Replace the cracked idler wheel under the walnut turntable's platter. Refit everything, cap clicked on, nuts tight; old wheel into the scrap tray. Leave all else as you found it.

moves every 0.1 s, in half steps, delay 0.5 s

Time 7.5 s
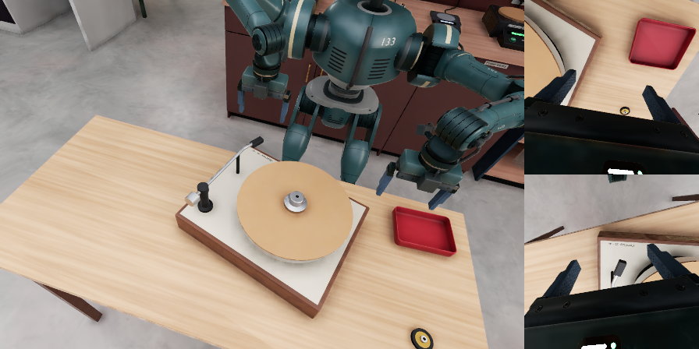C551 R512635413500600501595500470110e477560476 L596636343500600501596500471110e659591383

hold
B502498498
B508493491
B517486482
B525478474
B532472467
B537467461
B539465458
B540464457
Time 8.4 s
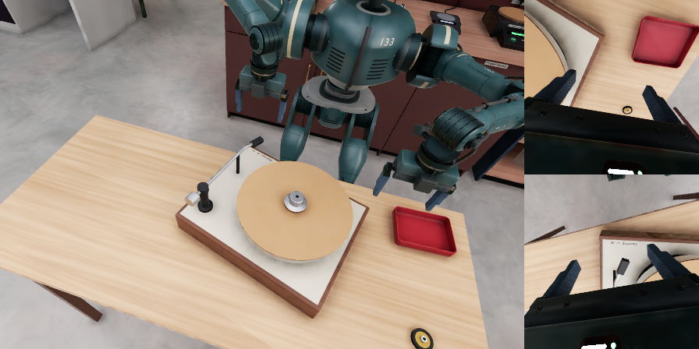C551 R509635413500600501595500468110e475560476 L592636342500600500595500469110e657591381

B539464458
B537466460
B532471465
B526477472
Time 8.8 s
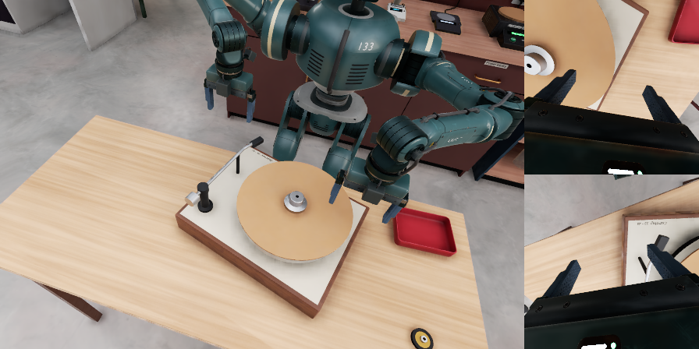C551 R486635413500600501591500459110e461560479 L561636334500600501592500460110e632591368

B519484480
B511491488
hold
hold
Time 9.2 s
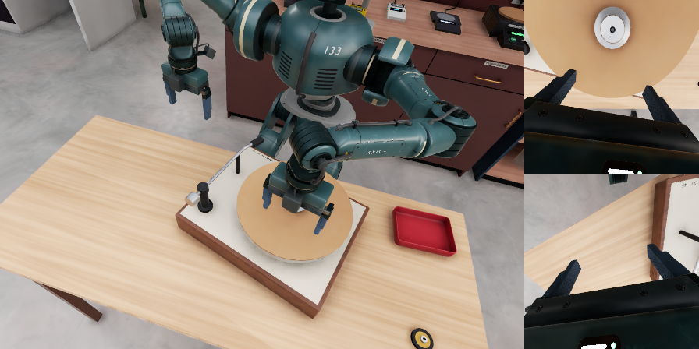C551 R459635416500600501586500448110e441560485 L524636329501600501586500449110e598591353

hold
hold
hold
hold
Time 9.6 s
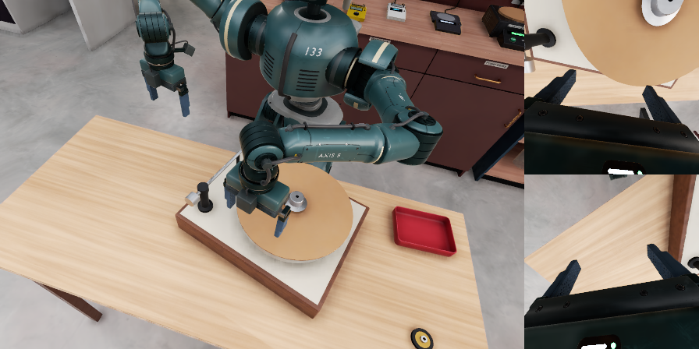C551 R447635418501600501583500444110e432560489 L507636328501600501583500445110e579591348

hold
L505500504500490500500
L513500508500478500500
L523500516500460500500
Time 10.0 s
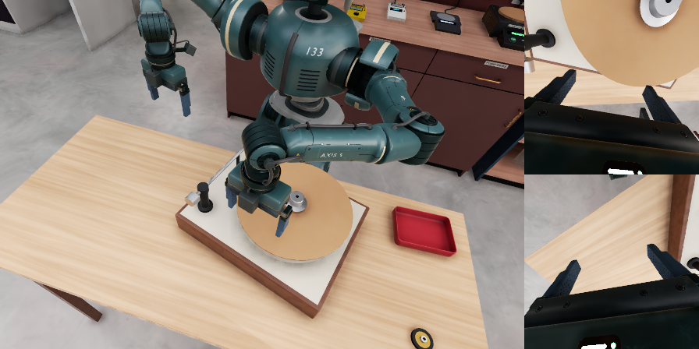C551 R448635418500600501583500444110e432560489 L508636328500600500583500445110e580591348

L533500524500444500460
L541500530500428500460
L547500536500416500460e556492502
L551500538501408502460e560490504
L551500538501408502464e558494505
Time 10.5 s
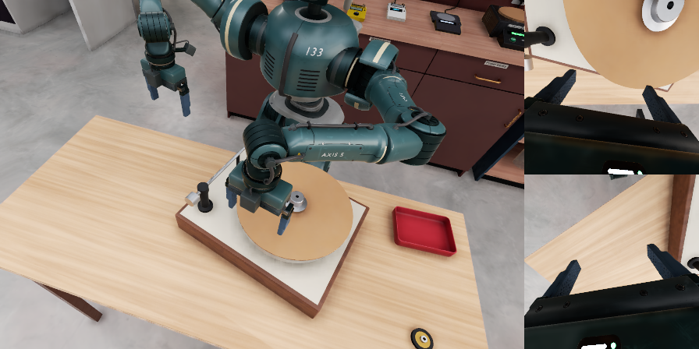C551 R448635418500600501583500444110e432560489 L509636329500600500587500451110e581591347

L550502536502410499500e552494507
L549504535502412499500
L541504530500424500500
L534506526500438500500
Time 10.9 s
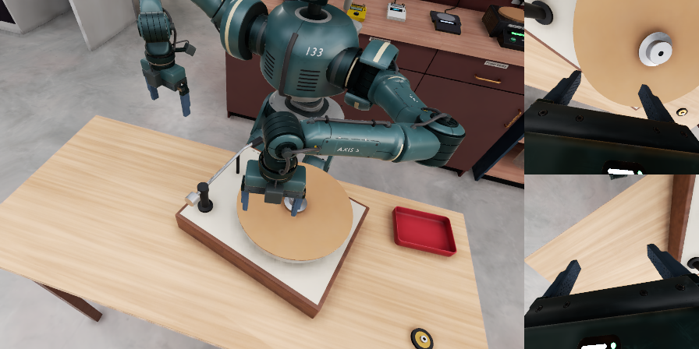C551 R448635418500600501583500444110e432561489 L517636335500600500600500498090e591590347

L523510516502458499500
L513510508502476499500
L505508504
L501506502500498500500
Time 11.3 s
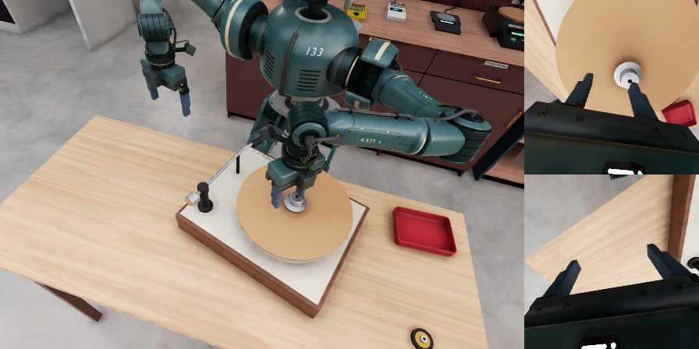C551 R448635418500600501583500444110e432560489 L528636342500600500581500559055e602589348

hold
hold
hold
L500506500
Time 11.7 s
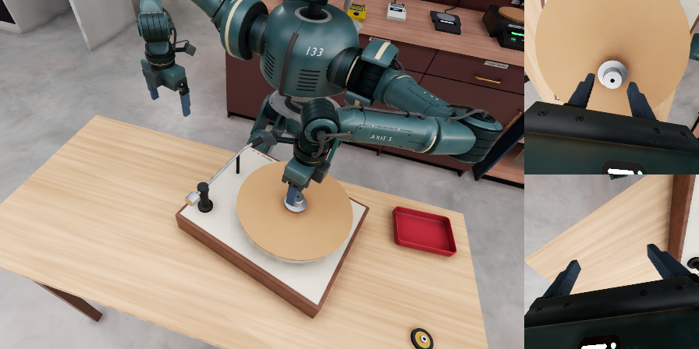C551 R448635418500600501583500444110e432560489 L533638346500600500557500582054e608589349

L502514499
L502522499
L500524500500500500487
L500520500
L499514498
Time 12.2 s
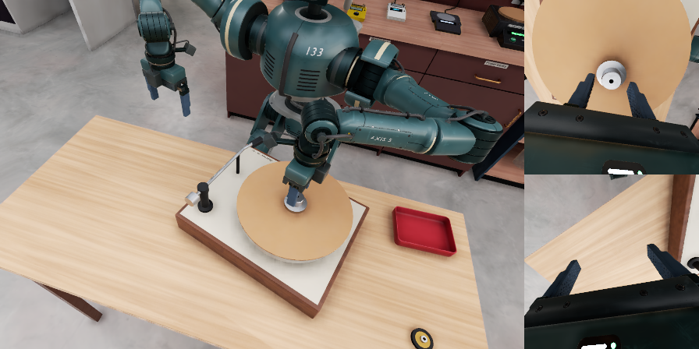C551 R448635418500600501583500444110e432560489 L533639346500600500556500583054e608590349

hold
L500502500
L500500500500500500483
hold
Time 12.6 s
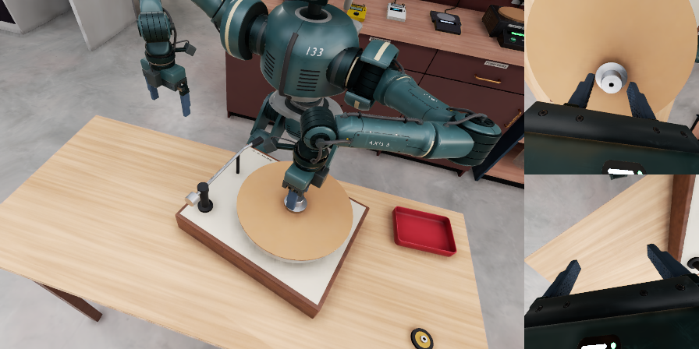C551 R448635418500600501583500444110e432560489 L533643346500600500556500583054e608591349

hold
hold
hold
hold
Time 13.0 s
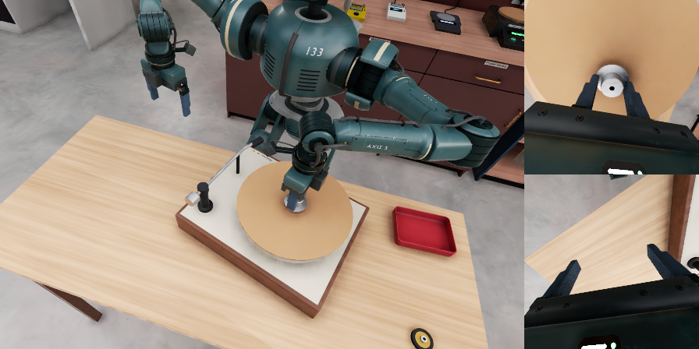C551 R448635418500600501583500444110e432560489 L533644346500600500556500583041e608592349

L500494500
L500488500
L500478500
L502468499
L509462496
L522462490e520486508
L544472483e538492514
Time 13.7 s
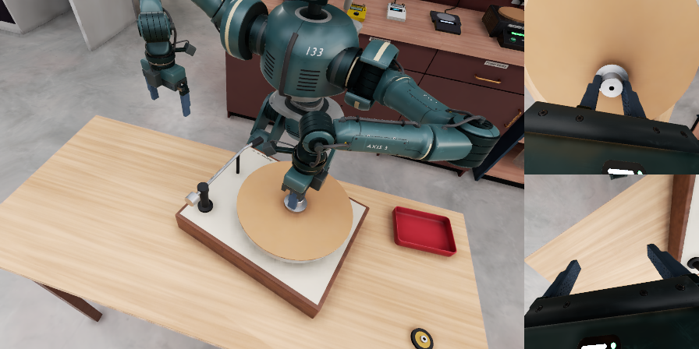C551 R448635418500600501583500444110e432560489 L533644346500600500556500583034e608592349

L563480476e558500519
L581490466
L595494459
L601498458
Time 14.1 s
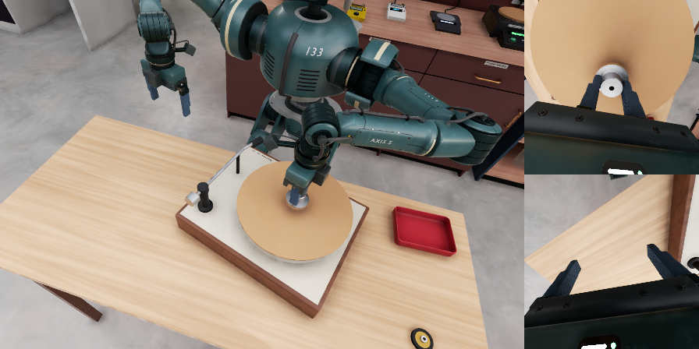C551 R448635418500600501583500444110e432560489 L534639346500600500556500583034e609590349

L600500459
L594510460
L586524463
L573544469
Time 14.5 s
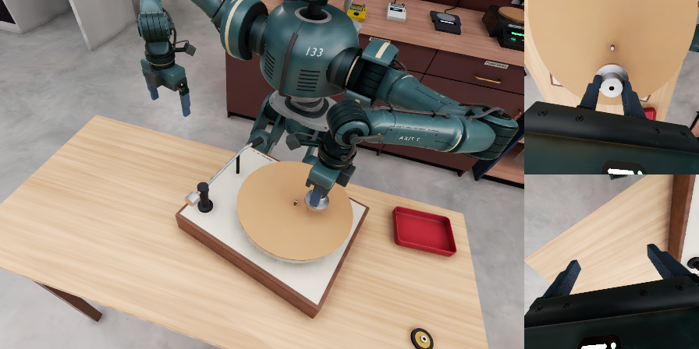C551 R448635418500600501583500444110e432560489 L546635341500600500556500583034e620590353

L562564474
L551582479
L545592480
L541598483
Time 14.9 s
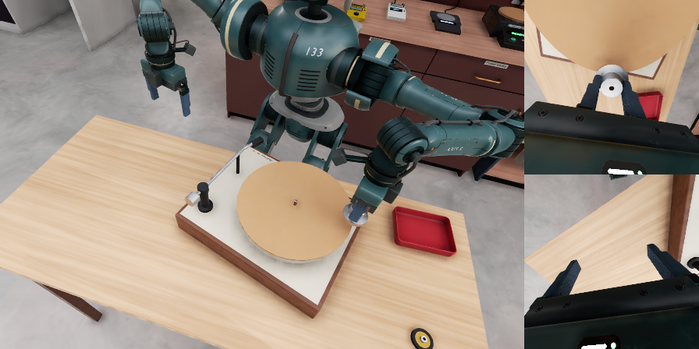C551 R448635418500600501583500444110e432560489 L567636332500600500556500583034e635597361

L540594484
L534584487
L528574489
L519558492
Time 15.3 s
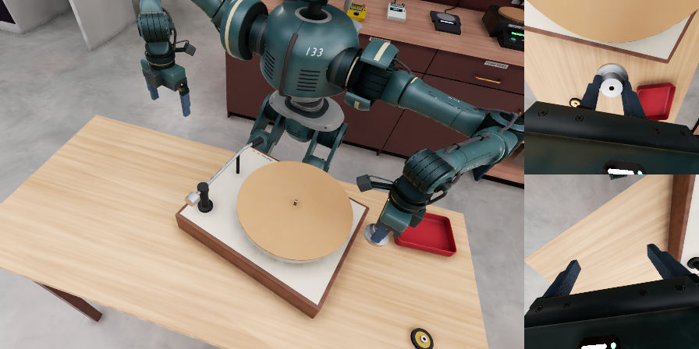C551 R448635418500600501583500444110e432560489 L581649326500600500556500583034e643602367

L509542496
L503526498
L500516500
L500508500
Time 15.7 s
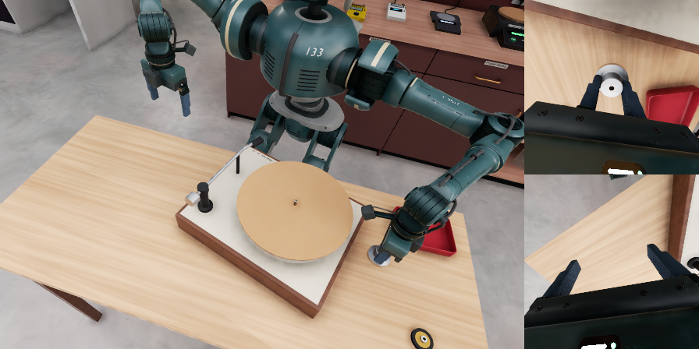C551 R448635418500600501583500444110e432560489 L589669323500600500556500583034e647606371

hold
hold
L500498500
hold
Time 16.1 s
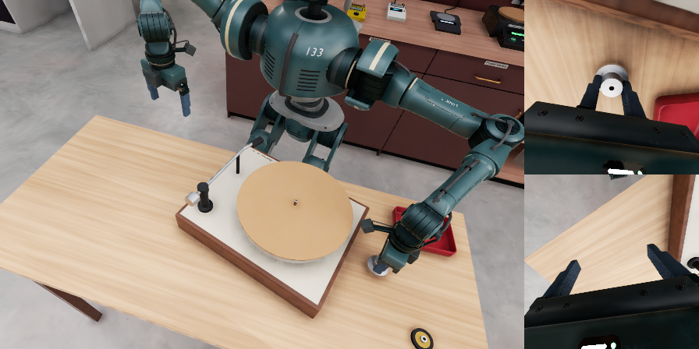C551 R448635418500600501583500444110e432560489 L592679322500600500556500583034e647607370

hold
hold
L500500500500500500510
L500500500500500500508
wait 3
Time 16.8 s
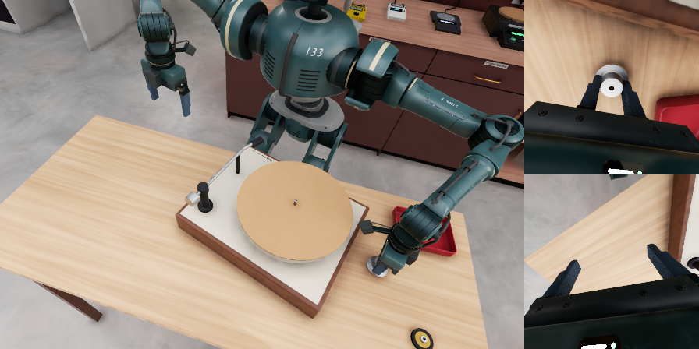C551 R448635418500600501583500444110e432560489 L592680322500600500556500583034e647607370

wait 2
R500500500499502498500
R503498501496508493500
R507494500492514488500e500502522
R511490498488522482500e501502531
R511484495485528477500e499506539
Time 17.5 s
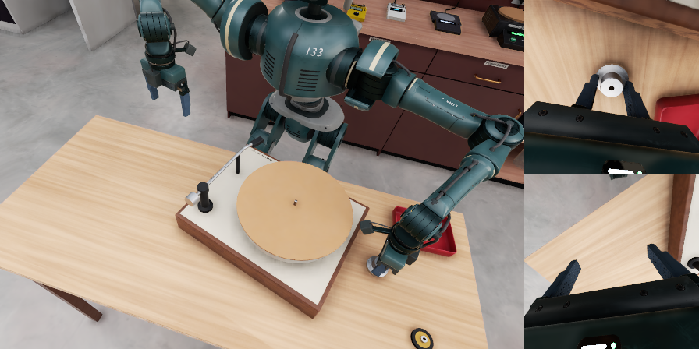C551 R448635418500600501583500444110e432560489 L592680322500600500556500583042e647607370

R513478491480534470500e497512547
R517472489476540463500e498518556
R518464484473546455500e497524562
R516454477472550449500e497532564
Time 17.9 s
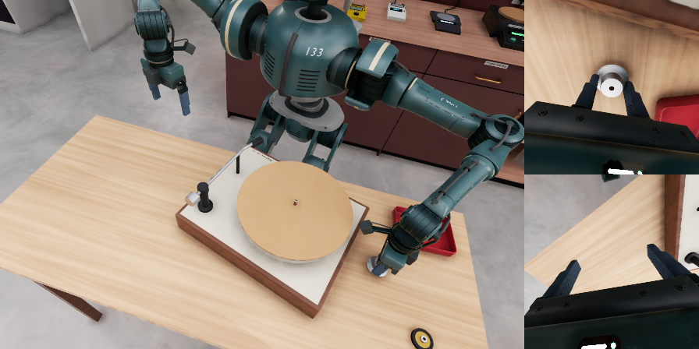C551 R449634418506600497578493438110e431561491 L592680322500600500556500583042e647608370

R513440472469554442500e498540566
R508428468466558434500e497552569
R501416466465558425500e495562565
R490406466466558415500e495572558
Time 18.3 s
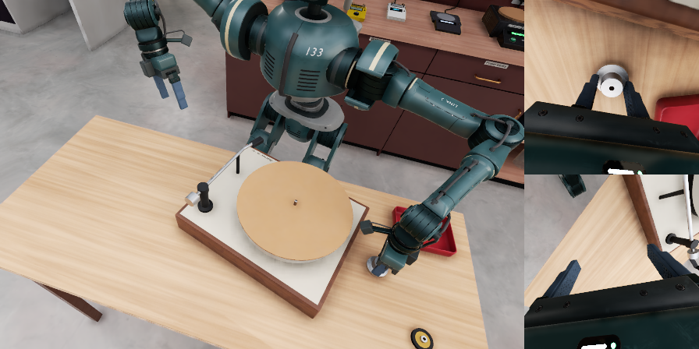C551 R452630416526594477555466423110e431563500 L592680322500600500556500583042e647607370

R475398469467556407500e495580551
R464396474469552398500e493590540
R452400479474546391500e489596524
R445412481478538383500e487602509
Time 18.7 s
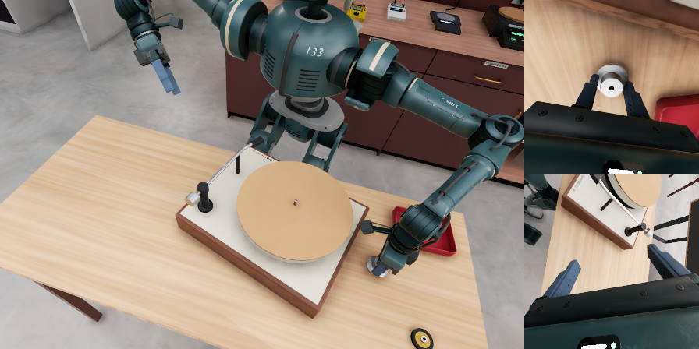C551 R454616410546568443500436423110e431571514 L592680322500600500556500583042e647607370

R440430482482528378500e483602492
R443450475489518373500e482602476
R451474465498508372500e481600457
R470492450504498375500
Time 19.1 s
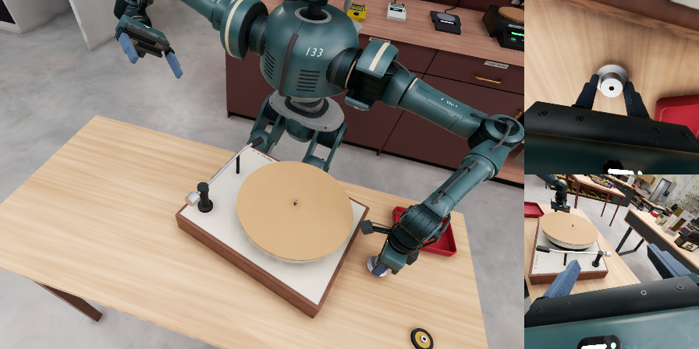C551 R449595403547517413429448452110e430588525 L592680322500600500556500583042e647608370

R489514436514488376500
R514526424522478380500e482568407
R543536412533472385500
R577546406542464393500
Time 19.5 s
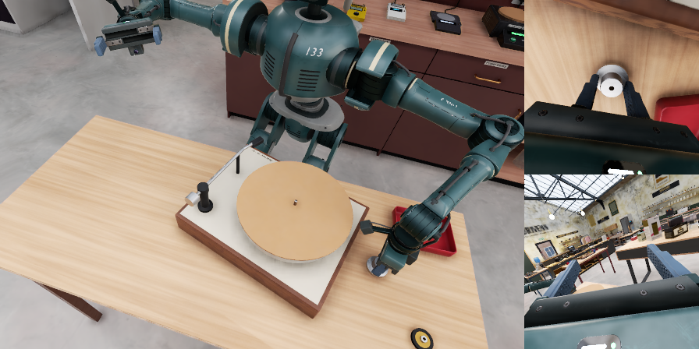C551 R437582399524475406408524470110e427609525 L592680322500600500556500583042e647608370

R608546413550460405500
R633544425559456418500
R652544444565454431500
R656546465569458445500e508470387
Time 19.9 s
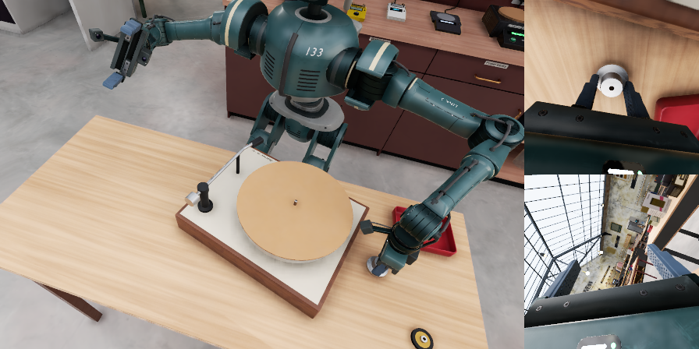C551 R437585384509474404464589472110e422625509 L592680322500600500556500583042e647608370

R646550486574464459500e509456401
R618552501575472472500e510446417
R588554514576482481500e512444430
R558552522573492491500e512442445
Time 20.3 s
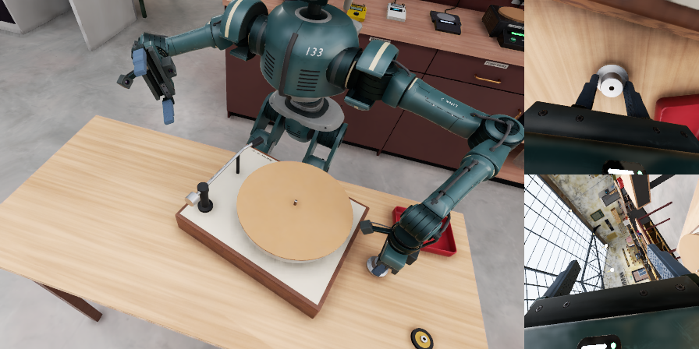C551 R462594367529501404531595511110e421631483 L592680322501600500556500583042e647607370

R531546525567500497500e508442461
R509540525562506500500e507444471
R492532524556510502500e507452478
R485524524548512504500e505462485
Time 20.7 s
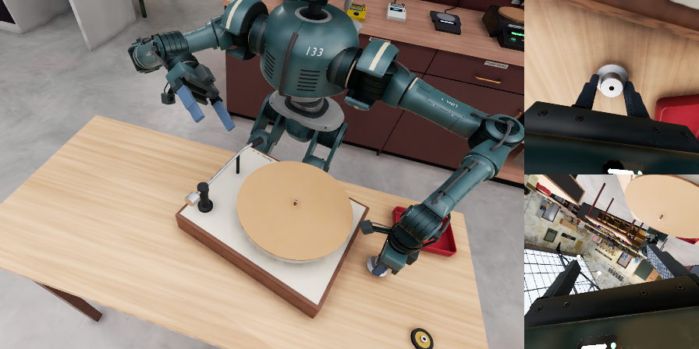C551 R490605365555537425545563564110e423623462 L592680322500600500556500583042e647607370

R482518519539512505500e504468492
R482512516531512504500e504472492
R487506513523510502500e504476495
R492504510516506502500
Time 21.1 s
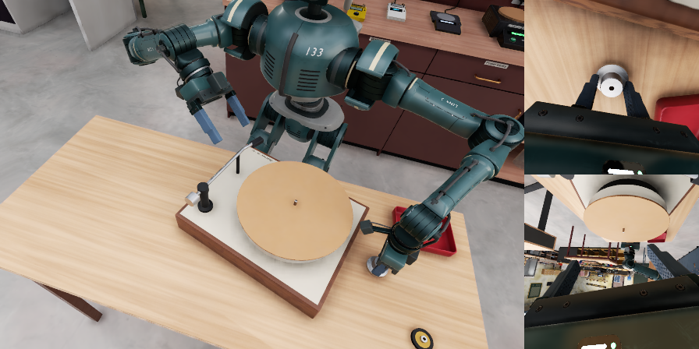C551 R496614370555566449547525584110e424611453 L592680322500600500556500583042e647607370

R495502503508502502500
hold
R498500501
hold
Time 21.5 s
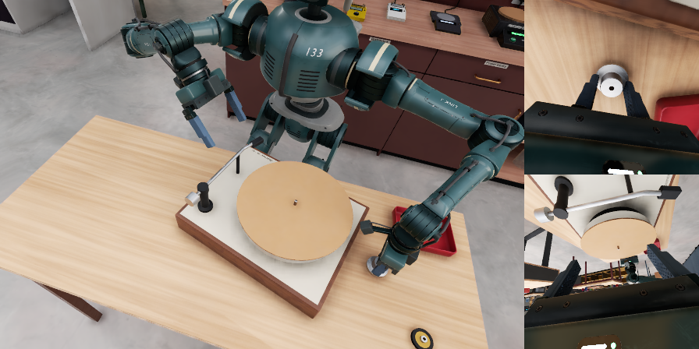C551 R492618374549580465554504584110e425604451 L592680322500600500556500583042e647608370

hold
R503506498 L500498500
R508514495 L500494500
R515526490 L498484501501498502500
R520534487 L497472502502498503500
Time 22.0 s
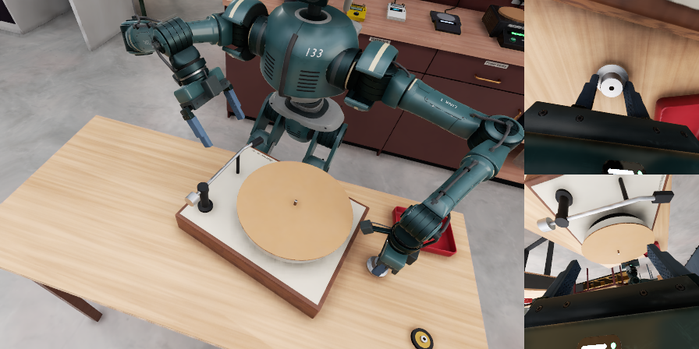C551 R491618375548582468556500583110e426602450 L592680322500600500556500583042e647608370

R527544482 L489460502504500507500
R529550479 L481452503507502510500
R529554479 L467444505511500517500
R527552480 L456438505515500523540
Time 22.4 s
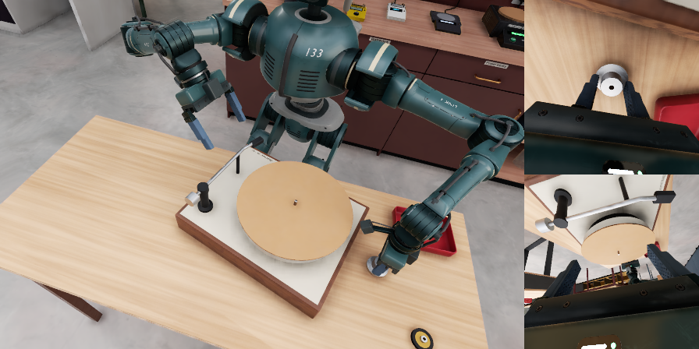C551 R492620374548582468556500583110e426603450 L592679322500600500556500583042e647608370

R525546484 L448434508518500527540
R519538485 L445432507519500528540
R511530491e504506495 L443430508521500529540
R505522497e502504499 L443430508521500529540
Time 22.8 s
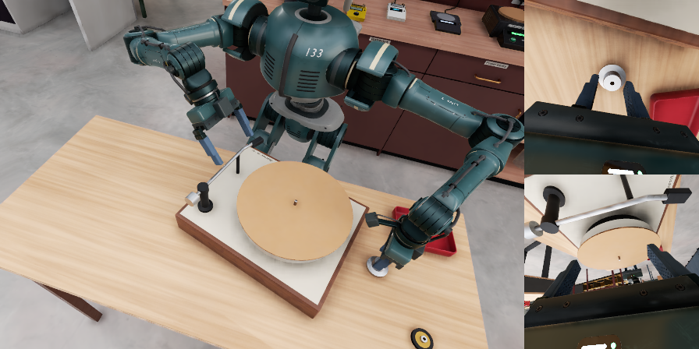C551 R497629371548582468556500583110e428607446 L589670322494600504556500583042e647607371

R502514499 L445434507519500528540
R500510500 L451442508518500527533
R500506500 L461456506514500522500
L472474504510500515500
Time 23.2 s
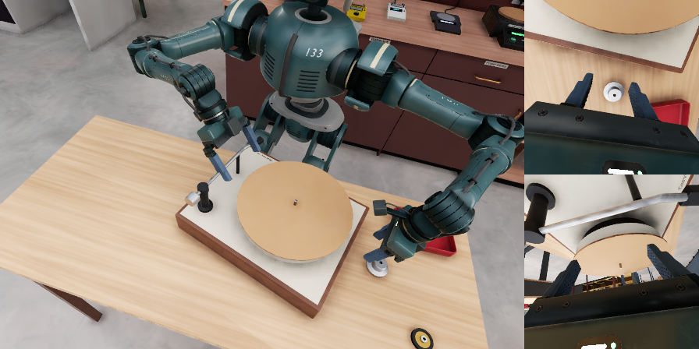C551 R502639367548582468556500583110e430612443 L578656324475595516556500583064e645606369

L482490502507500510500
R500500500 L491502501
L497508499
hold
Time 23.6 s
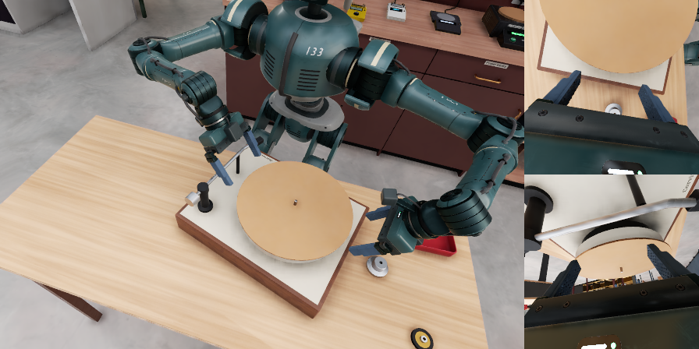C551 R503642367548582468556500583110e431613443 L567643325457586529556500583100e641604365

L500504500
hold
hold
hold
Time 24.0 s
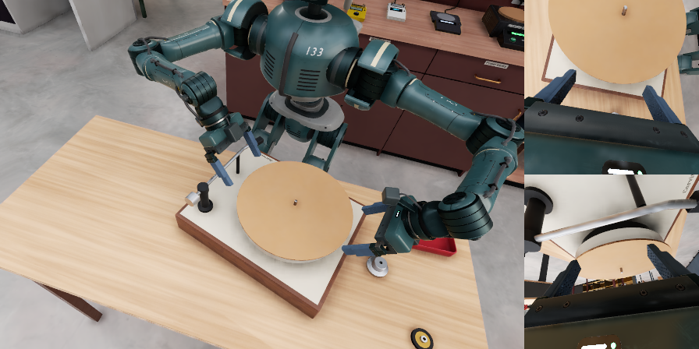C551 R503642367548582468556500583110e431613443 L564641326452582532555500583110e640604364

R503512501500502500500 L500510500
R506524501 L500522500
R508540502 L499536503
R508548502 L495544503
R512546500 L492544505
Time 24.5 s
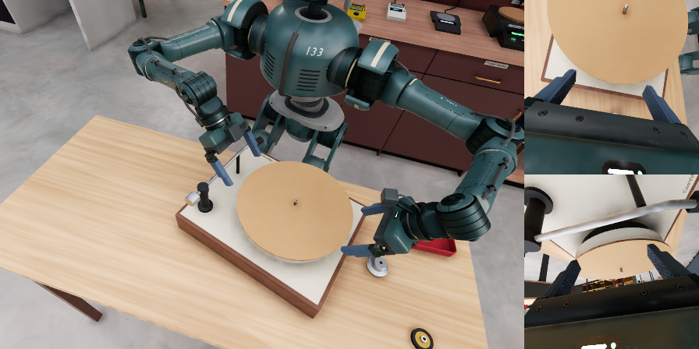C551 R503642367548582468556500583110e431613443 L564642326452582532556500583110e640604364

R513538494 L490536507
R515522490 L487520509
R518508488 L482506512
R519500485 L481500515
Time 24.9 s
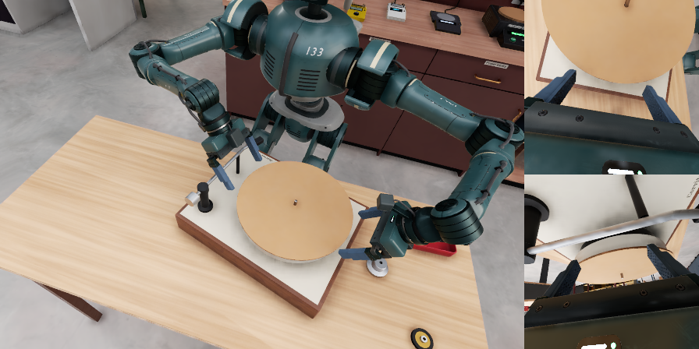C551 R504648368548582468556500583110e431615443 L564647326452582532556500583110e640605364

R519496485 L479498516502502499500
R522492483497502499500 L477494515
R527488480 L472490516502502503500
R527478480 L472482519
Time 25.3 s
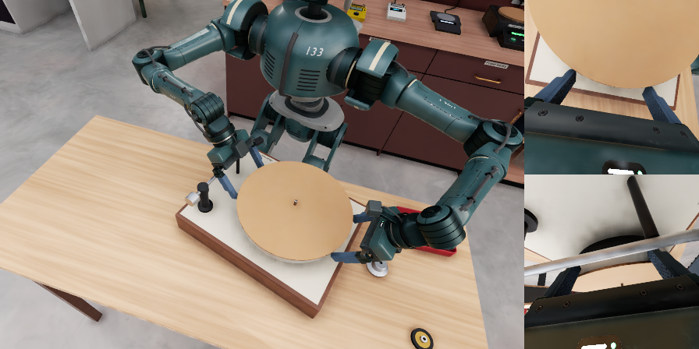C551 R507654366548582468556500583110e432619442 L561654327452582532556500583110e640606364

R528470481e510496486 L472476519e495490496
R530462480e507486488 L469468518
R532458479 L469466518
R533460478 L467468519
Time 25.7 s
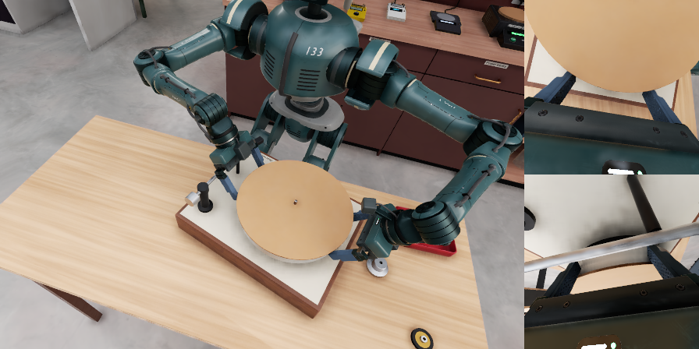C551 R507654366545584470556499583110e434619440 L561654328454584531555499583110e640606364

R533462478 L468470521
R533470478
hold
hold
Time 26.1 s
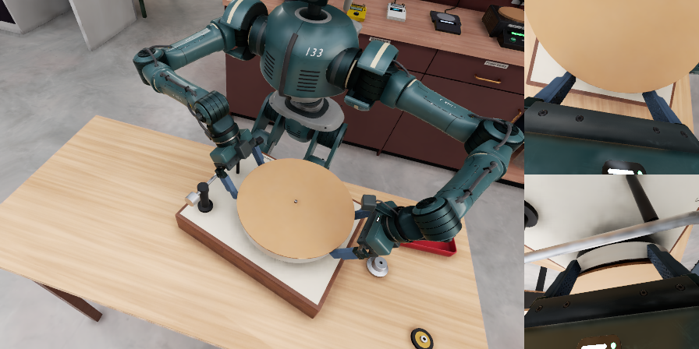C551 R507653366544586472555499583110e435617438 L561651328456584530555499583110e640605364

R533472478 L467478519
R533466478 L467474519
R532458479 L467466519
R533452481 L468460521
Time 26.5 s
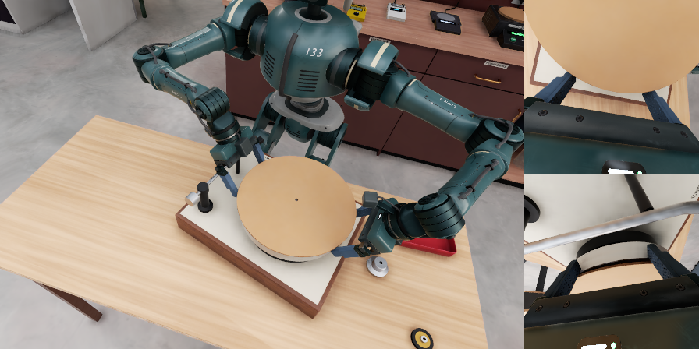C551 R507650366543586473555498583110e435614437 L561649328456585530555499584110e640604364

R533448481 L468454521
R531440482 L468448521
R527436487 L466442525
R523434492 L462440530
R512438497 L453444533
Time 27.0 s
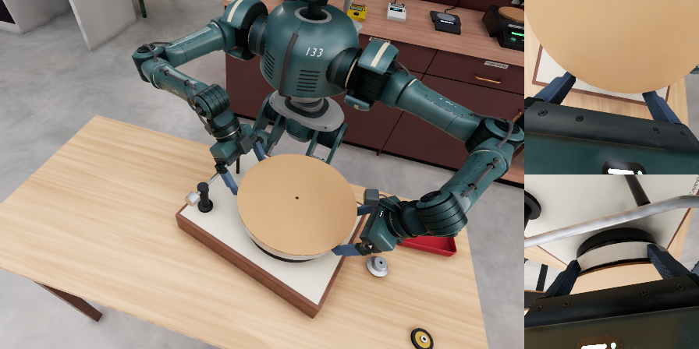C551 R507648366543586473555498583110e435614437 L561647328456585530555499584110e639604364

R502446503 L443452540
R486454512 L427458545
R473462518e470494541 L415466553
R459470525 L401472560
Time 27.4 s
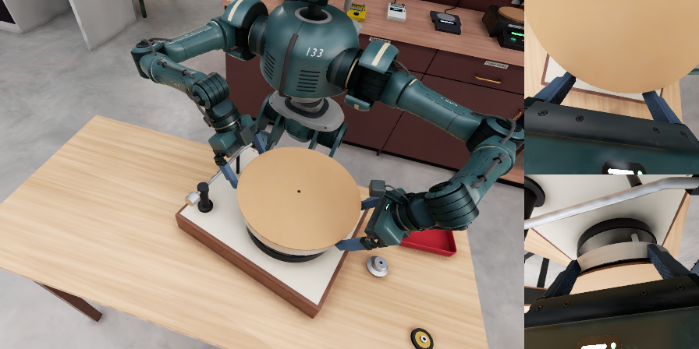C551 R507640365543586472555499583110e435610437 L560639328456585530555499583110e639603363

R449476531 L392478566e459484474
R441480534 L386482570e450482471
R439480535 L384482571
R441482534 L386482570
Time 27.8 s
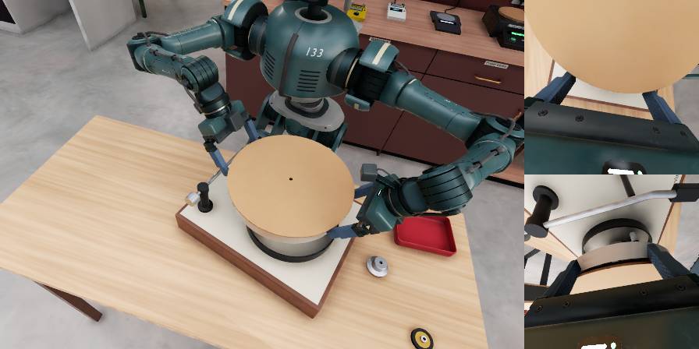C551 R500634369543586472556499583110e432608441 L553633332456585530555499583110e636601361

R442482536 L386482570
R439484535 L384482571
R438484536 L384480571e421482475
R439484535 L386480570e416482478
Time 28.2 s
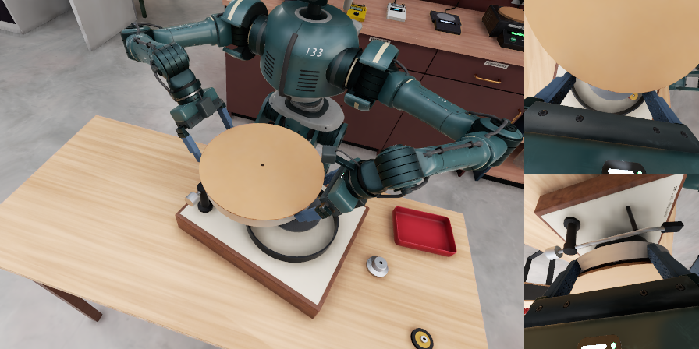C551 R483632378544585472556499583110e424608454 L536632340456585530555499583110e629598357

R441482534 L387480569e414484482
R441482534 L387482569e410484487
R439482535 L387480569
R439484535 L387478569
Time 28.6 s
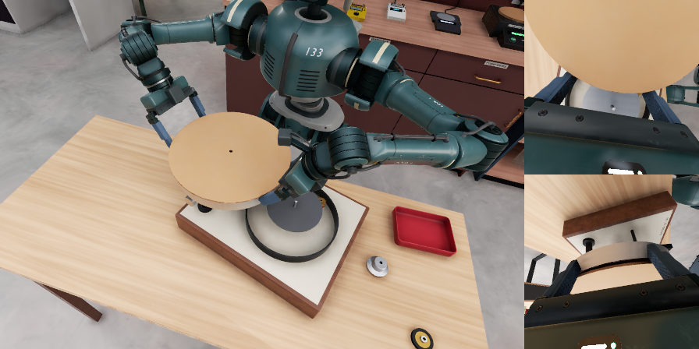C551 R465632388544585472556498583110e419610470 L518632350457585530556499583110e616596351

R441484534e501494549 L387478569
R441486534 L389480568
R441484534 L389478568
R438484533490498495500 L388478566
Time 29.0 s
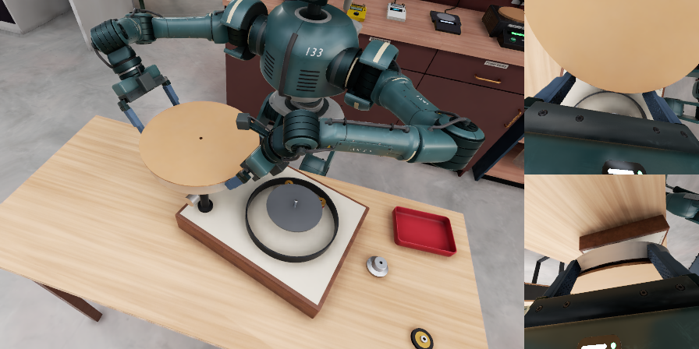C551 R446632398545585471557498582110e417611483 L499633360457585530556499583110e600592347

R440484532 L388478566e403490528
R443490533 L391482567
R448496530 L397486565
R453504526 L405496562
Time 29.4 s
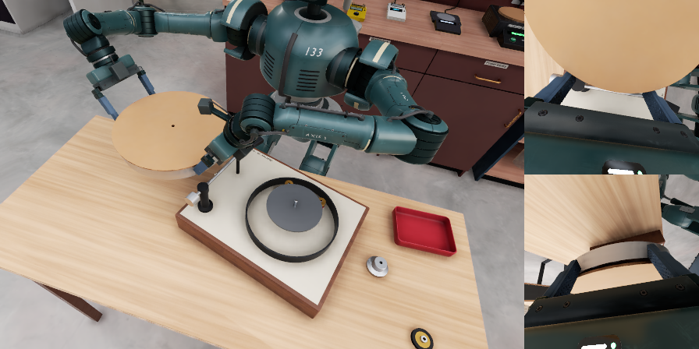C551 R428632408545585471557498582110e417610493 L480633370457585530557499582110e581590348

R459514522 L411508558
R467526519 L419520555
R473536518 L424528552
R482546512 L432536549e447526532
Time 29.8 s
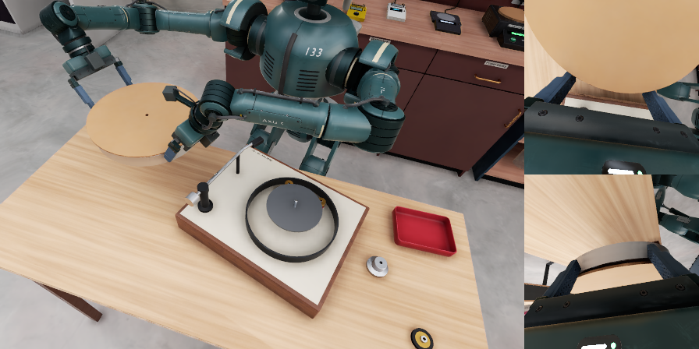C551 R410633418544585470558498582110e418610498 L462633379457585531557499582110e563588352

R487552509 L438544548
R493554504e500510500 L446546542
R497554499 L451546539
R504554495 L457546533
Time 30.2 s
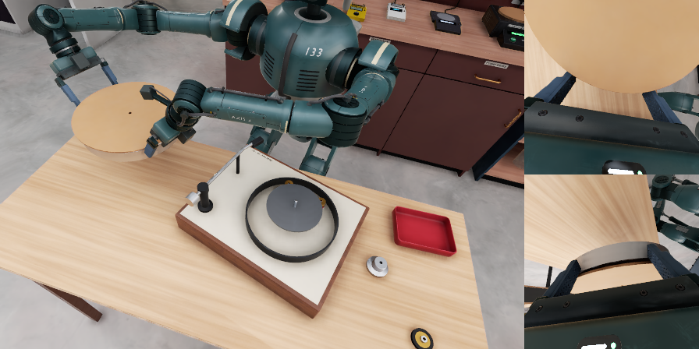C551 R396640426544584470558498581110e418611500 L448641387457585531558500582110e548592359

R511554491 L465546530
R516550485 L470542524
R521544481 L475538521
R525536479 L477530520e490526511
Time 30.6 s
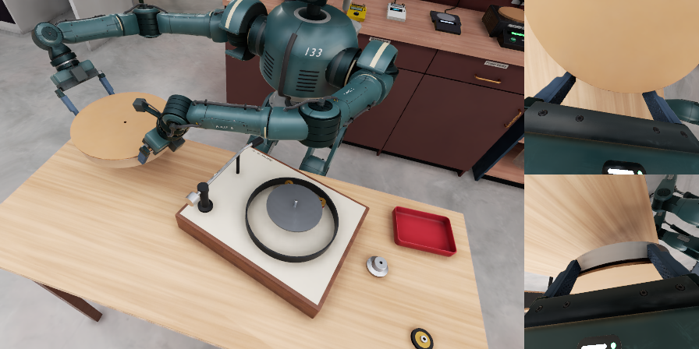C551 R388654431544584470558498581110e418613501 L440654393457585531558500581110e539599365

R525528479 L479522519e492520510
R525520479 L479510519
R525512479 L479504519
R525504479 L479496519
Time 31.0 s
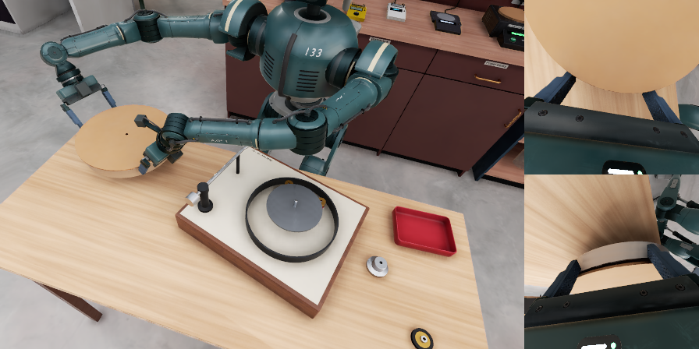C551 R386668433544584470558499581110e418617500 L437669395457585531558500581110e535607368

R525498479 L479490519
R526494478 L480488518
R526494478 L480490518
R526492478490494495500 L480492518
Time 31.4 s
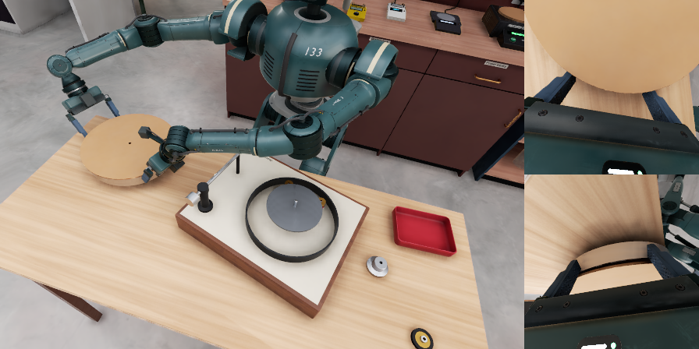C551 R386677433544584470558499581110e419620499 L437677395457585531558500581110e534613369

R526494478
hold
hold
R521494481 L485494514
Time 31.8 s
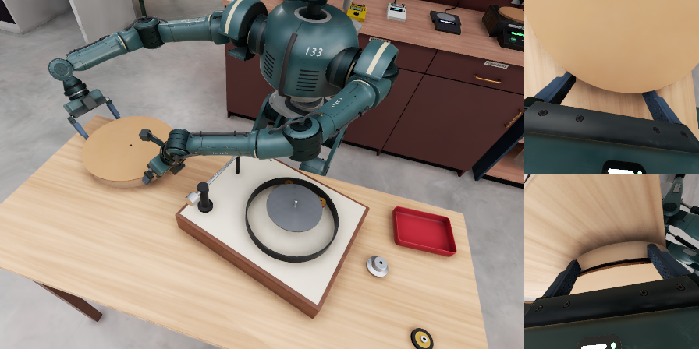C551 R385679434544584470559498581110e419621498 L437679395456584532558500581110e534615369

R518496484 L489494512
R510498489 L496496508
R503500493 L503500501
R496502501 L509500496
R490502507 L515500490
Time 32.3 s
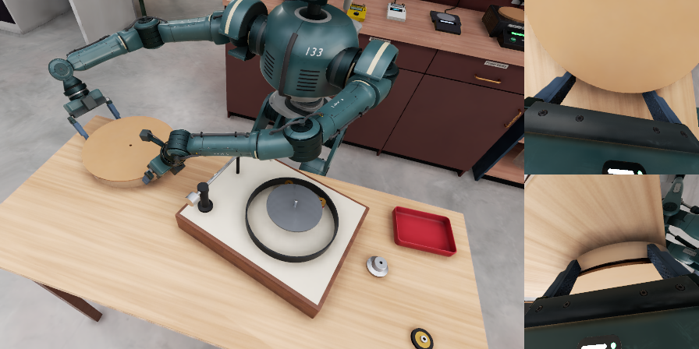C551 R385679434545584470559498581110e419621497 L437679395456584532558500581110e534615369

R485500510 L515500486
R487498509 L512500490
L508500495
R497500502
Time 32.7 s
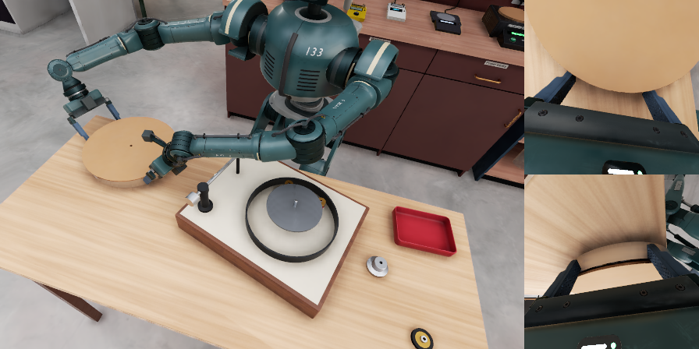C551 R385679433547583468557499582110e419622496 L438679395453582533557500582110e535615368

hold
hold
R500494500 L500494500
R500488500 L500490500
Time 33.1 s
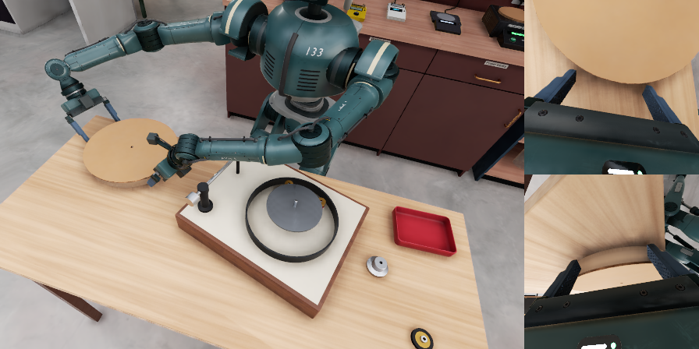C551 R383679435547582467556500583110e419622494 L441679393452582532556500583110e539615365

R500480500 L500482500
R500472500 L500476500
R503462498 L502468499502500499500e502474496
R511458495 L507462496e504472492
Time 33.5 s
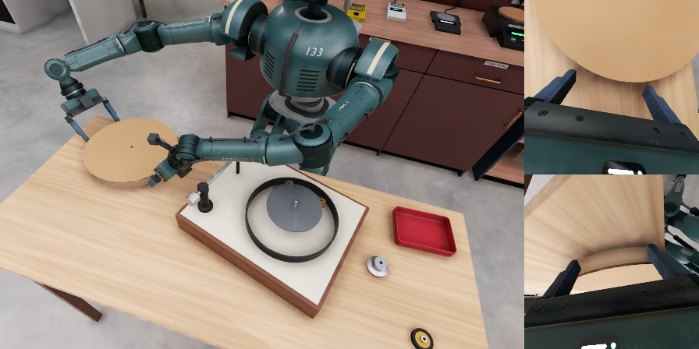C551 R382680435547582467556500583110e419622494 L441679393452582532556500583110e539615365

R526458488502500499500 L515456490
R541462475e503484527 L526450485
R561464462e501480528 L542446477
R579468456499500498460 L553444472500500500460
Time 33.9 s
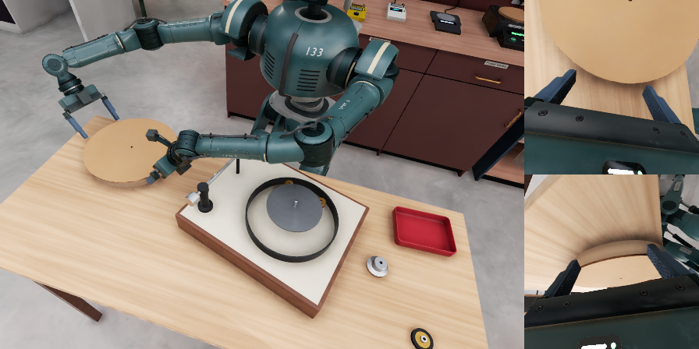C551 R383675435547582467556500583110e419621495 L441675393452582532556500583110e539613364

R585470451499500498460 L560442468500500500460
R589472449500500500460 L562440467500500500460
R592472447500500500464 L566442466500500500461
R592472447 L566444466
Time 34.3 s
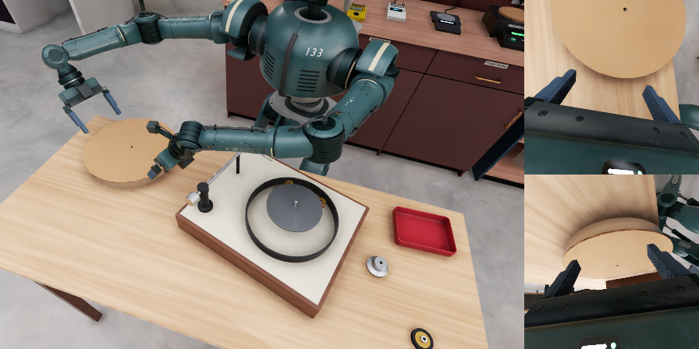C551 R389666431547582468557500582110e419618499 L445665390452582532556499583110e543607361

R590472448 L566444466e566468481
R590472448 L567446463
R592470447 L567450463
R591470445e494500461 L570458464
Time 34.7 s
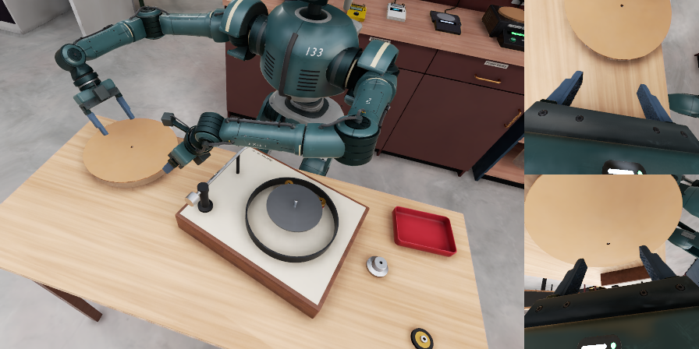C551 R407660421547582468557500582082e419616504 L458653384452582532555500583085e556599354

R591472445e494498454 L573468462
R590472448e495498448 L575478461
R591472450e497500447 L578492458
R590472448499498498500e498502439 L580502457
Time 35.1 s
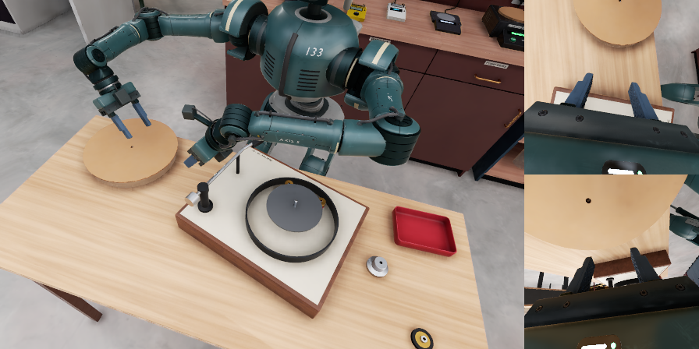C551 R427655410547582468557500582060e419616502 L472641376452582532555500583059e571593349

R592472447e502500430 L581508456
R592472447e504494426 L581508456
R592470447 L583508455
R590474448 L583508455
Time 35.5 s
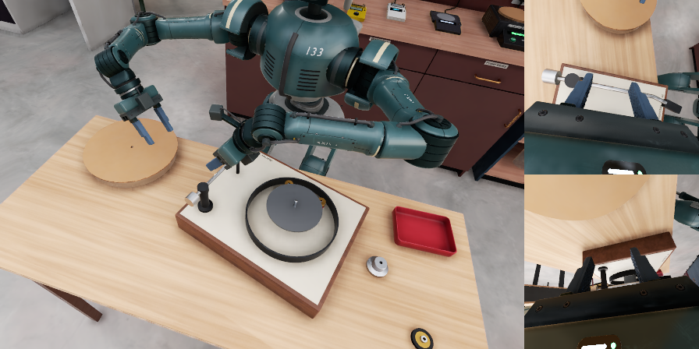C551 R446649399547582468557500582060e418616493 L487635368452581532555500583059e587591347

R590476448 L581506456
R592480447 L581506456e565510522
R594484446 L581508456e561510524
R594490446501500497500 L581508456e558510527
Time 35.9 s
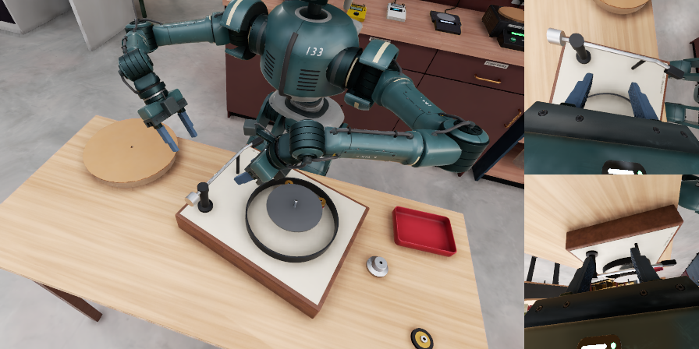C551 R465643388547582468556500583060e418616478 L505637359452582532555500583059e604594348

R592498447 L581510456e554512527
R592508447 L581512456
R589516449 L576516460
R582526454 L569520462
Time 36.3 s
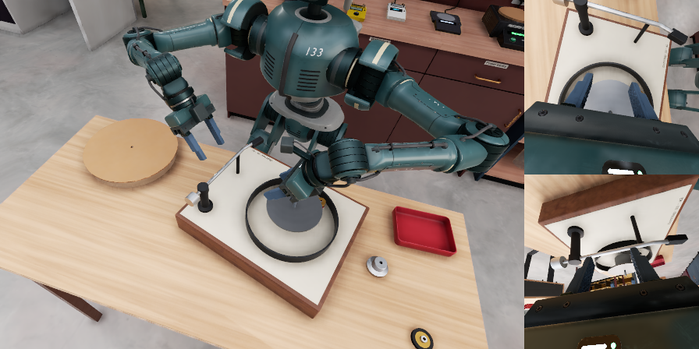C551 R484638377547582468556500583060e422614460 L522638350452582532556500583059e619598352

R567530463 L552522470
R549530473e531504468 L536520481
R528524484e520500480 L519518490
R513518491e511508491 L507514496
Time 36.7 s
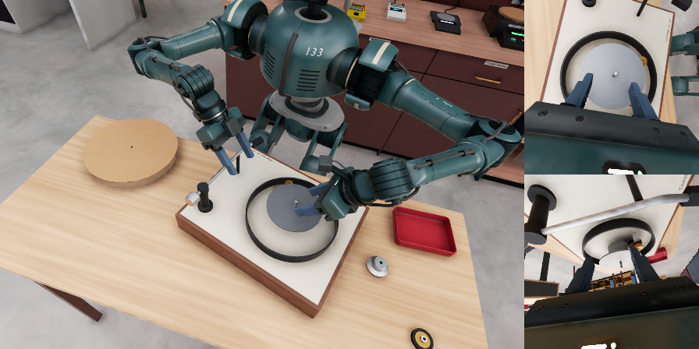C551 R504638366548582468556499583060e431612443 L539640341452581532556500583059e631601357

R503512498e503508498 L502510499
R500508500 L500506500
hold
hold
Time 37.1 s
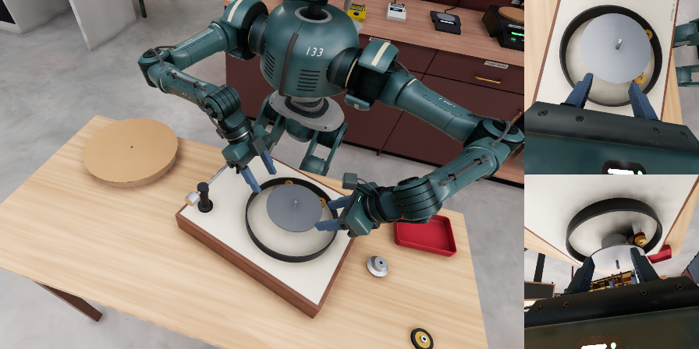C551 R517644359548582468556499583060e440614432 L549644335452581533556500583059e636603361

hold
R502512499 L498512501
R503526498501500502500 L497526502499502498500
R506540498 L496540505
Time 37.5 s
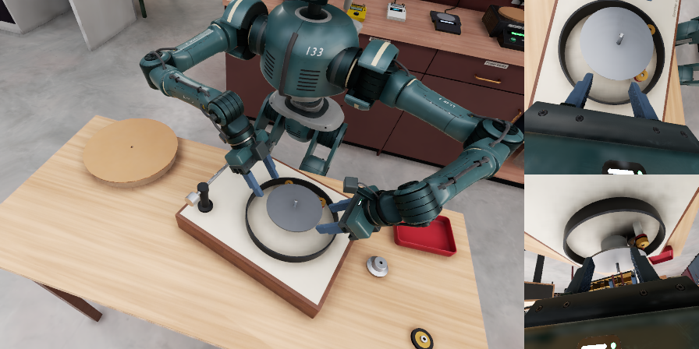C551 R518647358548582468556500583060e441615431 L550646335452582532556500583059e637603361

R505544497 L494544506
R508538495 L492536505
R512522492 L489522505
R513510491 L488510508
R513502491 L488502510
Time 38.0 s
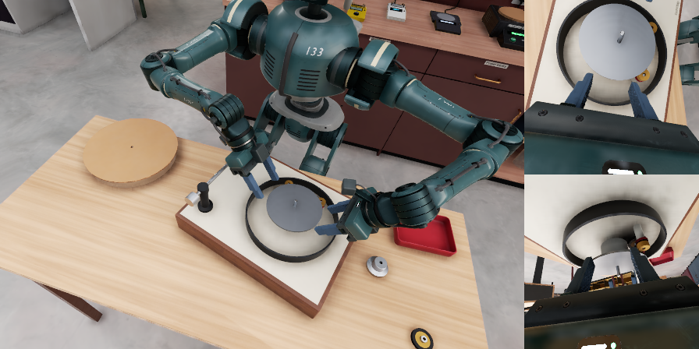C551 R518649358548582468556500583060e441616431 L549649335453582532556499583059e636604361

R512500492 L487500509
R510498493 L490500507
hold
hold
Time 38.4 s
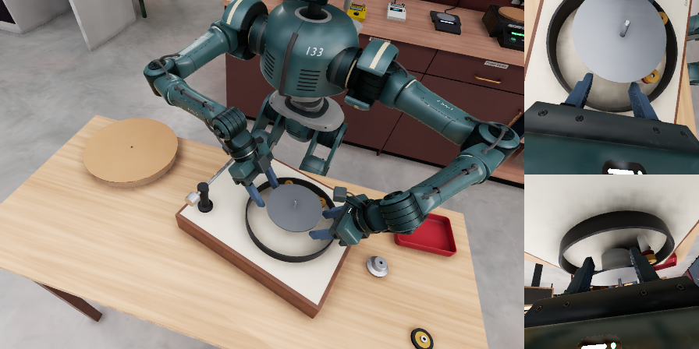C551 R520657357547582468556500583060e443620430 L548656336453582533556499583059e636605361

R507490496 L493492504
R507484496 L493486504
R507472496 L493474504
R507464496 L494464506
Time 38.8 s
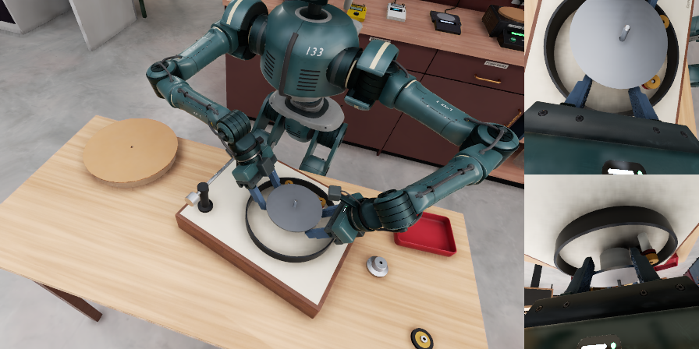C551 R522657356547583469556500583060e445620429 L546657338453582532556499583060e635606360

R507454496 L494456506
R507450496 L494452506
R507446496 L492448505
R507446496 L492448505e497482499
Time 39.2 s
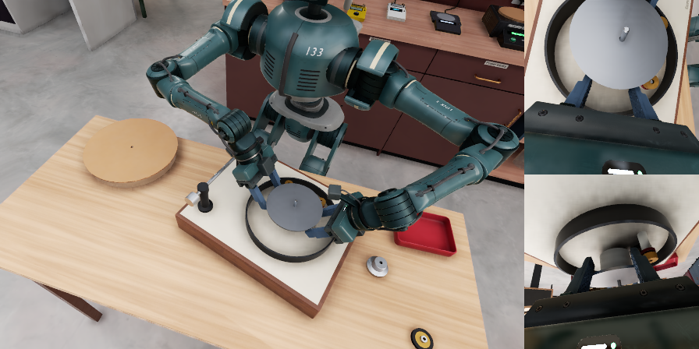C551 R522656356547583469556499583060e445620428 L546656338454583532556499583060e635605360

R508446497 L494448506
R508446497e502470496 L494448506
R506448498e502468496 L493448507
R500450500 L487452509
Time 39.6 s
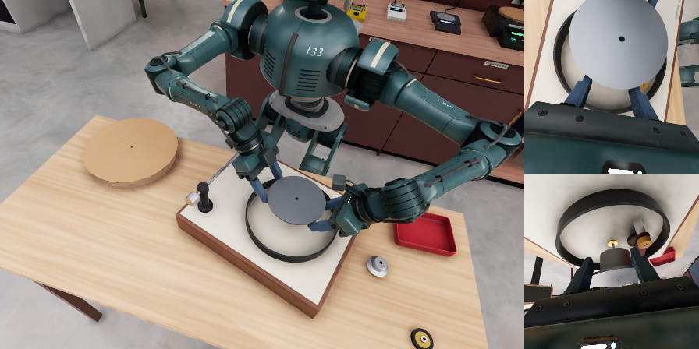C551 R522648356547583469556500583060e445616427 L546647338454583532556499583060e635604360

R488456508 L474458515
R470462517 L456466524
R447476528 L433476537
R427484538 L414486547
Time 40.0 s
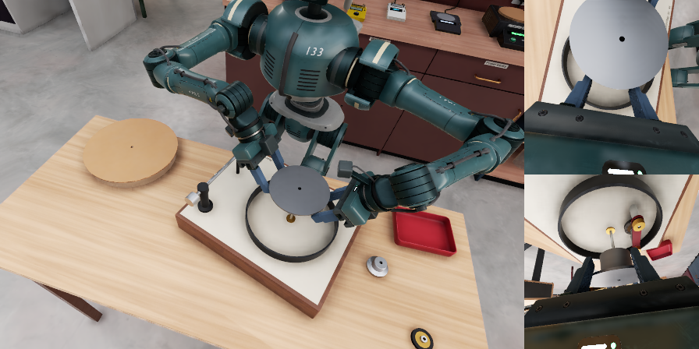C551 R522638356547583469556500583061e445610427 L546637338454583532556499583060e635601360

R413494545 L401494553e440480470
R408496549 L396496556e430478469
R406498550 L392496558e424478471
R404498551 L392498558e416480474
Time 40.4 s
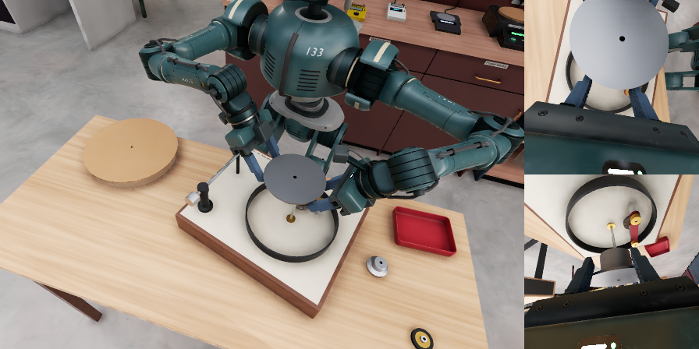C551 R516630358546583469556500583061e443606428 L540630340454583532556499583060e632599358

R404498551497500499500e457508583 L392498558
R403498549e462504585 L391498557
R404498551 L391496557
R404498551 L393496556
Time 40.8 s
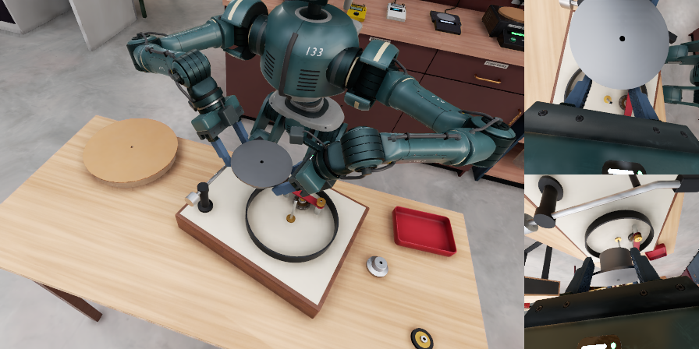C551 R497630368547583469556499583061e431609441 L521630350454583532556499583060e620595353

R404498551 L393496556
R404498551 L393496556
R403498552 L393496556e394486517
R404500551 L393498556e397486525
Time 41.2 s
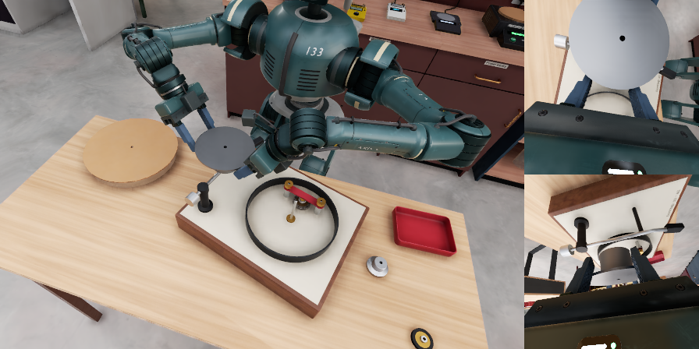C551 R476630379547582468556500583060e422610459 L500630361454583532556499583060e602591348

R407506551 L397502555
R412512548e498496552 L403510552
R421522547e501500552 L411522551
R429532544e502502547 L419532548
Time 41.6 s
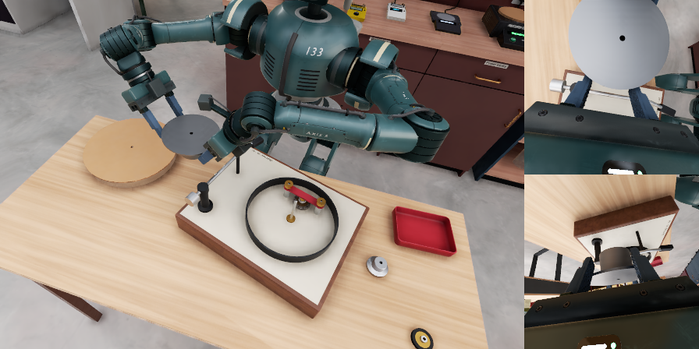C551 R455630389547582468556500583060e418612474 L478631371454583532556499583060e581589348

R434544546 L426542548
R439552542 L430548546
R443552540 L435550543
R447554540 L438552541
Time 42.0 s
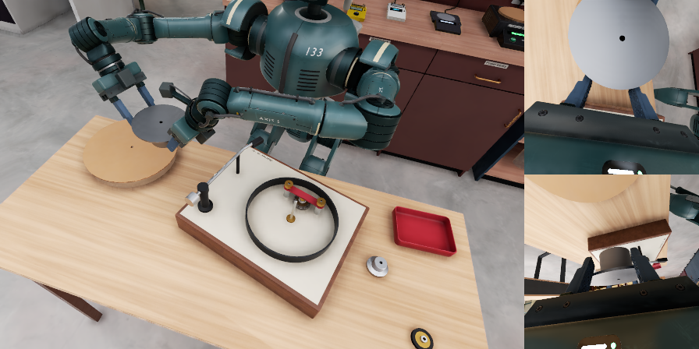C551 R435632399548582468556499583060e417612486 L458633382454583532557499582060e561588353

R459554532499500503500 L451552535
R471554521 L463552524
R484552513 L477552515e479526519
R494552506 L487552509
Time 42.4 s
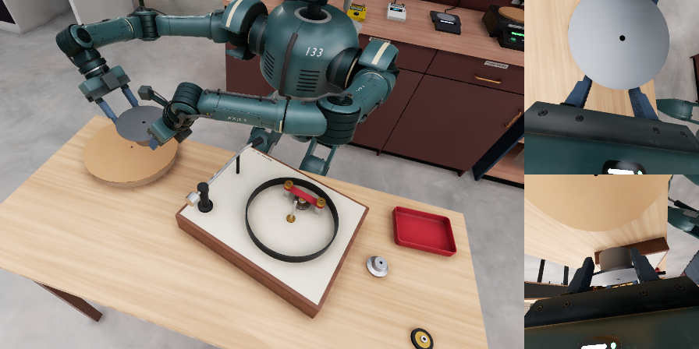C551 R421642408548582468556499583060e417614495 L444643391454583532557499582060e545593361

R501548502 L492546503
R503542498 L496538501
R503530498 L497528499
R503522498 L498520501
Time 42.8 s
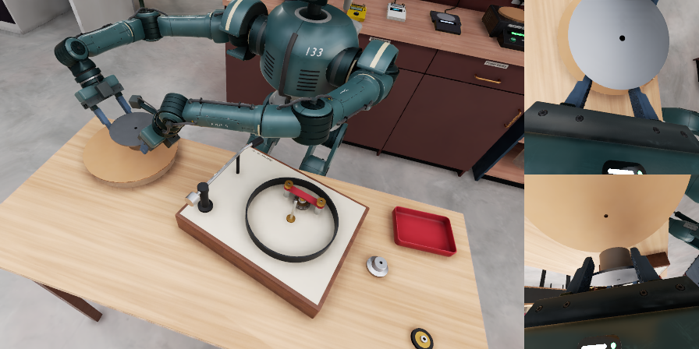C551 R412654414547582468556500583060e418616500 L435655397454583532557499582060e535600368

R504514499 L498514501
R504510499 L498508501
R503504498 L497504499
R503502498 L497504499
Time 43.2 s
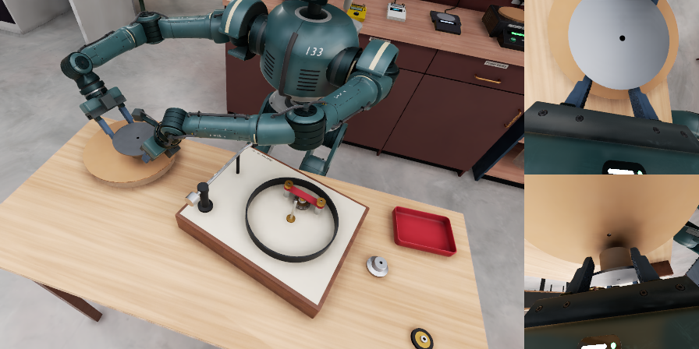C551 R411664415547582468556500583060e419618500 L435664398454583532557500582060e534606369

hold
hold
hold
R499498503 L505500497
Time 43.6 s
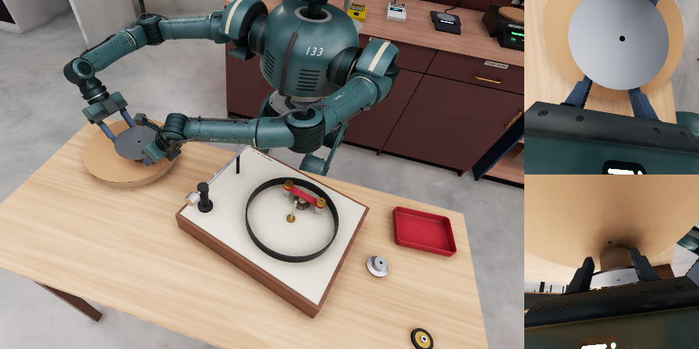C551 R411667415547582468556500583060e419620500 L435667398453582532557500582060e533608369

R492498505 L508498495
R483498511 L515496490
R480496513 L520496487
R483484514 L517486486
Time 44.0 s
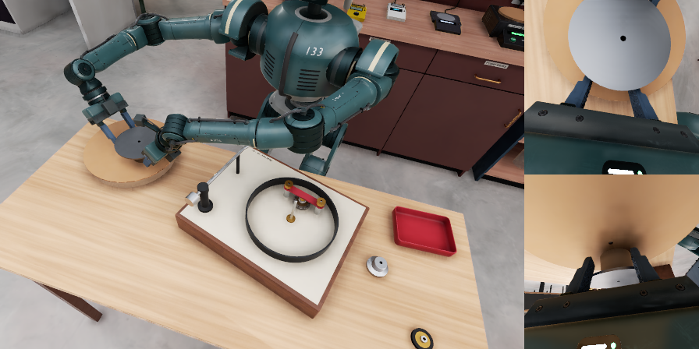C551 R411667415547582468556500583060e419620500 L434668398453582532556500583059e533609369

R488470510 L512470490
R493452504 L507450496e512466492
R498442501e497480499 L504442499e508458497
R500448500 L502450499e506468498
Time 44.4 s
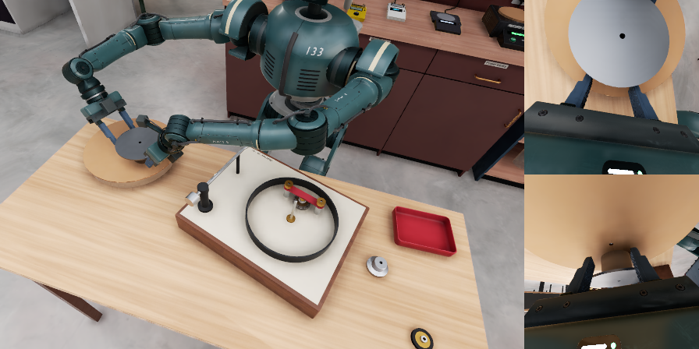C551 R409667416547582468556500583060e419620500 L437668396453582532556500583059e535608368

R501464502 L500464500
R500484500 L500484500
R500494500 L500494500
hold
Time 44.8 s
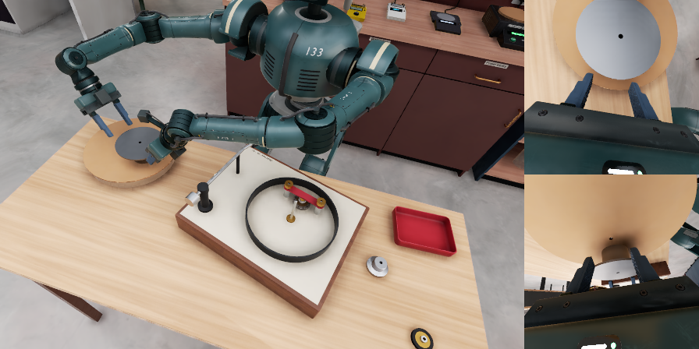C551 R407660418547582468556500583060e419618501 L439660395453582532556500583059e538604365

hold
L507496500500510500500
L516492499497522499500
L530486495496542498500
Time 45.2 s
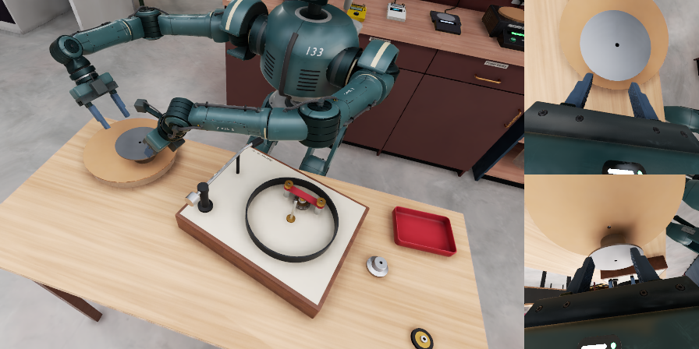C551 R407653418547582468556500583060e419615501 L439654395453582532556500583059e538599365

L543482493492560496477
L556474490492578496500
L564472489490590495500
L569470486491596497500e477486523
L568468484489596498500e474476526
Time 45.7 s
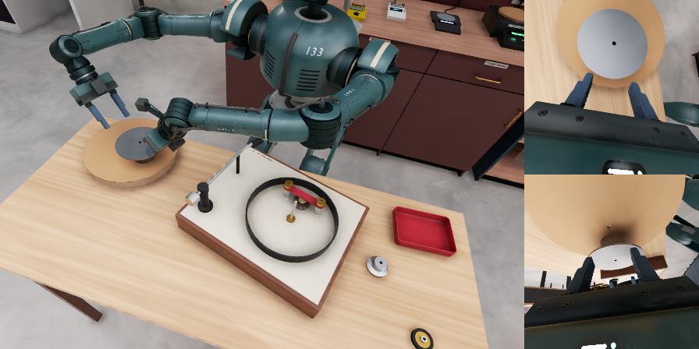C551 R407653418547582468556500583060e419615501 L441653394456582535562500578059e539600364

L569468481488596500500e481476522
L570468478488596500500e486474519
L570474476489596502500e494474509
L569478474489596505500e505472497
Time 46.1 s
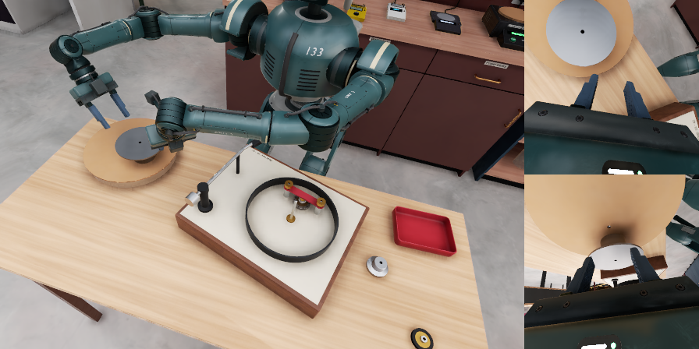C551 R407653418547582468556500583060e419615501 L452648392480586547593501536039e538602365

L568484472490596507500e522470486
L567490471493596507500e532452484
L567496471494596509500e541446478
L565500472497594509500e551444476
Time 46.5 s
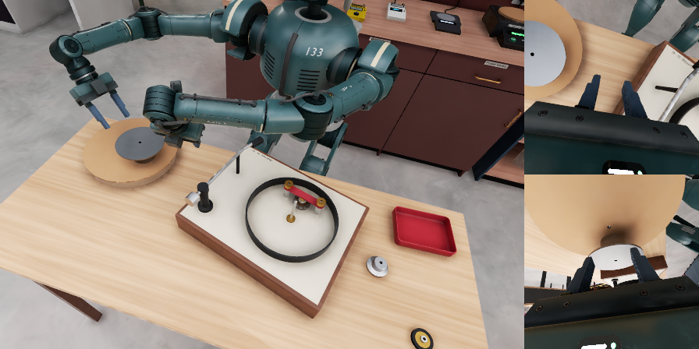C551 R407653418547582468556500583060e419615501 L466641389513589543595502469036e534597369

L563502473498594508500e557454474
L563502473498594508500
L562500474501596509500
L560500475504596509500
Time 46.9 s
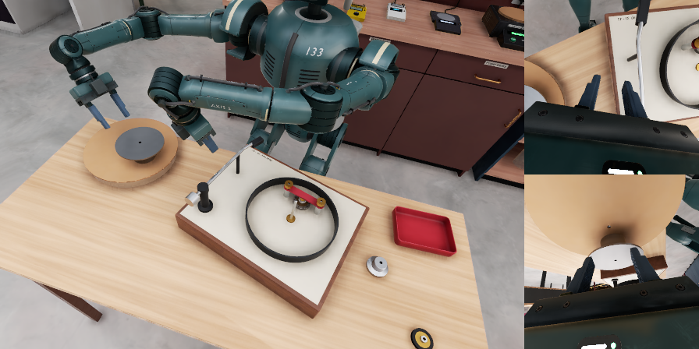C551 R407653418547582468556500583060e419616501 L480638383531593521553502415036e538590367

L561502477507596507500e583500462
L560502478507596507500e590502465
L561502479509594506500
L559504480508596504500
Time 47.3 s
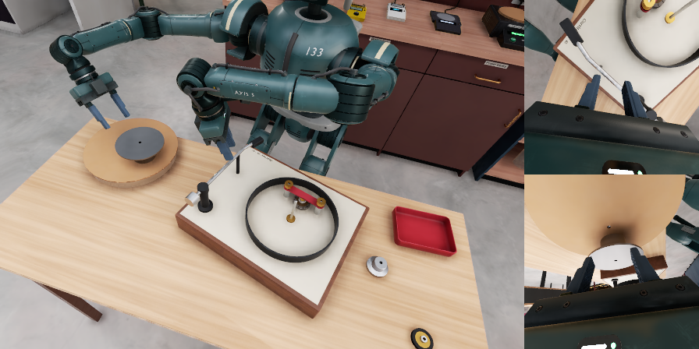C551 R407653418547582468556500583060e419616501 L494638377530595497487501401036e550581361

L557510482509596503500
L555516485510594501500e592532483
L553526487511594498500e589530490
L551532486509596496500
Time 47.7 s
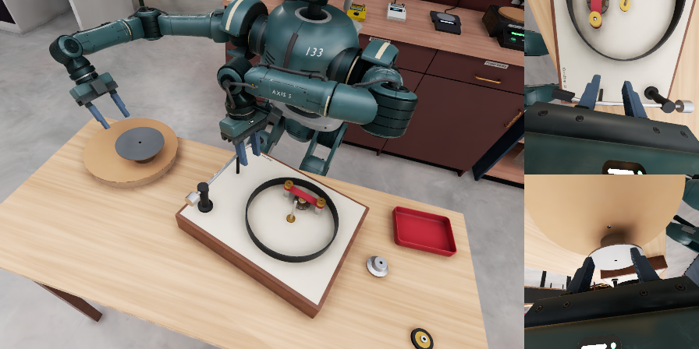C551 R407653418547582468556500583060e419616501 L507638372516597484426501432036e567581353

L546536489509596496500
L539536491508596495500
L532532494507596493500
L522528497506594491500
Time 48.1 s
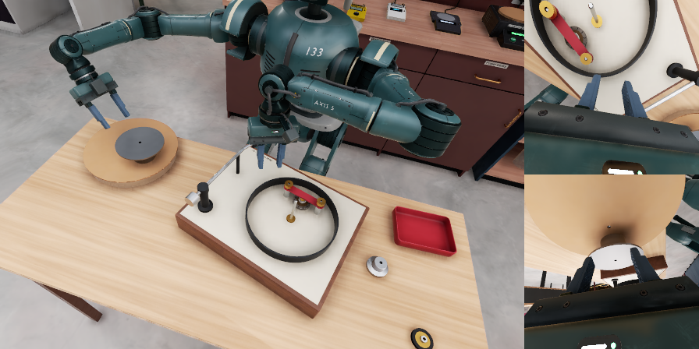C551 R407653418547582468556500583060e419615501 L519640368501599484400500494036e587587348

L512524500506586491500
L504520499504572492500
L500516500504552495500
L500514500501534497500
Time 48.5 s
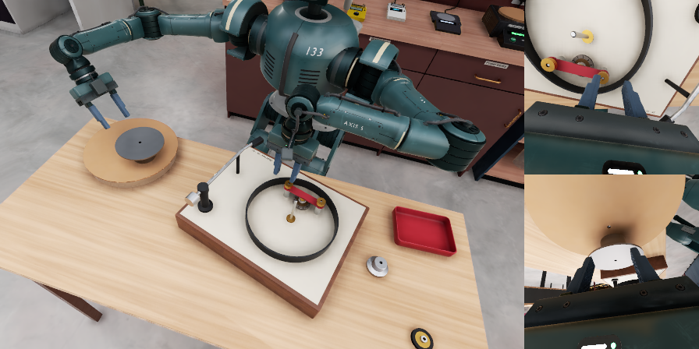C551 R407653418547582468556500583060e419615501 L529647366495600493420501559036e603595347

L500510500499518498500
L501506502500506500500
hold
L500502500
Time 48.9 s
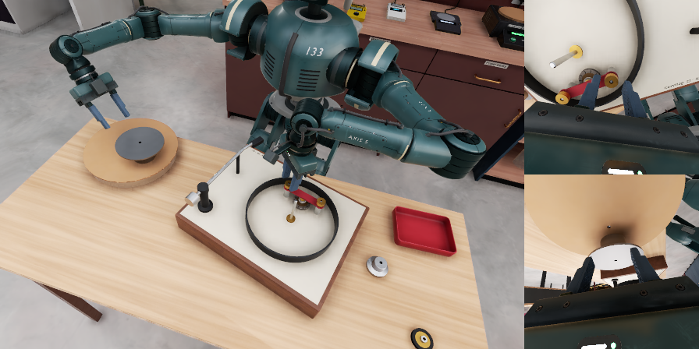C551 R407653418547582468556500583060e419615501 L532653366499600499468500595036e605599347

hold
hold
L499500498500500500495
L499500498500500500475
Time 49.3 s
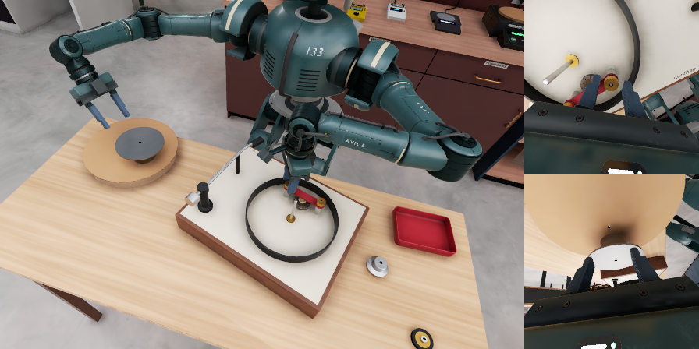C551 R407653418547582468556500583060e419615501 L532655366500600500484500599036e605601347

L499500498
hold
hold
hold
hold
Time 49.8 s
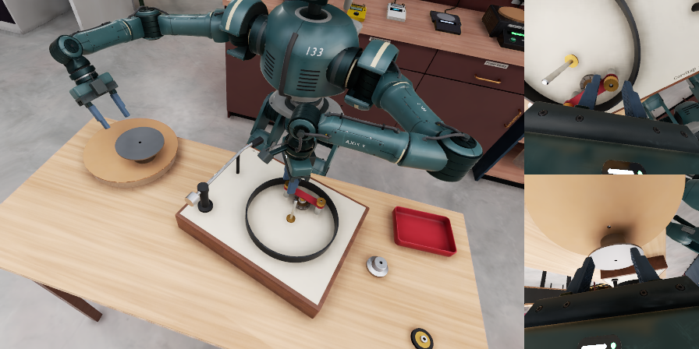C551 R407653418547582468556500583060e419615501 L532655366500600500484500599034e605601347

L500500500500450500500
L500500500500400500500
L500500500500376500500e498490501
L500500500502376499500
L500500500502376499500
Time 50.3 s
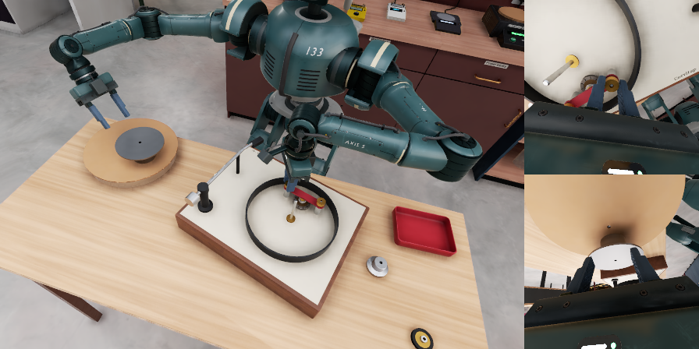C551 R407653418547582468556500583060e419615501 L532655365500600500484500599021e605601347

L500500500500374500500
L500500500500374500500e500494500
L500500500500374500500
L500502500500376500500
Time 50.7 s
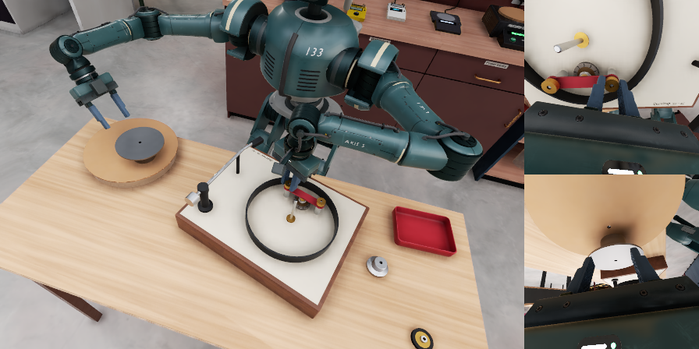C551 R407653418547582468556500583060e419616501 L532655365500600500426500567021e604600347

L500502500500374500500e503492501
L500502500500376500500
L500502500500376500500
L500502500500376500500
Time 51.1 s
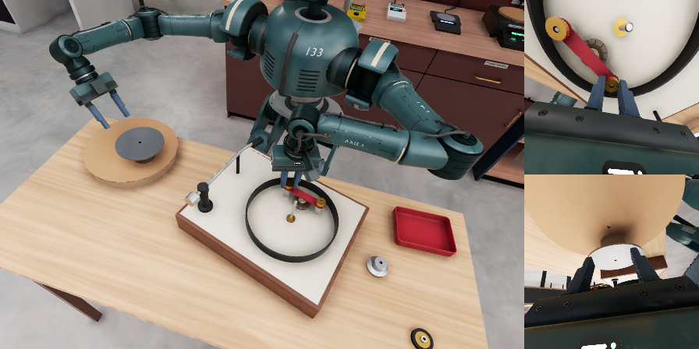C551 R407653418547582468556500583060e419615501 L532655365500600500401500484021e604599347

L500502500500376500500e498492501
L500502500500374500500
L500502500500376500500
L500502500500376500500e498494501
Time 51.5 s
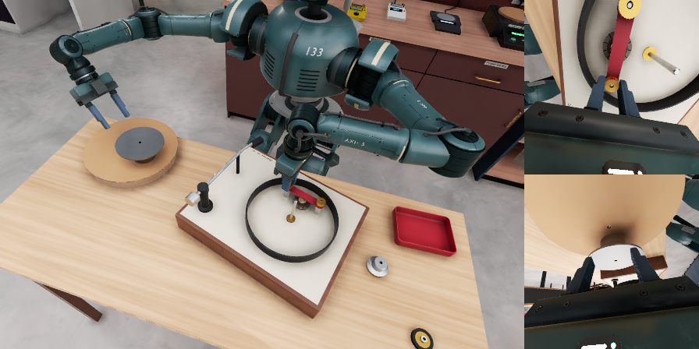C551 R407653418547582468556500583060e419615501 L531655365500600500451500413021e604598347

L500502500500374500500
L500502500500376500500
L500502500500376500500e503494501
L500502500500374500500
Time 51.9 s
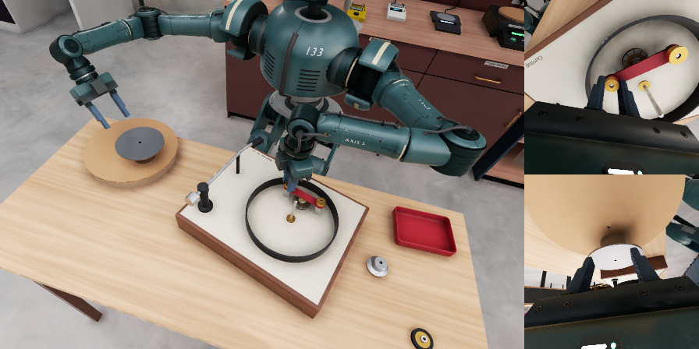C551 R407653418547582468556500583060e419615501 L531655365500600500538500407021e604597347

L500502500500376500500
L500502500500376500500e498494501
L500502500500384500500
L500502500500424500500
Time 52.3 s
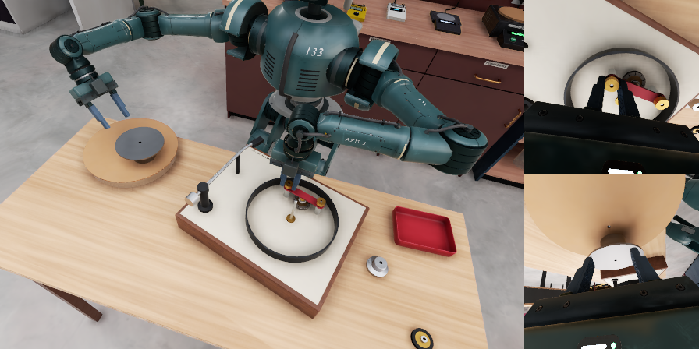C551 R407653418547582468556500583060e419615501 L532655365500600500596500471021e604596347

hold
hold
L500502500500500500500
hold
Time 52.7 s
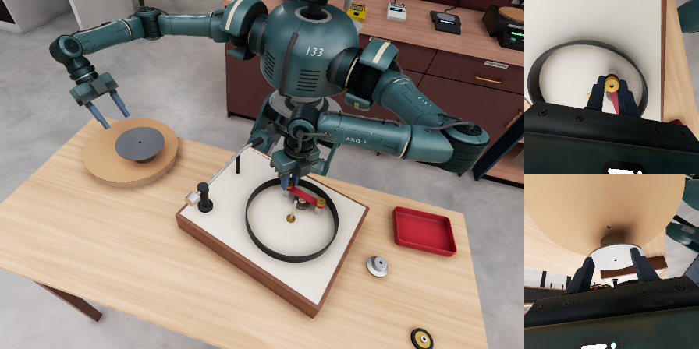C551 R407653418547582468556500583060e419615501 L532655365500600500582500557021e604595348

hold
L500502500500550500510e500500500
L500502500500600500500
L500502500500624500500
L500500500500626500500e502506499
L500500500500624500500
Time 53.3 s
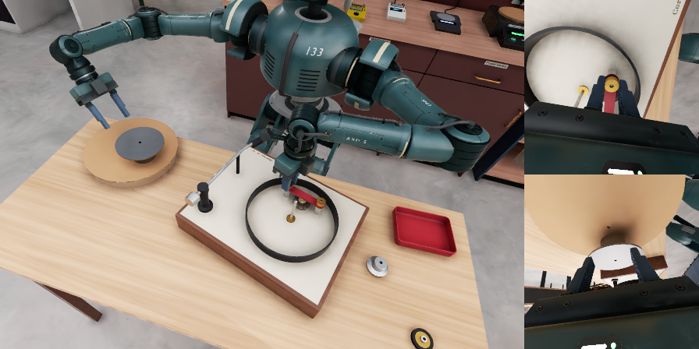C551 R407653418547582468556500583060e419615501 L532655365500600500567500574021e604594348

L500500500500624500500
L500500500500624500500e500502500
L500500500500626500500
L498500501500624500500
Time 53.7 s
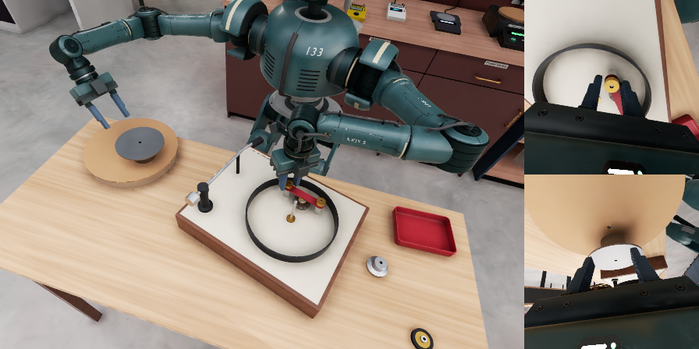C551 R407653418547582468556500583060e419615501 L532655365500600500596500527031e604595348

L500502500500624500500e502506499
L499500498500624500500
L500500500500624500500
L500500500500626500500e502506499
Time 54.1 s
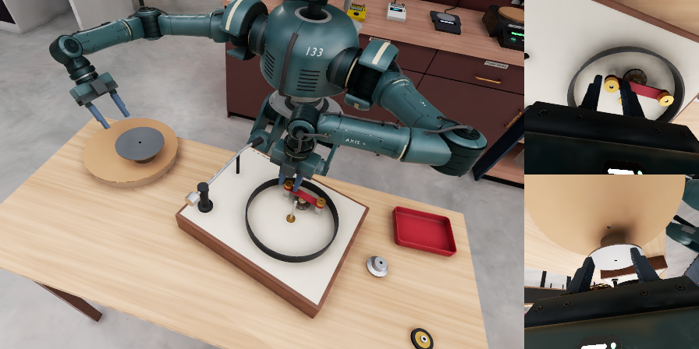C551 R407653418547582468556500583060e419615501 L532655365500600500581500441031e604596347

L500500500498626501500
L500500500498624501500
L500500500500624500500e500502500
L500502500499622498500
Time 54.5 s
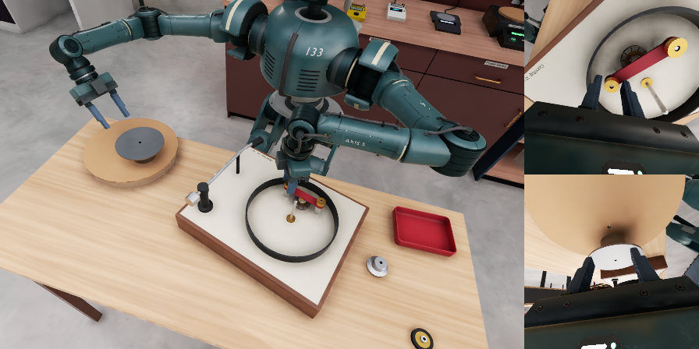C551 R407653418547582468556500583060e419615501 L532655365500600500505500400031e604597347

L500500500500624500500
L500500500500624500500e500502500
L500500500500624500500
L500500500500624500500
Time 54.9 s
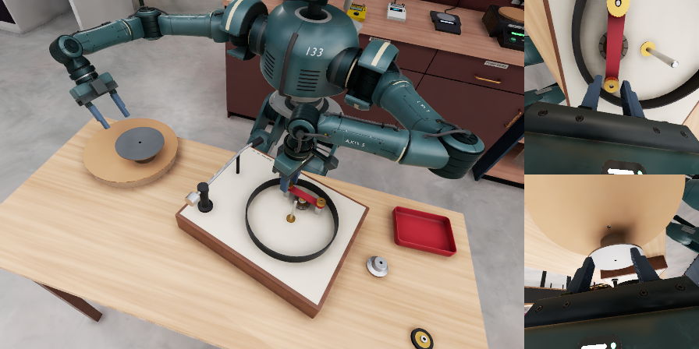C551 R407653418547582468556500583060e419615501 L531655365500600500424500435031e604599347

L500502500500626500500
L500500500500624500500e500500500
L500500500500616500480
L500500500500572500500
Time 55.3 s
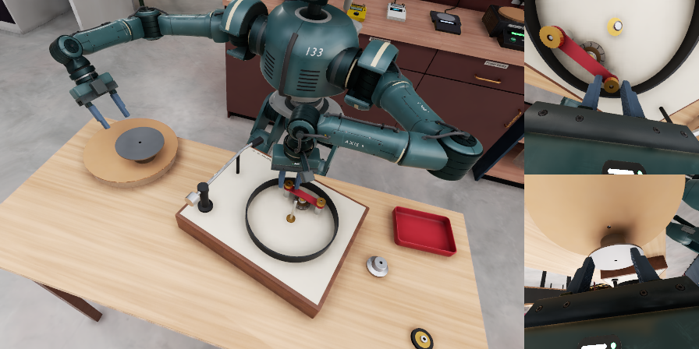C551 R407653418547582468556500583060e419615501 L532655365500600500402500518031e604600347

L500500500500514500500
L500500500500450500500
L500500500500402500500
L500500500500378500500e503490501
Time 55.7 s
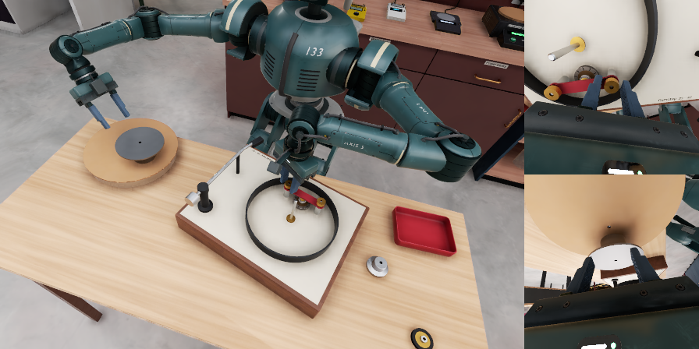C551 R407653418547582468556500583060e419615501 L532655365500600500452500588031e604601347

L500500500500376500500
L500500500500376500500
L500500500500376500500
L500500500500376500500e498492501
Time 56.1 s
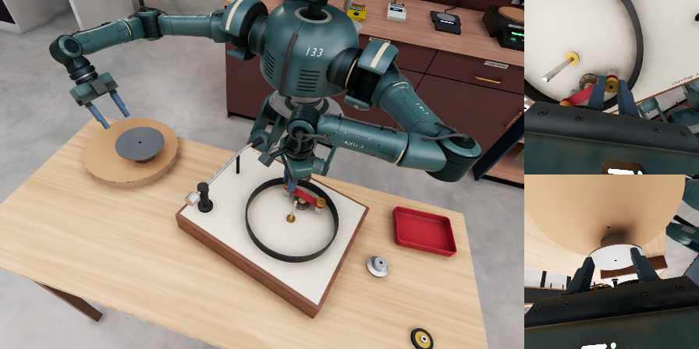C551 R407653418547582468556500583060e419616501 L532655365500600500468500595020e604601347

L500502500500376500500
L500502500500374500500
L500502500500374500500
L500502500500376500500e498492501
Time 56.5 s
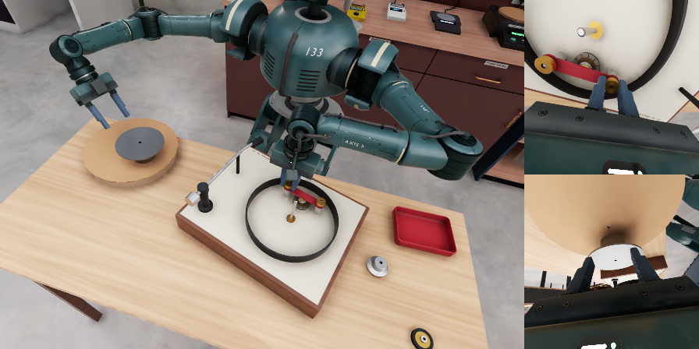C551 R407653418547582468556500583060e419616501 L532655365500600500407500536020e604600347

L500502500500376500500
L500502500500374500500
L500502500500376500500
L500502500500376500500e498492501
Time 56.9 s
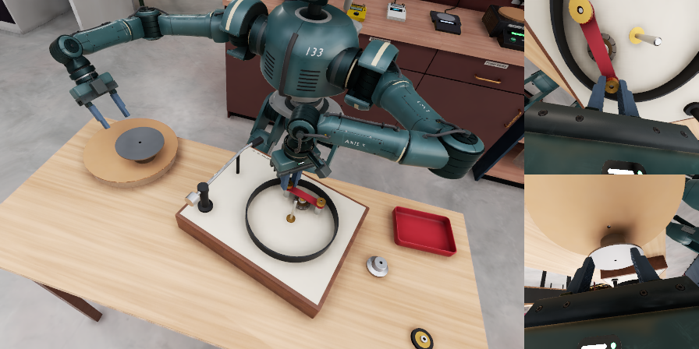C551 R407653418547582468556500583060e419616501 L532655365500600500414500449020e604599347

L500502500500376500500
L500502500500376500500
L500502500500376500500e498492501
L500502500500376500500
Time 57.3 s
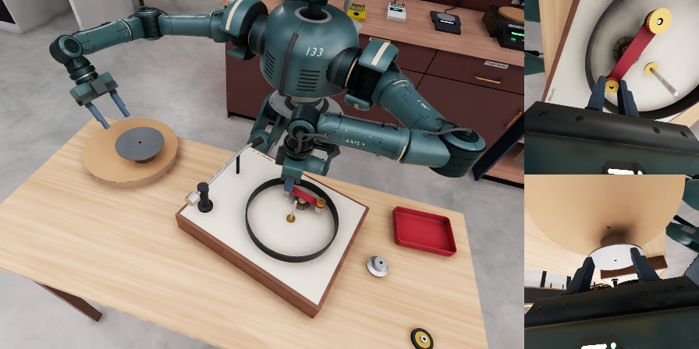C551 R407653418547582468556500583060e419615501 L532655365500600500486500401020e604598347

L500502500500376500500
L500502500500374500500
L500502500500376500500e498494501
L500502500500374500500
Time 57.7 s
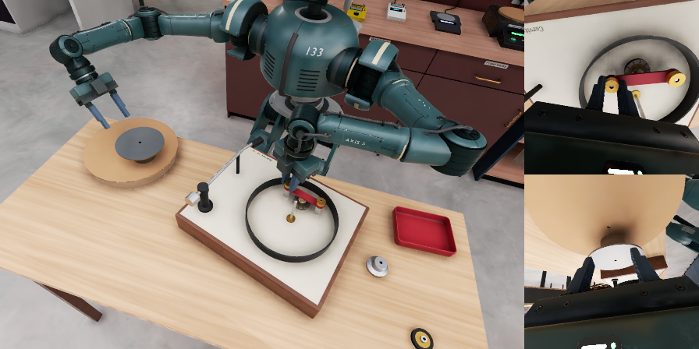C551 R407653418547582468556500583060e419615501 L532655365500600500569500428020e604597347

L500502500500384500500
L500502500500424500500
hold
hold
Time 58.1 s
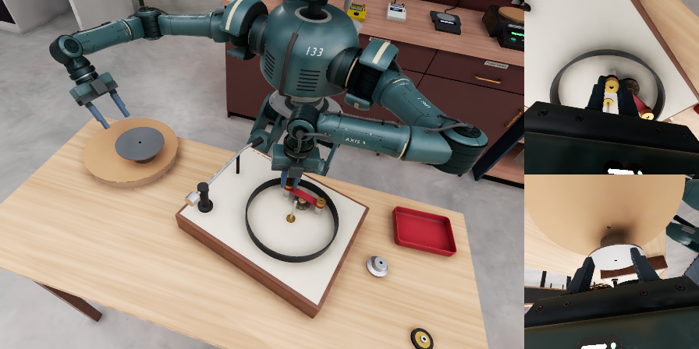C551 R407653418547582468556500583060e419615501 L532655365500600500600500508020e604596347

hold
L500502500500550500511e498494501
L500502500500600500500
L500502500500624500500
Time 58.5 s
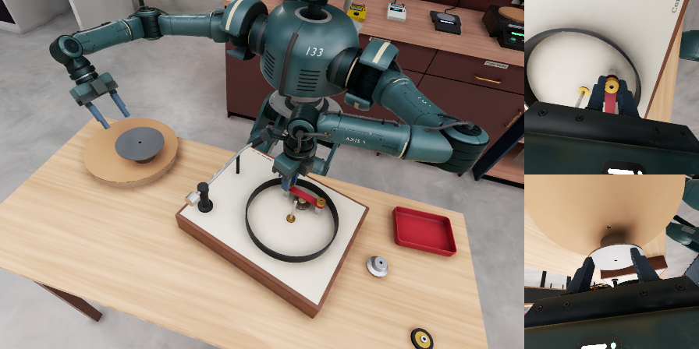C551 R407653418547582468556500583060e419615501 L531655365500600500566500575020e604595348

L500500500500626500500
L500500500500626500500e502504499
L499498498500624500500
L500500500500624500500
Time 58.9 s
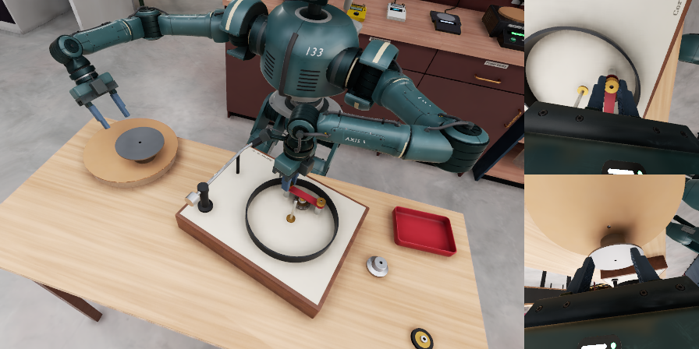C551 R407653418547582468556500583060e419615501 L532655365500600500573499568023e604594348

L500500500500624500500
L502500499500626500500e498500501
L500498500500626500500
L500500500500624500500
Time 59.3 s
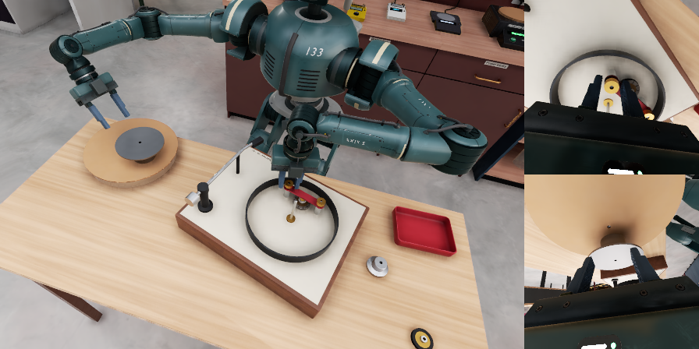C551 R407653418547582468556500583060e419615501 L531655365500600500599500486031e604596347

L500500500500622500500
L500500500500624500500e502506499
L500500500500624500500
L500500500500624500500e500500500
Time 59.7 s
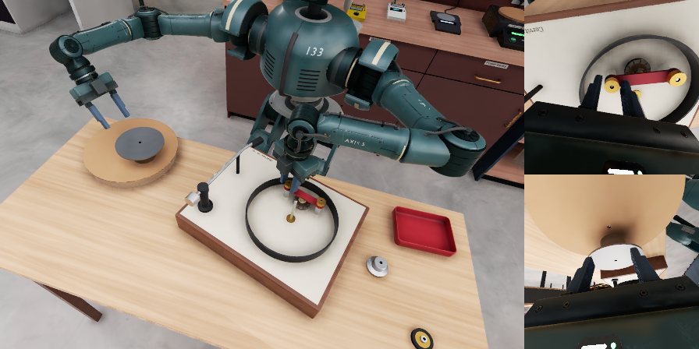C551 R407653418547582468556500583060e419615501 L532655365500600500550500413031e604597347

L500500500500624500500
L500500500498626501500
L500500500498624501500
L500500500500626500500e500500500
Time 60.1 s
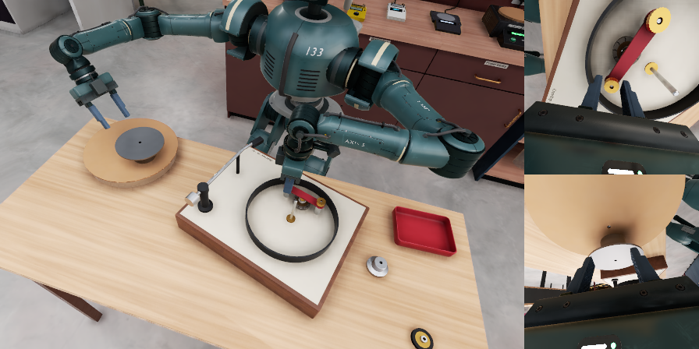C551 R407653418547582468556500583060e419615501 L532655365500600500464501407031e604598347

L500500500500626500500
L500500500500626500500
L500500500499622498500
L499500498500624500500e496498501
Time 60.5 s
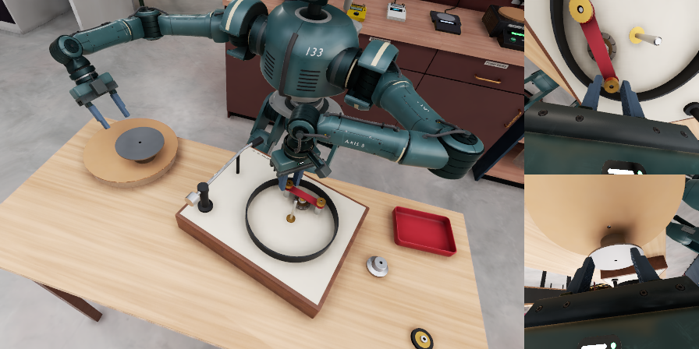C551 R407653418547582468556500583060e419615501 L531655365500600500405500470031e604599347

L500500500500616500481
L500500500500572500500
L500500500500514500500
L500500500500450500500
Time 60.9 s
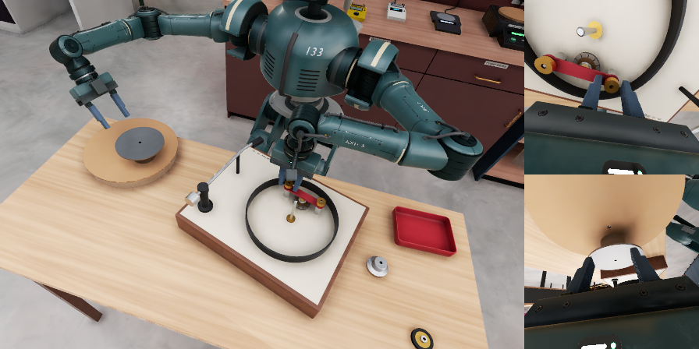C551 R407653418547582468556500583060e419615501 L532655365500600500417500556031e604600347

L500500500500402500500
L500500500500380500500e500496500
L500500500500376500500
L500500500500376500500
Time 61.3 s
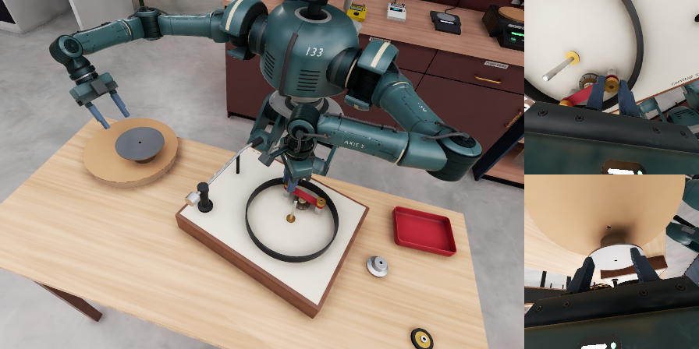C551 R407653418547582468556500583060e419616501 L532655365500600500478500597022e604601347

L500500500500374500500e503494501
L500500500500376500500
L500500500500376500500
L500500500500376500500e498492501
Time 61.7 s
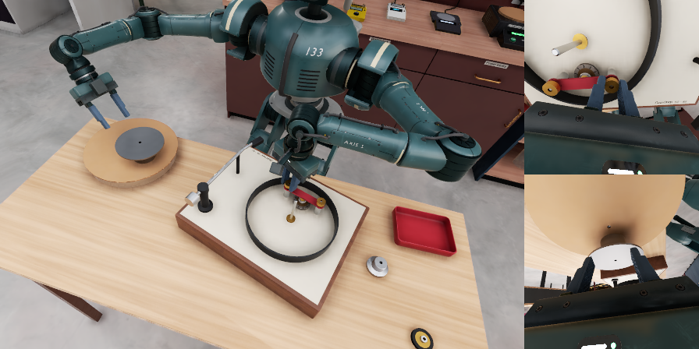C551 R407653418547582468556500583060e419615501 L532655365501600500429500570021e604600347

L500500500500376500500
L500500500500374500500
L500500500500376500500e498494501
L500500500500376500500
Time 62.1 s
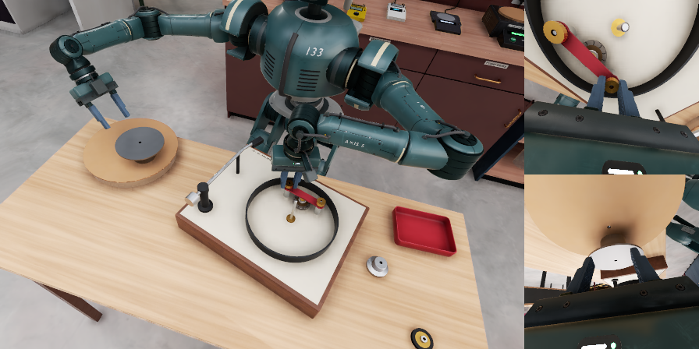C551 R407653418547582468556500583060e419616501 L532655365500600500401501488021e604599347

L500500500500376500500
L500500500500374500500e498492501
L500500500500376500500
L500502500500376500500
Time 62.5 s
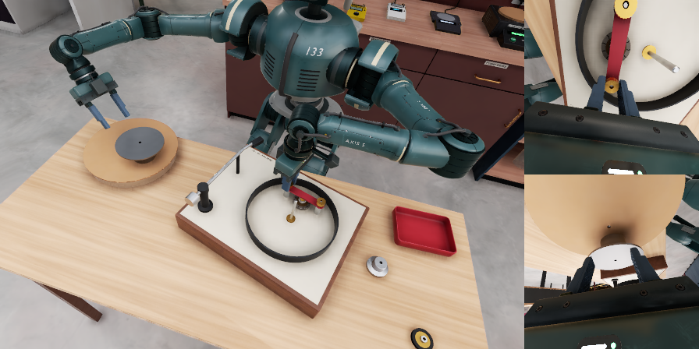C551 R407653418547582468556500583060e419615501 L532655365500600500448501415021e604599347

L500502500500376500500e498494501
L500502500500374500500
L500502500500374500500
L500502500500374500500e498492501
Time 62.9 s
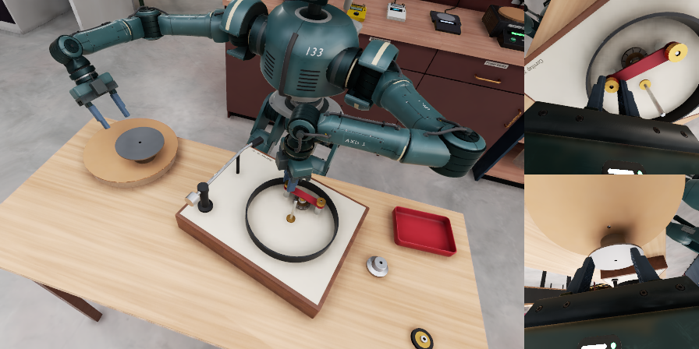C551 R407653418547582468556500583060e419615501 L532655365500600500534500406021e604597347

L500502500500376500500
L500502500500376500500
L500502500500384500500e498494501
L500502500500426500500
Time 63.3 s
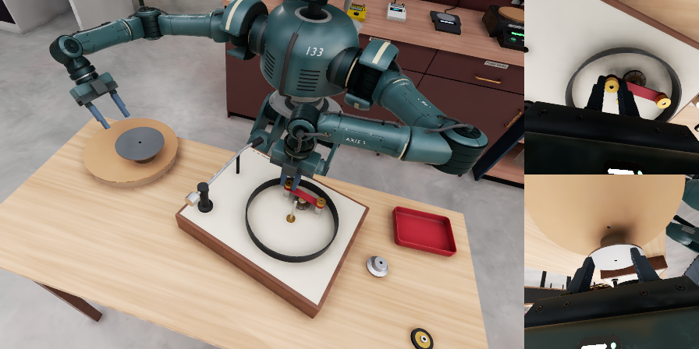C551 R407653418547582468556500583060e419615501 L532655365500600500595500467021e604596347

L500502500500470500500
hold
hold
L500502500500550500510
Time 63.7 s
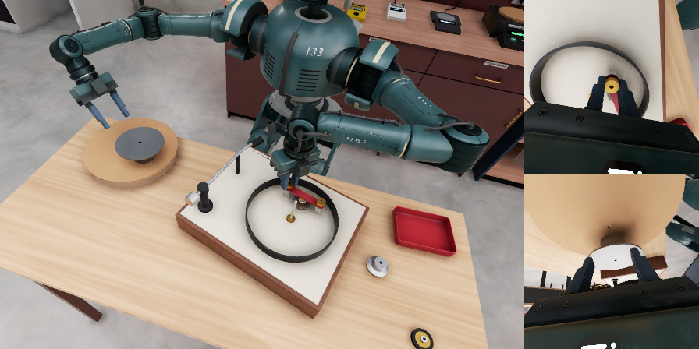C551 R407653418547582468556500583060e419615501 L532655365500600500584500554021e604595348

L500502500500600500500
L500500500500624500500e502506499
L500500500500624500500
L500498500500624500500
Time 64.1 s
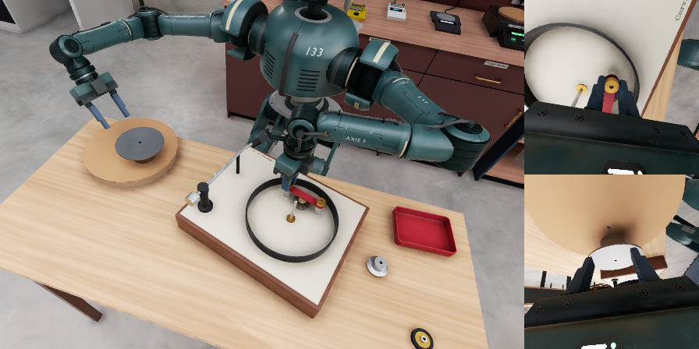C551 R407653418547582468556500583060e419615501 L531655365500600500562500579021e604594348

L500500500500624500500e500502500
L500500500500626500500
L500500500500624500500
L500500500500624500500
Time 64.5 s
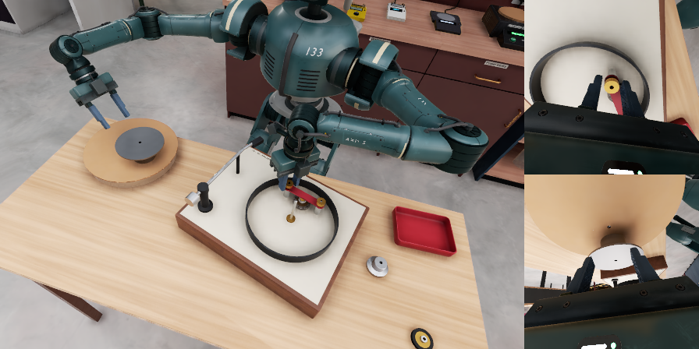C551 R407653418547582468556500583060e419615501 L532655365500600500594500533031e604595348

L500500500500624500500e500500500
L500500500499624498500
L500500500499626498500
L499500498500624500500
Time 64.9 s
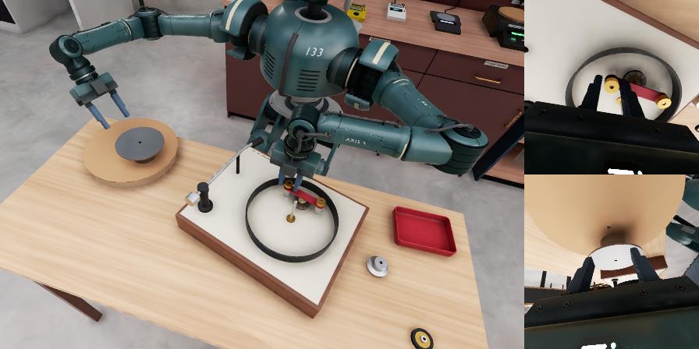C551 R407653418547582468556500583060e419615501 L531655365500600500585500447031e604596347

L499500498500624500500e502504499
L500500500500624500500
L500498500500624500500
L500500500500624500500e500502500
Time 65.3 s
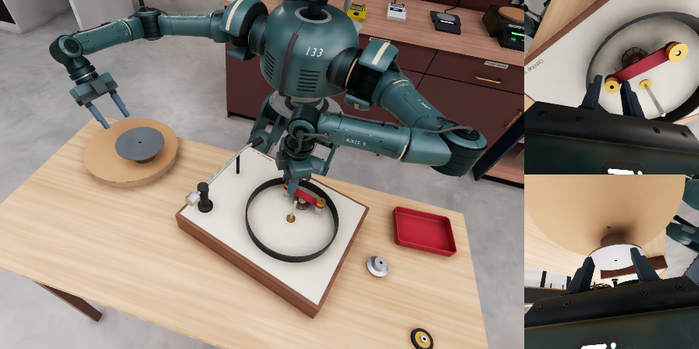C551 R407653418547582468556500583060e419616501 L532655365500600500512500401031e604597347

L500500500500626500500
L501500502500626500500
L500500500500624500500
L500500500500624500500e500502500
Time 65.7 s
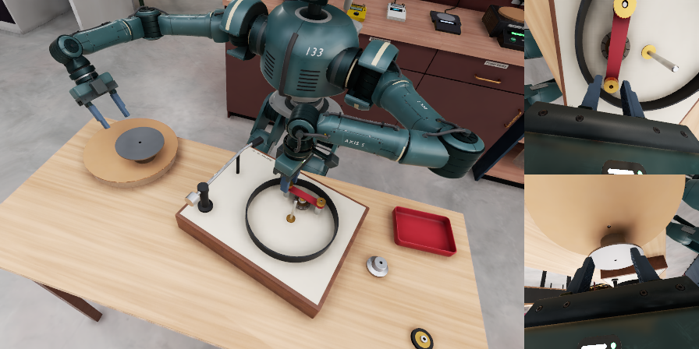C551 R407653418547582468556500583060e419615501 L531655365500600500430500429031e604599347

L500500500500626500500
L500500500500624500500
L500500500500616500480e500502500
L500500500500570500500
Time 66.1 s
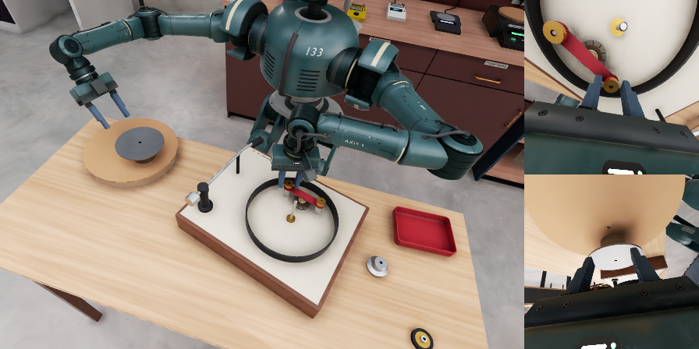C551 R407653418547582468556500583060e419615501 L531655365501600500401500511031e604600347

L500500500500514500500
L500500500500450500500
L500500500500402500500
L500500500500380500500e503492501
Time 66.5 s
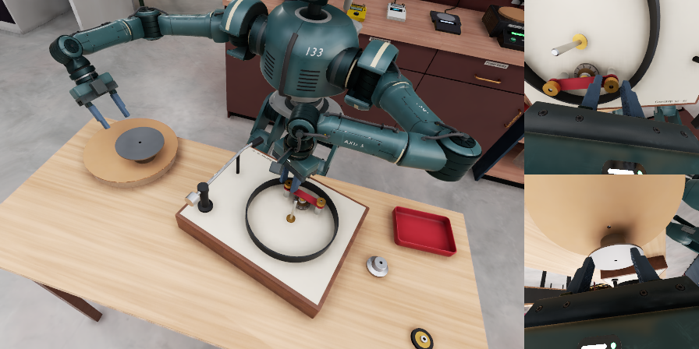C551 R407653418547582468556500583060e419616501 L531655365500600500447500585031e604601347

L500500500500376500500
L500500500500376500500
L500500500500376500500
L500500500500376500500e503490501
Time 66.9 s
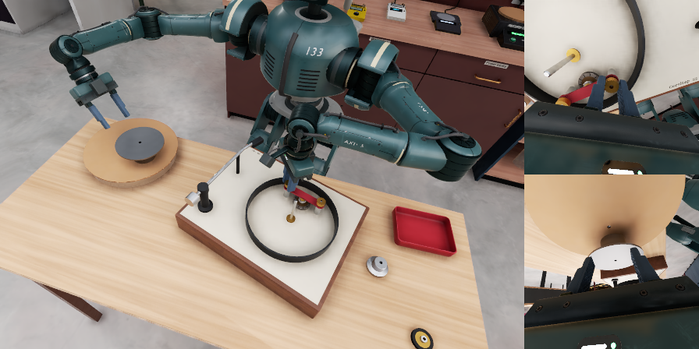C551 R407653418547582468556500583060e419615501 L531655365500600500461500592021e604601347

L500500500500376500500
L500500500500374500500
L500500500500374500500
L500500500500376500500e503492501
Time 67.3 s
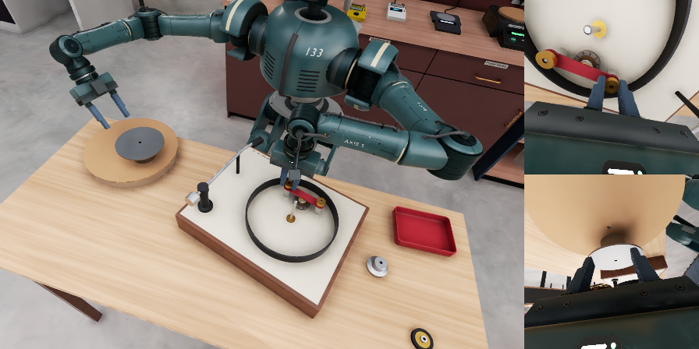C551 R407653418547582468556500583060e418616501 L532655365501600500404500529021e604600347

L500500500500376500500
L498500501500376500500
L498500501500376500500
L500502500500376500500e498494501
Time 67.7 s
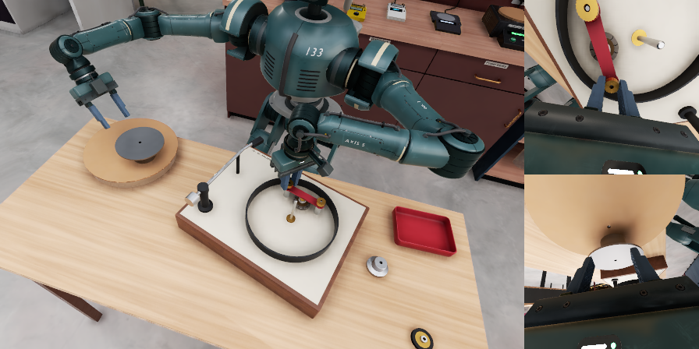C551 R407653418547582468556500583060e419616501 L532655365501600500418501443021e604599347

L500502500500376500500
L500502500500376500500
L499502498500376500500e498490501
L499502498500376500500
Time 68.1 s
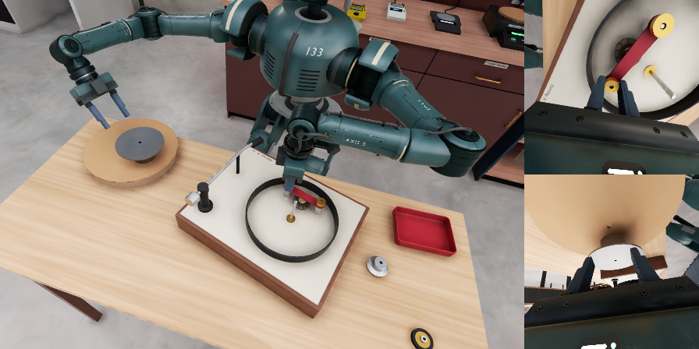C551 R407653418547582468556500583060e419615501 L532655365500600500494500400021e604598347

L499502498500376500500
L499502498500374500500
L500502500500374500500e501490502
L500502500500376500500
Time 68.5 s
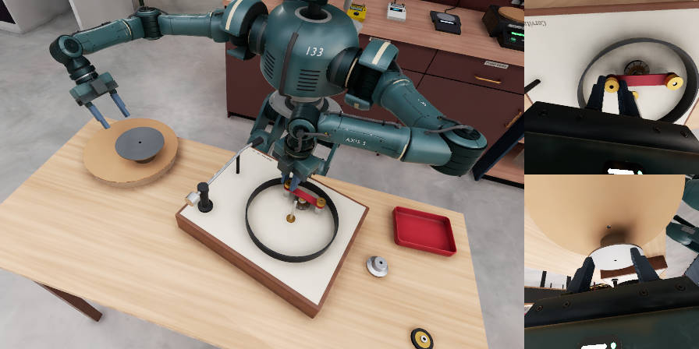C551 R407653418547582468556500583060e419615501 L532655365500600500574500433021e604597347

L500502500500384500500
L500502500500426500500
L500502500500470500500
hold
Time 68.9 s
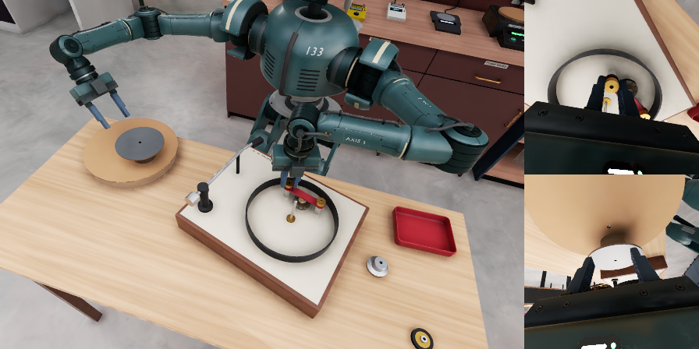C551 R407653418547582468556500583060e419615501 L532655365500600500599500516021e604595348

hold
L500502500500550500510
L500502500500600500500e500502500
L500502500500624500500
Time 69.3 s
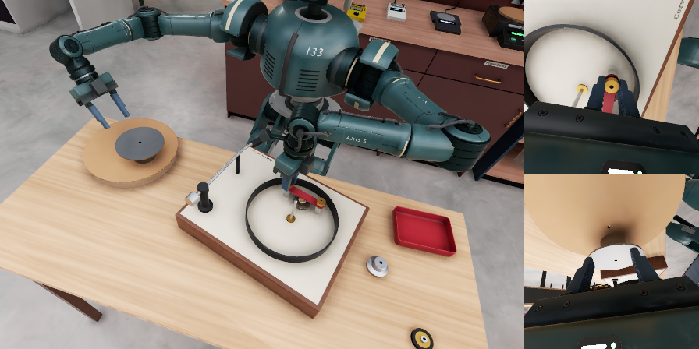C551 R407653418547582468556500583060e419615501 L531655365500600500561500579021e604594348

L500500500500626500500
L502500499500624500500e500504500
L502500499500626500500
L500498500500626500500
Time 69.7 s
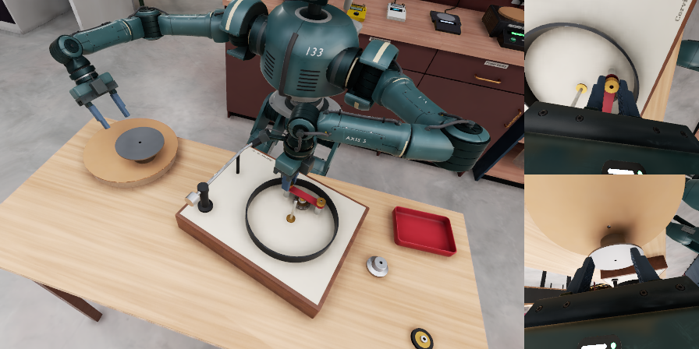C551 R407653418547582468556500583060e419615501 L531655365500600500568500573023e604594348

L500500500500624500500
L500500500500624500500e497506499
L500500500499624498500
L500498500499624498500
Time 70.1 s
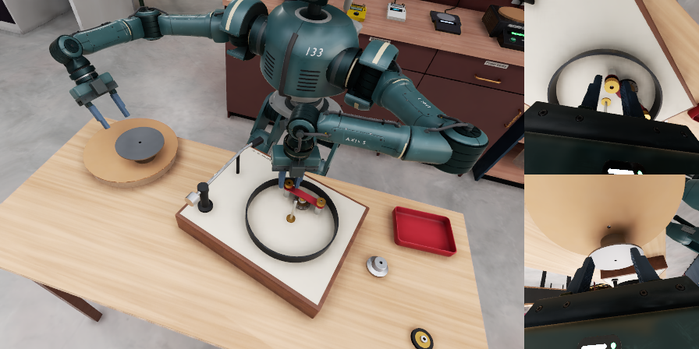C551 R407653418547582468556500583060e419615501 L532655365500600500600500493031e604595348

L500500500500624500500e500502500
L500500500500626500500
L500500500500624500500
L500500500500624500500e500502500
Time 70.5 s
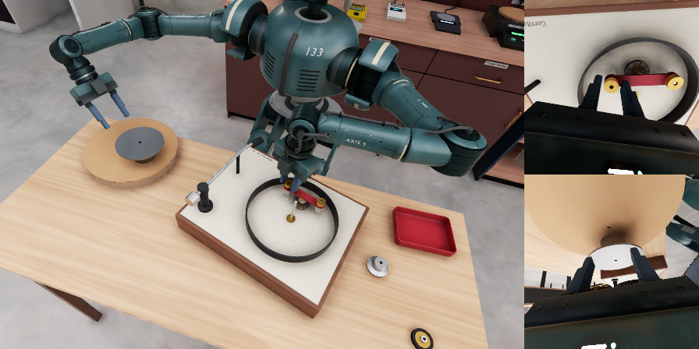C551 R407653418547582468556500583060e419615501 L532655365500600501557500418031e605597347

L500500500500624500500
L500500500500624500500
L500500500500626500500
L500500500500624500500e500502500
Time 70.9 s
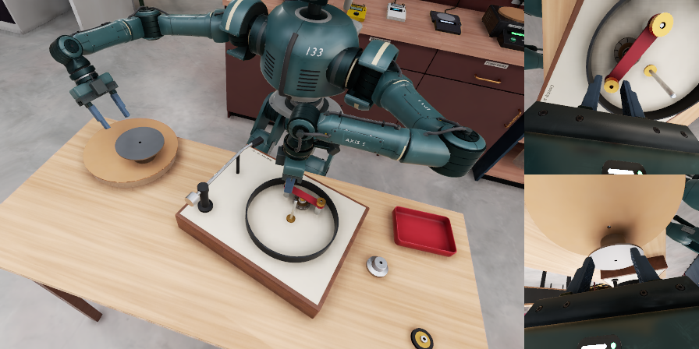C551 R407653418547582468556500583060e419615501 L532655365500600500470500404031e604598347

L500500500500624500500
L500500500500624500500
L500500500500624500500e500502500
L500500500500626500500
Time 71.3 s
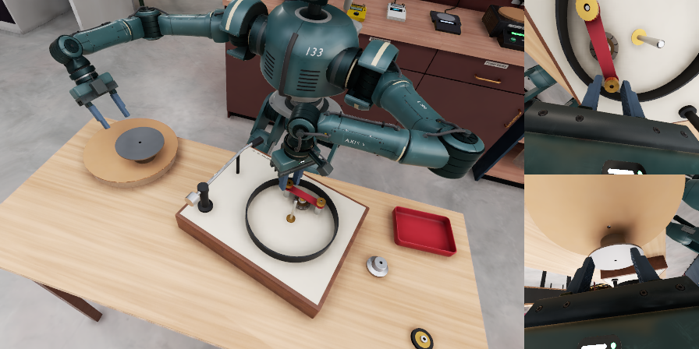C551 R407653418547582468556500583060e419615501 L532655365500600500407500463031e604599347

L500498500500616500480
L500500500500572500500
L500500500500514500500
L500500500500450500500
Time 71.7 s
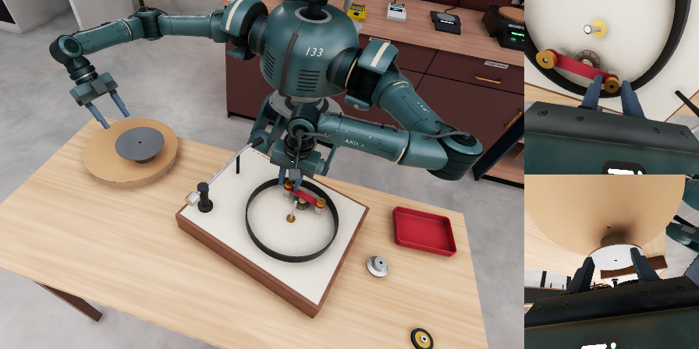C551 R407653418547582468556500583060e419616501 L532655365500600500413500549031e604600347

L500500500500402500500e498490501
L500500500500380500500
L500500500500376500500
L500500500500374500500
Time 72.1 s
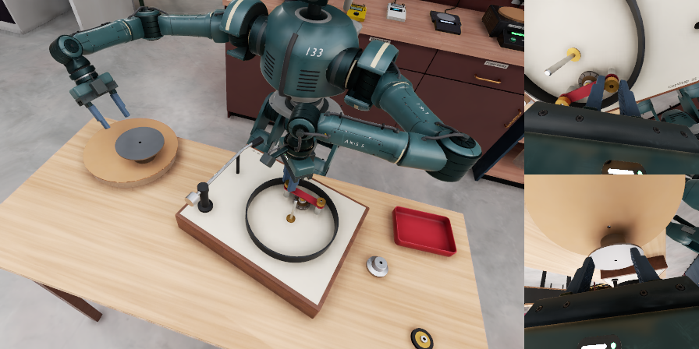C551 R407653418547582468556500583060e419616501 L532654365500600500471500596021e604601347

L500502500500376500500e498490501
L500502500500376500500
L500502500500376500500
L500502500500376500500
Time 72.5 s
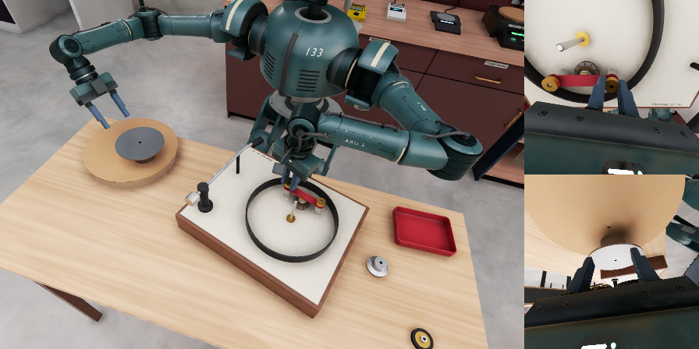C551 R407653418547582468556500583060e419616501 L532654365500600500424500565020e604600347

L500502500500376500500e498494501
L500502500500376500500
L500502500500376500500
L500502500500376500500
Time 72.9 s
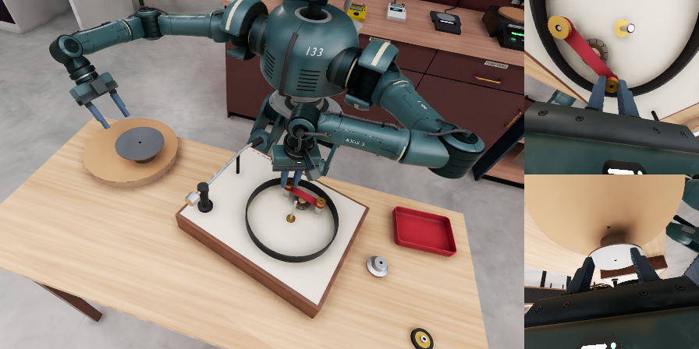C551 R407653418547582468556500583060e419615501 L532654365500600500402500481020e604599347

L500502500500376500500e503492501
L500502500500376500500
L500502500500374500500
L500502500500374500500e498494501
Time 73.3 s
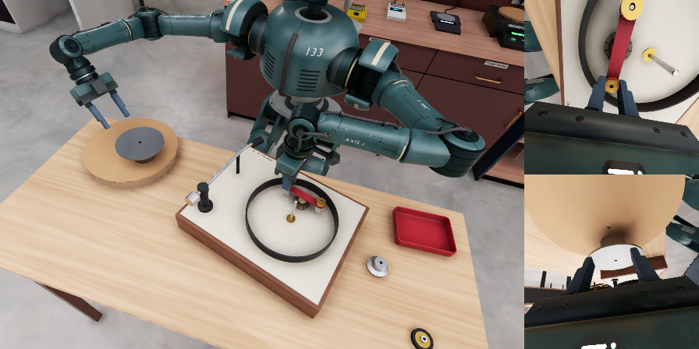C551 R407653418547582468556500583060e419616501 L532654365501600500454500411020e604598347

L500502500500376500500
L500500500500376500500
L500500500500376500500e501488502
L500498500500376500500
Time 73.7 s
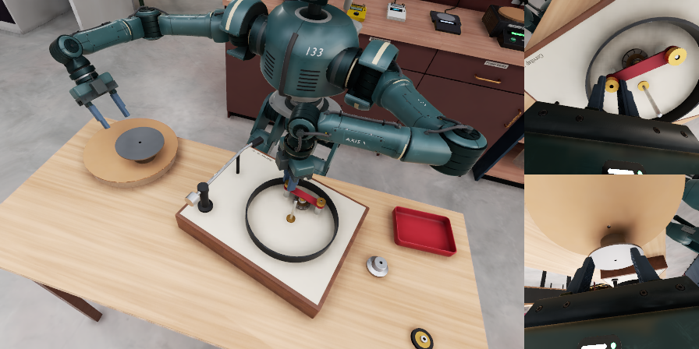C551 R407653418547582468556500583060e419615501 L532654365500600500540500408020e604597347

L500498500500374500500
L500498500500376500500
L500496500500384500500
L500498500500424500500e501490502
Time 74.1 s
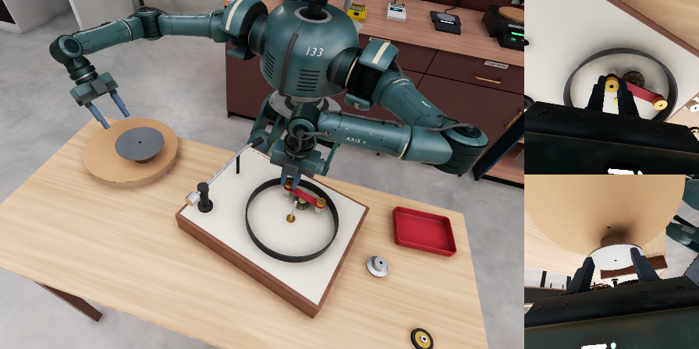C551 R407653418547582468556500583060e419615501 L532654365500600500597500474020e604596348

hold
hold
hold
L500494500500510500500
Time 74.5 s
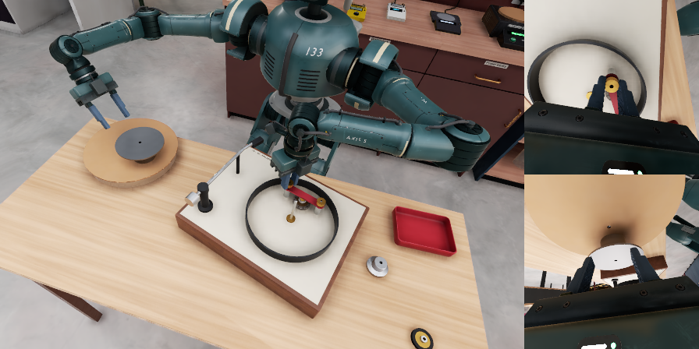C551 R407653418547582468556500583060e419615501 L532654365500600500580499559020e604594348

L500490500500522500500
L505484497498538501500
L512480492498554501500
L526478485500572500500
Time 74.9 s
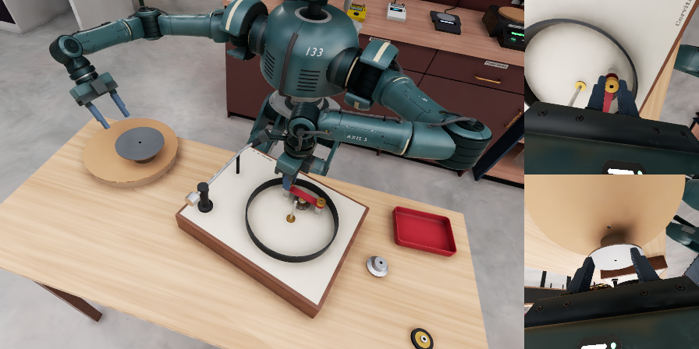C551 R407653418547582468556500583060e419615501 L532654365500600500556500583020e604593348

L542480480499584498500
L561484469499590498500
L576490462499590498500e585512528
L582494461500590500500
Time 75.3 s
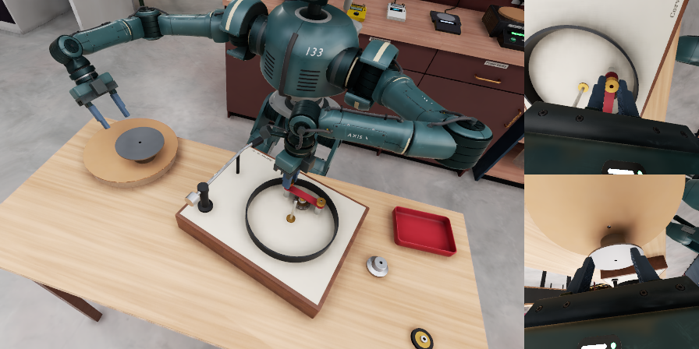C551 R407653418547582468556500583060e419615501 L532652365500600500568500573020e605593348

L584498460500592500500
L581510459499592498500
L577524461499592498500
L568540465499592498500
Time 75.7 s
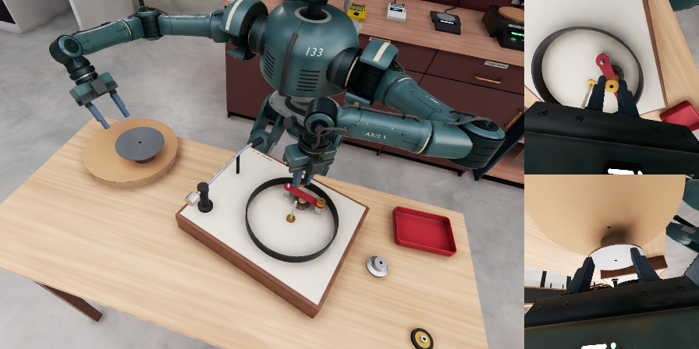C551 R407653418547582468556500583060e419615501 L540648361500600499597500524020e615594351

L558550469499592498500
L547552477499590498500
L537550483499590498500
L521542489499582498500
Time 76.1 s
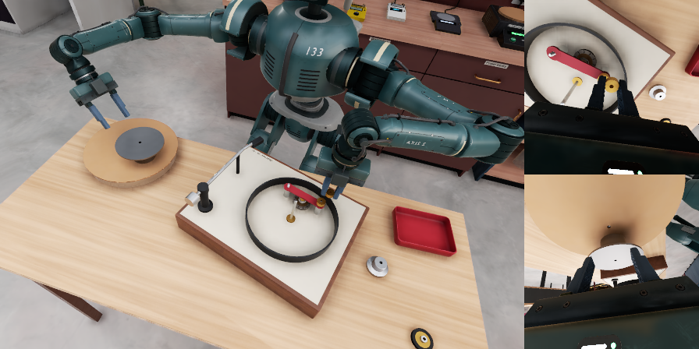C551 R407653418547582468556500583060e419615501 L558648352499600500592501460020e633599359

L510532493500572500500
L503522498500554500500
L502514499498536501500
L500508500498520501500
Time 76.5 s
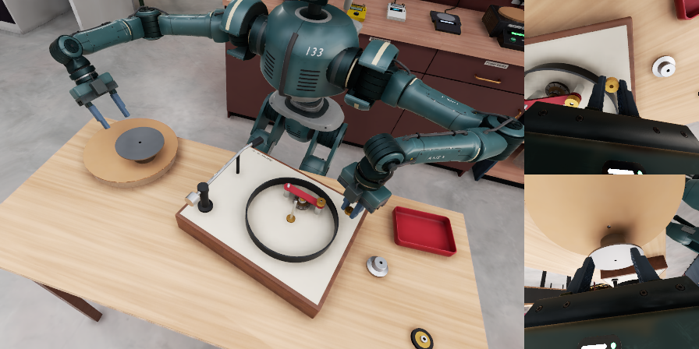C551 R407653418547582468556500583060e419615501 L571657346500600500548500413020e643604367

L500504500500508500500
L498502501
hold
hold
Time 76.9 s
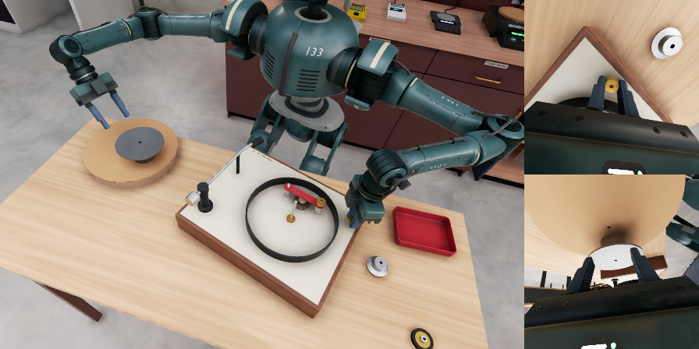C551 R407653418547582468556500583060e419615501 L574665344500600500499500400020e645606368

L500500500
hold
hold
hold
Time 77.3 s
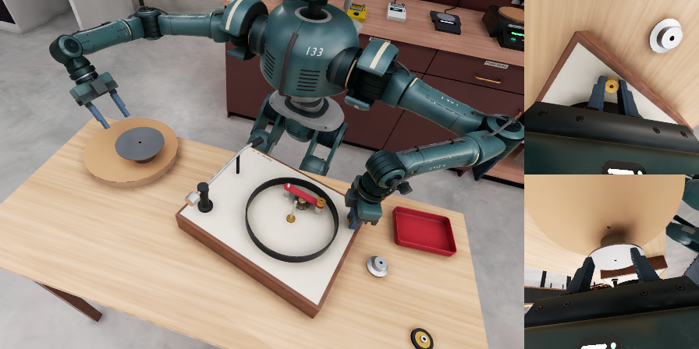C551 R407653418547582468556500583060e419615501 L574665344500600500490500401020e645606369

L500500500500500500510
L500500500500500500509
hold
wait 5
L500498500500510500500
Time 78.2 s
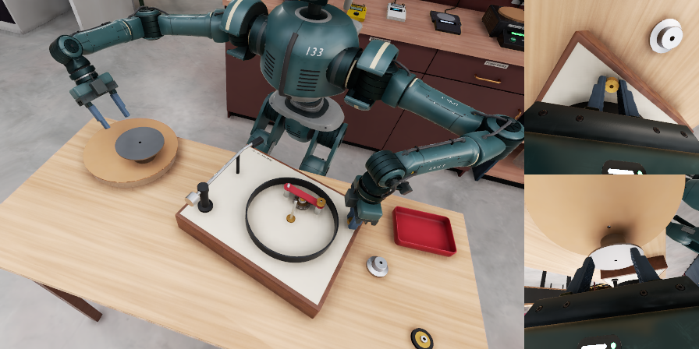C551 R407653418547582468556500583060e419615501 L574665344500600500490500401024e645606369

L500496500500522500500
L498488501500540500500
L498482501500558500500
L497474502500576500500
L492468503499586498500
L484460505499592498500
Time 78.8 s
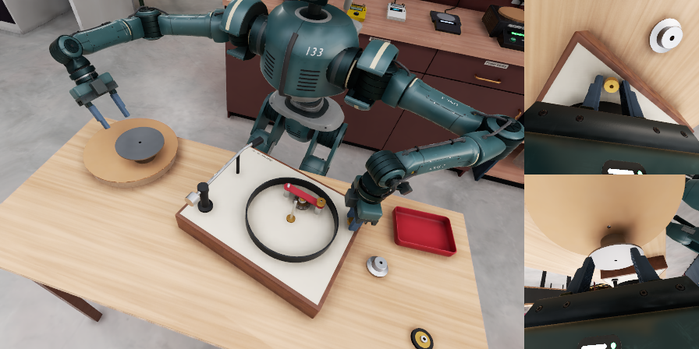C551 R407653418547582468556500583060e419615501 L574665344500600500488500401029e645606369

L475456509500592500507
L466454513500594500500
L458456513500592500500e468482473
L451466516500592500500e460478469
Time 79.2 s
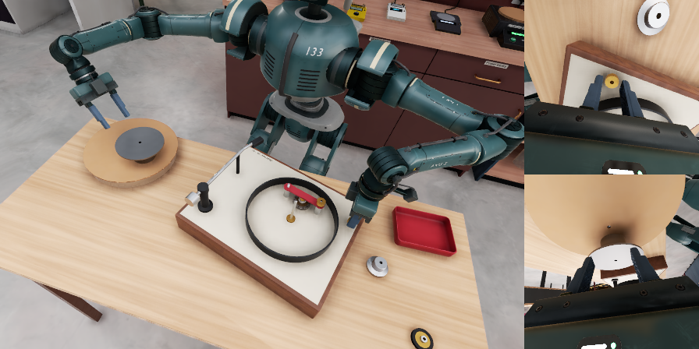C551 R407653418547582468556500583060e419615501 L574662345500600500450500413029e645606368

L447478518500592500500
L447496518499594498500
L451508516500592500500
L461516514500592500500
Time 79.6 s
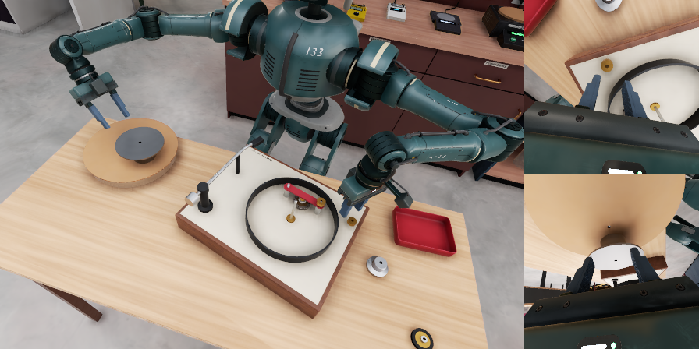C551 R407653418547582468556500583060e419615501 L569653346500600500407500462036e641604365

L473518510500590500500
L484520505500582500500
L494520502500568500500e496502498
L500518500500548500500
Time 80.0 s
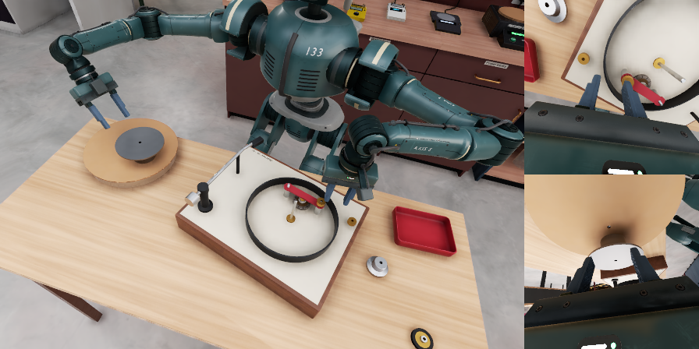C551 R407653418547582468556500583060e419615501 L558648350500600500404500528036e632601358

L500514500498530501500
L500510500500514500500
L500506500
hold
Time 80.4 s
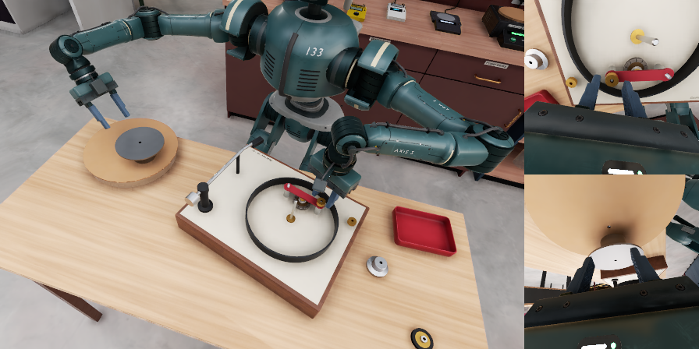C551 R407653418547582468556500583060e419615501 L552652352501600500440500580036e626602355

hold
hold
L502500499501500502495
L502500499501500502476
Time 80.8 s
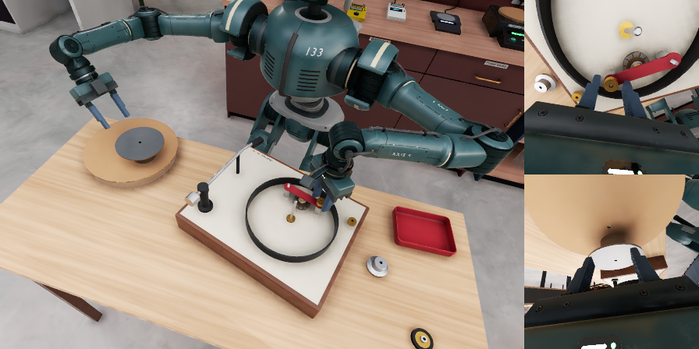C551 R407653418547582468556500583060e419615501 L551655352500600499462501593036e626603355

hold
hold
hold
hold
hold
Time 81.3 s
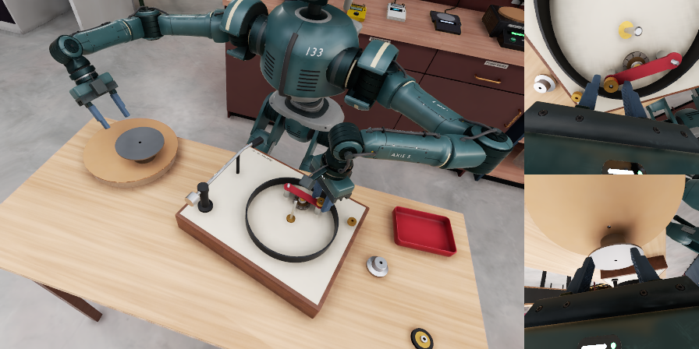C551 R407653418547582468556500583060e419615501 L551655352500600500462500593035e626603355

L500500500500450500500
L500500500500400500500
L502500499500378500500e503498501
L502500499501376502500
L500500500501374502500
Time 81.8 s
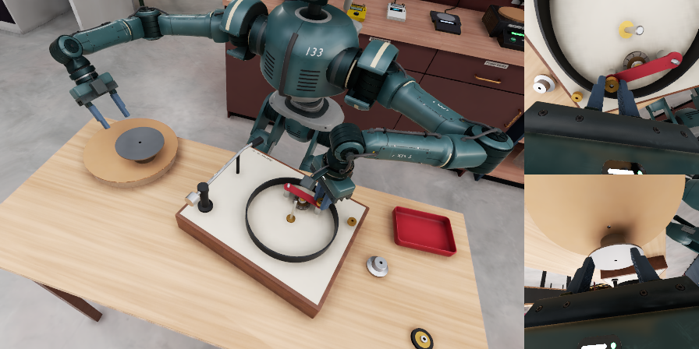C551 R407653418547582468556500583060e419615501 L552655352500600500462500593021e627603355

L500500500503376501500e498494501
L500500500503376501500
L500500500502376499500
L502500499500376500500
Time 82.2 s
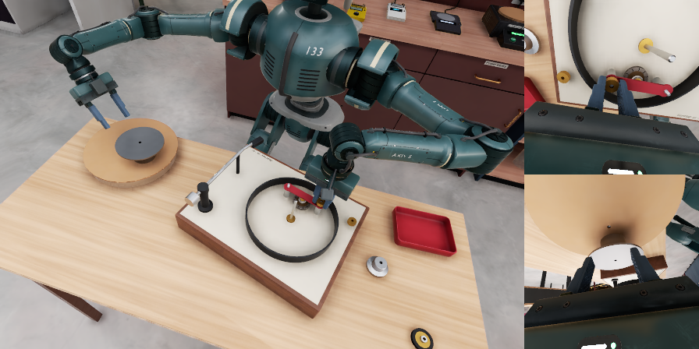C551 R407653418547582468556500583060e419615501 L552655352500600500413500549020e627603355

L500500500500374500500
L500500500501376502500e501492502
L500500500501376502500
L500500500501374502500
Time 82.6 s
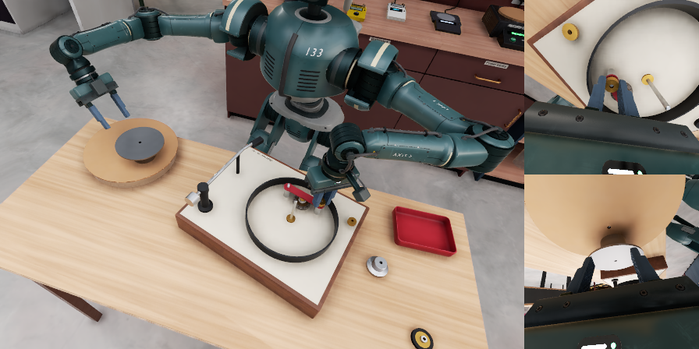C551 R407653418547582468556500583060e419616501 L552655352500600500408500462020e627602355

L500500500503376501500
L500500500503374501500
L500500500503376501500e500498500
L500500500503376501500
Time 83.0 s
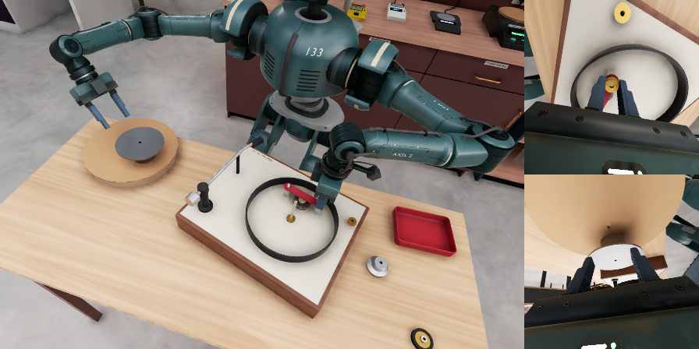C551 R407653418547582468556500583060e419616501 L552655352499600500472500404020e627602355

L500500500501376502500
L502500499501374502500e499494503
L502500499501374502500
L502500499503376501500
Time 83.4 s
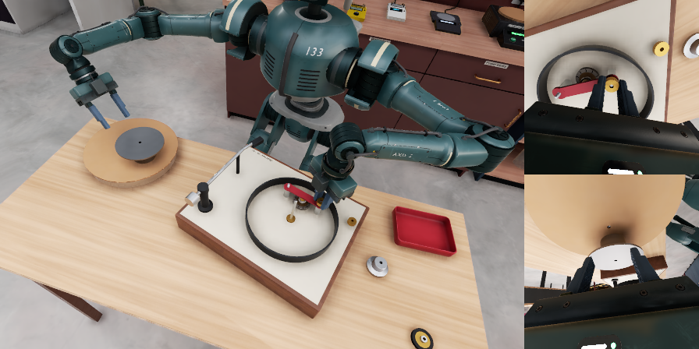C551 R407653418547582468556500583060e419615501 L552655352500600500558500418020e627602355

L500500500503376501500
L500500500501376502500
L502500499500382500500e503496501
L502500499500424500500
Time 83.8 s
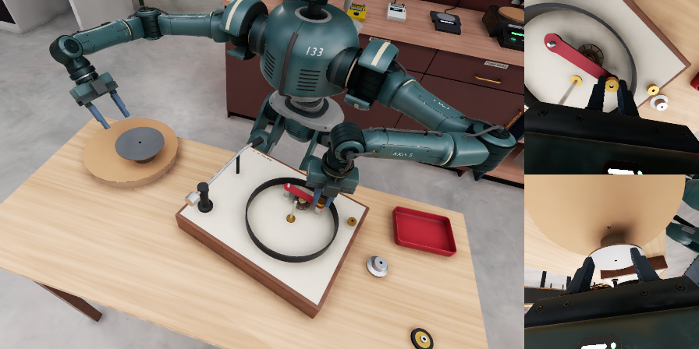C551 R407654418547582468556500583060e419615501 L552655352500600500600500494020e627601355

L502500499500470500500
hold
hold
L502500499500550500511
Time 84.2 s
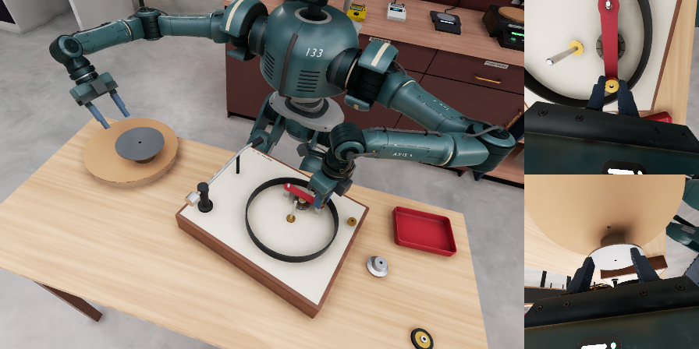C551 R407653418547582468556500583060e418616501 L552655352500600500567500574020e627602355

L502500499500600500500
L500500500500624500500e500500500
L500502500498626501500
L500500500497626499500
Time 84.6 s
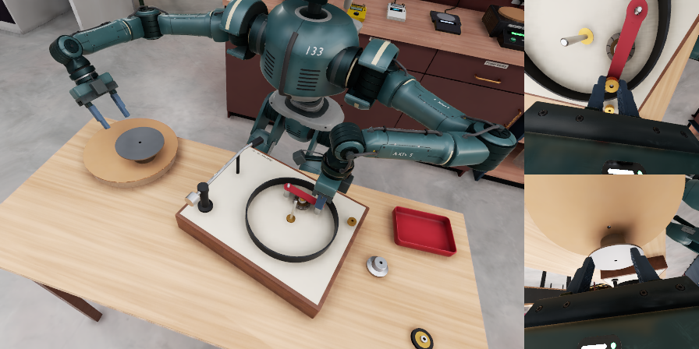C551 R407653418547582468556500583060e419615501 L552655352500600500549500587020e627601355

L500500500499624498500
L498500501499624498500e499498498
L500500500500624500500
L500500500500624500500
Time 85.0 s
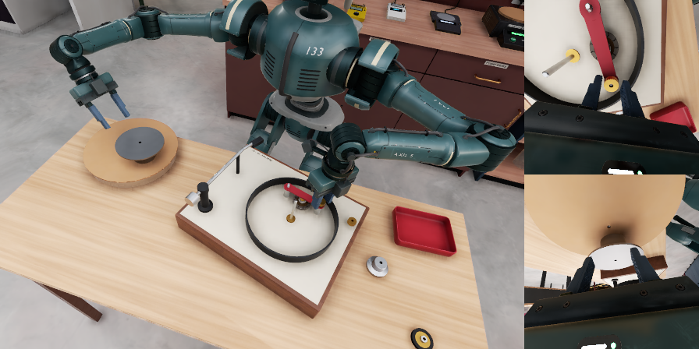C551 R407653418547582468556500583060e419615501 L552655352500600500593500538031e627601355

L500500500500624500500
L500500500497626499500e498494501
L500500500497626499500
L500498500499626498500
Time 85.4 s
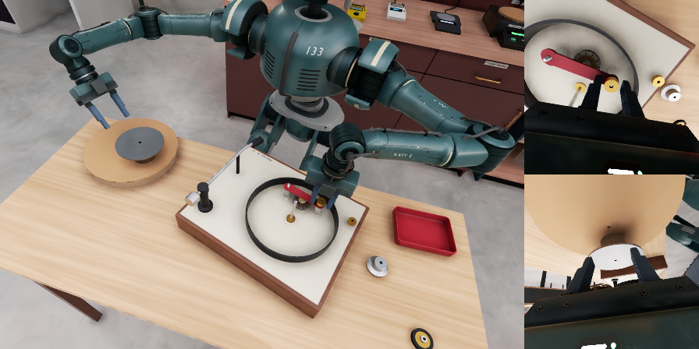C551 R407653418547582468556500583060e419615501 L552655352500600500587500451031e627602355

L500500500500624500500
L500502500500624500500
L500500500498624501500e498496501
L499500498497624499500
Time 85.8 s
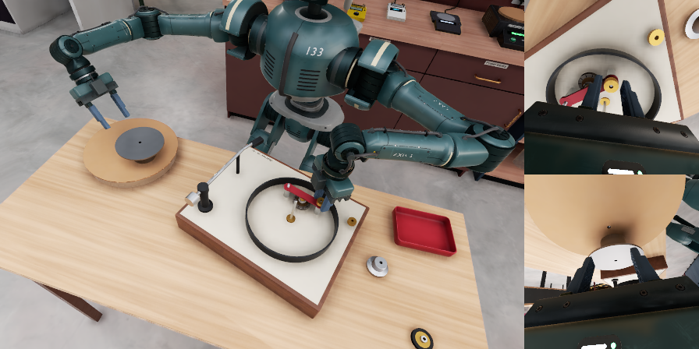C551 R407653418547582468556500583060e419615501 L552655352500600500516500401031e627602355

L500500500497624499500
L500500500500624500500
L500500500500624500500
L500500500500624500500e500498500
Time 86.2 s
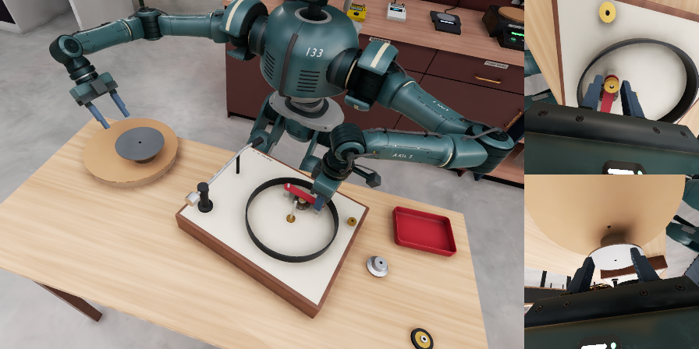C551 R407653418547582468556500583060e418616501 L552655352500600500433500426031e627603355

L500500500497626499500
L500500500498624501500
L500500500500614500481
L500500500500570500500
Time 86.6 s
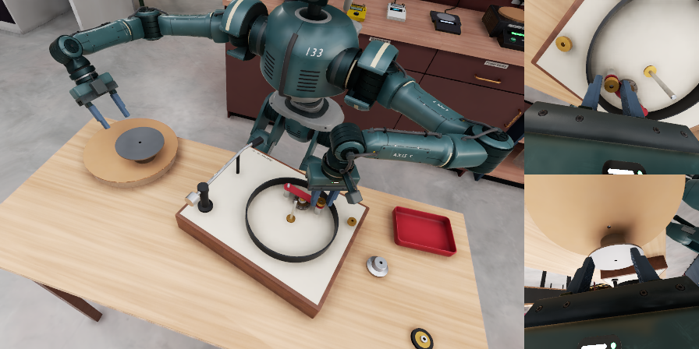C551 R407653418547582468556500583060e419616501 L552655352499600500400499506031e627603355

L500500500500516500500
L502500499500450500500e501492502
L502500499500402500500
L502500499500380500500
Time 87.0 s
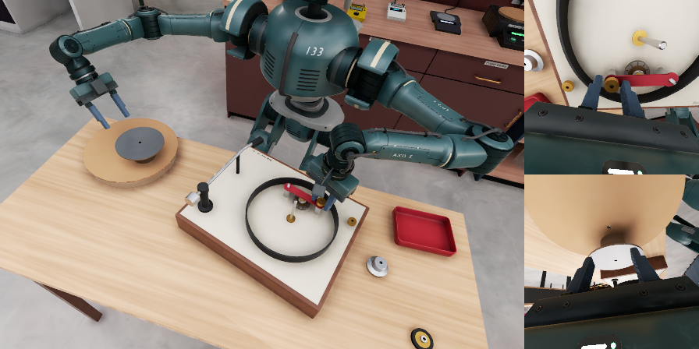C551 R407653418547582468556500583060e419615501 L552655352499600500442499581031e627603355

L502500499500374500500
L500500500503374501500
L500500500503376501500e503496501
L500500500501376502500
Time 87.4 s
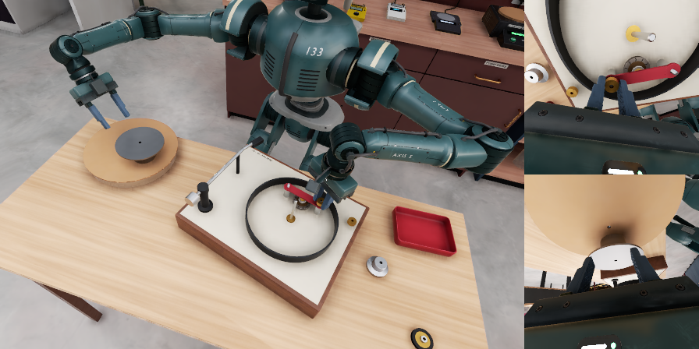C551 R407653418547582468556500583060e419615501 L552655352499600500440500580021e627603355

L500500500500376500500
L500502500500376500500
L500502500501376502500e501496502
L500502500501374502500
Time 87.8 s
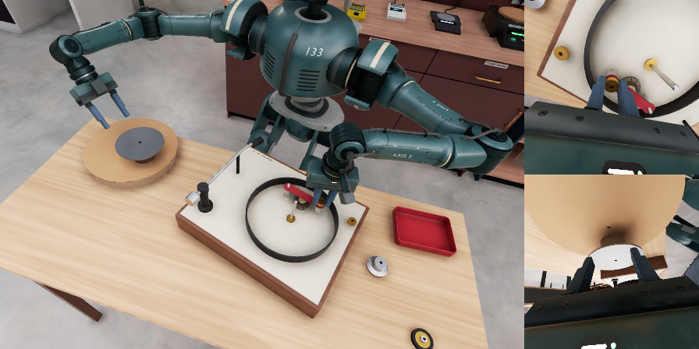C551 R407653418547582468556500583060e419615501 L552655352500600500400500502021e627603355

L500502500503374501500
L500502500503376501500
L500502500502376499500e500492500
L500502500500374500500
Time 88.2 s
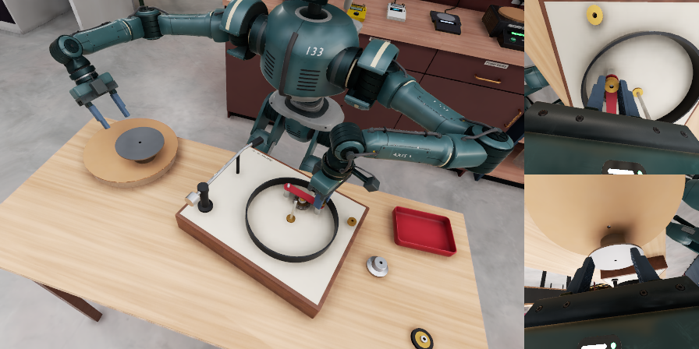C551 R407653418547582468556500583060e419615501 L552655352500600500436500424021e627603355

L499502498501376502500
L499502498501376502500
L499502498503374501500
L502502499503374501500e498492501
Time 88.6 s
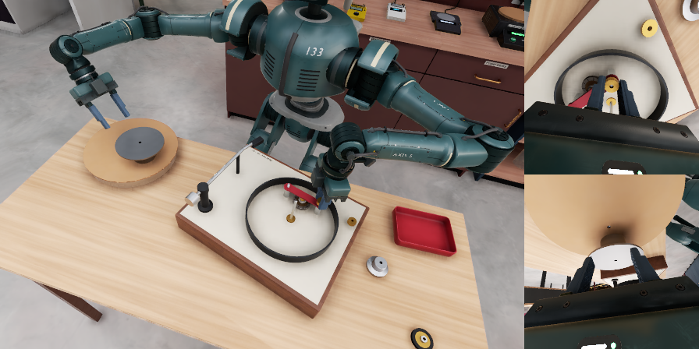C551 R407653418547582468556500583060e419615501 L552655352499600500520500402021e627603355

L502502499501376502500
L502502499500376500500
L501502497500376500500
L502502499500376500500
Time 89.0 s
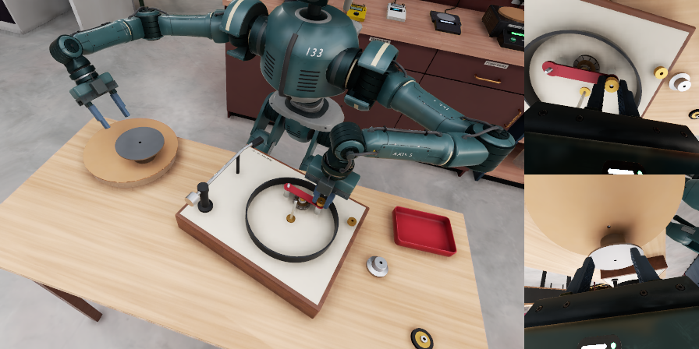C551 R407653418547582468556500583060e418616501 L552655352500600500589500455021e627602355

L502502499500384500500
L502502499501424502500
hold
hold
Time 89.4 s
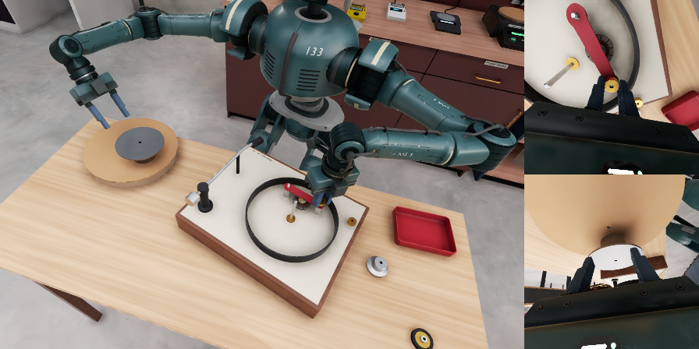C551 R407653418547582468556500583060e419615501 L552655352500600500591500541021e627601355

L502502499499500498500
hold
hold
L502502499500550500510e498492501
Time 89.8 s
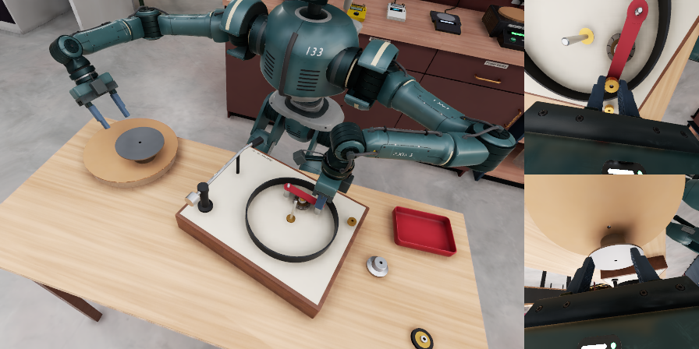C551 R407653418547582468556500583060e419615501 L552655352499600500546500589021e627602355

L502502499499600498500
L500500500497624499500
L498500501500626500500
L500500500500626500500
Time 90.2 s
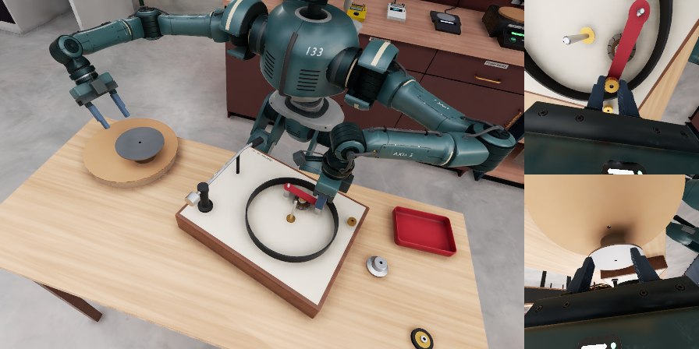C551 R407653418547582468556500583060e419615501 L552655352499600500546500589021e627602355

L499500498497624499500e500496500
L500500500497624499500
L500498500499624498500
L500500500500624500500
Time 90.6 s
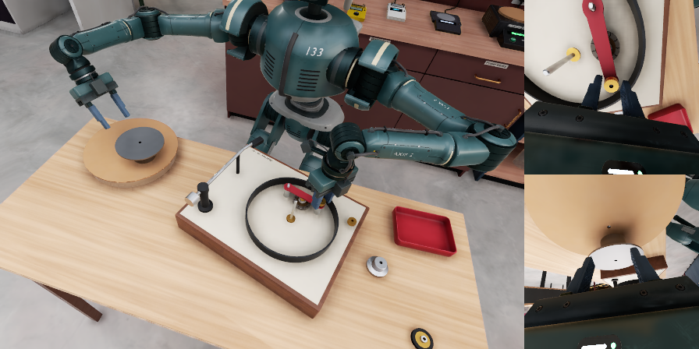C551 R407653418547582468556500583060e419615501 L552655352499600500591501541031e627601355

L500500500500624500500
L500500500499624498500e502500499
L500500500497624499500
L500500500498624501500
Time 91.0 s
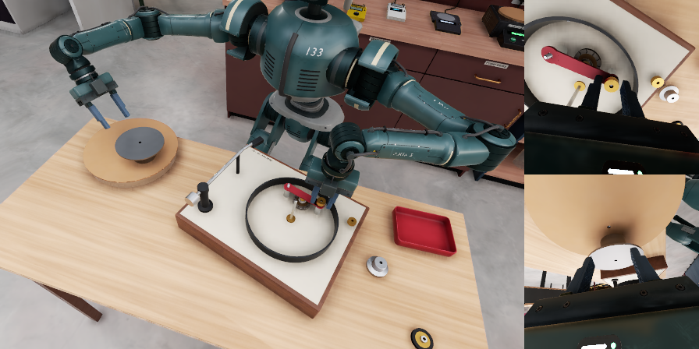C551 R407653418547582468556500583060e419615501 L552655352500600500589500454031e627601355

L500500500500626500500e503500501
L500500500499626498500
L500500500497624499500
L500500500499624498500
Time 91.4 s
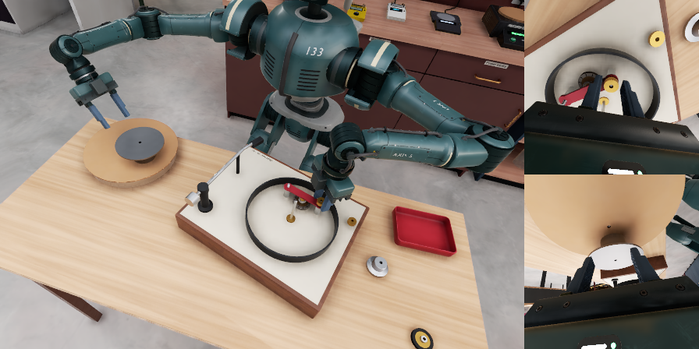C551 R407653418547582468556500583060e419615501 L552655352500600500520500402031e627602355

L500498500500624500500e498494501
L500500500500626500500
L500500500498624501500
L500500500498624501500
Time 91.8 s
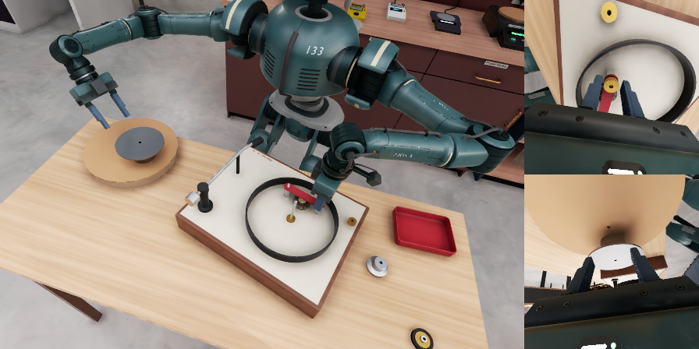C551 R407653418547582468556500583060e419615501 L552655352500600500435500424031e627602355

L500500500497624499500
L500500500497624499500e500498500
L500500500499616498481
L500500500500572500500
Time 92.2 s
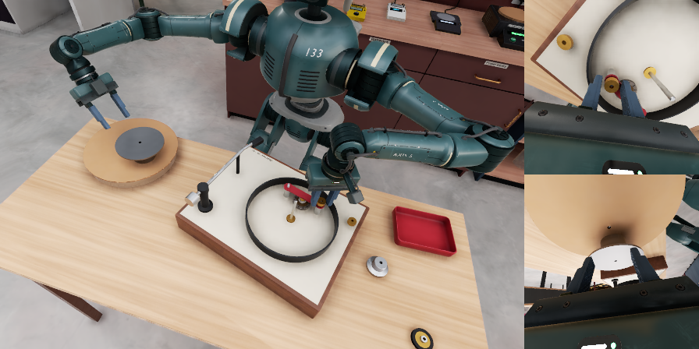C551 R407653418547582468556500583060e419616501 L552655352500600500400500503031e627602355

L500500500500516500500
L502500499500450500500
L500500500501402502500
L500500500501380502500e498494501
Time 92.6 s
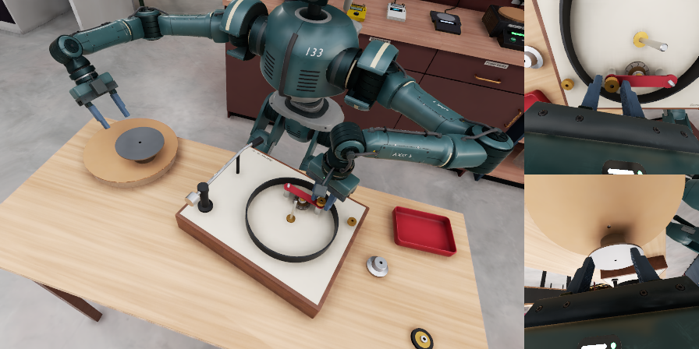C551 R407653418547582468556500583060e419616501 L552655352500600500439500579031e627603355

L500500500503374501500
L500500500503376501500
L502500499503376501500
L502500499501376502500e501498502
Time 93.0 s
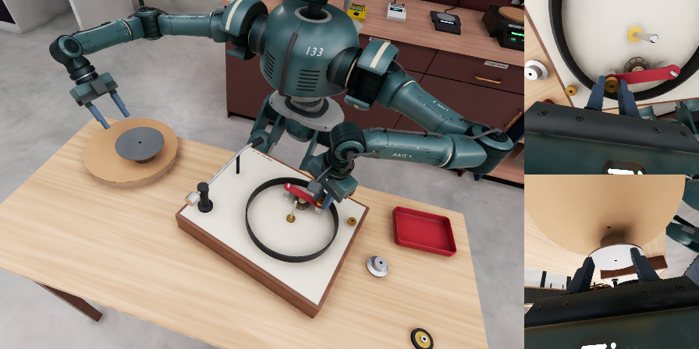C551 R407653418547582468556500583060e419615501 L552655352500600500437500577021e627603355

L502500499500376500500
L502500499500374500500
L502500499501376502500e501498502
L502500499501374502500
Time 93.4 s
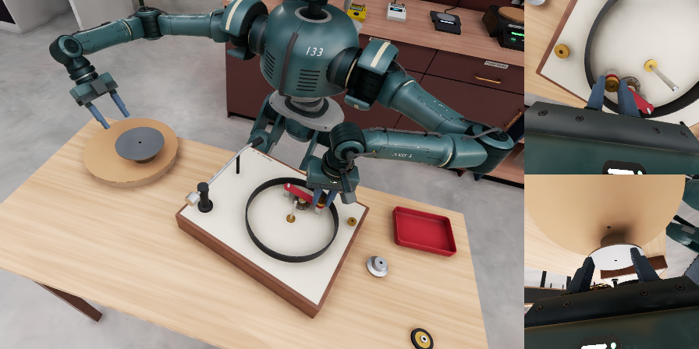C551 R407653418547582468556500583060e419615501 L552655352500600500400500499021e627603355

L502500499503374501500
L502500499502376499500e500496500
L502500499502376499500
L502500499502376499500
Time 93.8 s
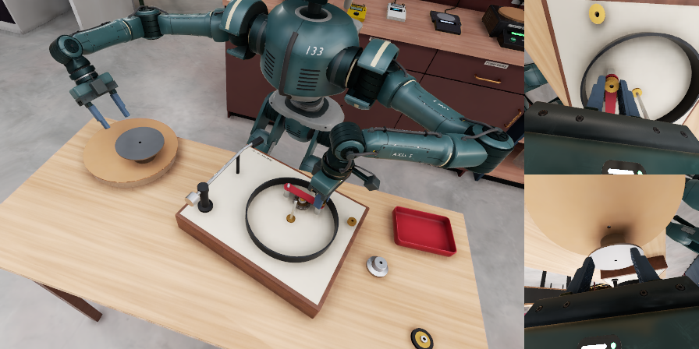C551 R407653418547582468556500583060e419615501 L552655352500600500438500421021e627603355

L502500499503376501500e498494501
L502500499501374502500
L502500499501376502500
L502500499503376501500
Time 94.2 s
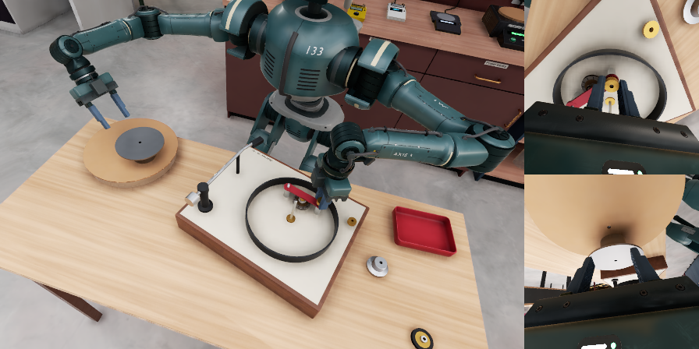C551 R407653418547582468556500583060e419615501 L552655352499600500523500403021e627602355

L500500500503376501500
L500500500500374500500e500494500
L502500499500374500500
L502500499501376502500
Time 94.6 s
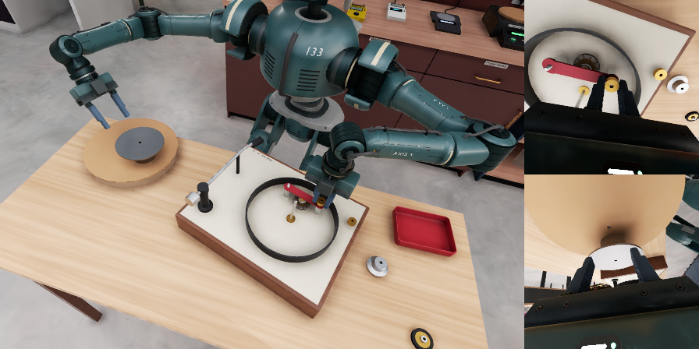C551 R407653418547582468556500583060e419615501 L552655352500600500591500458021e627601355

L502500499501384502500
L500502500500426500500
L500502500500470500500
hold
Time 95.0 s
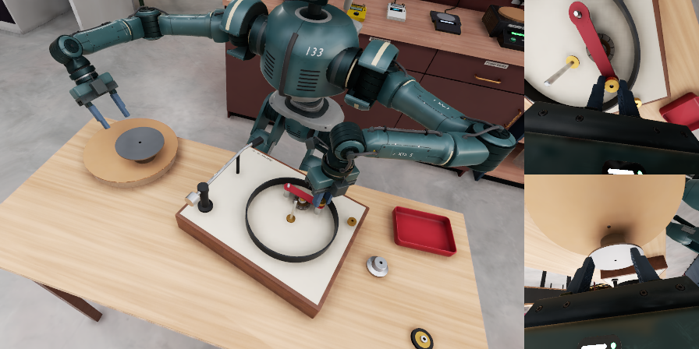C551 R407653418547582468556500583060e419615501 L552655352500600500590500544021e627601355

hold
L502502499500550500510e498492501
L502500499499600498500
L500500500499624498500
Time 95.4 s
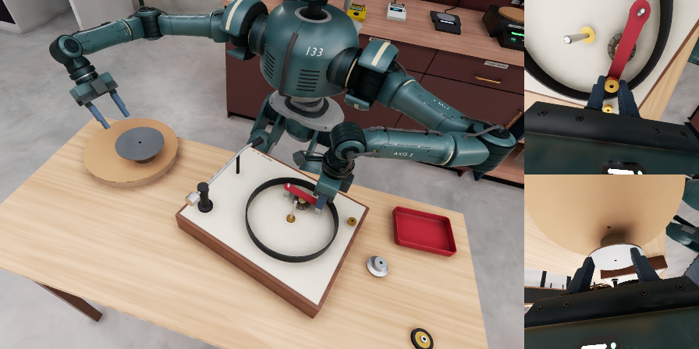C551 R407653418547582468556500583060e419615501 L552655352499600500543500590021e627601355

L498500501500626500500
L500500500500626500500
L500500500498626501500e501496502
L500500500498624501500
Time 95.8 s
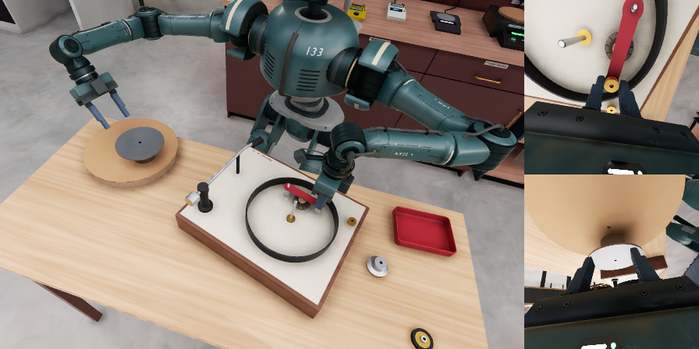C551 R407653418547582468556500583060e419615501 L552655352500600500562500579028e627601355

L500498500499624498500
L500500500499624498500
L499500498500624500500
L500500500500624500500e500502500
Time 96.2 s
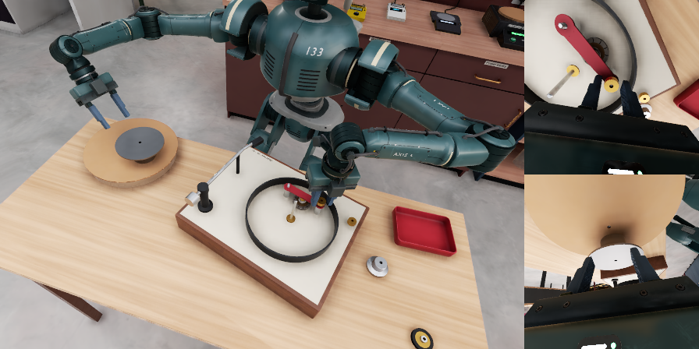C551 R407653418547582468556500583060e419615501 L552655352500600500600500500031e627602355

L500500500497624499500
L500500500497626499500
L500500500500624500500e503498501
L500500500500624500500
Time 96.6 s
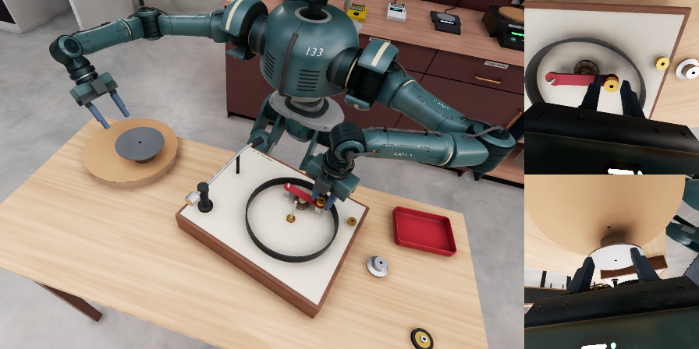C551 R407653418547582468556500583060e419615501 L552655352500600500563500422031e627602355

L500500500498624501500
L500500500497624499500
L500500500497624499500e503498501
L500500500499624498500
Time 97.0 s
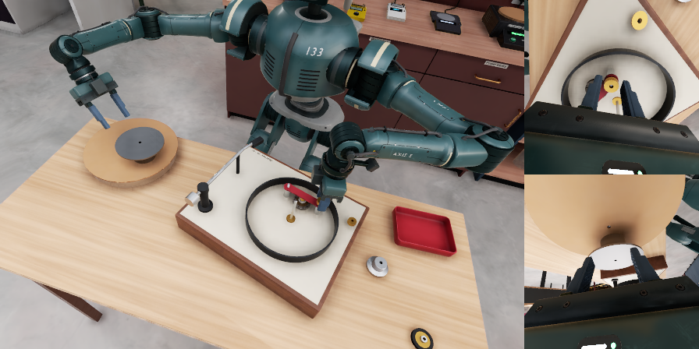C551 R407653418547582468556500583060e419615501 L552655352500600500478500402031e627602355

L500498500500624500500
L500500500500624500500
L500500500498624501500e501498502
L500500500497624499500
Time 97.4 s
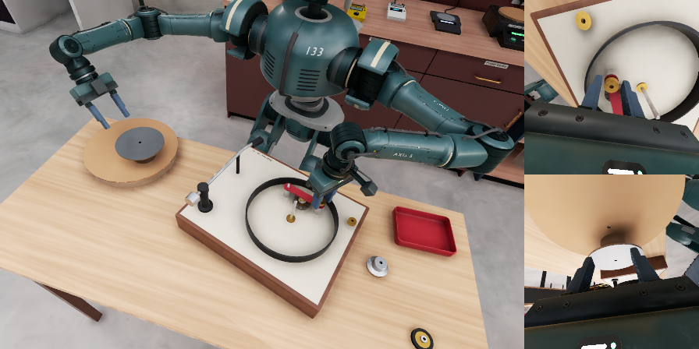C551 R407653418547582468556500583060e419615501 L552654352499600500410499456031e627603355

L500498500499616498480
L500500500500570500500
L500500500500514500500
L502502499500450500500
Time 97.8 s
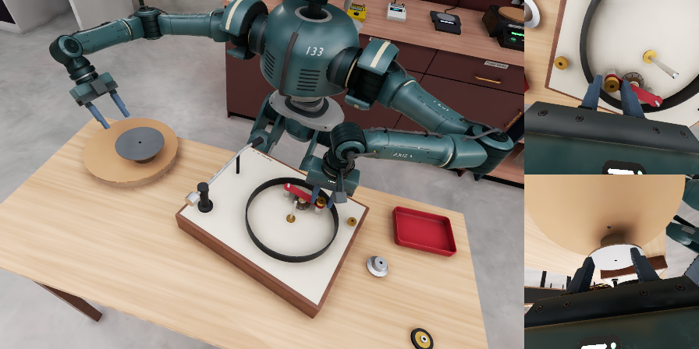C551 R407653418547582468556500583060e419615501 L552655352499600500409499542031e627603355

L502502499500402500500
L502502499501378502500e501496502
L502502499503374501500
L500502500503376501500
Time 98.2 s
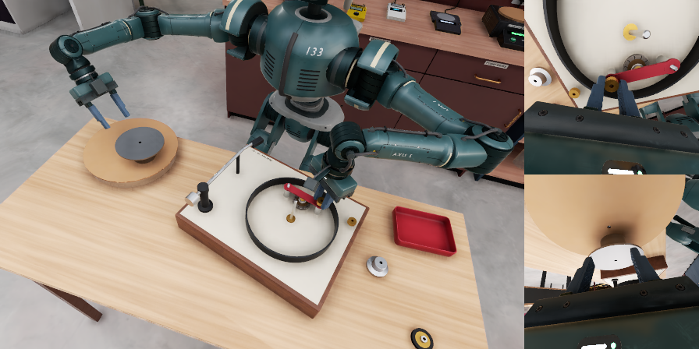C551 R407653418547582468556500583060e419615501 L552654352499600500453500588021e627603355

L500502500502376499500e500494500
L500502500500376500500
L500502500500376500500
L500502500501376502500
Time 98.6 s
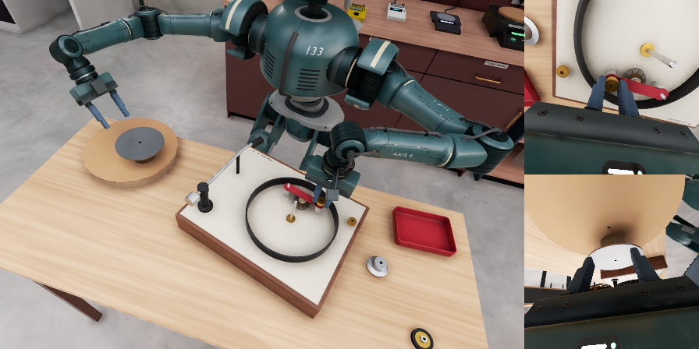C551 R407653418547582468556500583060e419615501 L552654352499600500408499539021e627603355

L500502500501374502500
L500502500503374501500e503498501
L500502500503376501500
L500502500501376502500
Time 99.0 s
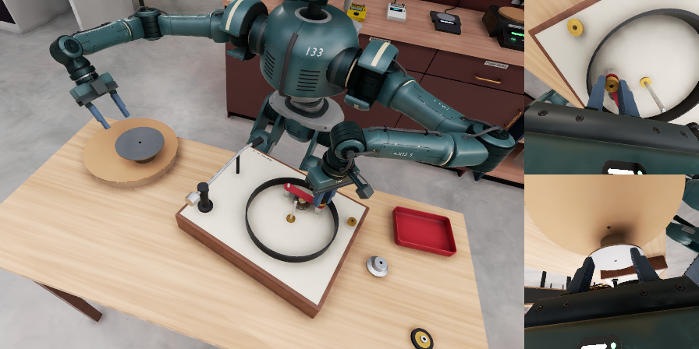C551 R407653418547582468556500583060e419616501 L552654352500600500412500453021e627602355

L500502500500376500500e500498500
L500502500502376499500
L500502500503374501500
L500502500503376501500e501492502
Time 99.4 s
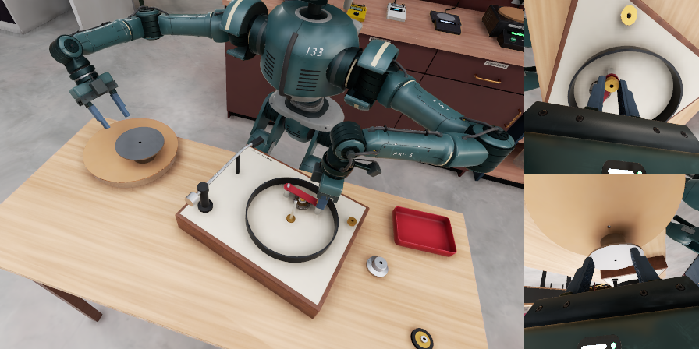C551 R407653418547582468556500583060e419615501 L552654352500600500482500402021e627602355

L500502500501376502500
L502502499501376502500
L502502499503376501500
L502502499503374501500
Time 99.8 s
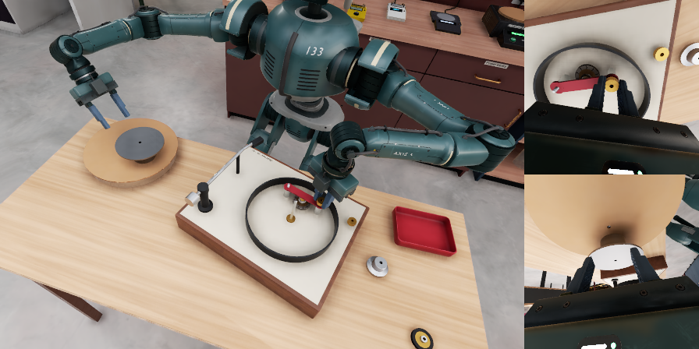C551 R407653418547582468556500583060e419615501 L552654352500600500566500425020e627602355

L502502499501376502500
L502502499500374500500e500496500
L502502499502384499500
L502502499500424500500
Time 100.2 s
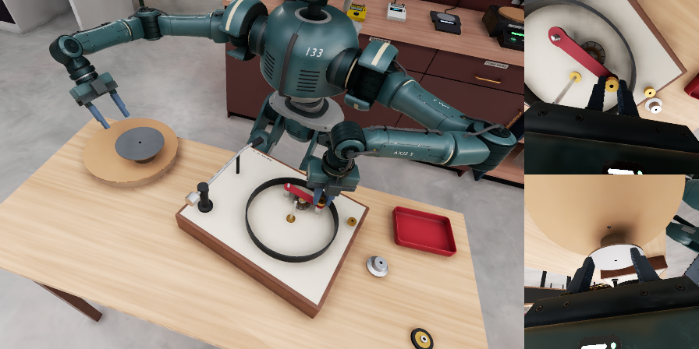C551 R407653418547582468556500583060e419616501 L552654352499600500600501504020e627601355

L502502499500470500500
hold
hold
L502502499500550500511
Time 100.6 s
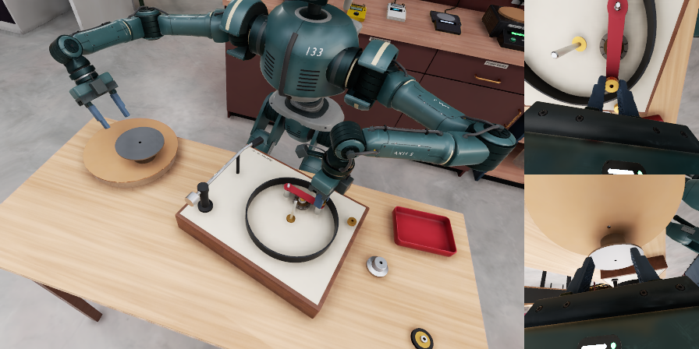C551 R407653418547582468556500583060e419615501 L552654352500600500559500581020e627601355

L502502499500600500500e498496501
L502502499499624498500
L500498500497626499500
L498498501500624500500
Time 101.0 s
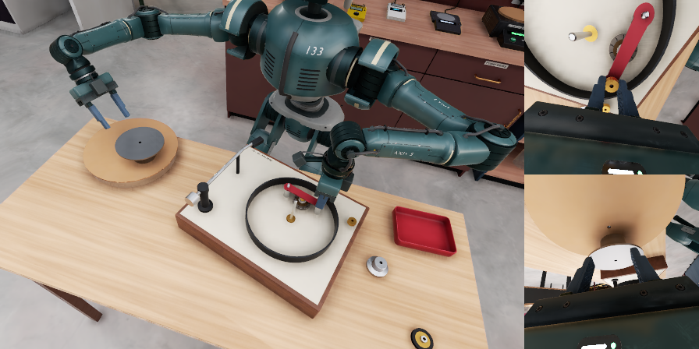C551 R407653418547582468556500583060e419615501 L552654352499600500539500592020e627601355

L500500500500624500500
L500500500500624500500e503498501
L500500500498626501500
L499500498497624499500
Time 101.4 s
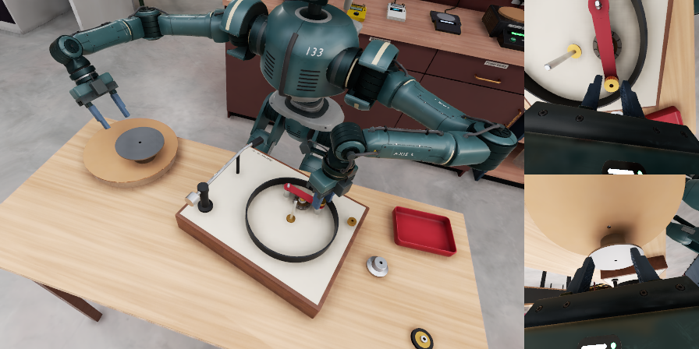C551 R407653418547582468556500583060e419615501 L552654352500600500588500547031e627601355

L500502500499624498500
L500500500499626498500e497496499
L500500500500626500500
L500498500498624501500
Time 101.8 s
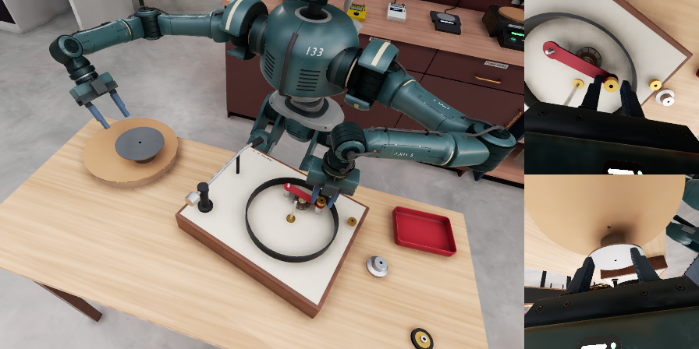C551 R407653418547582468556500583060e419615501 L552654352499600500592501460031e627601355

L500500500498624501500
L500500500497624499500
L500500500499626498500e499500498
L500500500499626498500
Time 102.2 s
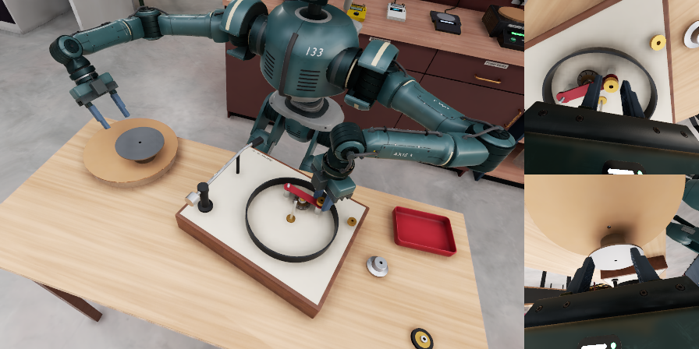C551 R407653418547582468556500583060e419615501 L552654352500600500526500403031e627602355

L500500500500624500500
L500502500500624500500e503500501
L500500500498624501500
L500500500498624501500
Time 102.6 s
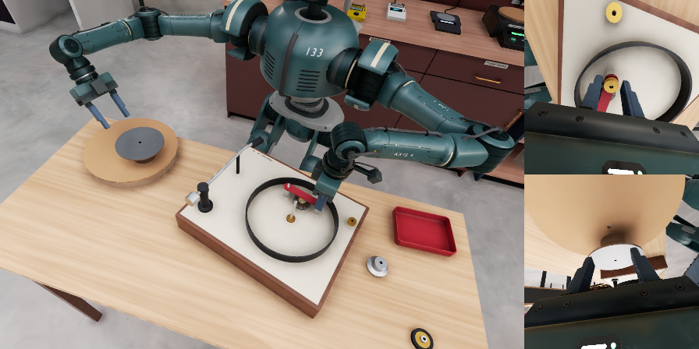C551 R407653418547582468556500583060e419616501 L552654352499600500441500419031e627603355

L500500500497624499500
L500500500497626499500e497500499
L500500500500616500481
L500500500500570500500
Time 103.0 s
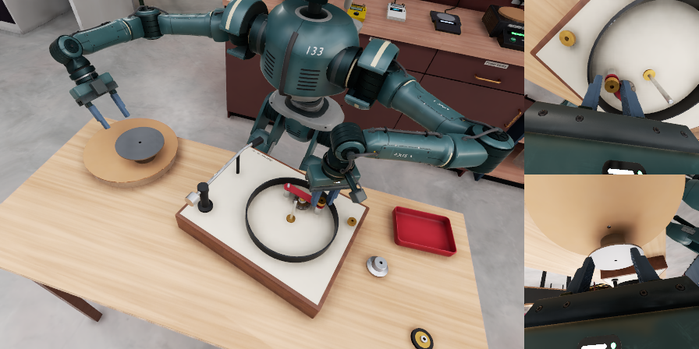C551 R407653418547582468556500583060e419615501 L552654352500600501400500496031e627603355

L500500500500514500500
L502500499500450500500
L502500499500402500500e501494502
L502500499500380500500
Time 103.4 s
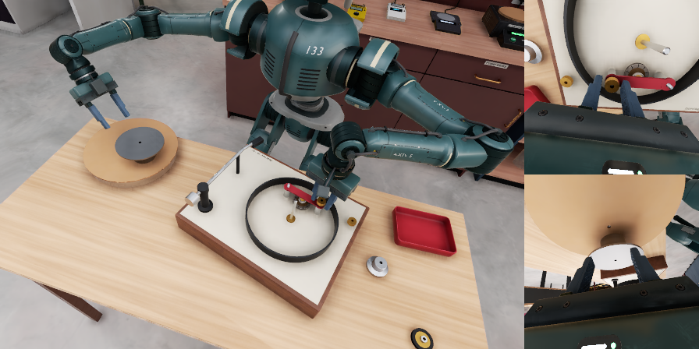C551 R407653418547582468556500583060e419615501 L552654352500600500434500575031e627603355

L500500500502374499500
L500500500503374501500
L500500500501374502500e501492502
L502500499500374500500
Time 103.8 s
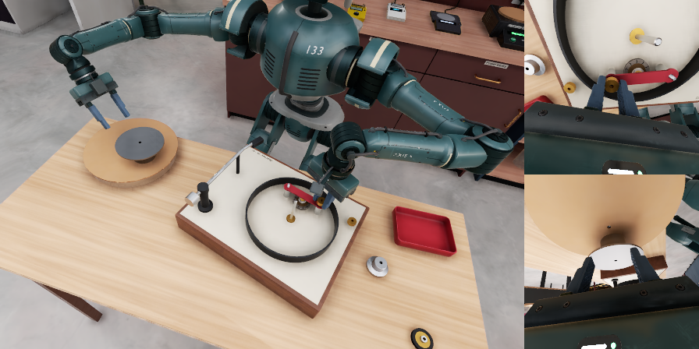C551 R407653418547582468556500583060e419615501 L552654352499600500431499573021e627603355

L502500499500376500500
L502500499501376502500
L502500499503374501500
L500500500502374499500
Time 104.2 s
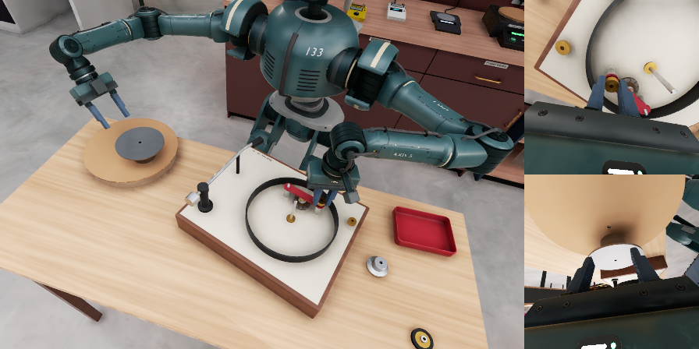C551 R407653418547582468556500583060e419615501 L552654352499600500400499492021e627603355

L502500499502376499500e500494500
L500500500500376500500
L502500499500376500500
L502500499503376501500
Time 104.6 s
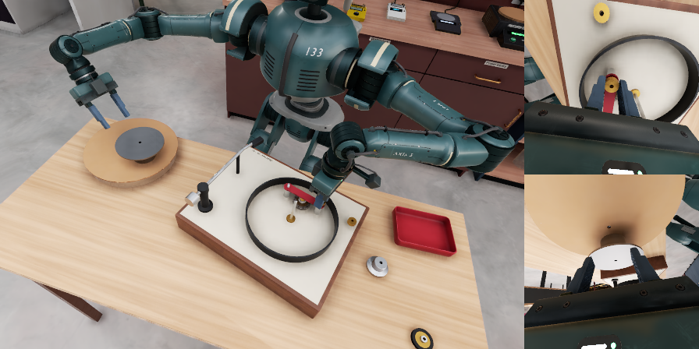C551 R407653418547582468556500583060e419616501 L552654352499600500444499417021e627602355

L502502499501376502500e501496502
L500502500501374502500
L500500500501376502500
L502500499503374501500
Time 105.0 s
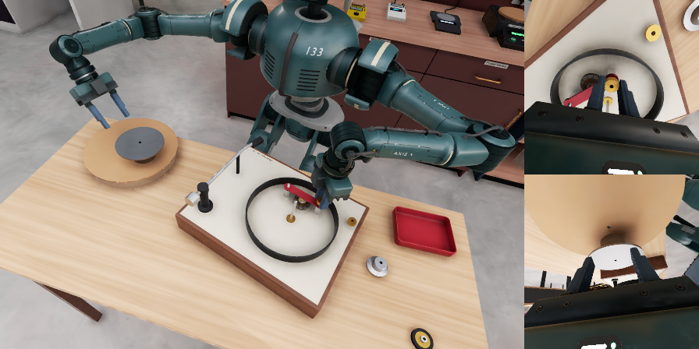C551 R407653418547582468556500583060e419615501 L552654352500600500530500405021e627602355

L502498499503376501500e501494502
L502498499501374502500
L500496500500376500500
L500498500502376499500
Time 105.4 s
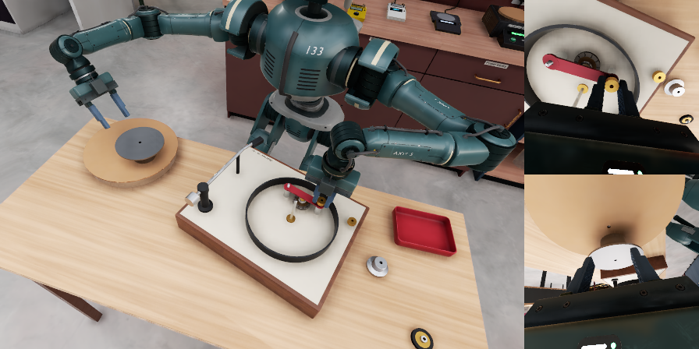C551 R407653418547582468556500583060e419615501 L552654352499600500593500464021e627601355

L500498500502384499500e497492499
L500498500500424500500
L500498500500470500500
hold
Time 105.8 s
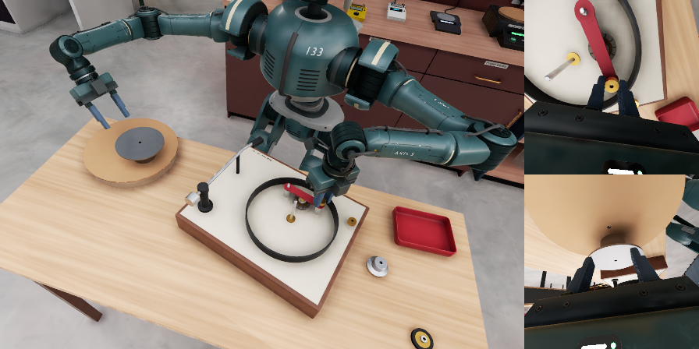C551 R407653418547582468556500583060e419615501 L552654352499600500586501551021e627601355

hold
L500494500500510500500
L502488499498522501500
L510482501498540501500
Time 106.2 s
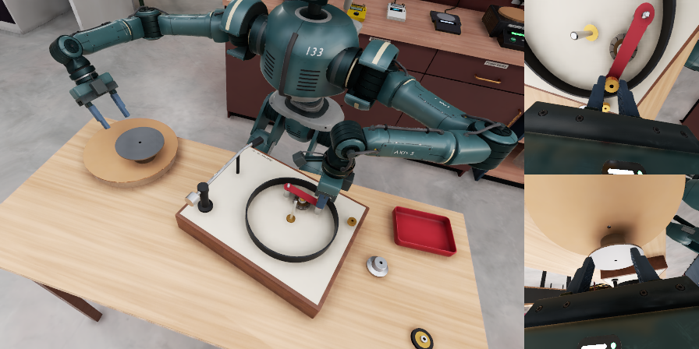C551 R407653418547582468556500583060e419615501 L552653352500600500537500593021e627600355

L524480504500558500500
L545488506500574500500
L567500507499584498500
L582520508499588498500
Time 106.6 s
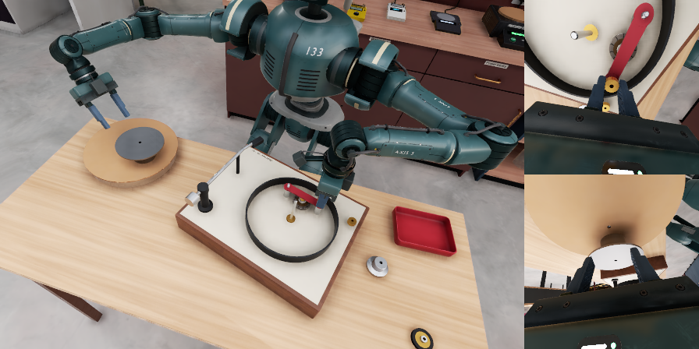C551 R407653418547582468556500583060e419615501 L552653352500600500540500591021e627600355

L589538511499590498500
L583548510499590498500
L569548507499590498500
L545544504500582500500
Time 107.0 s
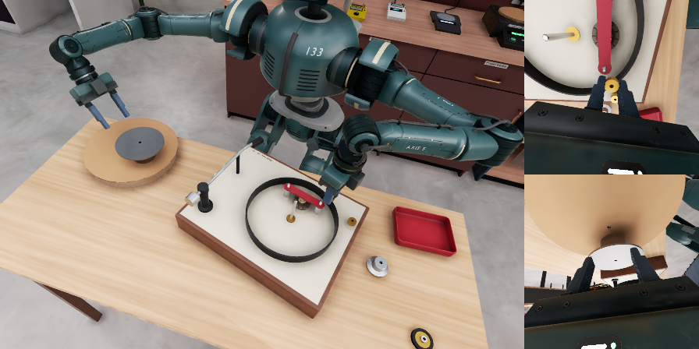C551 R407653418547582468556500583060e419615501 L559650353499600500576501565021e632600358

L525538502500574500500
L511528502499558498500
L503518501499540498500
L500510500500522500500
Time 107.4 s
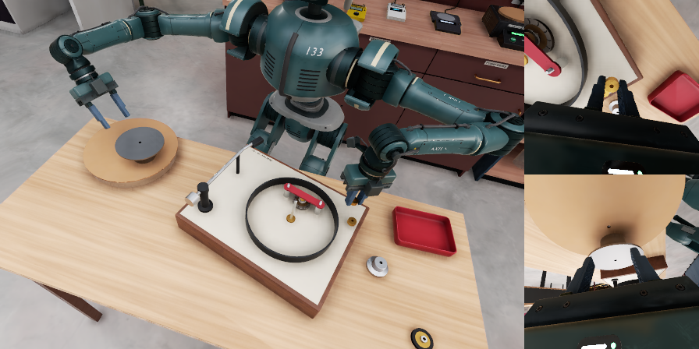C551 R407653418547582468556500583060e419615501 L576658355500600500600500507021e648605372

hold
hold
L500504500500500500510
L500504500500500500509
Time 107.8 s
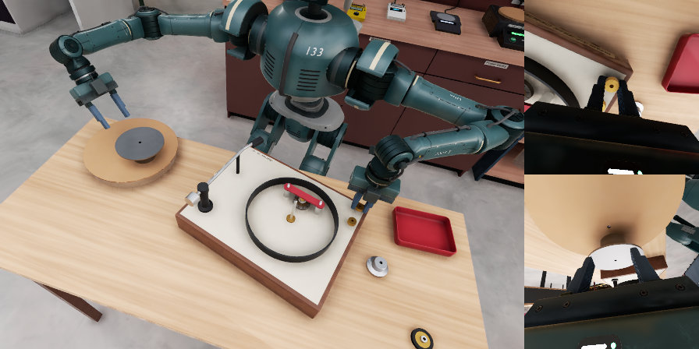C551 R407653418547582468556500583060e419615501 L581665355500600500591500460021e653607378

hold
hold
hold
hold
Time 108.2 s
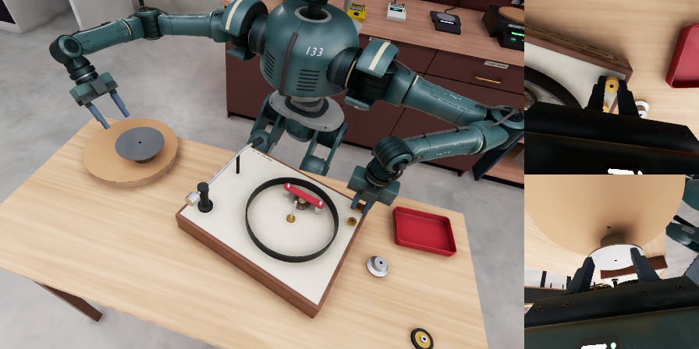C551 R407653418547582468556500583060e419615501 L581665355499600500589500454020e653607378

L500494500
L500488500
L497478499500502500500
L493470500500510500500
L479464502500526500500
L466462503499544498506
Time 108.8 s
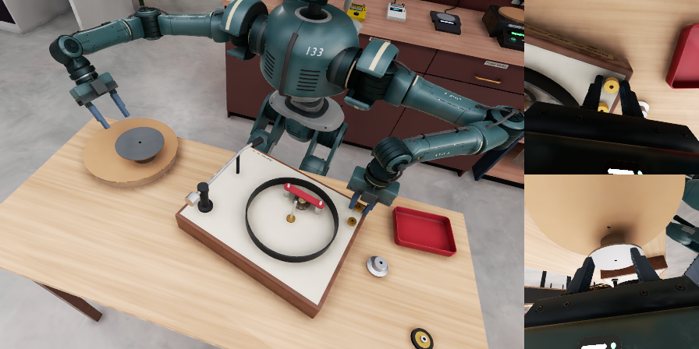C551 R407653418547582468556500583060e419615501 L581666355499600500589500454029e653607378

L447460503499564498500
Re500502500 L434462505500582500500e444480441
L428468507500592500500e434474440
L425472506499594498500
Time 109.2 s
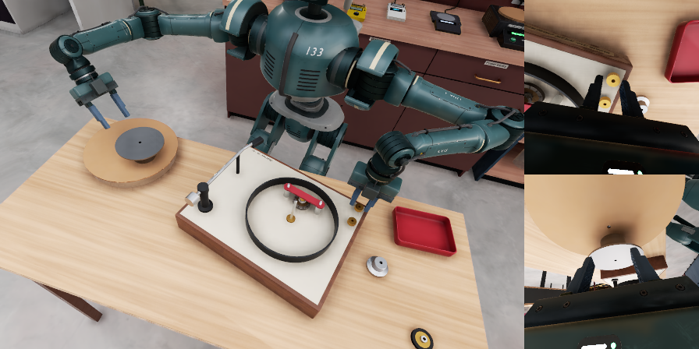C551 R407653418547582468556500583060e419615501 L580661355499600500586501449029e653606378

L422480508499594498500
L422490508500594500500
L426506508500590500500
L432518506500582500500e432498466
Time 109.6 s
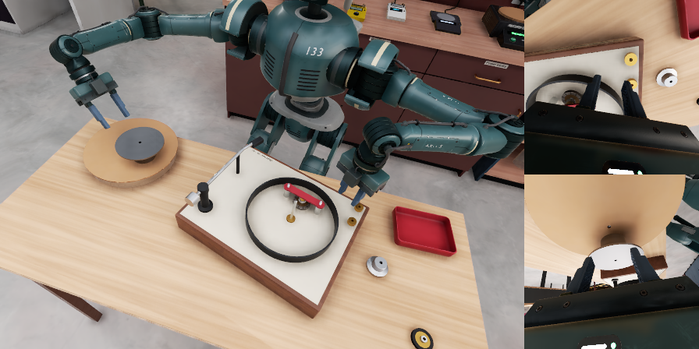C551 R407653418547582468556500583060e419615501 L568653356499600500551500414035e644604368

L447524503500564500500e449496476
L463526502500544500500e466504484
L481524500499524503500e484508494
L494520502
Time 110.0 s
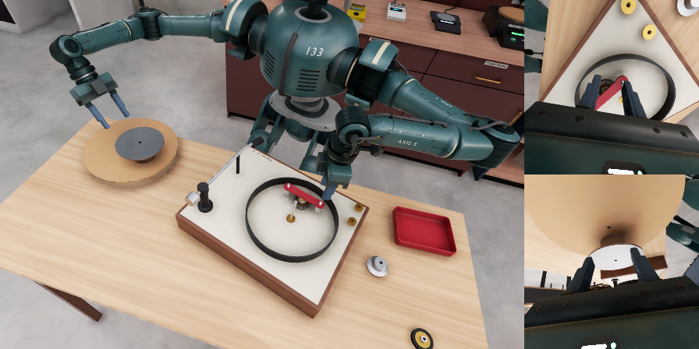C551 R407653418547582468556500583060e419616501 L552649358500600500485500401035e629600356

L500512500500502500500
L500506500
L500504500500500500500
hold
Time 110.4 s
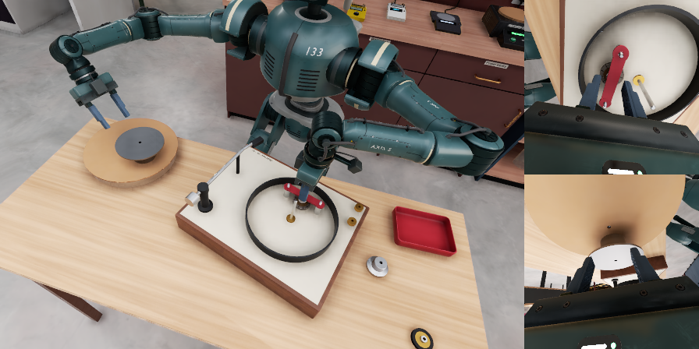C551 R407653418547582468556500583060e419616501 L542654359500600500446500416035e617600351

hold
hold
L500500500500500500475
hold
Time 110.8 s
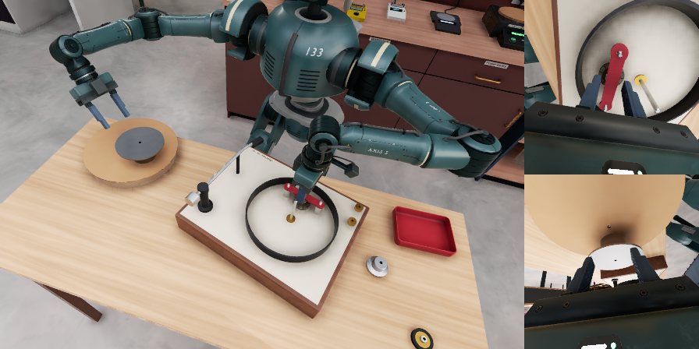C551 R407653418547582468556500583060e419616501 L542657359500600500444500417035e616601350

hold
hold
hold
hold
hold
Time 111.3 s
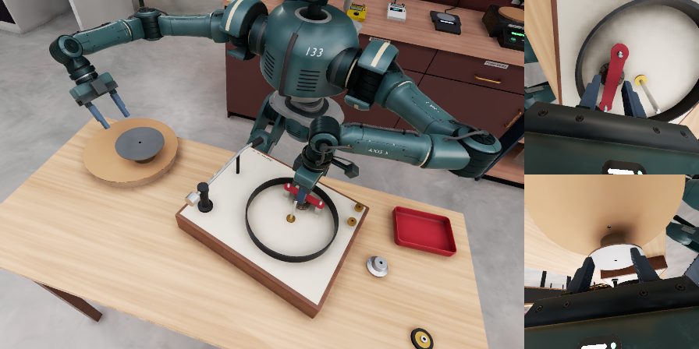C551 R407653418547582468556500583060e419616501 L542657359500600500444500417032e616601350

hold
L500494500
L500490500
L500480500
L501474502
L499468506
L499468513
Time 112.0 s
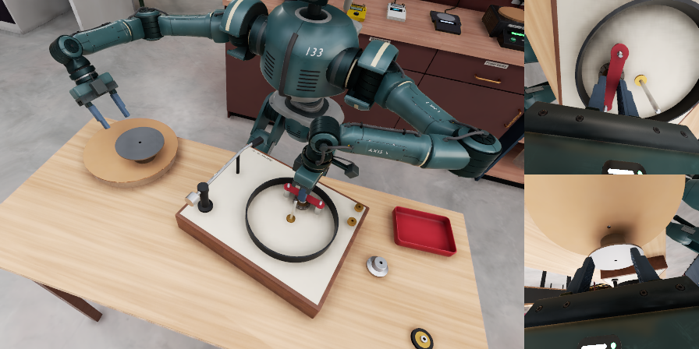C551 R407653418547582468556500583060e419616501 L542657359500600500444500417019e616601350

L495474529
L493486548
L489502567
L488518580
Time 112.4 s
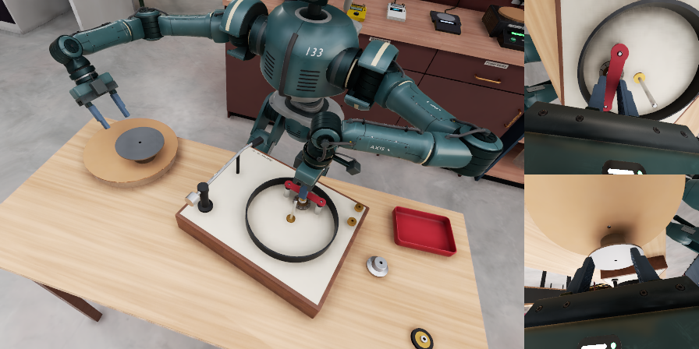C551 R407653418547582468556500583060e419616501 L542653359500600500444500417019e617600351

L488532580
L490540569502498499500
L492544550e465510490
L494544535e476510492
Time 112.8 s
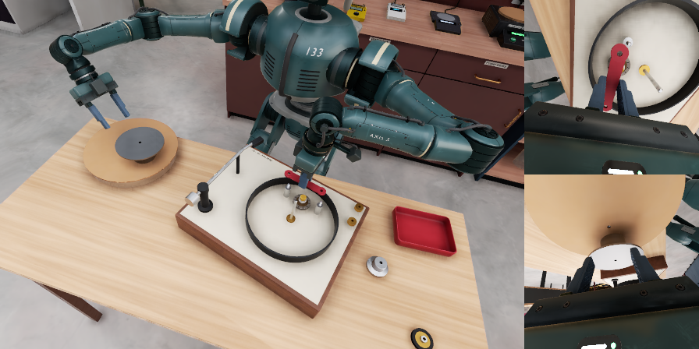C551 R407653418547582468556500583060e419616501 L541648365500600500445500417019e615598350

L498542518
L499536506
L500528500
L499520498
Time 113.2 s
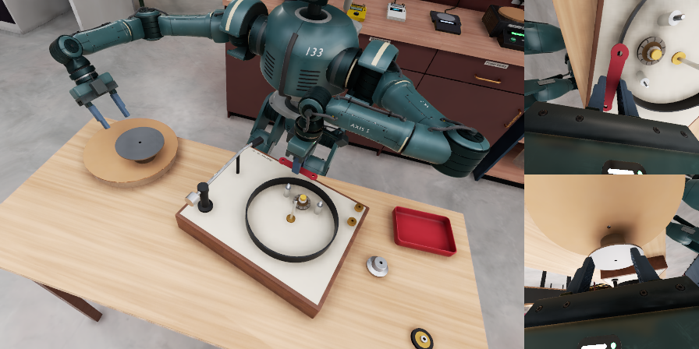C551 R407653418547582468556500583060e419616501 L538654380500600500445500417019e606599347

L500512500
hold
hold
hold
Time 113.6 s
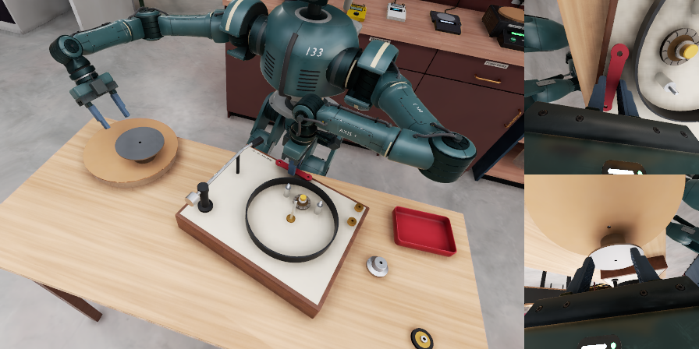C551 R407653418547582468556500583060e419616501 L538663385500600500445500416019e602602346

L499500498500500500510
L499500498500500500508
hold
hold
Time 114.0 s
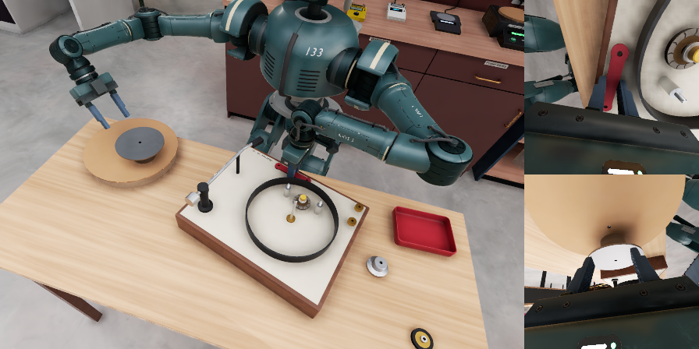C551 R407653418547582468556500583060e419616501 L538666385500600500445500416019e601603346

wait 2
L500496500
L500490500
L501482502
L502474499
L501464494
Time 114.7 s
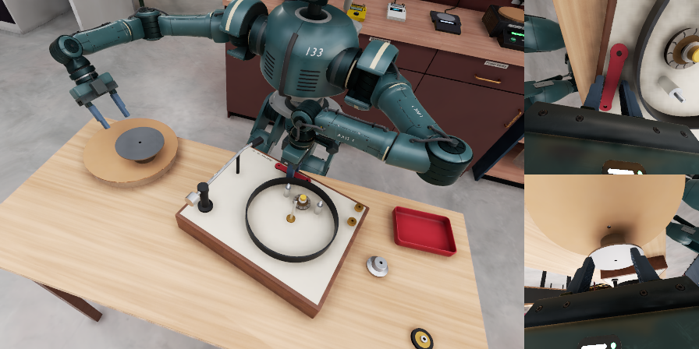C551 R407653418547582468556500583060e419616501 L537666385500600500445500416027e601603346

L502456489
L504452476
L505452461
L508458442
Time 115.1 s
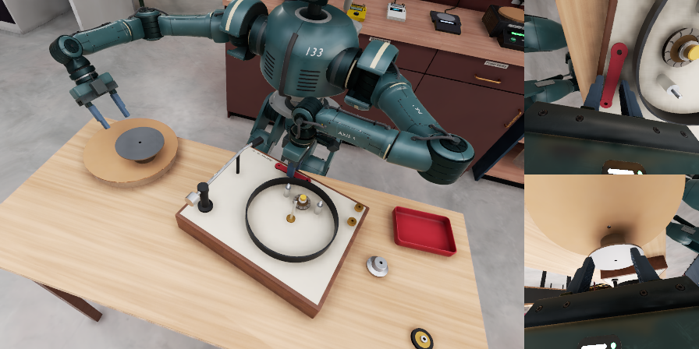C551 R407653418547582468556500583060e419616501 L538663385500600500445500416027e602602346

L511472429500500500503
L512494423
L511514426
L509528441
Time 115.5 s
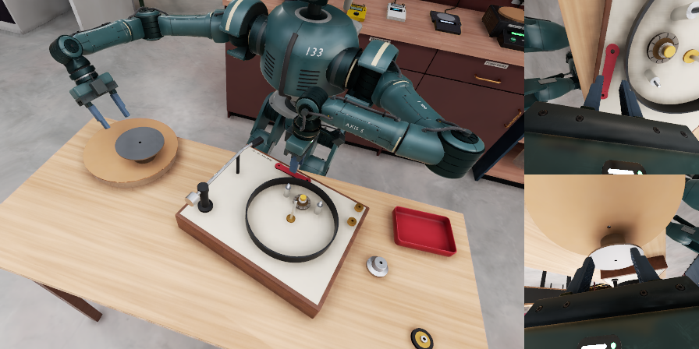C551 R407653418547582468556500583060e419616501 L538654381500600500445500416027e604599347

L506536458e517512503
L502534477e508506502
L501530490
L501522497
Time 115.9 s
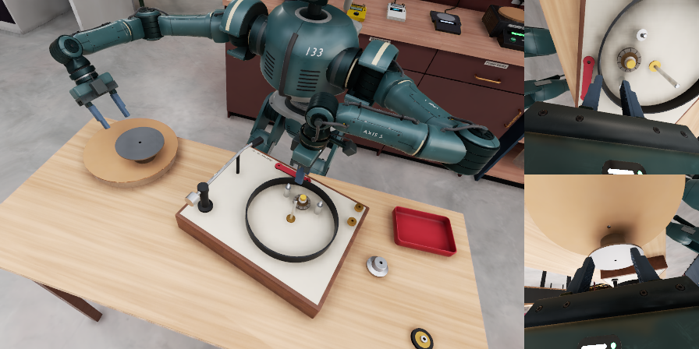C551 R407653418547582468556500583060e419616501 L540650367500600501445500416030e613598349

L500516500
L500510500
L498506501
hold
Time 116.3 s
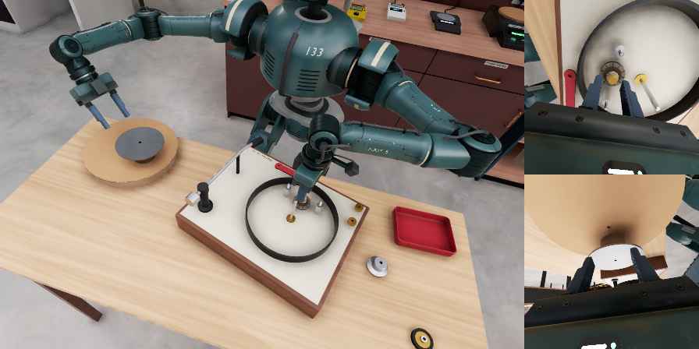C551 R407653418547582468556500583060e419616501 L542657359500600501445501416030e616601350

hold
hold
L500500500500500500470
hold
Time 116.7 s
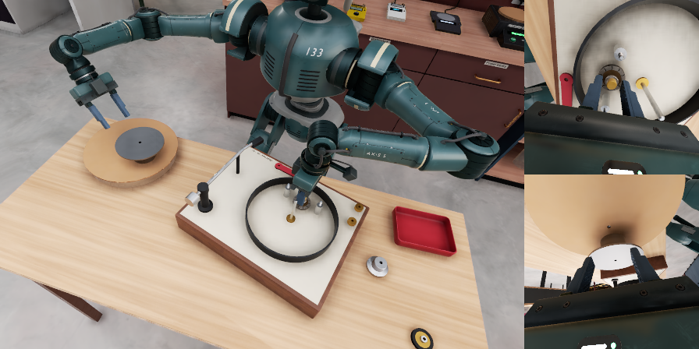C551 R407653418547582468556500583060e419616501 L542660359500600500445500416030e616602350

hold
hold
hold
hold
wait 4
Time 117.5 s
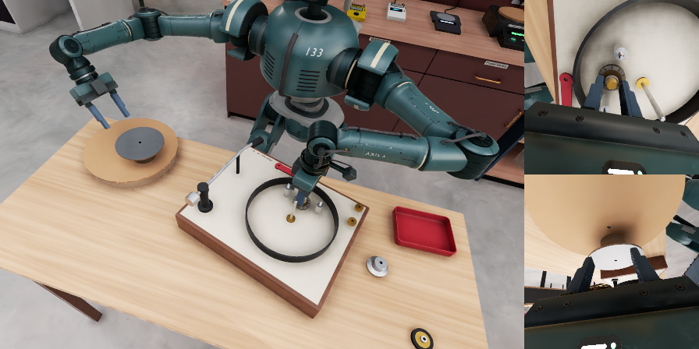C551 R407653418547582468556500583060e419616501 L541660359500600500445500416022e616602350

L500496500
L500492500
L500488500
L500482500
L500478500
L500486500
L502490499
L500492500
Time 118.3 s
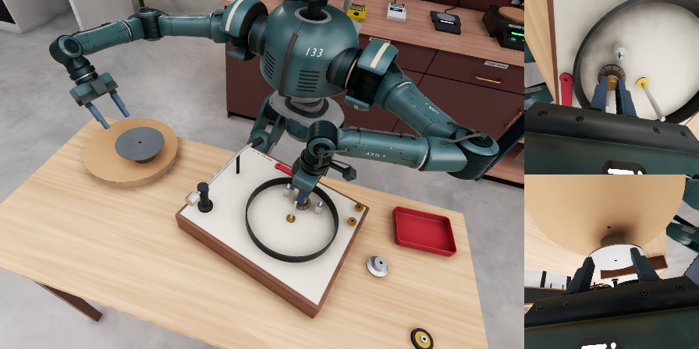C551 R407653418547582468556500583060e419616501 L541660359500600500445501416015e616602350

L500496500
hold
hold
L507494500
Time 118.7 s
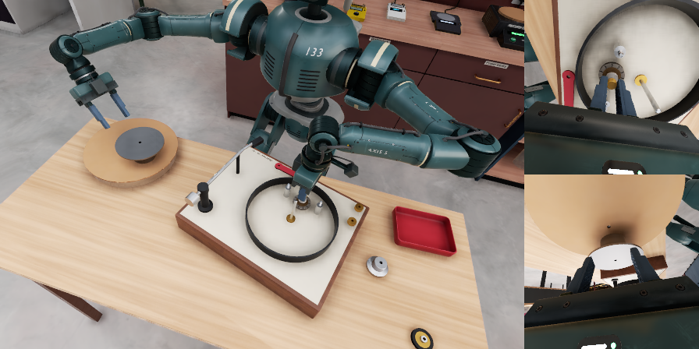C551 R407653418547582468556500583060e419616501 L541657359500600500445500416015e616601350

L516486502
L533474502
L550468503
L569474503
L582490504500502500500
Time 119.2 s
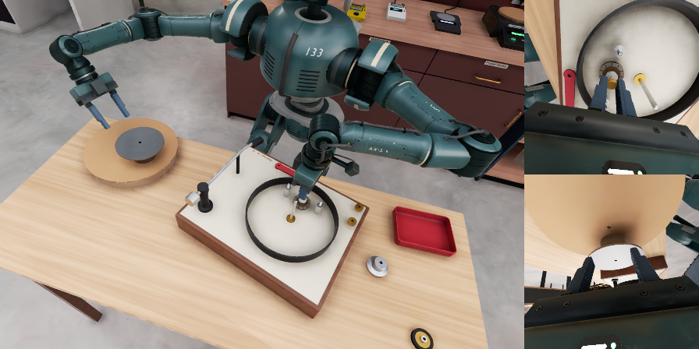C551 R407653418547582468556500583060e419616501 L541655359500600500445500416015e616601350

L588516502
L584540505
L572554503
L557556503
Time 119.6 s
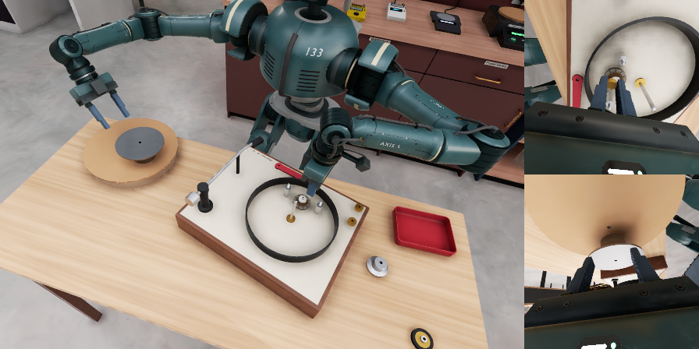C551 R407653418547582468556500583060e419616501 L548651359500600500445500416015e623600353

L539550501
L522540500
L508528502
L503518501
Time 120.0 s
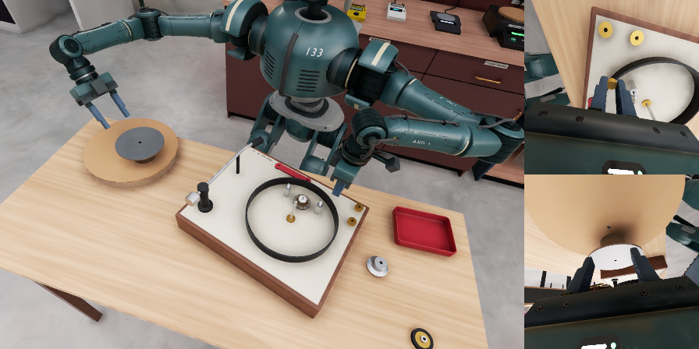C551 R407653418547582468556500583060e419616501 L565653360499600500445500417015e640604364

L500510500
hold
hold
L500500500
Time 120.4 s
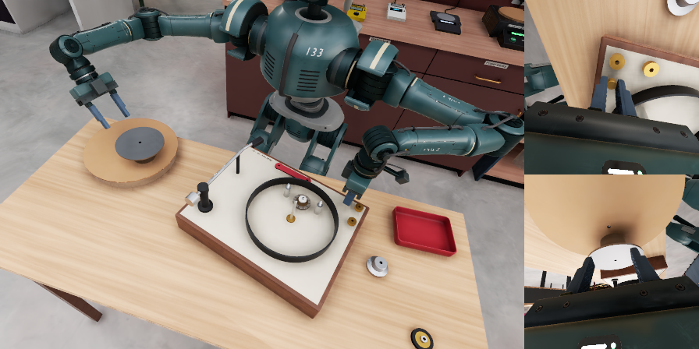C551 R407653418547582468556500583060e419616501 L574663360500600500445500417015e648607372

hold
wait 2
L500500500500500500510
L500500500500500500508
hold
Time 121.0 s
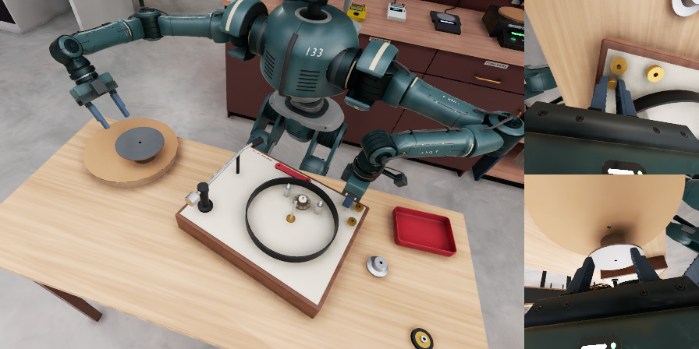C551 R407653418547582468556500583060e419616501 L575666360500600500445500417015e649607373

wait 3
L500498500
L499492498
L497482499
L493472500
L480458499
L467448498
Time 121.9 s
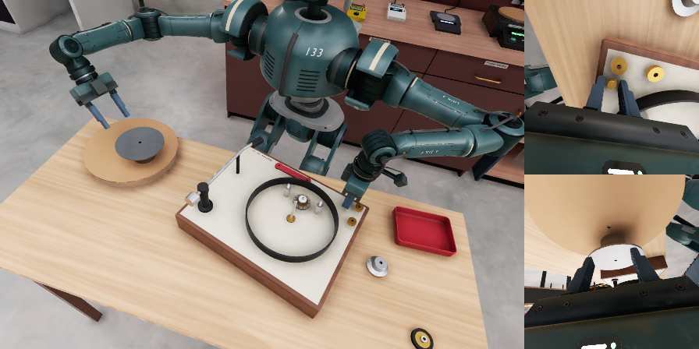C551 R407653418547582468556500583060e419616501 L575666360500600500445500417023e649607373

L447444496
L433446496500500500512
L421460497
L416480495
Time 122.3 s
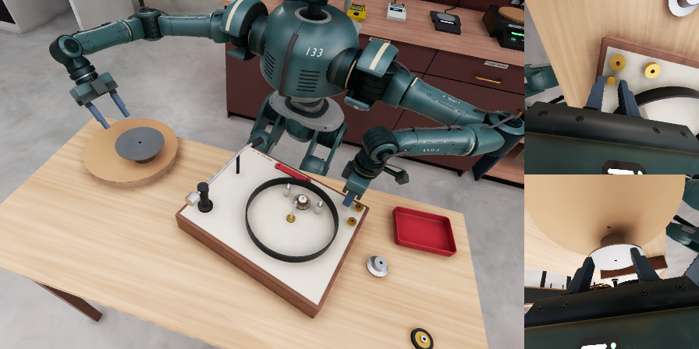C551 R407653418547582468556500583060e419616501 L574662360500600500445500417023e648606372

L417504497e421486452
L426522496
L443536497
L463542498
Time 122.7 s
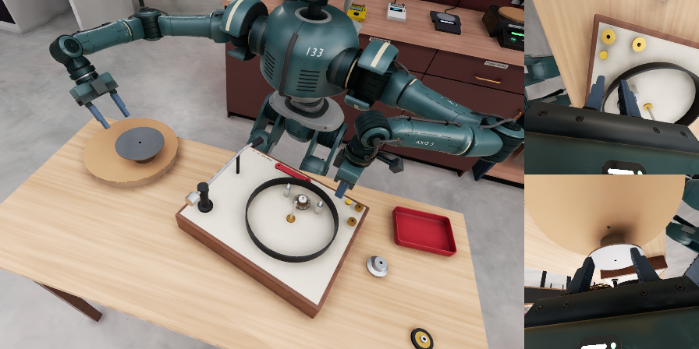C551 R407653418547582468556500583060e419616501 L564651360500600500444500417028e639604363

L480538499
L493532500
L498524501
L500518500
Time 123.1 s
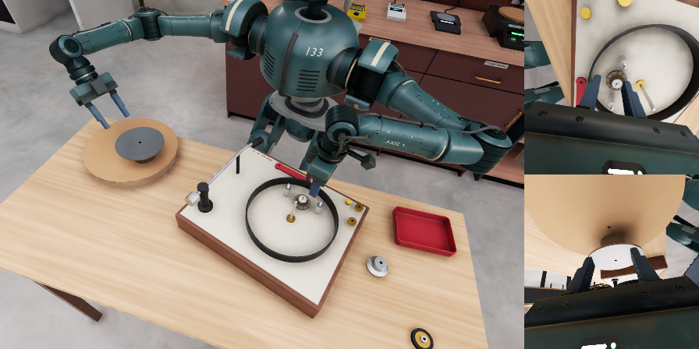C551 R407653418547582468556500583060e419616501 L547650359500600500445500417035e622601353

L500510500
L502506499
hold
hold
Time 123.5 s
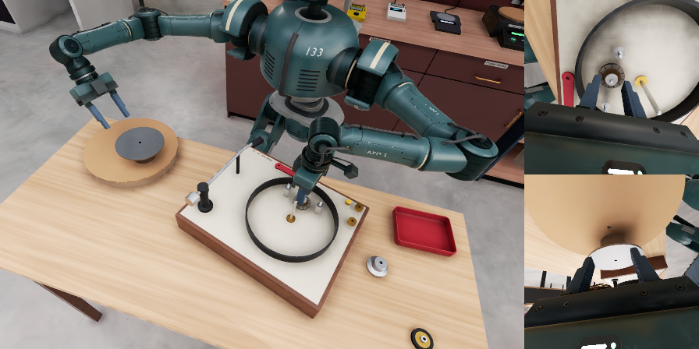C551 R407653418547582468556500583060e419616501 L542658359500600500445500417035e616604350

hold
L500500500500500500477
hold
hold
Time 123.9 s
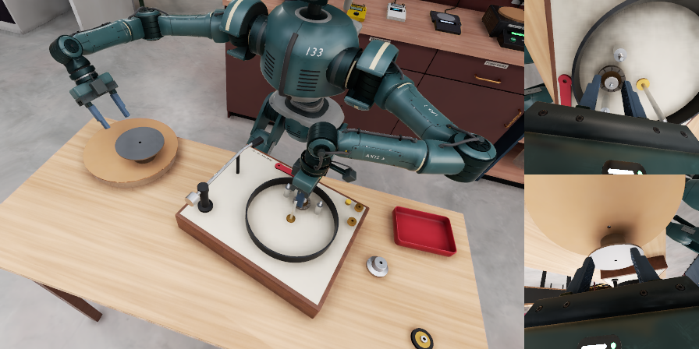C551 R407653418547582468556500583060e419616501 L542661359500600500445500417035e616605350

hold
hold
hold
hold
hold
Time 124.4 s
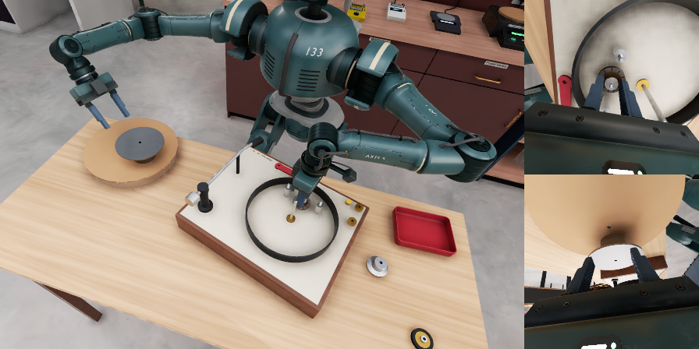C551 R407653418547582468556500583060e419616501 L542661359500600500445500417022e617605350

L500496500
L500490500
L500482500
L503474501
L512462504
L525456505
L543460510
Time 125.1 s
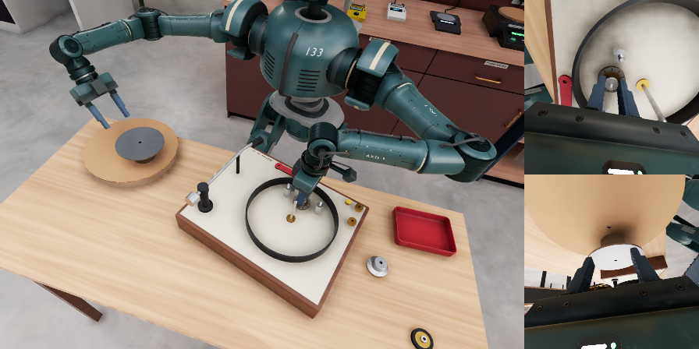C551 R407653418547582468556500583060e419616501 L542661359500600500445500417021e617605350

L556468513
L569490514
L575510516
L570534516
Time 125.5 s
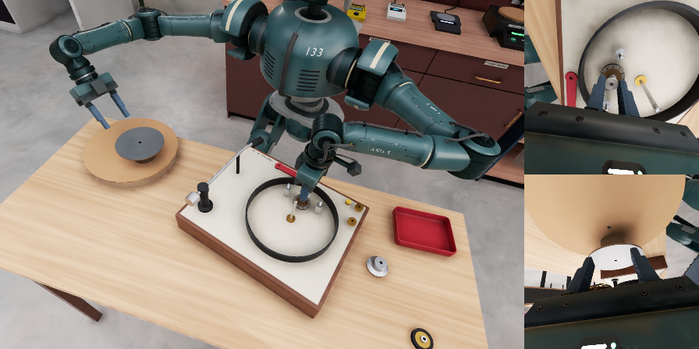C551 R407653418547582468556500583060e419616501 L543654359500600500444500417021e618603351

L559548514
L543554510
L529548507
L514538503
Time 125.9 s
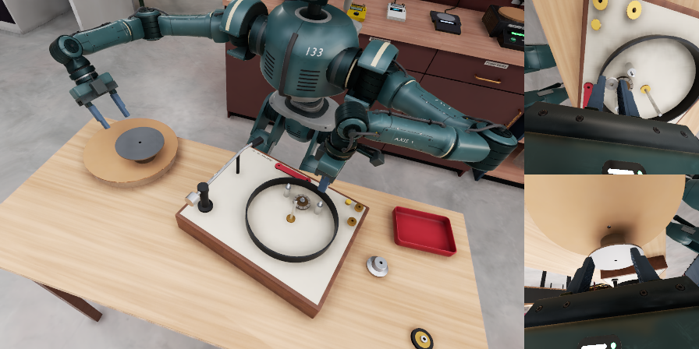C551 R407653418547582468556500583060e419616501 L556650362499600500445499417021e629602356

L506530501
L500524500
L500516500
L499510498
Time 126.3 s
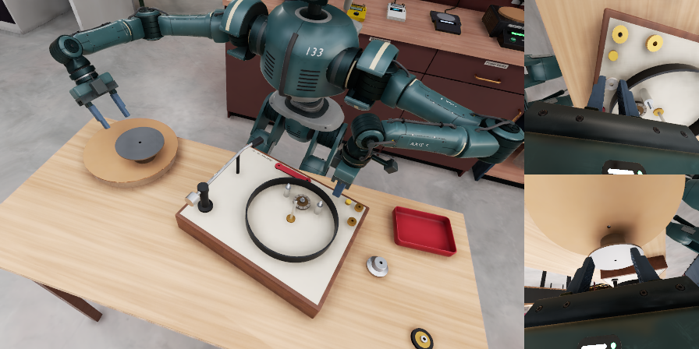C551 R407653418547582468556500583060e419616501 L567659364500600500445500417021e642606365

hold
hold
L500500500
hold
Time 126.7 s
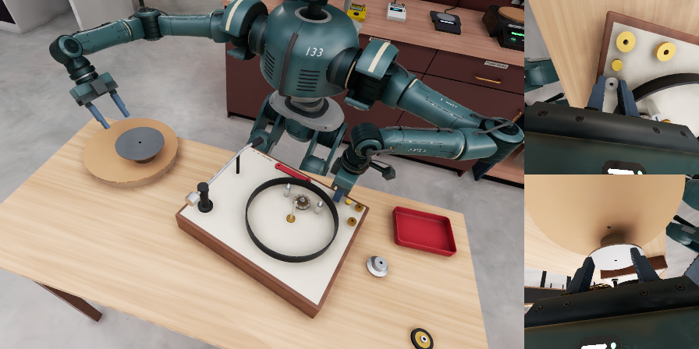C551 R407653418547582468556500583060e419616501 L568665365500600500445500417021e643607367

hold
hold
L500500500500500500510
L500500500500500500508
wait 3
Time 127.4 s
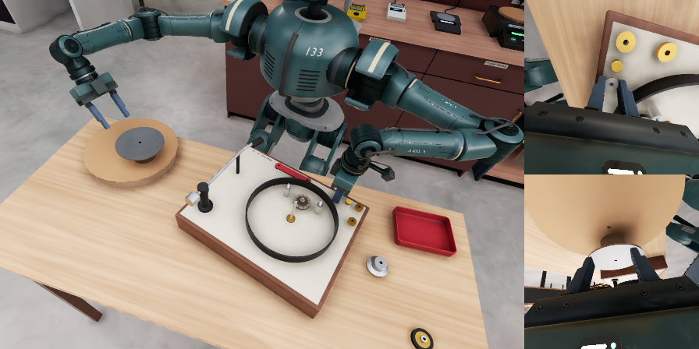C551 R407653418547582468556500583060e419616501 L568666365500600500445500417021e643607367

hold
L500496500
L500492500
L500484500
L500474500
L497464499
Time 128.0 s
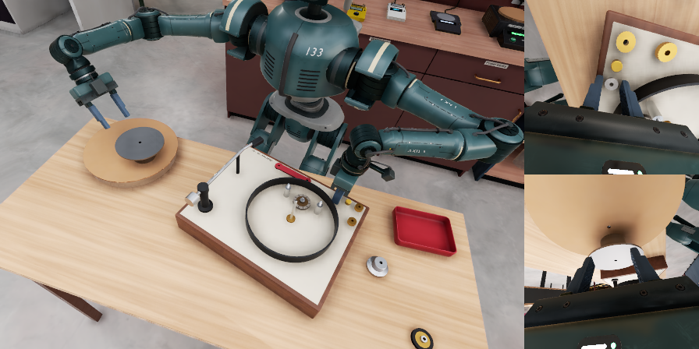C551 R407653418547582468556500583060e419616501 L568666365500600500445500417029e643607367

L494458499
L485452495
L472450494
L453452490
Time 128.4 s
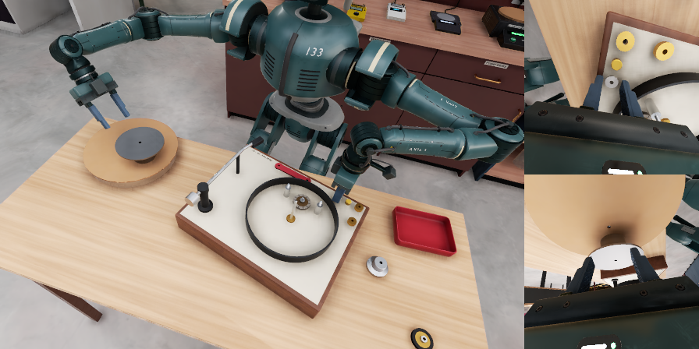C551 R407653418547582468556500583060e419616501 L568663365500600500445500417029e643607367

L434460486500498500532
L421476482
L419492482500500500500
L428512485e429492465
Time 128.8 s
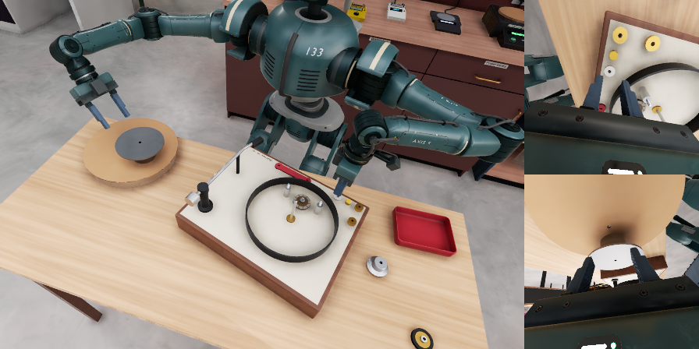C551 R407653418547582468556500583060e419616501 L566654364500600500445500417029e642605366

L445530488
L466544491
L483554497
L494554499
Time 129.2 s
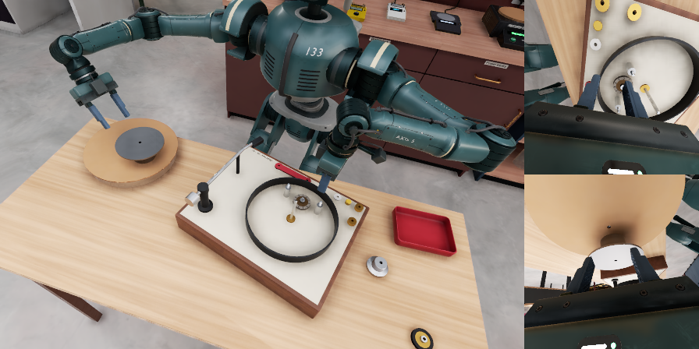C551 R407653418547582468556500583060e419616501 L552647361500600500445500416043e628603356

L498548501
L500536500
L500526500
L500514500
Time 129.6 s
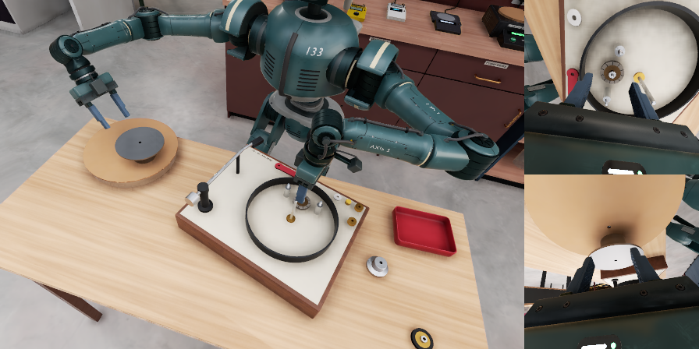C551 R407653418547582468556500583060e419616501 L542654359500600500445500416061e617603350

L501508502
hold
hold
hold
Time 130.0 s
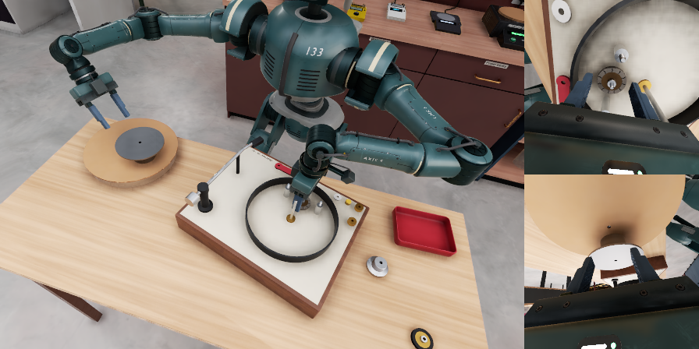C551 R407653418547582468556500583060e419616501 L541663359500600500445500417061e616607350

L500500500500500500477
hold
hold
hold
hold
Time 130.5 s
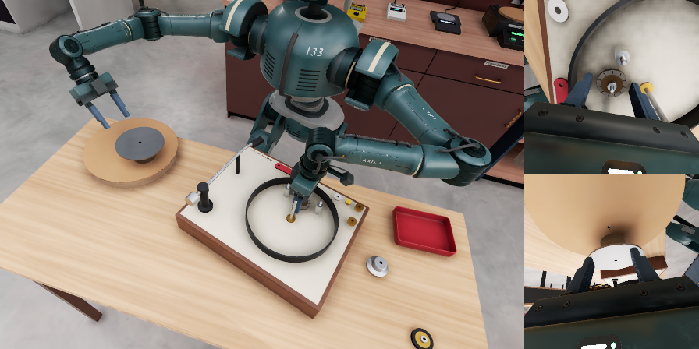C551 R407653418547582468556500583060e419616501 L541665359500600500445500417061e616608350

hold
hold
hold
L500494500
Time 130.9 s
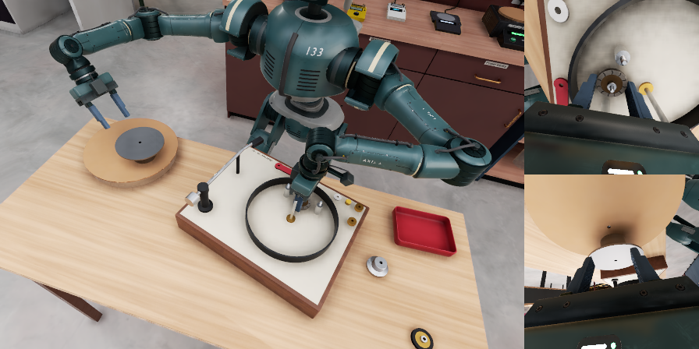C551 R407653418547582468556500583060e419616501 L542665359500600500445500417047e616608350

L500488500
L500478500
L500470500
L502460499
L506456498
L519452497
L537454495
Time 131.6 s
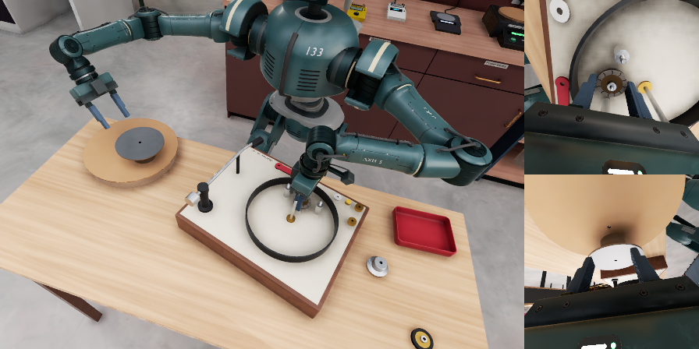C551 R407653418547582468556500583060e419616501 L542663359500600500445500417047e616608350

L561466494502500499500
L580480491
L593498489
L600512489
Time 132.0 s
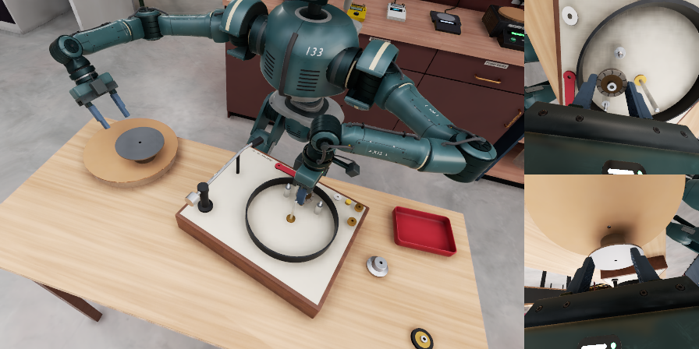C551 R407653418547582468556500583060e419616501 L542655359500600500445500417047e617605350

L607524488
L606528486
L604532487
L604532487
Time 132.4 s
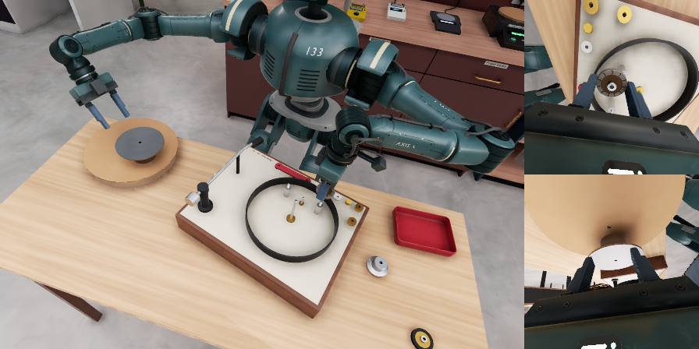C551 R407653418547582468556500583060e419616501 L556648357500600500445500417047e628603356

Re500498500 L604532487e559508598
L604530487
L606530486
L607532488
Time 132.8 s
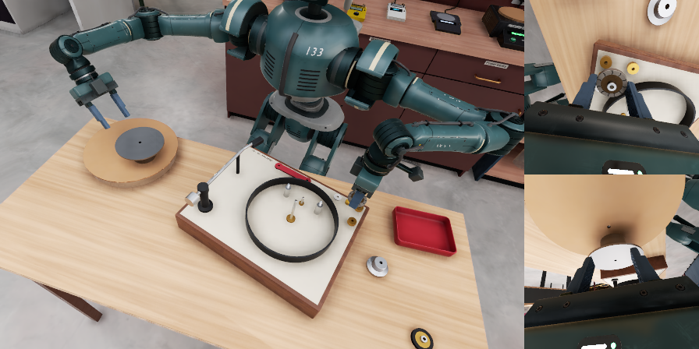C551 R407653418547582468556500583060e419616501 L578653354500600501445500417047e648606372

L604532487e523498576
L601530486e517502566
L592528487e512502552
L576528491e507498536
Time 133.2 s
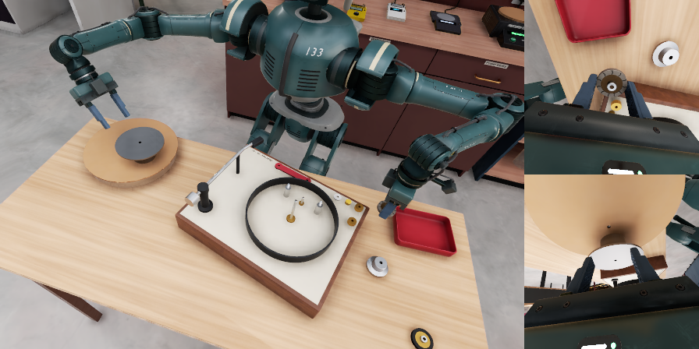C551 R407653418547582468556500583060e419616501 L600660352500600501445501417047e661607392

L553522494e505498523
L533518495
L517510496
L504506499
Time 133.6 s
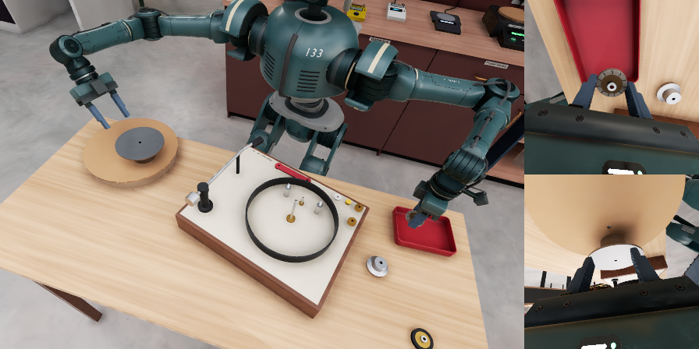C551 R407653418547582468556500583060e419616501 L622667349500600501445501417047e666606408

L500502500
hold
hold
L498512501
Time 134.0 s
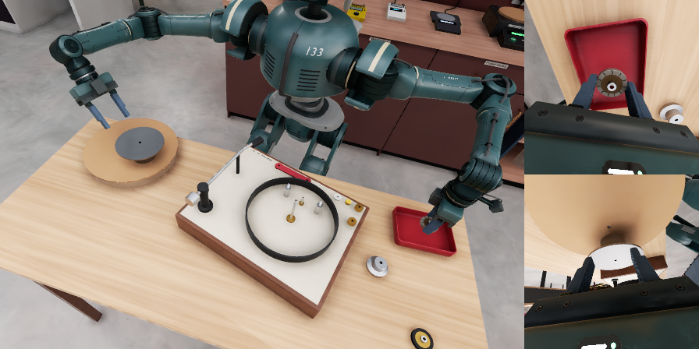C551 R407653418547582468556500583060e419615501 L632671348500600501445501417047e667606414

L498524501
L499534498
L499538498498500501500
L500536500
L500530500
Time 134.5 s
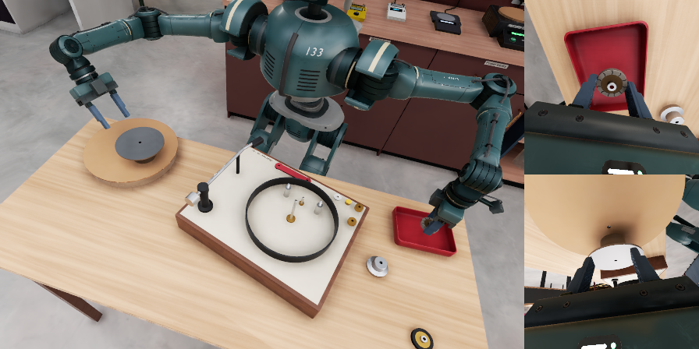C551 R407653418547582468556500583060e419616501 L633672348500600501445501417047e667606414

L500520500
L500510500
L500504500
Le502506499
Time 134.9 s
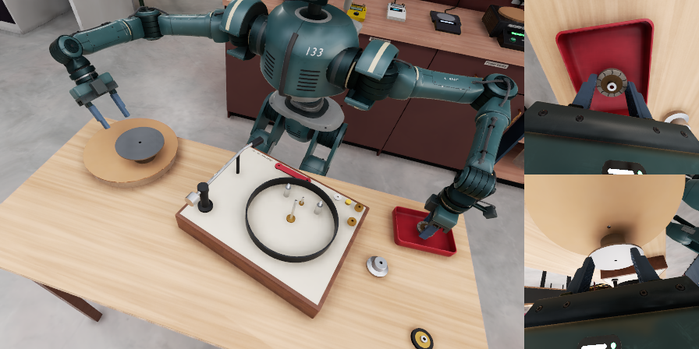C551 R407653418547582468556500583060e419616501 L632678348500600501445501417047e666606412

hold
hold
L500500500
hold
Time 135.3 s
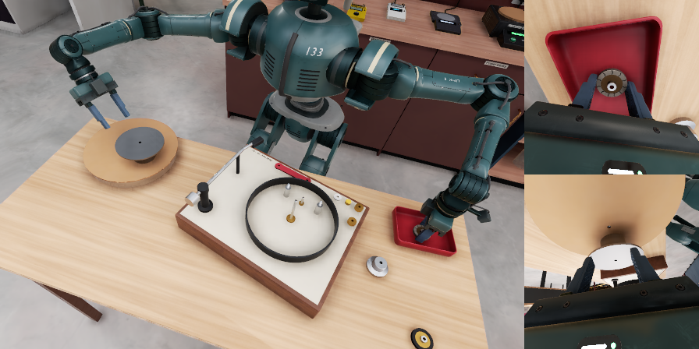C551 R407653418547582468556500583060e419615501 L632683348500600500445500417047e666606411

hold
hold
L500500500500500500511
hold
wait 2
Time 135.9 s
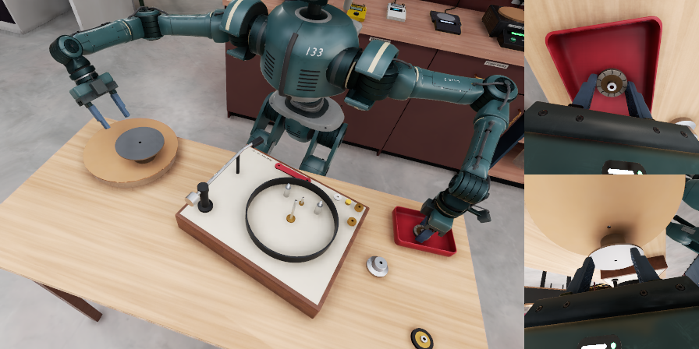C551 R407653418547582468556500583060e419616501 L632683348500600500445500417047e666606411

hold
hold
L500498500
L500492500
L500482500
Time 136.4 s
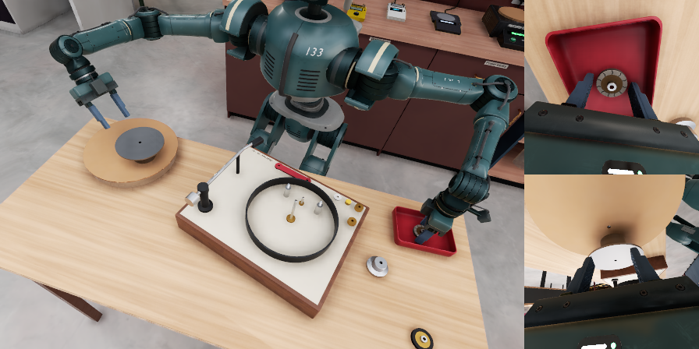C551 R407653418547582468556500583060e419616501 L632683348500600500445500417058e666606411

L500472500
L501464497
L497462492
L491468475
L482476454
L474486431
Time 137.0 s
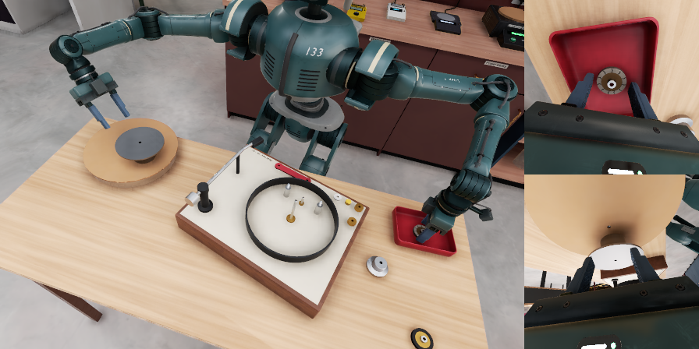C551 R407653418547582468556500583060e419616501 L632680348500600500445500417058e666606412

L467496414500500500505
L464502402
L462506398
L463506395
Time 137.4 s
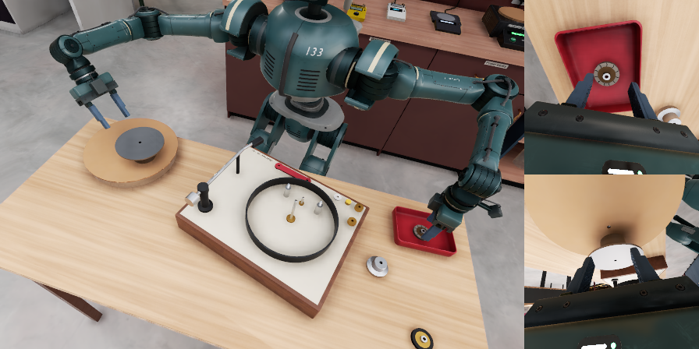C551 R407653418547582468556500583060e419616501 L631673344500600500445500417058e666606411

L461506394
L461506394
L463508395
L464510397e420502418
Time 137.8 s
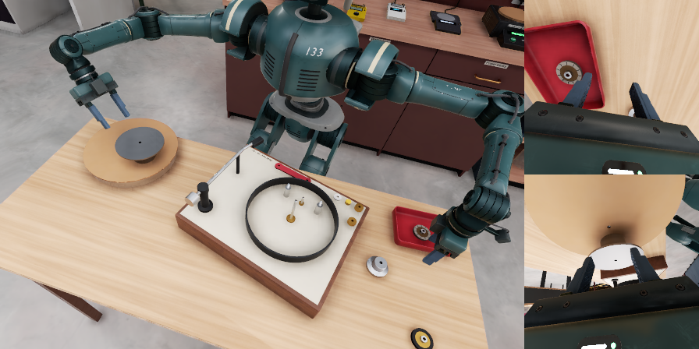C551 R407653418547582468556500583060e419616501 L624672326500600500445500417063e661606394

L463510400e410504425
L467510409e408502433
L473514427e415510451
L486512449
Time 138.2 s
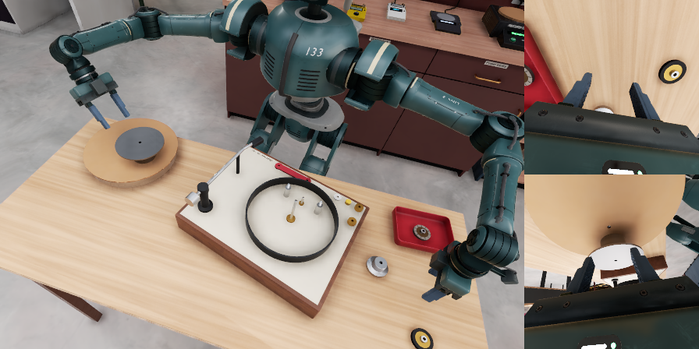C551 R407653418547582468556500583060e419616501 L616674304500600501445500417063e649607373

L492514474
L498510487
L499506496
hold
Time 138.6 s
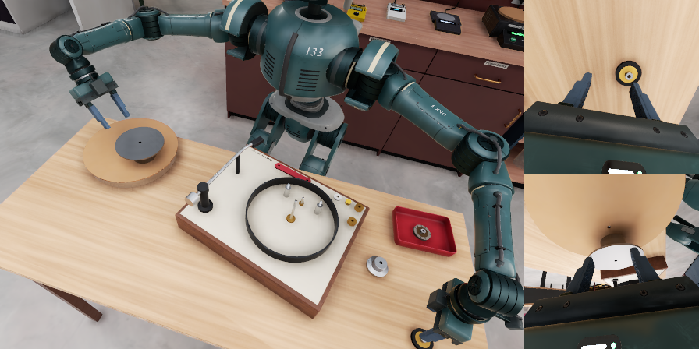C551 R407653418547582468556500583060e419615501 L609676285500600501445500417063e631609357

hold
L502500499
hold
hold
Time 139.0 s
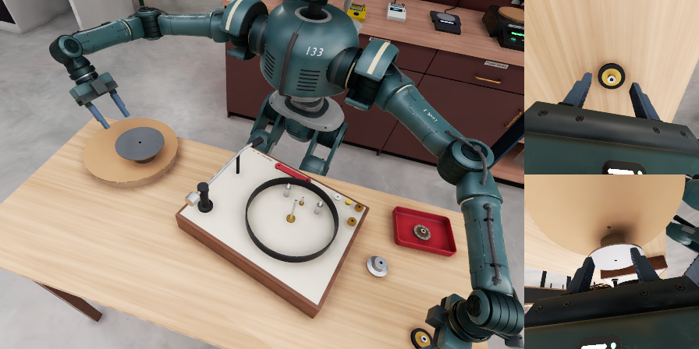C551 R407653418547582468556500583060e419615501 L607678279500600500445500417063e621611352

L501508502
L501514502
L501522502
L498522501500500500492
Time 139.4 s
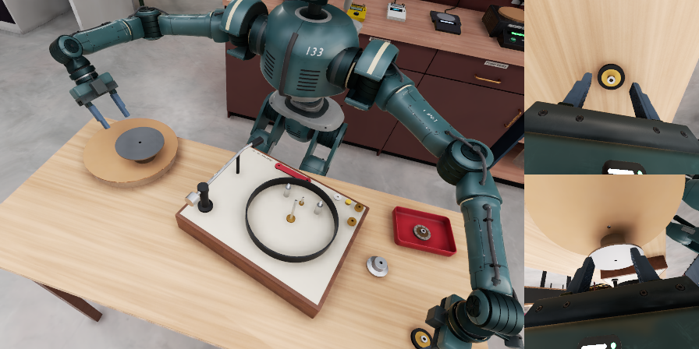C551 R407653418547582468556500583060e419615501 L607678279500600500445500417063e621611352

L500520500
L499514498
hold
L500502500
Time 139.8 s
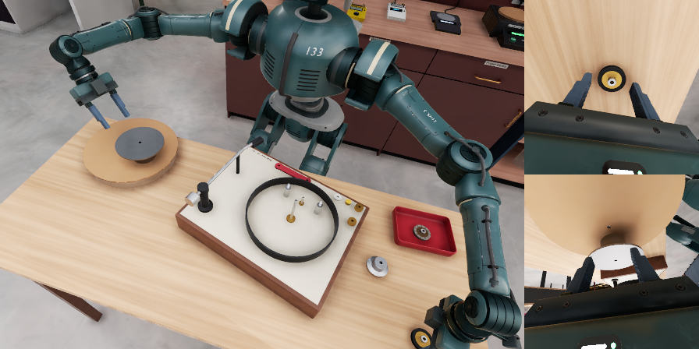C551 R407653418547582468556500583060e419615501 L607680279500600500445500417063e621611352

L500500500500500500482
hold
L500500500
hold
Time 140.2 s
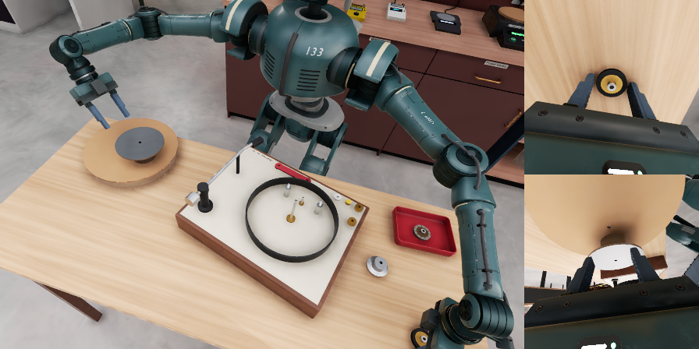C551 R407653418547582468556500583060e419615501 L607684279500600500445500417055e619613352

hold
hold
L500496500
L498488504
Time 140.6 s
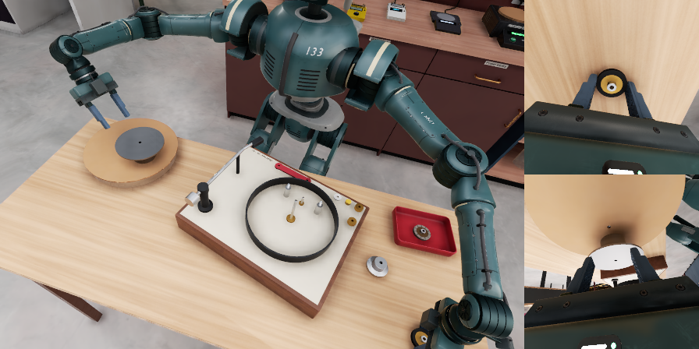C551 R407653418547582468556500583060e419615501 L607684279500600500445500417047e619613352

L488478515
L478468529
L463462546
L450458562
L440456573
L436456580
Re500502500 L432458583e529482519
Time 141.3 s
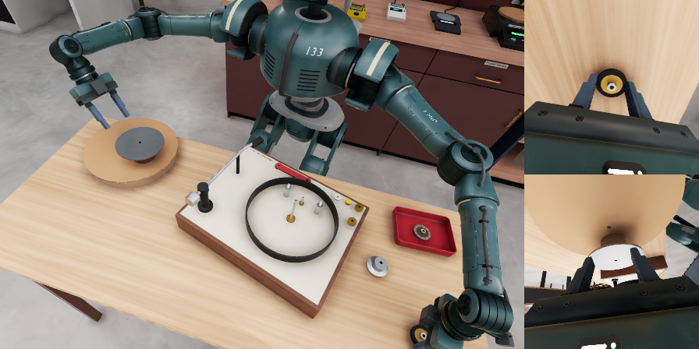C551 R407653418547582468556500583060e419615501 L606681281500600500445500417047e622612353

L431456584
L432456585
L432458583
L432458583
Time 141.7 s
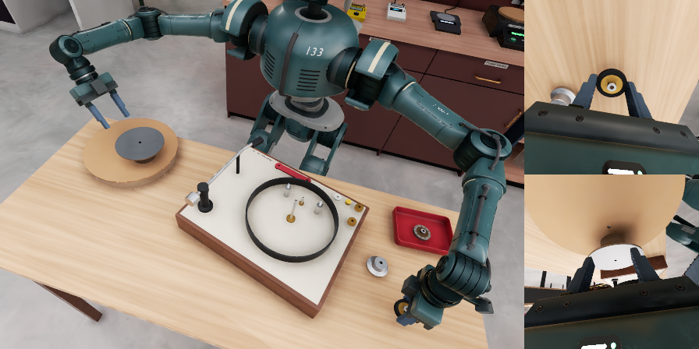C551 R407653418547582468556500583060e419615501 L595672294500600499445500417047e632608358

L432458583
L432460583
L431462584e478480485
L429466585e467480479
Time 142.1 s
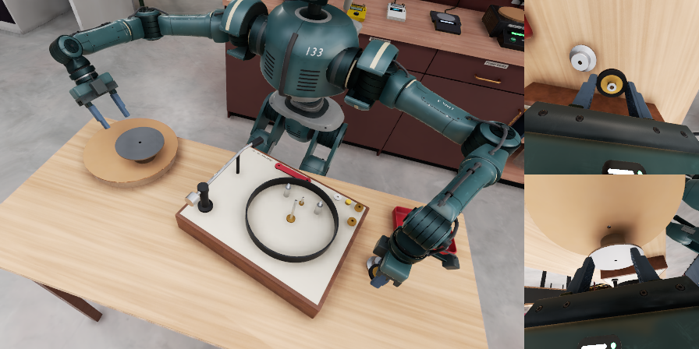C551 R407653418547582468556500583060e419616501 L581663312500600499445499417047e637605361

L429468585e460480476
L431476584
L434484582
L442504572
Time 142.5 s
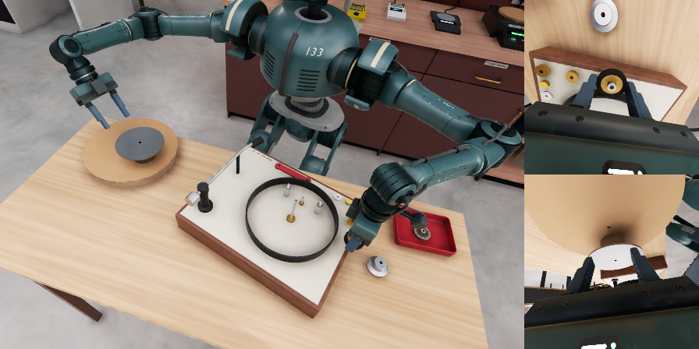C551 R407653418547582468556500583060e419616501 L566655329500600499445499416047e635604360

L451520561
L465532542
L477534527
L489528512
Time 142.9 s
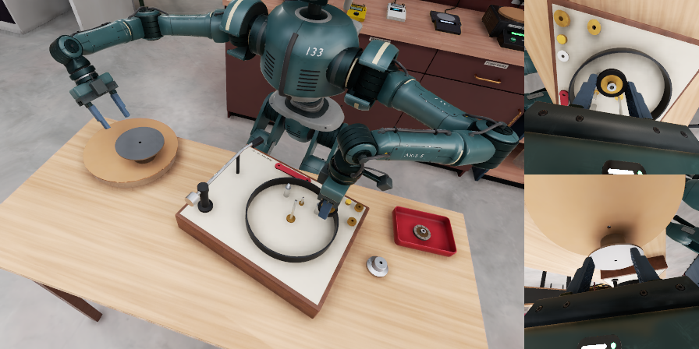C551 R407653418547582468556500583060e419616501 L552649346500600499445500417047e627600356

L495516503
L500508500
L500504500
hold
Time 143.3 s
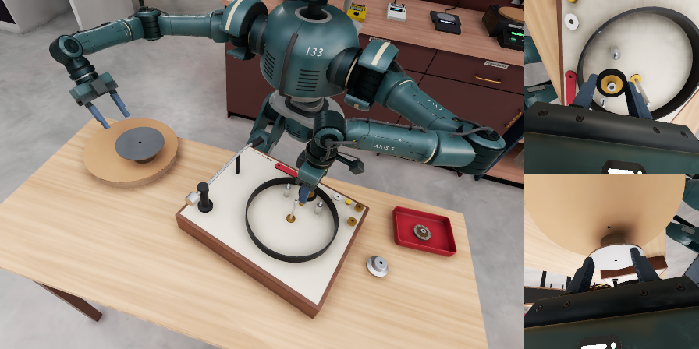C551 R407653418547582468556500583060e419616501 L542653358500600500445500417047e618600351

L500502500
hold
hold
hold
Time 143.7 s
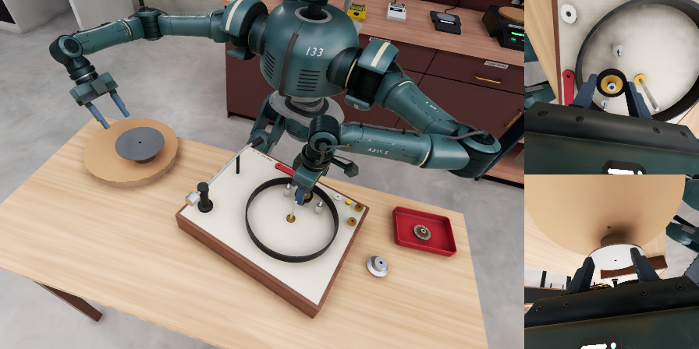C551 R407653418547582468556500583060e419616501 L541656359500600500445500417047e616601350

L502500499
L502502499
L503506501
L501508502
L500510500
L500510500
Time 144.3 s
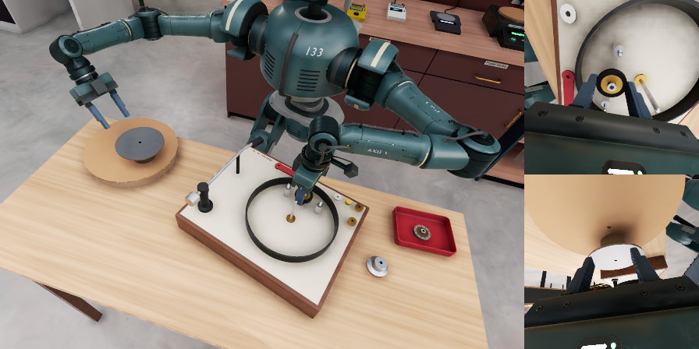C551 R407653418547582468556500583060e419616501 L541657359500600500445500417047e616601350

L500510500
L500512500
L500512500
L500510500
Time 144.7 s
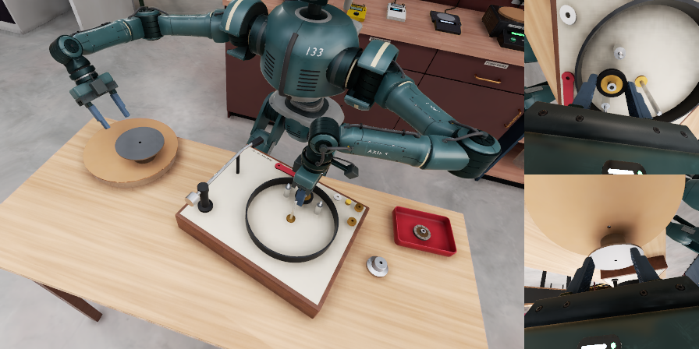C551 R407653418547582468556500583060e419616501 L542658359500600500445500416047e616602350

L502510499
L502510499
L502512499
L500512500
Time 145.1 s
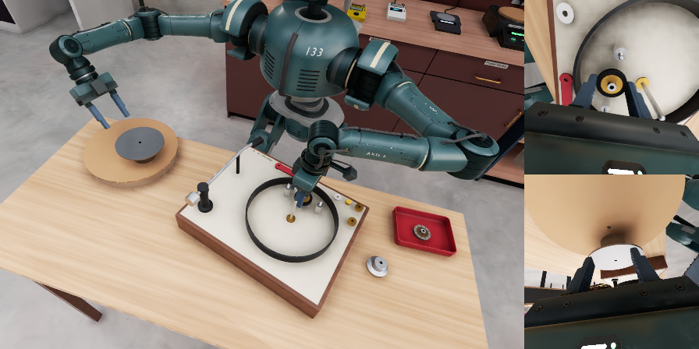C551 R407653418547582468556500583060e419616501 L542660359500600500445500417047e616603350

L500512500
L500510500
hold
hold
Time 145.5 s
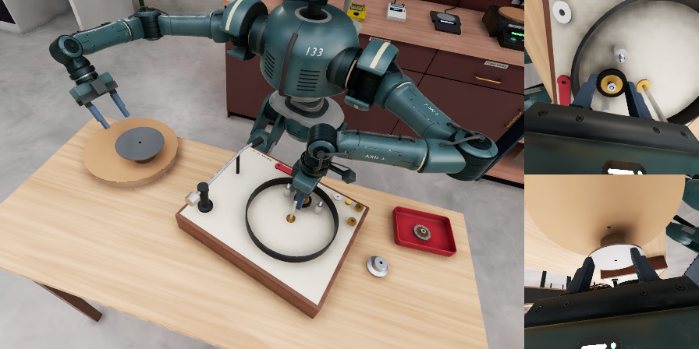C551 R407653418547582468556500583060e419616501 L542662359500600500445500417047e616604350

hold
L502500499500500500510
L502500499500500500508
L500500500
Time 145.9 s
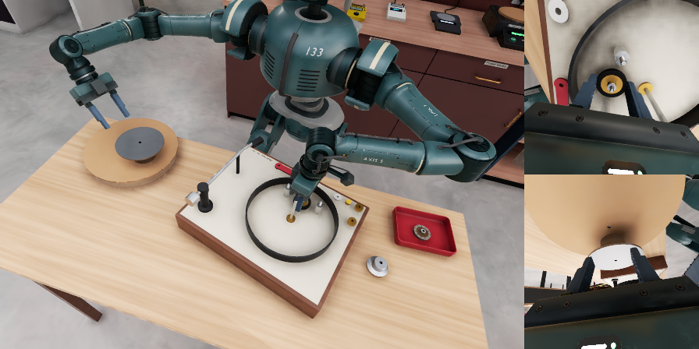C551 R407653418547582468556500583060e419616501 L542665359500600500445500417047e616605350

hold
hold
hold
L500496500
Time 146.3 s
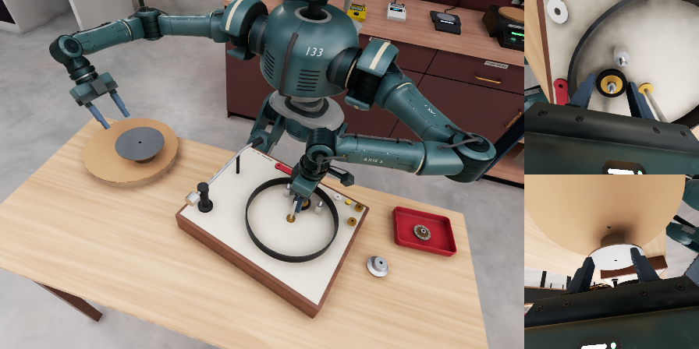C551 R407653418547582468556500583060e419616501 L542665359500600500445500417055e616605350

L500490500
L500478500
L500470500e498482501
L503462501e504480502
L508458502e508482504
L522454505e521484510
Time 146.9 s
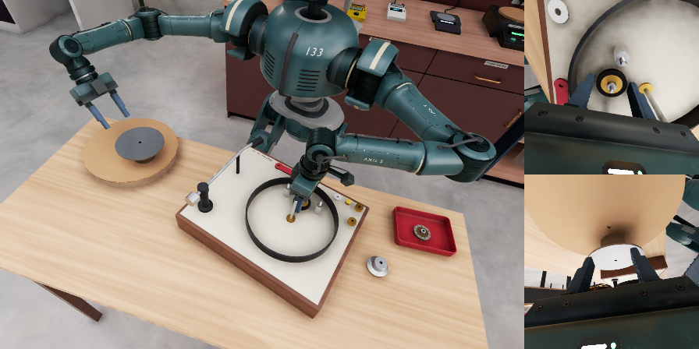C551 R407653418547582468556500583060e419616501 L542664359500600500445500417055e616605350

L539454508
L561462513
L576478517500500500480
L581502518
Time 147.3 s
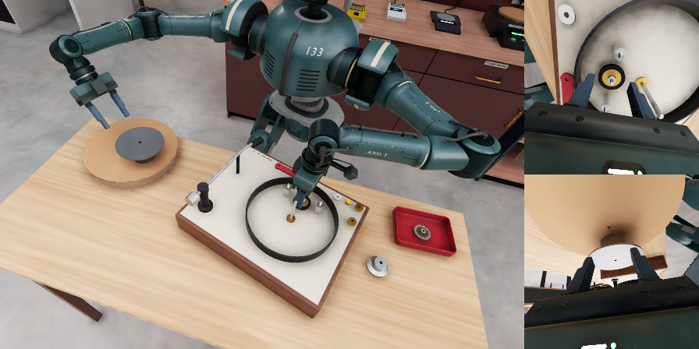C551 R407653418547582468556500583060e419616501 L542658359500600500445500417055e617602350

L577522519
L562540514
L542546509
L522544505
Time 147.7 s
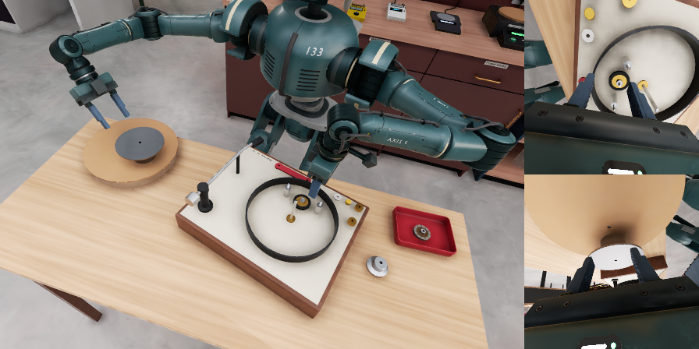C551 R407653418547582468556500583060e419616501 L552649361499600500445500417055e625599354

L509538503
L503528501
L500520500
L500512500
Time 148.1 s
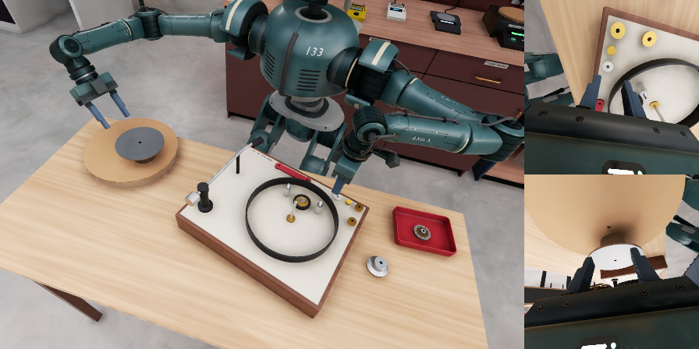C551 R407653418547582468556500583060e419616501 L566654364499600500445499417035e640603364

L500508500
hold
hold
hold
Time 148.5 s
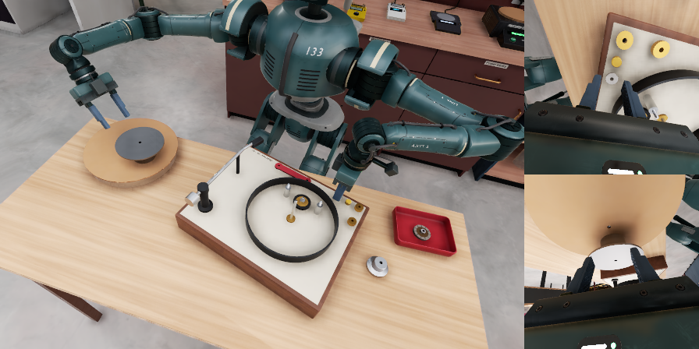C551 R407653418547582468556500583060e419616501 L568662365500600500445500417035e644605367

L500506500
L497512499500500500494
L498514501
L500510500
L500506500
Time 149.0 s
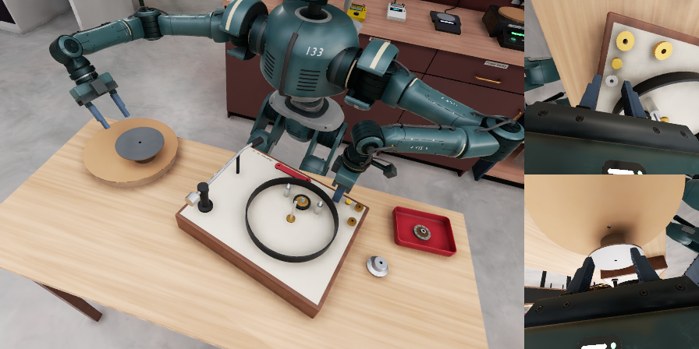C551 R407653418547582468556500583060e419616501 L568663365500600500445500417035e644606367

hold
hold
L500500500500500500483
hold
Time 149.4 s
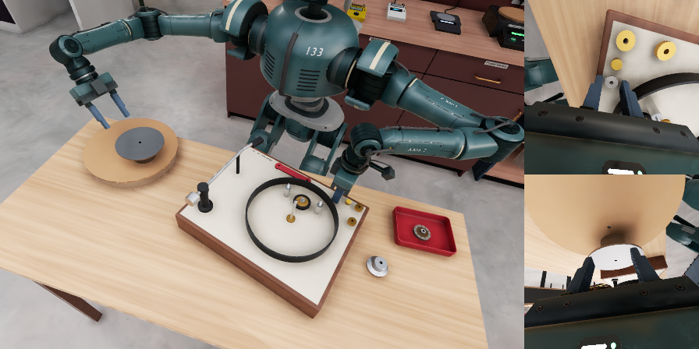C551 R407653418547582468556500583060e419616501 L568665365500600500445500417029e643606367

hold
hold
hold
hold
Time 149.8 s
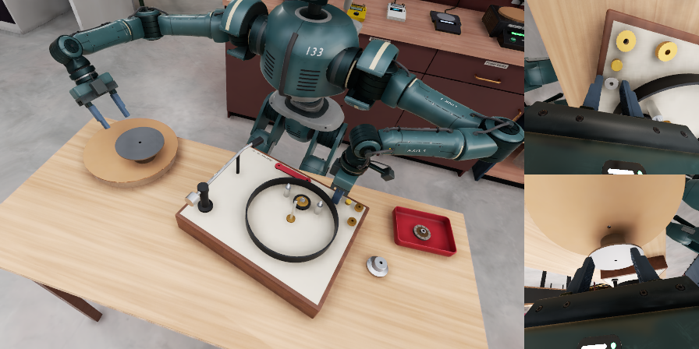C551 R407653418547582468556500583060e419616501 L568666365500600500445500417029e643606367

L500496500
L500490500
L497480499
L494470499
L483458497
L471448493
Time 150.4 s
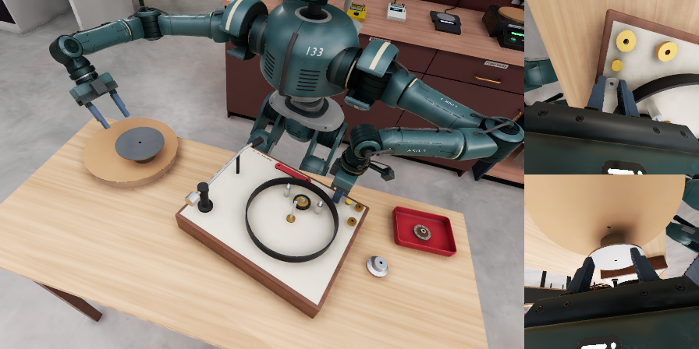C551 R407653418547582468556500583060e419616501 L568666365500600500445500417021e643606367

L452444489e450476461
L438448486e436470453
L430468484e429476453
L428490485e428484459
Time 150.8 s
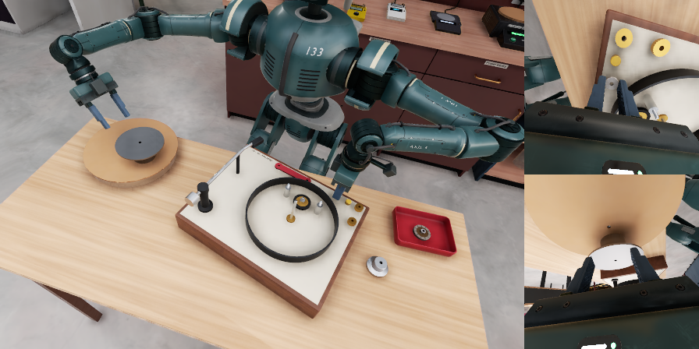C551 R407653418547582468556500583060e419616501 L567661365500600500445500417021e643606366

L434512486e435496466
L444526487e448502475
L463532491
L477528494
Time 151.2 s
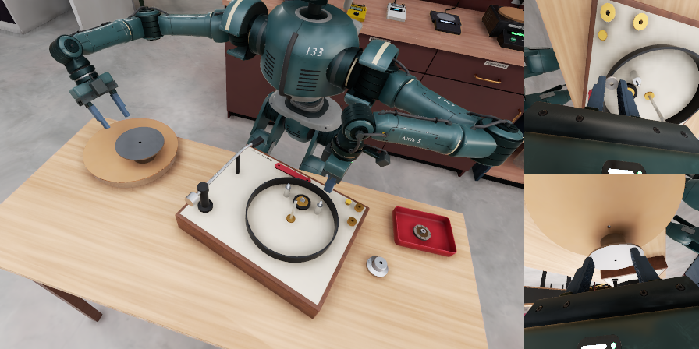C551 R407653418547582468556500583060e419616501 L556650362500600500445500417021e633601359

L489520498500500500500
L496512501
L500506500
L502504499
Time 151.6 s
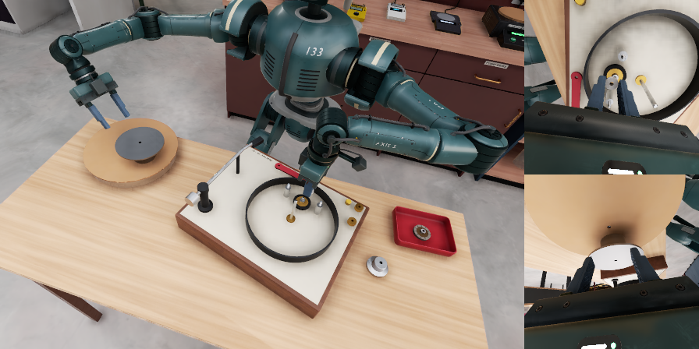C551 R407653418547582468556500583060e419616501 L543653359500600500445500417021e619599352

hold
hold
hold
hold
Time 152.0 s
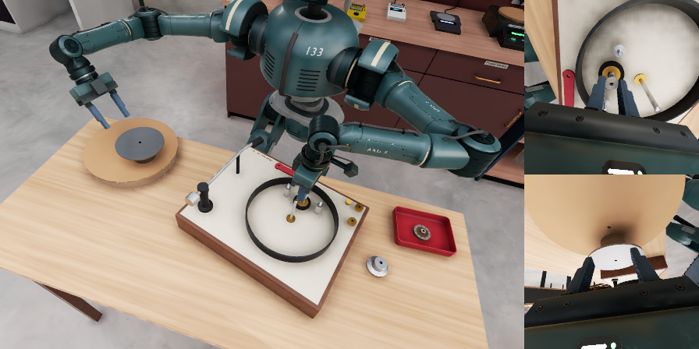C551 R407653418547582468556500583060e419616501 L541656359500600500445500417021e616601350

L501502502
L501504502
L500506500
L500508500
L500510500
L500510500
L500510500
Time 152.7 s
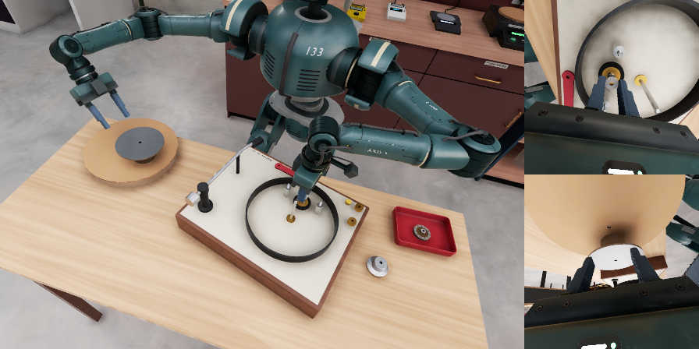C551 R407653418547582468556500583060e419616501 L541657359500600500445500417021e616601350

L500510500
L500510500
L500508500
hold
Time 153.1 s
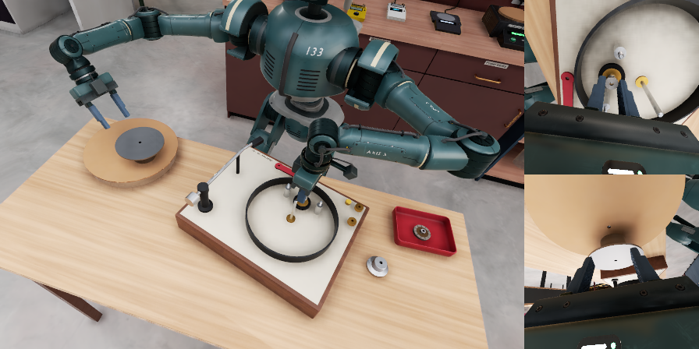C551 R407653418547582468556500583060e419616501 L542659359500600500445500417021e616602350

L500502500
hold
hold
L500502500500500500510
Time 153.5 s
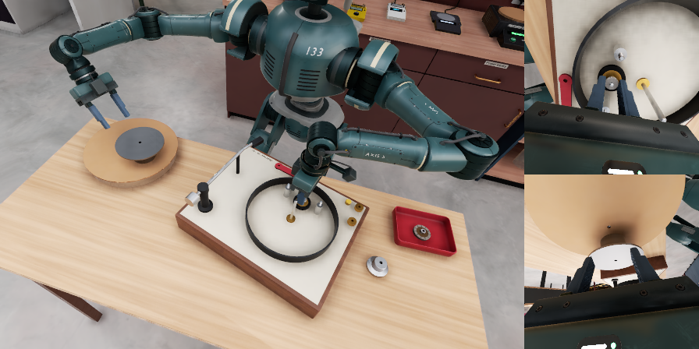C551 R407653418547582468556500583060e419616501 L542661359500600500445500417021e616603350

L500502500500500500508
hold
hold
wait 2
L500494500
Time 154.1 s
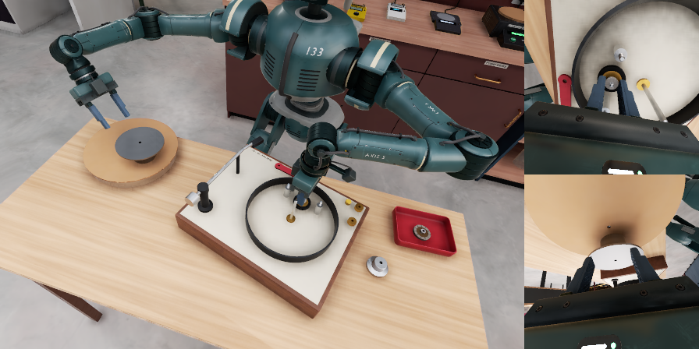C551 R407653418547582468556500583060e419616501 L542661359500600500445500417026e616603350

L500488500
L503476501
L508466502
L524456501
L542452501
L564460503
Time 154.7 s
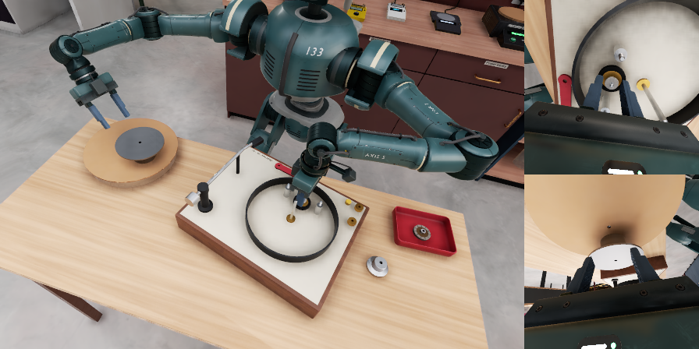C551 R407653418547582468556500583060e419616501 L542661359500600500445500417029e616603350

L582476504
L591506505
L591530505
L579546503
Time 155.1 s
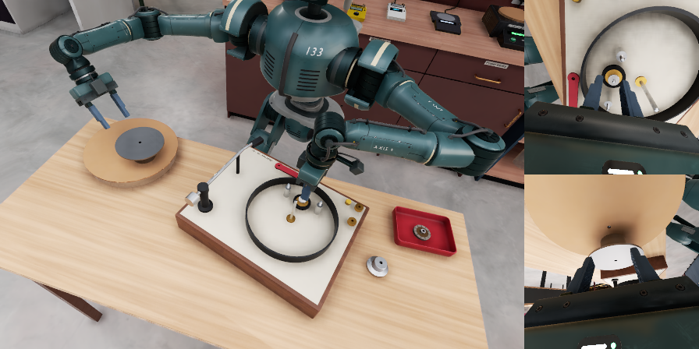C551 R407653418547582468556500583060e419616501 L545653359500600500445500417029e619601351

L564550503
L543544503
L524530501
L512518500
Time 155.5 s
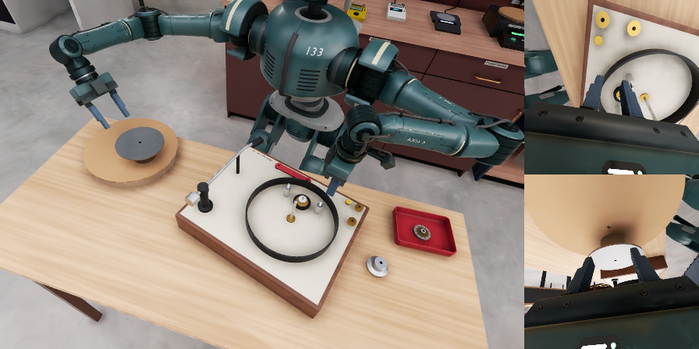C551 R407653418547582468556500583060e419616501 L562650360500600500445500417029e635602360

L504510499
L500504500
hold
hold
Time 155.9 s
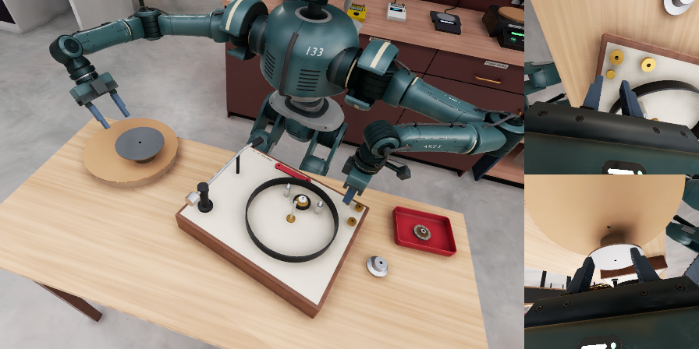C551 R407653418547582468556500583060e419616501 L574660360500600500445500417029e648606372

hold
L500508500
L500518500500502500494
L500522500
L500518500
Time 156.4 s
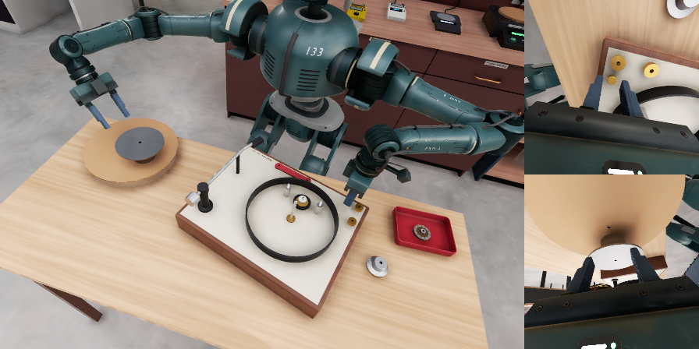C551 R407653418547582468556500583060e419616501 L575662360500600500445500417029e649606373

hold
L500502500
hold
L500500500500500500477
hold
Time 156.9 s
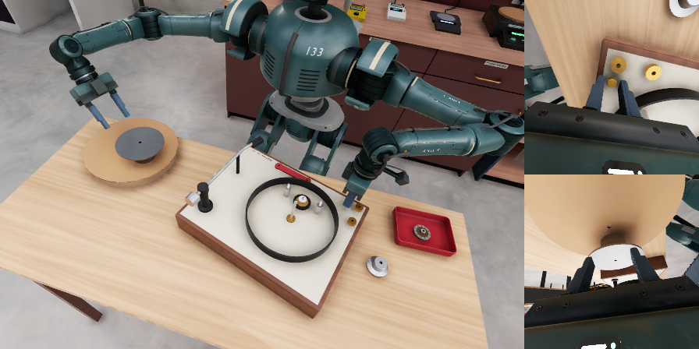C551 R407653418547582468556500583060e419616501 L575665360500600500444500417023e649606373

hold
hold
hold
hold
hold
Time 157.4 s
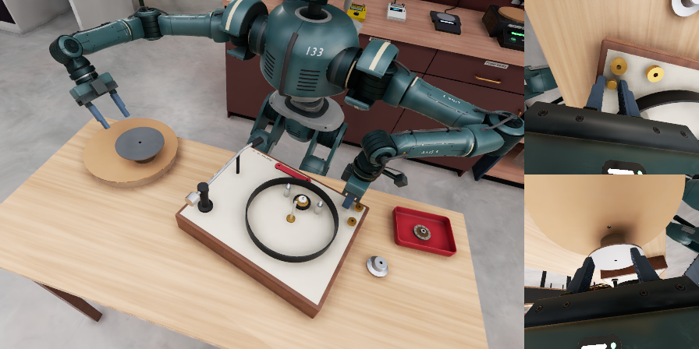C551 R407653418547582468556500583060e419616501 L575666360500600500444500417022e649607373

hold
L500496500
L497490499
L487478499
L477466498
L463454498
L450446500e455478457
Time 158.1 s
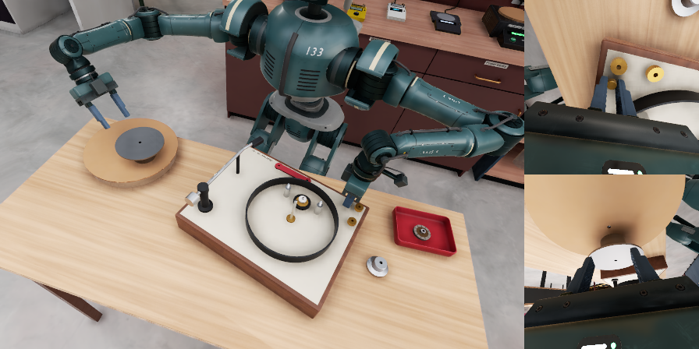C551 R407653418547582468556500583060e419616501 L575666360500600500444500417015e649607373

L434444498
L426450496
L421472497
L421492497
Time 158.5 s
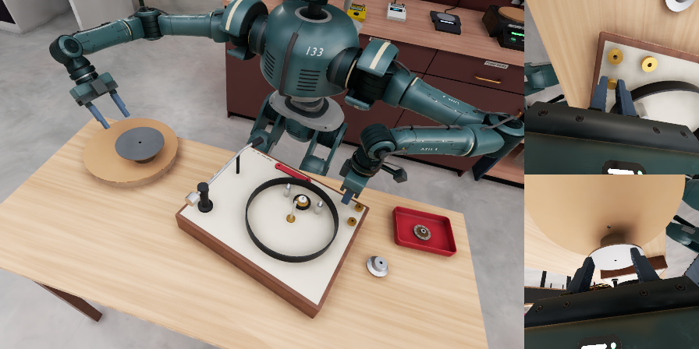C551 R407653418547582468556500583060e419616501 L572660360500600500444500417015e647606371

L431514497
L441528498
L460532497
L476528499
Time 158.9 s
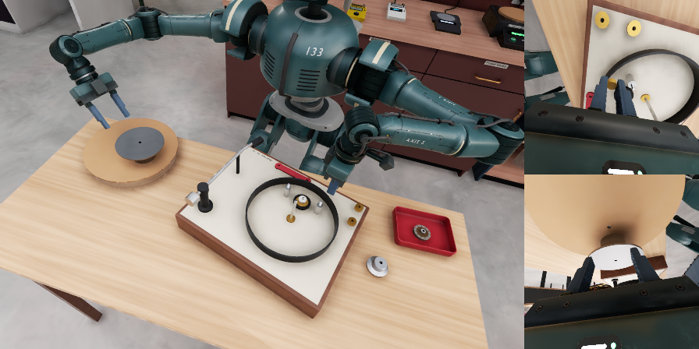C551 R407653418547582468556500583060e419616501 L557649359500600500444500417015e634601360

L489518498
L497512499
L500506500
L500504500
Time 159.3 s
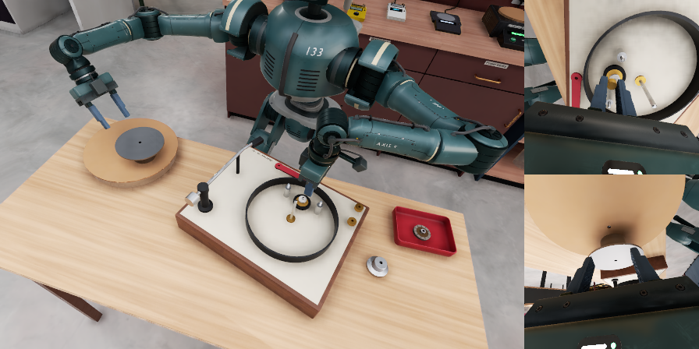C551 R407653418547582468556500583060e419616501 L544653359501600500444501417015e619599352

L500502500
hold
hold
hold
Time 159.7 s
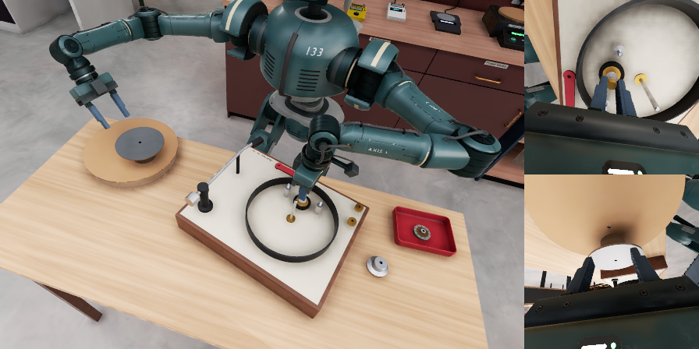C551 R407653418547582468556500583060e419616501 L542656359500600500444500417015e616601350

L500502500
L500504500
L500506500
L500508500
L501510502
L501510502
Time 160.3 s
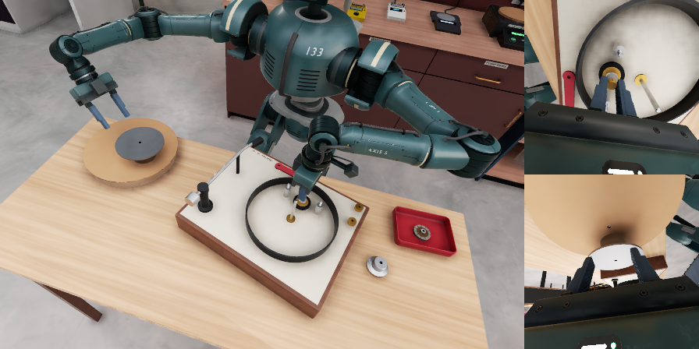C551 R407653418547582468556500583060e419616501 L541657359500600500444500417015e616601350

L500510500
L500508500
hold
L500502500
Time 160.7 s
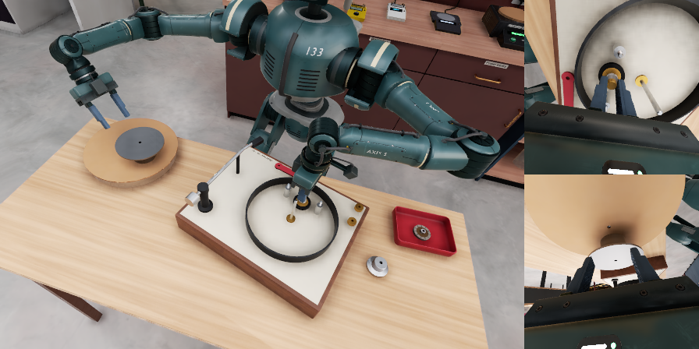C551 R407653418547582468556500583060e419616501 L541658359500600500444500417015e616602350

hold
hold
L500502500501500502510
L500502500501500502508
L500502500500500500500
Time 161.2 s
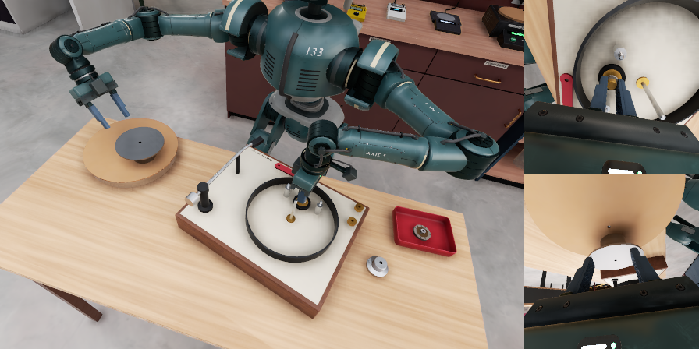C551 R407653418547582468556500583060e419616501 L542660359500600500444500417015e616602350

hold
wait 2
L500494500
L500486500
L500484500
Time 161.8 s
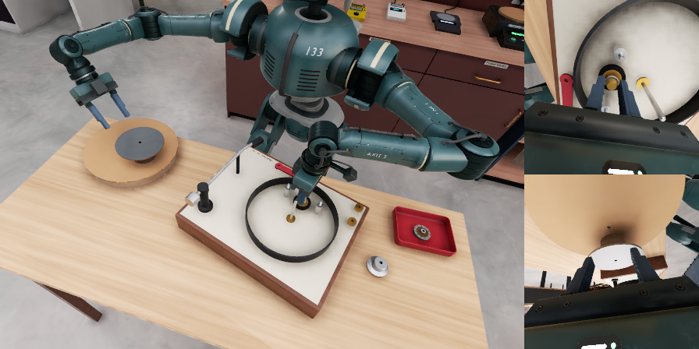C551 R407653418547582468556500583060e419616501 L542660359500600500444500417023e617603350

L500486500
L500492500
L500496500
hold
L500500500500500500477
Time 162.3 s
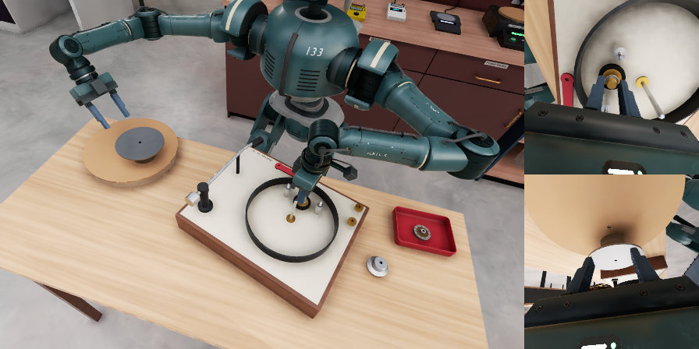C551 R407653418547582468556500583060e419616501 L542659359500600500444500417023e616602350

hold
hold
hold
hold
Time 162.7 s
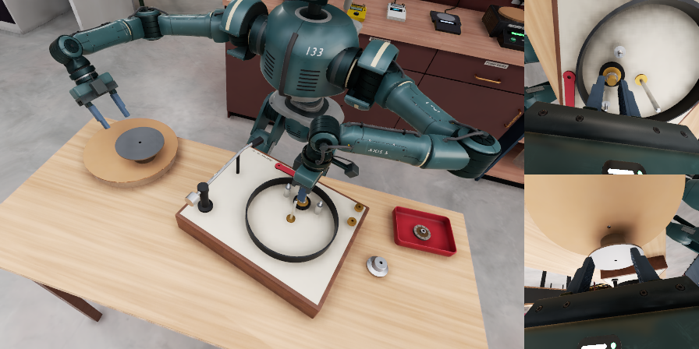C551 R407653418547582468556500583060e419616501 L542657359500600500444500417023e616602350

hold
hold
hold
L500504500
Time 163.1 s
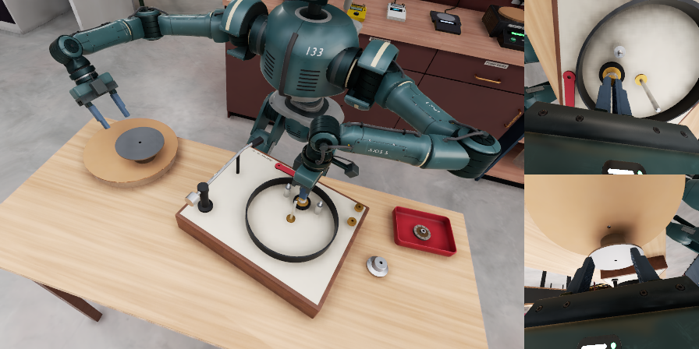C551 R407653418547582468556500583060e419616501 L542657359500600500444500417001e616602350

L500506500
L500510500
L500510500
L500514500e500498500
L500518500
L500520500
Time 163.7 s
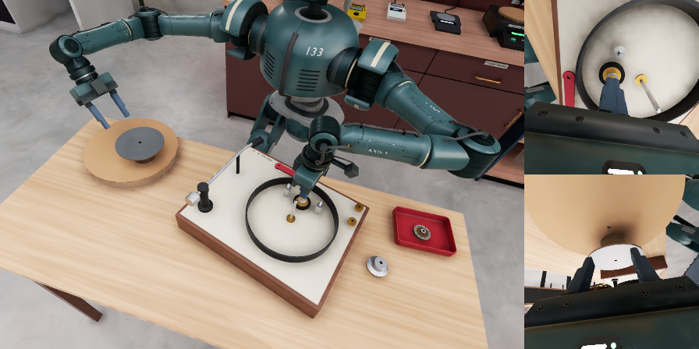C551 R407653418547582468556500583060e419616501 L542657359500600500444500417000e616602350

L500524500
L500528500
L500530500
L500532500
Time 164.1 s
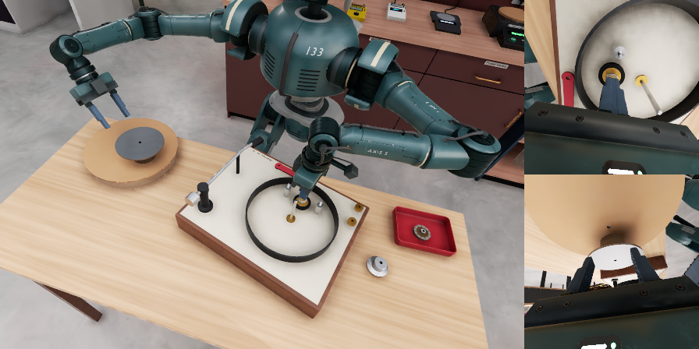C551 R407653418547582468556500583060e419616501 L542658359499600500444499417000e616602350

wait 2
L500526500
L501520502
L501508502
L501492504
L498472516
L495454532
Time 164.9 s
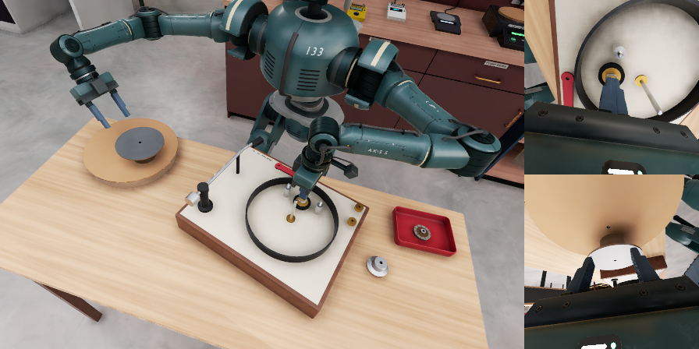C551 R407653419547582468556500583060e419616501 L542658359499600499444499417000e616601350

L492458553
L489470571500498500535
L489494581
L489516581e455490489
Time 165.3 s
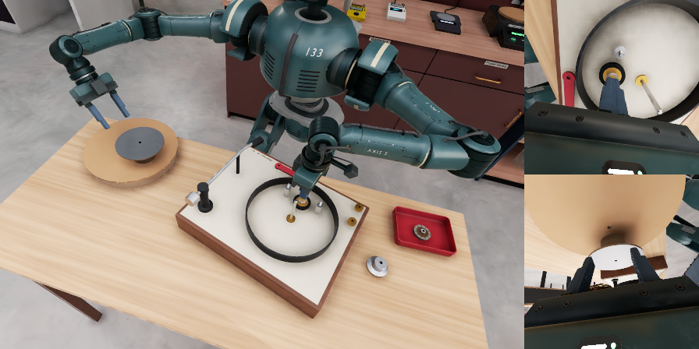C551 R407653418547582468556500583060e419616501 L542657359500600500444500417000e616601350

L489536567e455502489
L491546549e463510491
L496546527
L499540513
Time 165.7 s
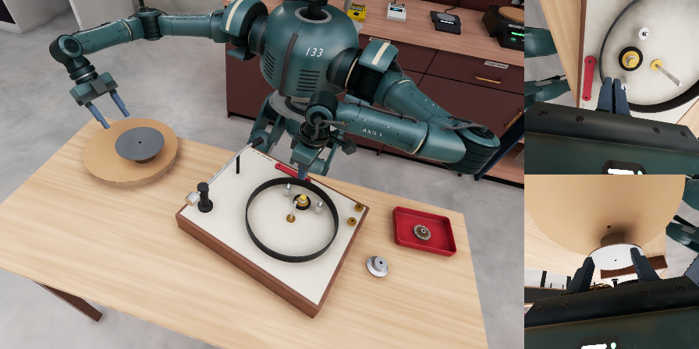C551 R407653418547582468556500583060e419616501 L540649372500600500445500417007e612598349

L499530506
L500524500
L499514498
L499508498
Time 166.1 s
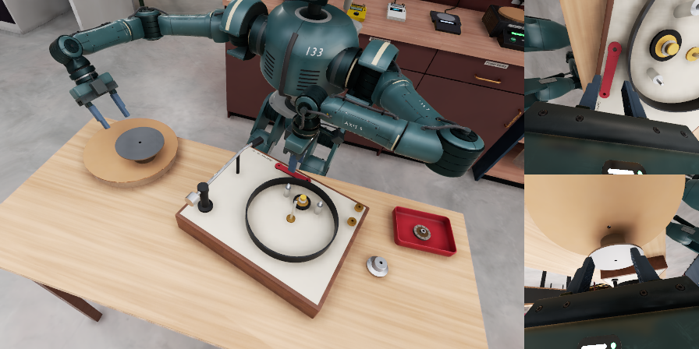C551 R407653418547582468556500583060e419616501 L538656384500600500445500417035e603597347

L500504500
hold
hold
hold
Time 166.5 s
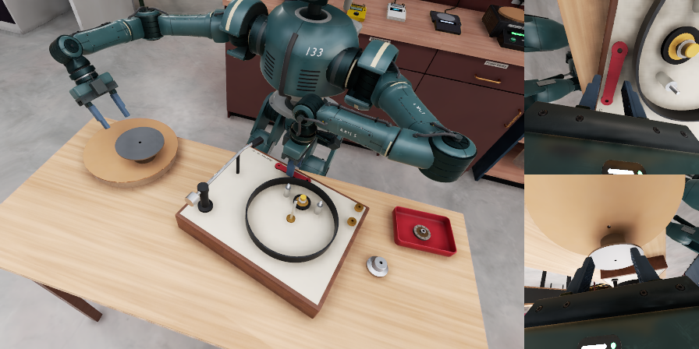C551 R407653418547582468556500583060e419616501 L537662385500600500445500417035e602601346

L500506500500498500500
L500514500500498500492
L500516500
L500512500
L500506500
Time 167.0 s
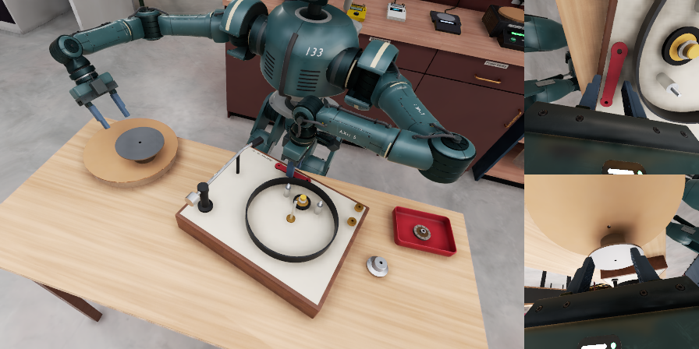C551 R407653418547582468556500583060e419616501 L537663385500600500445500417035e602602346

hold
L500500500500500500483
hold
hold
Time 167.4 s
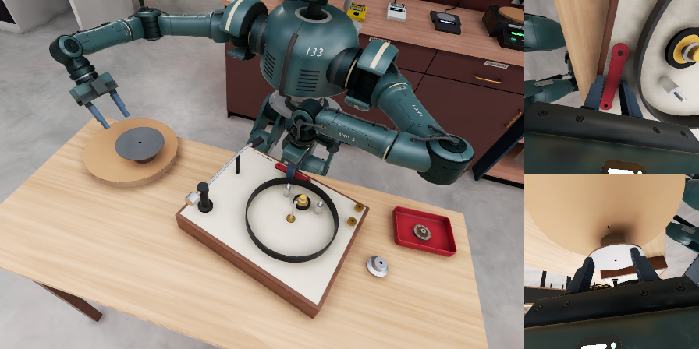C551 R407653418547582468556500583060e419616501 L537666385500600500446500416027e602603346

hold
hold
hold
L500496500
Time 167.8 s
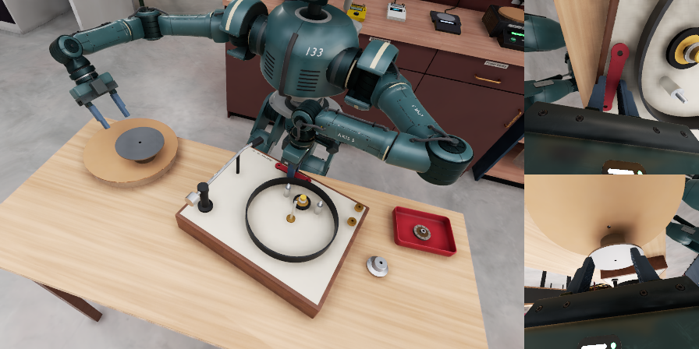C551 R407653418547582468556500583060e419616501 L538666385500600500446500416020e601603346

L500492500
L500482500
L501474497
L501464490
L503456479
L506450462
L509452448
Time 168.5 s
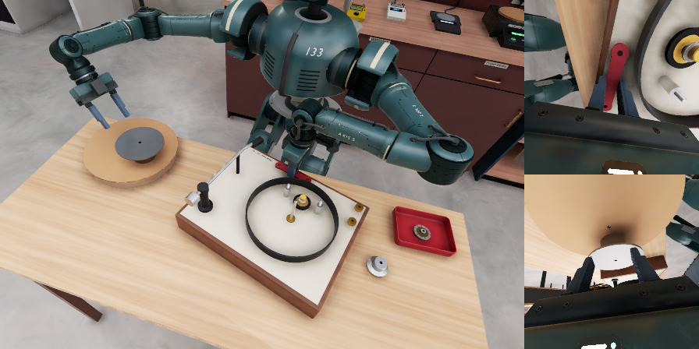C551 R407653418547582468556500583060e419616501 L538665385500600500446500416019e602603346

L511458433
L512468423
L512484423
L509496434
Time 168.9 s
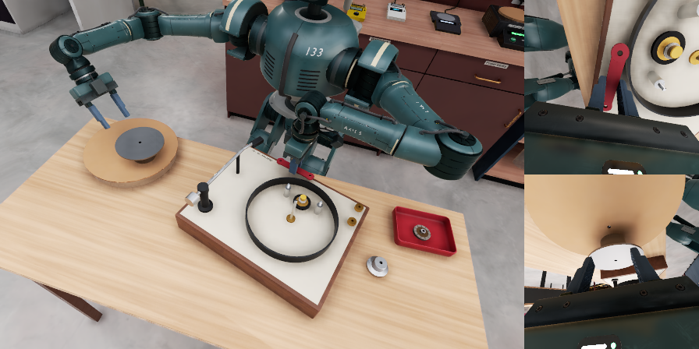C551 R407653418547582468556500583060e419616501 L538657382500600500446500416019e604600347

L507506452499502498500e515500505
L505512471
L503512486
L499510496
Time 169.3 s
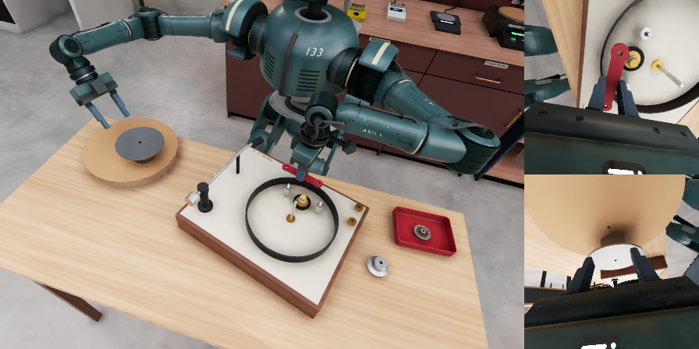C551 R407653418547582468556500583060e419616501 L540649368500600501446500416019e612597349

hold
L498502501
hold
hold
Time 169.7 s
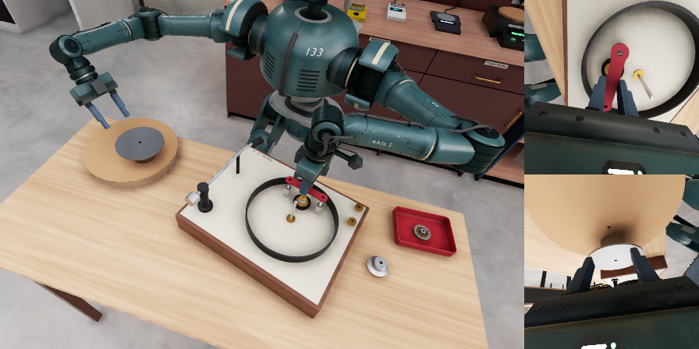C551 R407653418547582468556500583060e419616501 L542650359501600501445501417019e616598351

hold
L500500500
L500502500499500503500
L500504500
L501506502
L498508501
L498510501
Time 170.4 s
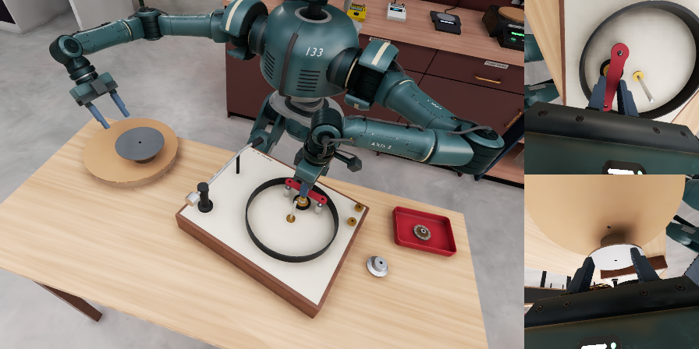C551 R407653418547582468556500583060e419616501 L542652359500600500445500417019e616599350

L500510500
L500510500
L500508500
L500508500
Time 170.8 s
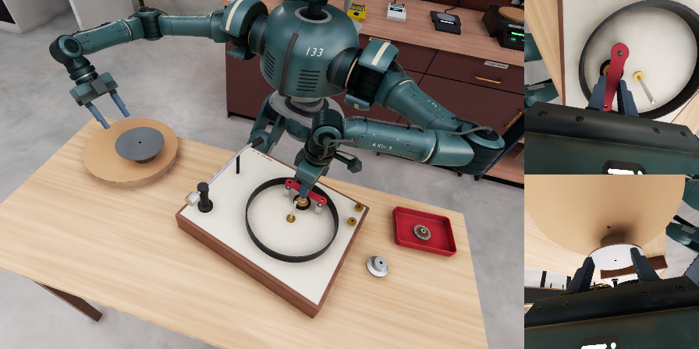C551 R407653418547582468556500583060e419616501 L542653359499600500445500417019e617599351

L500510500
L500510500
L500508500
hold
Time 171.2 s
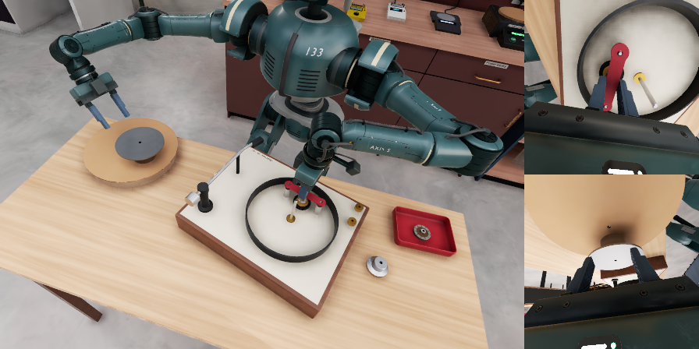C551 R407653418547582468556500583060e419616501 L542655359499600500445500417019e617600351

hold
L500500500500500500510
L500500500500500500508
hold
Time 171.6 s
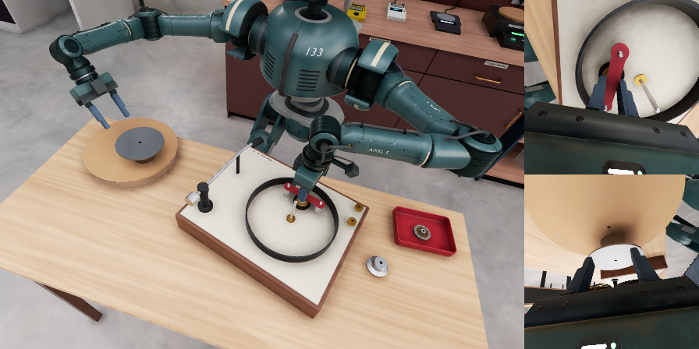C551 R407653418547582468556500583060e419616501 L542657359499600500445500417019e617601350

hold
hold
hold
L500496500500490500500
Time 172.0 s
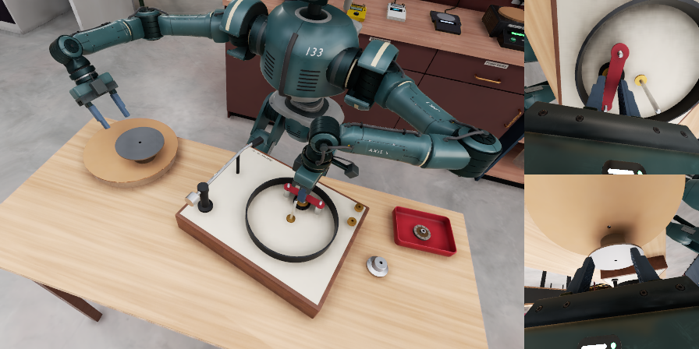C551 R407653418547582468556500583060e419616501 L542657359499600500445500417027e617601350

L503488501500478500500
L510478501500460500500
L522470497500442500500
L543470496500424500500
L563474494500414500509e566494531
L582490494503408501500e583500546
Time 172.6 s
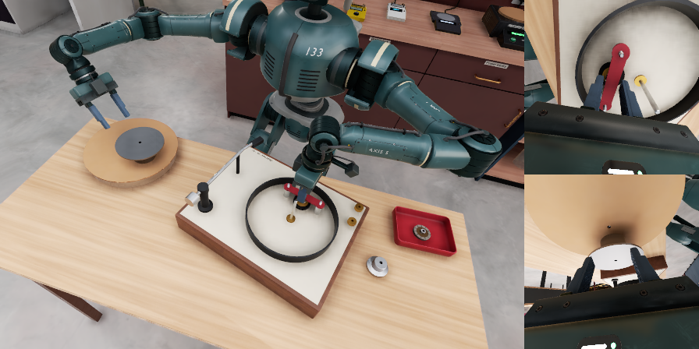C551 R407653418547582468556500583060e419616501 L542656359499600500449500414027e617601350

L595508492503408501500
L600526492502408499500
L597534491500410500500
L584536493500420500500
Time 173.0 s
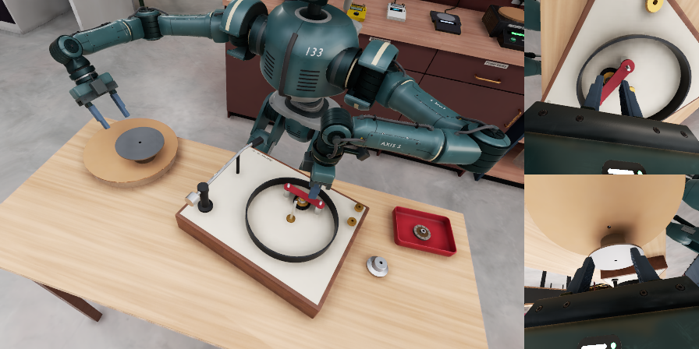C551 R407653418547582468556500583060e419616501 L548651358499600499492499400027e621600352

L566534495502434499500
L546528496502452499500
L527522497500470500500
L512514500500486500500
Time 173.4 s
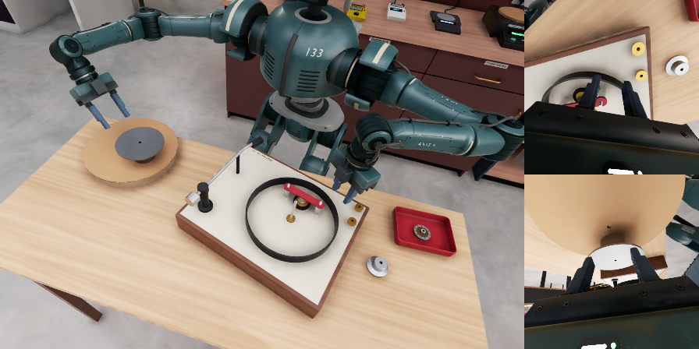C551 R407653418547582468556500583060e419616501 L568653357499600500555500417036e640602364

hold
L500502500
hold
hold
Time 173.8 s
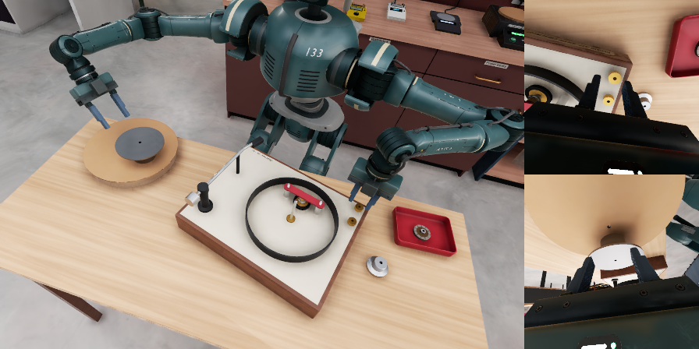C551 R407653418547582468556500583060e419616501 L580660356499600500585501448036e652607377

hold
L499506498
L499512498499500498500
L499516498
L497518499500500500493
L500516500
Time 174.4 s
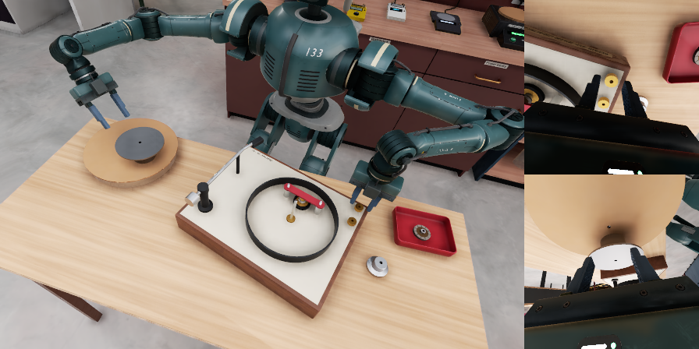C551 R407653418547582468556500583060e419616501 L581661356499600500587501451036e653607379

L500512500
hold
hold
hold
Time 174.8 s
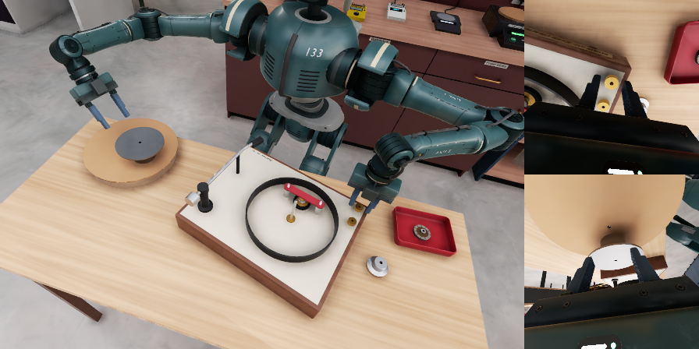C551 R407653418547582468556500583060e419616501 L581664355500600500587500451035e653607378

L500500500500500500482
hold
hold
hold
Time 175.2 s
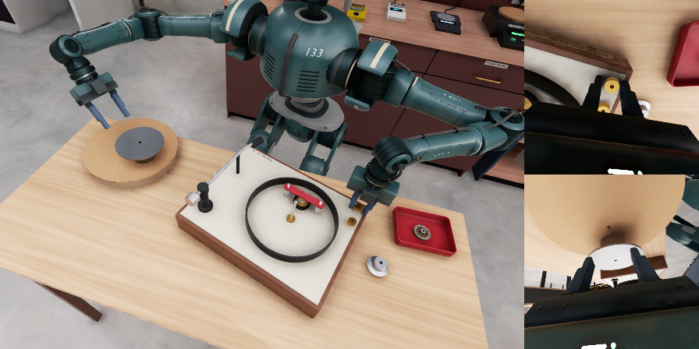C551 R407653418547582468556500583060e419616501 L581666355500600500587500451029e653607378

hold
hold
L500496500500492500500
L499492498500480500500
L492482498500462500500
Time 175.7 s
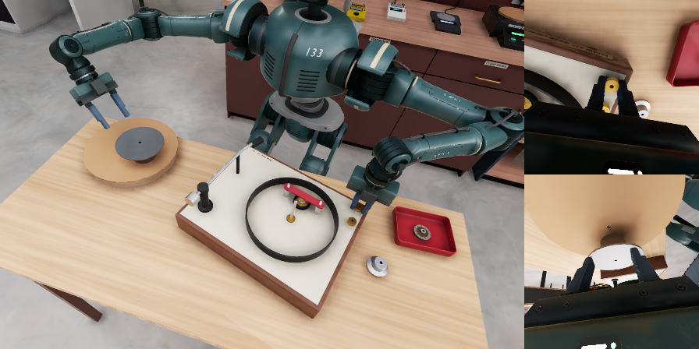C551 R407653418547582468556500583060e419616501 L581666355500600500587500451020e653607378

L483474499500446500500
L470466498500430500500
L459460496500418500500
L447456492501412502500e454480451
L438456493501410502500e447474449
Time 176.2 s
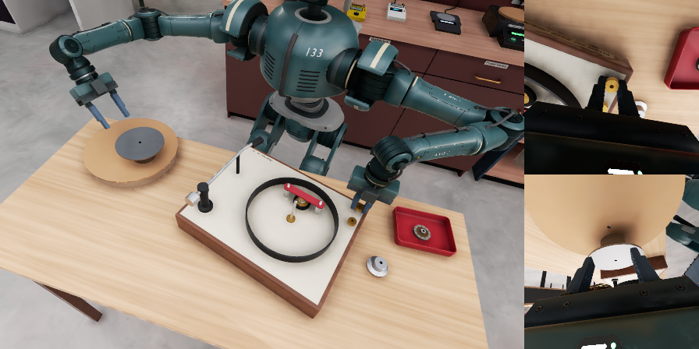C551 R407653418547582468556500583060e419616501 L581665355500600500592500460020e653607378

L432462492500410500500
L431472493500412500500
L433482493501418502500
L443494494501428502500
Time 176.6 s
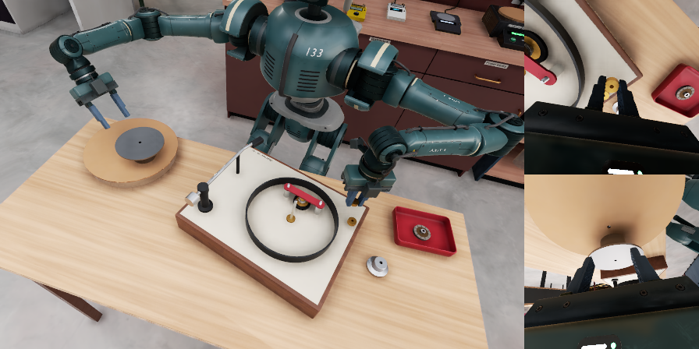C551 R407653418547582468556500583060e419616501 L574657355500600500599500511020e648606372

L459502496500446500500
L473506496498464501500
L487508499498480501500
L497510499500492500500
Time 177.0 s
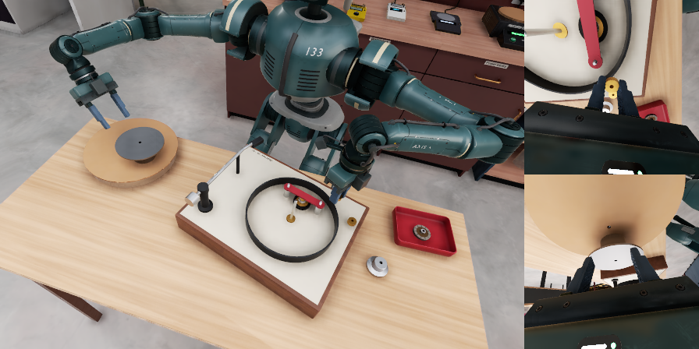C551 R407653418547582468556500583060e419616501 L559650353500600500573500568020e636601361

hold
L502504499
L500502500
hold
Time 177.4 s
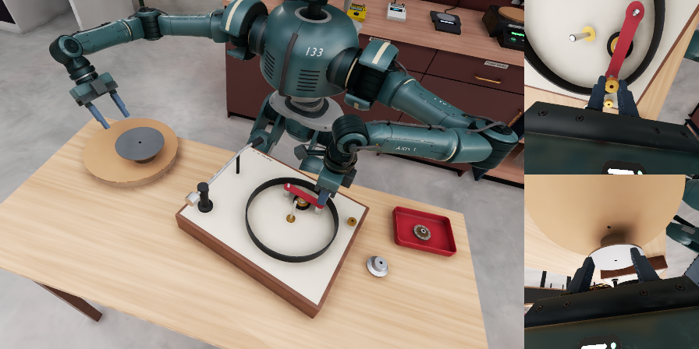C551 R407653418547582468556500583060e419616501 L552650352500600500545500589020e627599355

L500500500
hold
hold
L502500499
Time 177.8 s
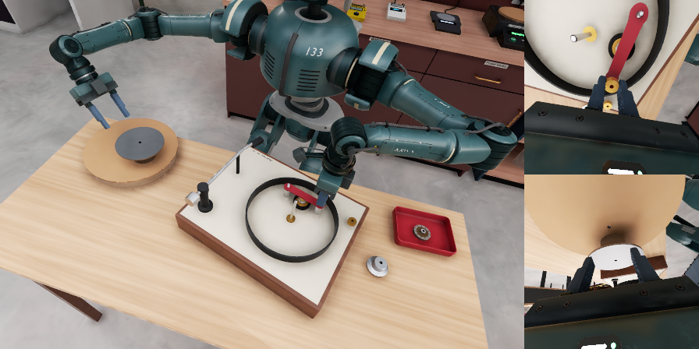C551 R407653418547582468556500583060e419616501 L552651352500600500543500590020e626600355

L502502499
L502506499501500502500
L500508500e504496502
L500508500
L500508500
L500510500
L500510500
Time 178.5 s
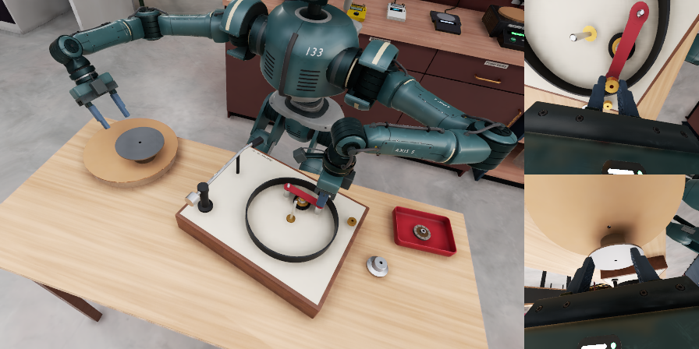C551 R407653418547582468556500583060e419616501 L552652352500600500544500590020e627600355

hold
hold
L500502500500548500500
L500502500500598500500
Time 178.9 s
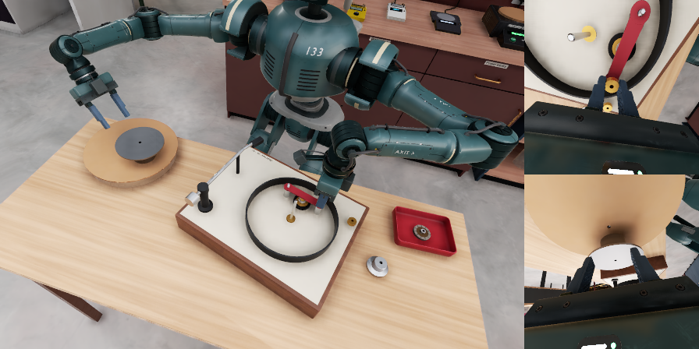C551 R407653418547582468556500583060e419616501 L552654352500600500544500590020e627600355

L500502500498622501500
L500504500497626499500e500498500
L500502500497626499500
L500502500499626498500
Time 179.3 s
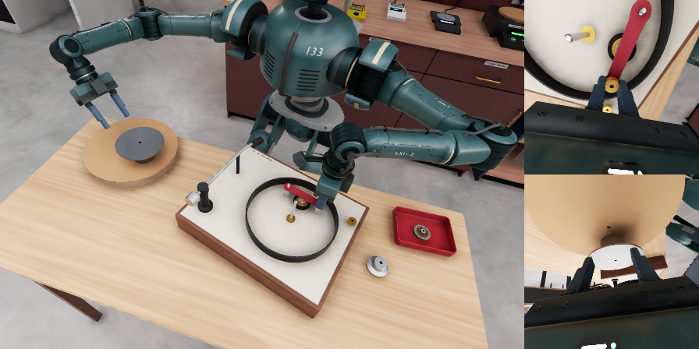C551 R407653418547582468556500583060e419616501 L552655352500600500544500590020e627600355

L503502501500624500500
L503502501500624500500
L503504501499624498500e500500500
L503504501499626498500
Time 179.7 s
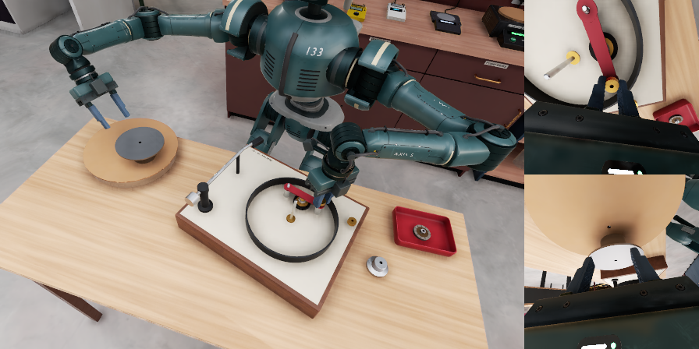C551 R407653418547582468556500583060e419616501 L552655352500600500594500533020e627601355

L503504501499626498500
L503504501499626498500e500500500
L504504499499624498500
L503504498497624499500
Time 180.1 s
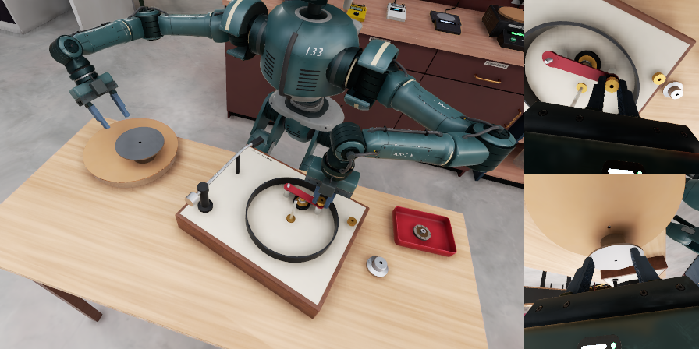C551 R407653418547582468556500583060e419616501 L552655352499600500585501447020e627602355

L503504498497624499500
L503504498497624499500e498496501
L503502498499626498500
L503502498497624499500
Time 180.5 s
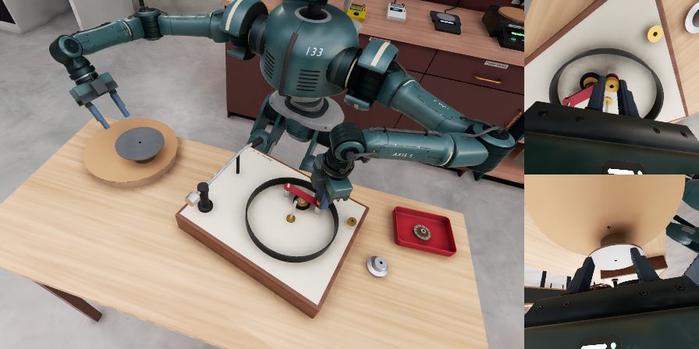C551 R407653418547582468556500583060e419616501 L551655352499600500511500401020e627602355

L503504498497624499500
L503504498497624499500
L502504496497624499500e500500500
L501504497497624499500
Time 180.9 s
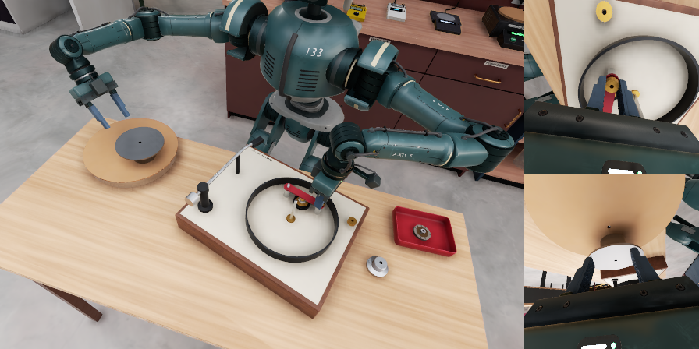C551 R407653418547582468556500583060e419616501 L551655352499600500429500429020e627602355

L501504497497624499500
L501504497499616498500
L501502497500576500500
L501502497500530500500
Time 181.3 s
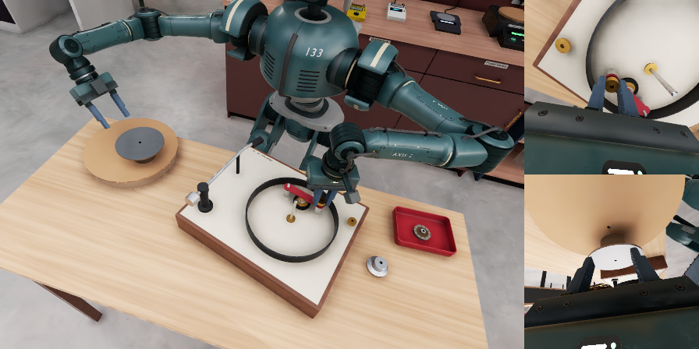C551 R407653418547582468556500583060e419616501 L552655352500600500401500511020e627603355

hold
hold
L500500500500500500500
hold
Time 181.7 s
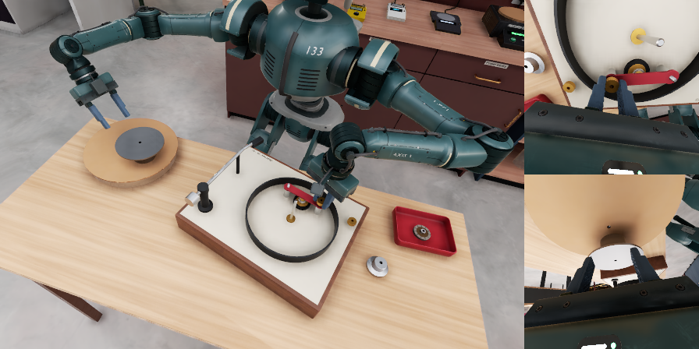C551 R407653418547582468556500583060e419615501 L552655352500600500445500583020e627603355

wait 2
L501502497500448500511
L501502497500398500500
L500502500500376500500
L500500500500376500500e500498500
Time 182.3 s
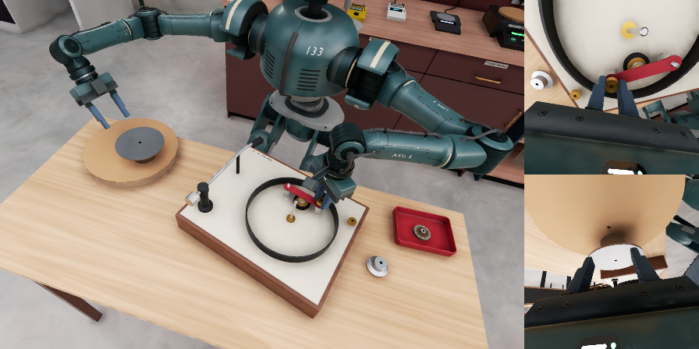C551 R407653418547582468556500583060e419615501 L552655352500600500457500590020e627603355

L500500500500376500500
L500500500500376500500
L500500500501376502500e501496502
L500500500501376502500
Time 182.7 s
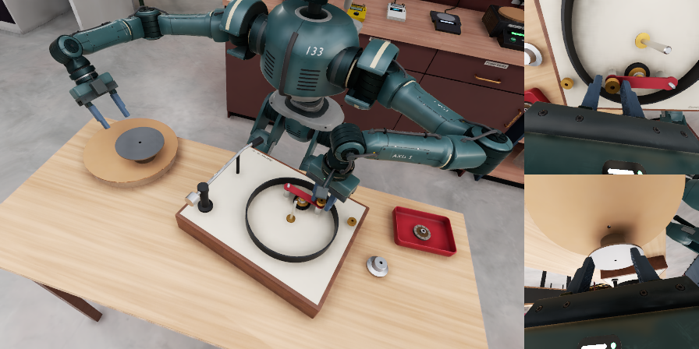C551 R407653418547582468556500583060e419615501 L552655352500600500421500562031e627604355

L500500500500374500500
L500500500502376499500
L500500500503376501500e498492501
L500500500501376502500
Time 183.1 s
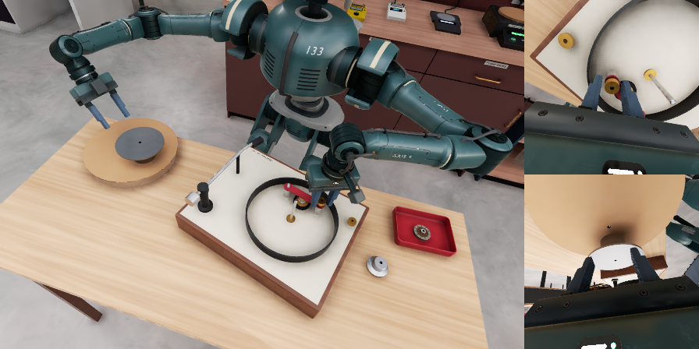C551 R407653418547582468556500583060e419615501 L552655352500600500403500477031e627604355

L500500500500376500500
L500500500500374500500
L500500500501374502500
L500500500501376502500
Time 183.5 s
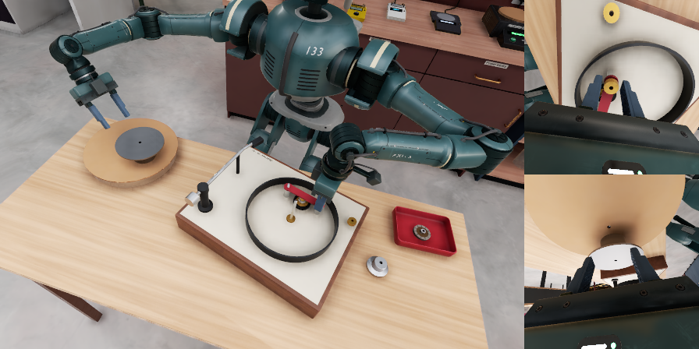C551 R407653418547582468556500583060e419615501 L552655352500600500457500410031e627603355

L500500500503376501500e500496500
L500500500502376499500
L498500501500376500500
L500502500500376500500e500498500
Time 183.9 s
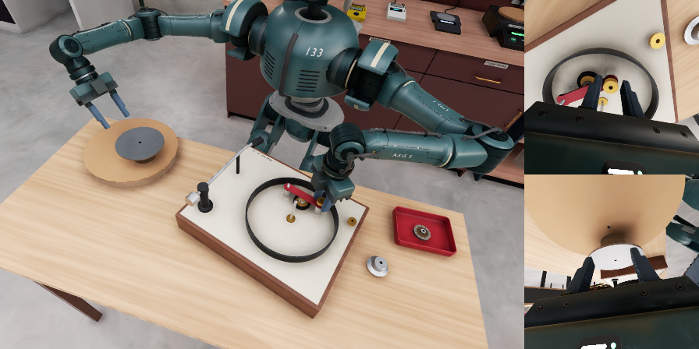C551 R407653418547582468556500583060e419616501 L552655352500600500544500410031e627603355

L500500500501376502500
L500500500501374502500
L501500502501376502500
L500500500502384499481e500492500
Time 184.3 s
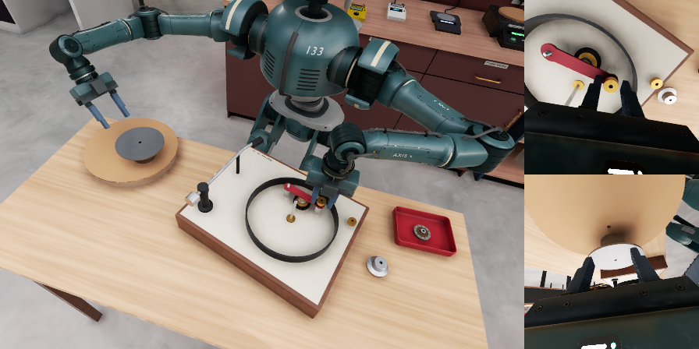C551 R407653418547582468556500583060e419615501 L552655352500600500598500479031e627602355

L500500500502430499500
L500500500500486500500
L500500500498550501500
L500500500498598501500
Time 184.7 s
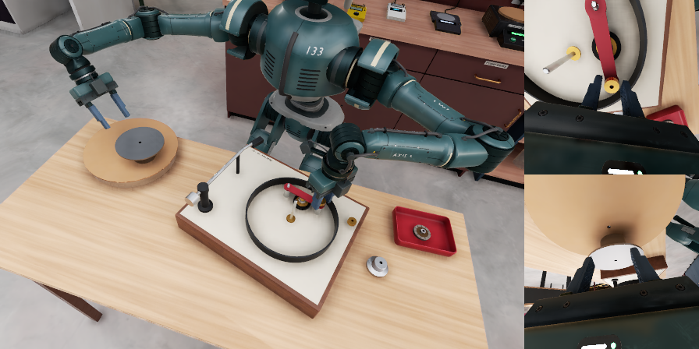C551 R407653418547582468556500583060e419615501 L552655352500600500578500563031e627602355

L500500500500620500500
L500500500500624500500
L500500500500624500500e500496500
L501500502497624499500
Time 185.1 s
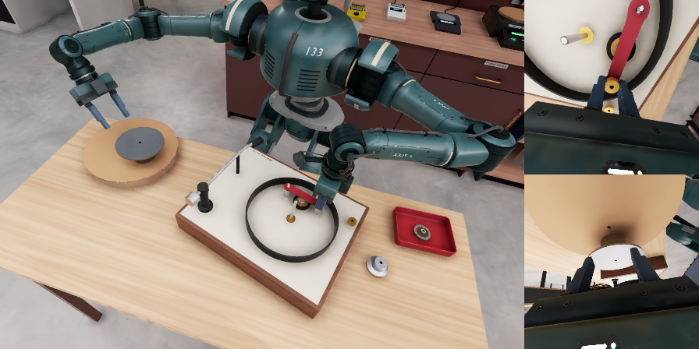C551 R407653418547582468556500583060e419616501 L552655352500600500551500586021e627602355

L501500502497624499500
L503500501499624498500
L503500501501626497500
L503500501499626498500e500500500
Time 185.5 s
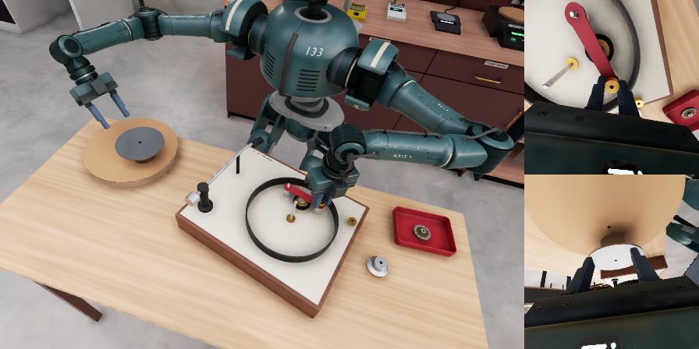C551 R407653418547582468556500583060e419616501 L552655352500600500598500519021e627603355

L503500501500624500500
R500500500 L502500499500624500500
L502500499499624498500e500498500
L502500499499624498500
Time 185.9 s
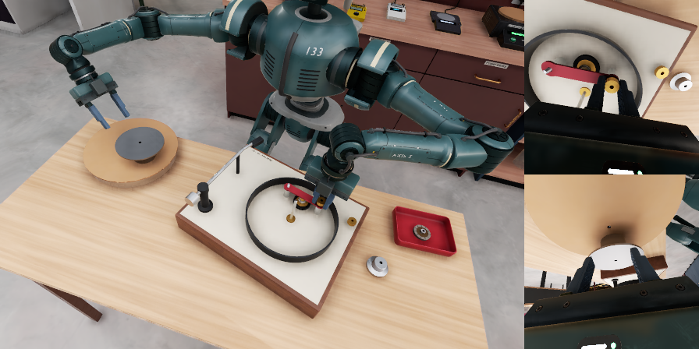C551 R407653418547582468556500583060e419615501 L551655352499600500576500435021e627603355

L502500499497624499500
L502500499497624499500
L502500499497626499500e498496501
L502500499499624498500
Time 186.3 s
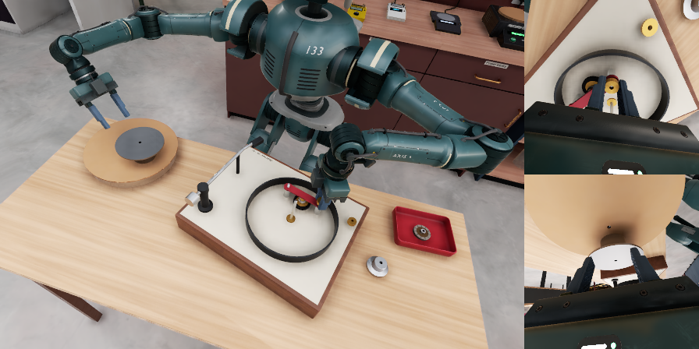C551 R407653418547582468556500583060e419615501 L552655352499600500497500400020e627603355

L502500499499624498500
L502500499500624500500
L502500499498624501500
L502500499498624501500e504494502
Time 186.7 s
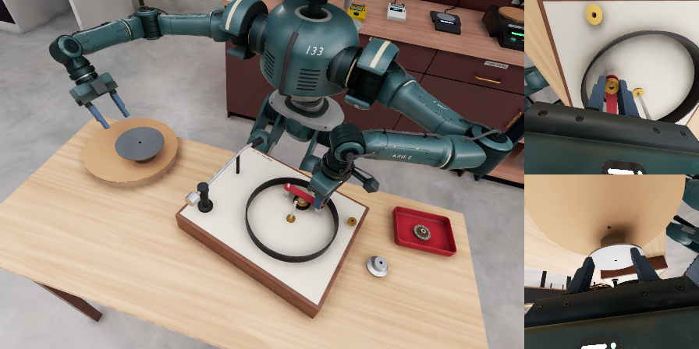C551 R407653418547582468556500583060e419615501 L552655352500600500420500440020e627604355

L502500499498626501500
L502500499499618498500
L502500499499574498500
L502500499500528500500
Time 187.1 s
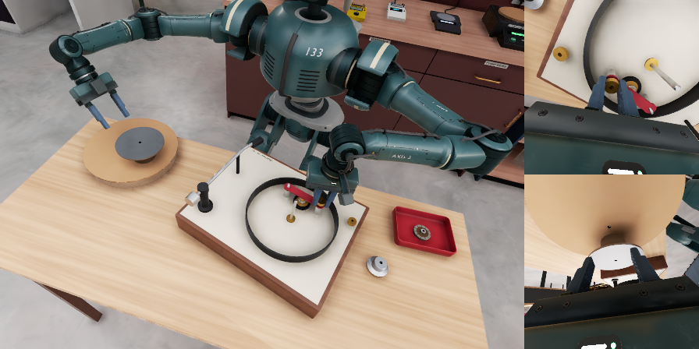C551 R407653418547582468556500583060e419616501 L552655352500600501403500525020e627604355

hold
hold
L502500499500450500511
L502500499500400500500
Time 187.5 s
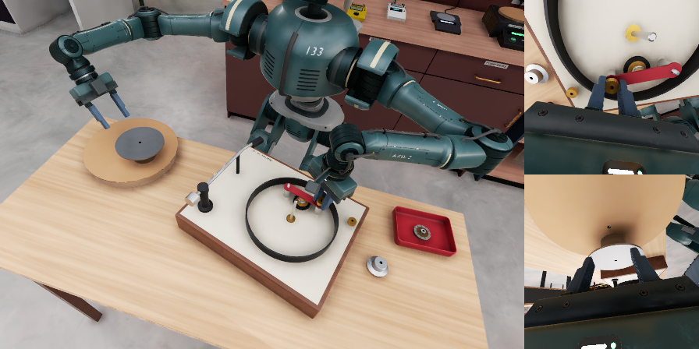C551 R407653418547582468556500583060e419615501 L552655352500600500455500589020e627603355

L502500499500376500500
L500500500500376500500e500496500
L500500500500374500500
L500498500500376500500
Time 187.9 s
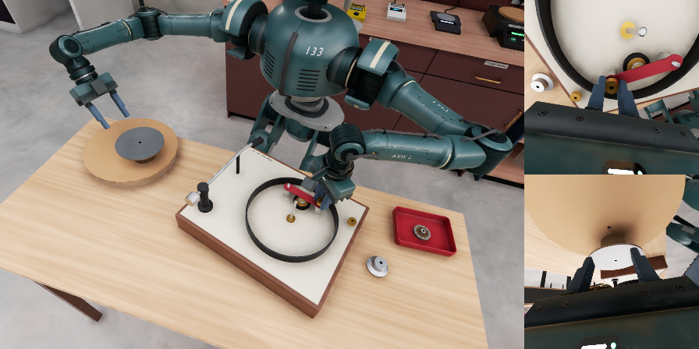C551 R407653418547582468556500583060e419615501 L552655352500600501457499590020e627604355

L500500500501376502500e501498502
L498500501503376501500
L498498501502376499500
L500498500502376499500e497492499
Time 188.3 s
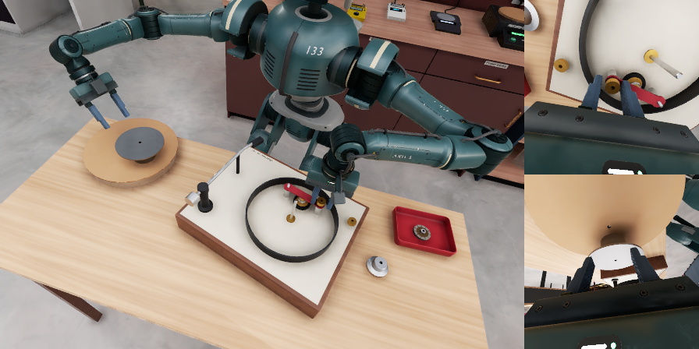C551 R407653418547582468556500583060e419615501 L552655352500600500403500525031e627604355

L500500500500376500500
L500500500500376500500
L500500500500376500500
L500500500501374502500
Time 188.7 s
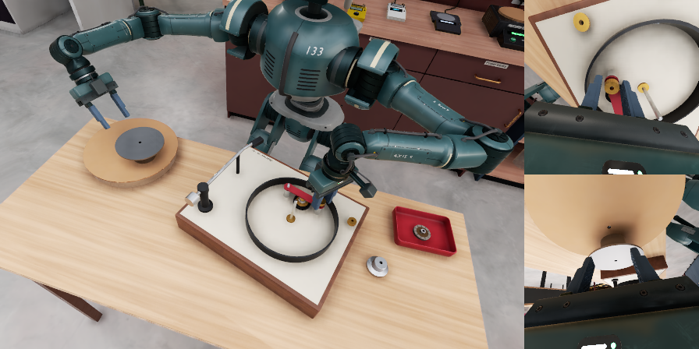C551 R407653418547582468556500583060e419615501 L552655352500600500420500440031e627603355

L500500500501376502500e501494502
L500500500501374502500
L500498500500376500500
L500500500502376499500
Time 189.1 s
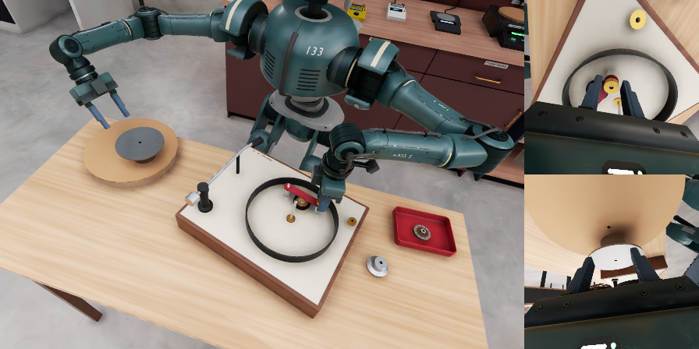C551 R407653418547582468556500583060e419615501 L552655352500600500497500400031e627603355

L500500500503376501500
L500500500501376502500e501494502
L500498500500376500500
L500498500500376500500
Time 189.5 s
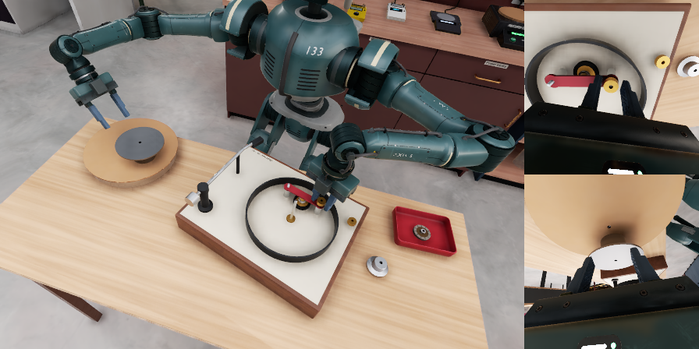C551 R407653418547582468556500583060e419615501 L552655352499600500576500435031e627602355

L500500500500376500500
L500500500501384502481
L500500500501428502500
L500500500500486500500
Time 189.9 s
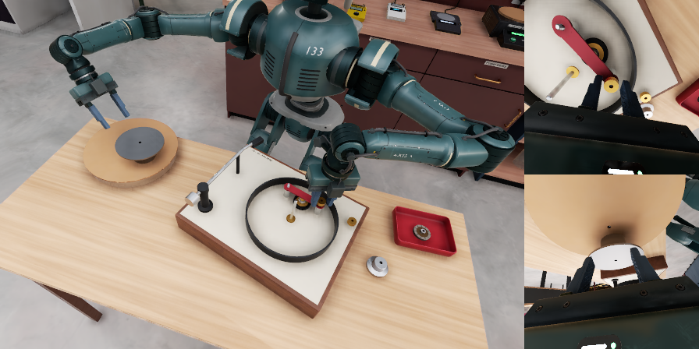C551 R407653418547582468556500583060e419615501 L552655352500600500598500520031e627602355

L500500500499550498500e500492500
L500500500500598500500
L500500500500620500500
L500500500500624500500
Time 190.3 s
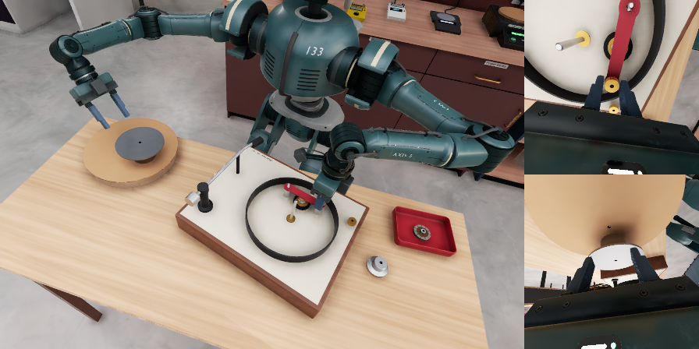C551 R407653418547582468556500583060e419615501 L552655352500600500551500586022e627602355

L500500500499624498500
L501500502497626499500e500498500
L503500501498626501500
L503502501500624500500
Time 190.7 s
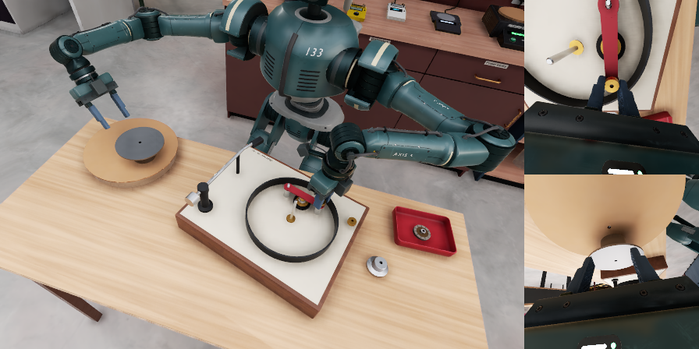C551 R407653418547582468556500583060e419616501 L552655352500600500582500557021e627602355

L503502501499624498500
L503502501499624498500e500500500
L503502501499626498500
L503502501499624498500
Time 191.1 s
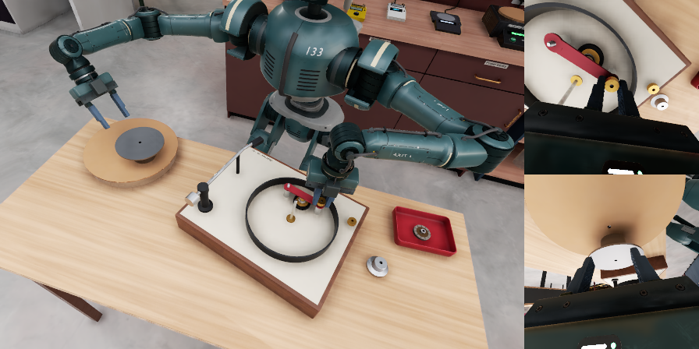C551 R407653418547582468556500583060e419616501 L552655352500600500596500471021e627602355

L504502499499624498500e500500500
L503502498499624498500
L503502498497624499500
L503502498497626499500
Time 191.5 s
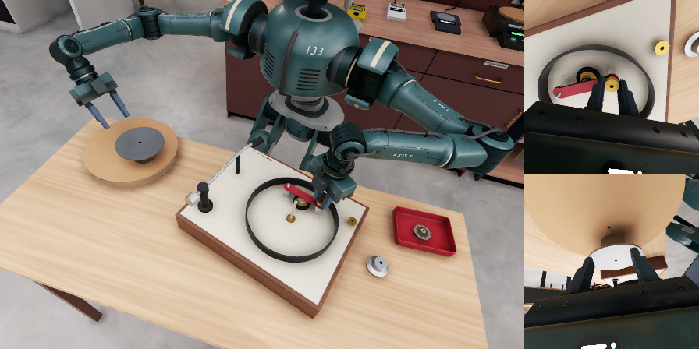C551 R407653418547582468556500583060e419615501 L551655352499600500537501407021e627603355

L503502498497626499500e501498502
L503502498497622499500
L503502498497622499500
L503502498497624499500
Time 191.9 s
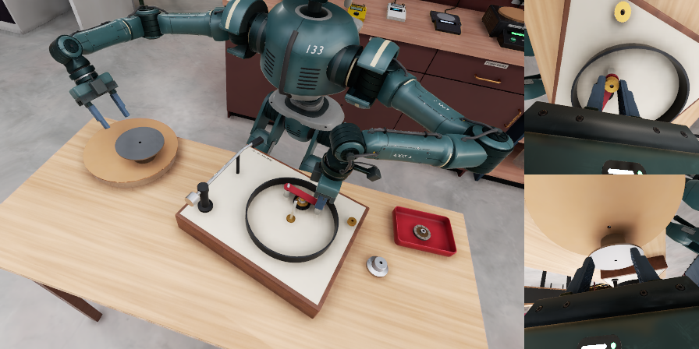C551 R407653418547582468556500583060e419615501 L551655352499600501451501413021e627603355

L501502497498624501500e501496502
L501502497500624500500
L501502497499624498500
L501502497497616499500
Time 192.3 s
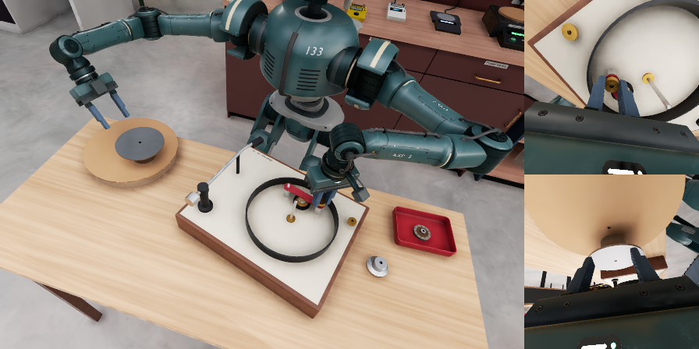C551 R407653418547582468556500583060e419615501 L552655352500600501401500485021e627603355

L501502497498574501500
L501502497500530500500
hold
hold
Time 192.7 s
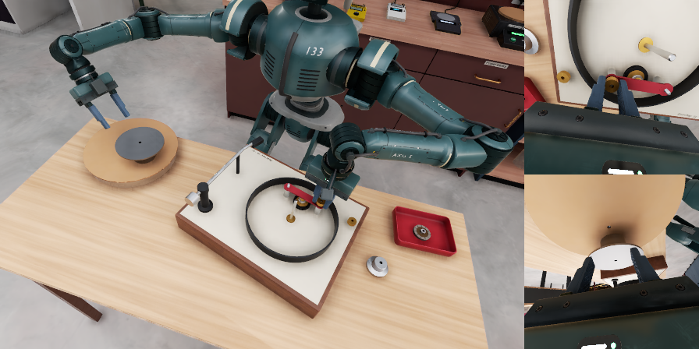C551 R407653418547582468556500583060e419616501 L552655352500600501426499568021e627603355

L500500500500500500500
hold
hold
hold
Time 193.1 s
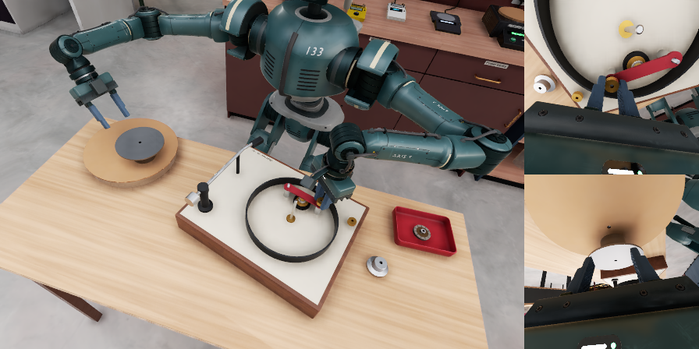C551 R407653418547582468556500583060e419615501 L552655352500600500463500593021e627604355

L499500498500448500510
L501500497500398500500
L501502497500376500500
L500502500500376500500e503498501
L500500500501376502500
L500498500501376502500
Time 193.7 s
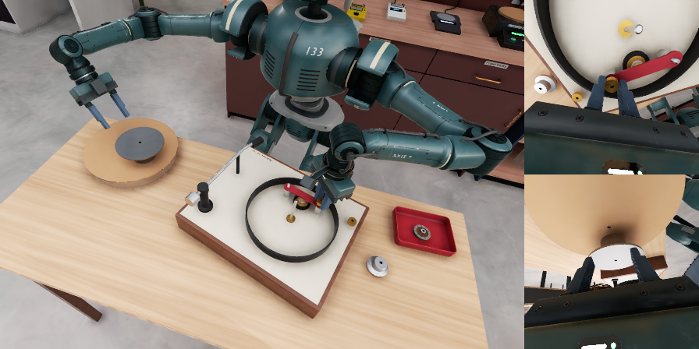C551 R407653418547582468556500583060e419616501 L552655352500600500460500592021e627604355

L501500502502374499500
L501500502502376499500e497496499
L498500501500376500500
L500500500500376500500
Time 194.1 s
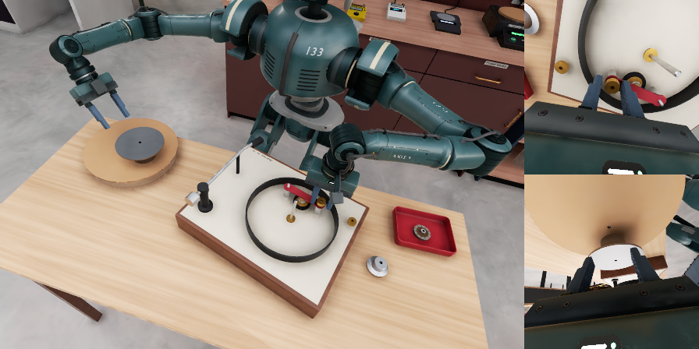C551 R407653418547582468556500583060e419616501 L552655352500600500404500528031e627604355

L500500500500376500500e500496500
L500500500501374502500
L500498500501374502500
L500500500503376501500
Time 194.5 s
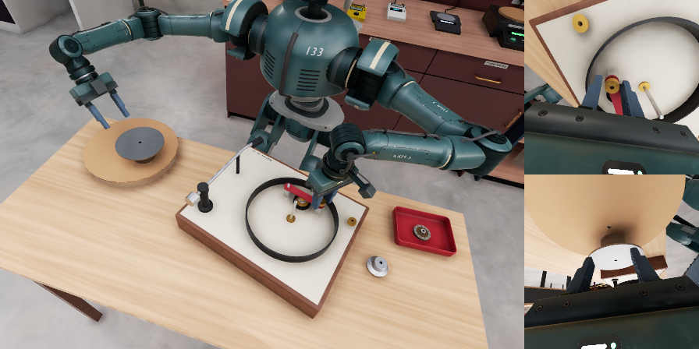C551 R407653418547582468556500583060e419615501 L552655352500600500418500443031e627604355

L500500500502376499500e497492499
L500500500500376500500
L500498500500374500500
L500500500501376502500
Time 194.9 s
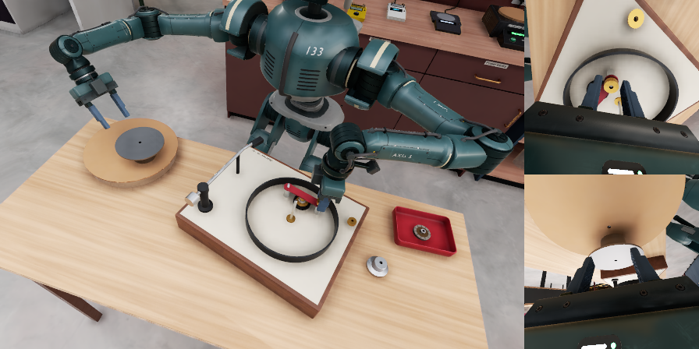C551 R407653418547582468556500583060e419615501 L552655352500600500494500400031e627603355

L500500500501376502500
L500500500500378500500e500496500
L500500500502376499500
L500500500501374502500
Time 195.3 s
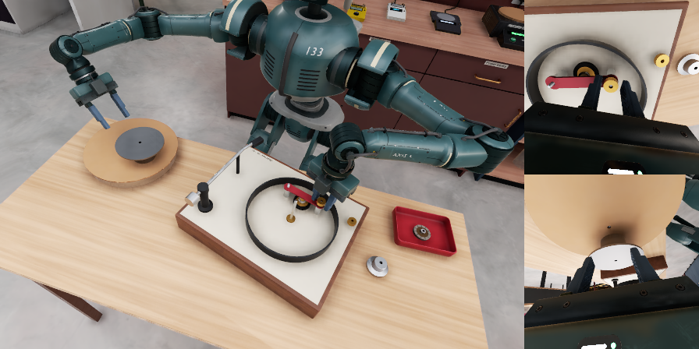C551 R407653418547582468556500583060e419616501 L552655352500600500574500433031e627603355

L500500500501376502500
L500500500500384500481e500494500
L500500500500430500500
L500500500500484500500
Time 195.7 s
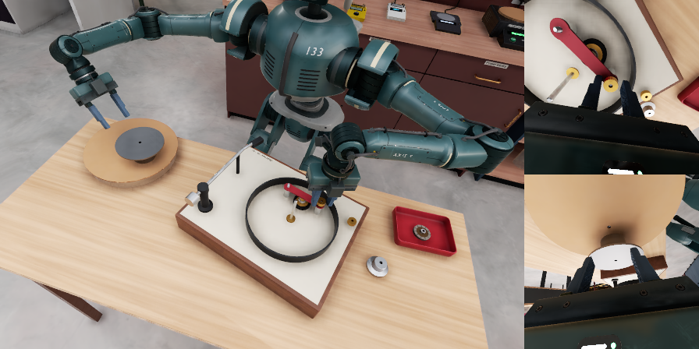C551 R407653418547582468556500583060e419615501 L552655352500600500599500516031e627603355

L500500500500550500500
L500500500500598500500
L500500500500620500500
L500500500500624500500e503498501
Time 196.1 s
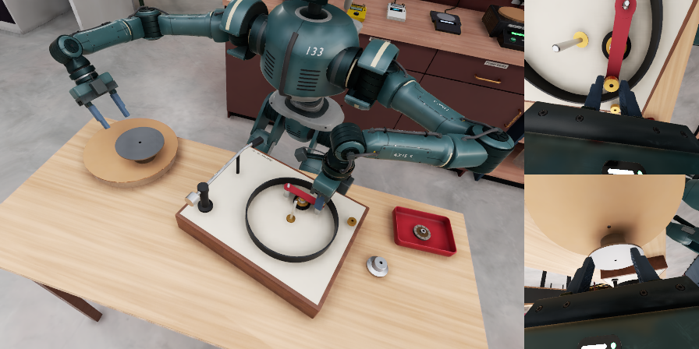C551 R407653418547582468556500583060e419615501 L552655352500600500555500584022e627603355

L501500502500626500500
L501500502497626499500
L501500502497624499500
L501500502500624500500
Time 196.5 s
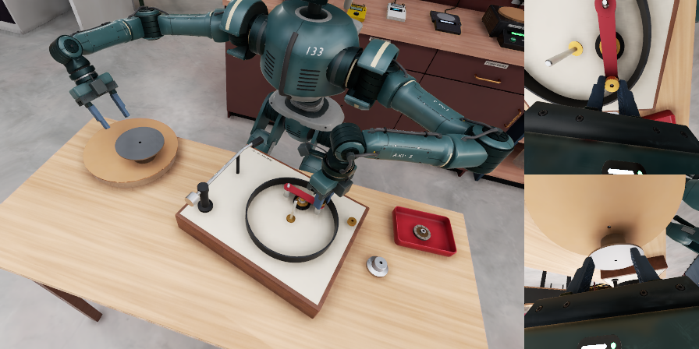C551 R407653418547582468556500583060e419615501 L552655352500600500584500554021e627603355

L503500501500624500500e501500502
L503500501499626498500
L503500501499624498500
L504500499499624498500e498496501
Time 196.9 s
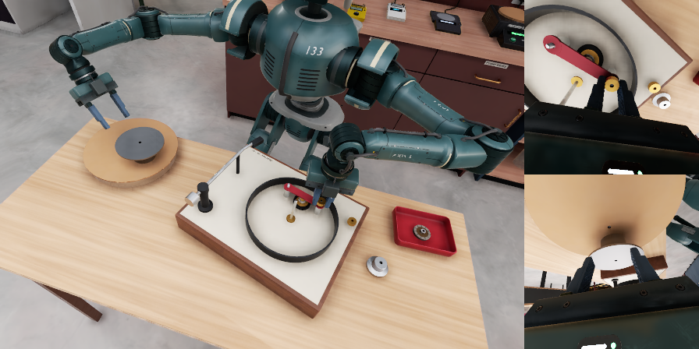C551 R407653418547582468556500583060e419615501 L552655352500600500595500468021e627603355

L504500499499626498500
L503500498499624498500
L502500499497624499500
L502500499497624499500
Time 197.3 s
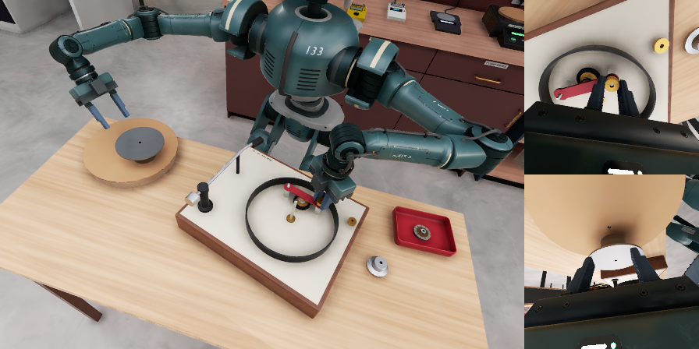C551 R407653418547582468556500583060e419615501 L551655352499600500534500406021e627603355

L502500499497624499500e500498500
L502500499497624499490
L502500499497624499500
L502500499500626500500
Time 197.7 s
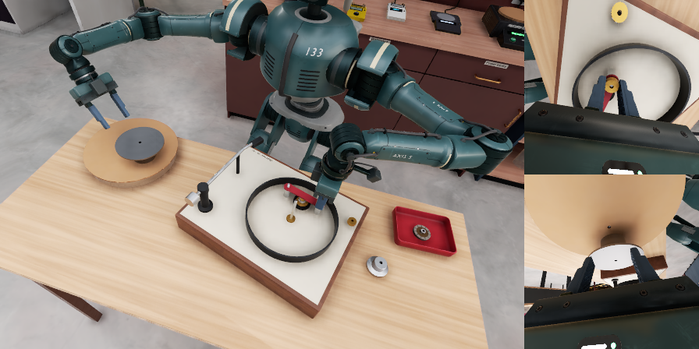C551 R407653418547582468556500583060e419616501 L552655352500600501447500415020e627604355

L502500499500624500500e501498502
L502500499497624499500
L502500499497624499500
L502500499498618501500
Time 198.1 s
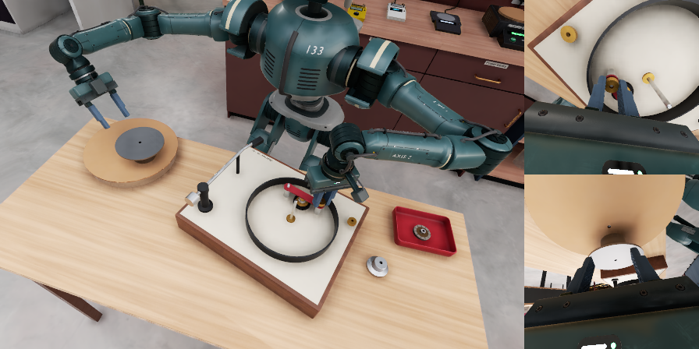C551 R407653418547582468556500583060e419615501 L552655352500600500401500488020e627604355

L502500499500576500500
hold
hold
hold
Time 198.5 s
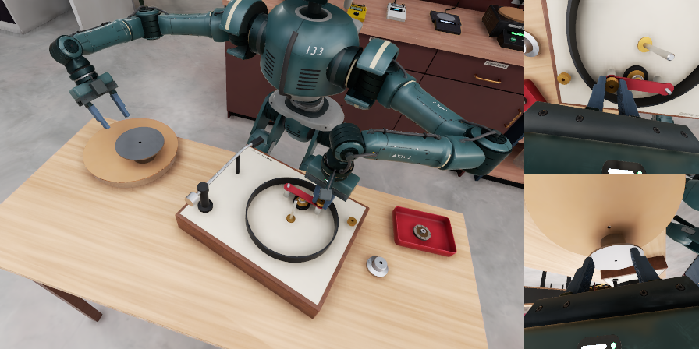C551 R407653418547582468556500583060e419615501 L552655352500600500428500570020e627604355

L502500499500450500511e501494502
L502500499500400500500
L500500500500376500500
L500500500502376499500
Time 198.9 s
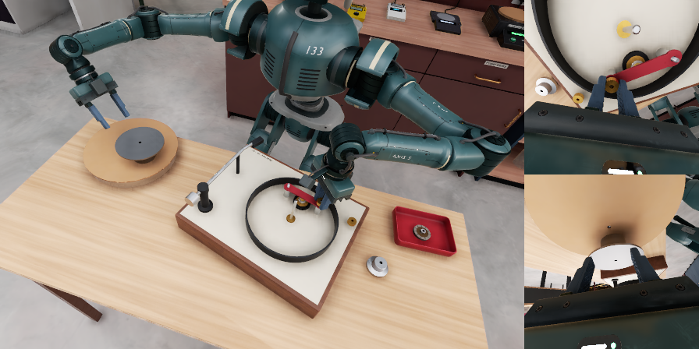C551 R407653418547582468556500583060e419615501 L552655352499600500466499594020e627605355

L500500500502376499500e500494500
L500500500500374500500
L500498500500374500500
L500500500501376502500
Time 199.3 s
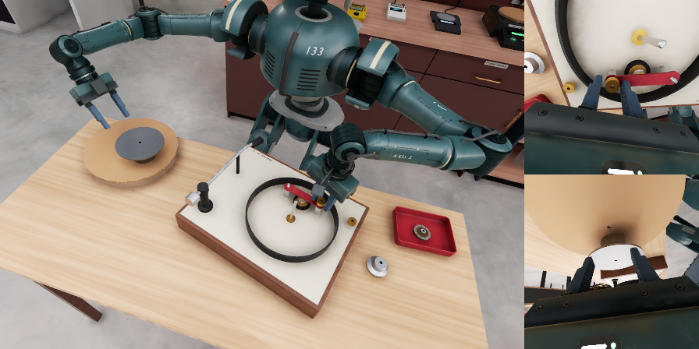C551 R407653418547582468556500583060e419615501 L552655352499600500428500569031e627604355

L500500500501376502500e501496502
L500500500500376500500
L500500500502376499500
L500500500503376501500
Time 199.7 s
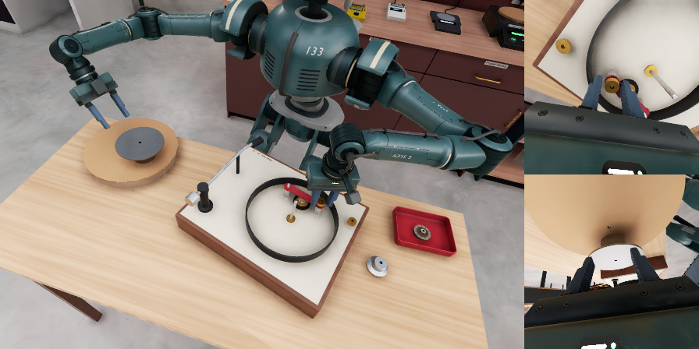C551 R407653418547582468556500583060e419615501 L552655352500600500401500487031e627604355

L500500500501374502500e498496501
L500500500500376500500
L500500500500376500500
L500500500503376501500
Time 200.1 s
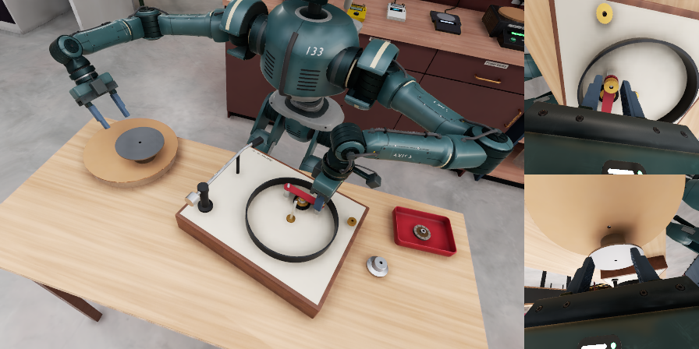C551 R407653418547582468556500583060e419615501 L552655352500600500448500415031e627604355

L500500500503374501500e498492501
L500500500500376500500
L500498500500376500500
L500498500500376500500
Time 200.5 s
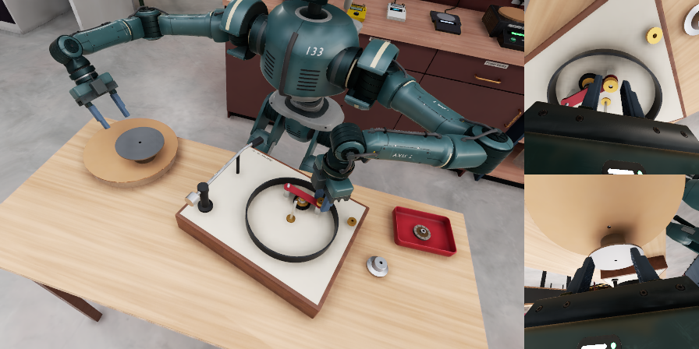C551 R407653418547582468556500583060e419615501 L552655352500600500534500406031e627603355

L500500500501376502500
L500500500501376502500
L500500500501374502500e498492501
L500500500502384499481
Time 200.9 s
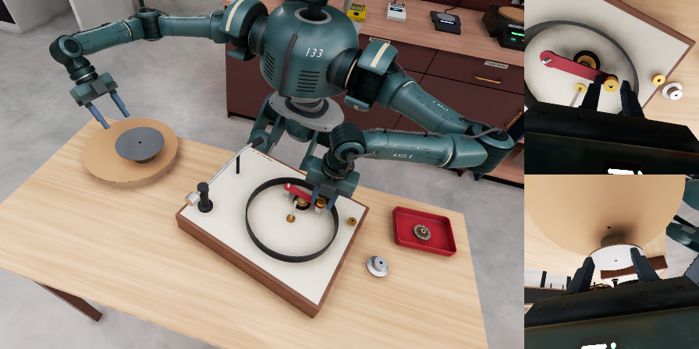C551 R407653418547582468556500583060e419616501 L552655352500600500595500468031e627603355

L500500500500428500500
L500500500500478500500
L500500500
hold
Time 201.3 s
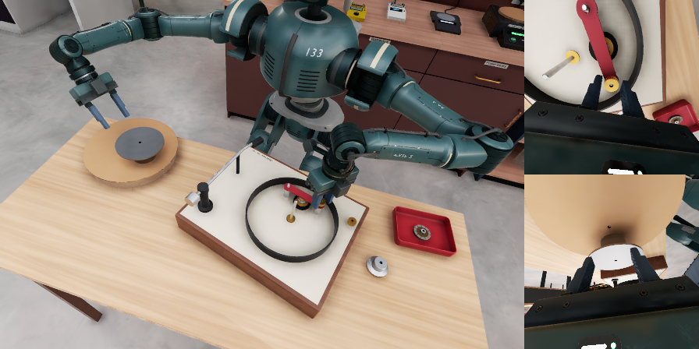C551 R407653418547582468556500583060e419616501 L552655352500600500584500554031e627603355

L500500500500502500500
hold
hold
hold
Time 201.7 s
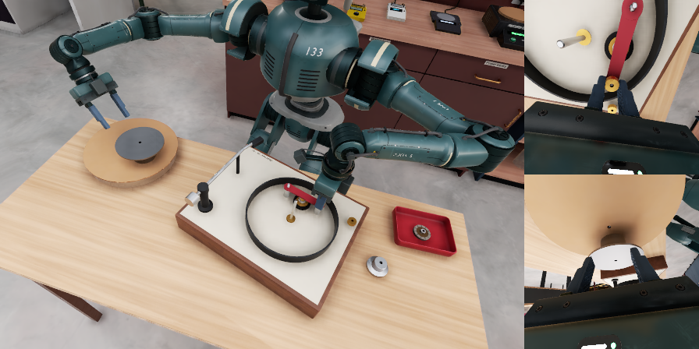C551 R407653418547582468556500583060e419616501 L552655352500600500554500584020e627602355

L500500500500546500500
L500500500500594500500
L500500500500616500500
L500500500500616500500
L501500502498616501500e501496502
L501500502498616501500
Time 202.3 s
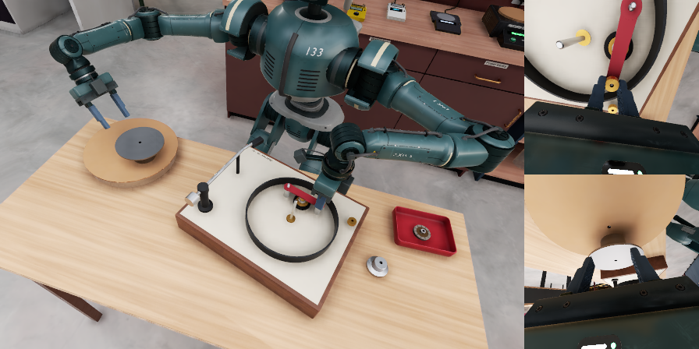C551 R407653418547582468556500583060e419616501 L552655352500600500555500583020e627602355

L501500502499616498500
L501500502499616498500
L503500501499616498500
L503500501500614500500e501496502
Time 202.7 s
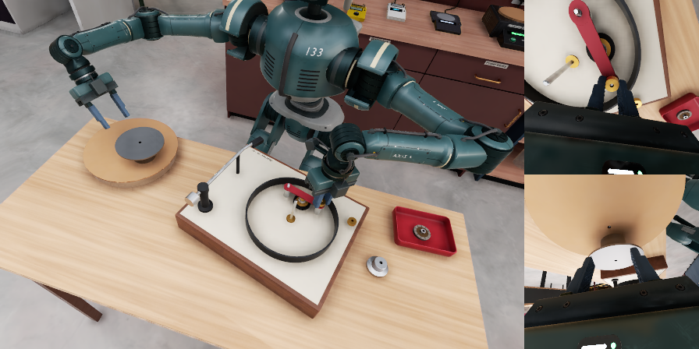C551 R407653418547582468556500583060e419616501 L552655352500600500597500525020e627603355

L503500501499616498500
L504500499499618498500
L504500499499616498500
L504500499497616499500
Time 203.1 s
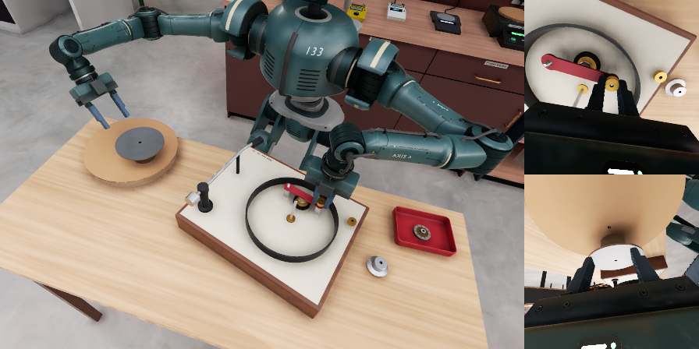C551 R407653418547582468556500583060e419615501 L551655352500600500583500444020e627603355

L504500499497616499500e501496502
L503500498497612499500
L503500498499596498500
L503500498499576498500
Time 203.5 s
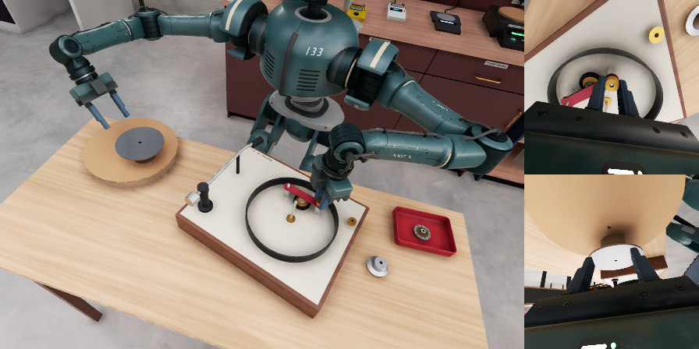C551 R407653418547582468556500583060e419616501 L551655352500600500514501401020e627603355

L503500498497566499500
L503500498497562499500
L502500496497560499500
L502500496497562499500
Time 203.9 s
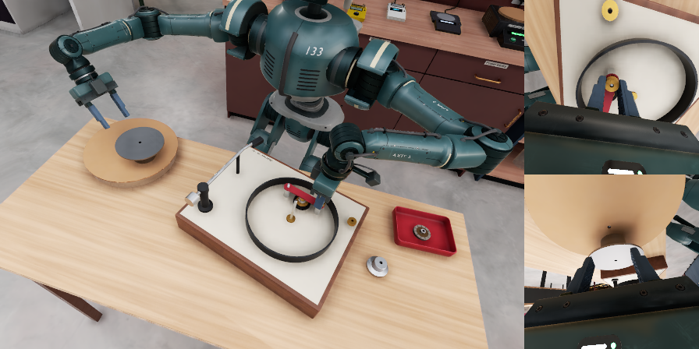C551 R407653418547582468556500583060e419615501 L551655352499600501437500423020e627603355

L502500496498562501500
L500500500500500500500
hold
hold
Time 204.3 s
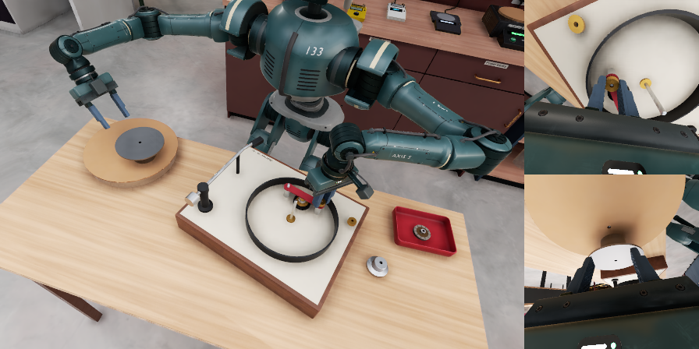C551 R407653418547582468556500583060e419615501 L552655352500600501407500463020e627604355

hold
hold
L500500500500500500500
L500500500500510500500
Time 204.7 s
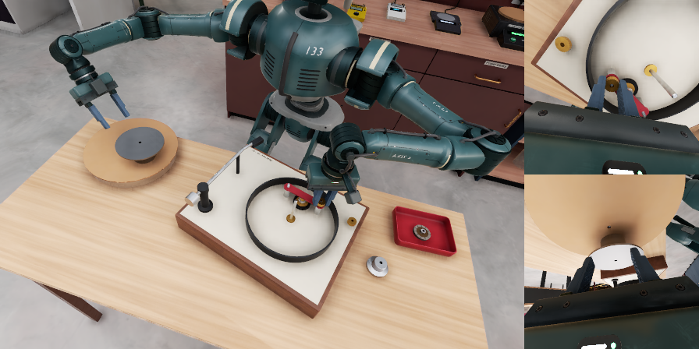C551 R407653418547582468556500583060e419615501 L552655352500600500400500492020e627605355

L500500500500520500500
L500500500500518500500
hold
hold
L500500500500502500510
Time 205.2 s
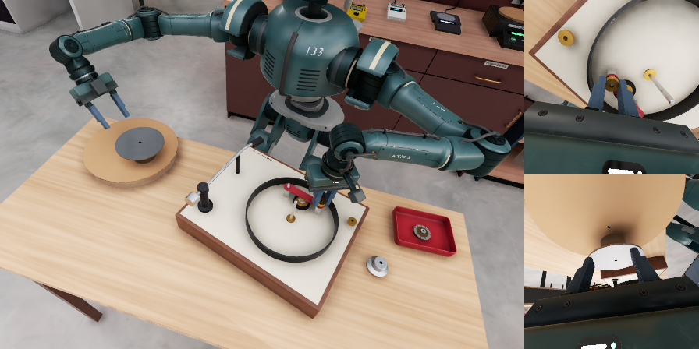C551 R407653418547582468556500583060e419615501 L552655352500600500401500486020e627605355

L500500500500502500509
hold
hold
hold
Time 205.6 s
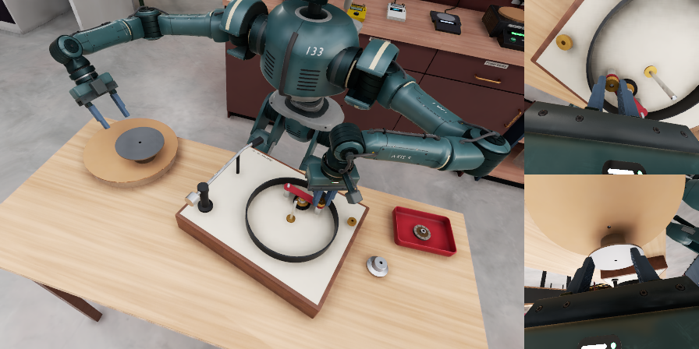C551 R407653418547582468556500583060e419615501 L552655352500600500400500494020e627605355

hold
L500498500500490500500
L500494500500478500500
L500486500500460500500
L502482499500444500500
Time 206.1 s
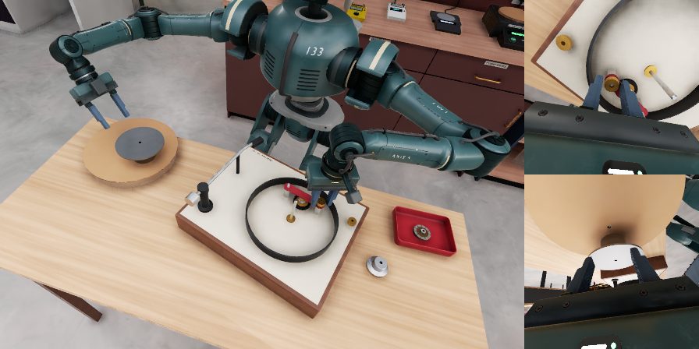C551 R407653418547582468556500583060e419615501 L552655352500600500400500495029e627605355

L508478497500426500500e508488504
L516478495500414500500e515486509
L527484490500410500500
L539494486500410500507
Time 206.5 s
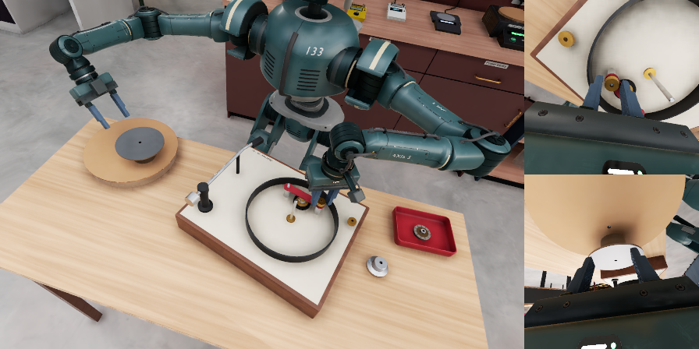C551 R407653418547582468556500583060e419615501 L552654352500600500401500484029e627605355

L550504482501406502500
L556516480501406502500
L556528480502408499500
L551536483502412499500
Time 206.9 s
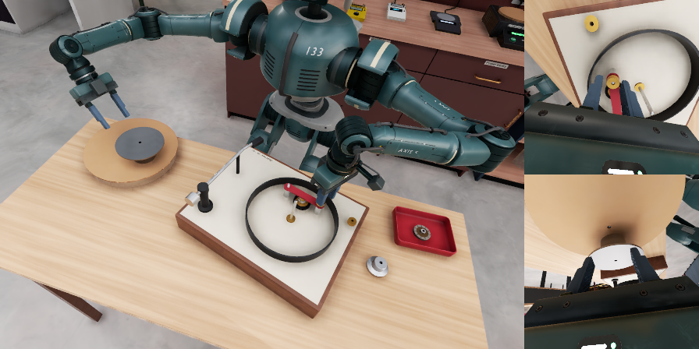C551 R407653418547582468556500583060e419616501 L554650351500600500424500435029e628603356

L542536484500420500500
L533532488500434500500
L522524493500454500500
L512518497500470500500
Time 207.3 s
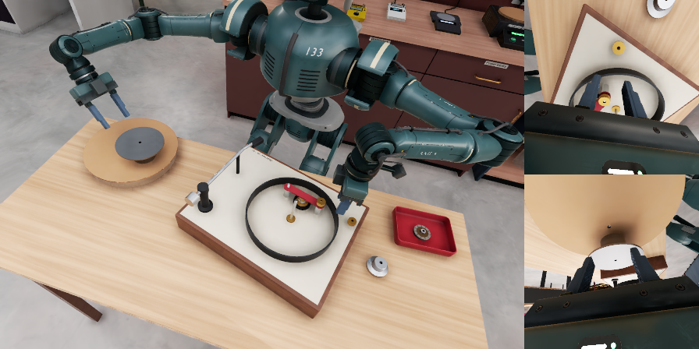C551 R407653418547582468556500583060e419616501 L564651348499600500481500402036e637604362

L505512497
L502506499500496500500
L500502500
hold
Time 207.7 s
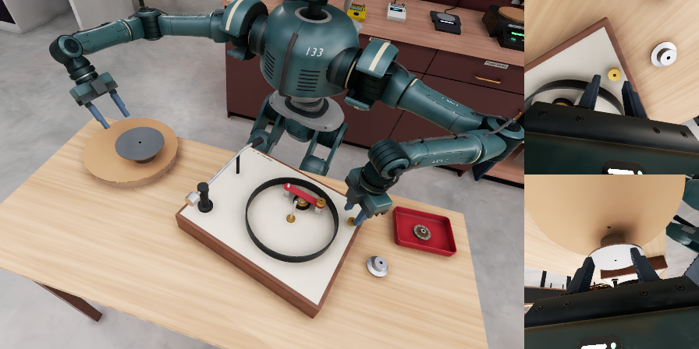C551 R407653418547582468556500583060e419616501 L573659345500600500534500406036e644606368

hold
L498506501
L498512501
L500520500501500497500
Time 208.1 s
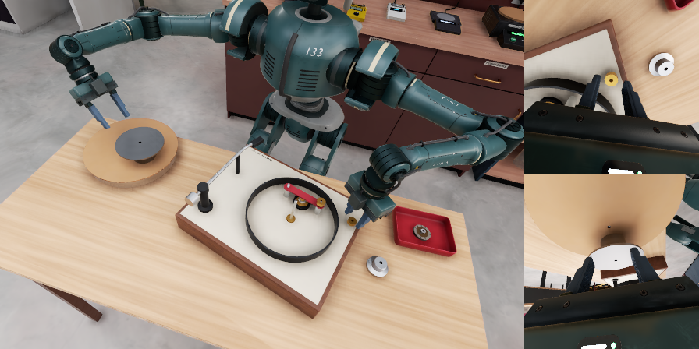C551 R407653418547582468556500583060e419616501 L574661344499600500543500410036e645607369

L500522500501500497493
L500518500
L500510500
L500504500
hold
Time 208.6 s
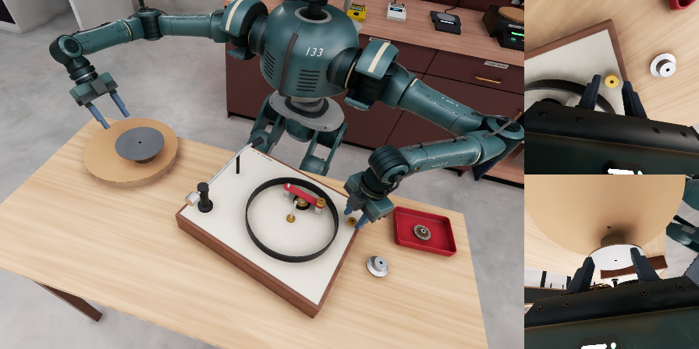C551 R407653418547582468556500583060e419616501 L574662344500600500543500410036e645607369

L500500500500500500482
hold
hold
hold
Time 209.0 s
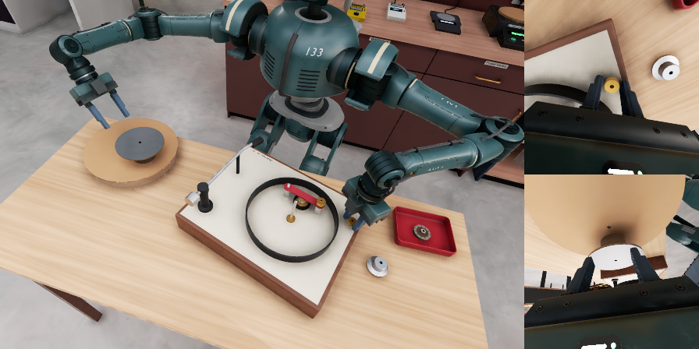C551 R407653418547582468556500583060e419616501 L574666344501600500543500410029e645607368

hold
hold
L500496500500490500500
L498488501500480500500
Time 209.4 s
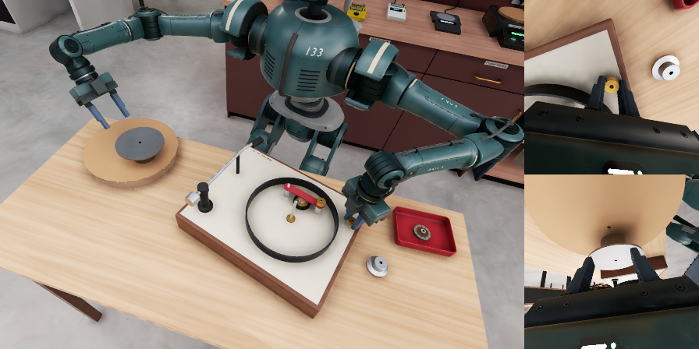C551 R407653418547582468556500583060e419616501 L574666344501600500543500410021e645607368

L491472504498462501500
L484458508500446500500e492488488
L473444513500430500500e479484483
L462434518500420500500e472482475
L448436527500412500500e458482465
L435446533501410502500
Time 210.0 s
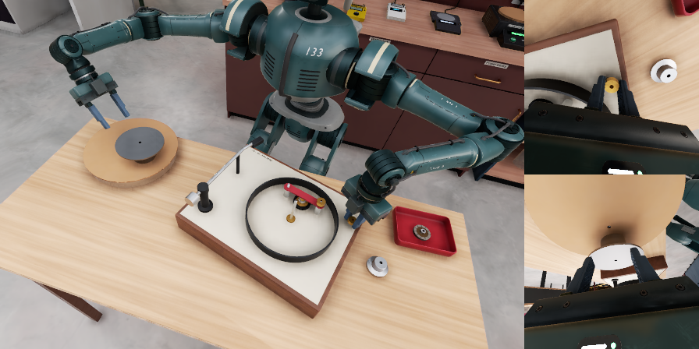C551 R407653418547582468556500583060e419616501 L574664345501600500552500414021e645607368

L424468538501410502500
L418488542501410502500
L411502544500410500500
L410510545500410500500e410486458
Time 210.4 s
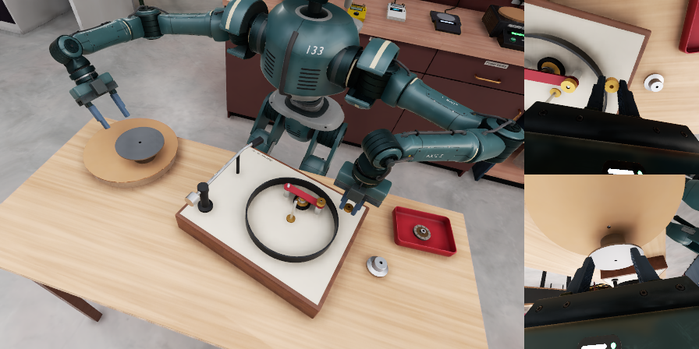C551 R407653418547582468556500583060e419615501 L567652348500600500587499452021e641604365

L419514541501416502500e415486469
L432514535501428502500
L452514525501446502500
L468514516500462500500
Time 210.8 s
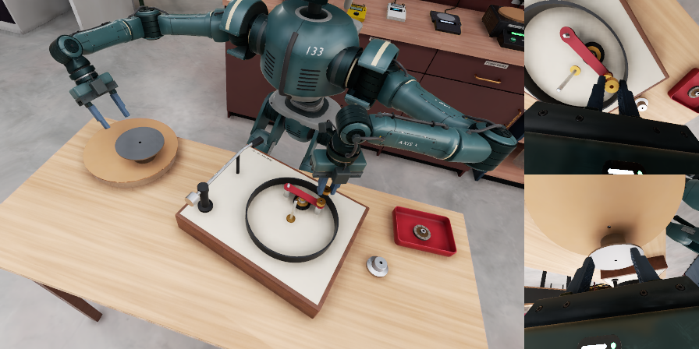C551 R407653418547582468556500583060e419615501 L551646356500600500599500514021e627601355

L484512508500478500500
L495510503
L500508500
hold
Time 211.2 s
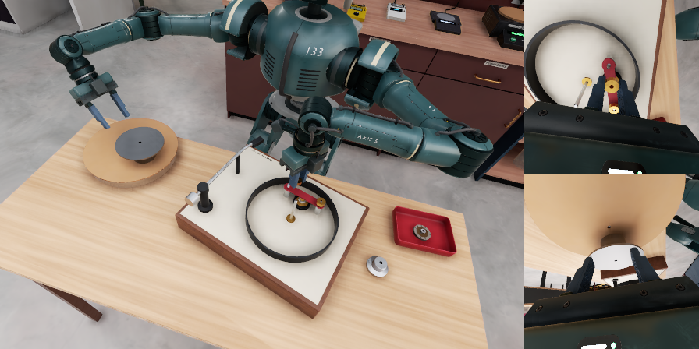C551 R407653418547582468556500583060e419616501 L535649364501600500577499564021e609599348

hold
hold
L502500499
L503502498499500503500
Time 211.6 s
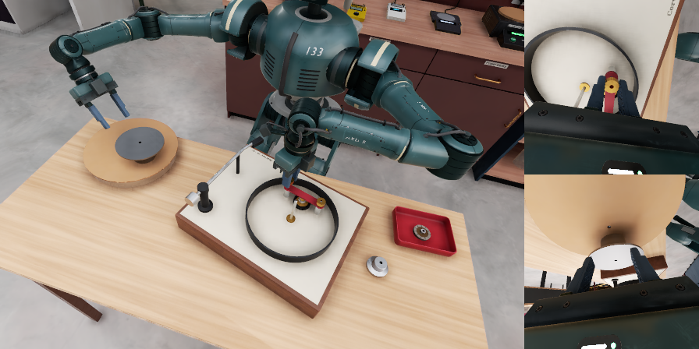C551 R407653418547582468556500583060e419615501 L532651365501600500567499574021e604599347

L503504498
L502506499
L500508500
L500510500
L501510502
L500500500
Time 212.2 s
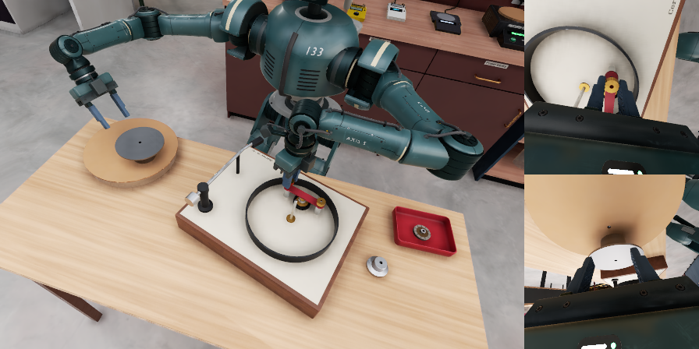C551 R407653418547582468556500583060e419615501 L532652365500600500567500574021e605600347

hold
hold
hold
hold
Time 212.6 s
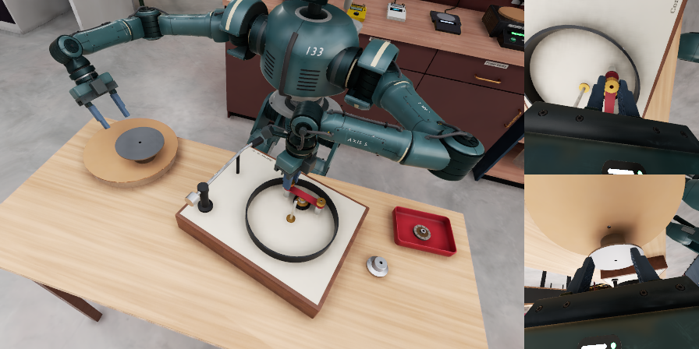C551 R407653418547582468556500583060e419615501 L532653365499600500567501574021e605600347

hold
hold
L501502502
hold
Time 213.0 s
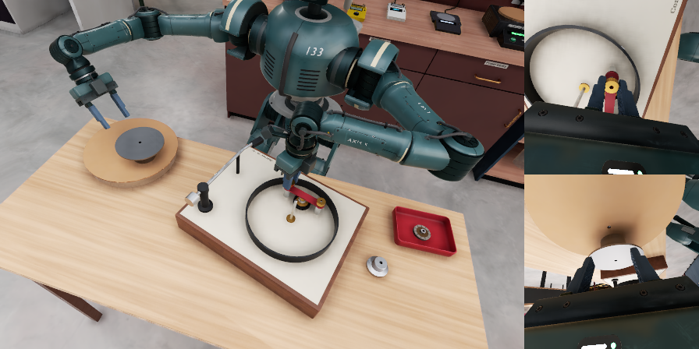C551 R407653418547582468556500583060e419616501 L532653365499600500567500574020e605600347

L500504500
L500506500
hold
L500504500
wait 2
L499504498
L498504501
L499504503
L501504502
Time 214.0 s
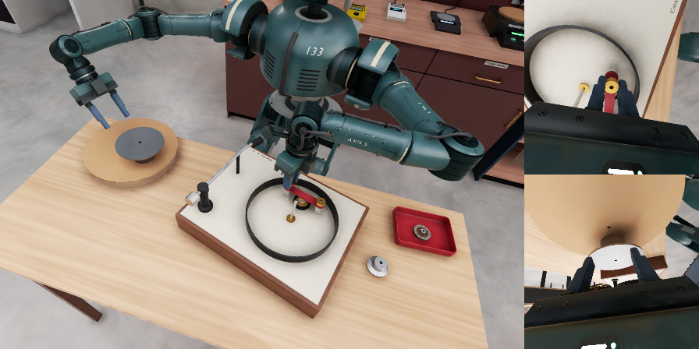C551 R407653418547582468556500583060e419615501 L532653365499600500567500574020e605601347

L503504501
hold
L504504499
L503504498
L502504496
L499504496
L498504497
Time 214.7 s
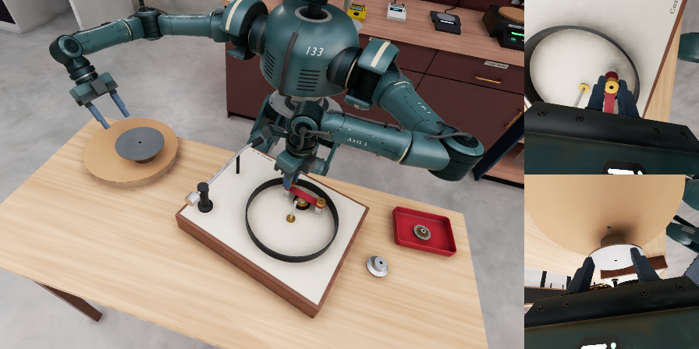C551 R407653418547582468556500583060e419615501 L532653365499600500567501574020e605601347

L496504498
L496504501
L494504502
L496504505
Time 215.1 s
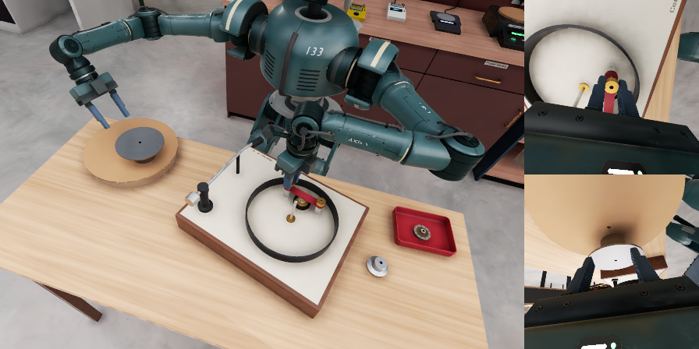C551 R407653418547582468556500583060e419615501 L532653365499600500568501574020e606601347

hold
L500504507
L500500500
L501500497
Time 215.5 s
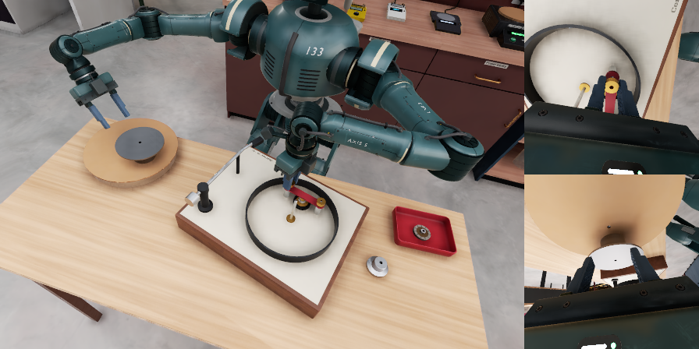C551 R407653418547582468556500583060e419615501 L532653365500600500567500574020e605601347

L501502497
L500504500
L500506500
hold
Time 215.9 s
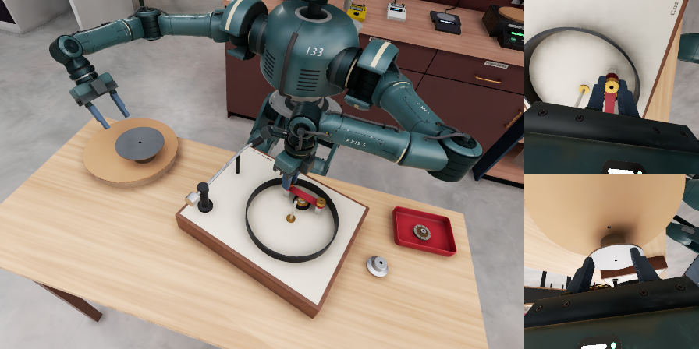C551 R407653418547582468556500583060e419616501 L532654365500600500567500574020e605601347

L502504499
L500504500
L502506499
hold
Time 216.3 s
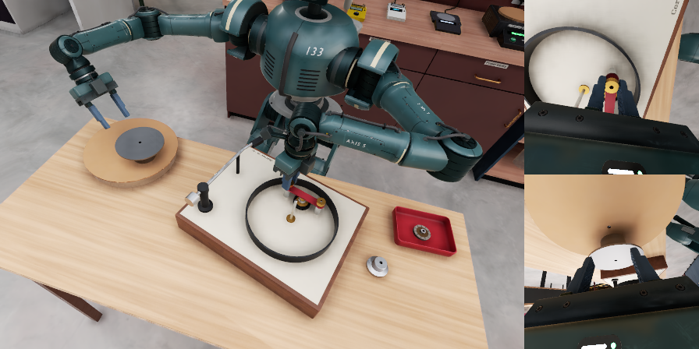C551 R407653418547582468556500583060e419615501 L532654365499600500567500574020e605601347

L500508500
L500506500
hold
L500504500
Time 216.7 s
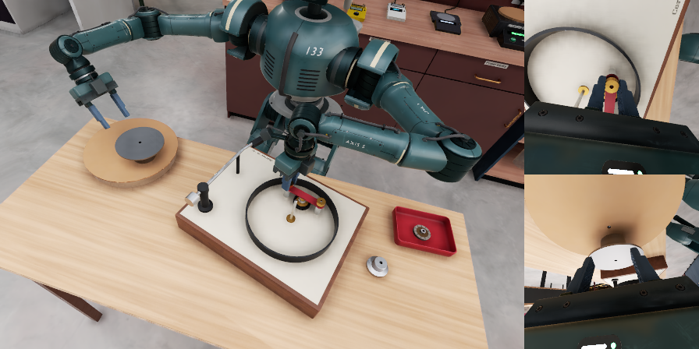C551 R407653418547582468556500583060e419615501 L532655365499600500567500574020e605601347

hold
L500500500
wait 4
L500500500500508500500
L500500500500550500500
L500500500500594500500
L500500500498618501500
L500500500498624501500e498498501
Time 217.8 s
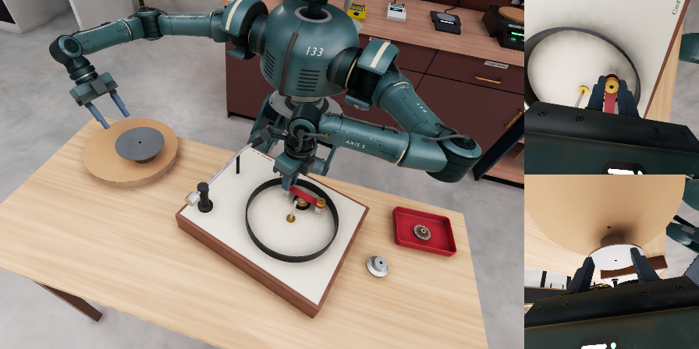C551 R407653418547582468556500583060e419615501 L532655365500600500567500574020e605601347

L500500500497624499500
L500500500497624499500
L500500500498624501500
L500500500498626501500
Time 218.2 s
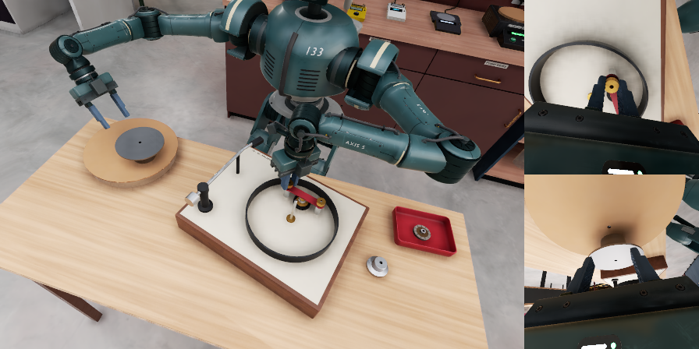C551 R407653418547582468556500583060e419615501 L532655365499600500593500537020e605602347

L500500500497626499500e500498500
L500500500497626499500
L500500500499624498500
L500500500499624498500
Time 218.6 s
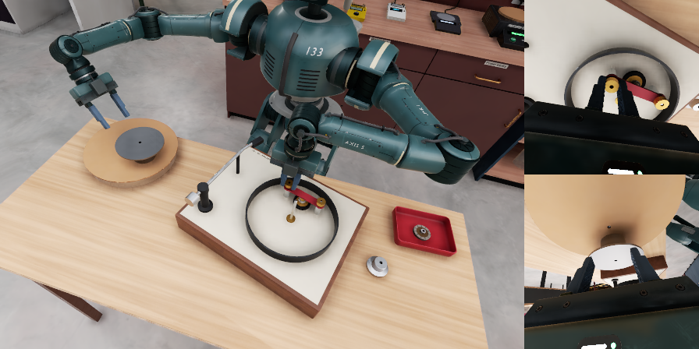C551 R407653418547582468556500583060e419616501 L532655365500600500587500451020e605603347

L500500500497624499500e502502499
L500500500497624499500
L500500500497624499500
L500500500497626499500e500498500
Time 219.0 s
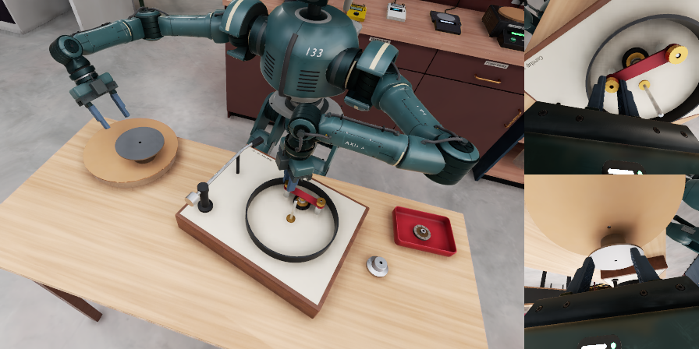C551 R407653418547582468556500583060e419616501 L532655365499600500515500401020e605603347

L500500500497624499500
L500500500497624499500
L500500500498626501500
L500500500498624501500e503500501
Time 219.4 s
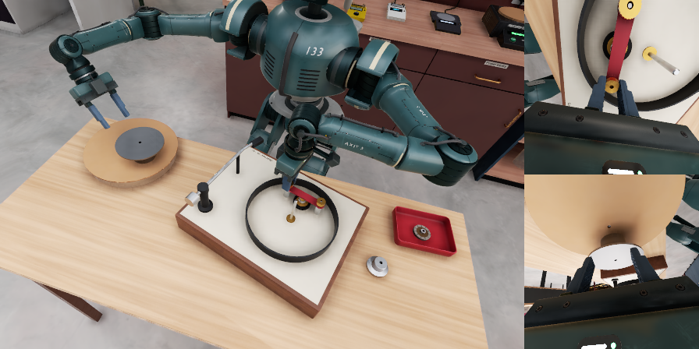C551 R407653418547582468556500583060e419615501 L532655365500600500433500426020e604604347

L499500498498624501500
L499500498498626501500
L499500498497624499500
L500500500497616499500e499502498
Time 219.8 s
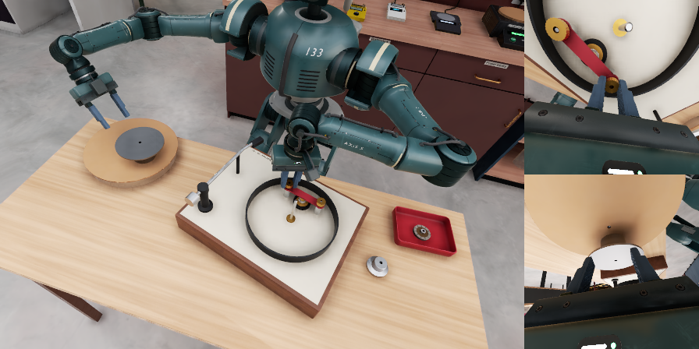C551 R407653418547582468556500583060e419616501 L532655365500600500400500506020e604605347

L500500500498574501500
L500500500500530500500
hold
hold
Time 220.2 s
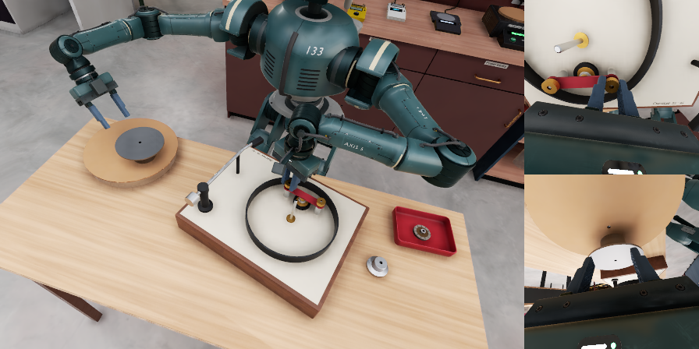C551 R407653418547582468556500583060e419615501 L532655365500600500443500582020e604606347

L500500500500450500511
L500500500502400499500e499496498
L500502500503378501500
L500500500500376500500
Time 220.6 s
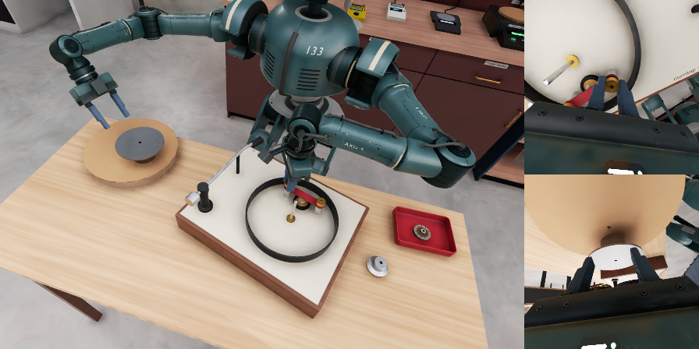C551 R407653418547582468556500583060e419615501 L532655365499600500484500599020e604606347

Re500502500 L500500500500376500500e500494500
L500500500500376500500
L500500500503374501500
L500500500503376501500e503498501
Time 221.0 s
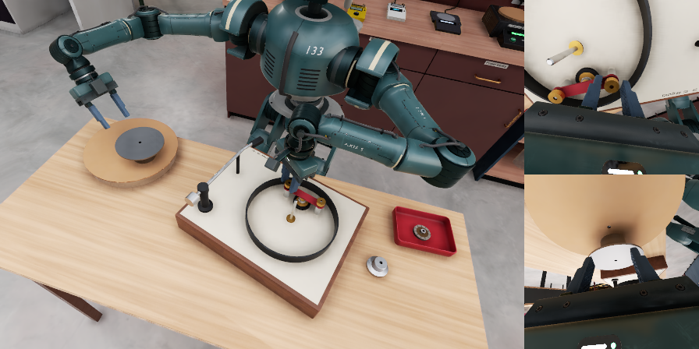C551 R407653418547582468556500583060e419615501 L532655365500600500442500582031e604606347

L500500500500376500500
L500500500500374500500
L500500500500376500500e500492500
L500500500503376501500
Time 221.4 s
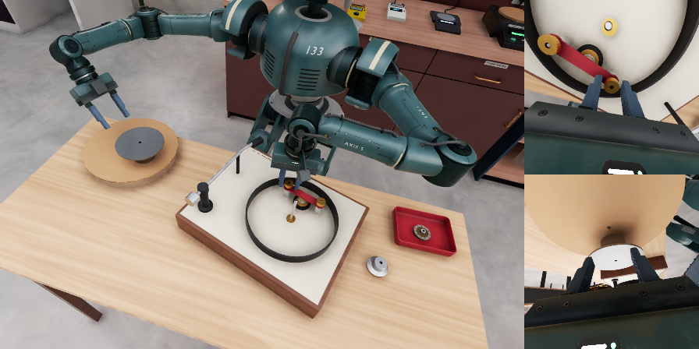C551 R407653418547582468556500583060e419615501 L532655365500600500400500506031e604605347

L500500500503376501500
L500500500503374501500
L500500500502376499500
L500500500500376500500e500492500
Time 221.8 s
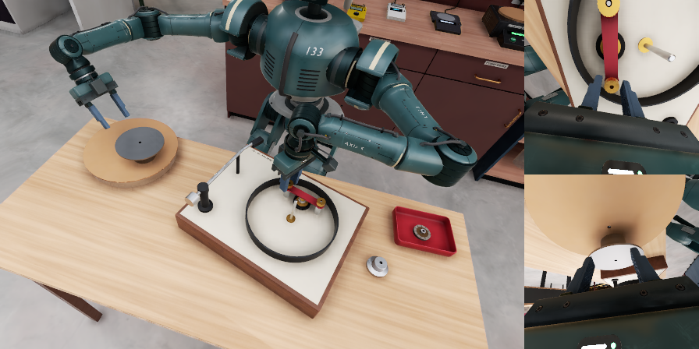C551 R407653418547582468556500583060e419615501 L532655365499600500433499426031e604605347

L500500500500374500500
L500500500500376500500
L500500500503376501500
L500500500503376501500e503496501
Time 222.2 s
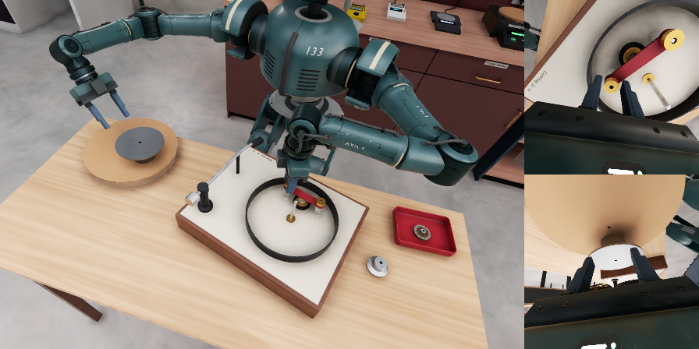C551 R407653418547582468556500583060e419615501 L532655365499600500516501401031e605604347

L500500500501376502500
L500500500500374500500
L500500500502376499500e500492500
L500500500503386501481
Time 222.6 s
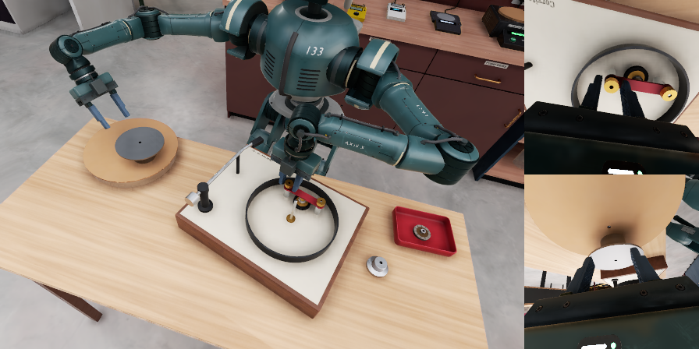C551 R407653418547582468556500583060e419615501 L532655365500600500587500451031e604603347

L500500500500430500500
L500500500500484500500
L500500500500550500500
L500500500498598501500
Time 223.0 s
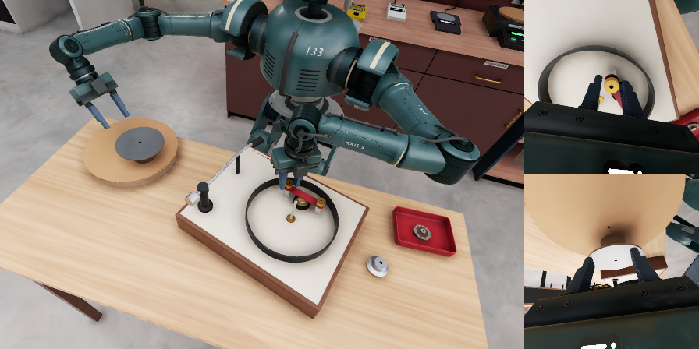C551 R407653418547582468556500583060e419616501 L532655365500600500593500538031e605603347

L500500500498620501500e500504500
L500500500500624500500
L500500500500624500500
L500500500497624499500e500498500
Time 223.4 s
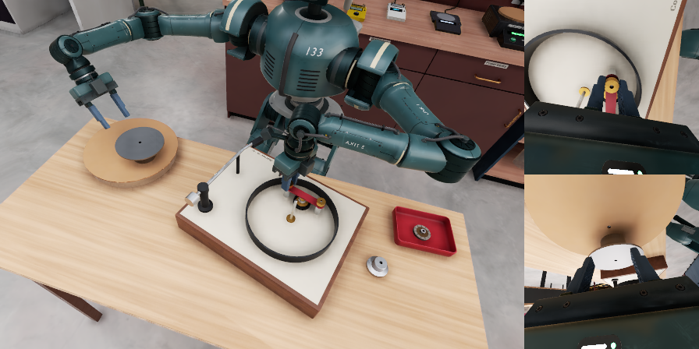C551 R407653418547582468556500583060e419616501 L532655365500600500573500568021e605602347

L500500500497624499500
L500500500498624501500
L500500500500626500500
L500500500499626498500e497498499
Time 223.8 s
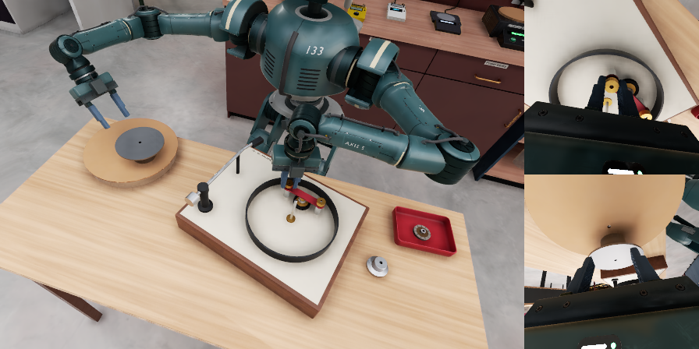C551 R407653418547582468556500583060e419615501 L532655365499600500599501490020e605603347

L500500500497626499500
L500502500497624499500
L500502500498624501500
L500502500498624501500e498498501
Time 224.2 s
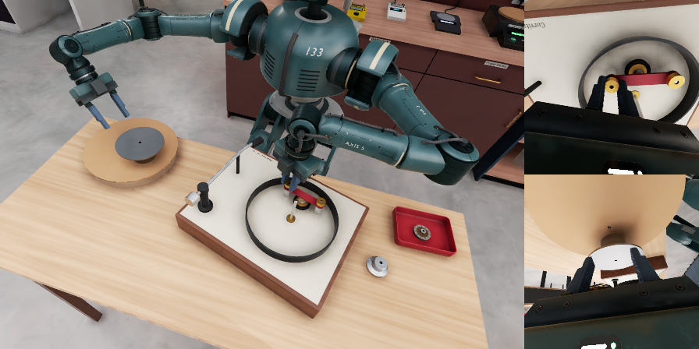C551 R407653418547582468556500583060e419616501 L532655365499600500554501416020e605604347

L500502500497624499500
L500502500497624499500
L500502500498624501500
L500502500498626501500
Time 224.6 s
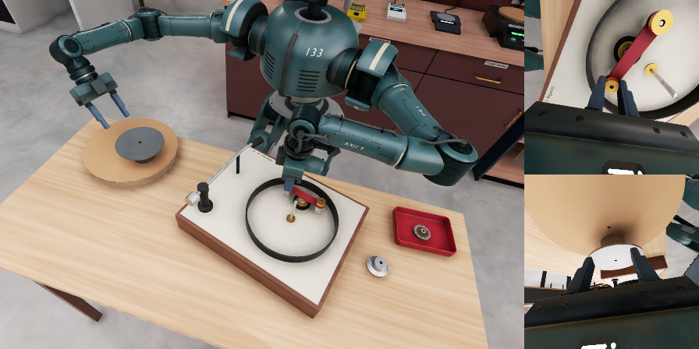C551 R407653418547582468556500583060e419616501 L532655365500600500468500405020e604604347

L500502500498626501500e498500501
L499502498498624501500
L499502498498624501500
L499502498498624501500
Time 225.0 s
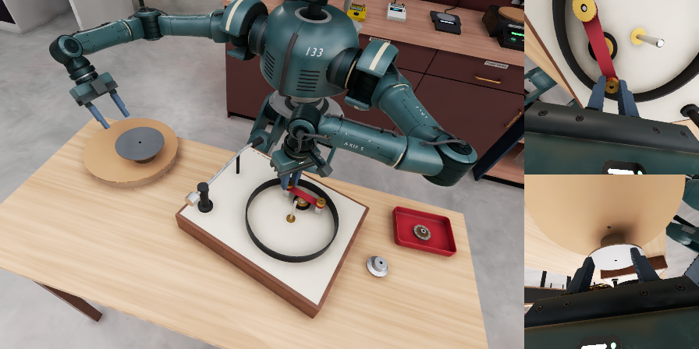C551 R407653418547582468556500583060e419616501 L532655365500600500406500466020e604604347

L499502498498624501500e498500501
L499502498498616501500
L499502498498574501500
L499502498498530501500
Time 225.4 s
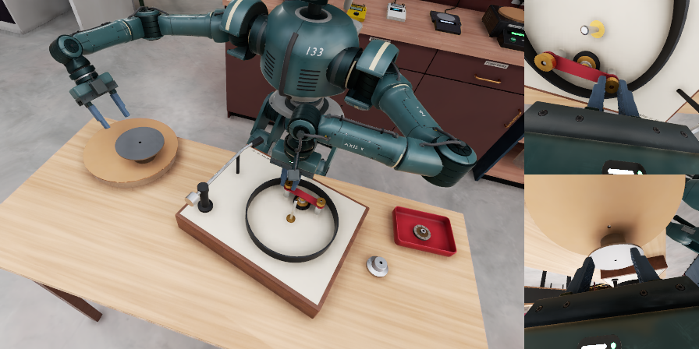C551 R407653418547582468556500583060e419616501 L532655365500600500415500552020e604605347

hold
hold
L500500500500448500511
L500500500500398500500
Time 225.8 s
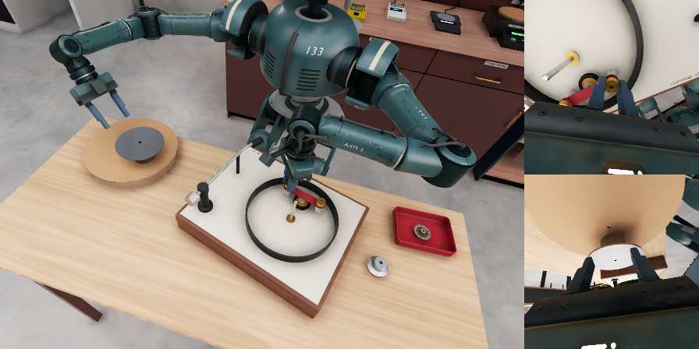C551 R407653418547582468556500583060e419615501 L532655365500600501482499598020e604606347

L500500500500378500500e500494500
L500500500500378500500
L500500500500376500500
Re498500501 L500500500501376502500e500496500
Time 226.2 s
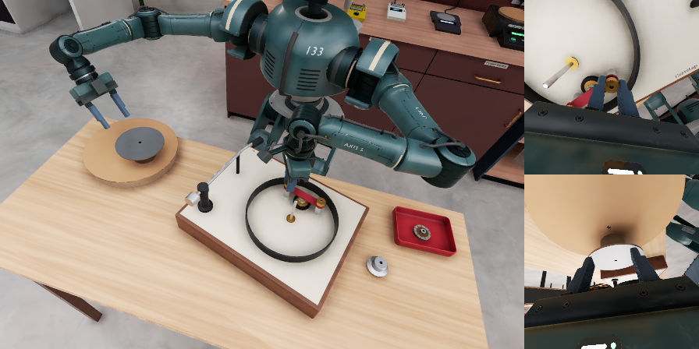C551 R407653418547582468556500583060e419615501 L532655365500600500485499599022e604606347

L500500500501374502500
L500498500502376499500
L499498498502374499500
L500500500500376500500e500492500
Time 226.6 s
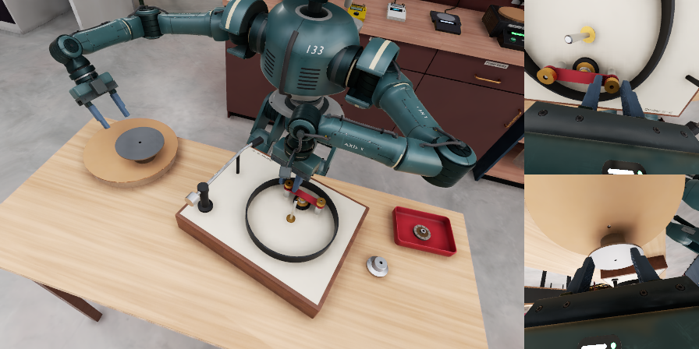C551 R407653418547582468556500583060e419615501 L532655365500600500415500552031e604605347

L500500500501374502500
L500500500501376502500
L500502500503376501500
L500500500502376499500e502496499
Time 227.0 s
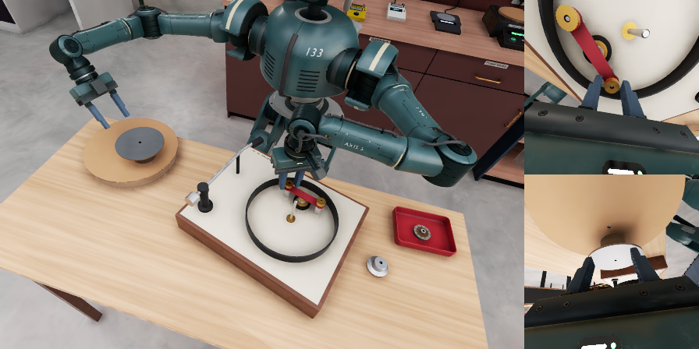C551 R407653418547582468556500583060e418615501 L532655365500600500406500466031e605605347

Re502508499 L500500500502374499500
L500500500502376499500
L500500500501376502500
L500500500501376502500
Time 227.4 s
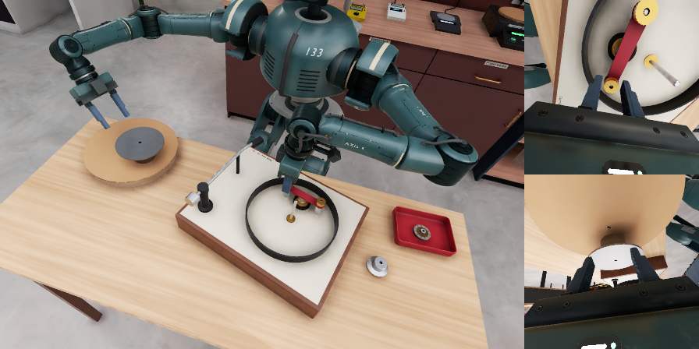C551 R407653418547582468556500583060e418615501 L532655365499600500468500405031e605604347

L500500500500376500500e500492500
L500500500502376499500
L500498500503376501500
L500498500501376502500
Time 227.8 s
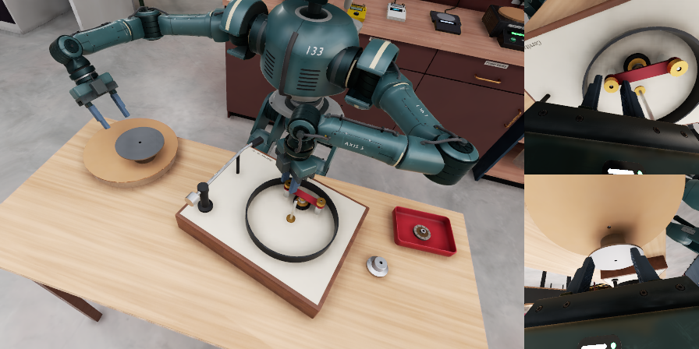C551 R407653418547582468556500583060e419616501 L532655365500600500555500416031e604603347

L500500500500376500500e500494500
L498500501500384500481
L500500500500430500500
L500500500500486500500
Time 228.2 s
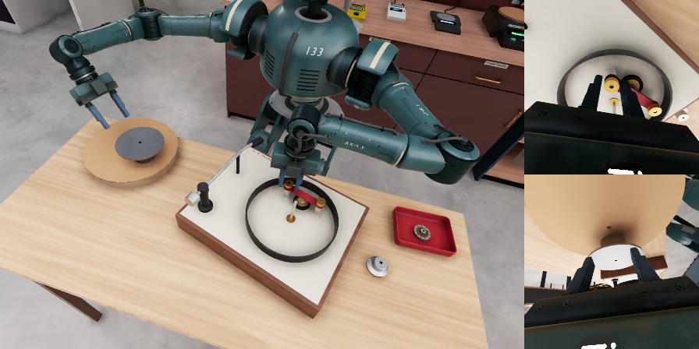C551 R407653418547582468556500583060e419616501 L532655365500600500600500490031e604603347

L500500500500550500500
L500500500500598500500
L500500500500620500500e504502499
L500500500500624500500
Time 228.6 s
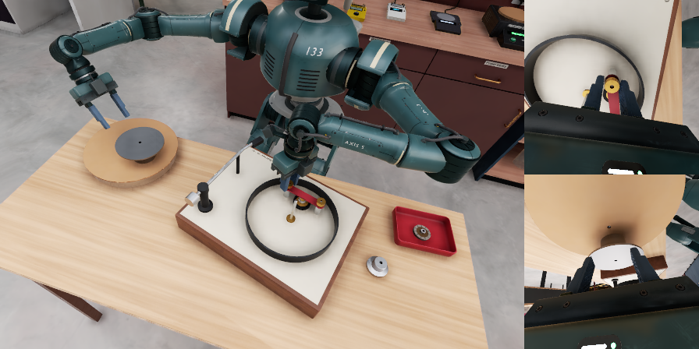C551 R407653418547582468556500583060e419616501 L532655365500600500574500567022e604602347

L500500500500624500500
L500500500498624501500e498500501
L500500500498624501500
L500500500497626499500
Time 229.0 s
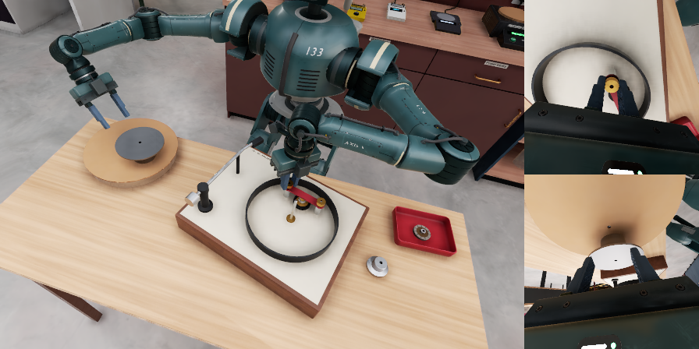C551 R407653418547582468556500583060e419616501 L532655365500600500595500530021e605603347

L500500500499626498500
L500500500499624498500e497500499
L500500500498624501500
L500500500498624501500
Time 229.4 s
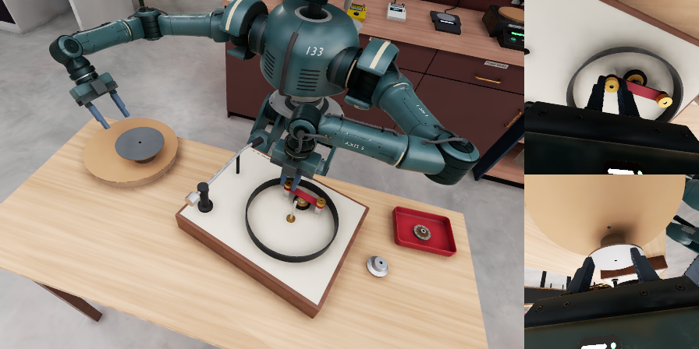C551 R407653418547582468556500583060e419616501 L532655365499600500584501445021e605603347

L500500500498626501500e498498501
L500500500497624499500
L500500500497624499500
L500500500497624499500
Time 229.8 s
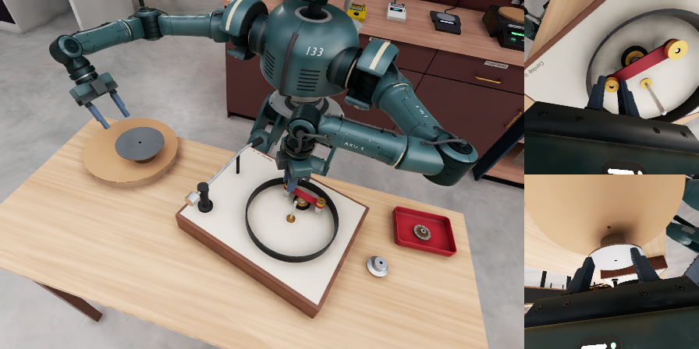C551 R407653418547582468556500583060e419616501 L532655365500600500509500400021e604604347

L500500500497624499500
L500500500498624501500e503500501
L500500500498626501500
L499502498498624501500
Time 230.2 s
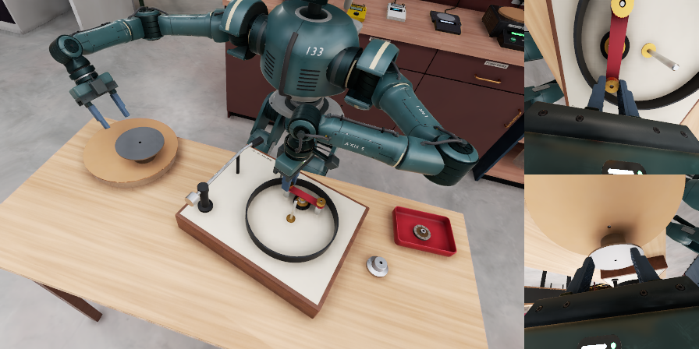C551 R407653418547582468556500583060e419616501 L532655365499600500427500431020e605604347

L499502498498626501500
L499502498498624501500e498500501
L499502498498624501500
L500502500498616501500
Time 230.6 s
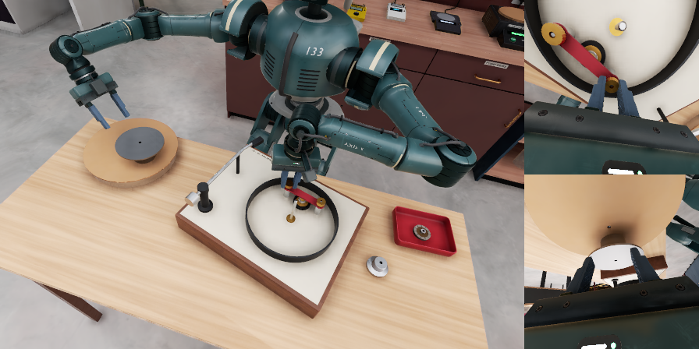C551 R407653418547582468556500583060e419616501 L532655365500600500401500513020e604605347

L500502500498576501500
hold
hold
L499500498500500500490
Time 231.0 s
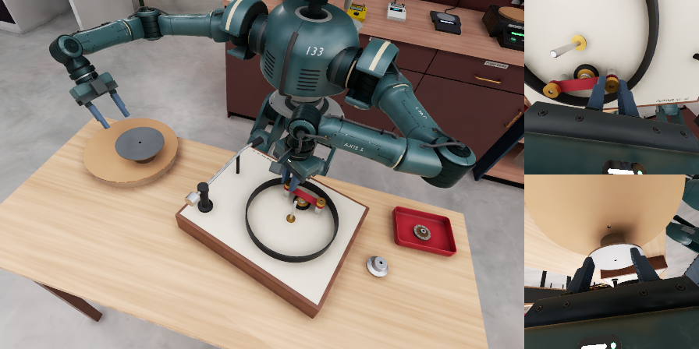C551 R407653418547582468556500583060e419616501 L532655365500600501449499586020e604606347

hold
hold
L500500500500450500511e499494498
L500500500500400500500
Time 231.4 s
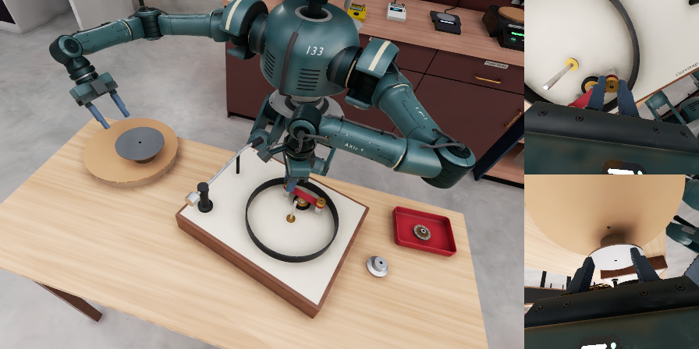C551 R407653418547582468556500583060e419615501 L532655365499600501491499600020e605606347

L500500500500376500500
Re500502500 L500500500502376499500e500496500
L500500500503376501500
L500500500500376500500
L500500500500376500500e500498500
L500500500502376499500
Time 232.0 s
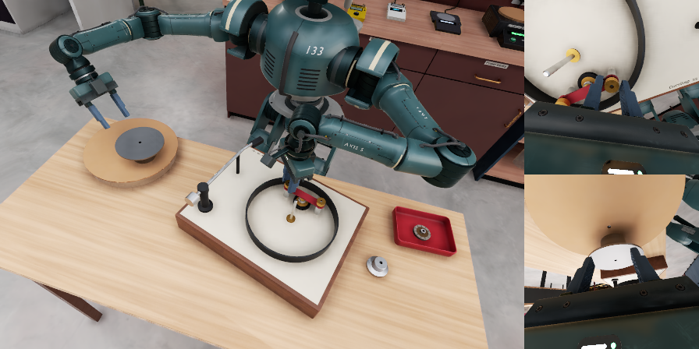C551 R407653418547582468556500583060e419615501 L532655365499600500458500591031e605606347

L500500500503376501500
L500500500501376502500e498496501
L500500500500376500500
L500500500502374499500e500492500
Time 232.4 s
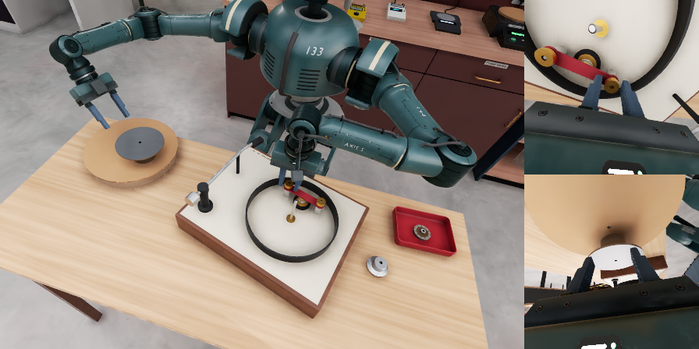C551 R407653418547582468556500583060e419616501 L532655365499600500403499524031e605605347

L500500500502376499500
L500498500500374500500
L500500500500376500500
L500500500501376502500e501492502
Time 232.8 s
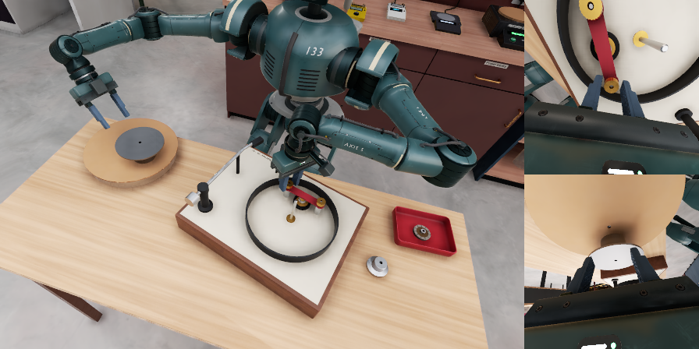C551 R407653418547582468556500583060e419615501 L532655365499600500420500439031e605605347

L500500500501376502500
L500498500503374501500
L500498500503376501500
L500502500502376499500
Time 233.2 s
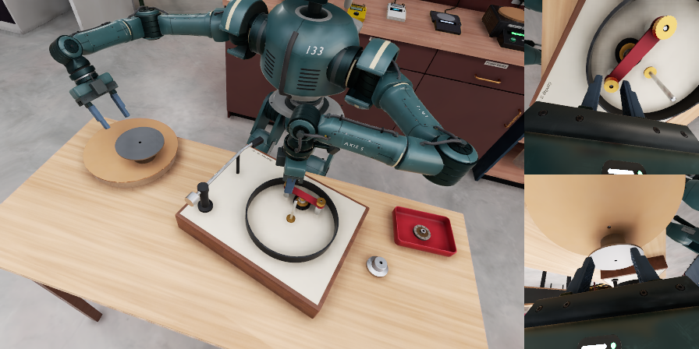C551 R407653418547582468556500583060e419615501 L532655365500600500498500400031e604604347

L500500500500376500500e500492500
L500500500500376500500
L500500500501376502500
L500502500503384501481
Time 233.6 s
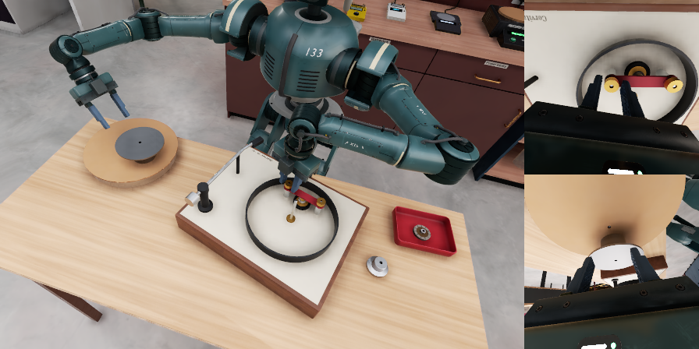C551 R407653418547582468556500583060e419616501 L532655365499600500577501436031e605603347

L500500500500428500500
L500500500500486500500
L498500501500550500500e500492500
L498500501500598500500
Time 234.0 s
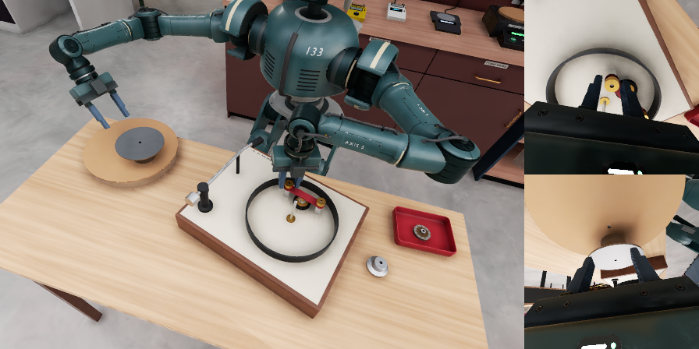C551 R407653418547582468556500583060e419616501 L532655365500600500598500520031e605602347

L500500500498620501500
L500500500498626501500
L500500500498626501500
L500500500500624500500e500502500
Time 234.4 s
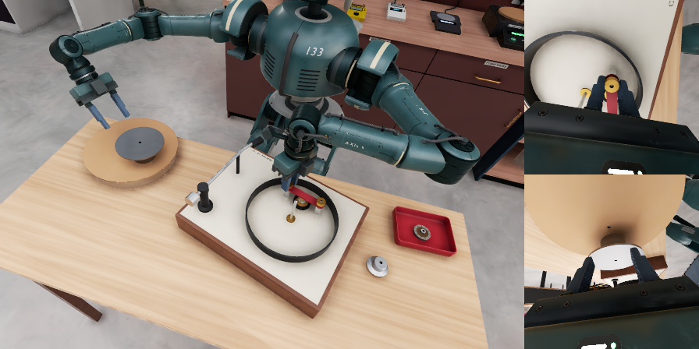C551 R407653418547582468556500583060e419616501 L532655365500600500575500566021e605603347

L500500500499624498500
L500500500497624499500
L500500500498624501500e498502501
L500500500499624498500
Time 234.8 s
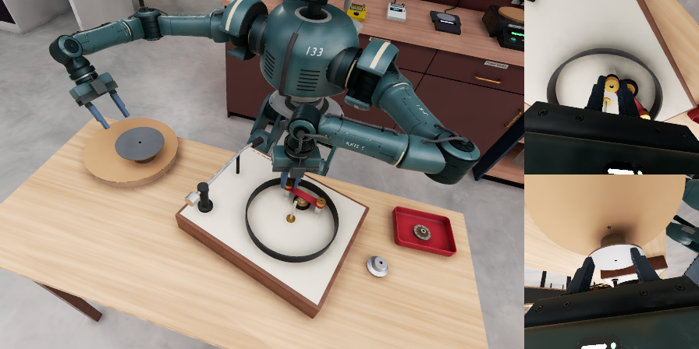C551 R407653418547582468556500583060e419616501 L532655365499600500600501494021e605603347

L502500499499624498500
L502500499498624501500e501498502
L502500499498624501500
L502500499497624499500
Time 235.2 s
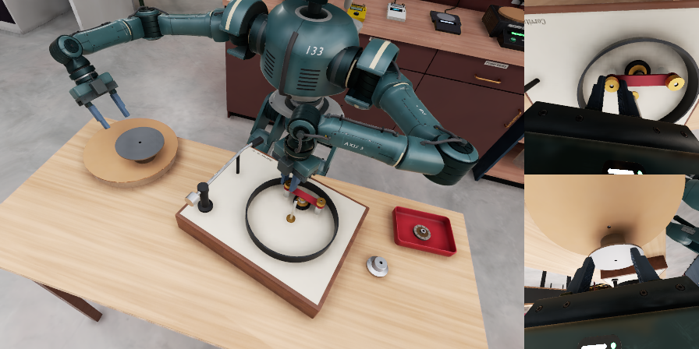C551 R407653418547582468556500583060e419615501 L531655365499600500558500418021e605604347

L500500500497624499500
L500500500497624499500e497500499
L500500500498626501500
L500500500498626501500
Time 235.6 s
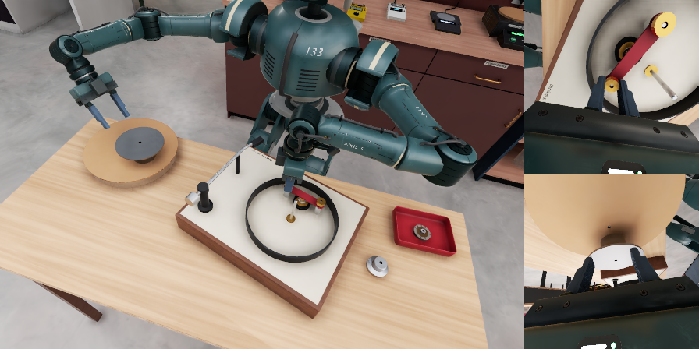C551 R407653418547582468556500583060e419616501 L531655365499600501472500404021e605604347

L500500500498624501500
L500500500498624501500e501496502
L500500500498624501500
L500500500497624499500
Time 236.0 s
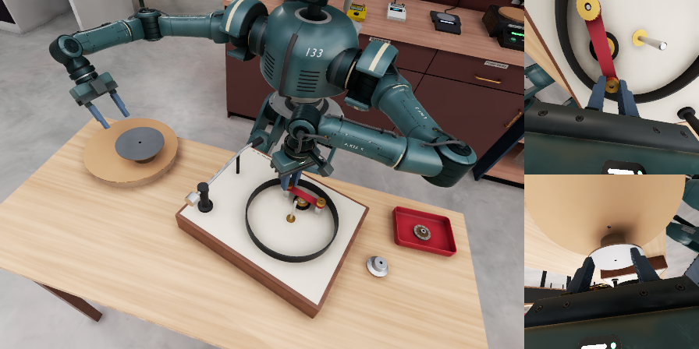C551 R407653418547582468556500583060e419616501 L532655365500600500408500462020e604605347

L500500500497626499500
L500500500500618500500
L500500500500576500500
hold
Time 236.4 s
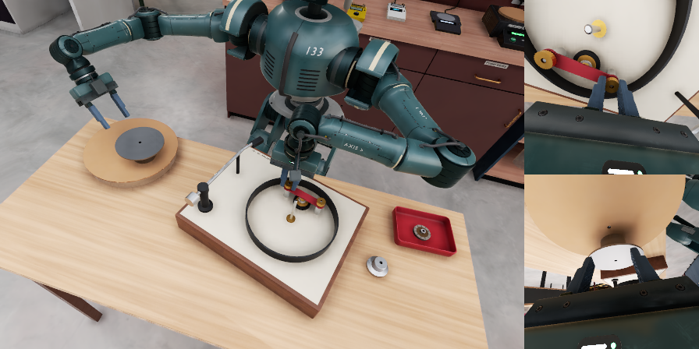C551 R407653418547582468556500583060e419616501 L532655365499600500413499549020e604605347

L500500500500504500500
hold
L500500500500492500511
L500500500500450500500e498490501
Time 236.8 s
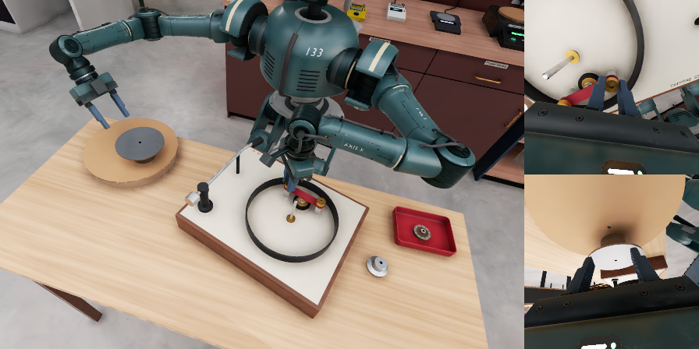C551 R407653418547582468556500583060e419616501 L532655365499600500482500598020e604606347

L500500500500404500500
L500500500500380500500
L500500500502378499500
L500500500503376501500e498498501
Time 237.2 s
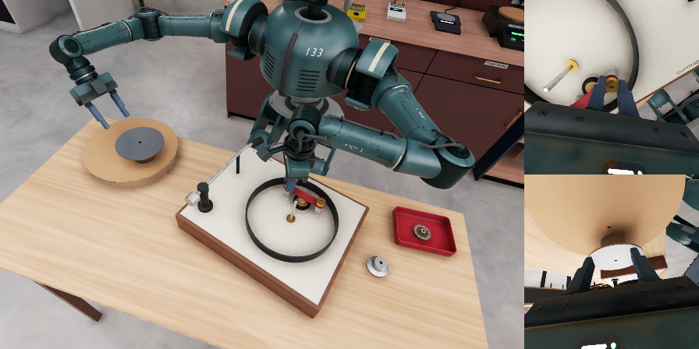C551 R407653418547582468556500583060e419616501 L532655365499600500494500600020e604607347

L500500500501376502500
L500500500500374500500
L500500500502376499500e500494500
L500500500502376499500
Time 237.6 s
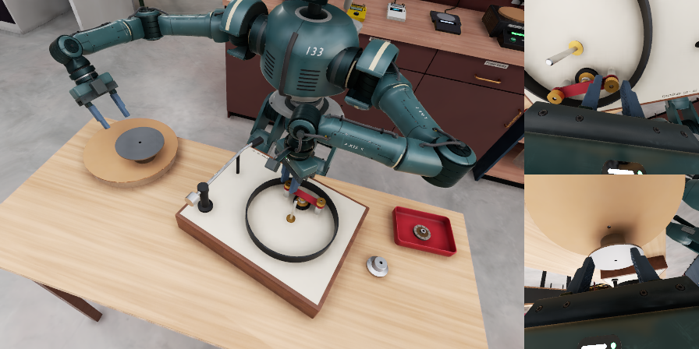C551 R407653418547582468556500583060e419616501 L532655365500600500442500581031e604606347

L500498500500376500500
L500500500500374500500
L500500500501376502500e503496501
L500500500501376502500
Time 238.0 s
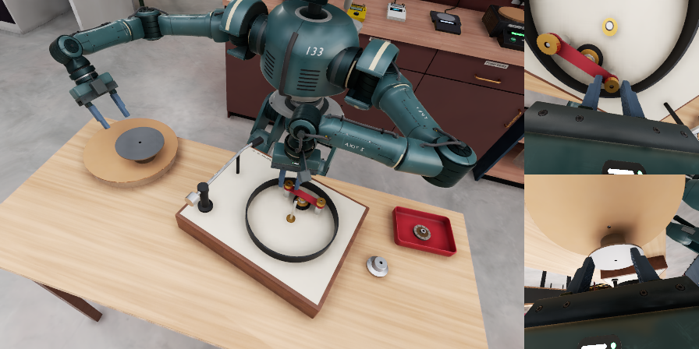C551 R407653418547582468556500583060e419616501 L532655365499600500400499505031e605606347

L500500500502374499500
L500500500502376499500e502496499
L500500500503376501500
L500500500501376502500
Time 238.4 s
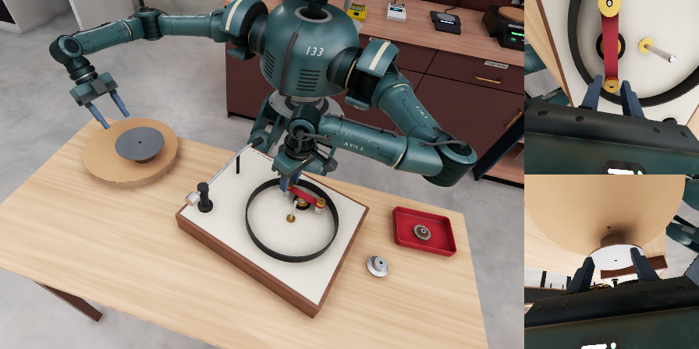C551 R407653418547582468556500583060e419616501 L532655365500600500434500425031e604605347

L500500500500376500500e500494500
L500498500502376499500
L500498500503376501500
L500500500501376502500
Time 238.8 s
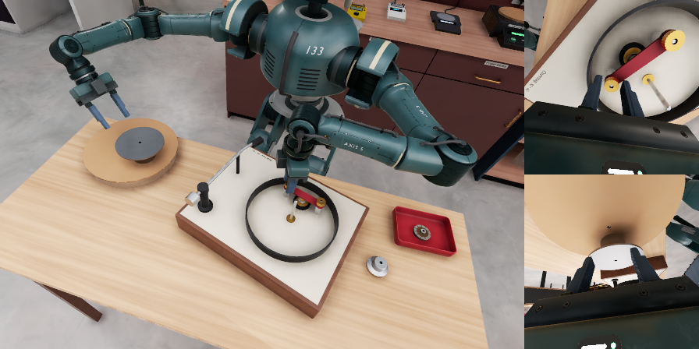C551 R407653418547582468556500583060e419615501 L531655365500600500517500402031e604604347

L500500500500376500500e500492500
L500500500502376499500
L500500500503384501481
L500500500501428502500
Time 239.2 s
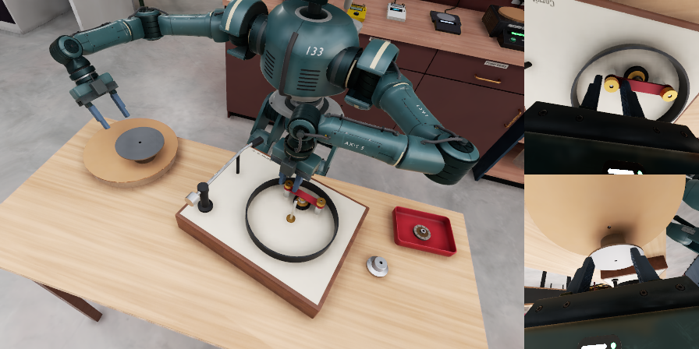C551 R407653418547582468556500583060e419616501 L532655365500600500587500452031e604603347

L500500500500476500500
hold
L500500500500504500500
hold
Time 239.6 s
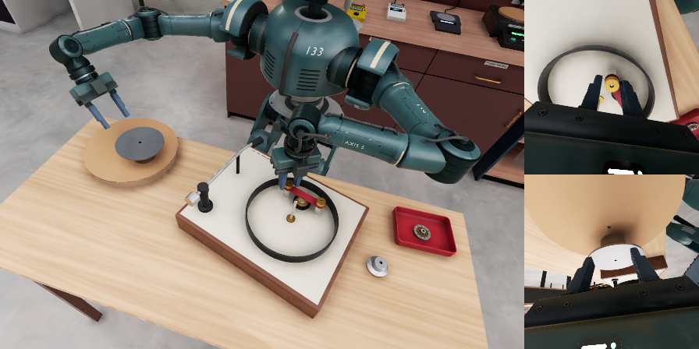C551 R407653418547582468556500583060e419616501 L532655365500600500592500538031e605602347

hold
hold
hold
L500500500500546500500
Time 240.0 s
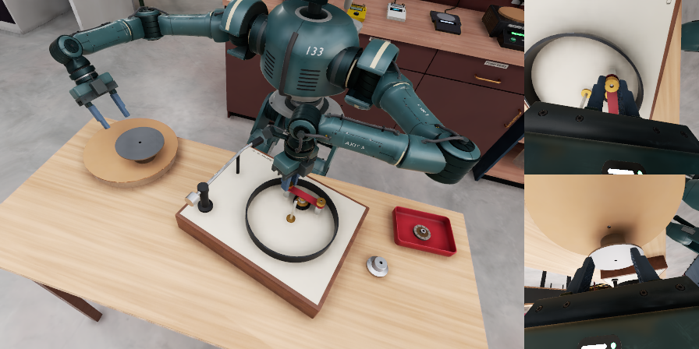C551 R407653418547582468556500583060e419616501 L532655365500600500576500565021e605603347

L500500500498592501500e498498501
L500500500498614501500
L500500500498616501500
L500500500498618501500
L500500500497618499500e502502499
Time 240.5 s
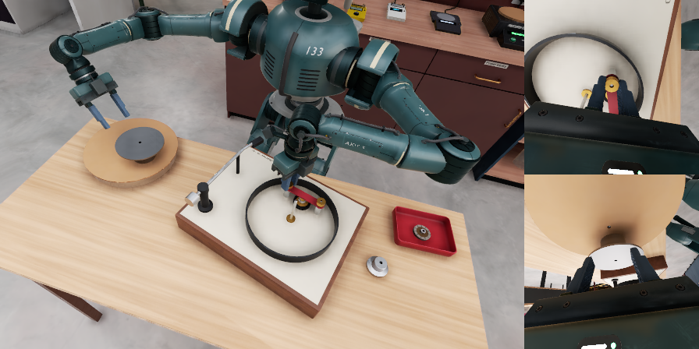C551 R407653418547582468556500583060e419616501 L532655365500600500577500564020e605603347

L500500500497616499500
L500500500499616498500
L500500500499616498500e502500499
L500500500499616498500
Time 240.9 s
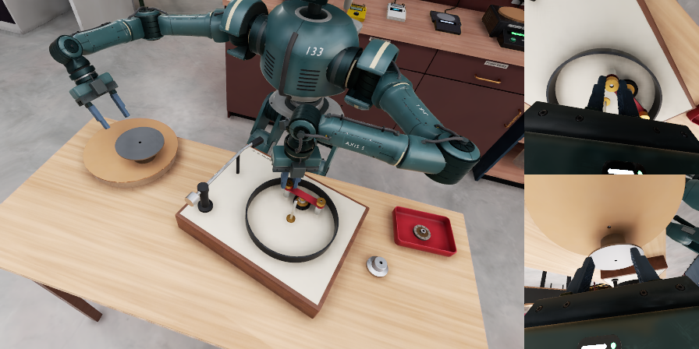C551 R407653418547582468556500583060e419616501 L532655365499600500600501496020e605603347

L500500500498616501500
L502500499498616501500
L502500499497616499500e500500500
L502500499497616499500
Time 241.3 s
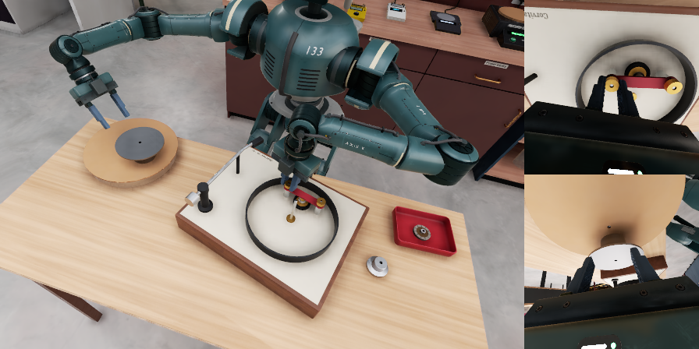C551 R407653418547582468556500583060e419616501 L531655365499600500564501423020e605604347

L502500499497616499500
L502500499497614499500e500500500
L502500499498594501500
L499500498498574501500
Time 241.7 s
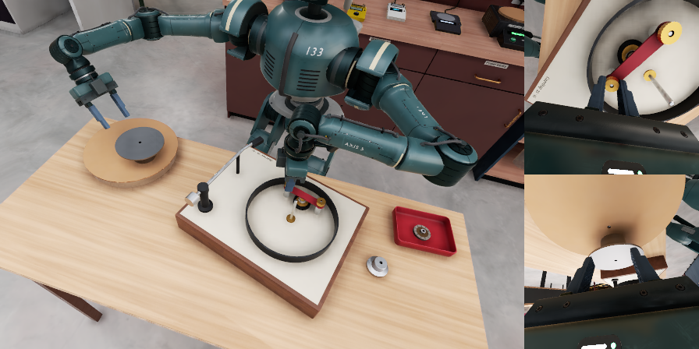C551 R407653418547582468556500583060e419616501 L531655365499600501485501401020e605605347

L500500500500470500500
hold
hold
hold
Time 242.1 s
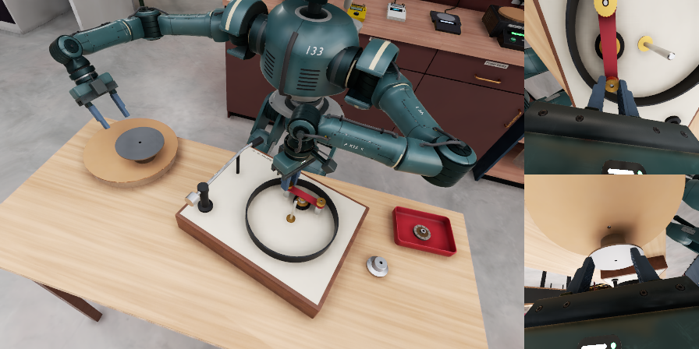C551 R407653418547582468556500583060e419615501 L532655365500600500417500444020e604605347

hold
L500500500500510500500
L500500500500520500490
L500500500500518500500
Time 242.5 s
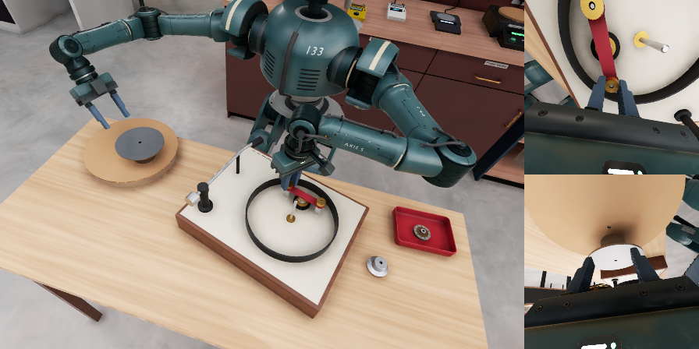C551 R407653418547582468556500583060e419615501 L532655365500600500416500446020e604605347

hold
hold
hold
hold
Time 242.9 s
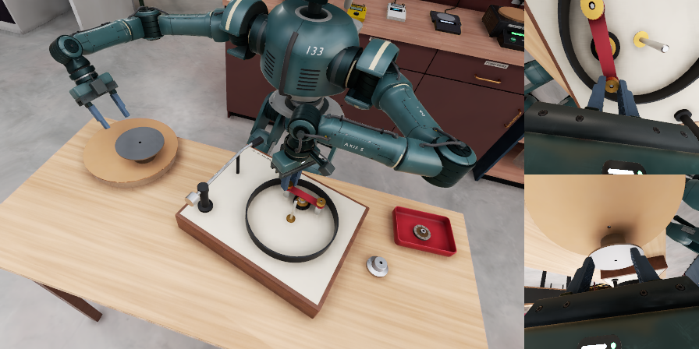C551 R407653418547582468556500583060e419615501 L532655365500600500414500449020e604605347

L500500500500504500510
L500500500500504500509
L500500500500502500500
hold
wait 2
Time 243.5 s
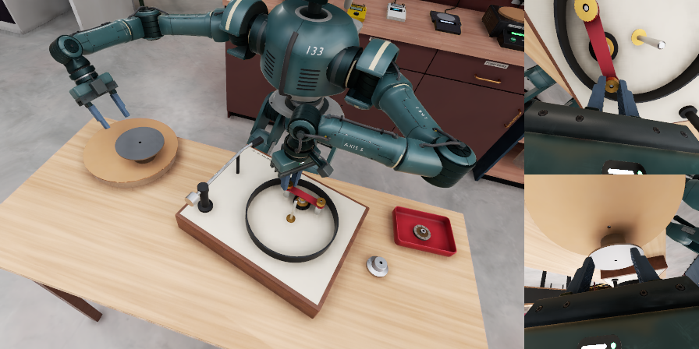C551 R407653418547582468556500583060e419615501 L532655365500600500411500453020e604605347

L500496500
L498490501
L497480502500496500500
R499500498 L492472503499488498500
L480466506497472495500
L465462509496456493531e448470493
R500504500499500498500 L451460513495438492500e426464496
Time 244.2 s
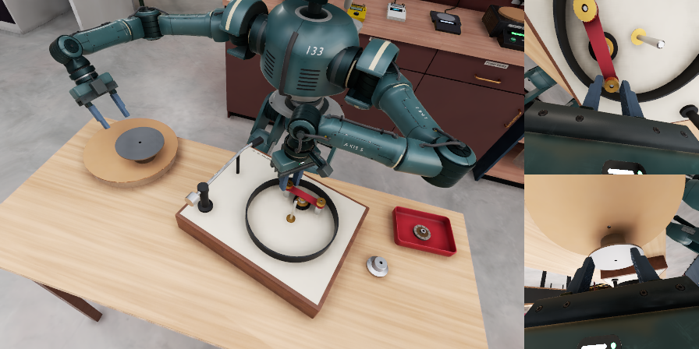C551 R407653418547582468556500583060e419615501 L532655365500600501411500455029e604605347

R502506499 L442460517491424489500e412460500
R499510498 L435464521491414487500e400460508
R499512498 L430468524493410486500e402444519
R500512500 L427476524496408486500e407448525
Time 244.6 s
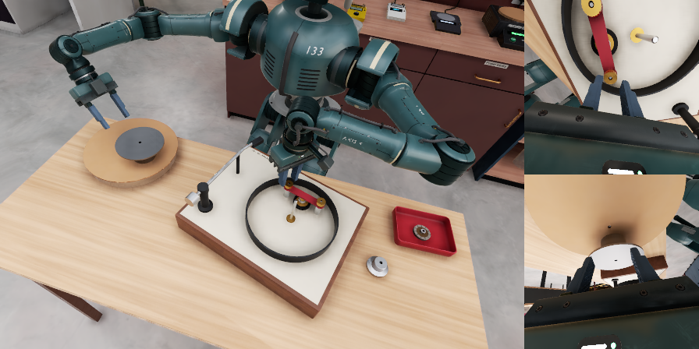C551 R407653418547582468556500583060e419616500 L530650366501600499416501446029e601603346

R500510500 L427484527497410488500e413466528
R500506500 L425494528500410486500e414486530
R500504500 L422498530503408486500e418496532
L420500531506410487500e425504532
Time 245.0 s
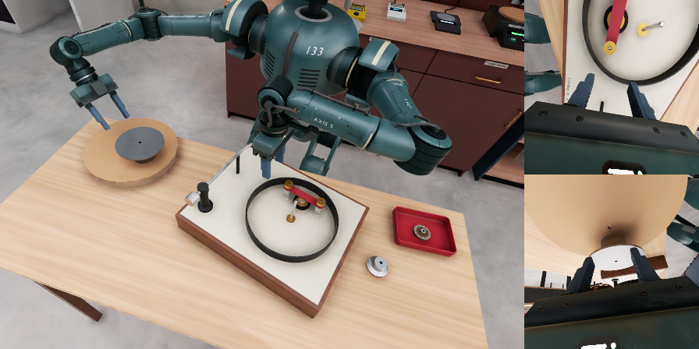C551 R407654418548582468556500583060e419616500 L518641369510599497454502411059e583595346

L418502532507410488500e431508533
L417504530510410489500e440512532
L417506530512410492500e451516527
L414510530513408494500e462520522
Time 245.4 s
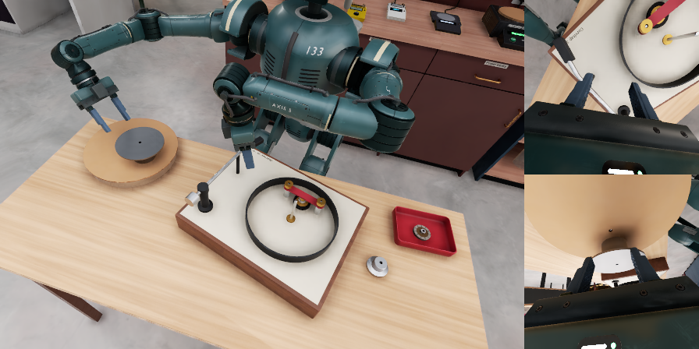C551 R407656418548582468556500583060e419617500 L502638375521598505518501402060e563587352

L416518529514410496500e469528515
L415524527516410499500e483534507
L415530527516410502500e491532501
L415532524515410505500e498524497
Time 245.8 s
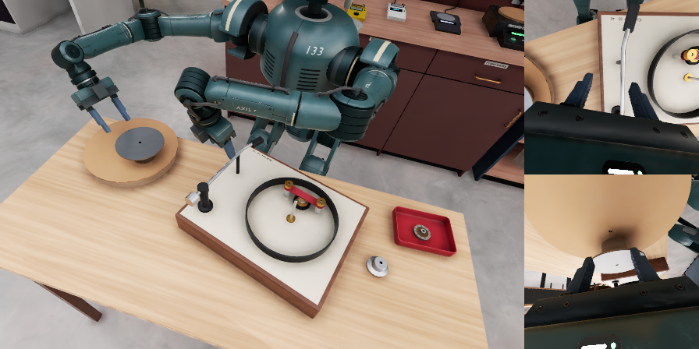C551 R407657418548582468556500583060e419616501 L485638382521595524574501433060e548588360

L416534522515410505500e501516497
L418536518514412507500
L423534514511418510500
L438530512508434509500
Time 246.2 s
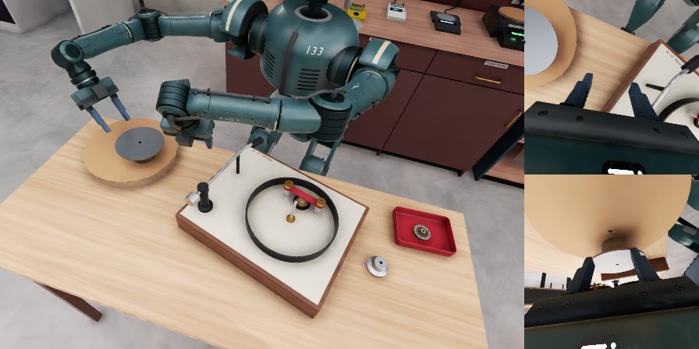C551 R407656418548582468556500583060e419616501 L467641388502591542600501493060e541594363

L455528508507450507500e493492507
L473524506503470505500e493492507
L487516502502486503500e499496503
L497512499501494502500
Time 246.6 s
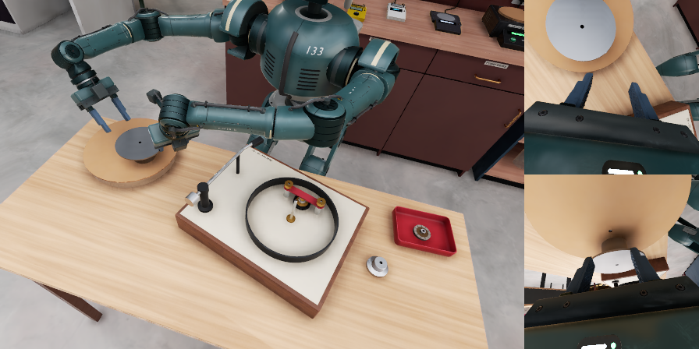C551 R407657418548582468556500583060e419616501 L450648392472586543584500554060e540598364

L500508500
L500504500
hold
hold
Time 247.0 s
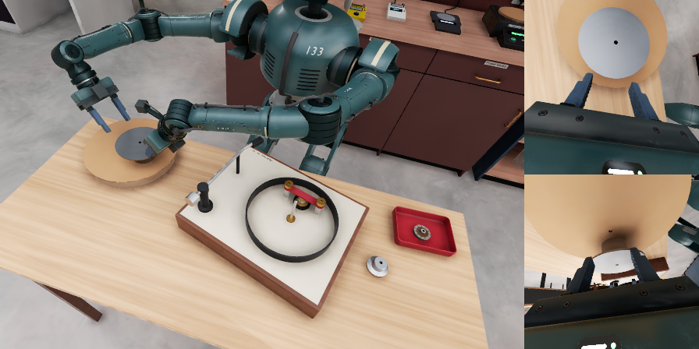C551 R407657418548582468556500583060e419617501 L439654394454582533558500582060e538597365

hold
R505512497 L501512502
R508526495 L499524503
R510540493 L498538504
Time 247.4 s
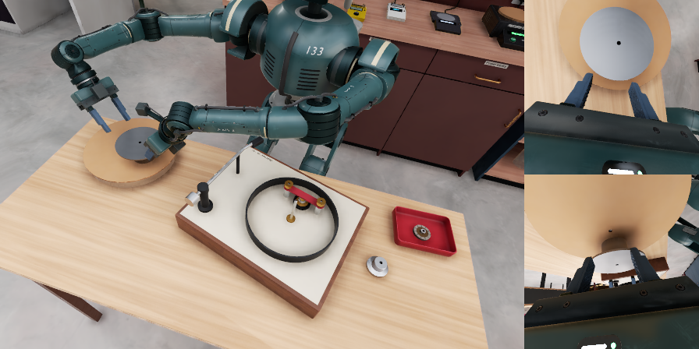C551 R407656418548582468556500583060e419616501 L439656394452582532556500583060e538597365

R508544495 L495544503
R510536493 L492538505
R512522492 L488522508
R511510491501500502500 L487508509
R513504491 L487502509
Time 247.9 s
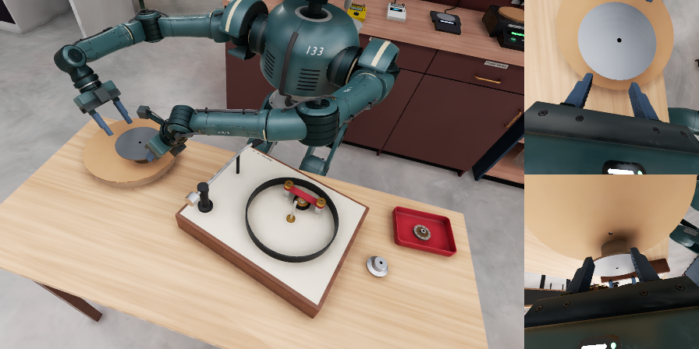C551 R408660417548582468556500583060e419617501 L439659395452582532556500583060e538599365

R512500492 L488500508
R510500493 L491500508
L492498505500500500500
hold
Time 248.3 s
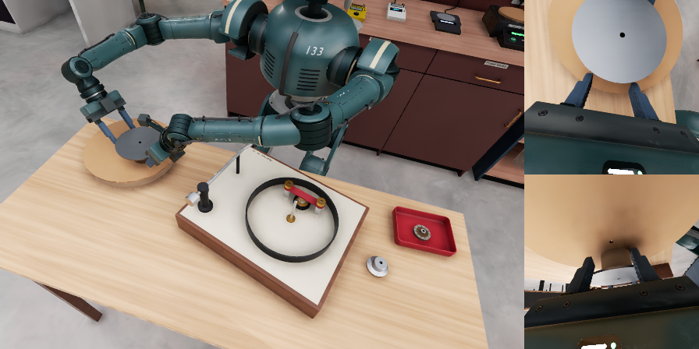C551 R410666416548582468556500583060e419619500 L437666396452582532556500583060e536604367

hold
L494496506
R508496495
R508494495 L494494506
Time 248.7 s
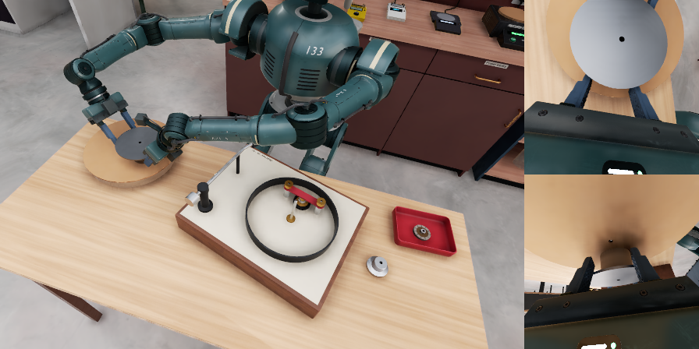C551 R412667415547583468556500583060e419620500 L435667397453582532556500583061e534605369

R508490495 L494490506
R508482495 L494480506
R508470495 L494468506
R509456496 L494454506
R511446495 L496444505
R517438489 L503436501e511460495
R527432482 L511432495e515458490
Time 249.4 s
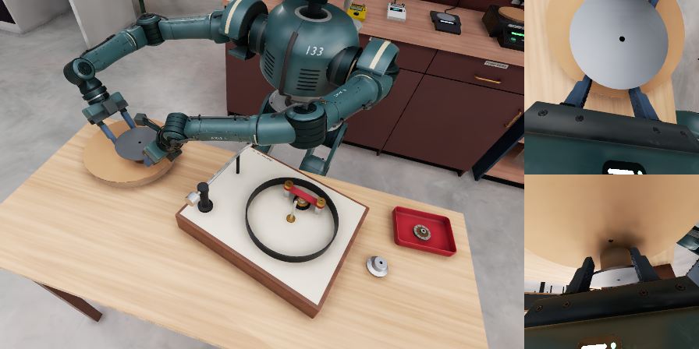C551 R411667414546583468557500582060e419620500 L435666397454583532556500583061e534604369

R538432475498498497500 L525432486e530458480
R550434467 L536432479e542458473
R562438459 L546436472
R569438455 L555438467
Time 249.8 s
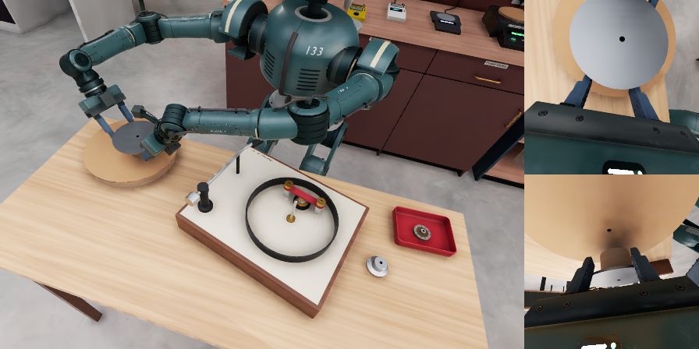C551 R412659415546583468557500582060e419618500 L435659397454583532556500583061e534601369

R574442452e494484458 L560440463
R575446451 L561444462
R582454451 L569454462
R589466449 L575464461
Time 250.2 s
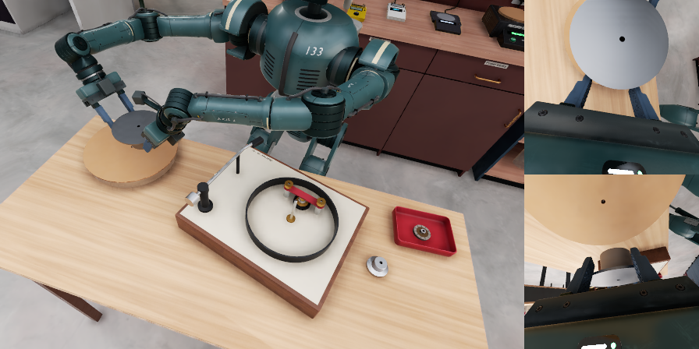C551 R417647411547583468557499582060e418615497 L441646393453583532556500583061e541592364

R597478448 L584476460e588488471
R605486445 L591486457e595492474
R608492446 L594492457e596502478
R608494446 L596496456e599510483
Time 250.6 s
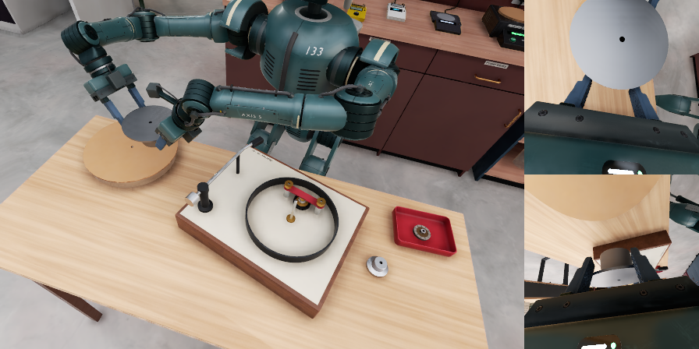C551 R430635402546583468557500582060e417613490 L454635384453583532556500583061e554586357

R608496446 L596496456e599510490
R610496445 L597496455
R611496447498498497500 L597496455
R609496448 L596496456
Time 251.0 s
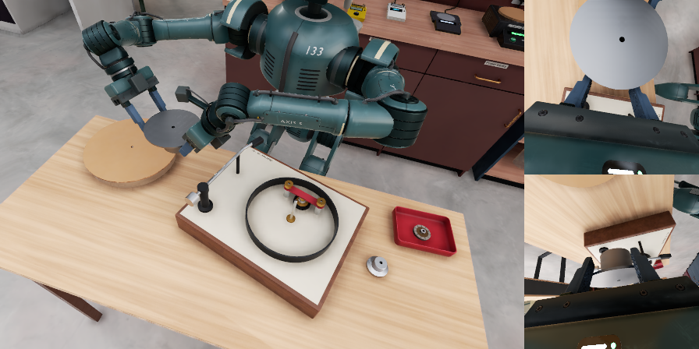C551 R448631392546583468557500582060e417612480 L472630374453582532556500583061e573583350

R609496448e534490418 L596498456
R608496446499498498500e541486416 L595498455
R609496448e546488417 L596498454
R609496448e553488417 L597498455
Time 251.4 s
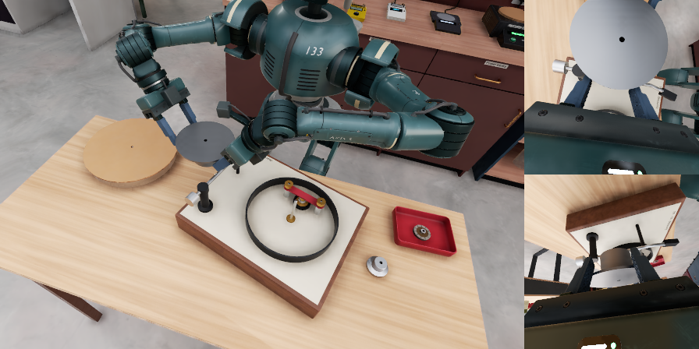C551 R469631382546583468557500582060e420612466 L493630364453582532556500583061e594586348

R609494448e558486421 L596496456
R603496449 L591496457
R591498457498498497500 L579498463
R577500464 L562502471
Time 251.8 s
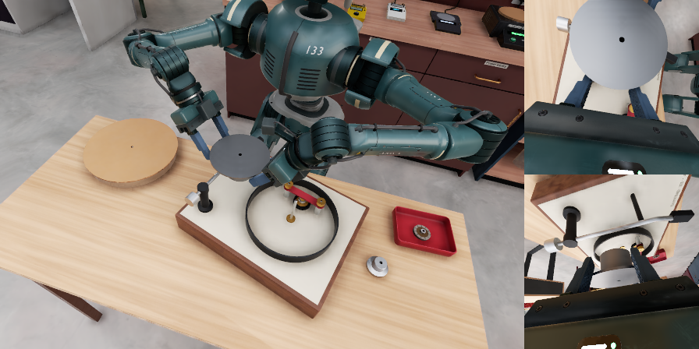C551 R490631371546583468557500582060e426611449 L514630353453582532556500583061e613591350

R555502474 L542506480
R537504483 L524506489
R521506491 L508506497
R512506497 L499506503
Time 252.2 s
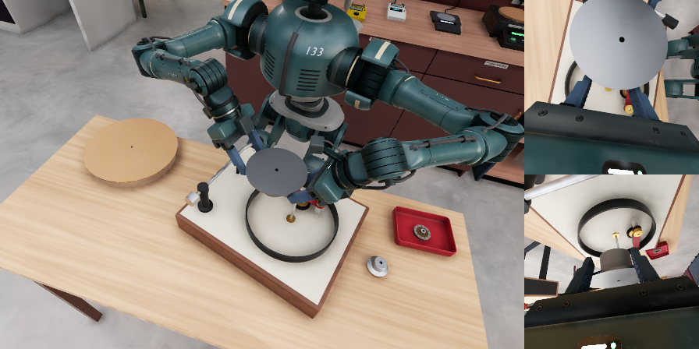C551 R510632361546583468557500582060e438608433 L534631343453582532556500583061e628595356

L496504505
R507500500
hold
L493498504
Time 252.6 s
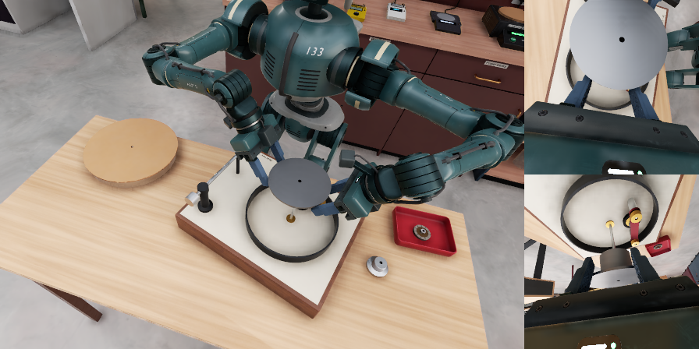C551 R521633356547583468556500583060e446608426 L545632338453582532556499583061e634598360

hold
hold
R506496498 L496500505
R507498500 L494502506
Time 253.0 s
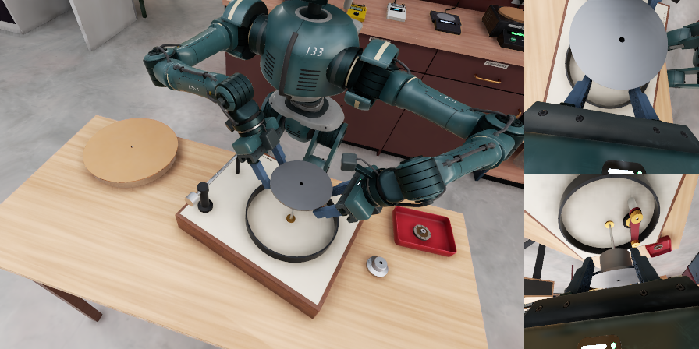C551 R522635356547582468556500583060e446609426 L546633337453582532556499583061e634598360

R507500500 L494506506
R506502501 L494506506e501492502
R507504500 L494508506e501492502
R506508498 L494508506
R506508498 L493508504
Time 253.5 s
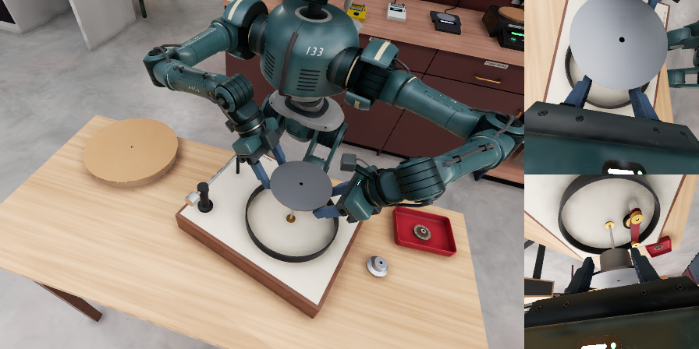C551 R522635356547582468556500583060e446609426 L546634337453582532556499583061e634598360

R506506498 L493506504
L493504504
R507498500
hold
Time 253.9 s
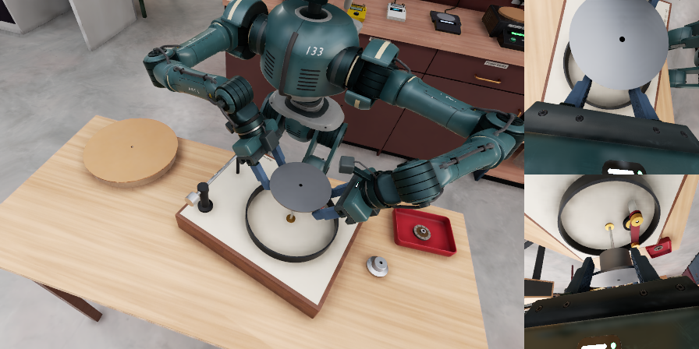C551 R522636356547582468556500583060e446610426 L546636338453582532556499583061e635598360

hold
R506502498 L495502503
R506510498 L495510503
R506520498 L496520505
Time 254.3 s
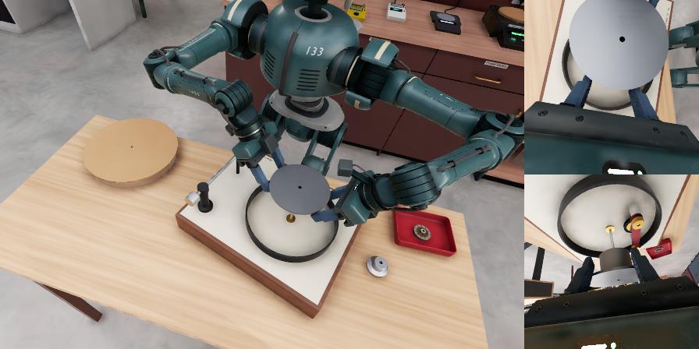C551 R522638356547582468556500583060e445611427 L546638338453582532556499583061e635598360

R506526498 L494526506
R506530498 L493530504
R506530498 L493530504
R506532498e499512503 L496530505
R506532498 L496530505
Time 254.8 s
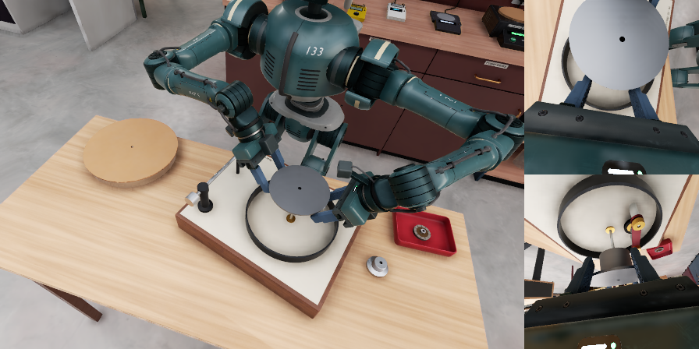C551 R522639356547582468556500583060e445612427 L546639338453582532556499583061e635599360

R506530498 L495532503
R504530499 L493532504
R504526499 L495526503
R504522499 L495522503
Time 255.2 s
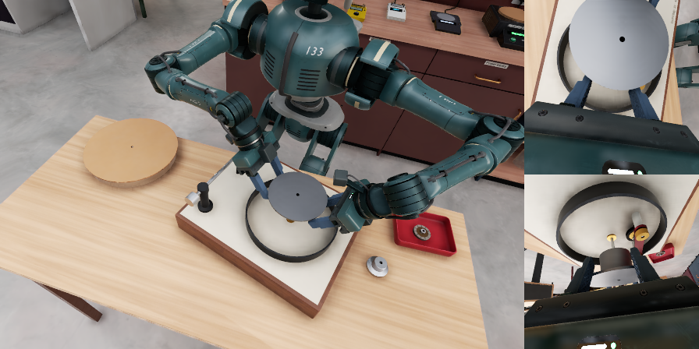C551 R522646356547582468556500583060e445616427 L546646338453582532556499583061e635600360

R504518499 L497516502
R503514501 L497512502
R503508501 L498508501
R503504501 L498504501
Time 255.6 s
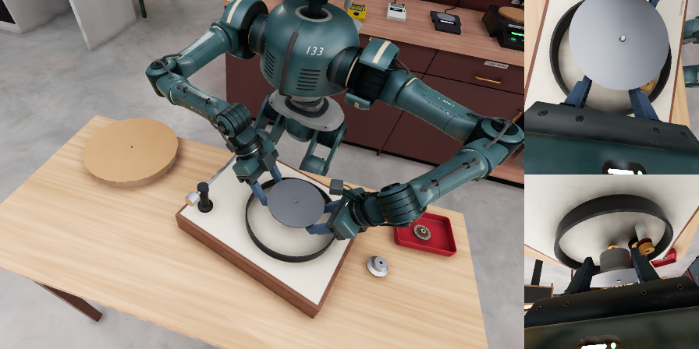C551 R522653356547582468556500583060e445619428 L546653338453582532556499583061e635602360

L498504501
R500502500501500502500
hold
hold
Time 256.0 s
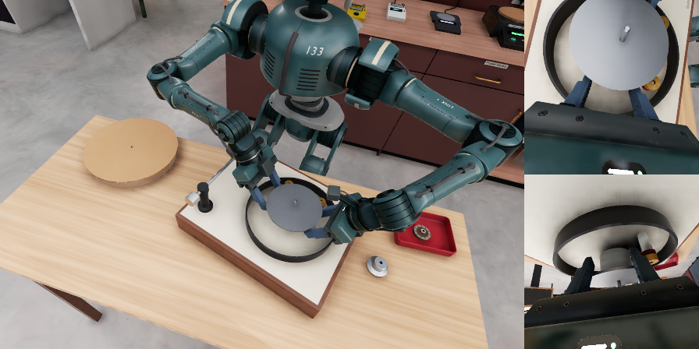C551 R522658356548582468556500583060e445621429 L546657338453582532556499583060e635603360

R492500505 L508500495
R483500511 L518500488
R478500514 L522498486
R480500513 L520498487
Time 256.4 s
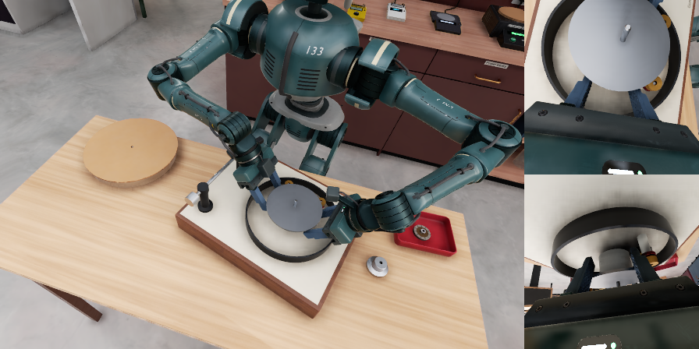C551 R522658356548582468556500583060e445622429 L545658338453582532556500583060e635603360

R487500509 L512500492
hold
L500500500
hold
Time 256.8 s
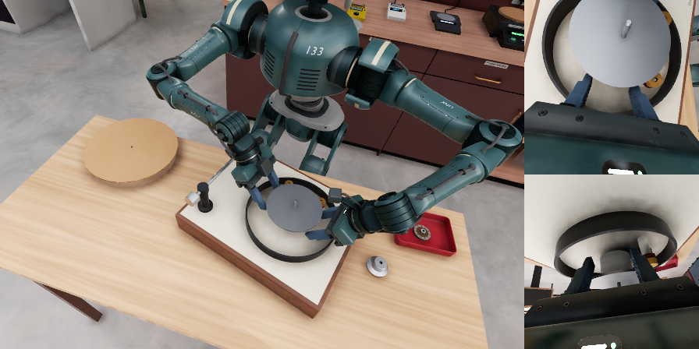C551 R521658357547582468556500583060e444622430 L547658337453582532556500583060e635603360

hold
R500494500 L500496500
R500488500 L499490498
R500478500 L500482500
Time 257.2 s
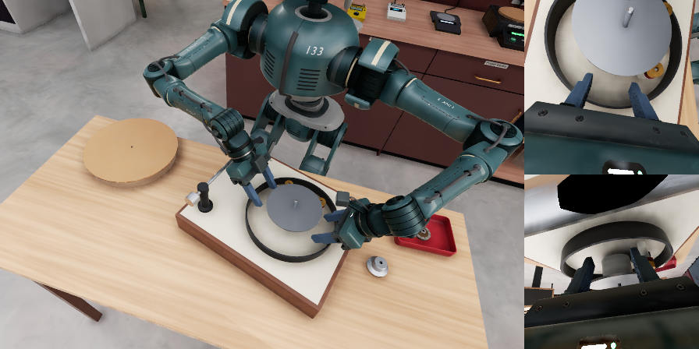C551 R518658359547582468556500583060e442622432 L550658335453582532556500583060e636604361

R500470500 L500474500
R500462500 L500466500
R497456502 L500462500
R484454508 L497460502
R469452515e476470518 L488460508498500501500
R451454527 L472460516
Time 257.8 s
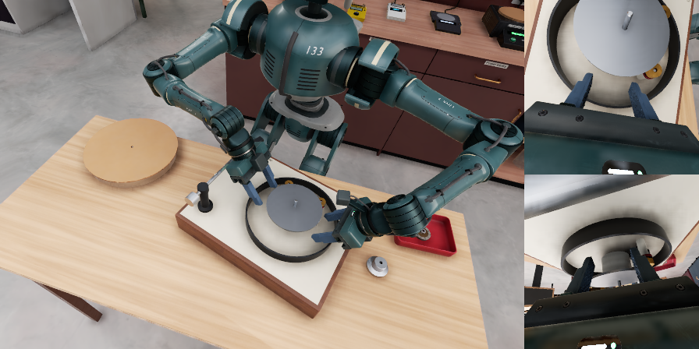C551 R518656359547582468556500583060e441621432 L550656335453582532556500583060e636603361

R436458537500500500540 L458464523500500500540e480480487
R420466545499500498540 L439468531500500500540
R410476549500500500540 L427474538500500500540
R405490552500500500539 L420480543500500500535
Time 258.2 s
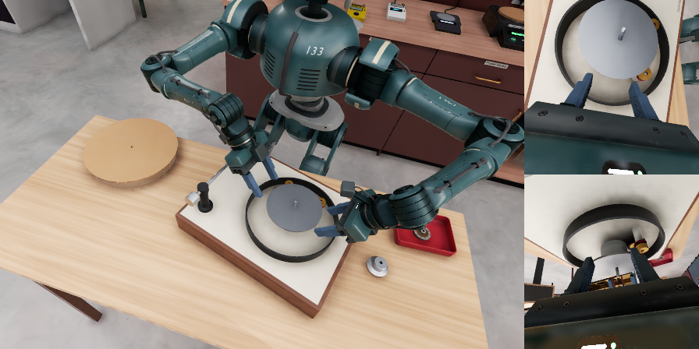C551 R517647360547582468556500583060e441617432 L550649335453582532556500583060e637602361

R404502554 L417486545
R402512555 L415492546
R405516552e469506587 L415494546e436480475
R406520554e473504587 L417496545e434480476
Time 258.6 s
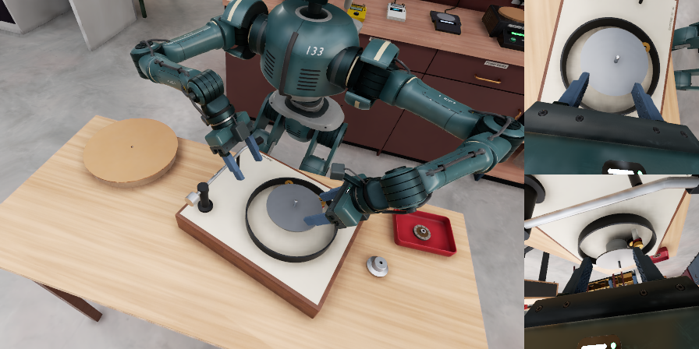C551 R504639367547582468556500583071e432613441 L541641340453582532556500583075e633599359

R406524554e480506587 L417494545e429482479
R405526552e487506583 L415496546e427482483
R405528552 L414494544e422480487
R404528554 L415496546e420482490
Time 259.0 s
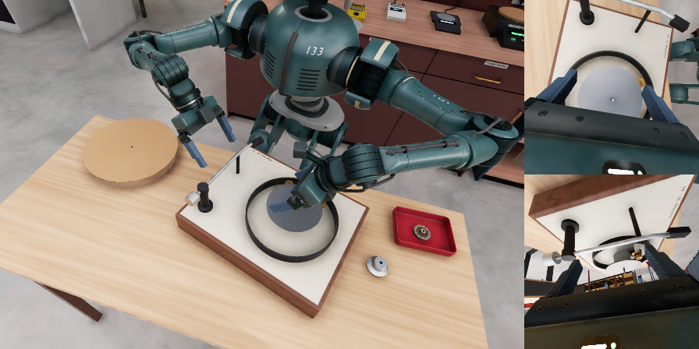C551 R484638378548582468556500583107e422615459 L524638349453582532556500583110e622595353

R405528552 L415496546e420484495
R405526552 L416500543501500502500e416486500
R405526552 L418506542
R406526554 L422518542
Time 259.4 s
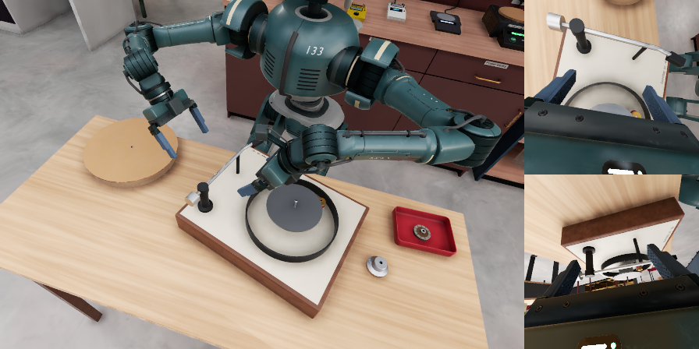C551 R464643389548582468556500583110e418616477 L506637358453582532556500583110e607591349

R408526553 L424530540
R405526552501500502500 L425542539
R405528552 L429550537
R406526554 L430552536e424520519
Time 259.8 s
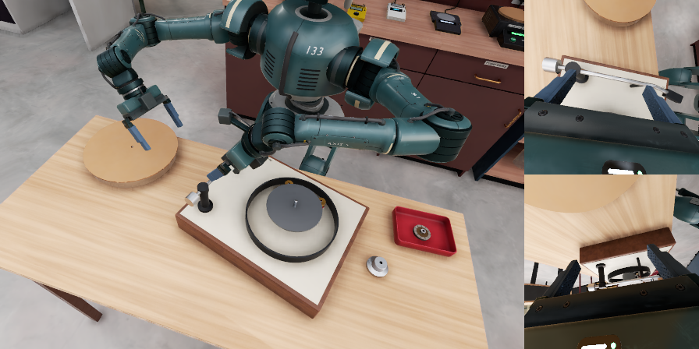C551 R444648400548582468556499583110e418616492 L488636368453582532556500583110e589588347

R406526554 L430554536e424522523
R407526551 L430552536e425526528
R408530553 L430554536
R410528552 L434552534
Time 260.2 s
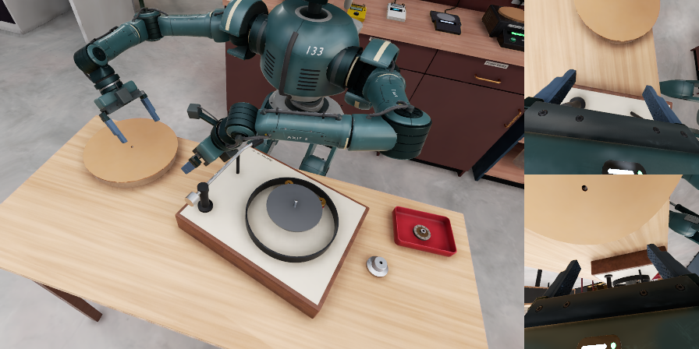C551 R424654411548582468556499583110e419616501 L471642377453582532556500583110e572589349

R415528549 L440550532
R428526540 L452544525
R446526531 L464536519
R468522516 L482526509
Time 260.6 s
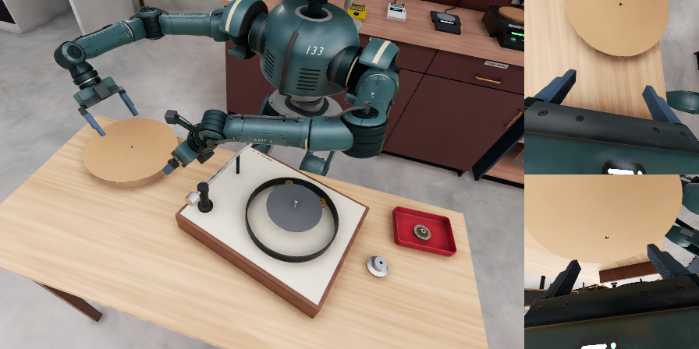C551 R404659422548582468556499583110e419616503 L457653384453582532556500583110e556594354

R484518508 L492518503
R494512502 L498512501
R497508499 L500506500
L500502500
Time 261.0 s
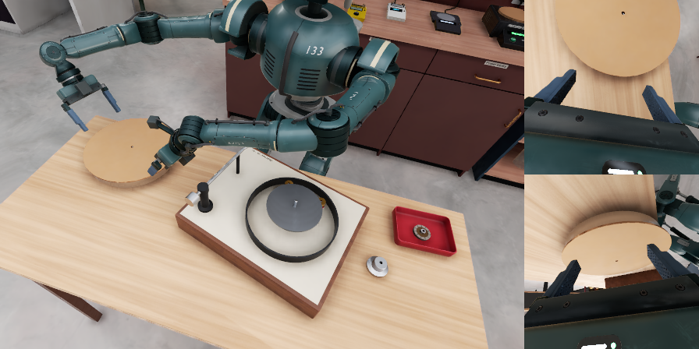C551 R386665432548582468556499583110e418618497 L444664391453582532556500583110e543602361

hold
hold
R502510499498500501500 L499510503
R503522501e499498506 L499524506
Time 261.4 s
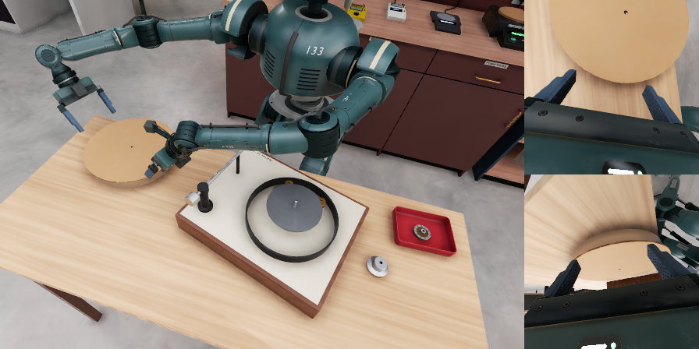C551 R382669435548582468556499583110e418619494 L441668392452582532556500583110e540606363

R504538499e501506502 L497540507e491518508
R505544497 L496548508502500499500e490522511
R510542493 L492542510e487526513
R513530491 L488530510
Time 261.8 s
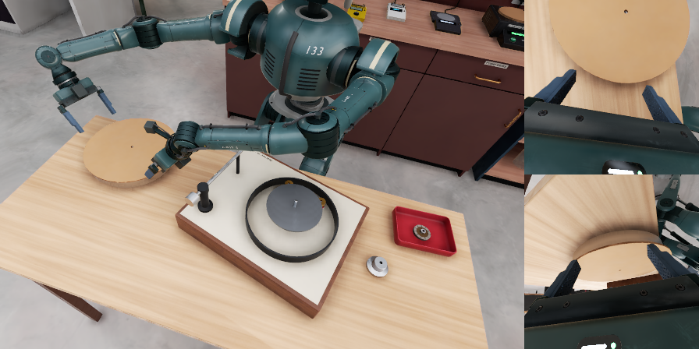C551 R382669435548582468556499583110e418619493 L441669392452582532556500583110e540606363

R515516490 L485516510
R518504488 L482504512
R520500487 L480500513
R525498484 L481498515
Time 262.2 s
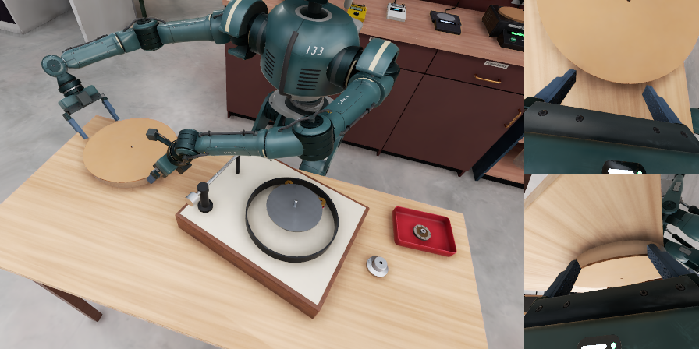C551 R383677434548582468556500583110e419621493 L441677394453582533556499583110e538609365

R526494478 L477492520
R531490475 L474488522
R530482473 L474480522
R530476473 L474472522
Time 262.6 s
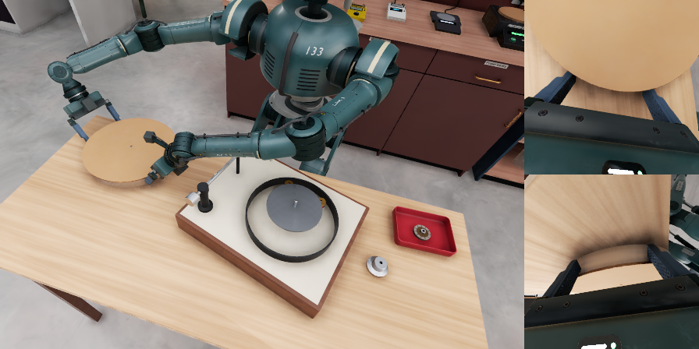C551 R385680433547582468557500582110e419623495 L438680396453582532556499583110e535613368

R532470472 L473464525
R534466471 L473458528
R535468470 L472460530
R535472470 L470462531
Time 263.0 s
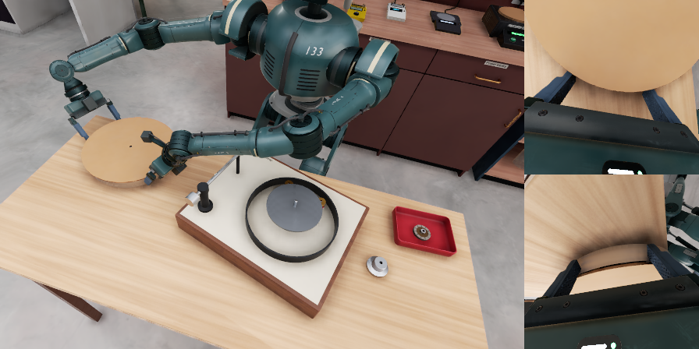C551 R386680433544584469558499581110e419622497 L438680395456584531557499582110e534613369

hold
hold
hold
R536480467 L472470530
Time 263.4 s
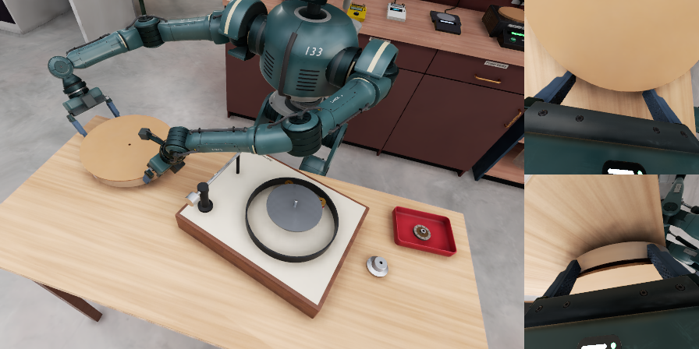C551 R386677433543585470559499581110e419621499 L437678395458585530557499582110e533611370

R536474467 L472462530
R537462469 L470450531
R538452470 L471442533
R537440469 L473430532e497470502
R540432466 L475420531
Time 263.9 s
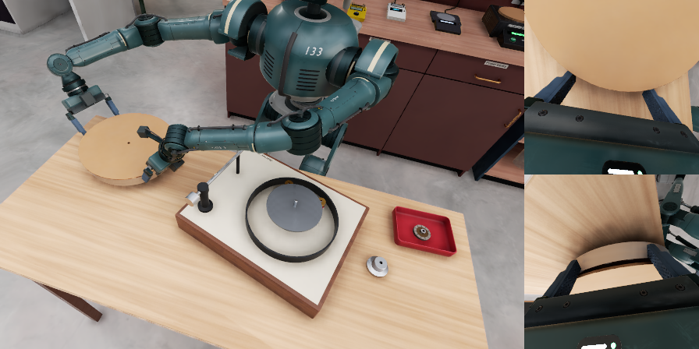C551 R385675433543585470559499581110e419620499 L437677395458586530557499582110e533610370

R545422463 L479410526
R550418460 L485406524
R557412456 L490402518
R562412452 L497404517
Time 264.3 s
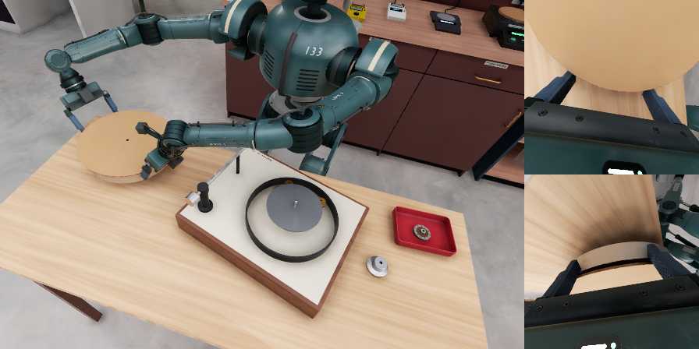C551 R385671433543585470559499581110e419619500 L437672395459586530557499582110e533608370

R569412448 L503404512e525456486
R575416443 L507406507
R583420441e498486494 L517410503
R589426439e498488489 L523418502
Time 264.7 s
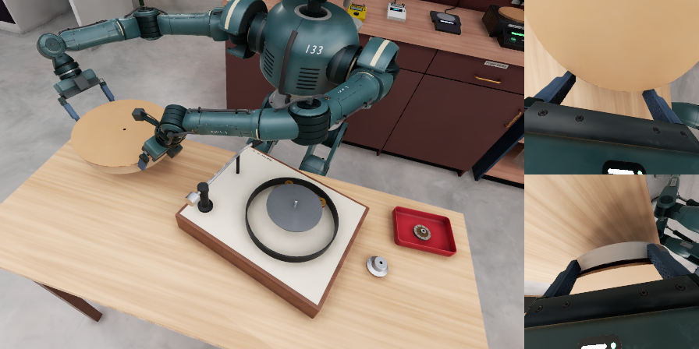C551 R387659432543585470559499581110e419614501 L439660394459586530557499582110e535600367

R597436436e498492489 L531430499
R603448435e497496485 L536440496
R613460431 L545452492
R618468428 L550460489
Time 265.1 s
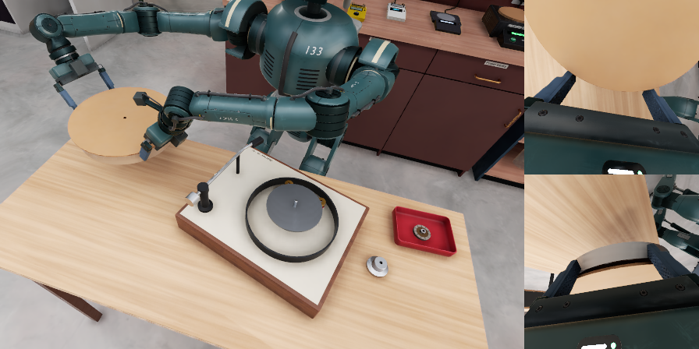C551 R393644428543585471559498581110e418612500 L445645390459586530557499582110e542591363

R624476426 L556470487
R627482427 L559474485e582502475
R629484427 L559476485
R628484428488494489500 L559476485
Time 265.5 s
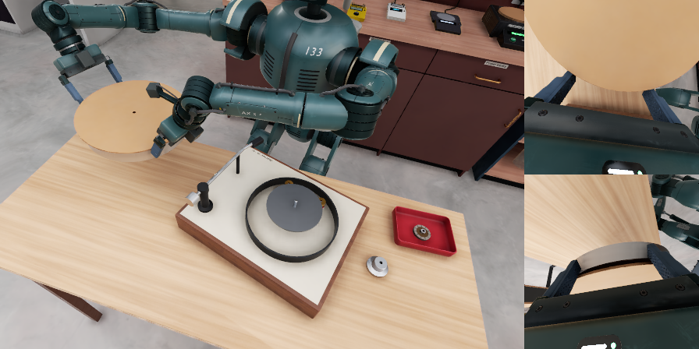C551 R404634421543586471559498581110e418609499 L457635382458586530557499582110e554585357

R629484427 L559476485
R629484427e498502446 L559478485507500514500
R630484429 L561478484
R630482429 L559478485e579514503
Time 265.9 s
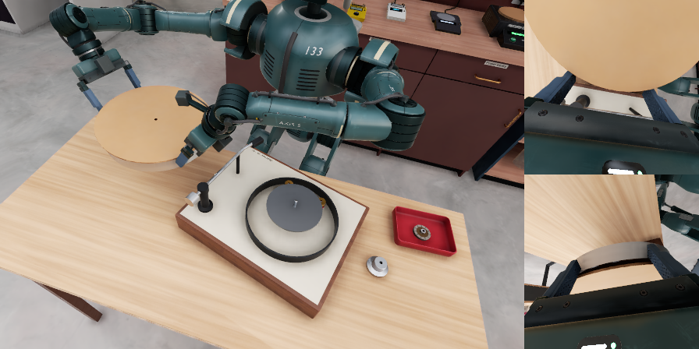C551 R422632411543586471558499581110e417610496 L474633373458586530556499583110e572584350

R630482432 L559480485e576514507
R630482432 L559482485e571516511
R630482432 L559482485
R630482432 L558482483
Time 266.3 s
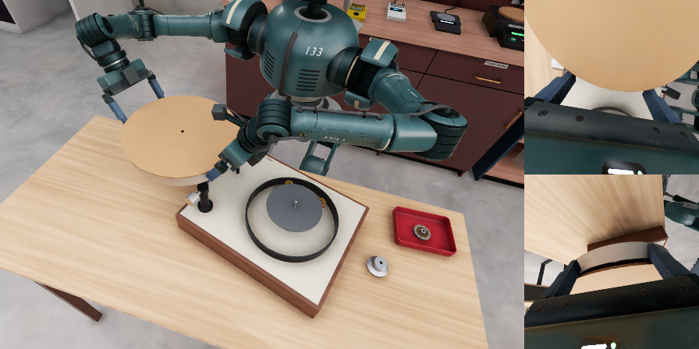C551 R440632401543586471557498582110e417611488 L492632363458586530556499583110e591587348

R628482433 L557482484
R630480432 L558482483
R628480433 L557484484
R629480434 L557484484
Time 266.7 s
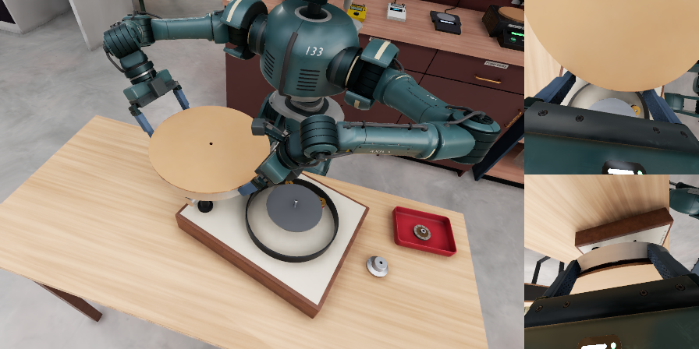C551 R458632391543586472557499582110e418610476 L511632353457585530555499583110e609590349

R628480436 L552484485
R623482436e546494420 L551486486e536508522
R613484443e547498429 L539490491
R601488450e543504441 L528494499
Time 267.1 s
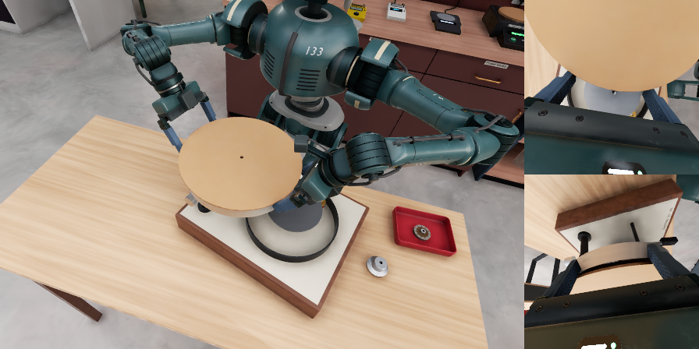C551 R477632381542586472557499582110e421609461 L530632343457585529555499584110e623594354

R587492457e538506451 L513498506
R574498463e531510463 L500502512
R562500471e521516477 L488506518
R550500477e513516487 L475506524
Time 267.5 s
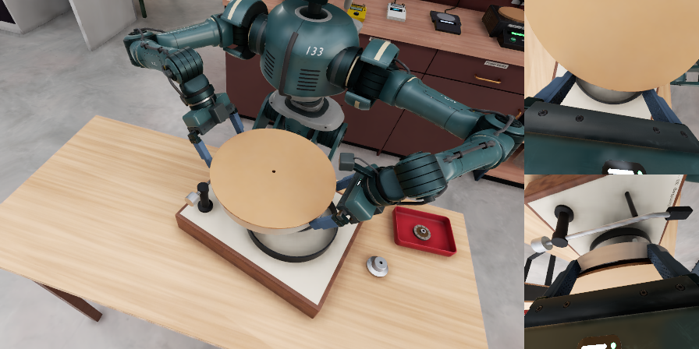C551 R495633371542586472556499583110e429608445 L548632334457585529554499584110e633597360

R543500481488500486500e511514488 L468506528
R540496484 L464502529
R540488484 L464494529
R538484485 L462490530
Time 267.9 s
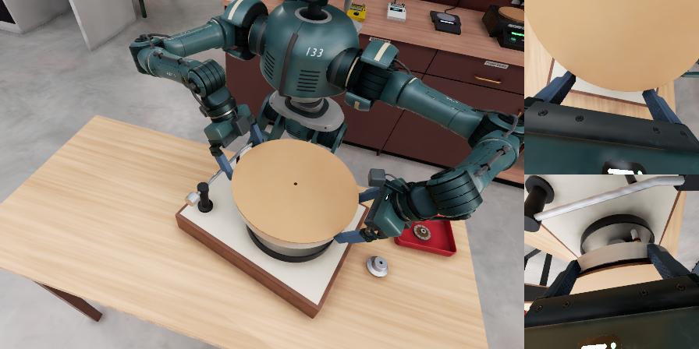C551 R505636366542586472556499583110e435608437 L559635328456585529554499584110e638600363

hold
hold
hold
R540478484
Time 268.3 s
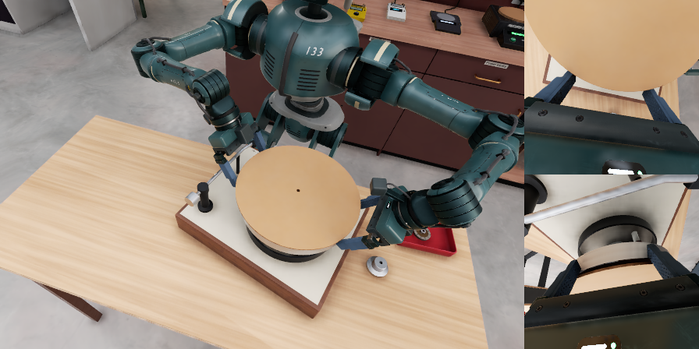C551 R507640365542586472556499583110e436610436 L561639327457585529554498584110e639601363

hold
R541484485 L465488530
R540490488 L465494535
R541496490 L465502535
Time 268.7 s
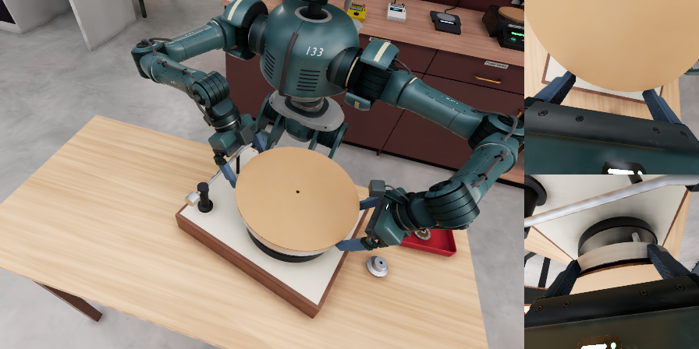C551 R507641365543586472556499583110e435610436 L561640328457585529554498584110e639601363

R540498488 L465504535
R541498485 L466504532
R540496484 L465500530
R540492484 L462498530
R538490485 L463496531
R538486485 L463496531
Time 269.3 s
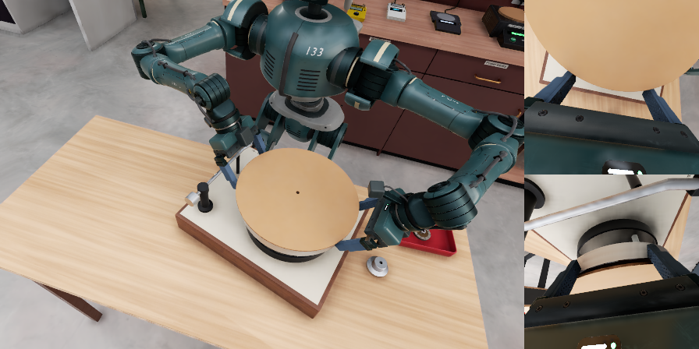C551 R507643366542586472556499583110e435611437 L561642328457585529554499584110e639601364

R540486484
L464490529
hold
hold
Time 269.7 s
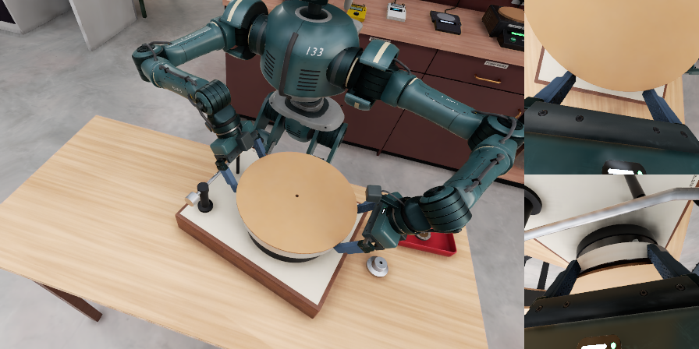C551 R507646366543586472556499583110e435613437 L561645328457585529554499584110e640602364

hold
hold
hold
R540480481 L465486527
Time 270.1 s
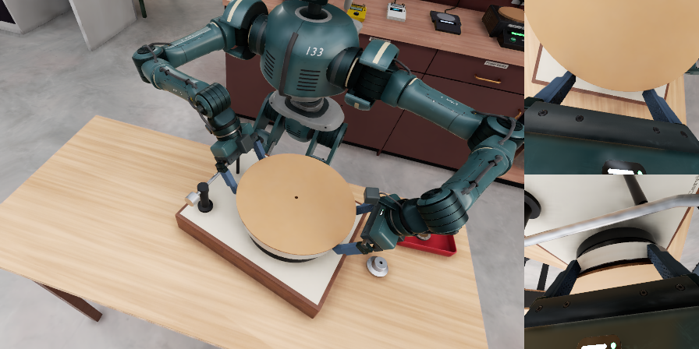C551 R507648366543586472556499583110e435614437 L561647329457585529554499584110e640602364

R541482483 L465490527
R541486483 L465494527
R540488481 L465496527
R540490481 L464498529
R538492482 L464500529
R538490482 L464498529
R538490482 L464496529
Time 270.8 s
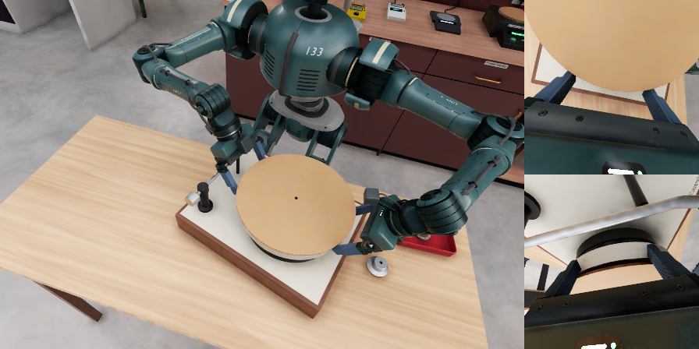C551 R507649366542586472556499583110e435614437 L561648329457585529554499584110e640602364

R538490482 L464496529
R538490482 L464496529
R538486482 L464494529
R538486482 L464494529
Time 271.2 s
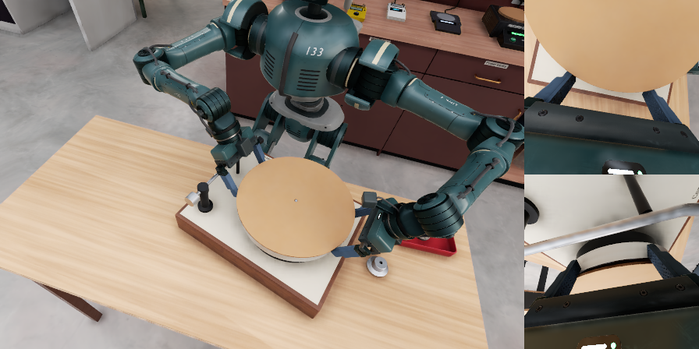C551 R507651366543586472556499583110e435616438 L561650329457585529554499584110e640603364

R538488482
hold
hold
R533490485 L469496525
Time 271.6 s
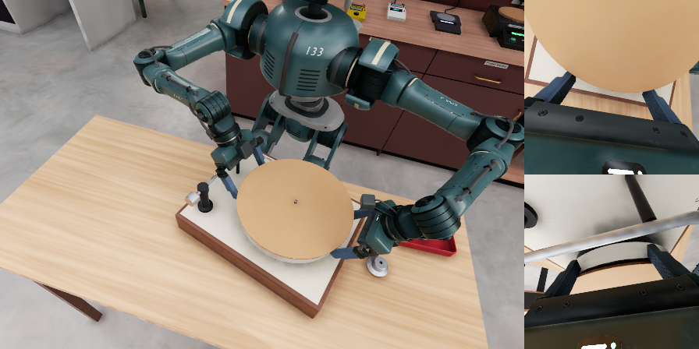C551 R507653366543586472556499583110e435617438 L561652329456585529554499584110e640603364

R528492489 L474498522
R520494494 L482498516
R512498500 L490500511
R503500505 L499500506
R492500510 L507502500
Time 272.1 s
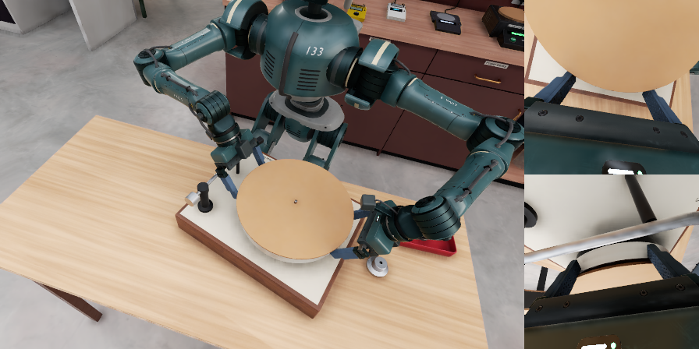C551 R507653366543585471556499583110e435617438 L561652329456585529554499584110e640603364

R487500513 L514502496
R483500511 L516500492
L510500493
hold
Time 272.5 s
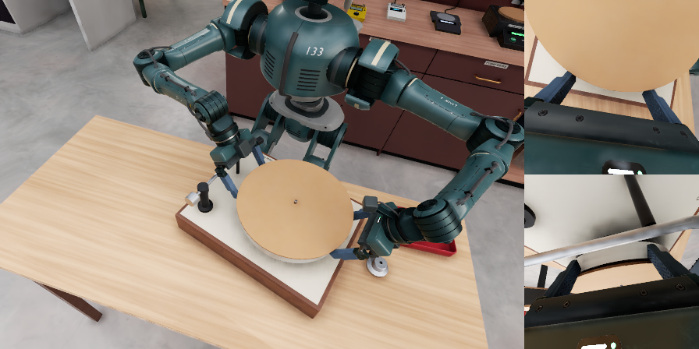C551 R508653366546583469556500583110e434619440 L561653329454583531555499584110e640604364

R500498500
hold
hold
hold
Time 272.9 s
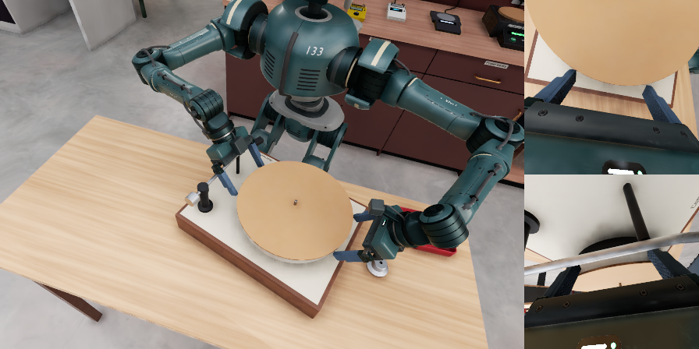C551 R505653369548582468556500583110e432620443 L563653327453582532556500583110e641604365

R500496500 L500494500
R500494500 L500488500
R500488500 L500478500
R500482500 L502470499
R500476500 L506464498499500498500
R500472500e499478496 L511466498497500495500
R498468501 L524482496493500490500
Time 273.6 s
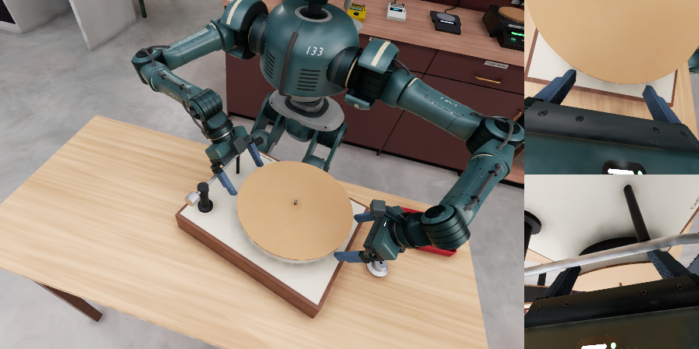C551 R505653369548582468556500583110e431620444 L564653327453582532556500583110e641604365

R495466503 L537500495488500486460
R492460505 L549524492484500479460
R486454507 L557546489481500472460
R478448510 L559562488480500470460
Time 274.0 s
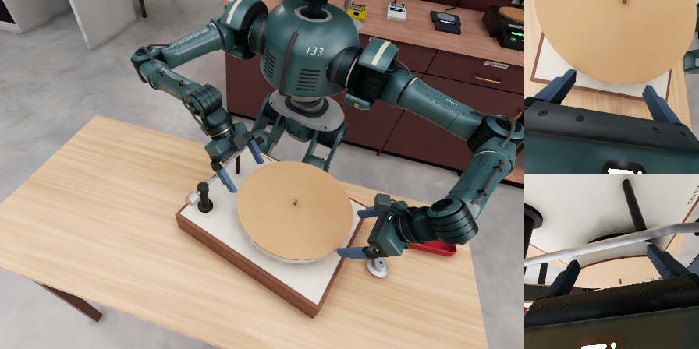C551 R505650369548582468556500583110e431618443 L564647327453582532556500583110e641603365

R470446513 L556568487479500468465
R467442515 L556570487479500468500
R467444515 L554568488480500470500
R470452513 L548562490482498473500
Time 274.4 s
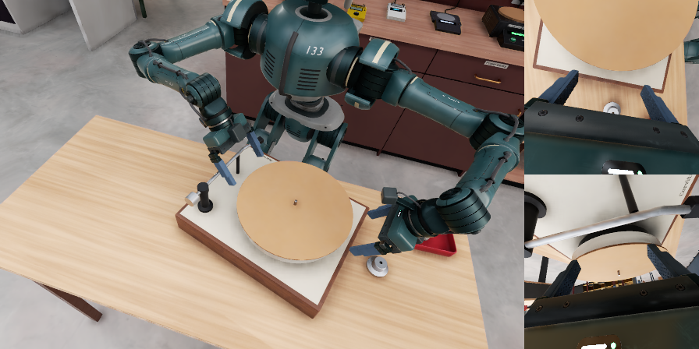C551 R504642369548582468556500583110e430614443 L571647326461589525556501583098e643603367

R476462511 L536554493484500479500
R482472509 L526540495488500486500
R489482505 L515528497495500492500
R494492502 L506516498
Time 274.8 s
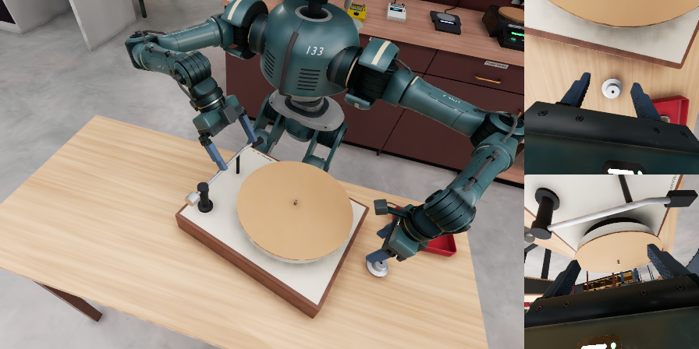C551 R498631372547582468556500583110e428609446 L583660323483598512556500583062e646605370

L502508499
R500500500
L500500500
hold
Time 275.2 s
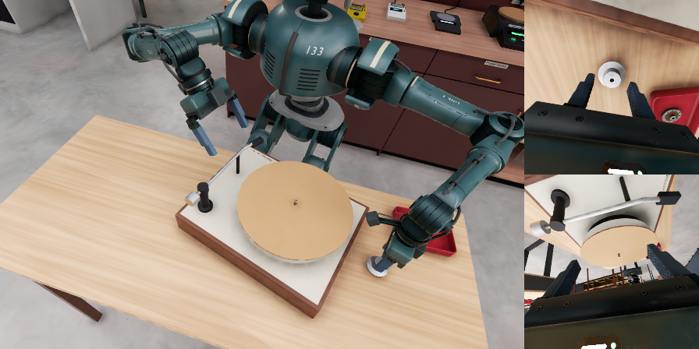C551 R493623374547582468556500583110e426606449 L592672322498600501556500583054e648606371

hold
L500506500
L497514499
L497524499
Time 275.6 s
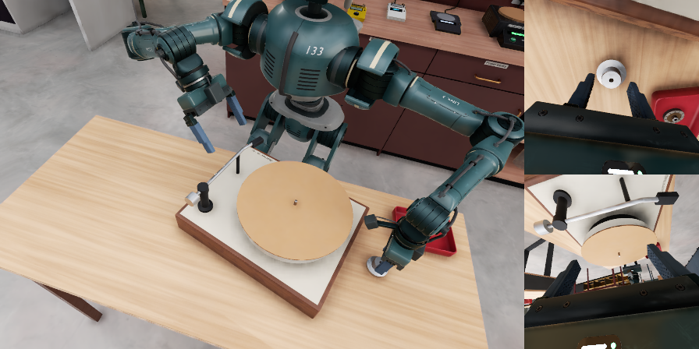C551 R492621374547582468556500583110e426605449 L593674322500600500556500583054e647606371

L500526500500500500487
L500520500
L500514500
hold
L500502500
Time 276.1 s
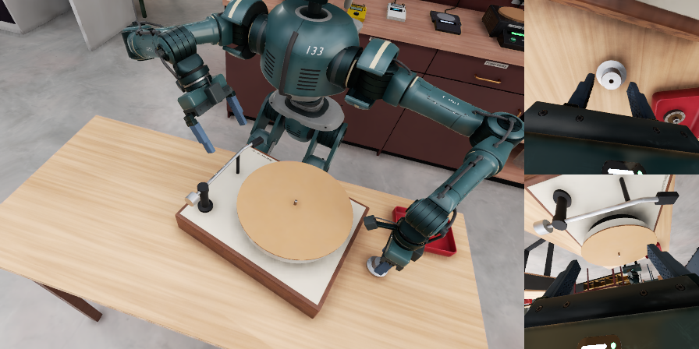C551 R492622374547582468556500583110e426605449 L592675322500600500556500583054e647606371

L500500500500500500483
hold
hold
hold
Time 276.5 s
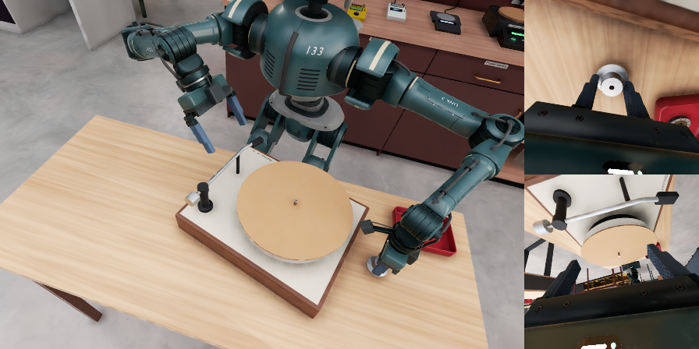C551 R492622374547582468556500583110e426605449 L592680322500600500556500583041e646607370

hold
hold
L500496500
L498488501
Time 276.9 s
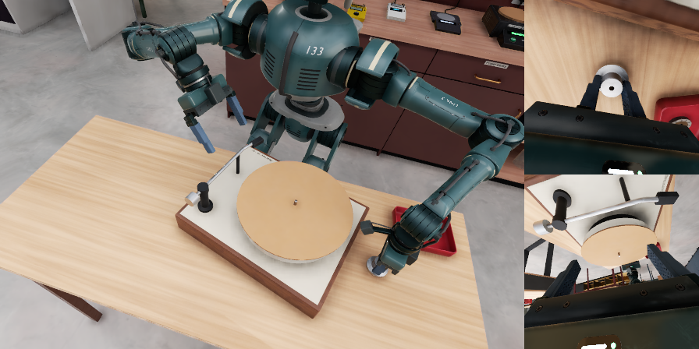C551 R492622374547582468556500583110e426605449 L592680322500600500556500583034e646607370

L494470502
L486454504
L479434509
L472420511
L465408516
L460404516
L459402517
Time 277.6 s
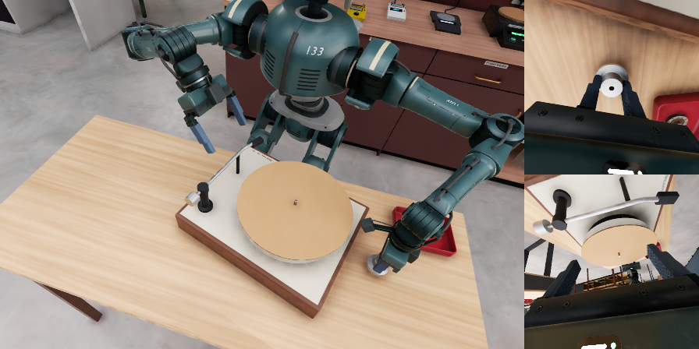C551 R492622374547582468556500583110e426605449 L591676322500600500556500583034e647607370

L457406519e476470482
L452418522e474462479
L444430525e465470473
Re498494504 L430450529e458474468
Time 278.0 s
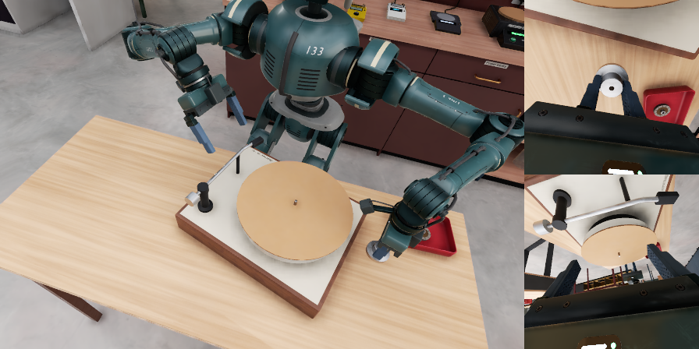C551 R492622374547582468556500583110e426605449 L585660325500600500556500583034e646605370

L419468534
L410484538
L405494541
L405498541
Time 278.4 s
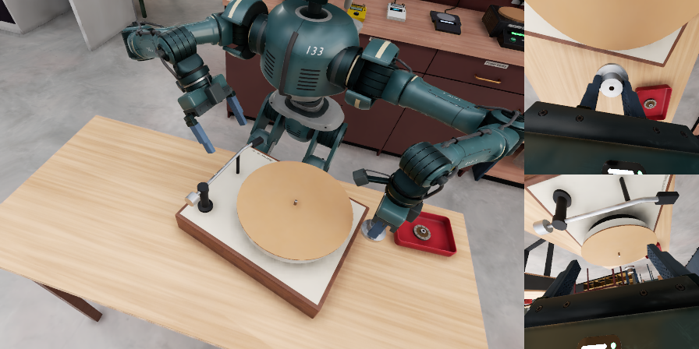C551 R492622374547582468556500583110e426605449 L576641329500600500556500583034e641600365

L406500540e425474470
L414502537
L427502531
L449504521
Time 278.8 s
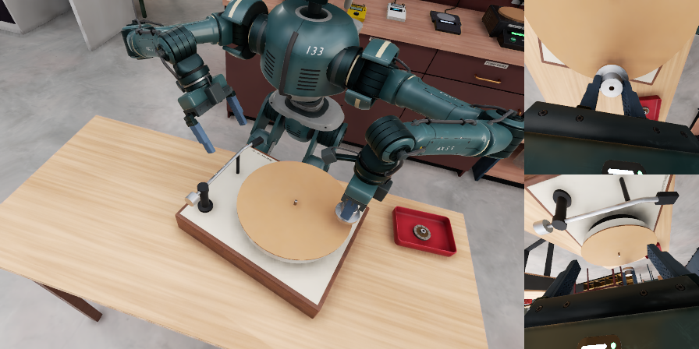C551 R492622374547582468556500583110e426604449 L558636336500600500556500583034e631594358

L468506514
L483508507
L494508502
hold
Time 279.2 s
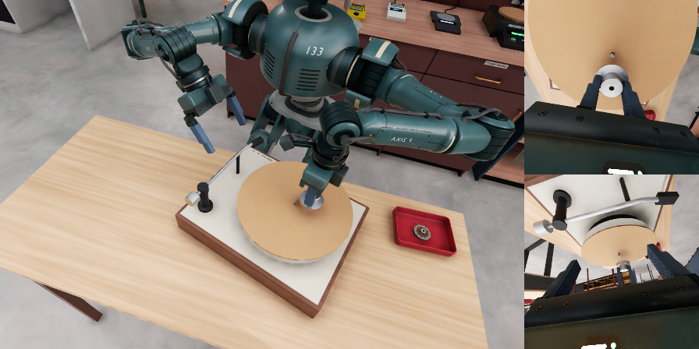C551 R492622374547582468556500583110e426604449 L539636344500600500556500583034e615590352

L503502501
hold
hold
hold
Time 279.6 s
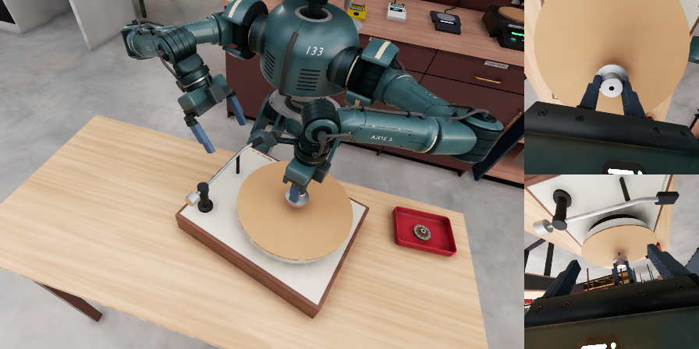C551 R492622374547582468556500583110e426604449 L533638346500600500556500583034e608589349

L500498500
L500500500499500498500
L500502500
L500504500
L500506500
L500508500
L500508500
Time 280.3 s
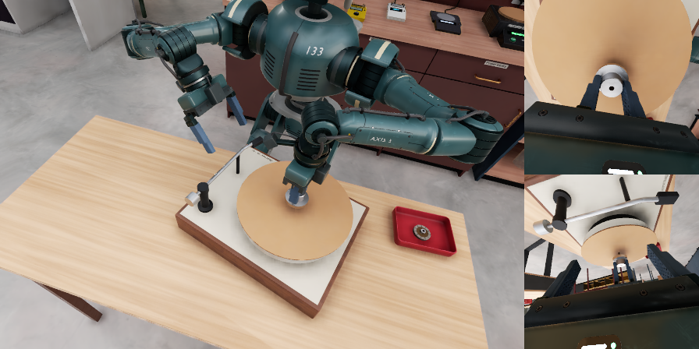C551 R492622374547582468556500583110e426604449 L533639346500600500556500583034e608590349

L500508500
L500508500
L501508502
L501508502
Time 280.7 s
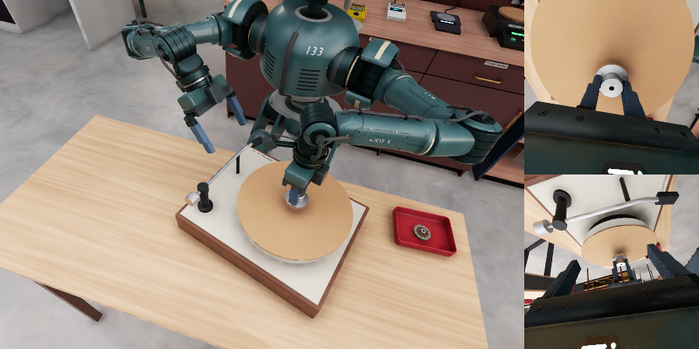C551 R492622374547582468556500583110e426604449 L533640346501600500556500583034e608590349

L500508500
L500506500
hold
hold
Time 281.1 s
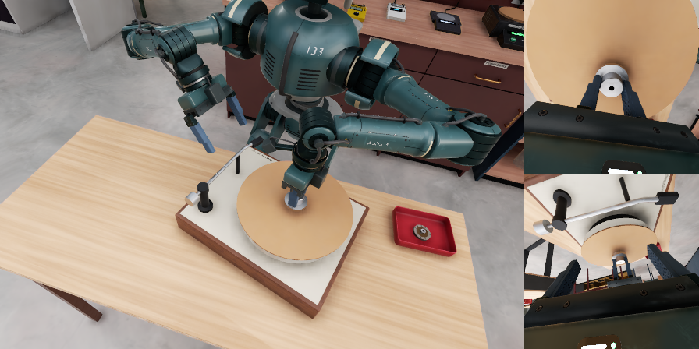C551 R492622374547582468556500583110e426604449 L533643346501600500556500583034e608591349

L500502500500500500510
L500502500500500500508
hold
L500500500
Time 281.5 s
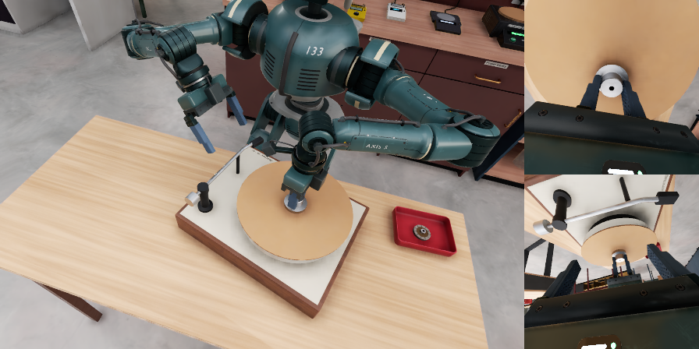C551 R492622374547582468556500583110e426604449 L533644346501600500556500583034e608592349

hold
hold
L500492500
L500482500
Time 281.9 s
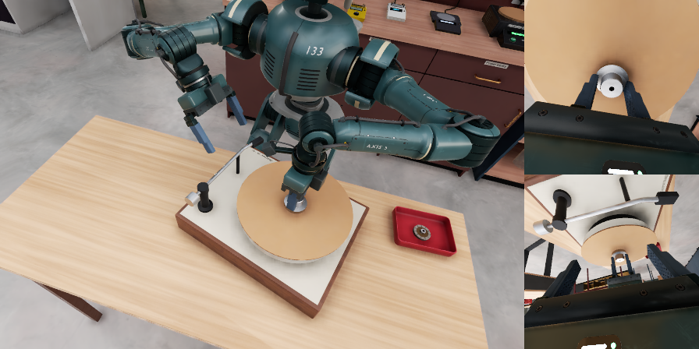C551 R492622374547582468556500583110e426604449 L533645346500600500556500583042e608592349

L500468500
L502458499
L510448493
L520440487e514474510
L535436477
L543438472500500500538
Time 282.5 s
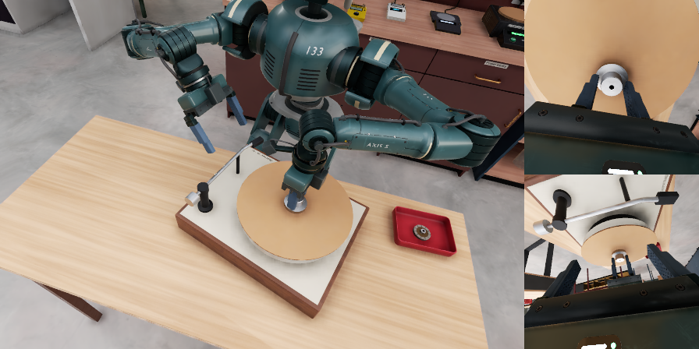C551 R492622374547582468556500583110e426604449 L533643346500600500556500583042e608591349

L540454474
L528470481
L513484491
hold
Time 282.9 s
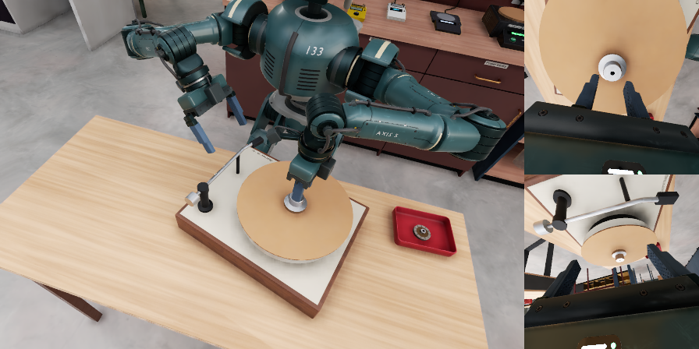C551 R492622374547582468556500583110e426604449 L535633345500600500556500583042e610588350

L500500500
hold
hold
hold
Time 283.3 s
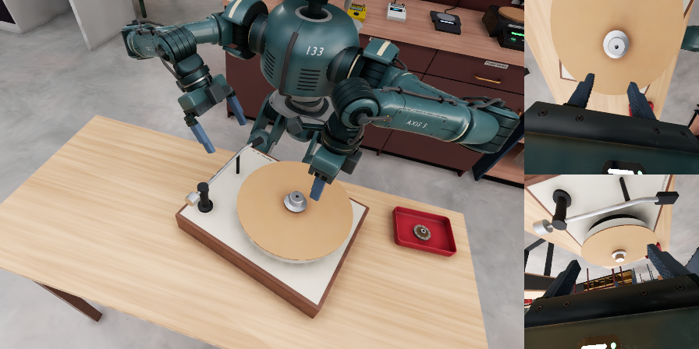C551 R492622374547582468556500583110e426604449 L543622340500600500556500583059e615586353

hold
hold
hold
hold
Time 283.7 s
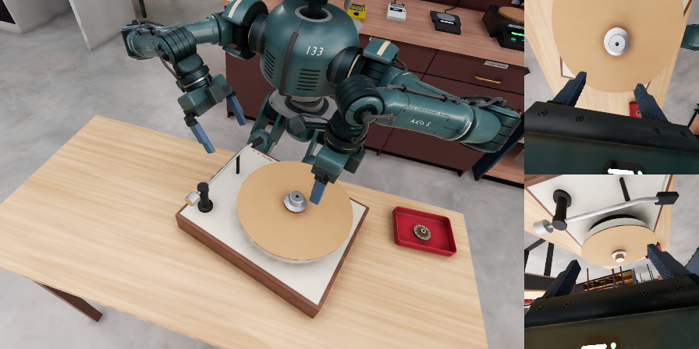C551 R492622374547582468556500583110e426604449 L544622340500600500556500583080e615585353

hold
hold
hold
hold
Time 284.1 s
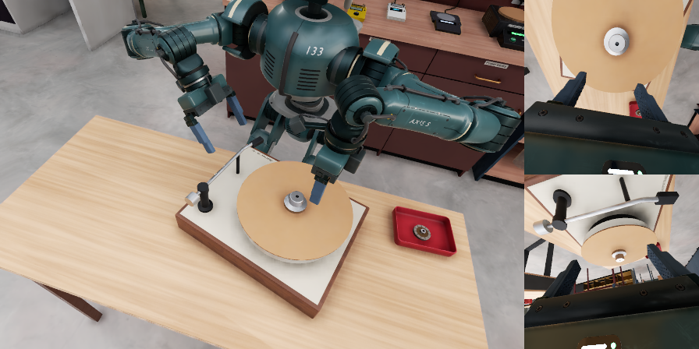C551 R492622374547582468556500583110e426604449 L544622340500600500556500583080e615585353

hold
hold
hold
hold
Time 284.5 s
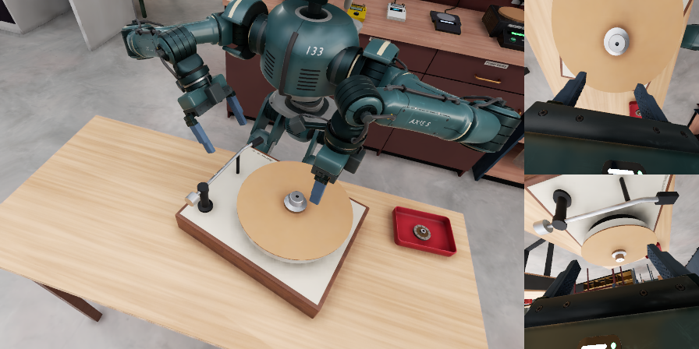C551 R492622374547582468556500583110e426604449 L544622340500600500556500583080e615585353

done
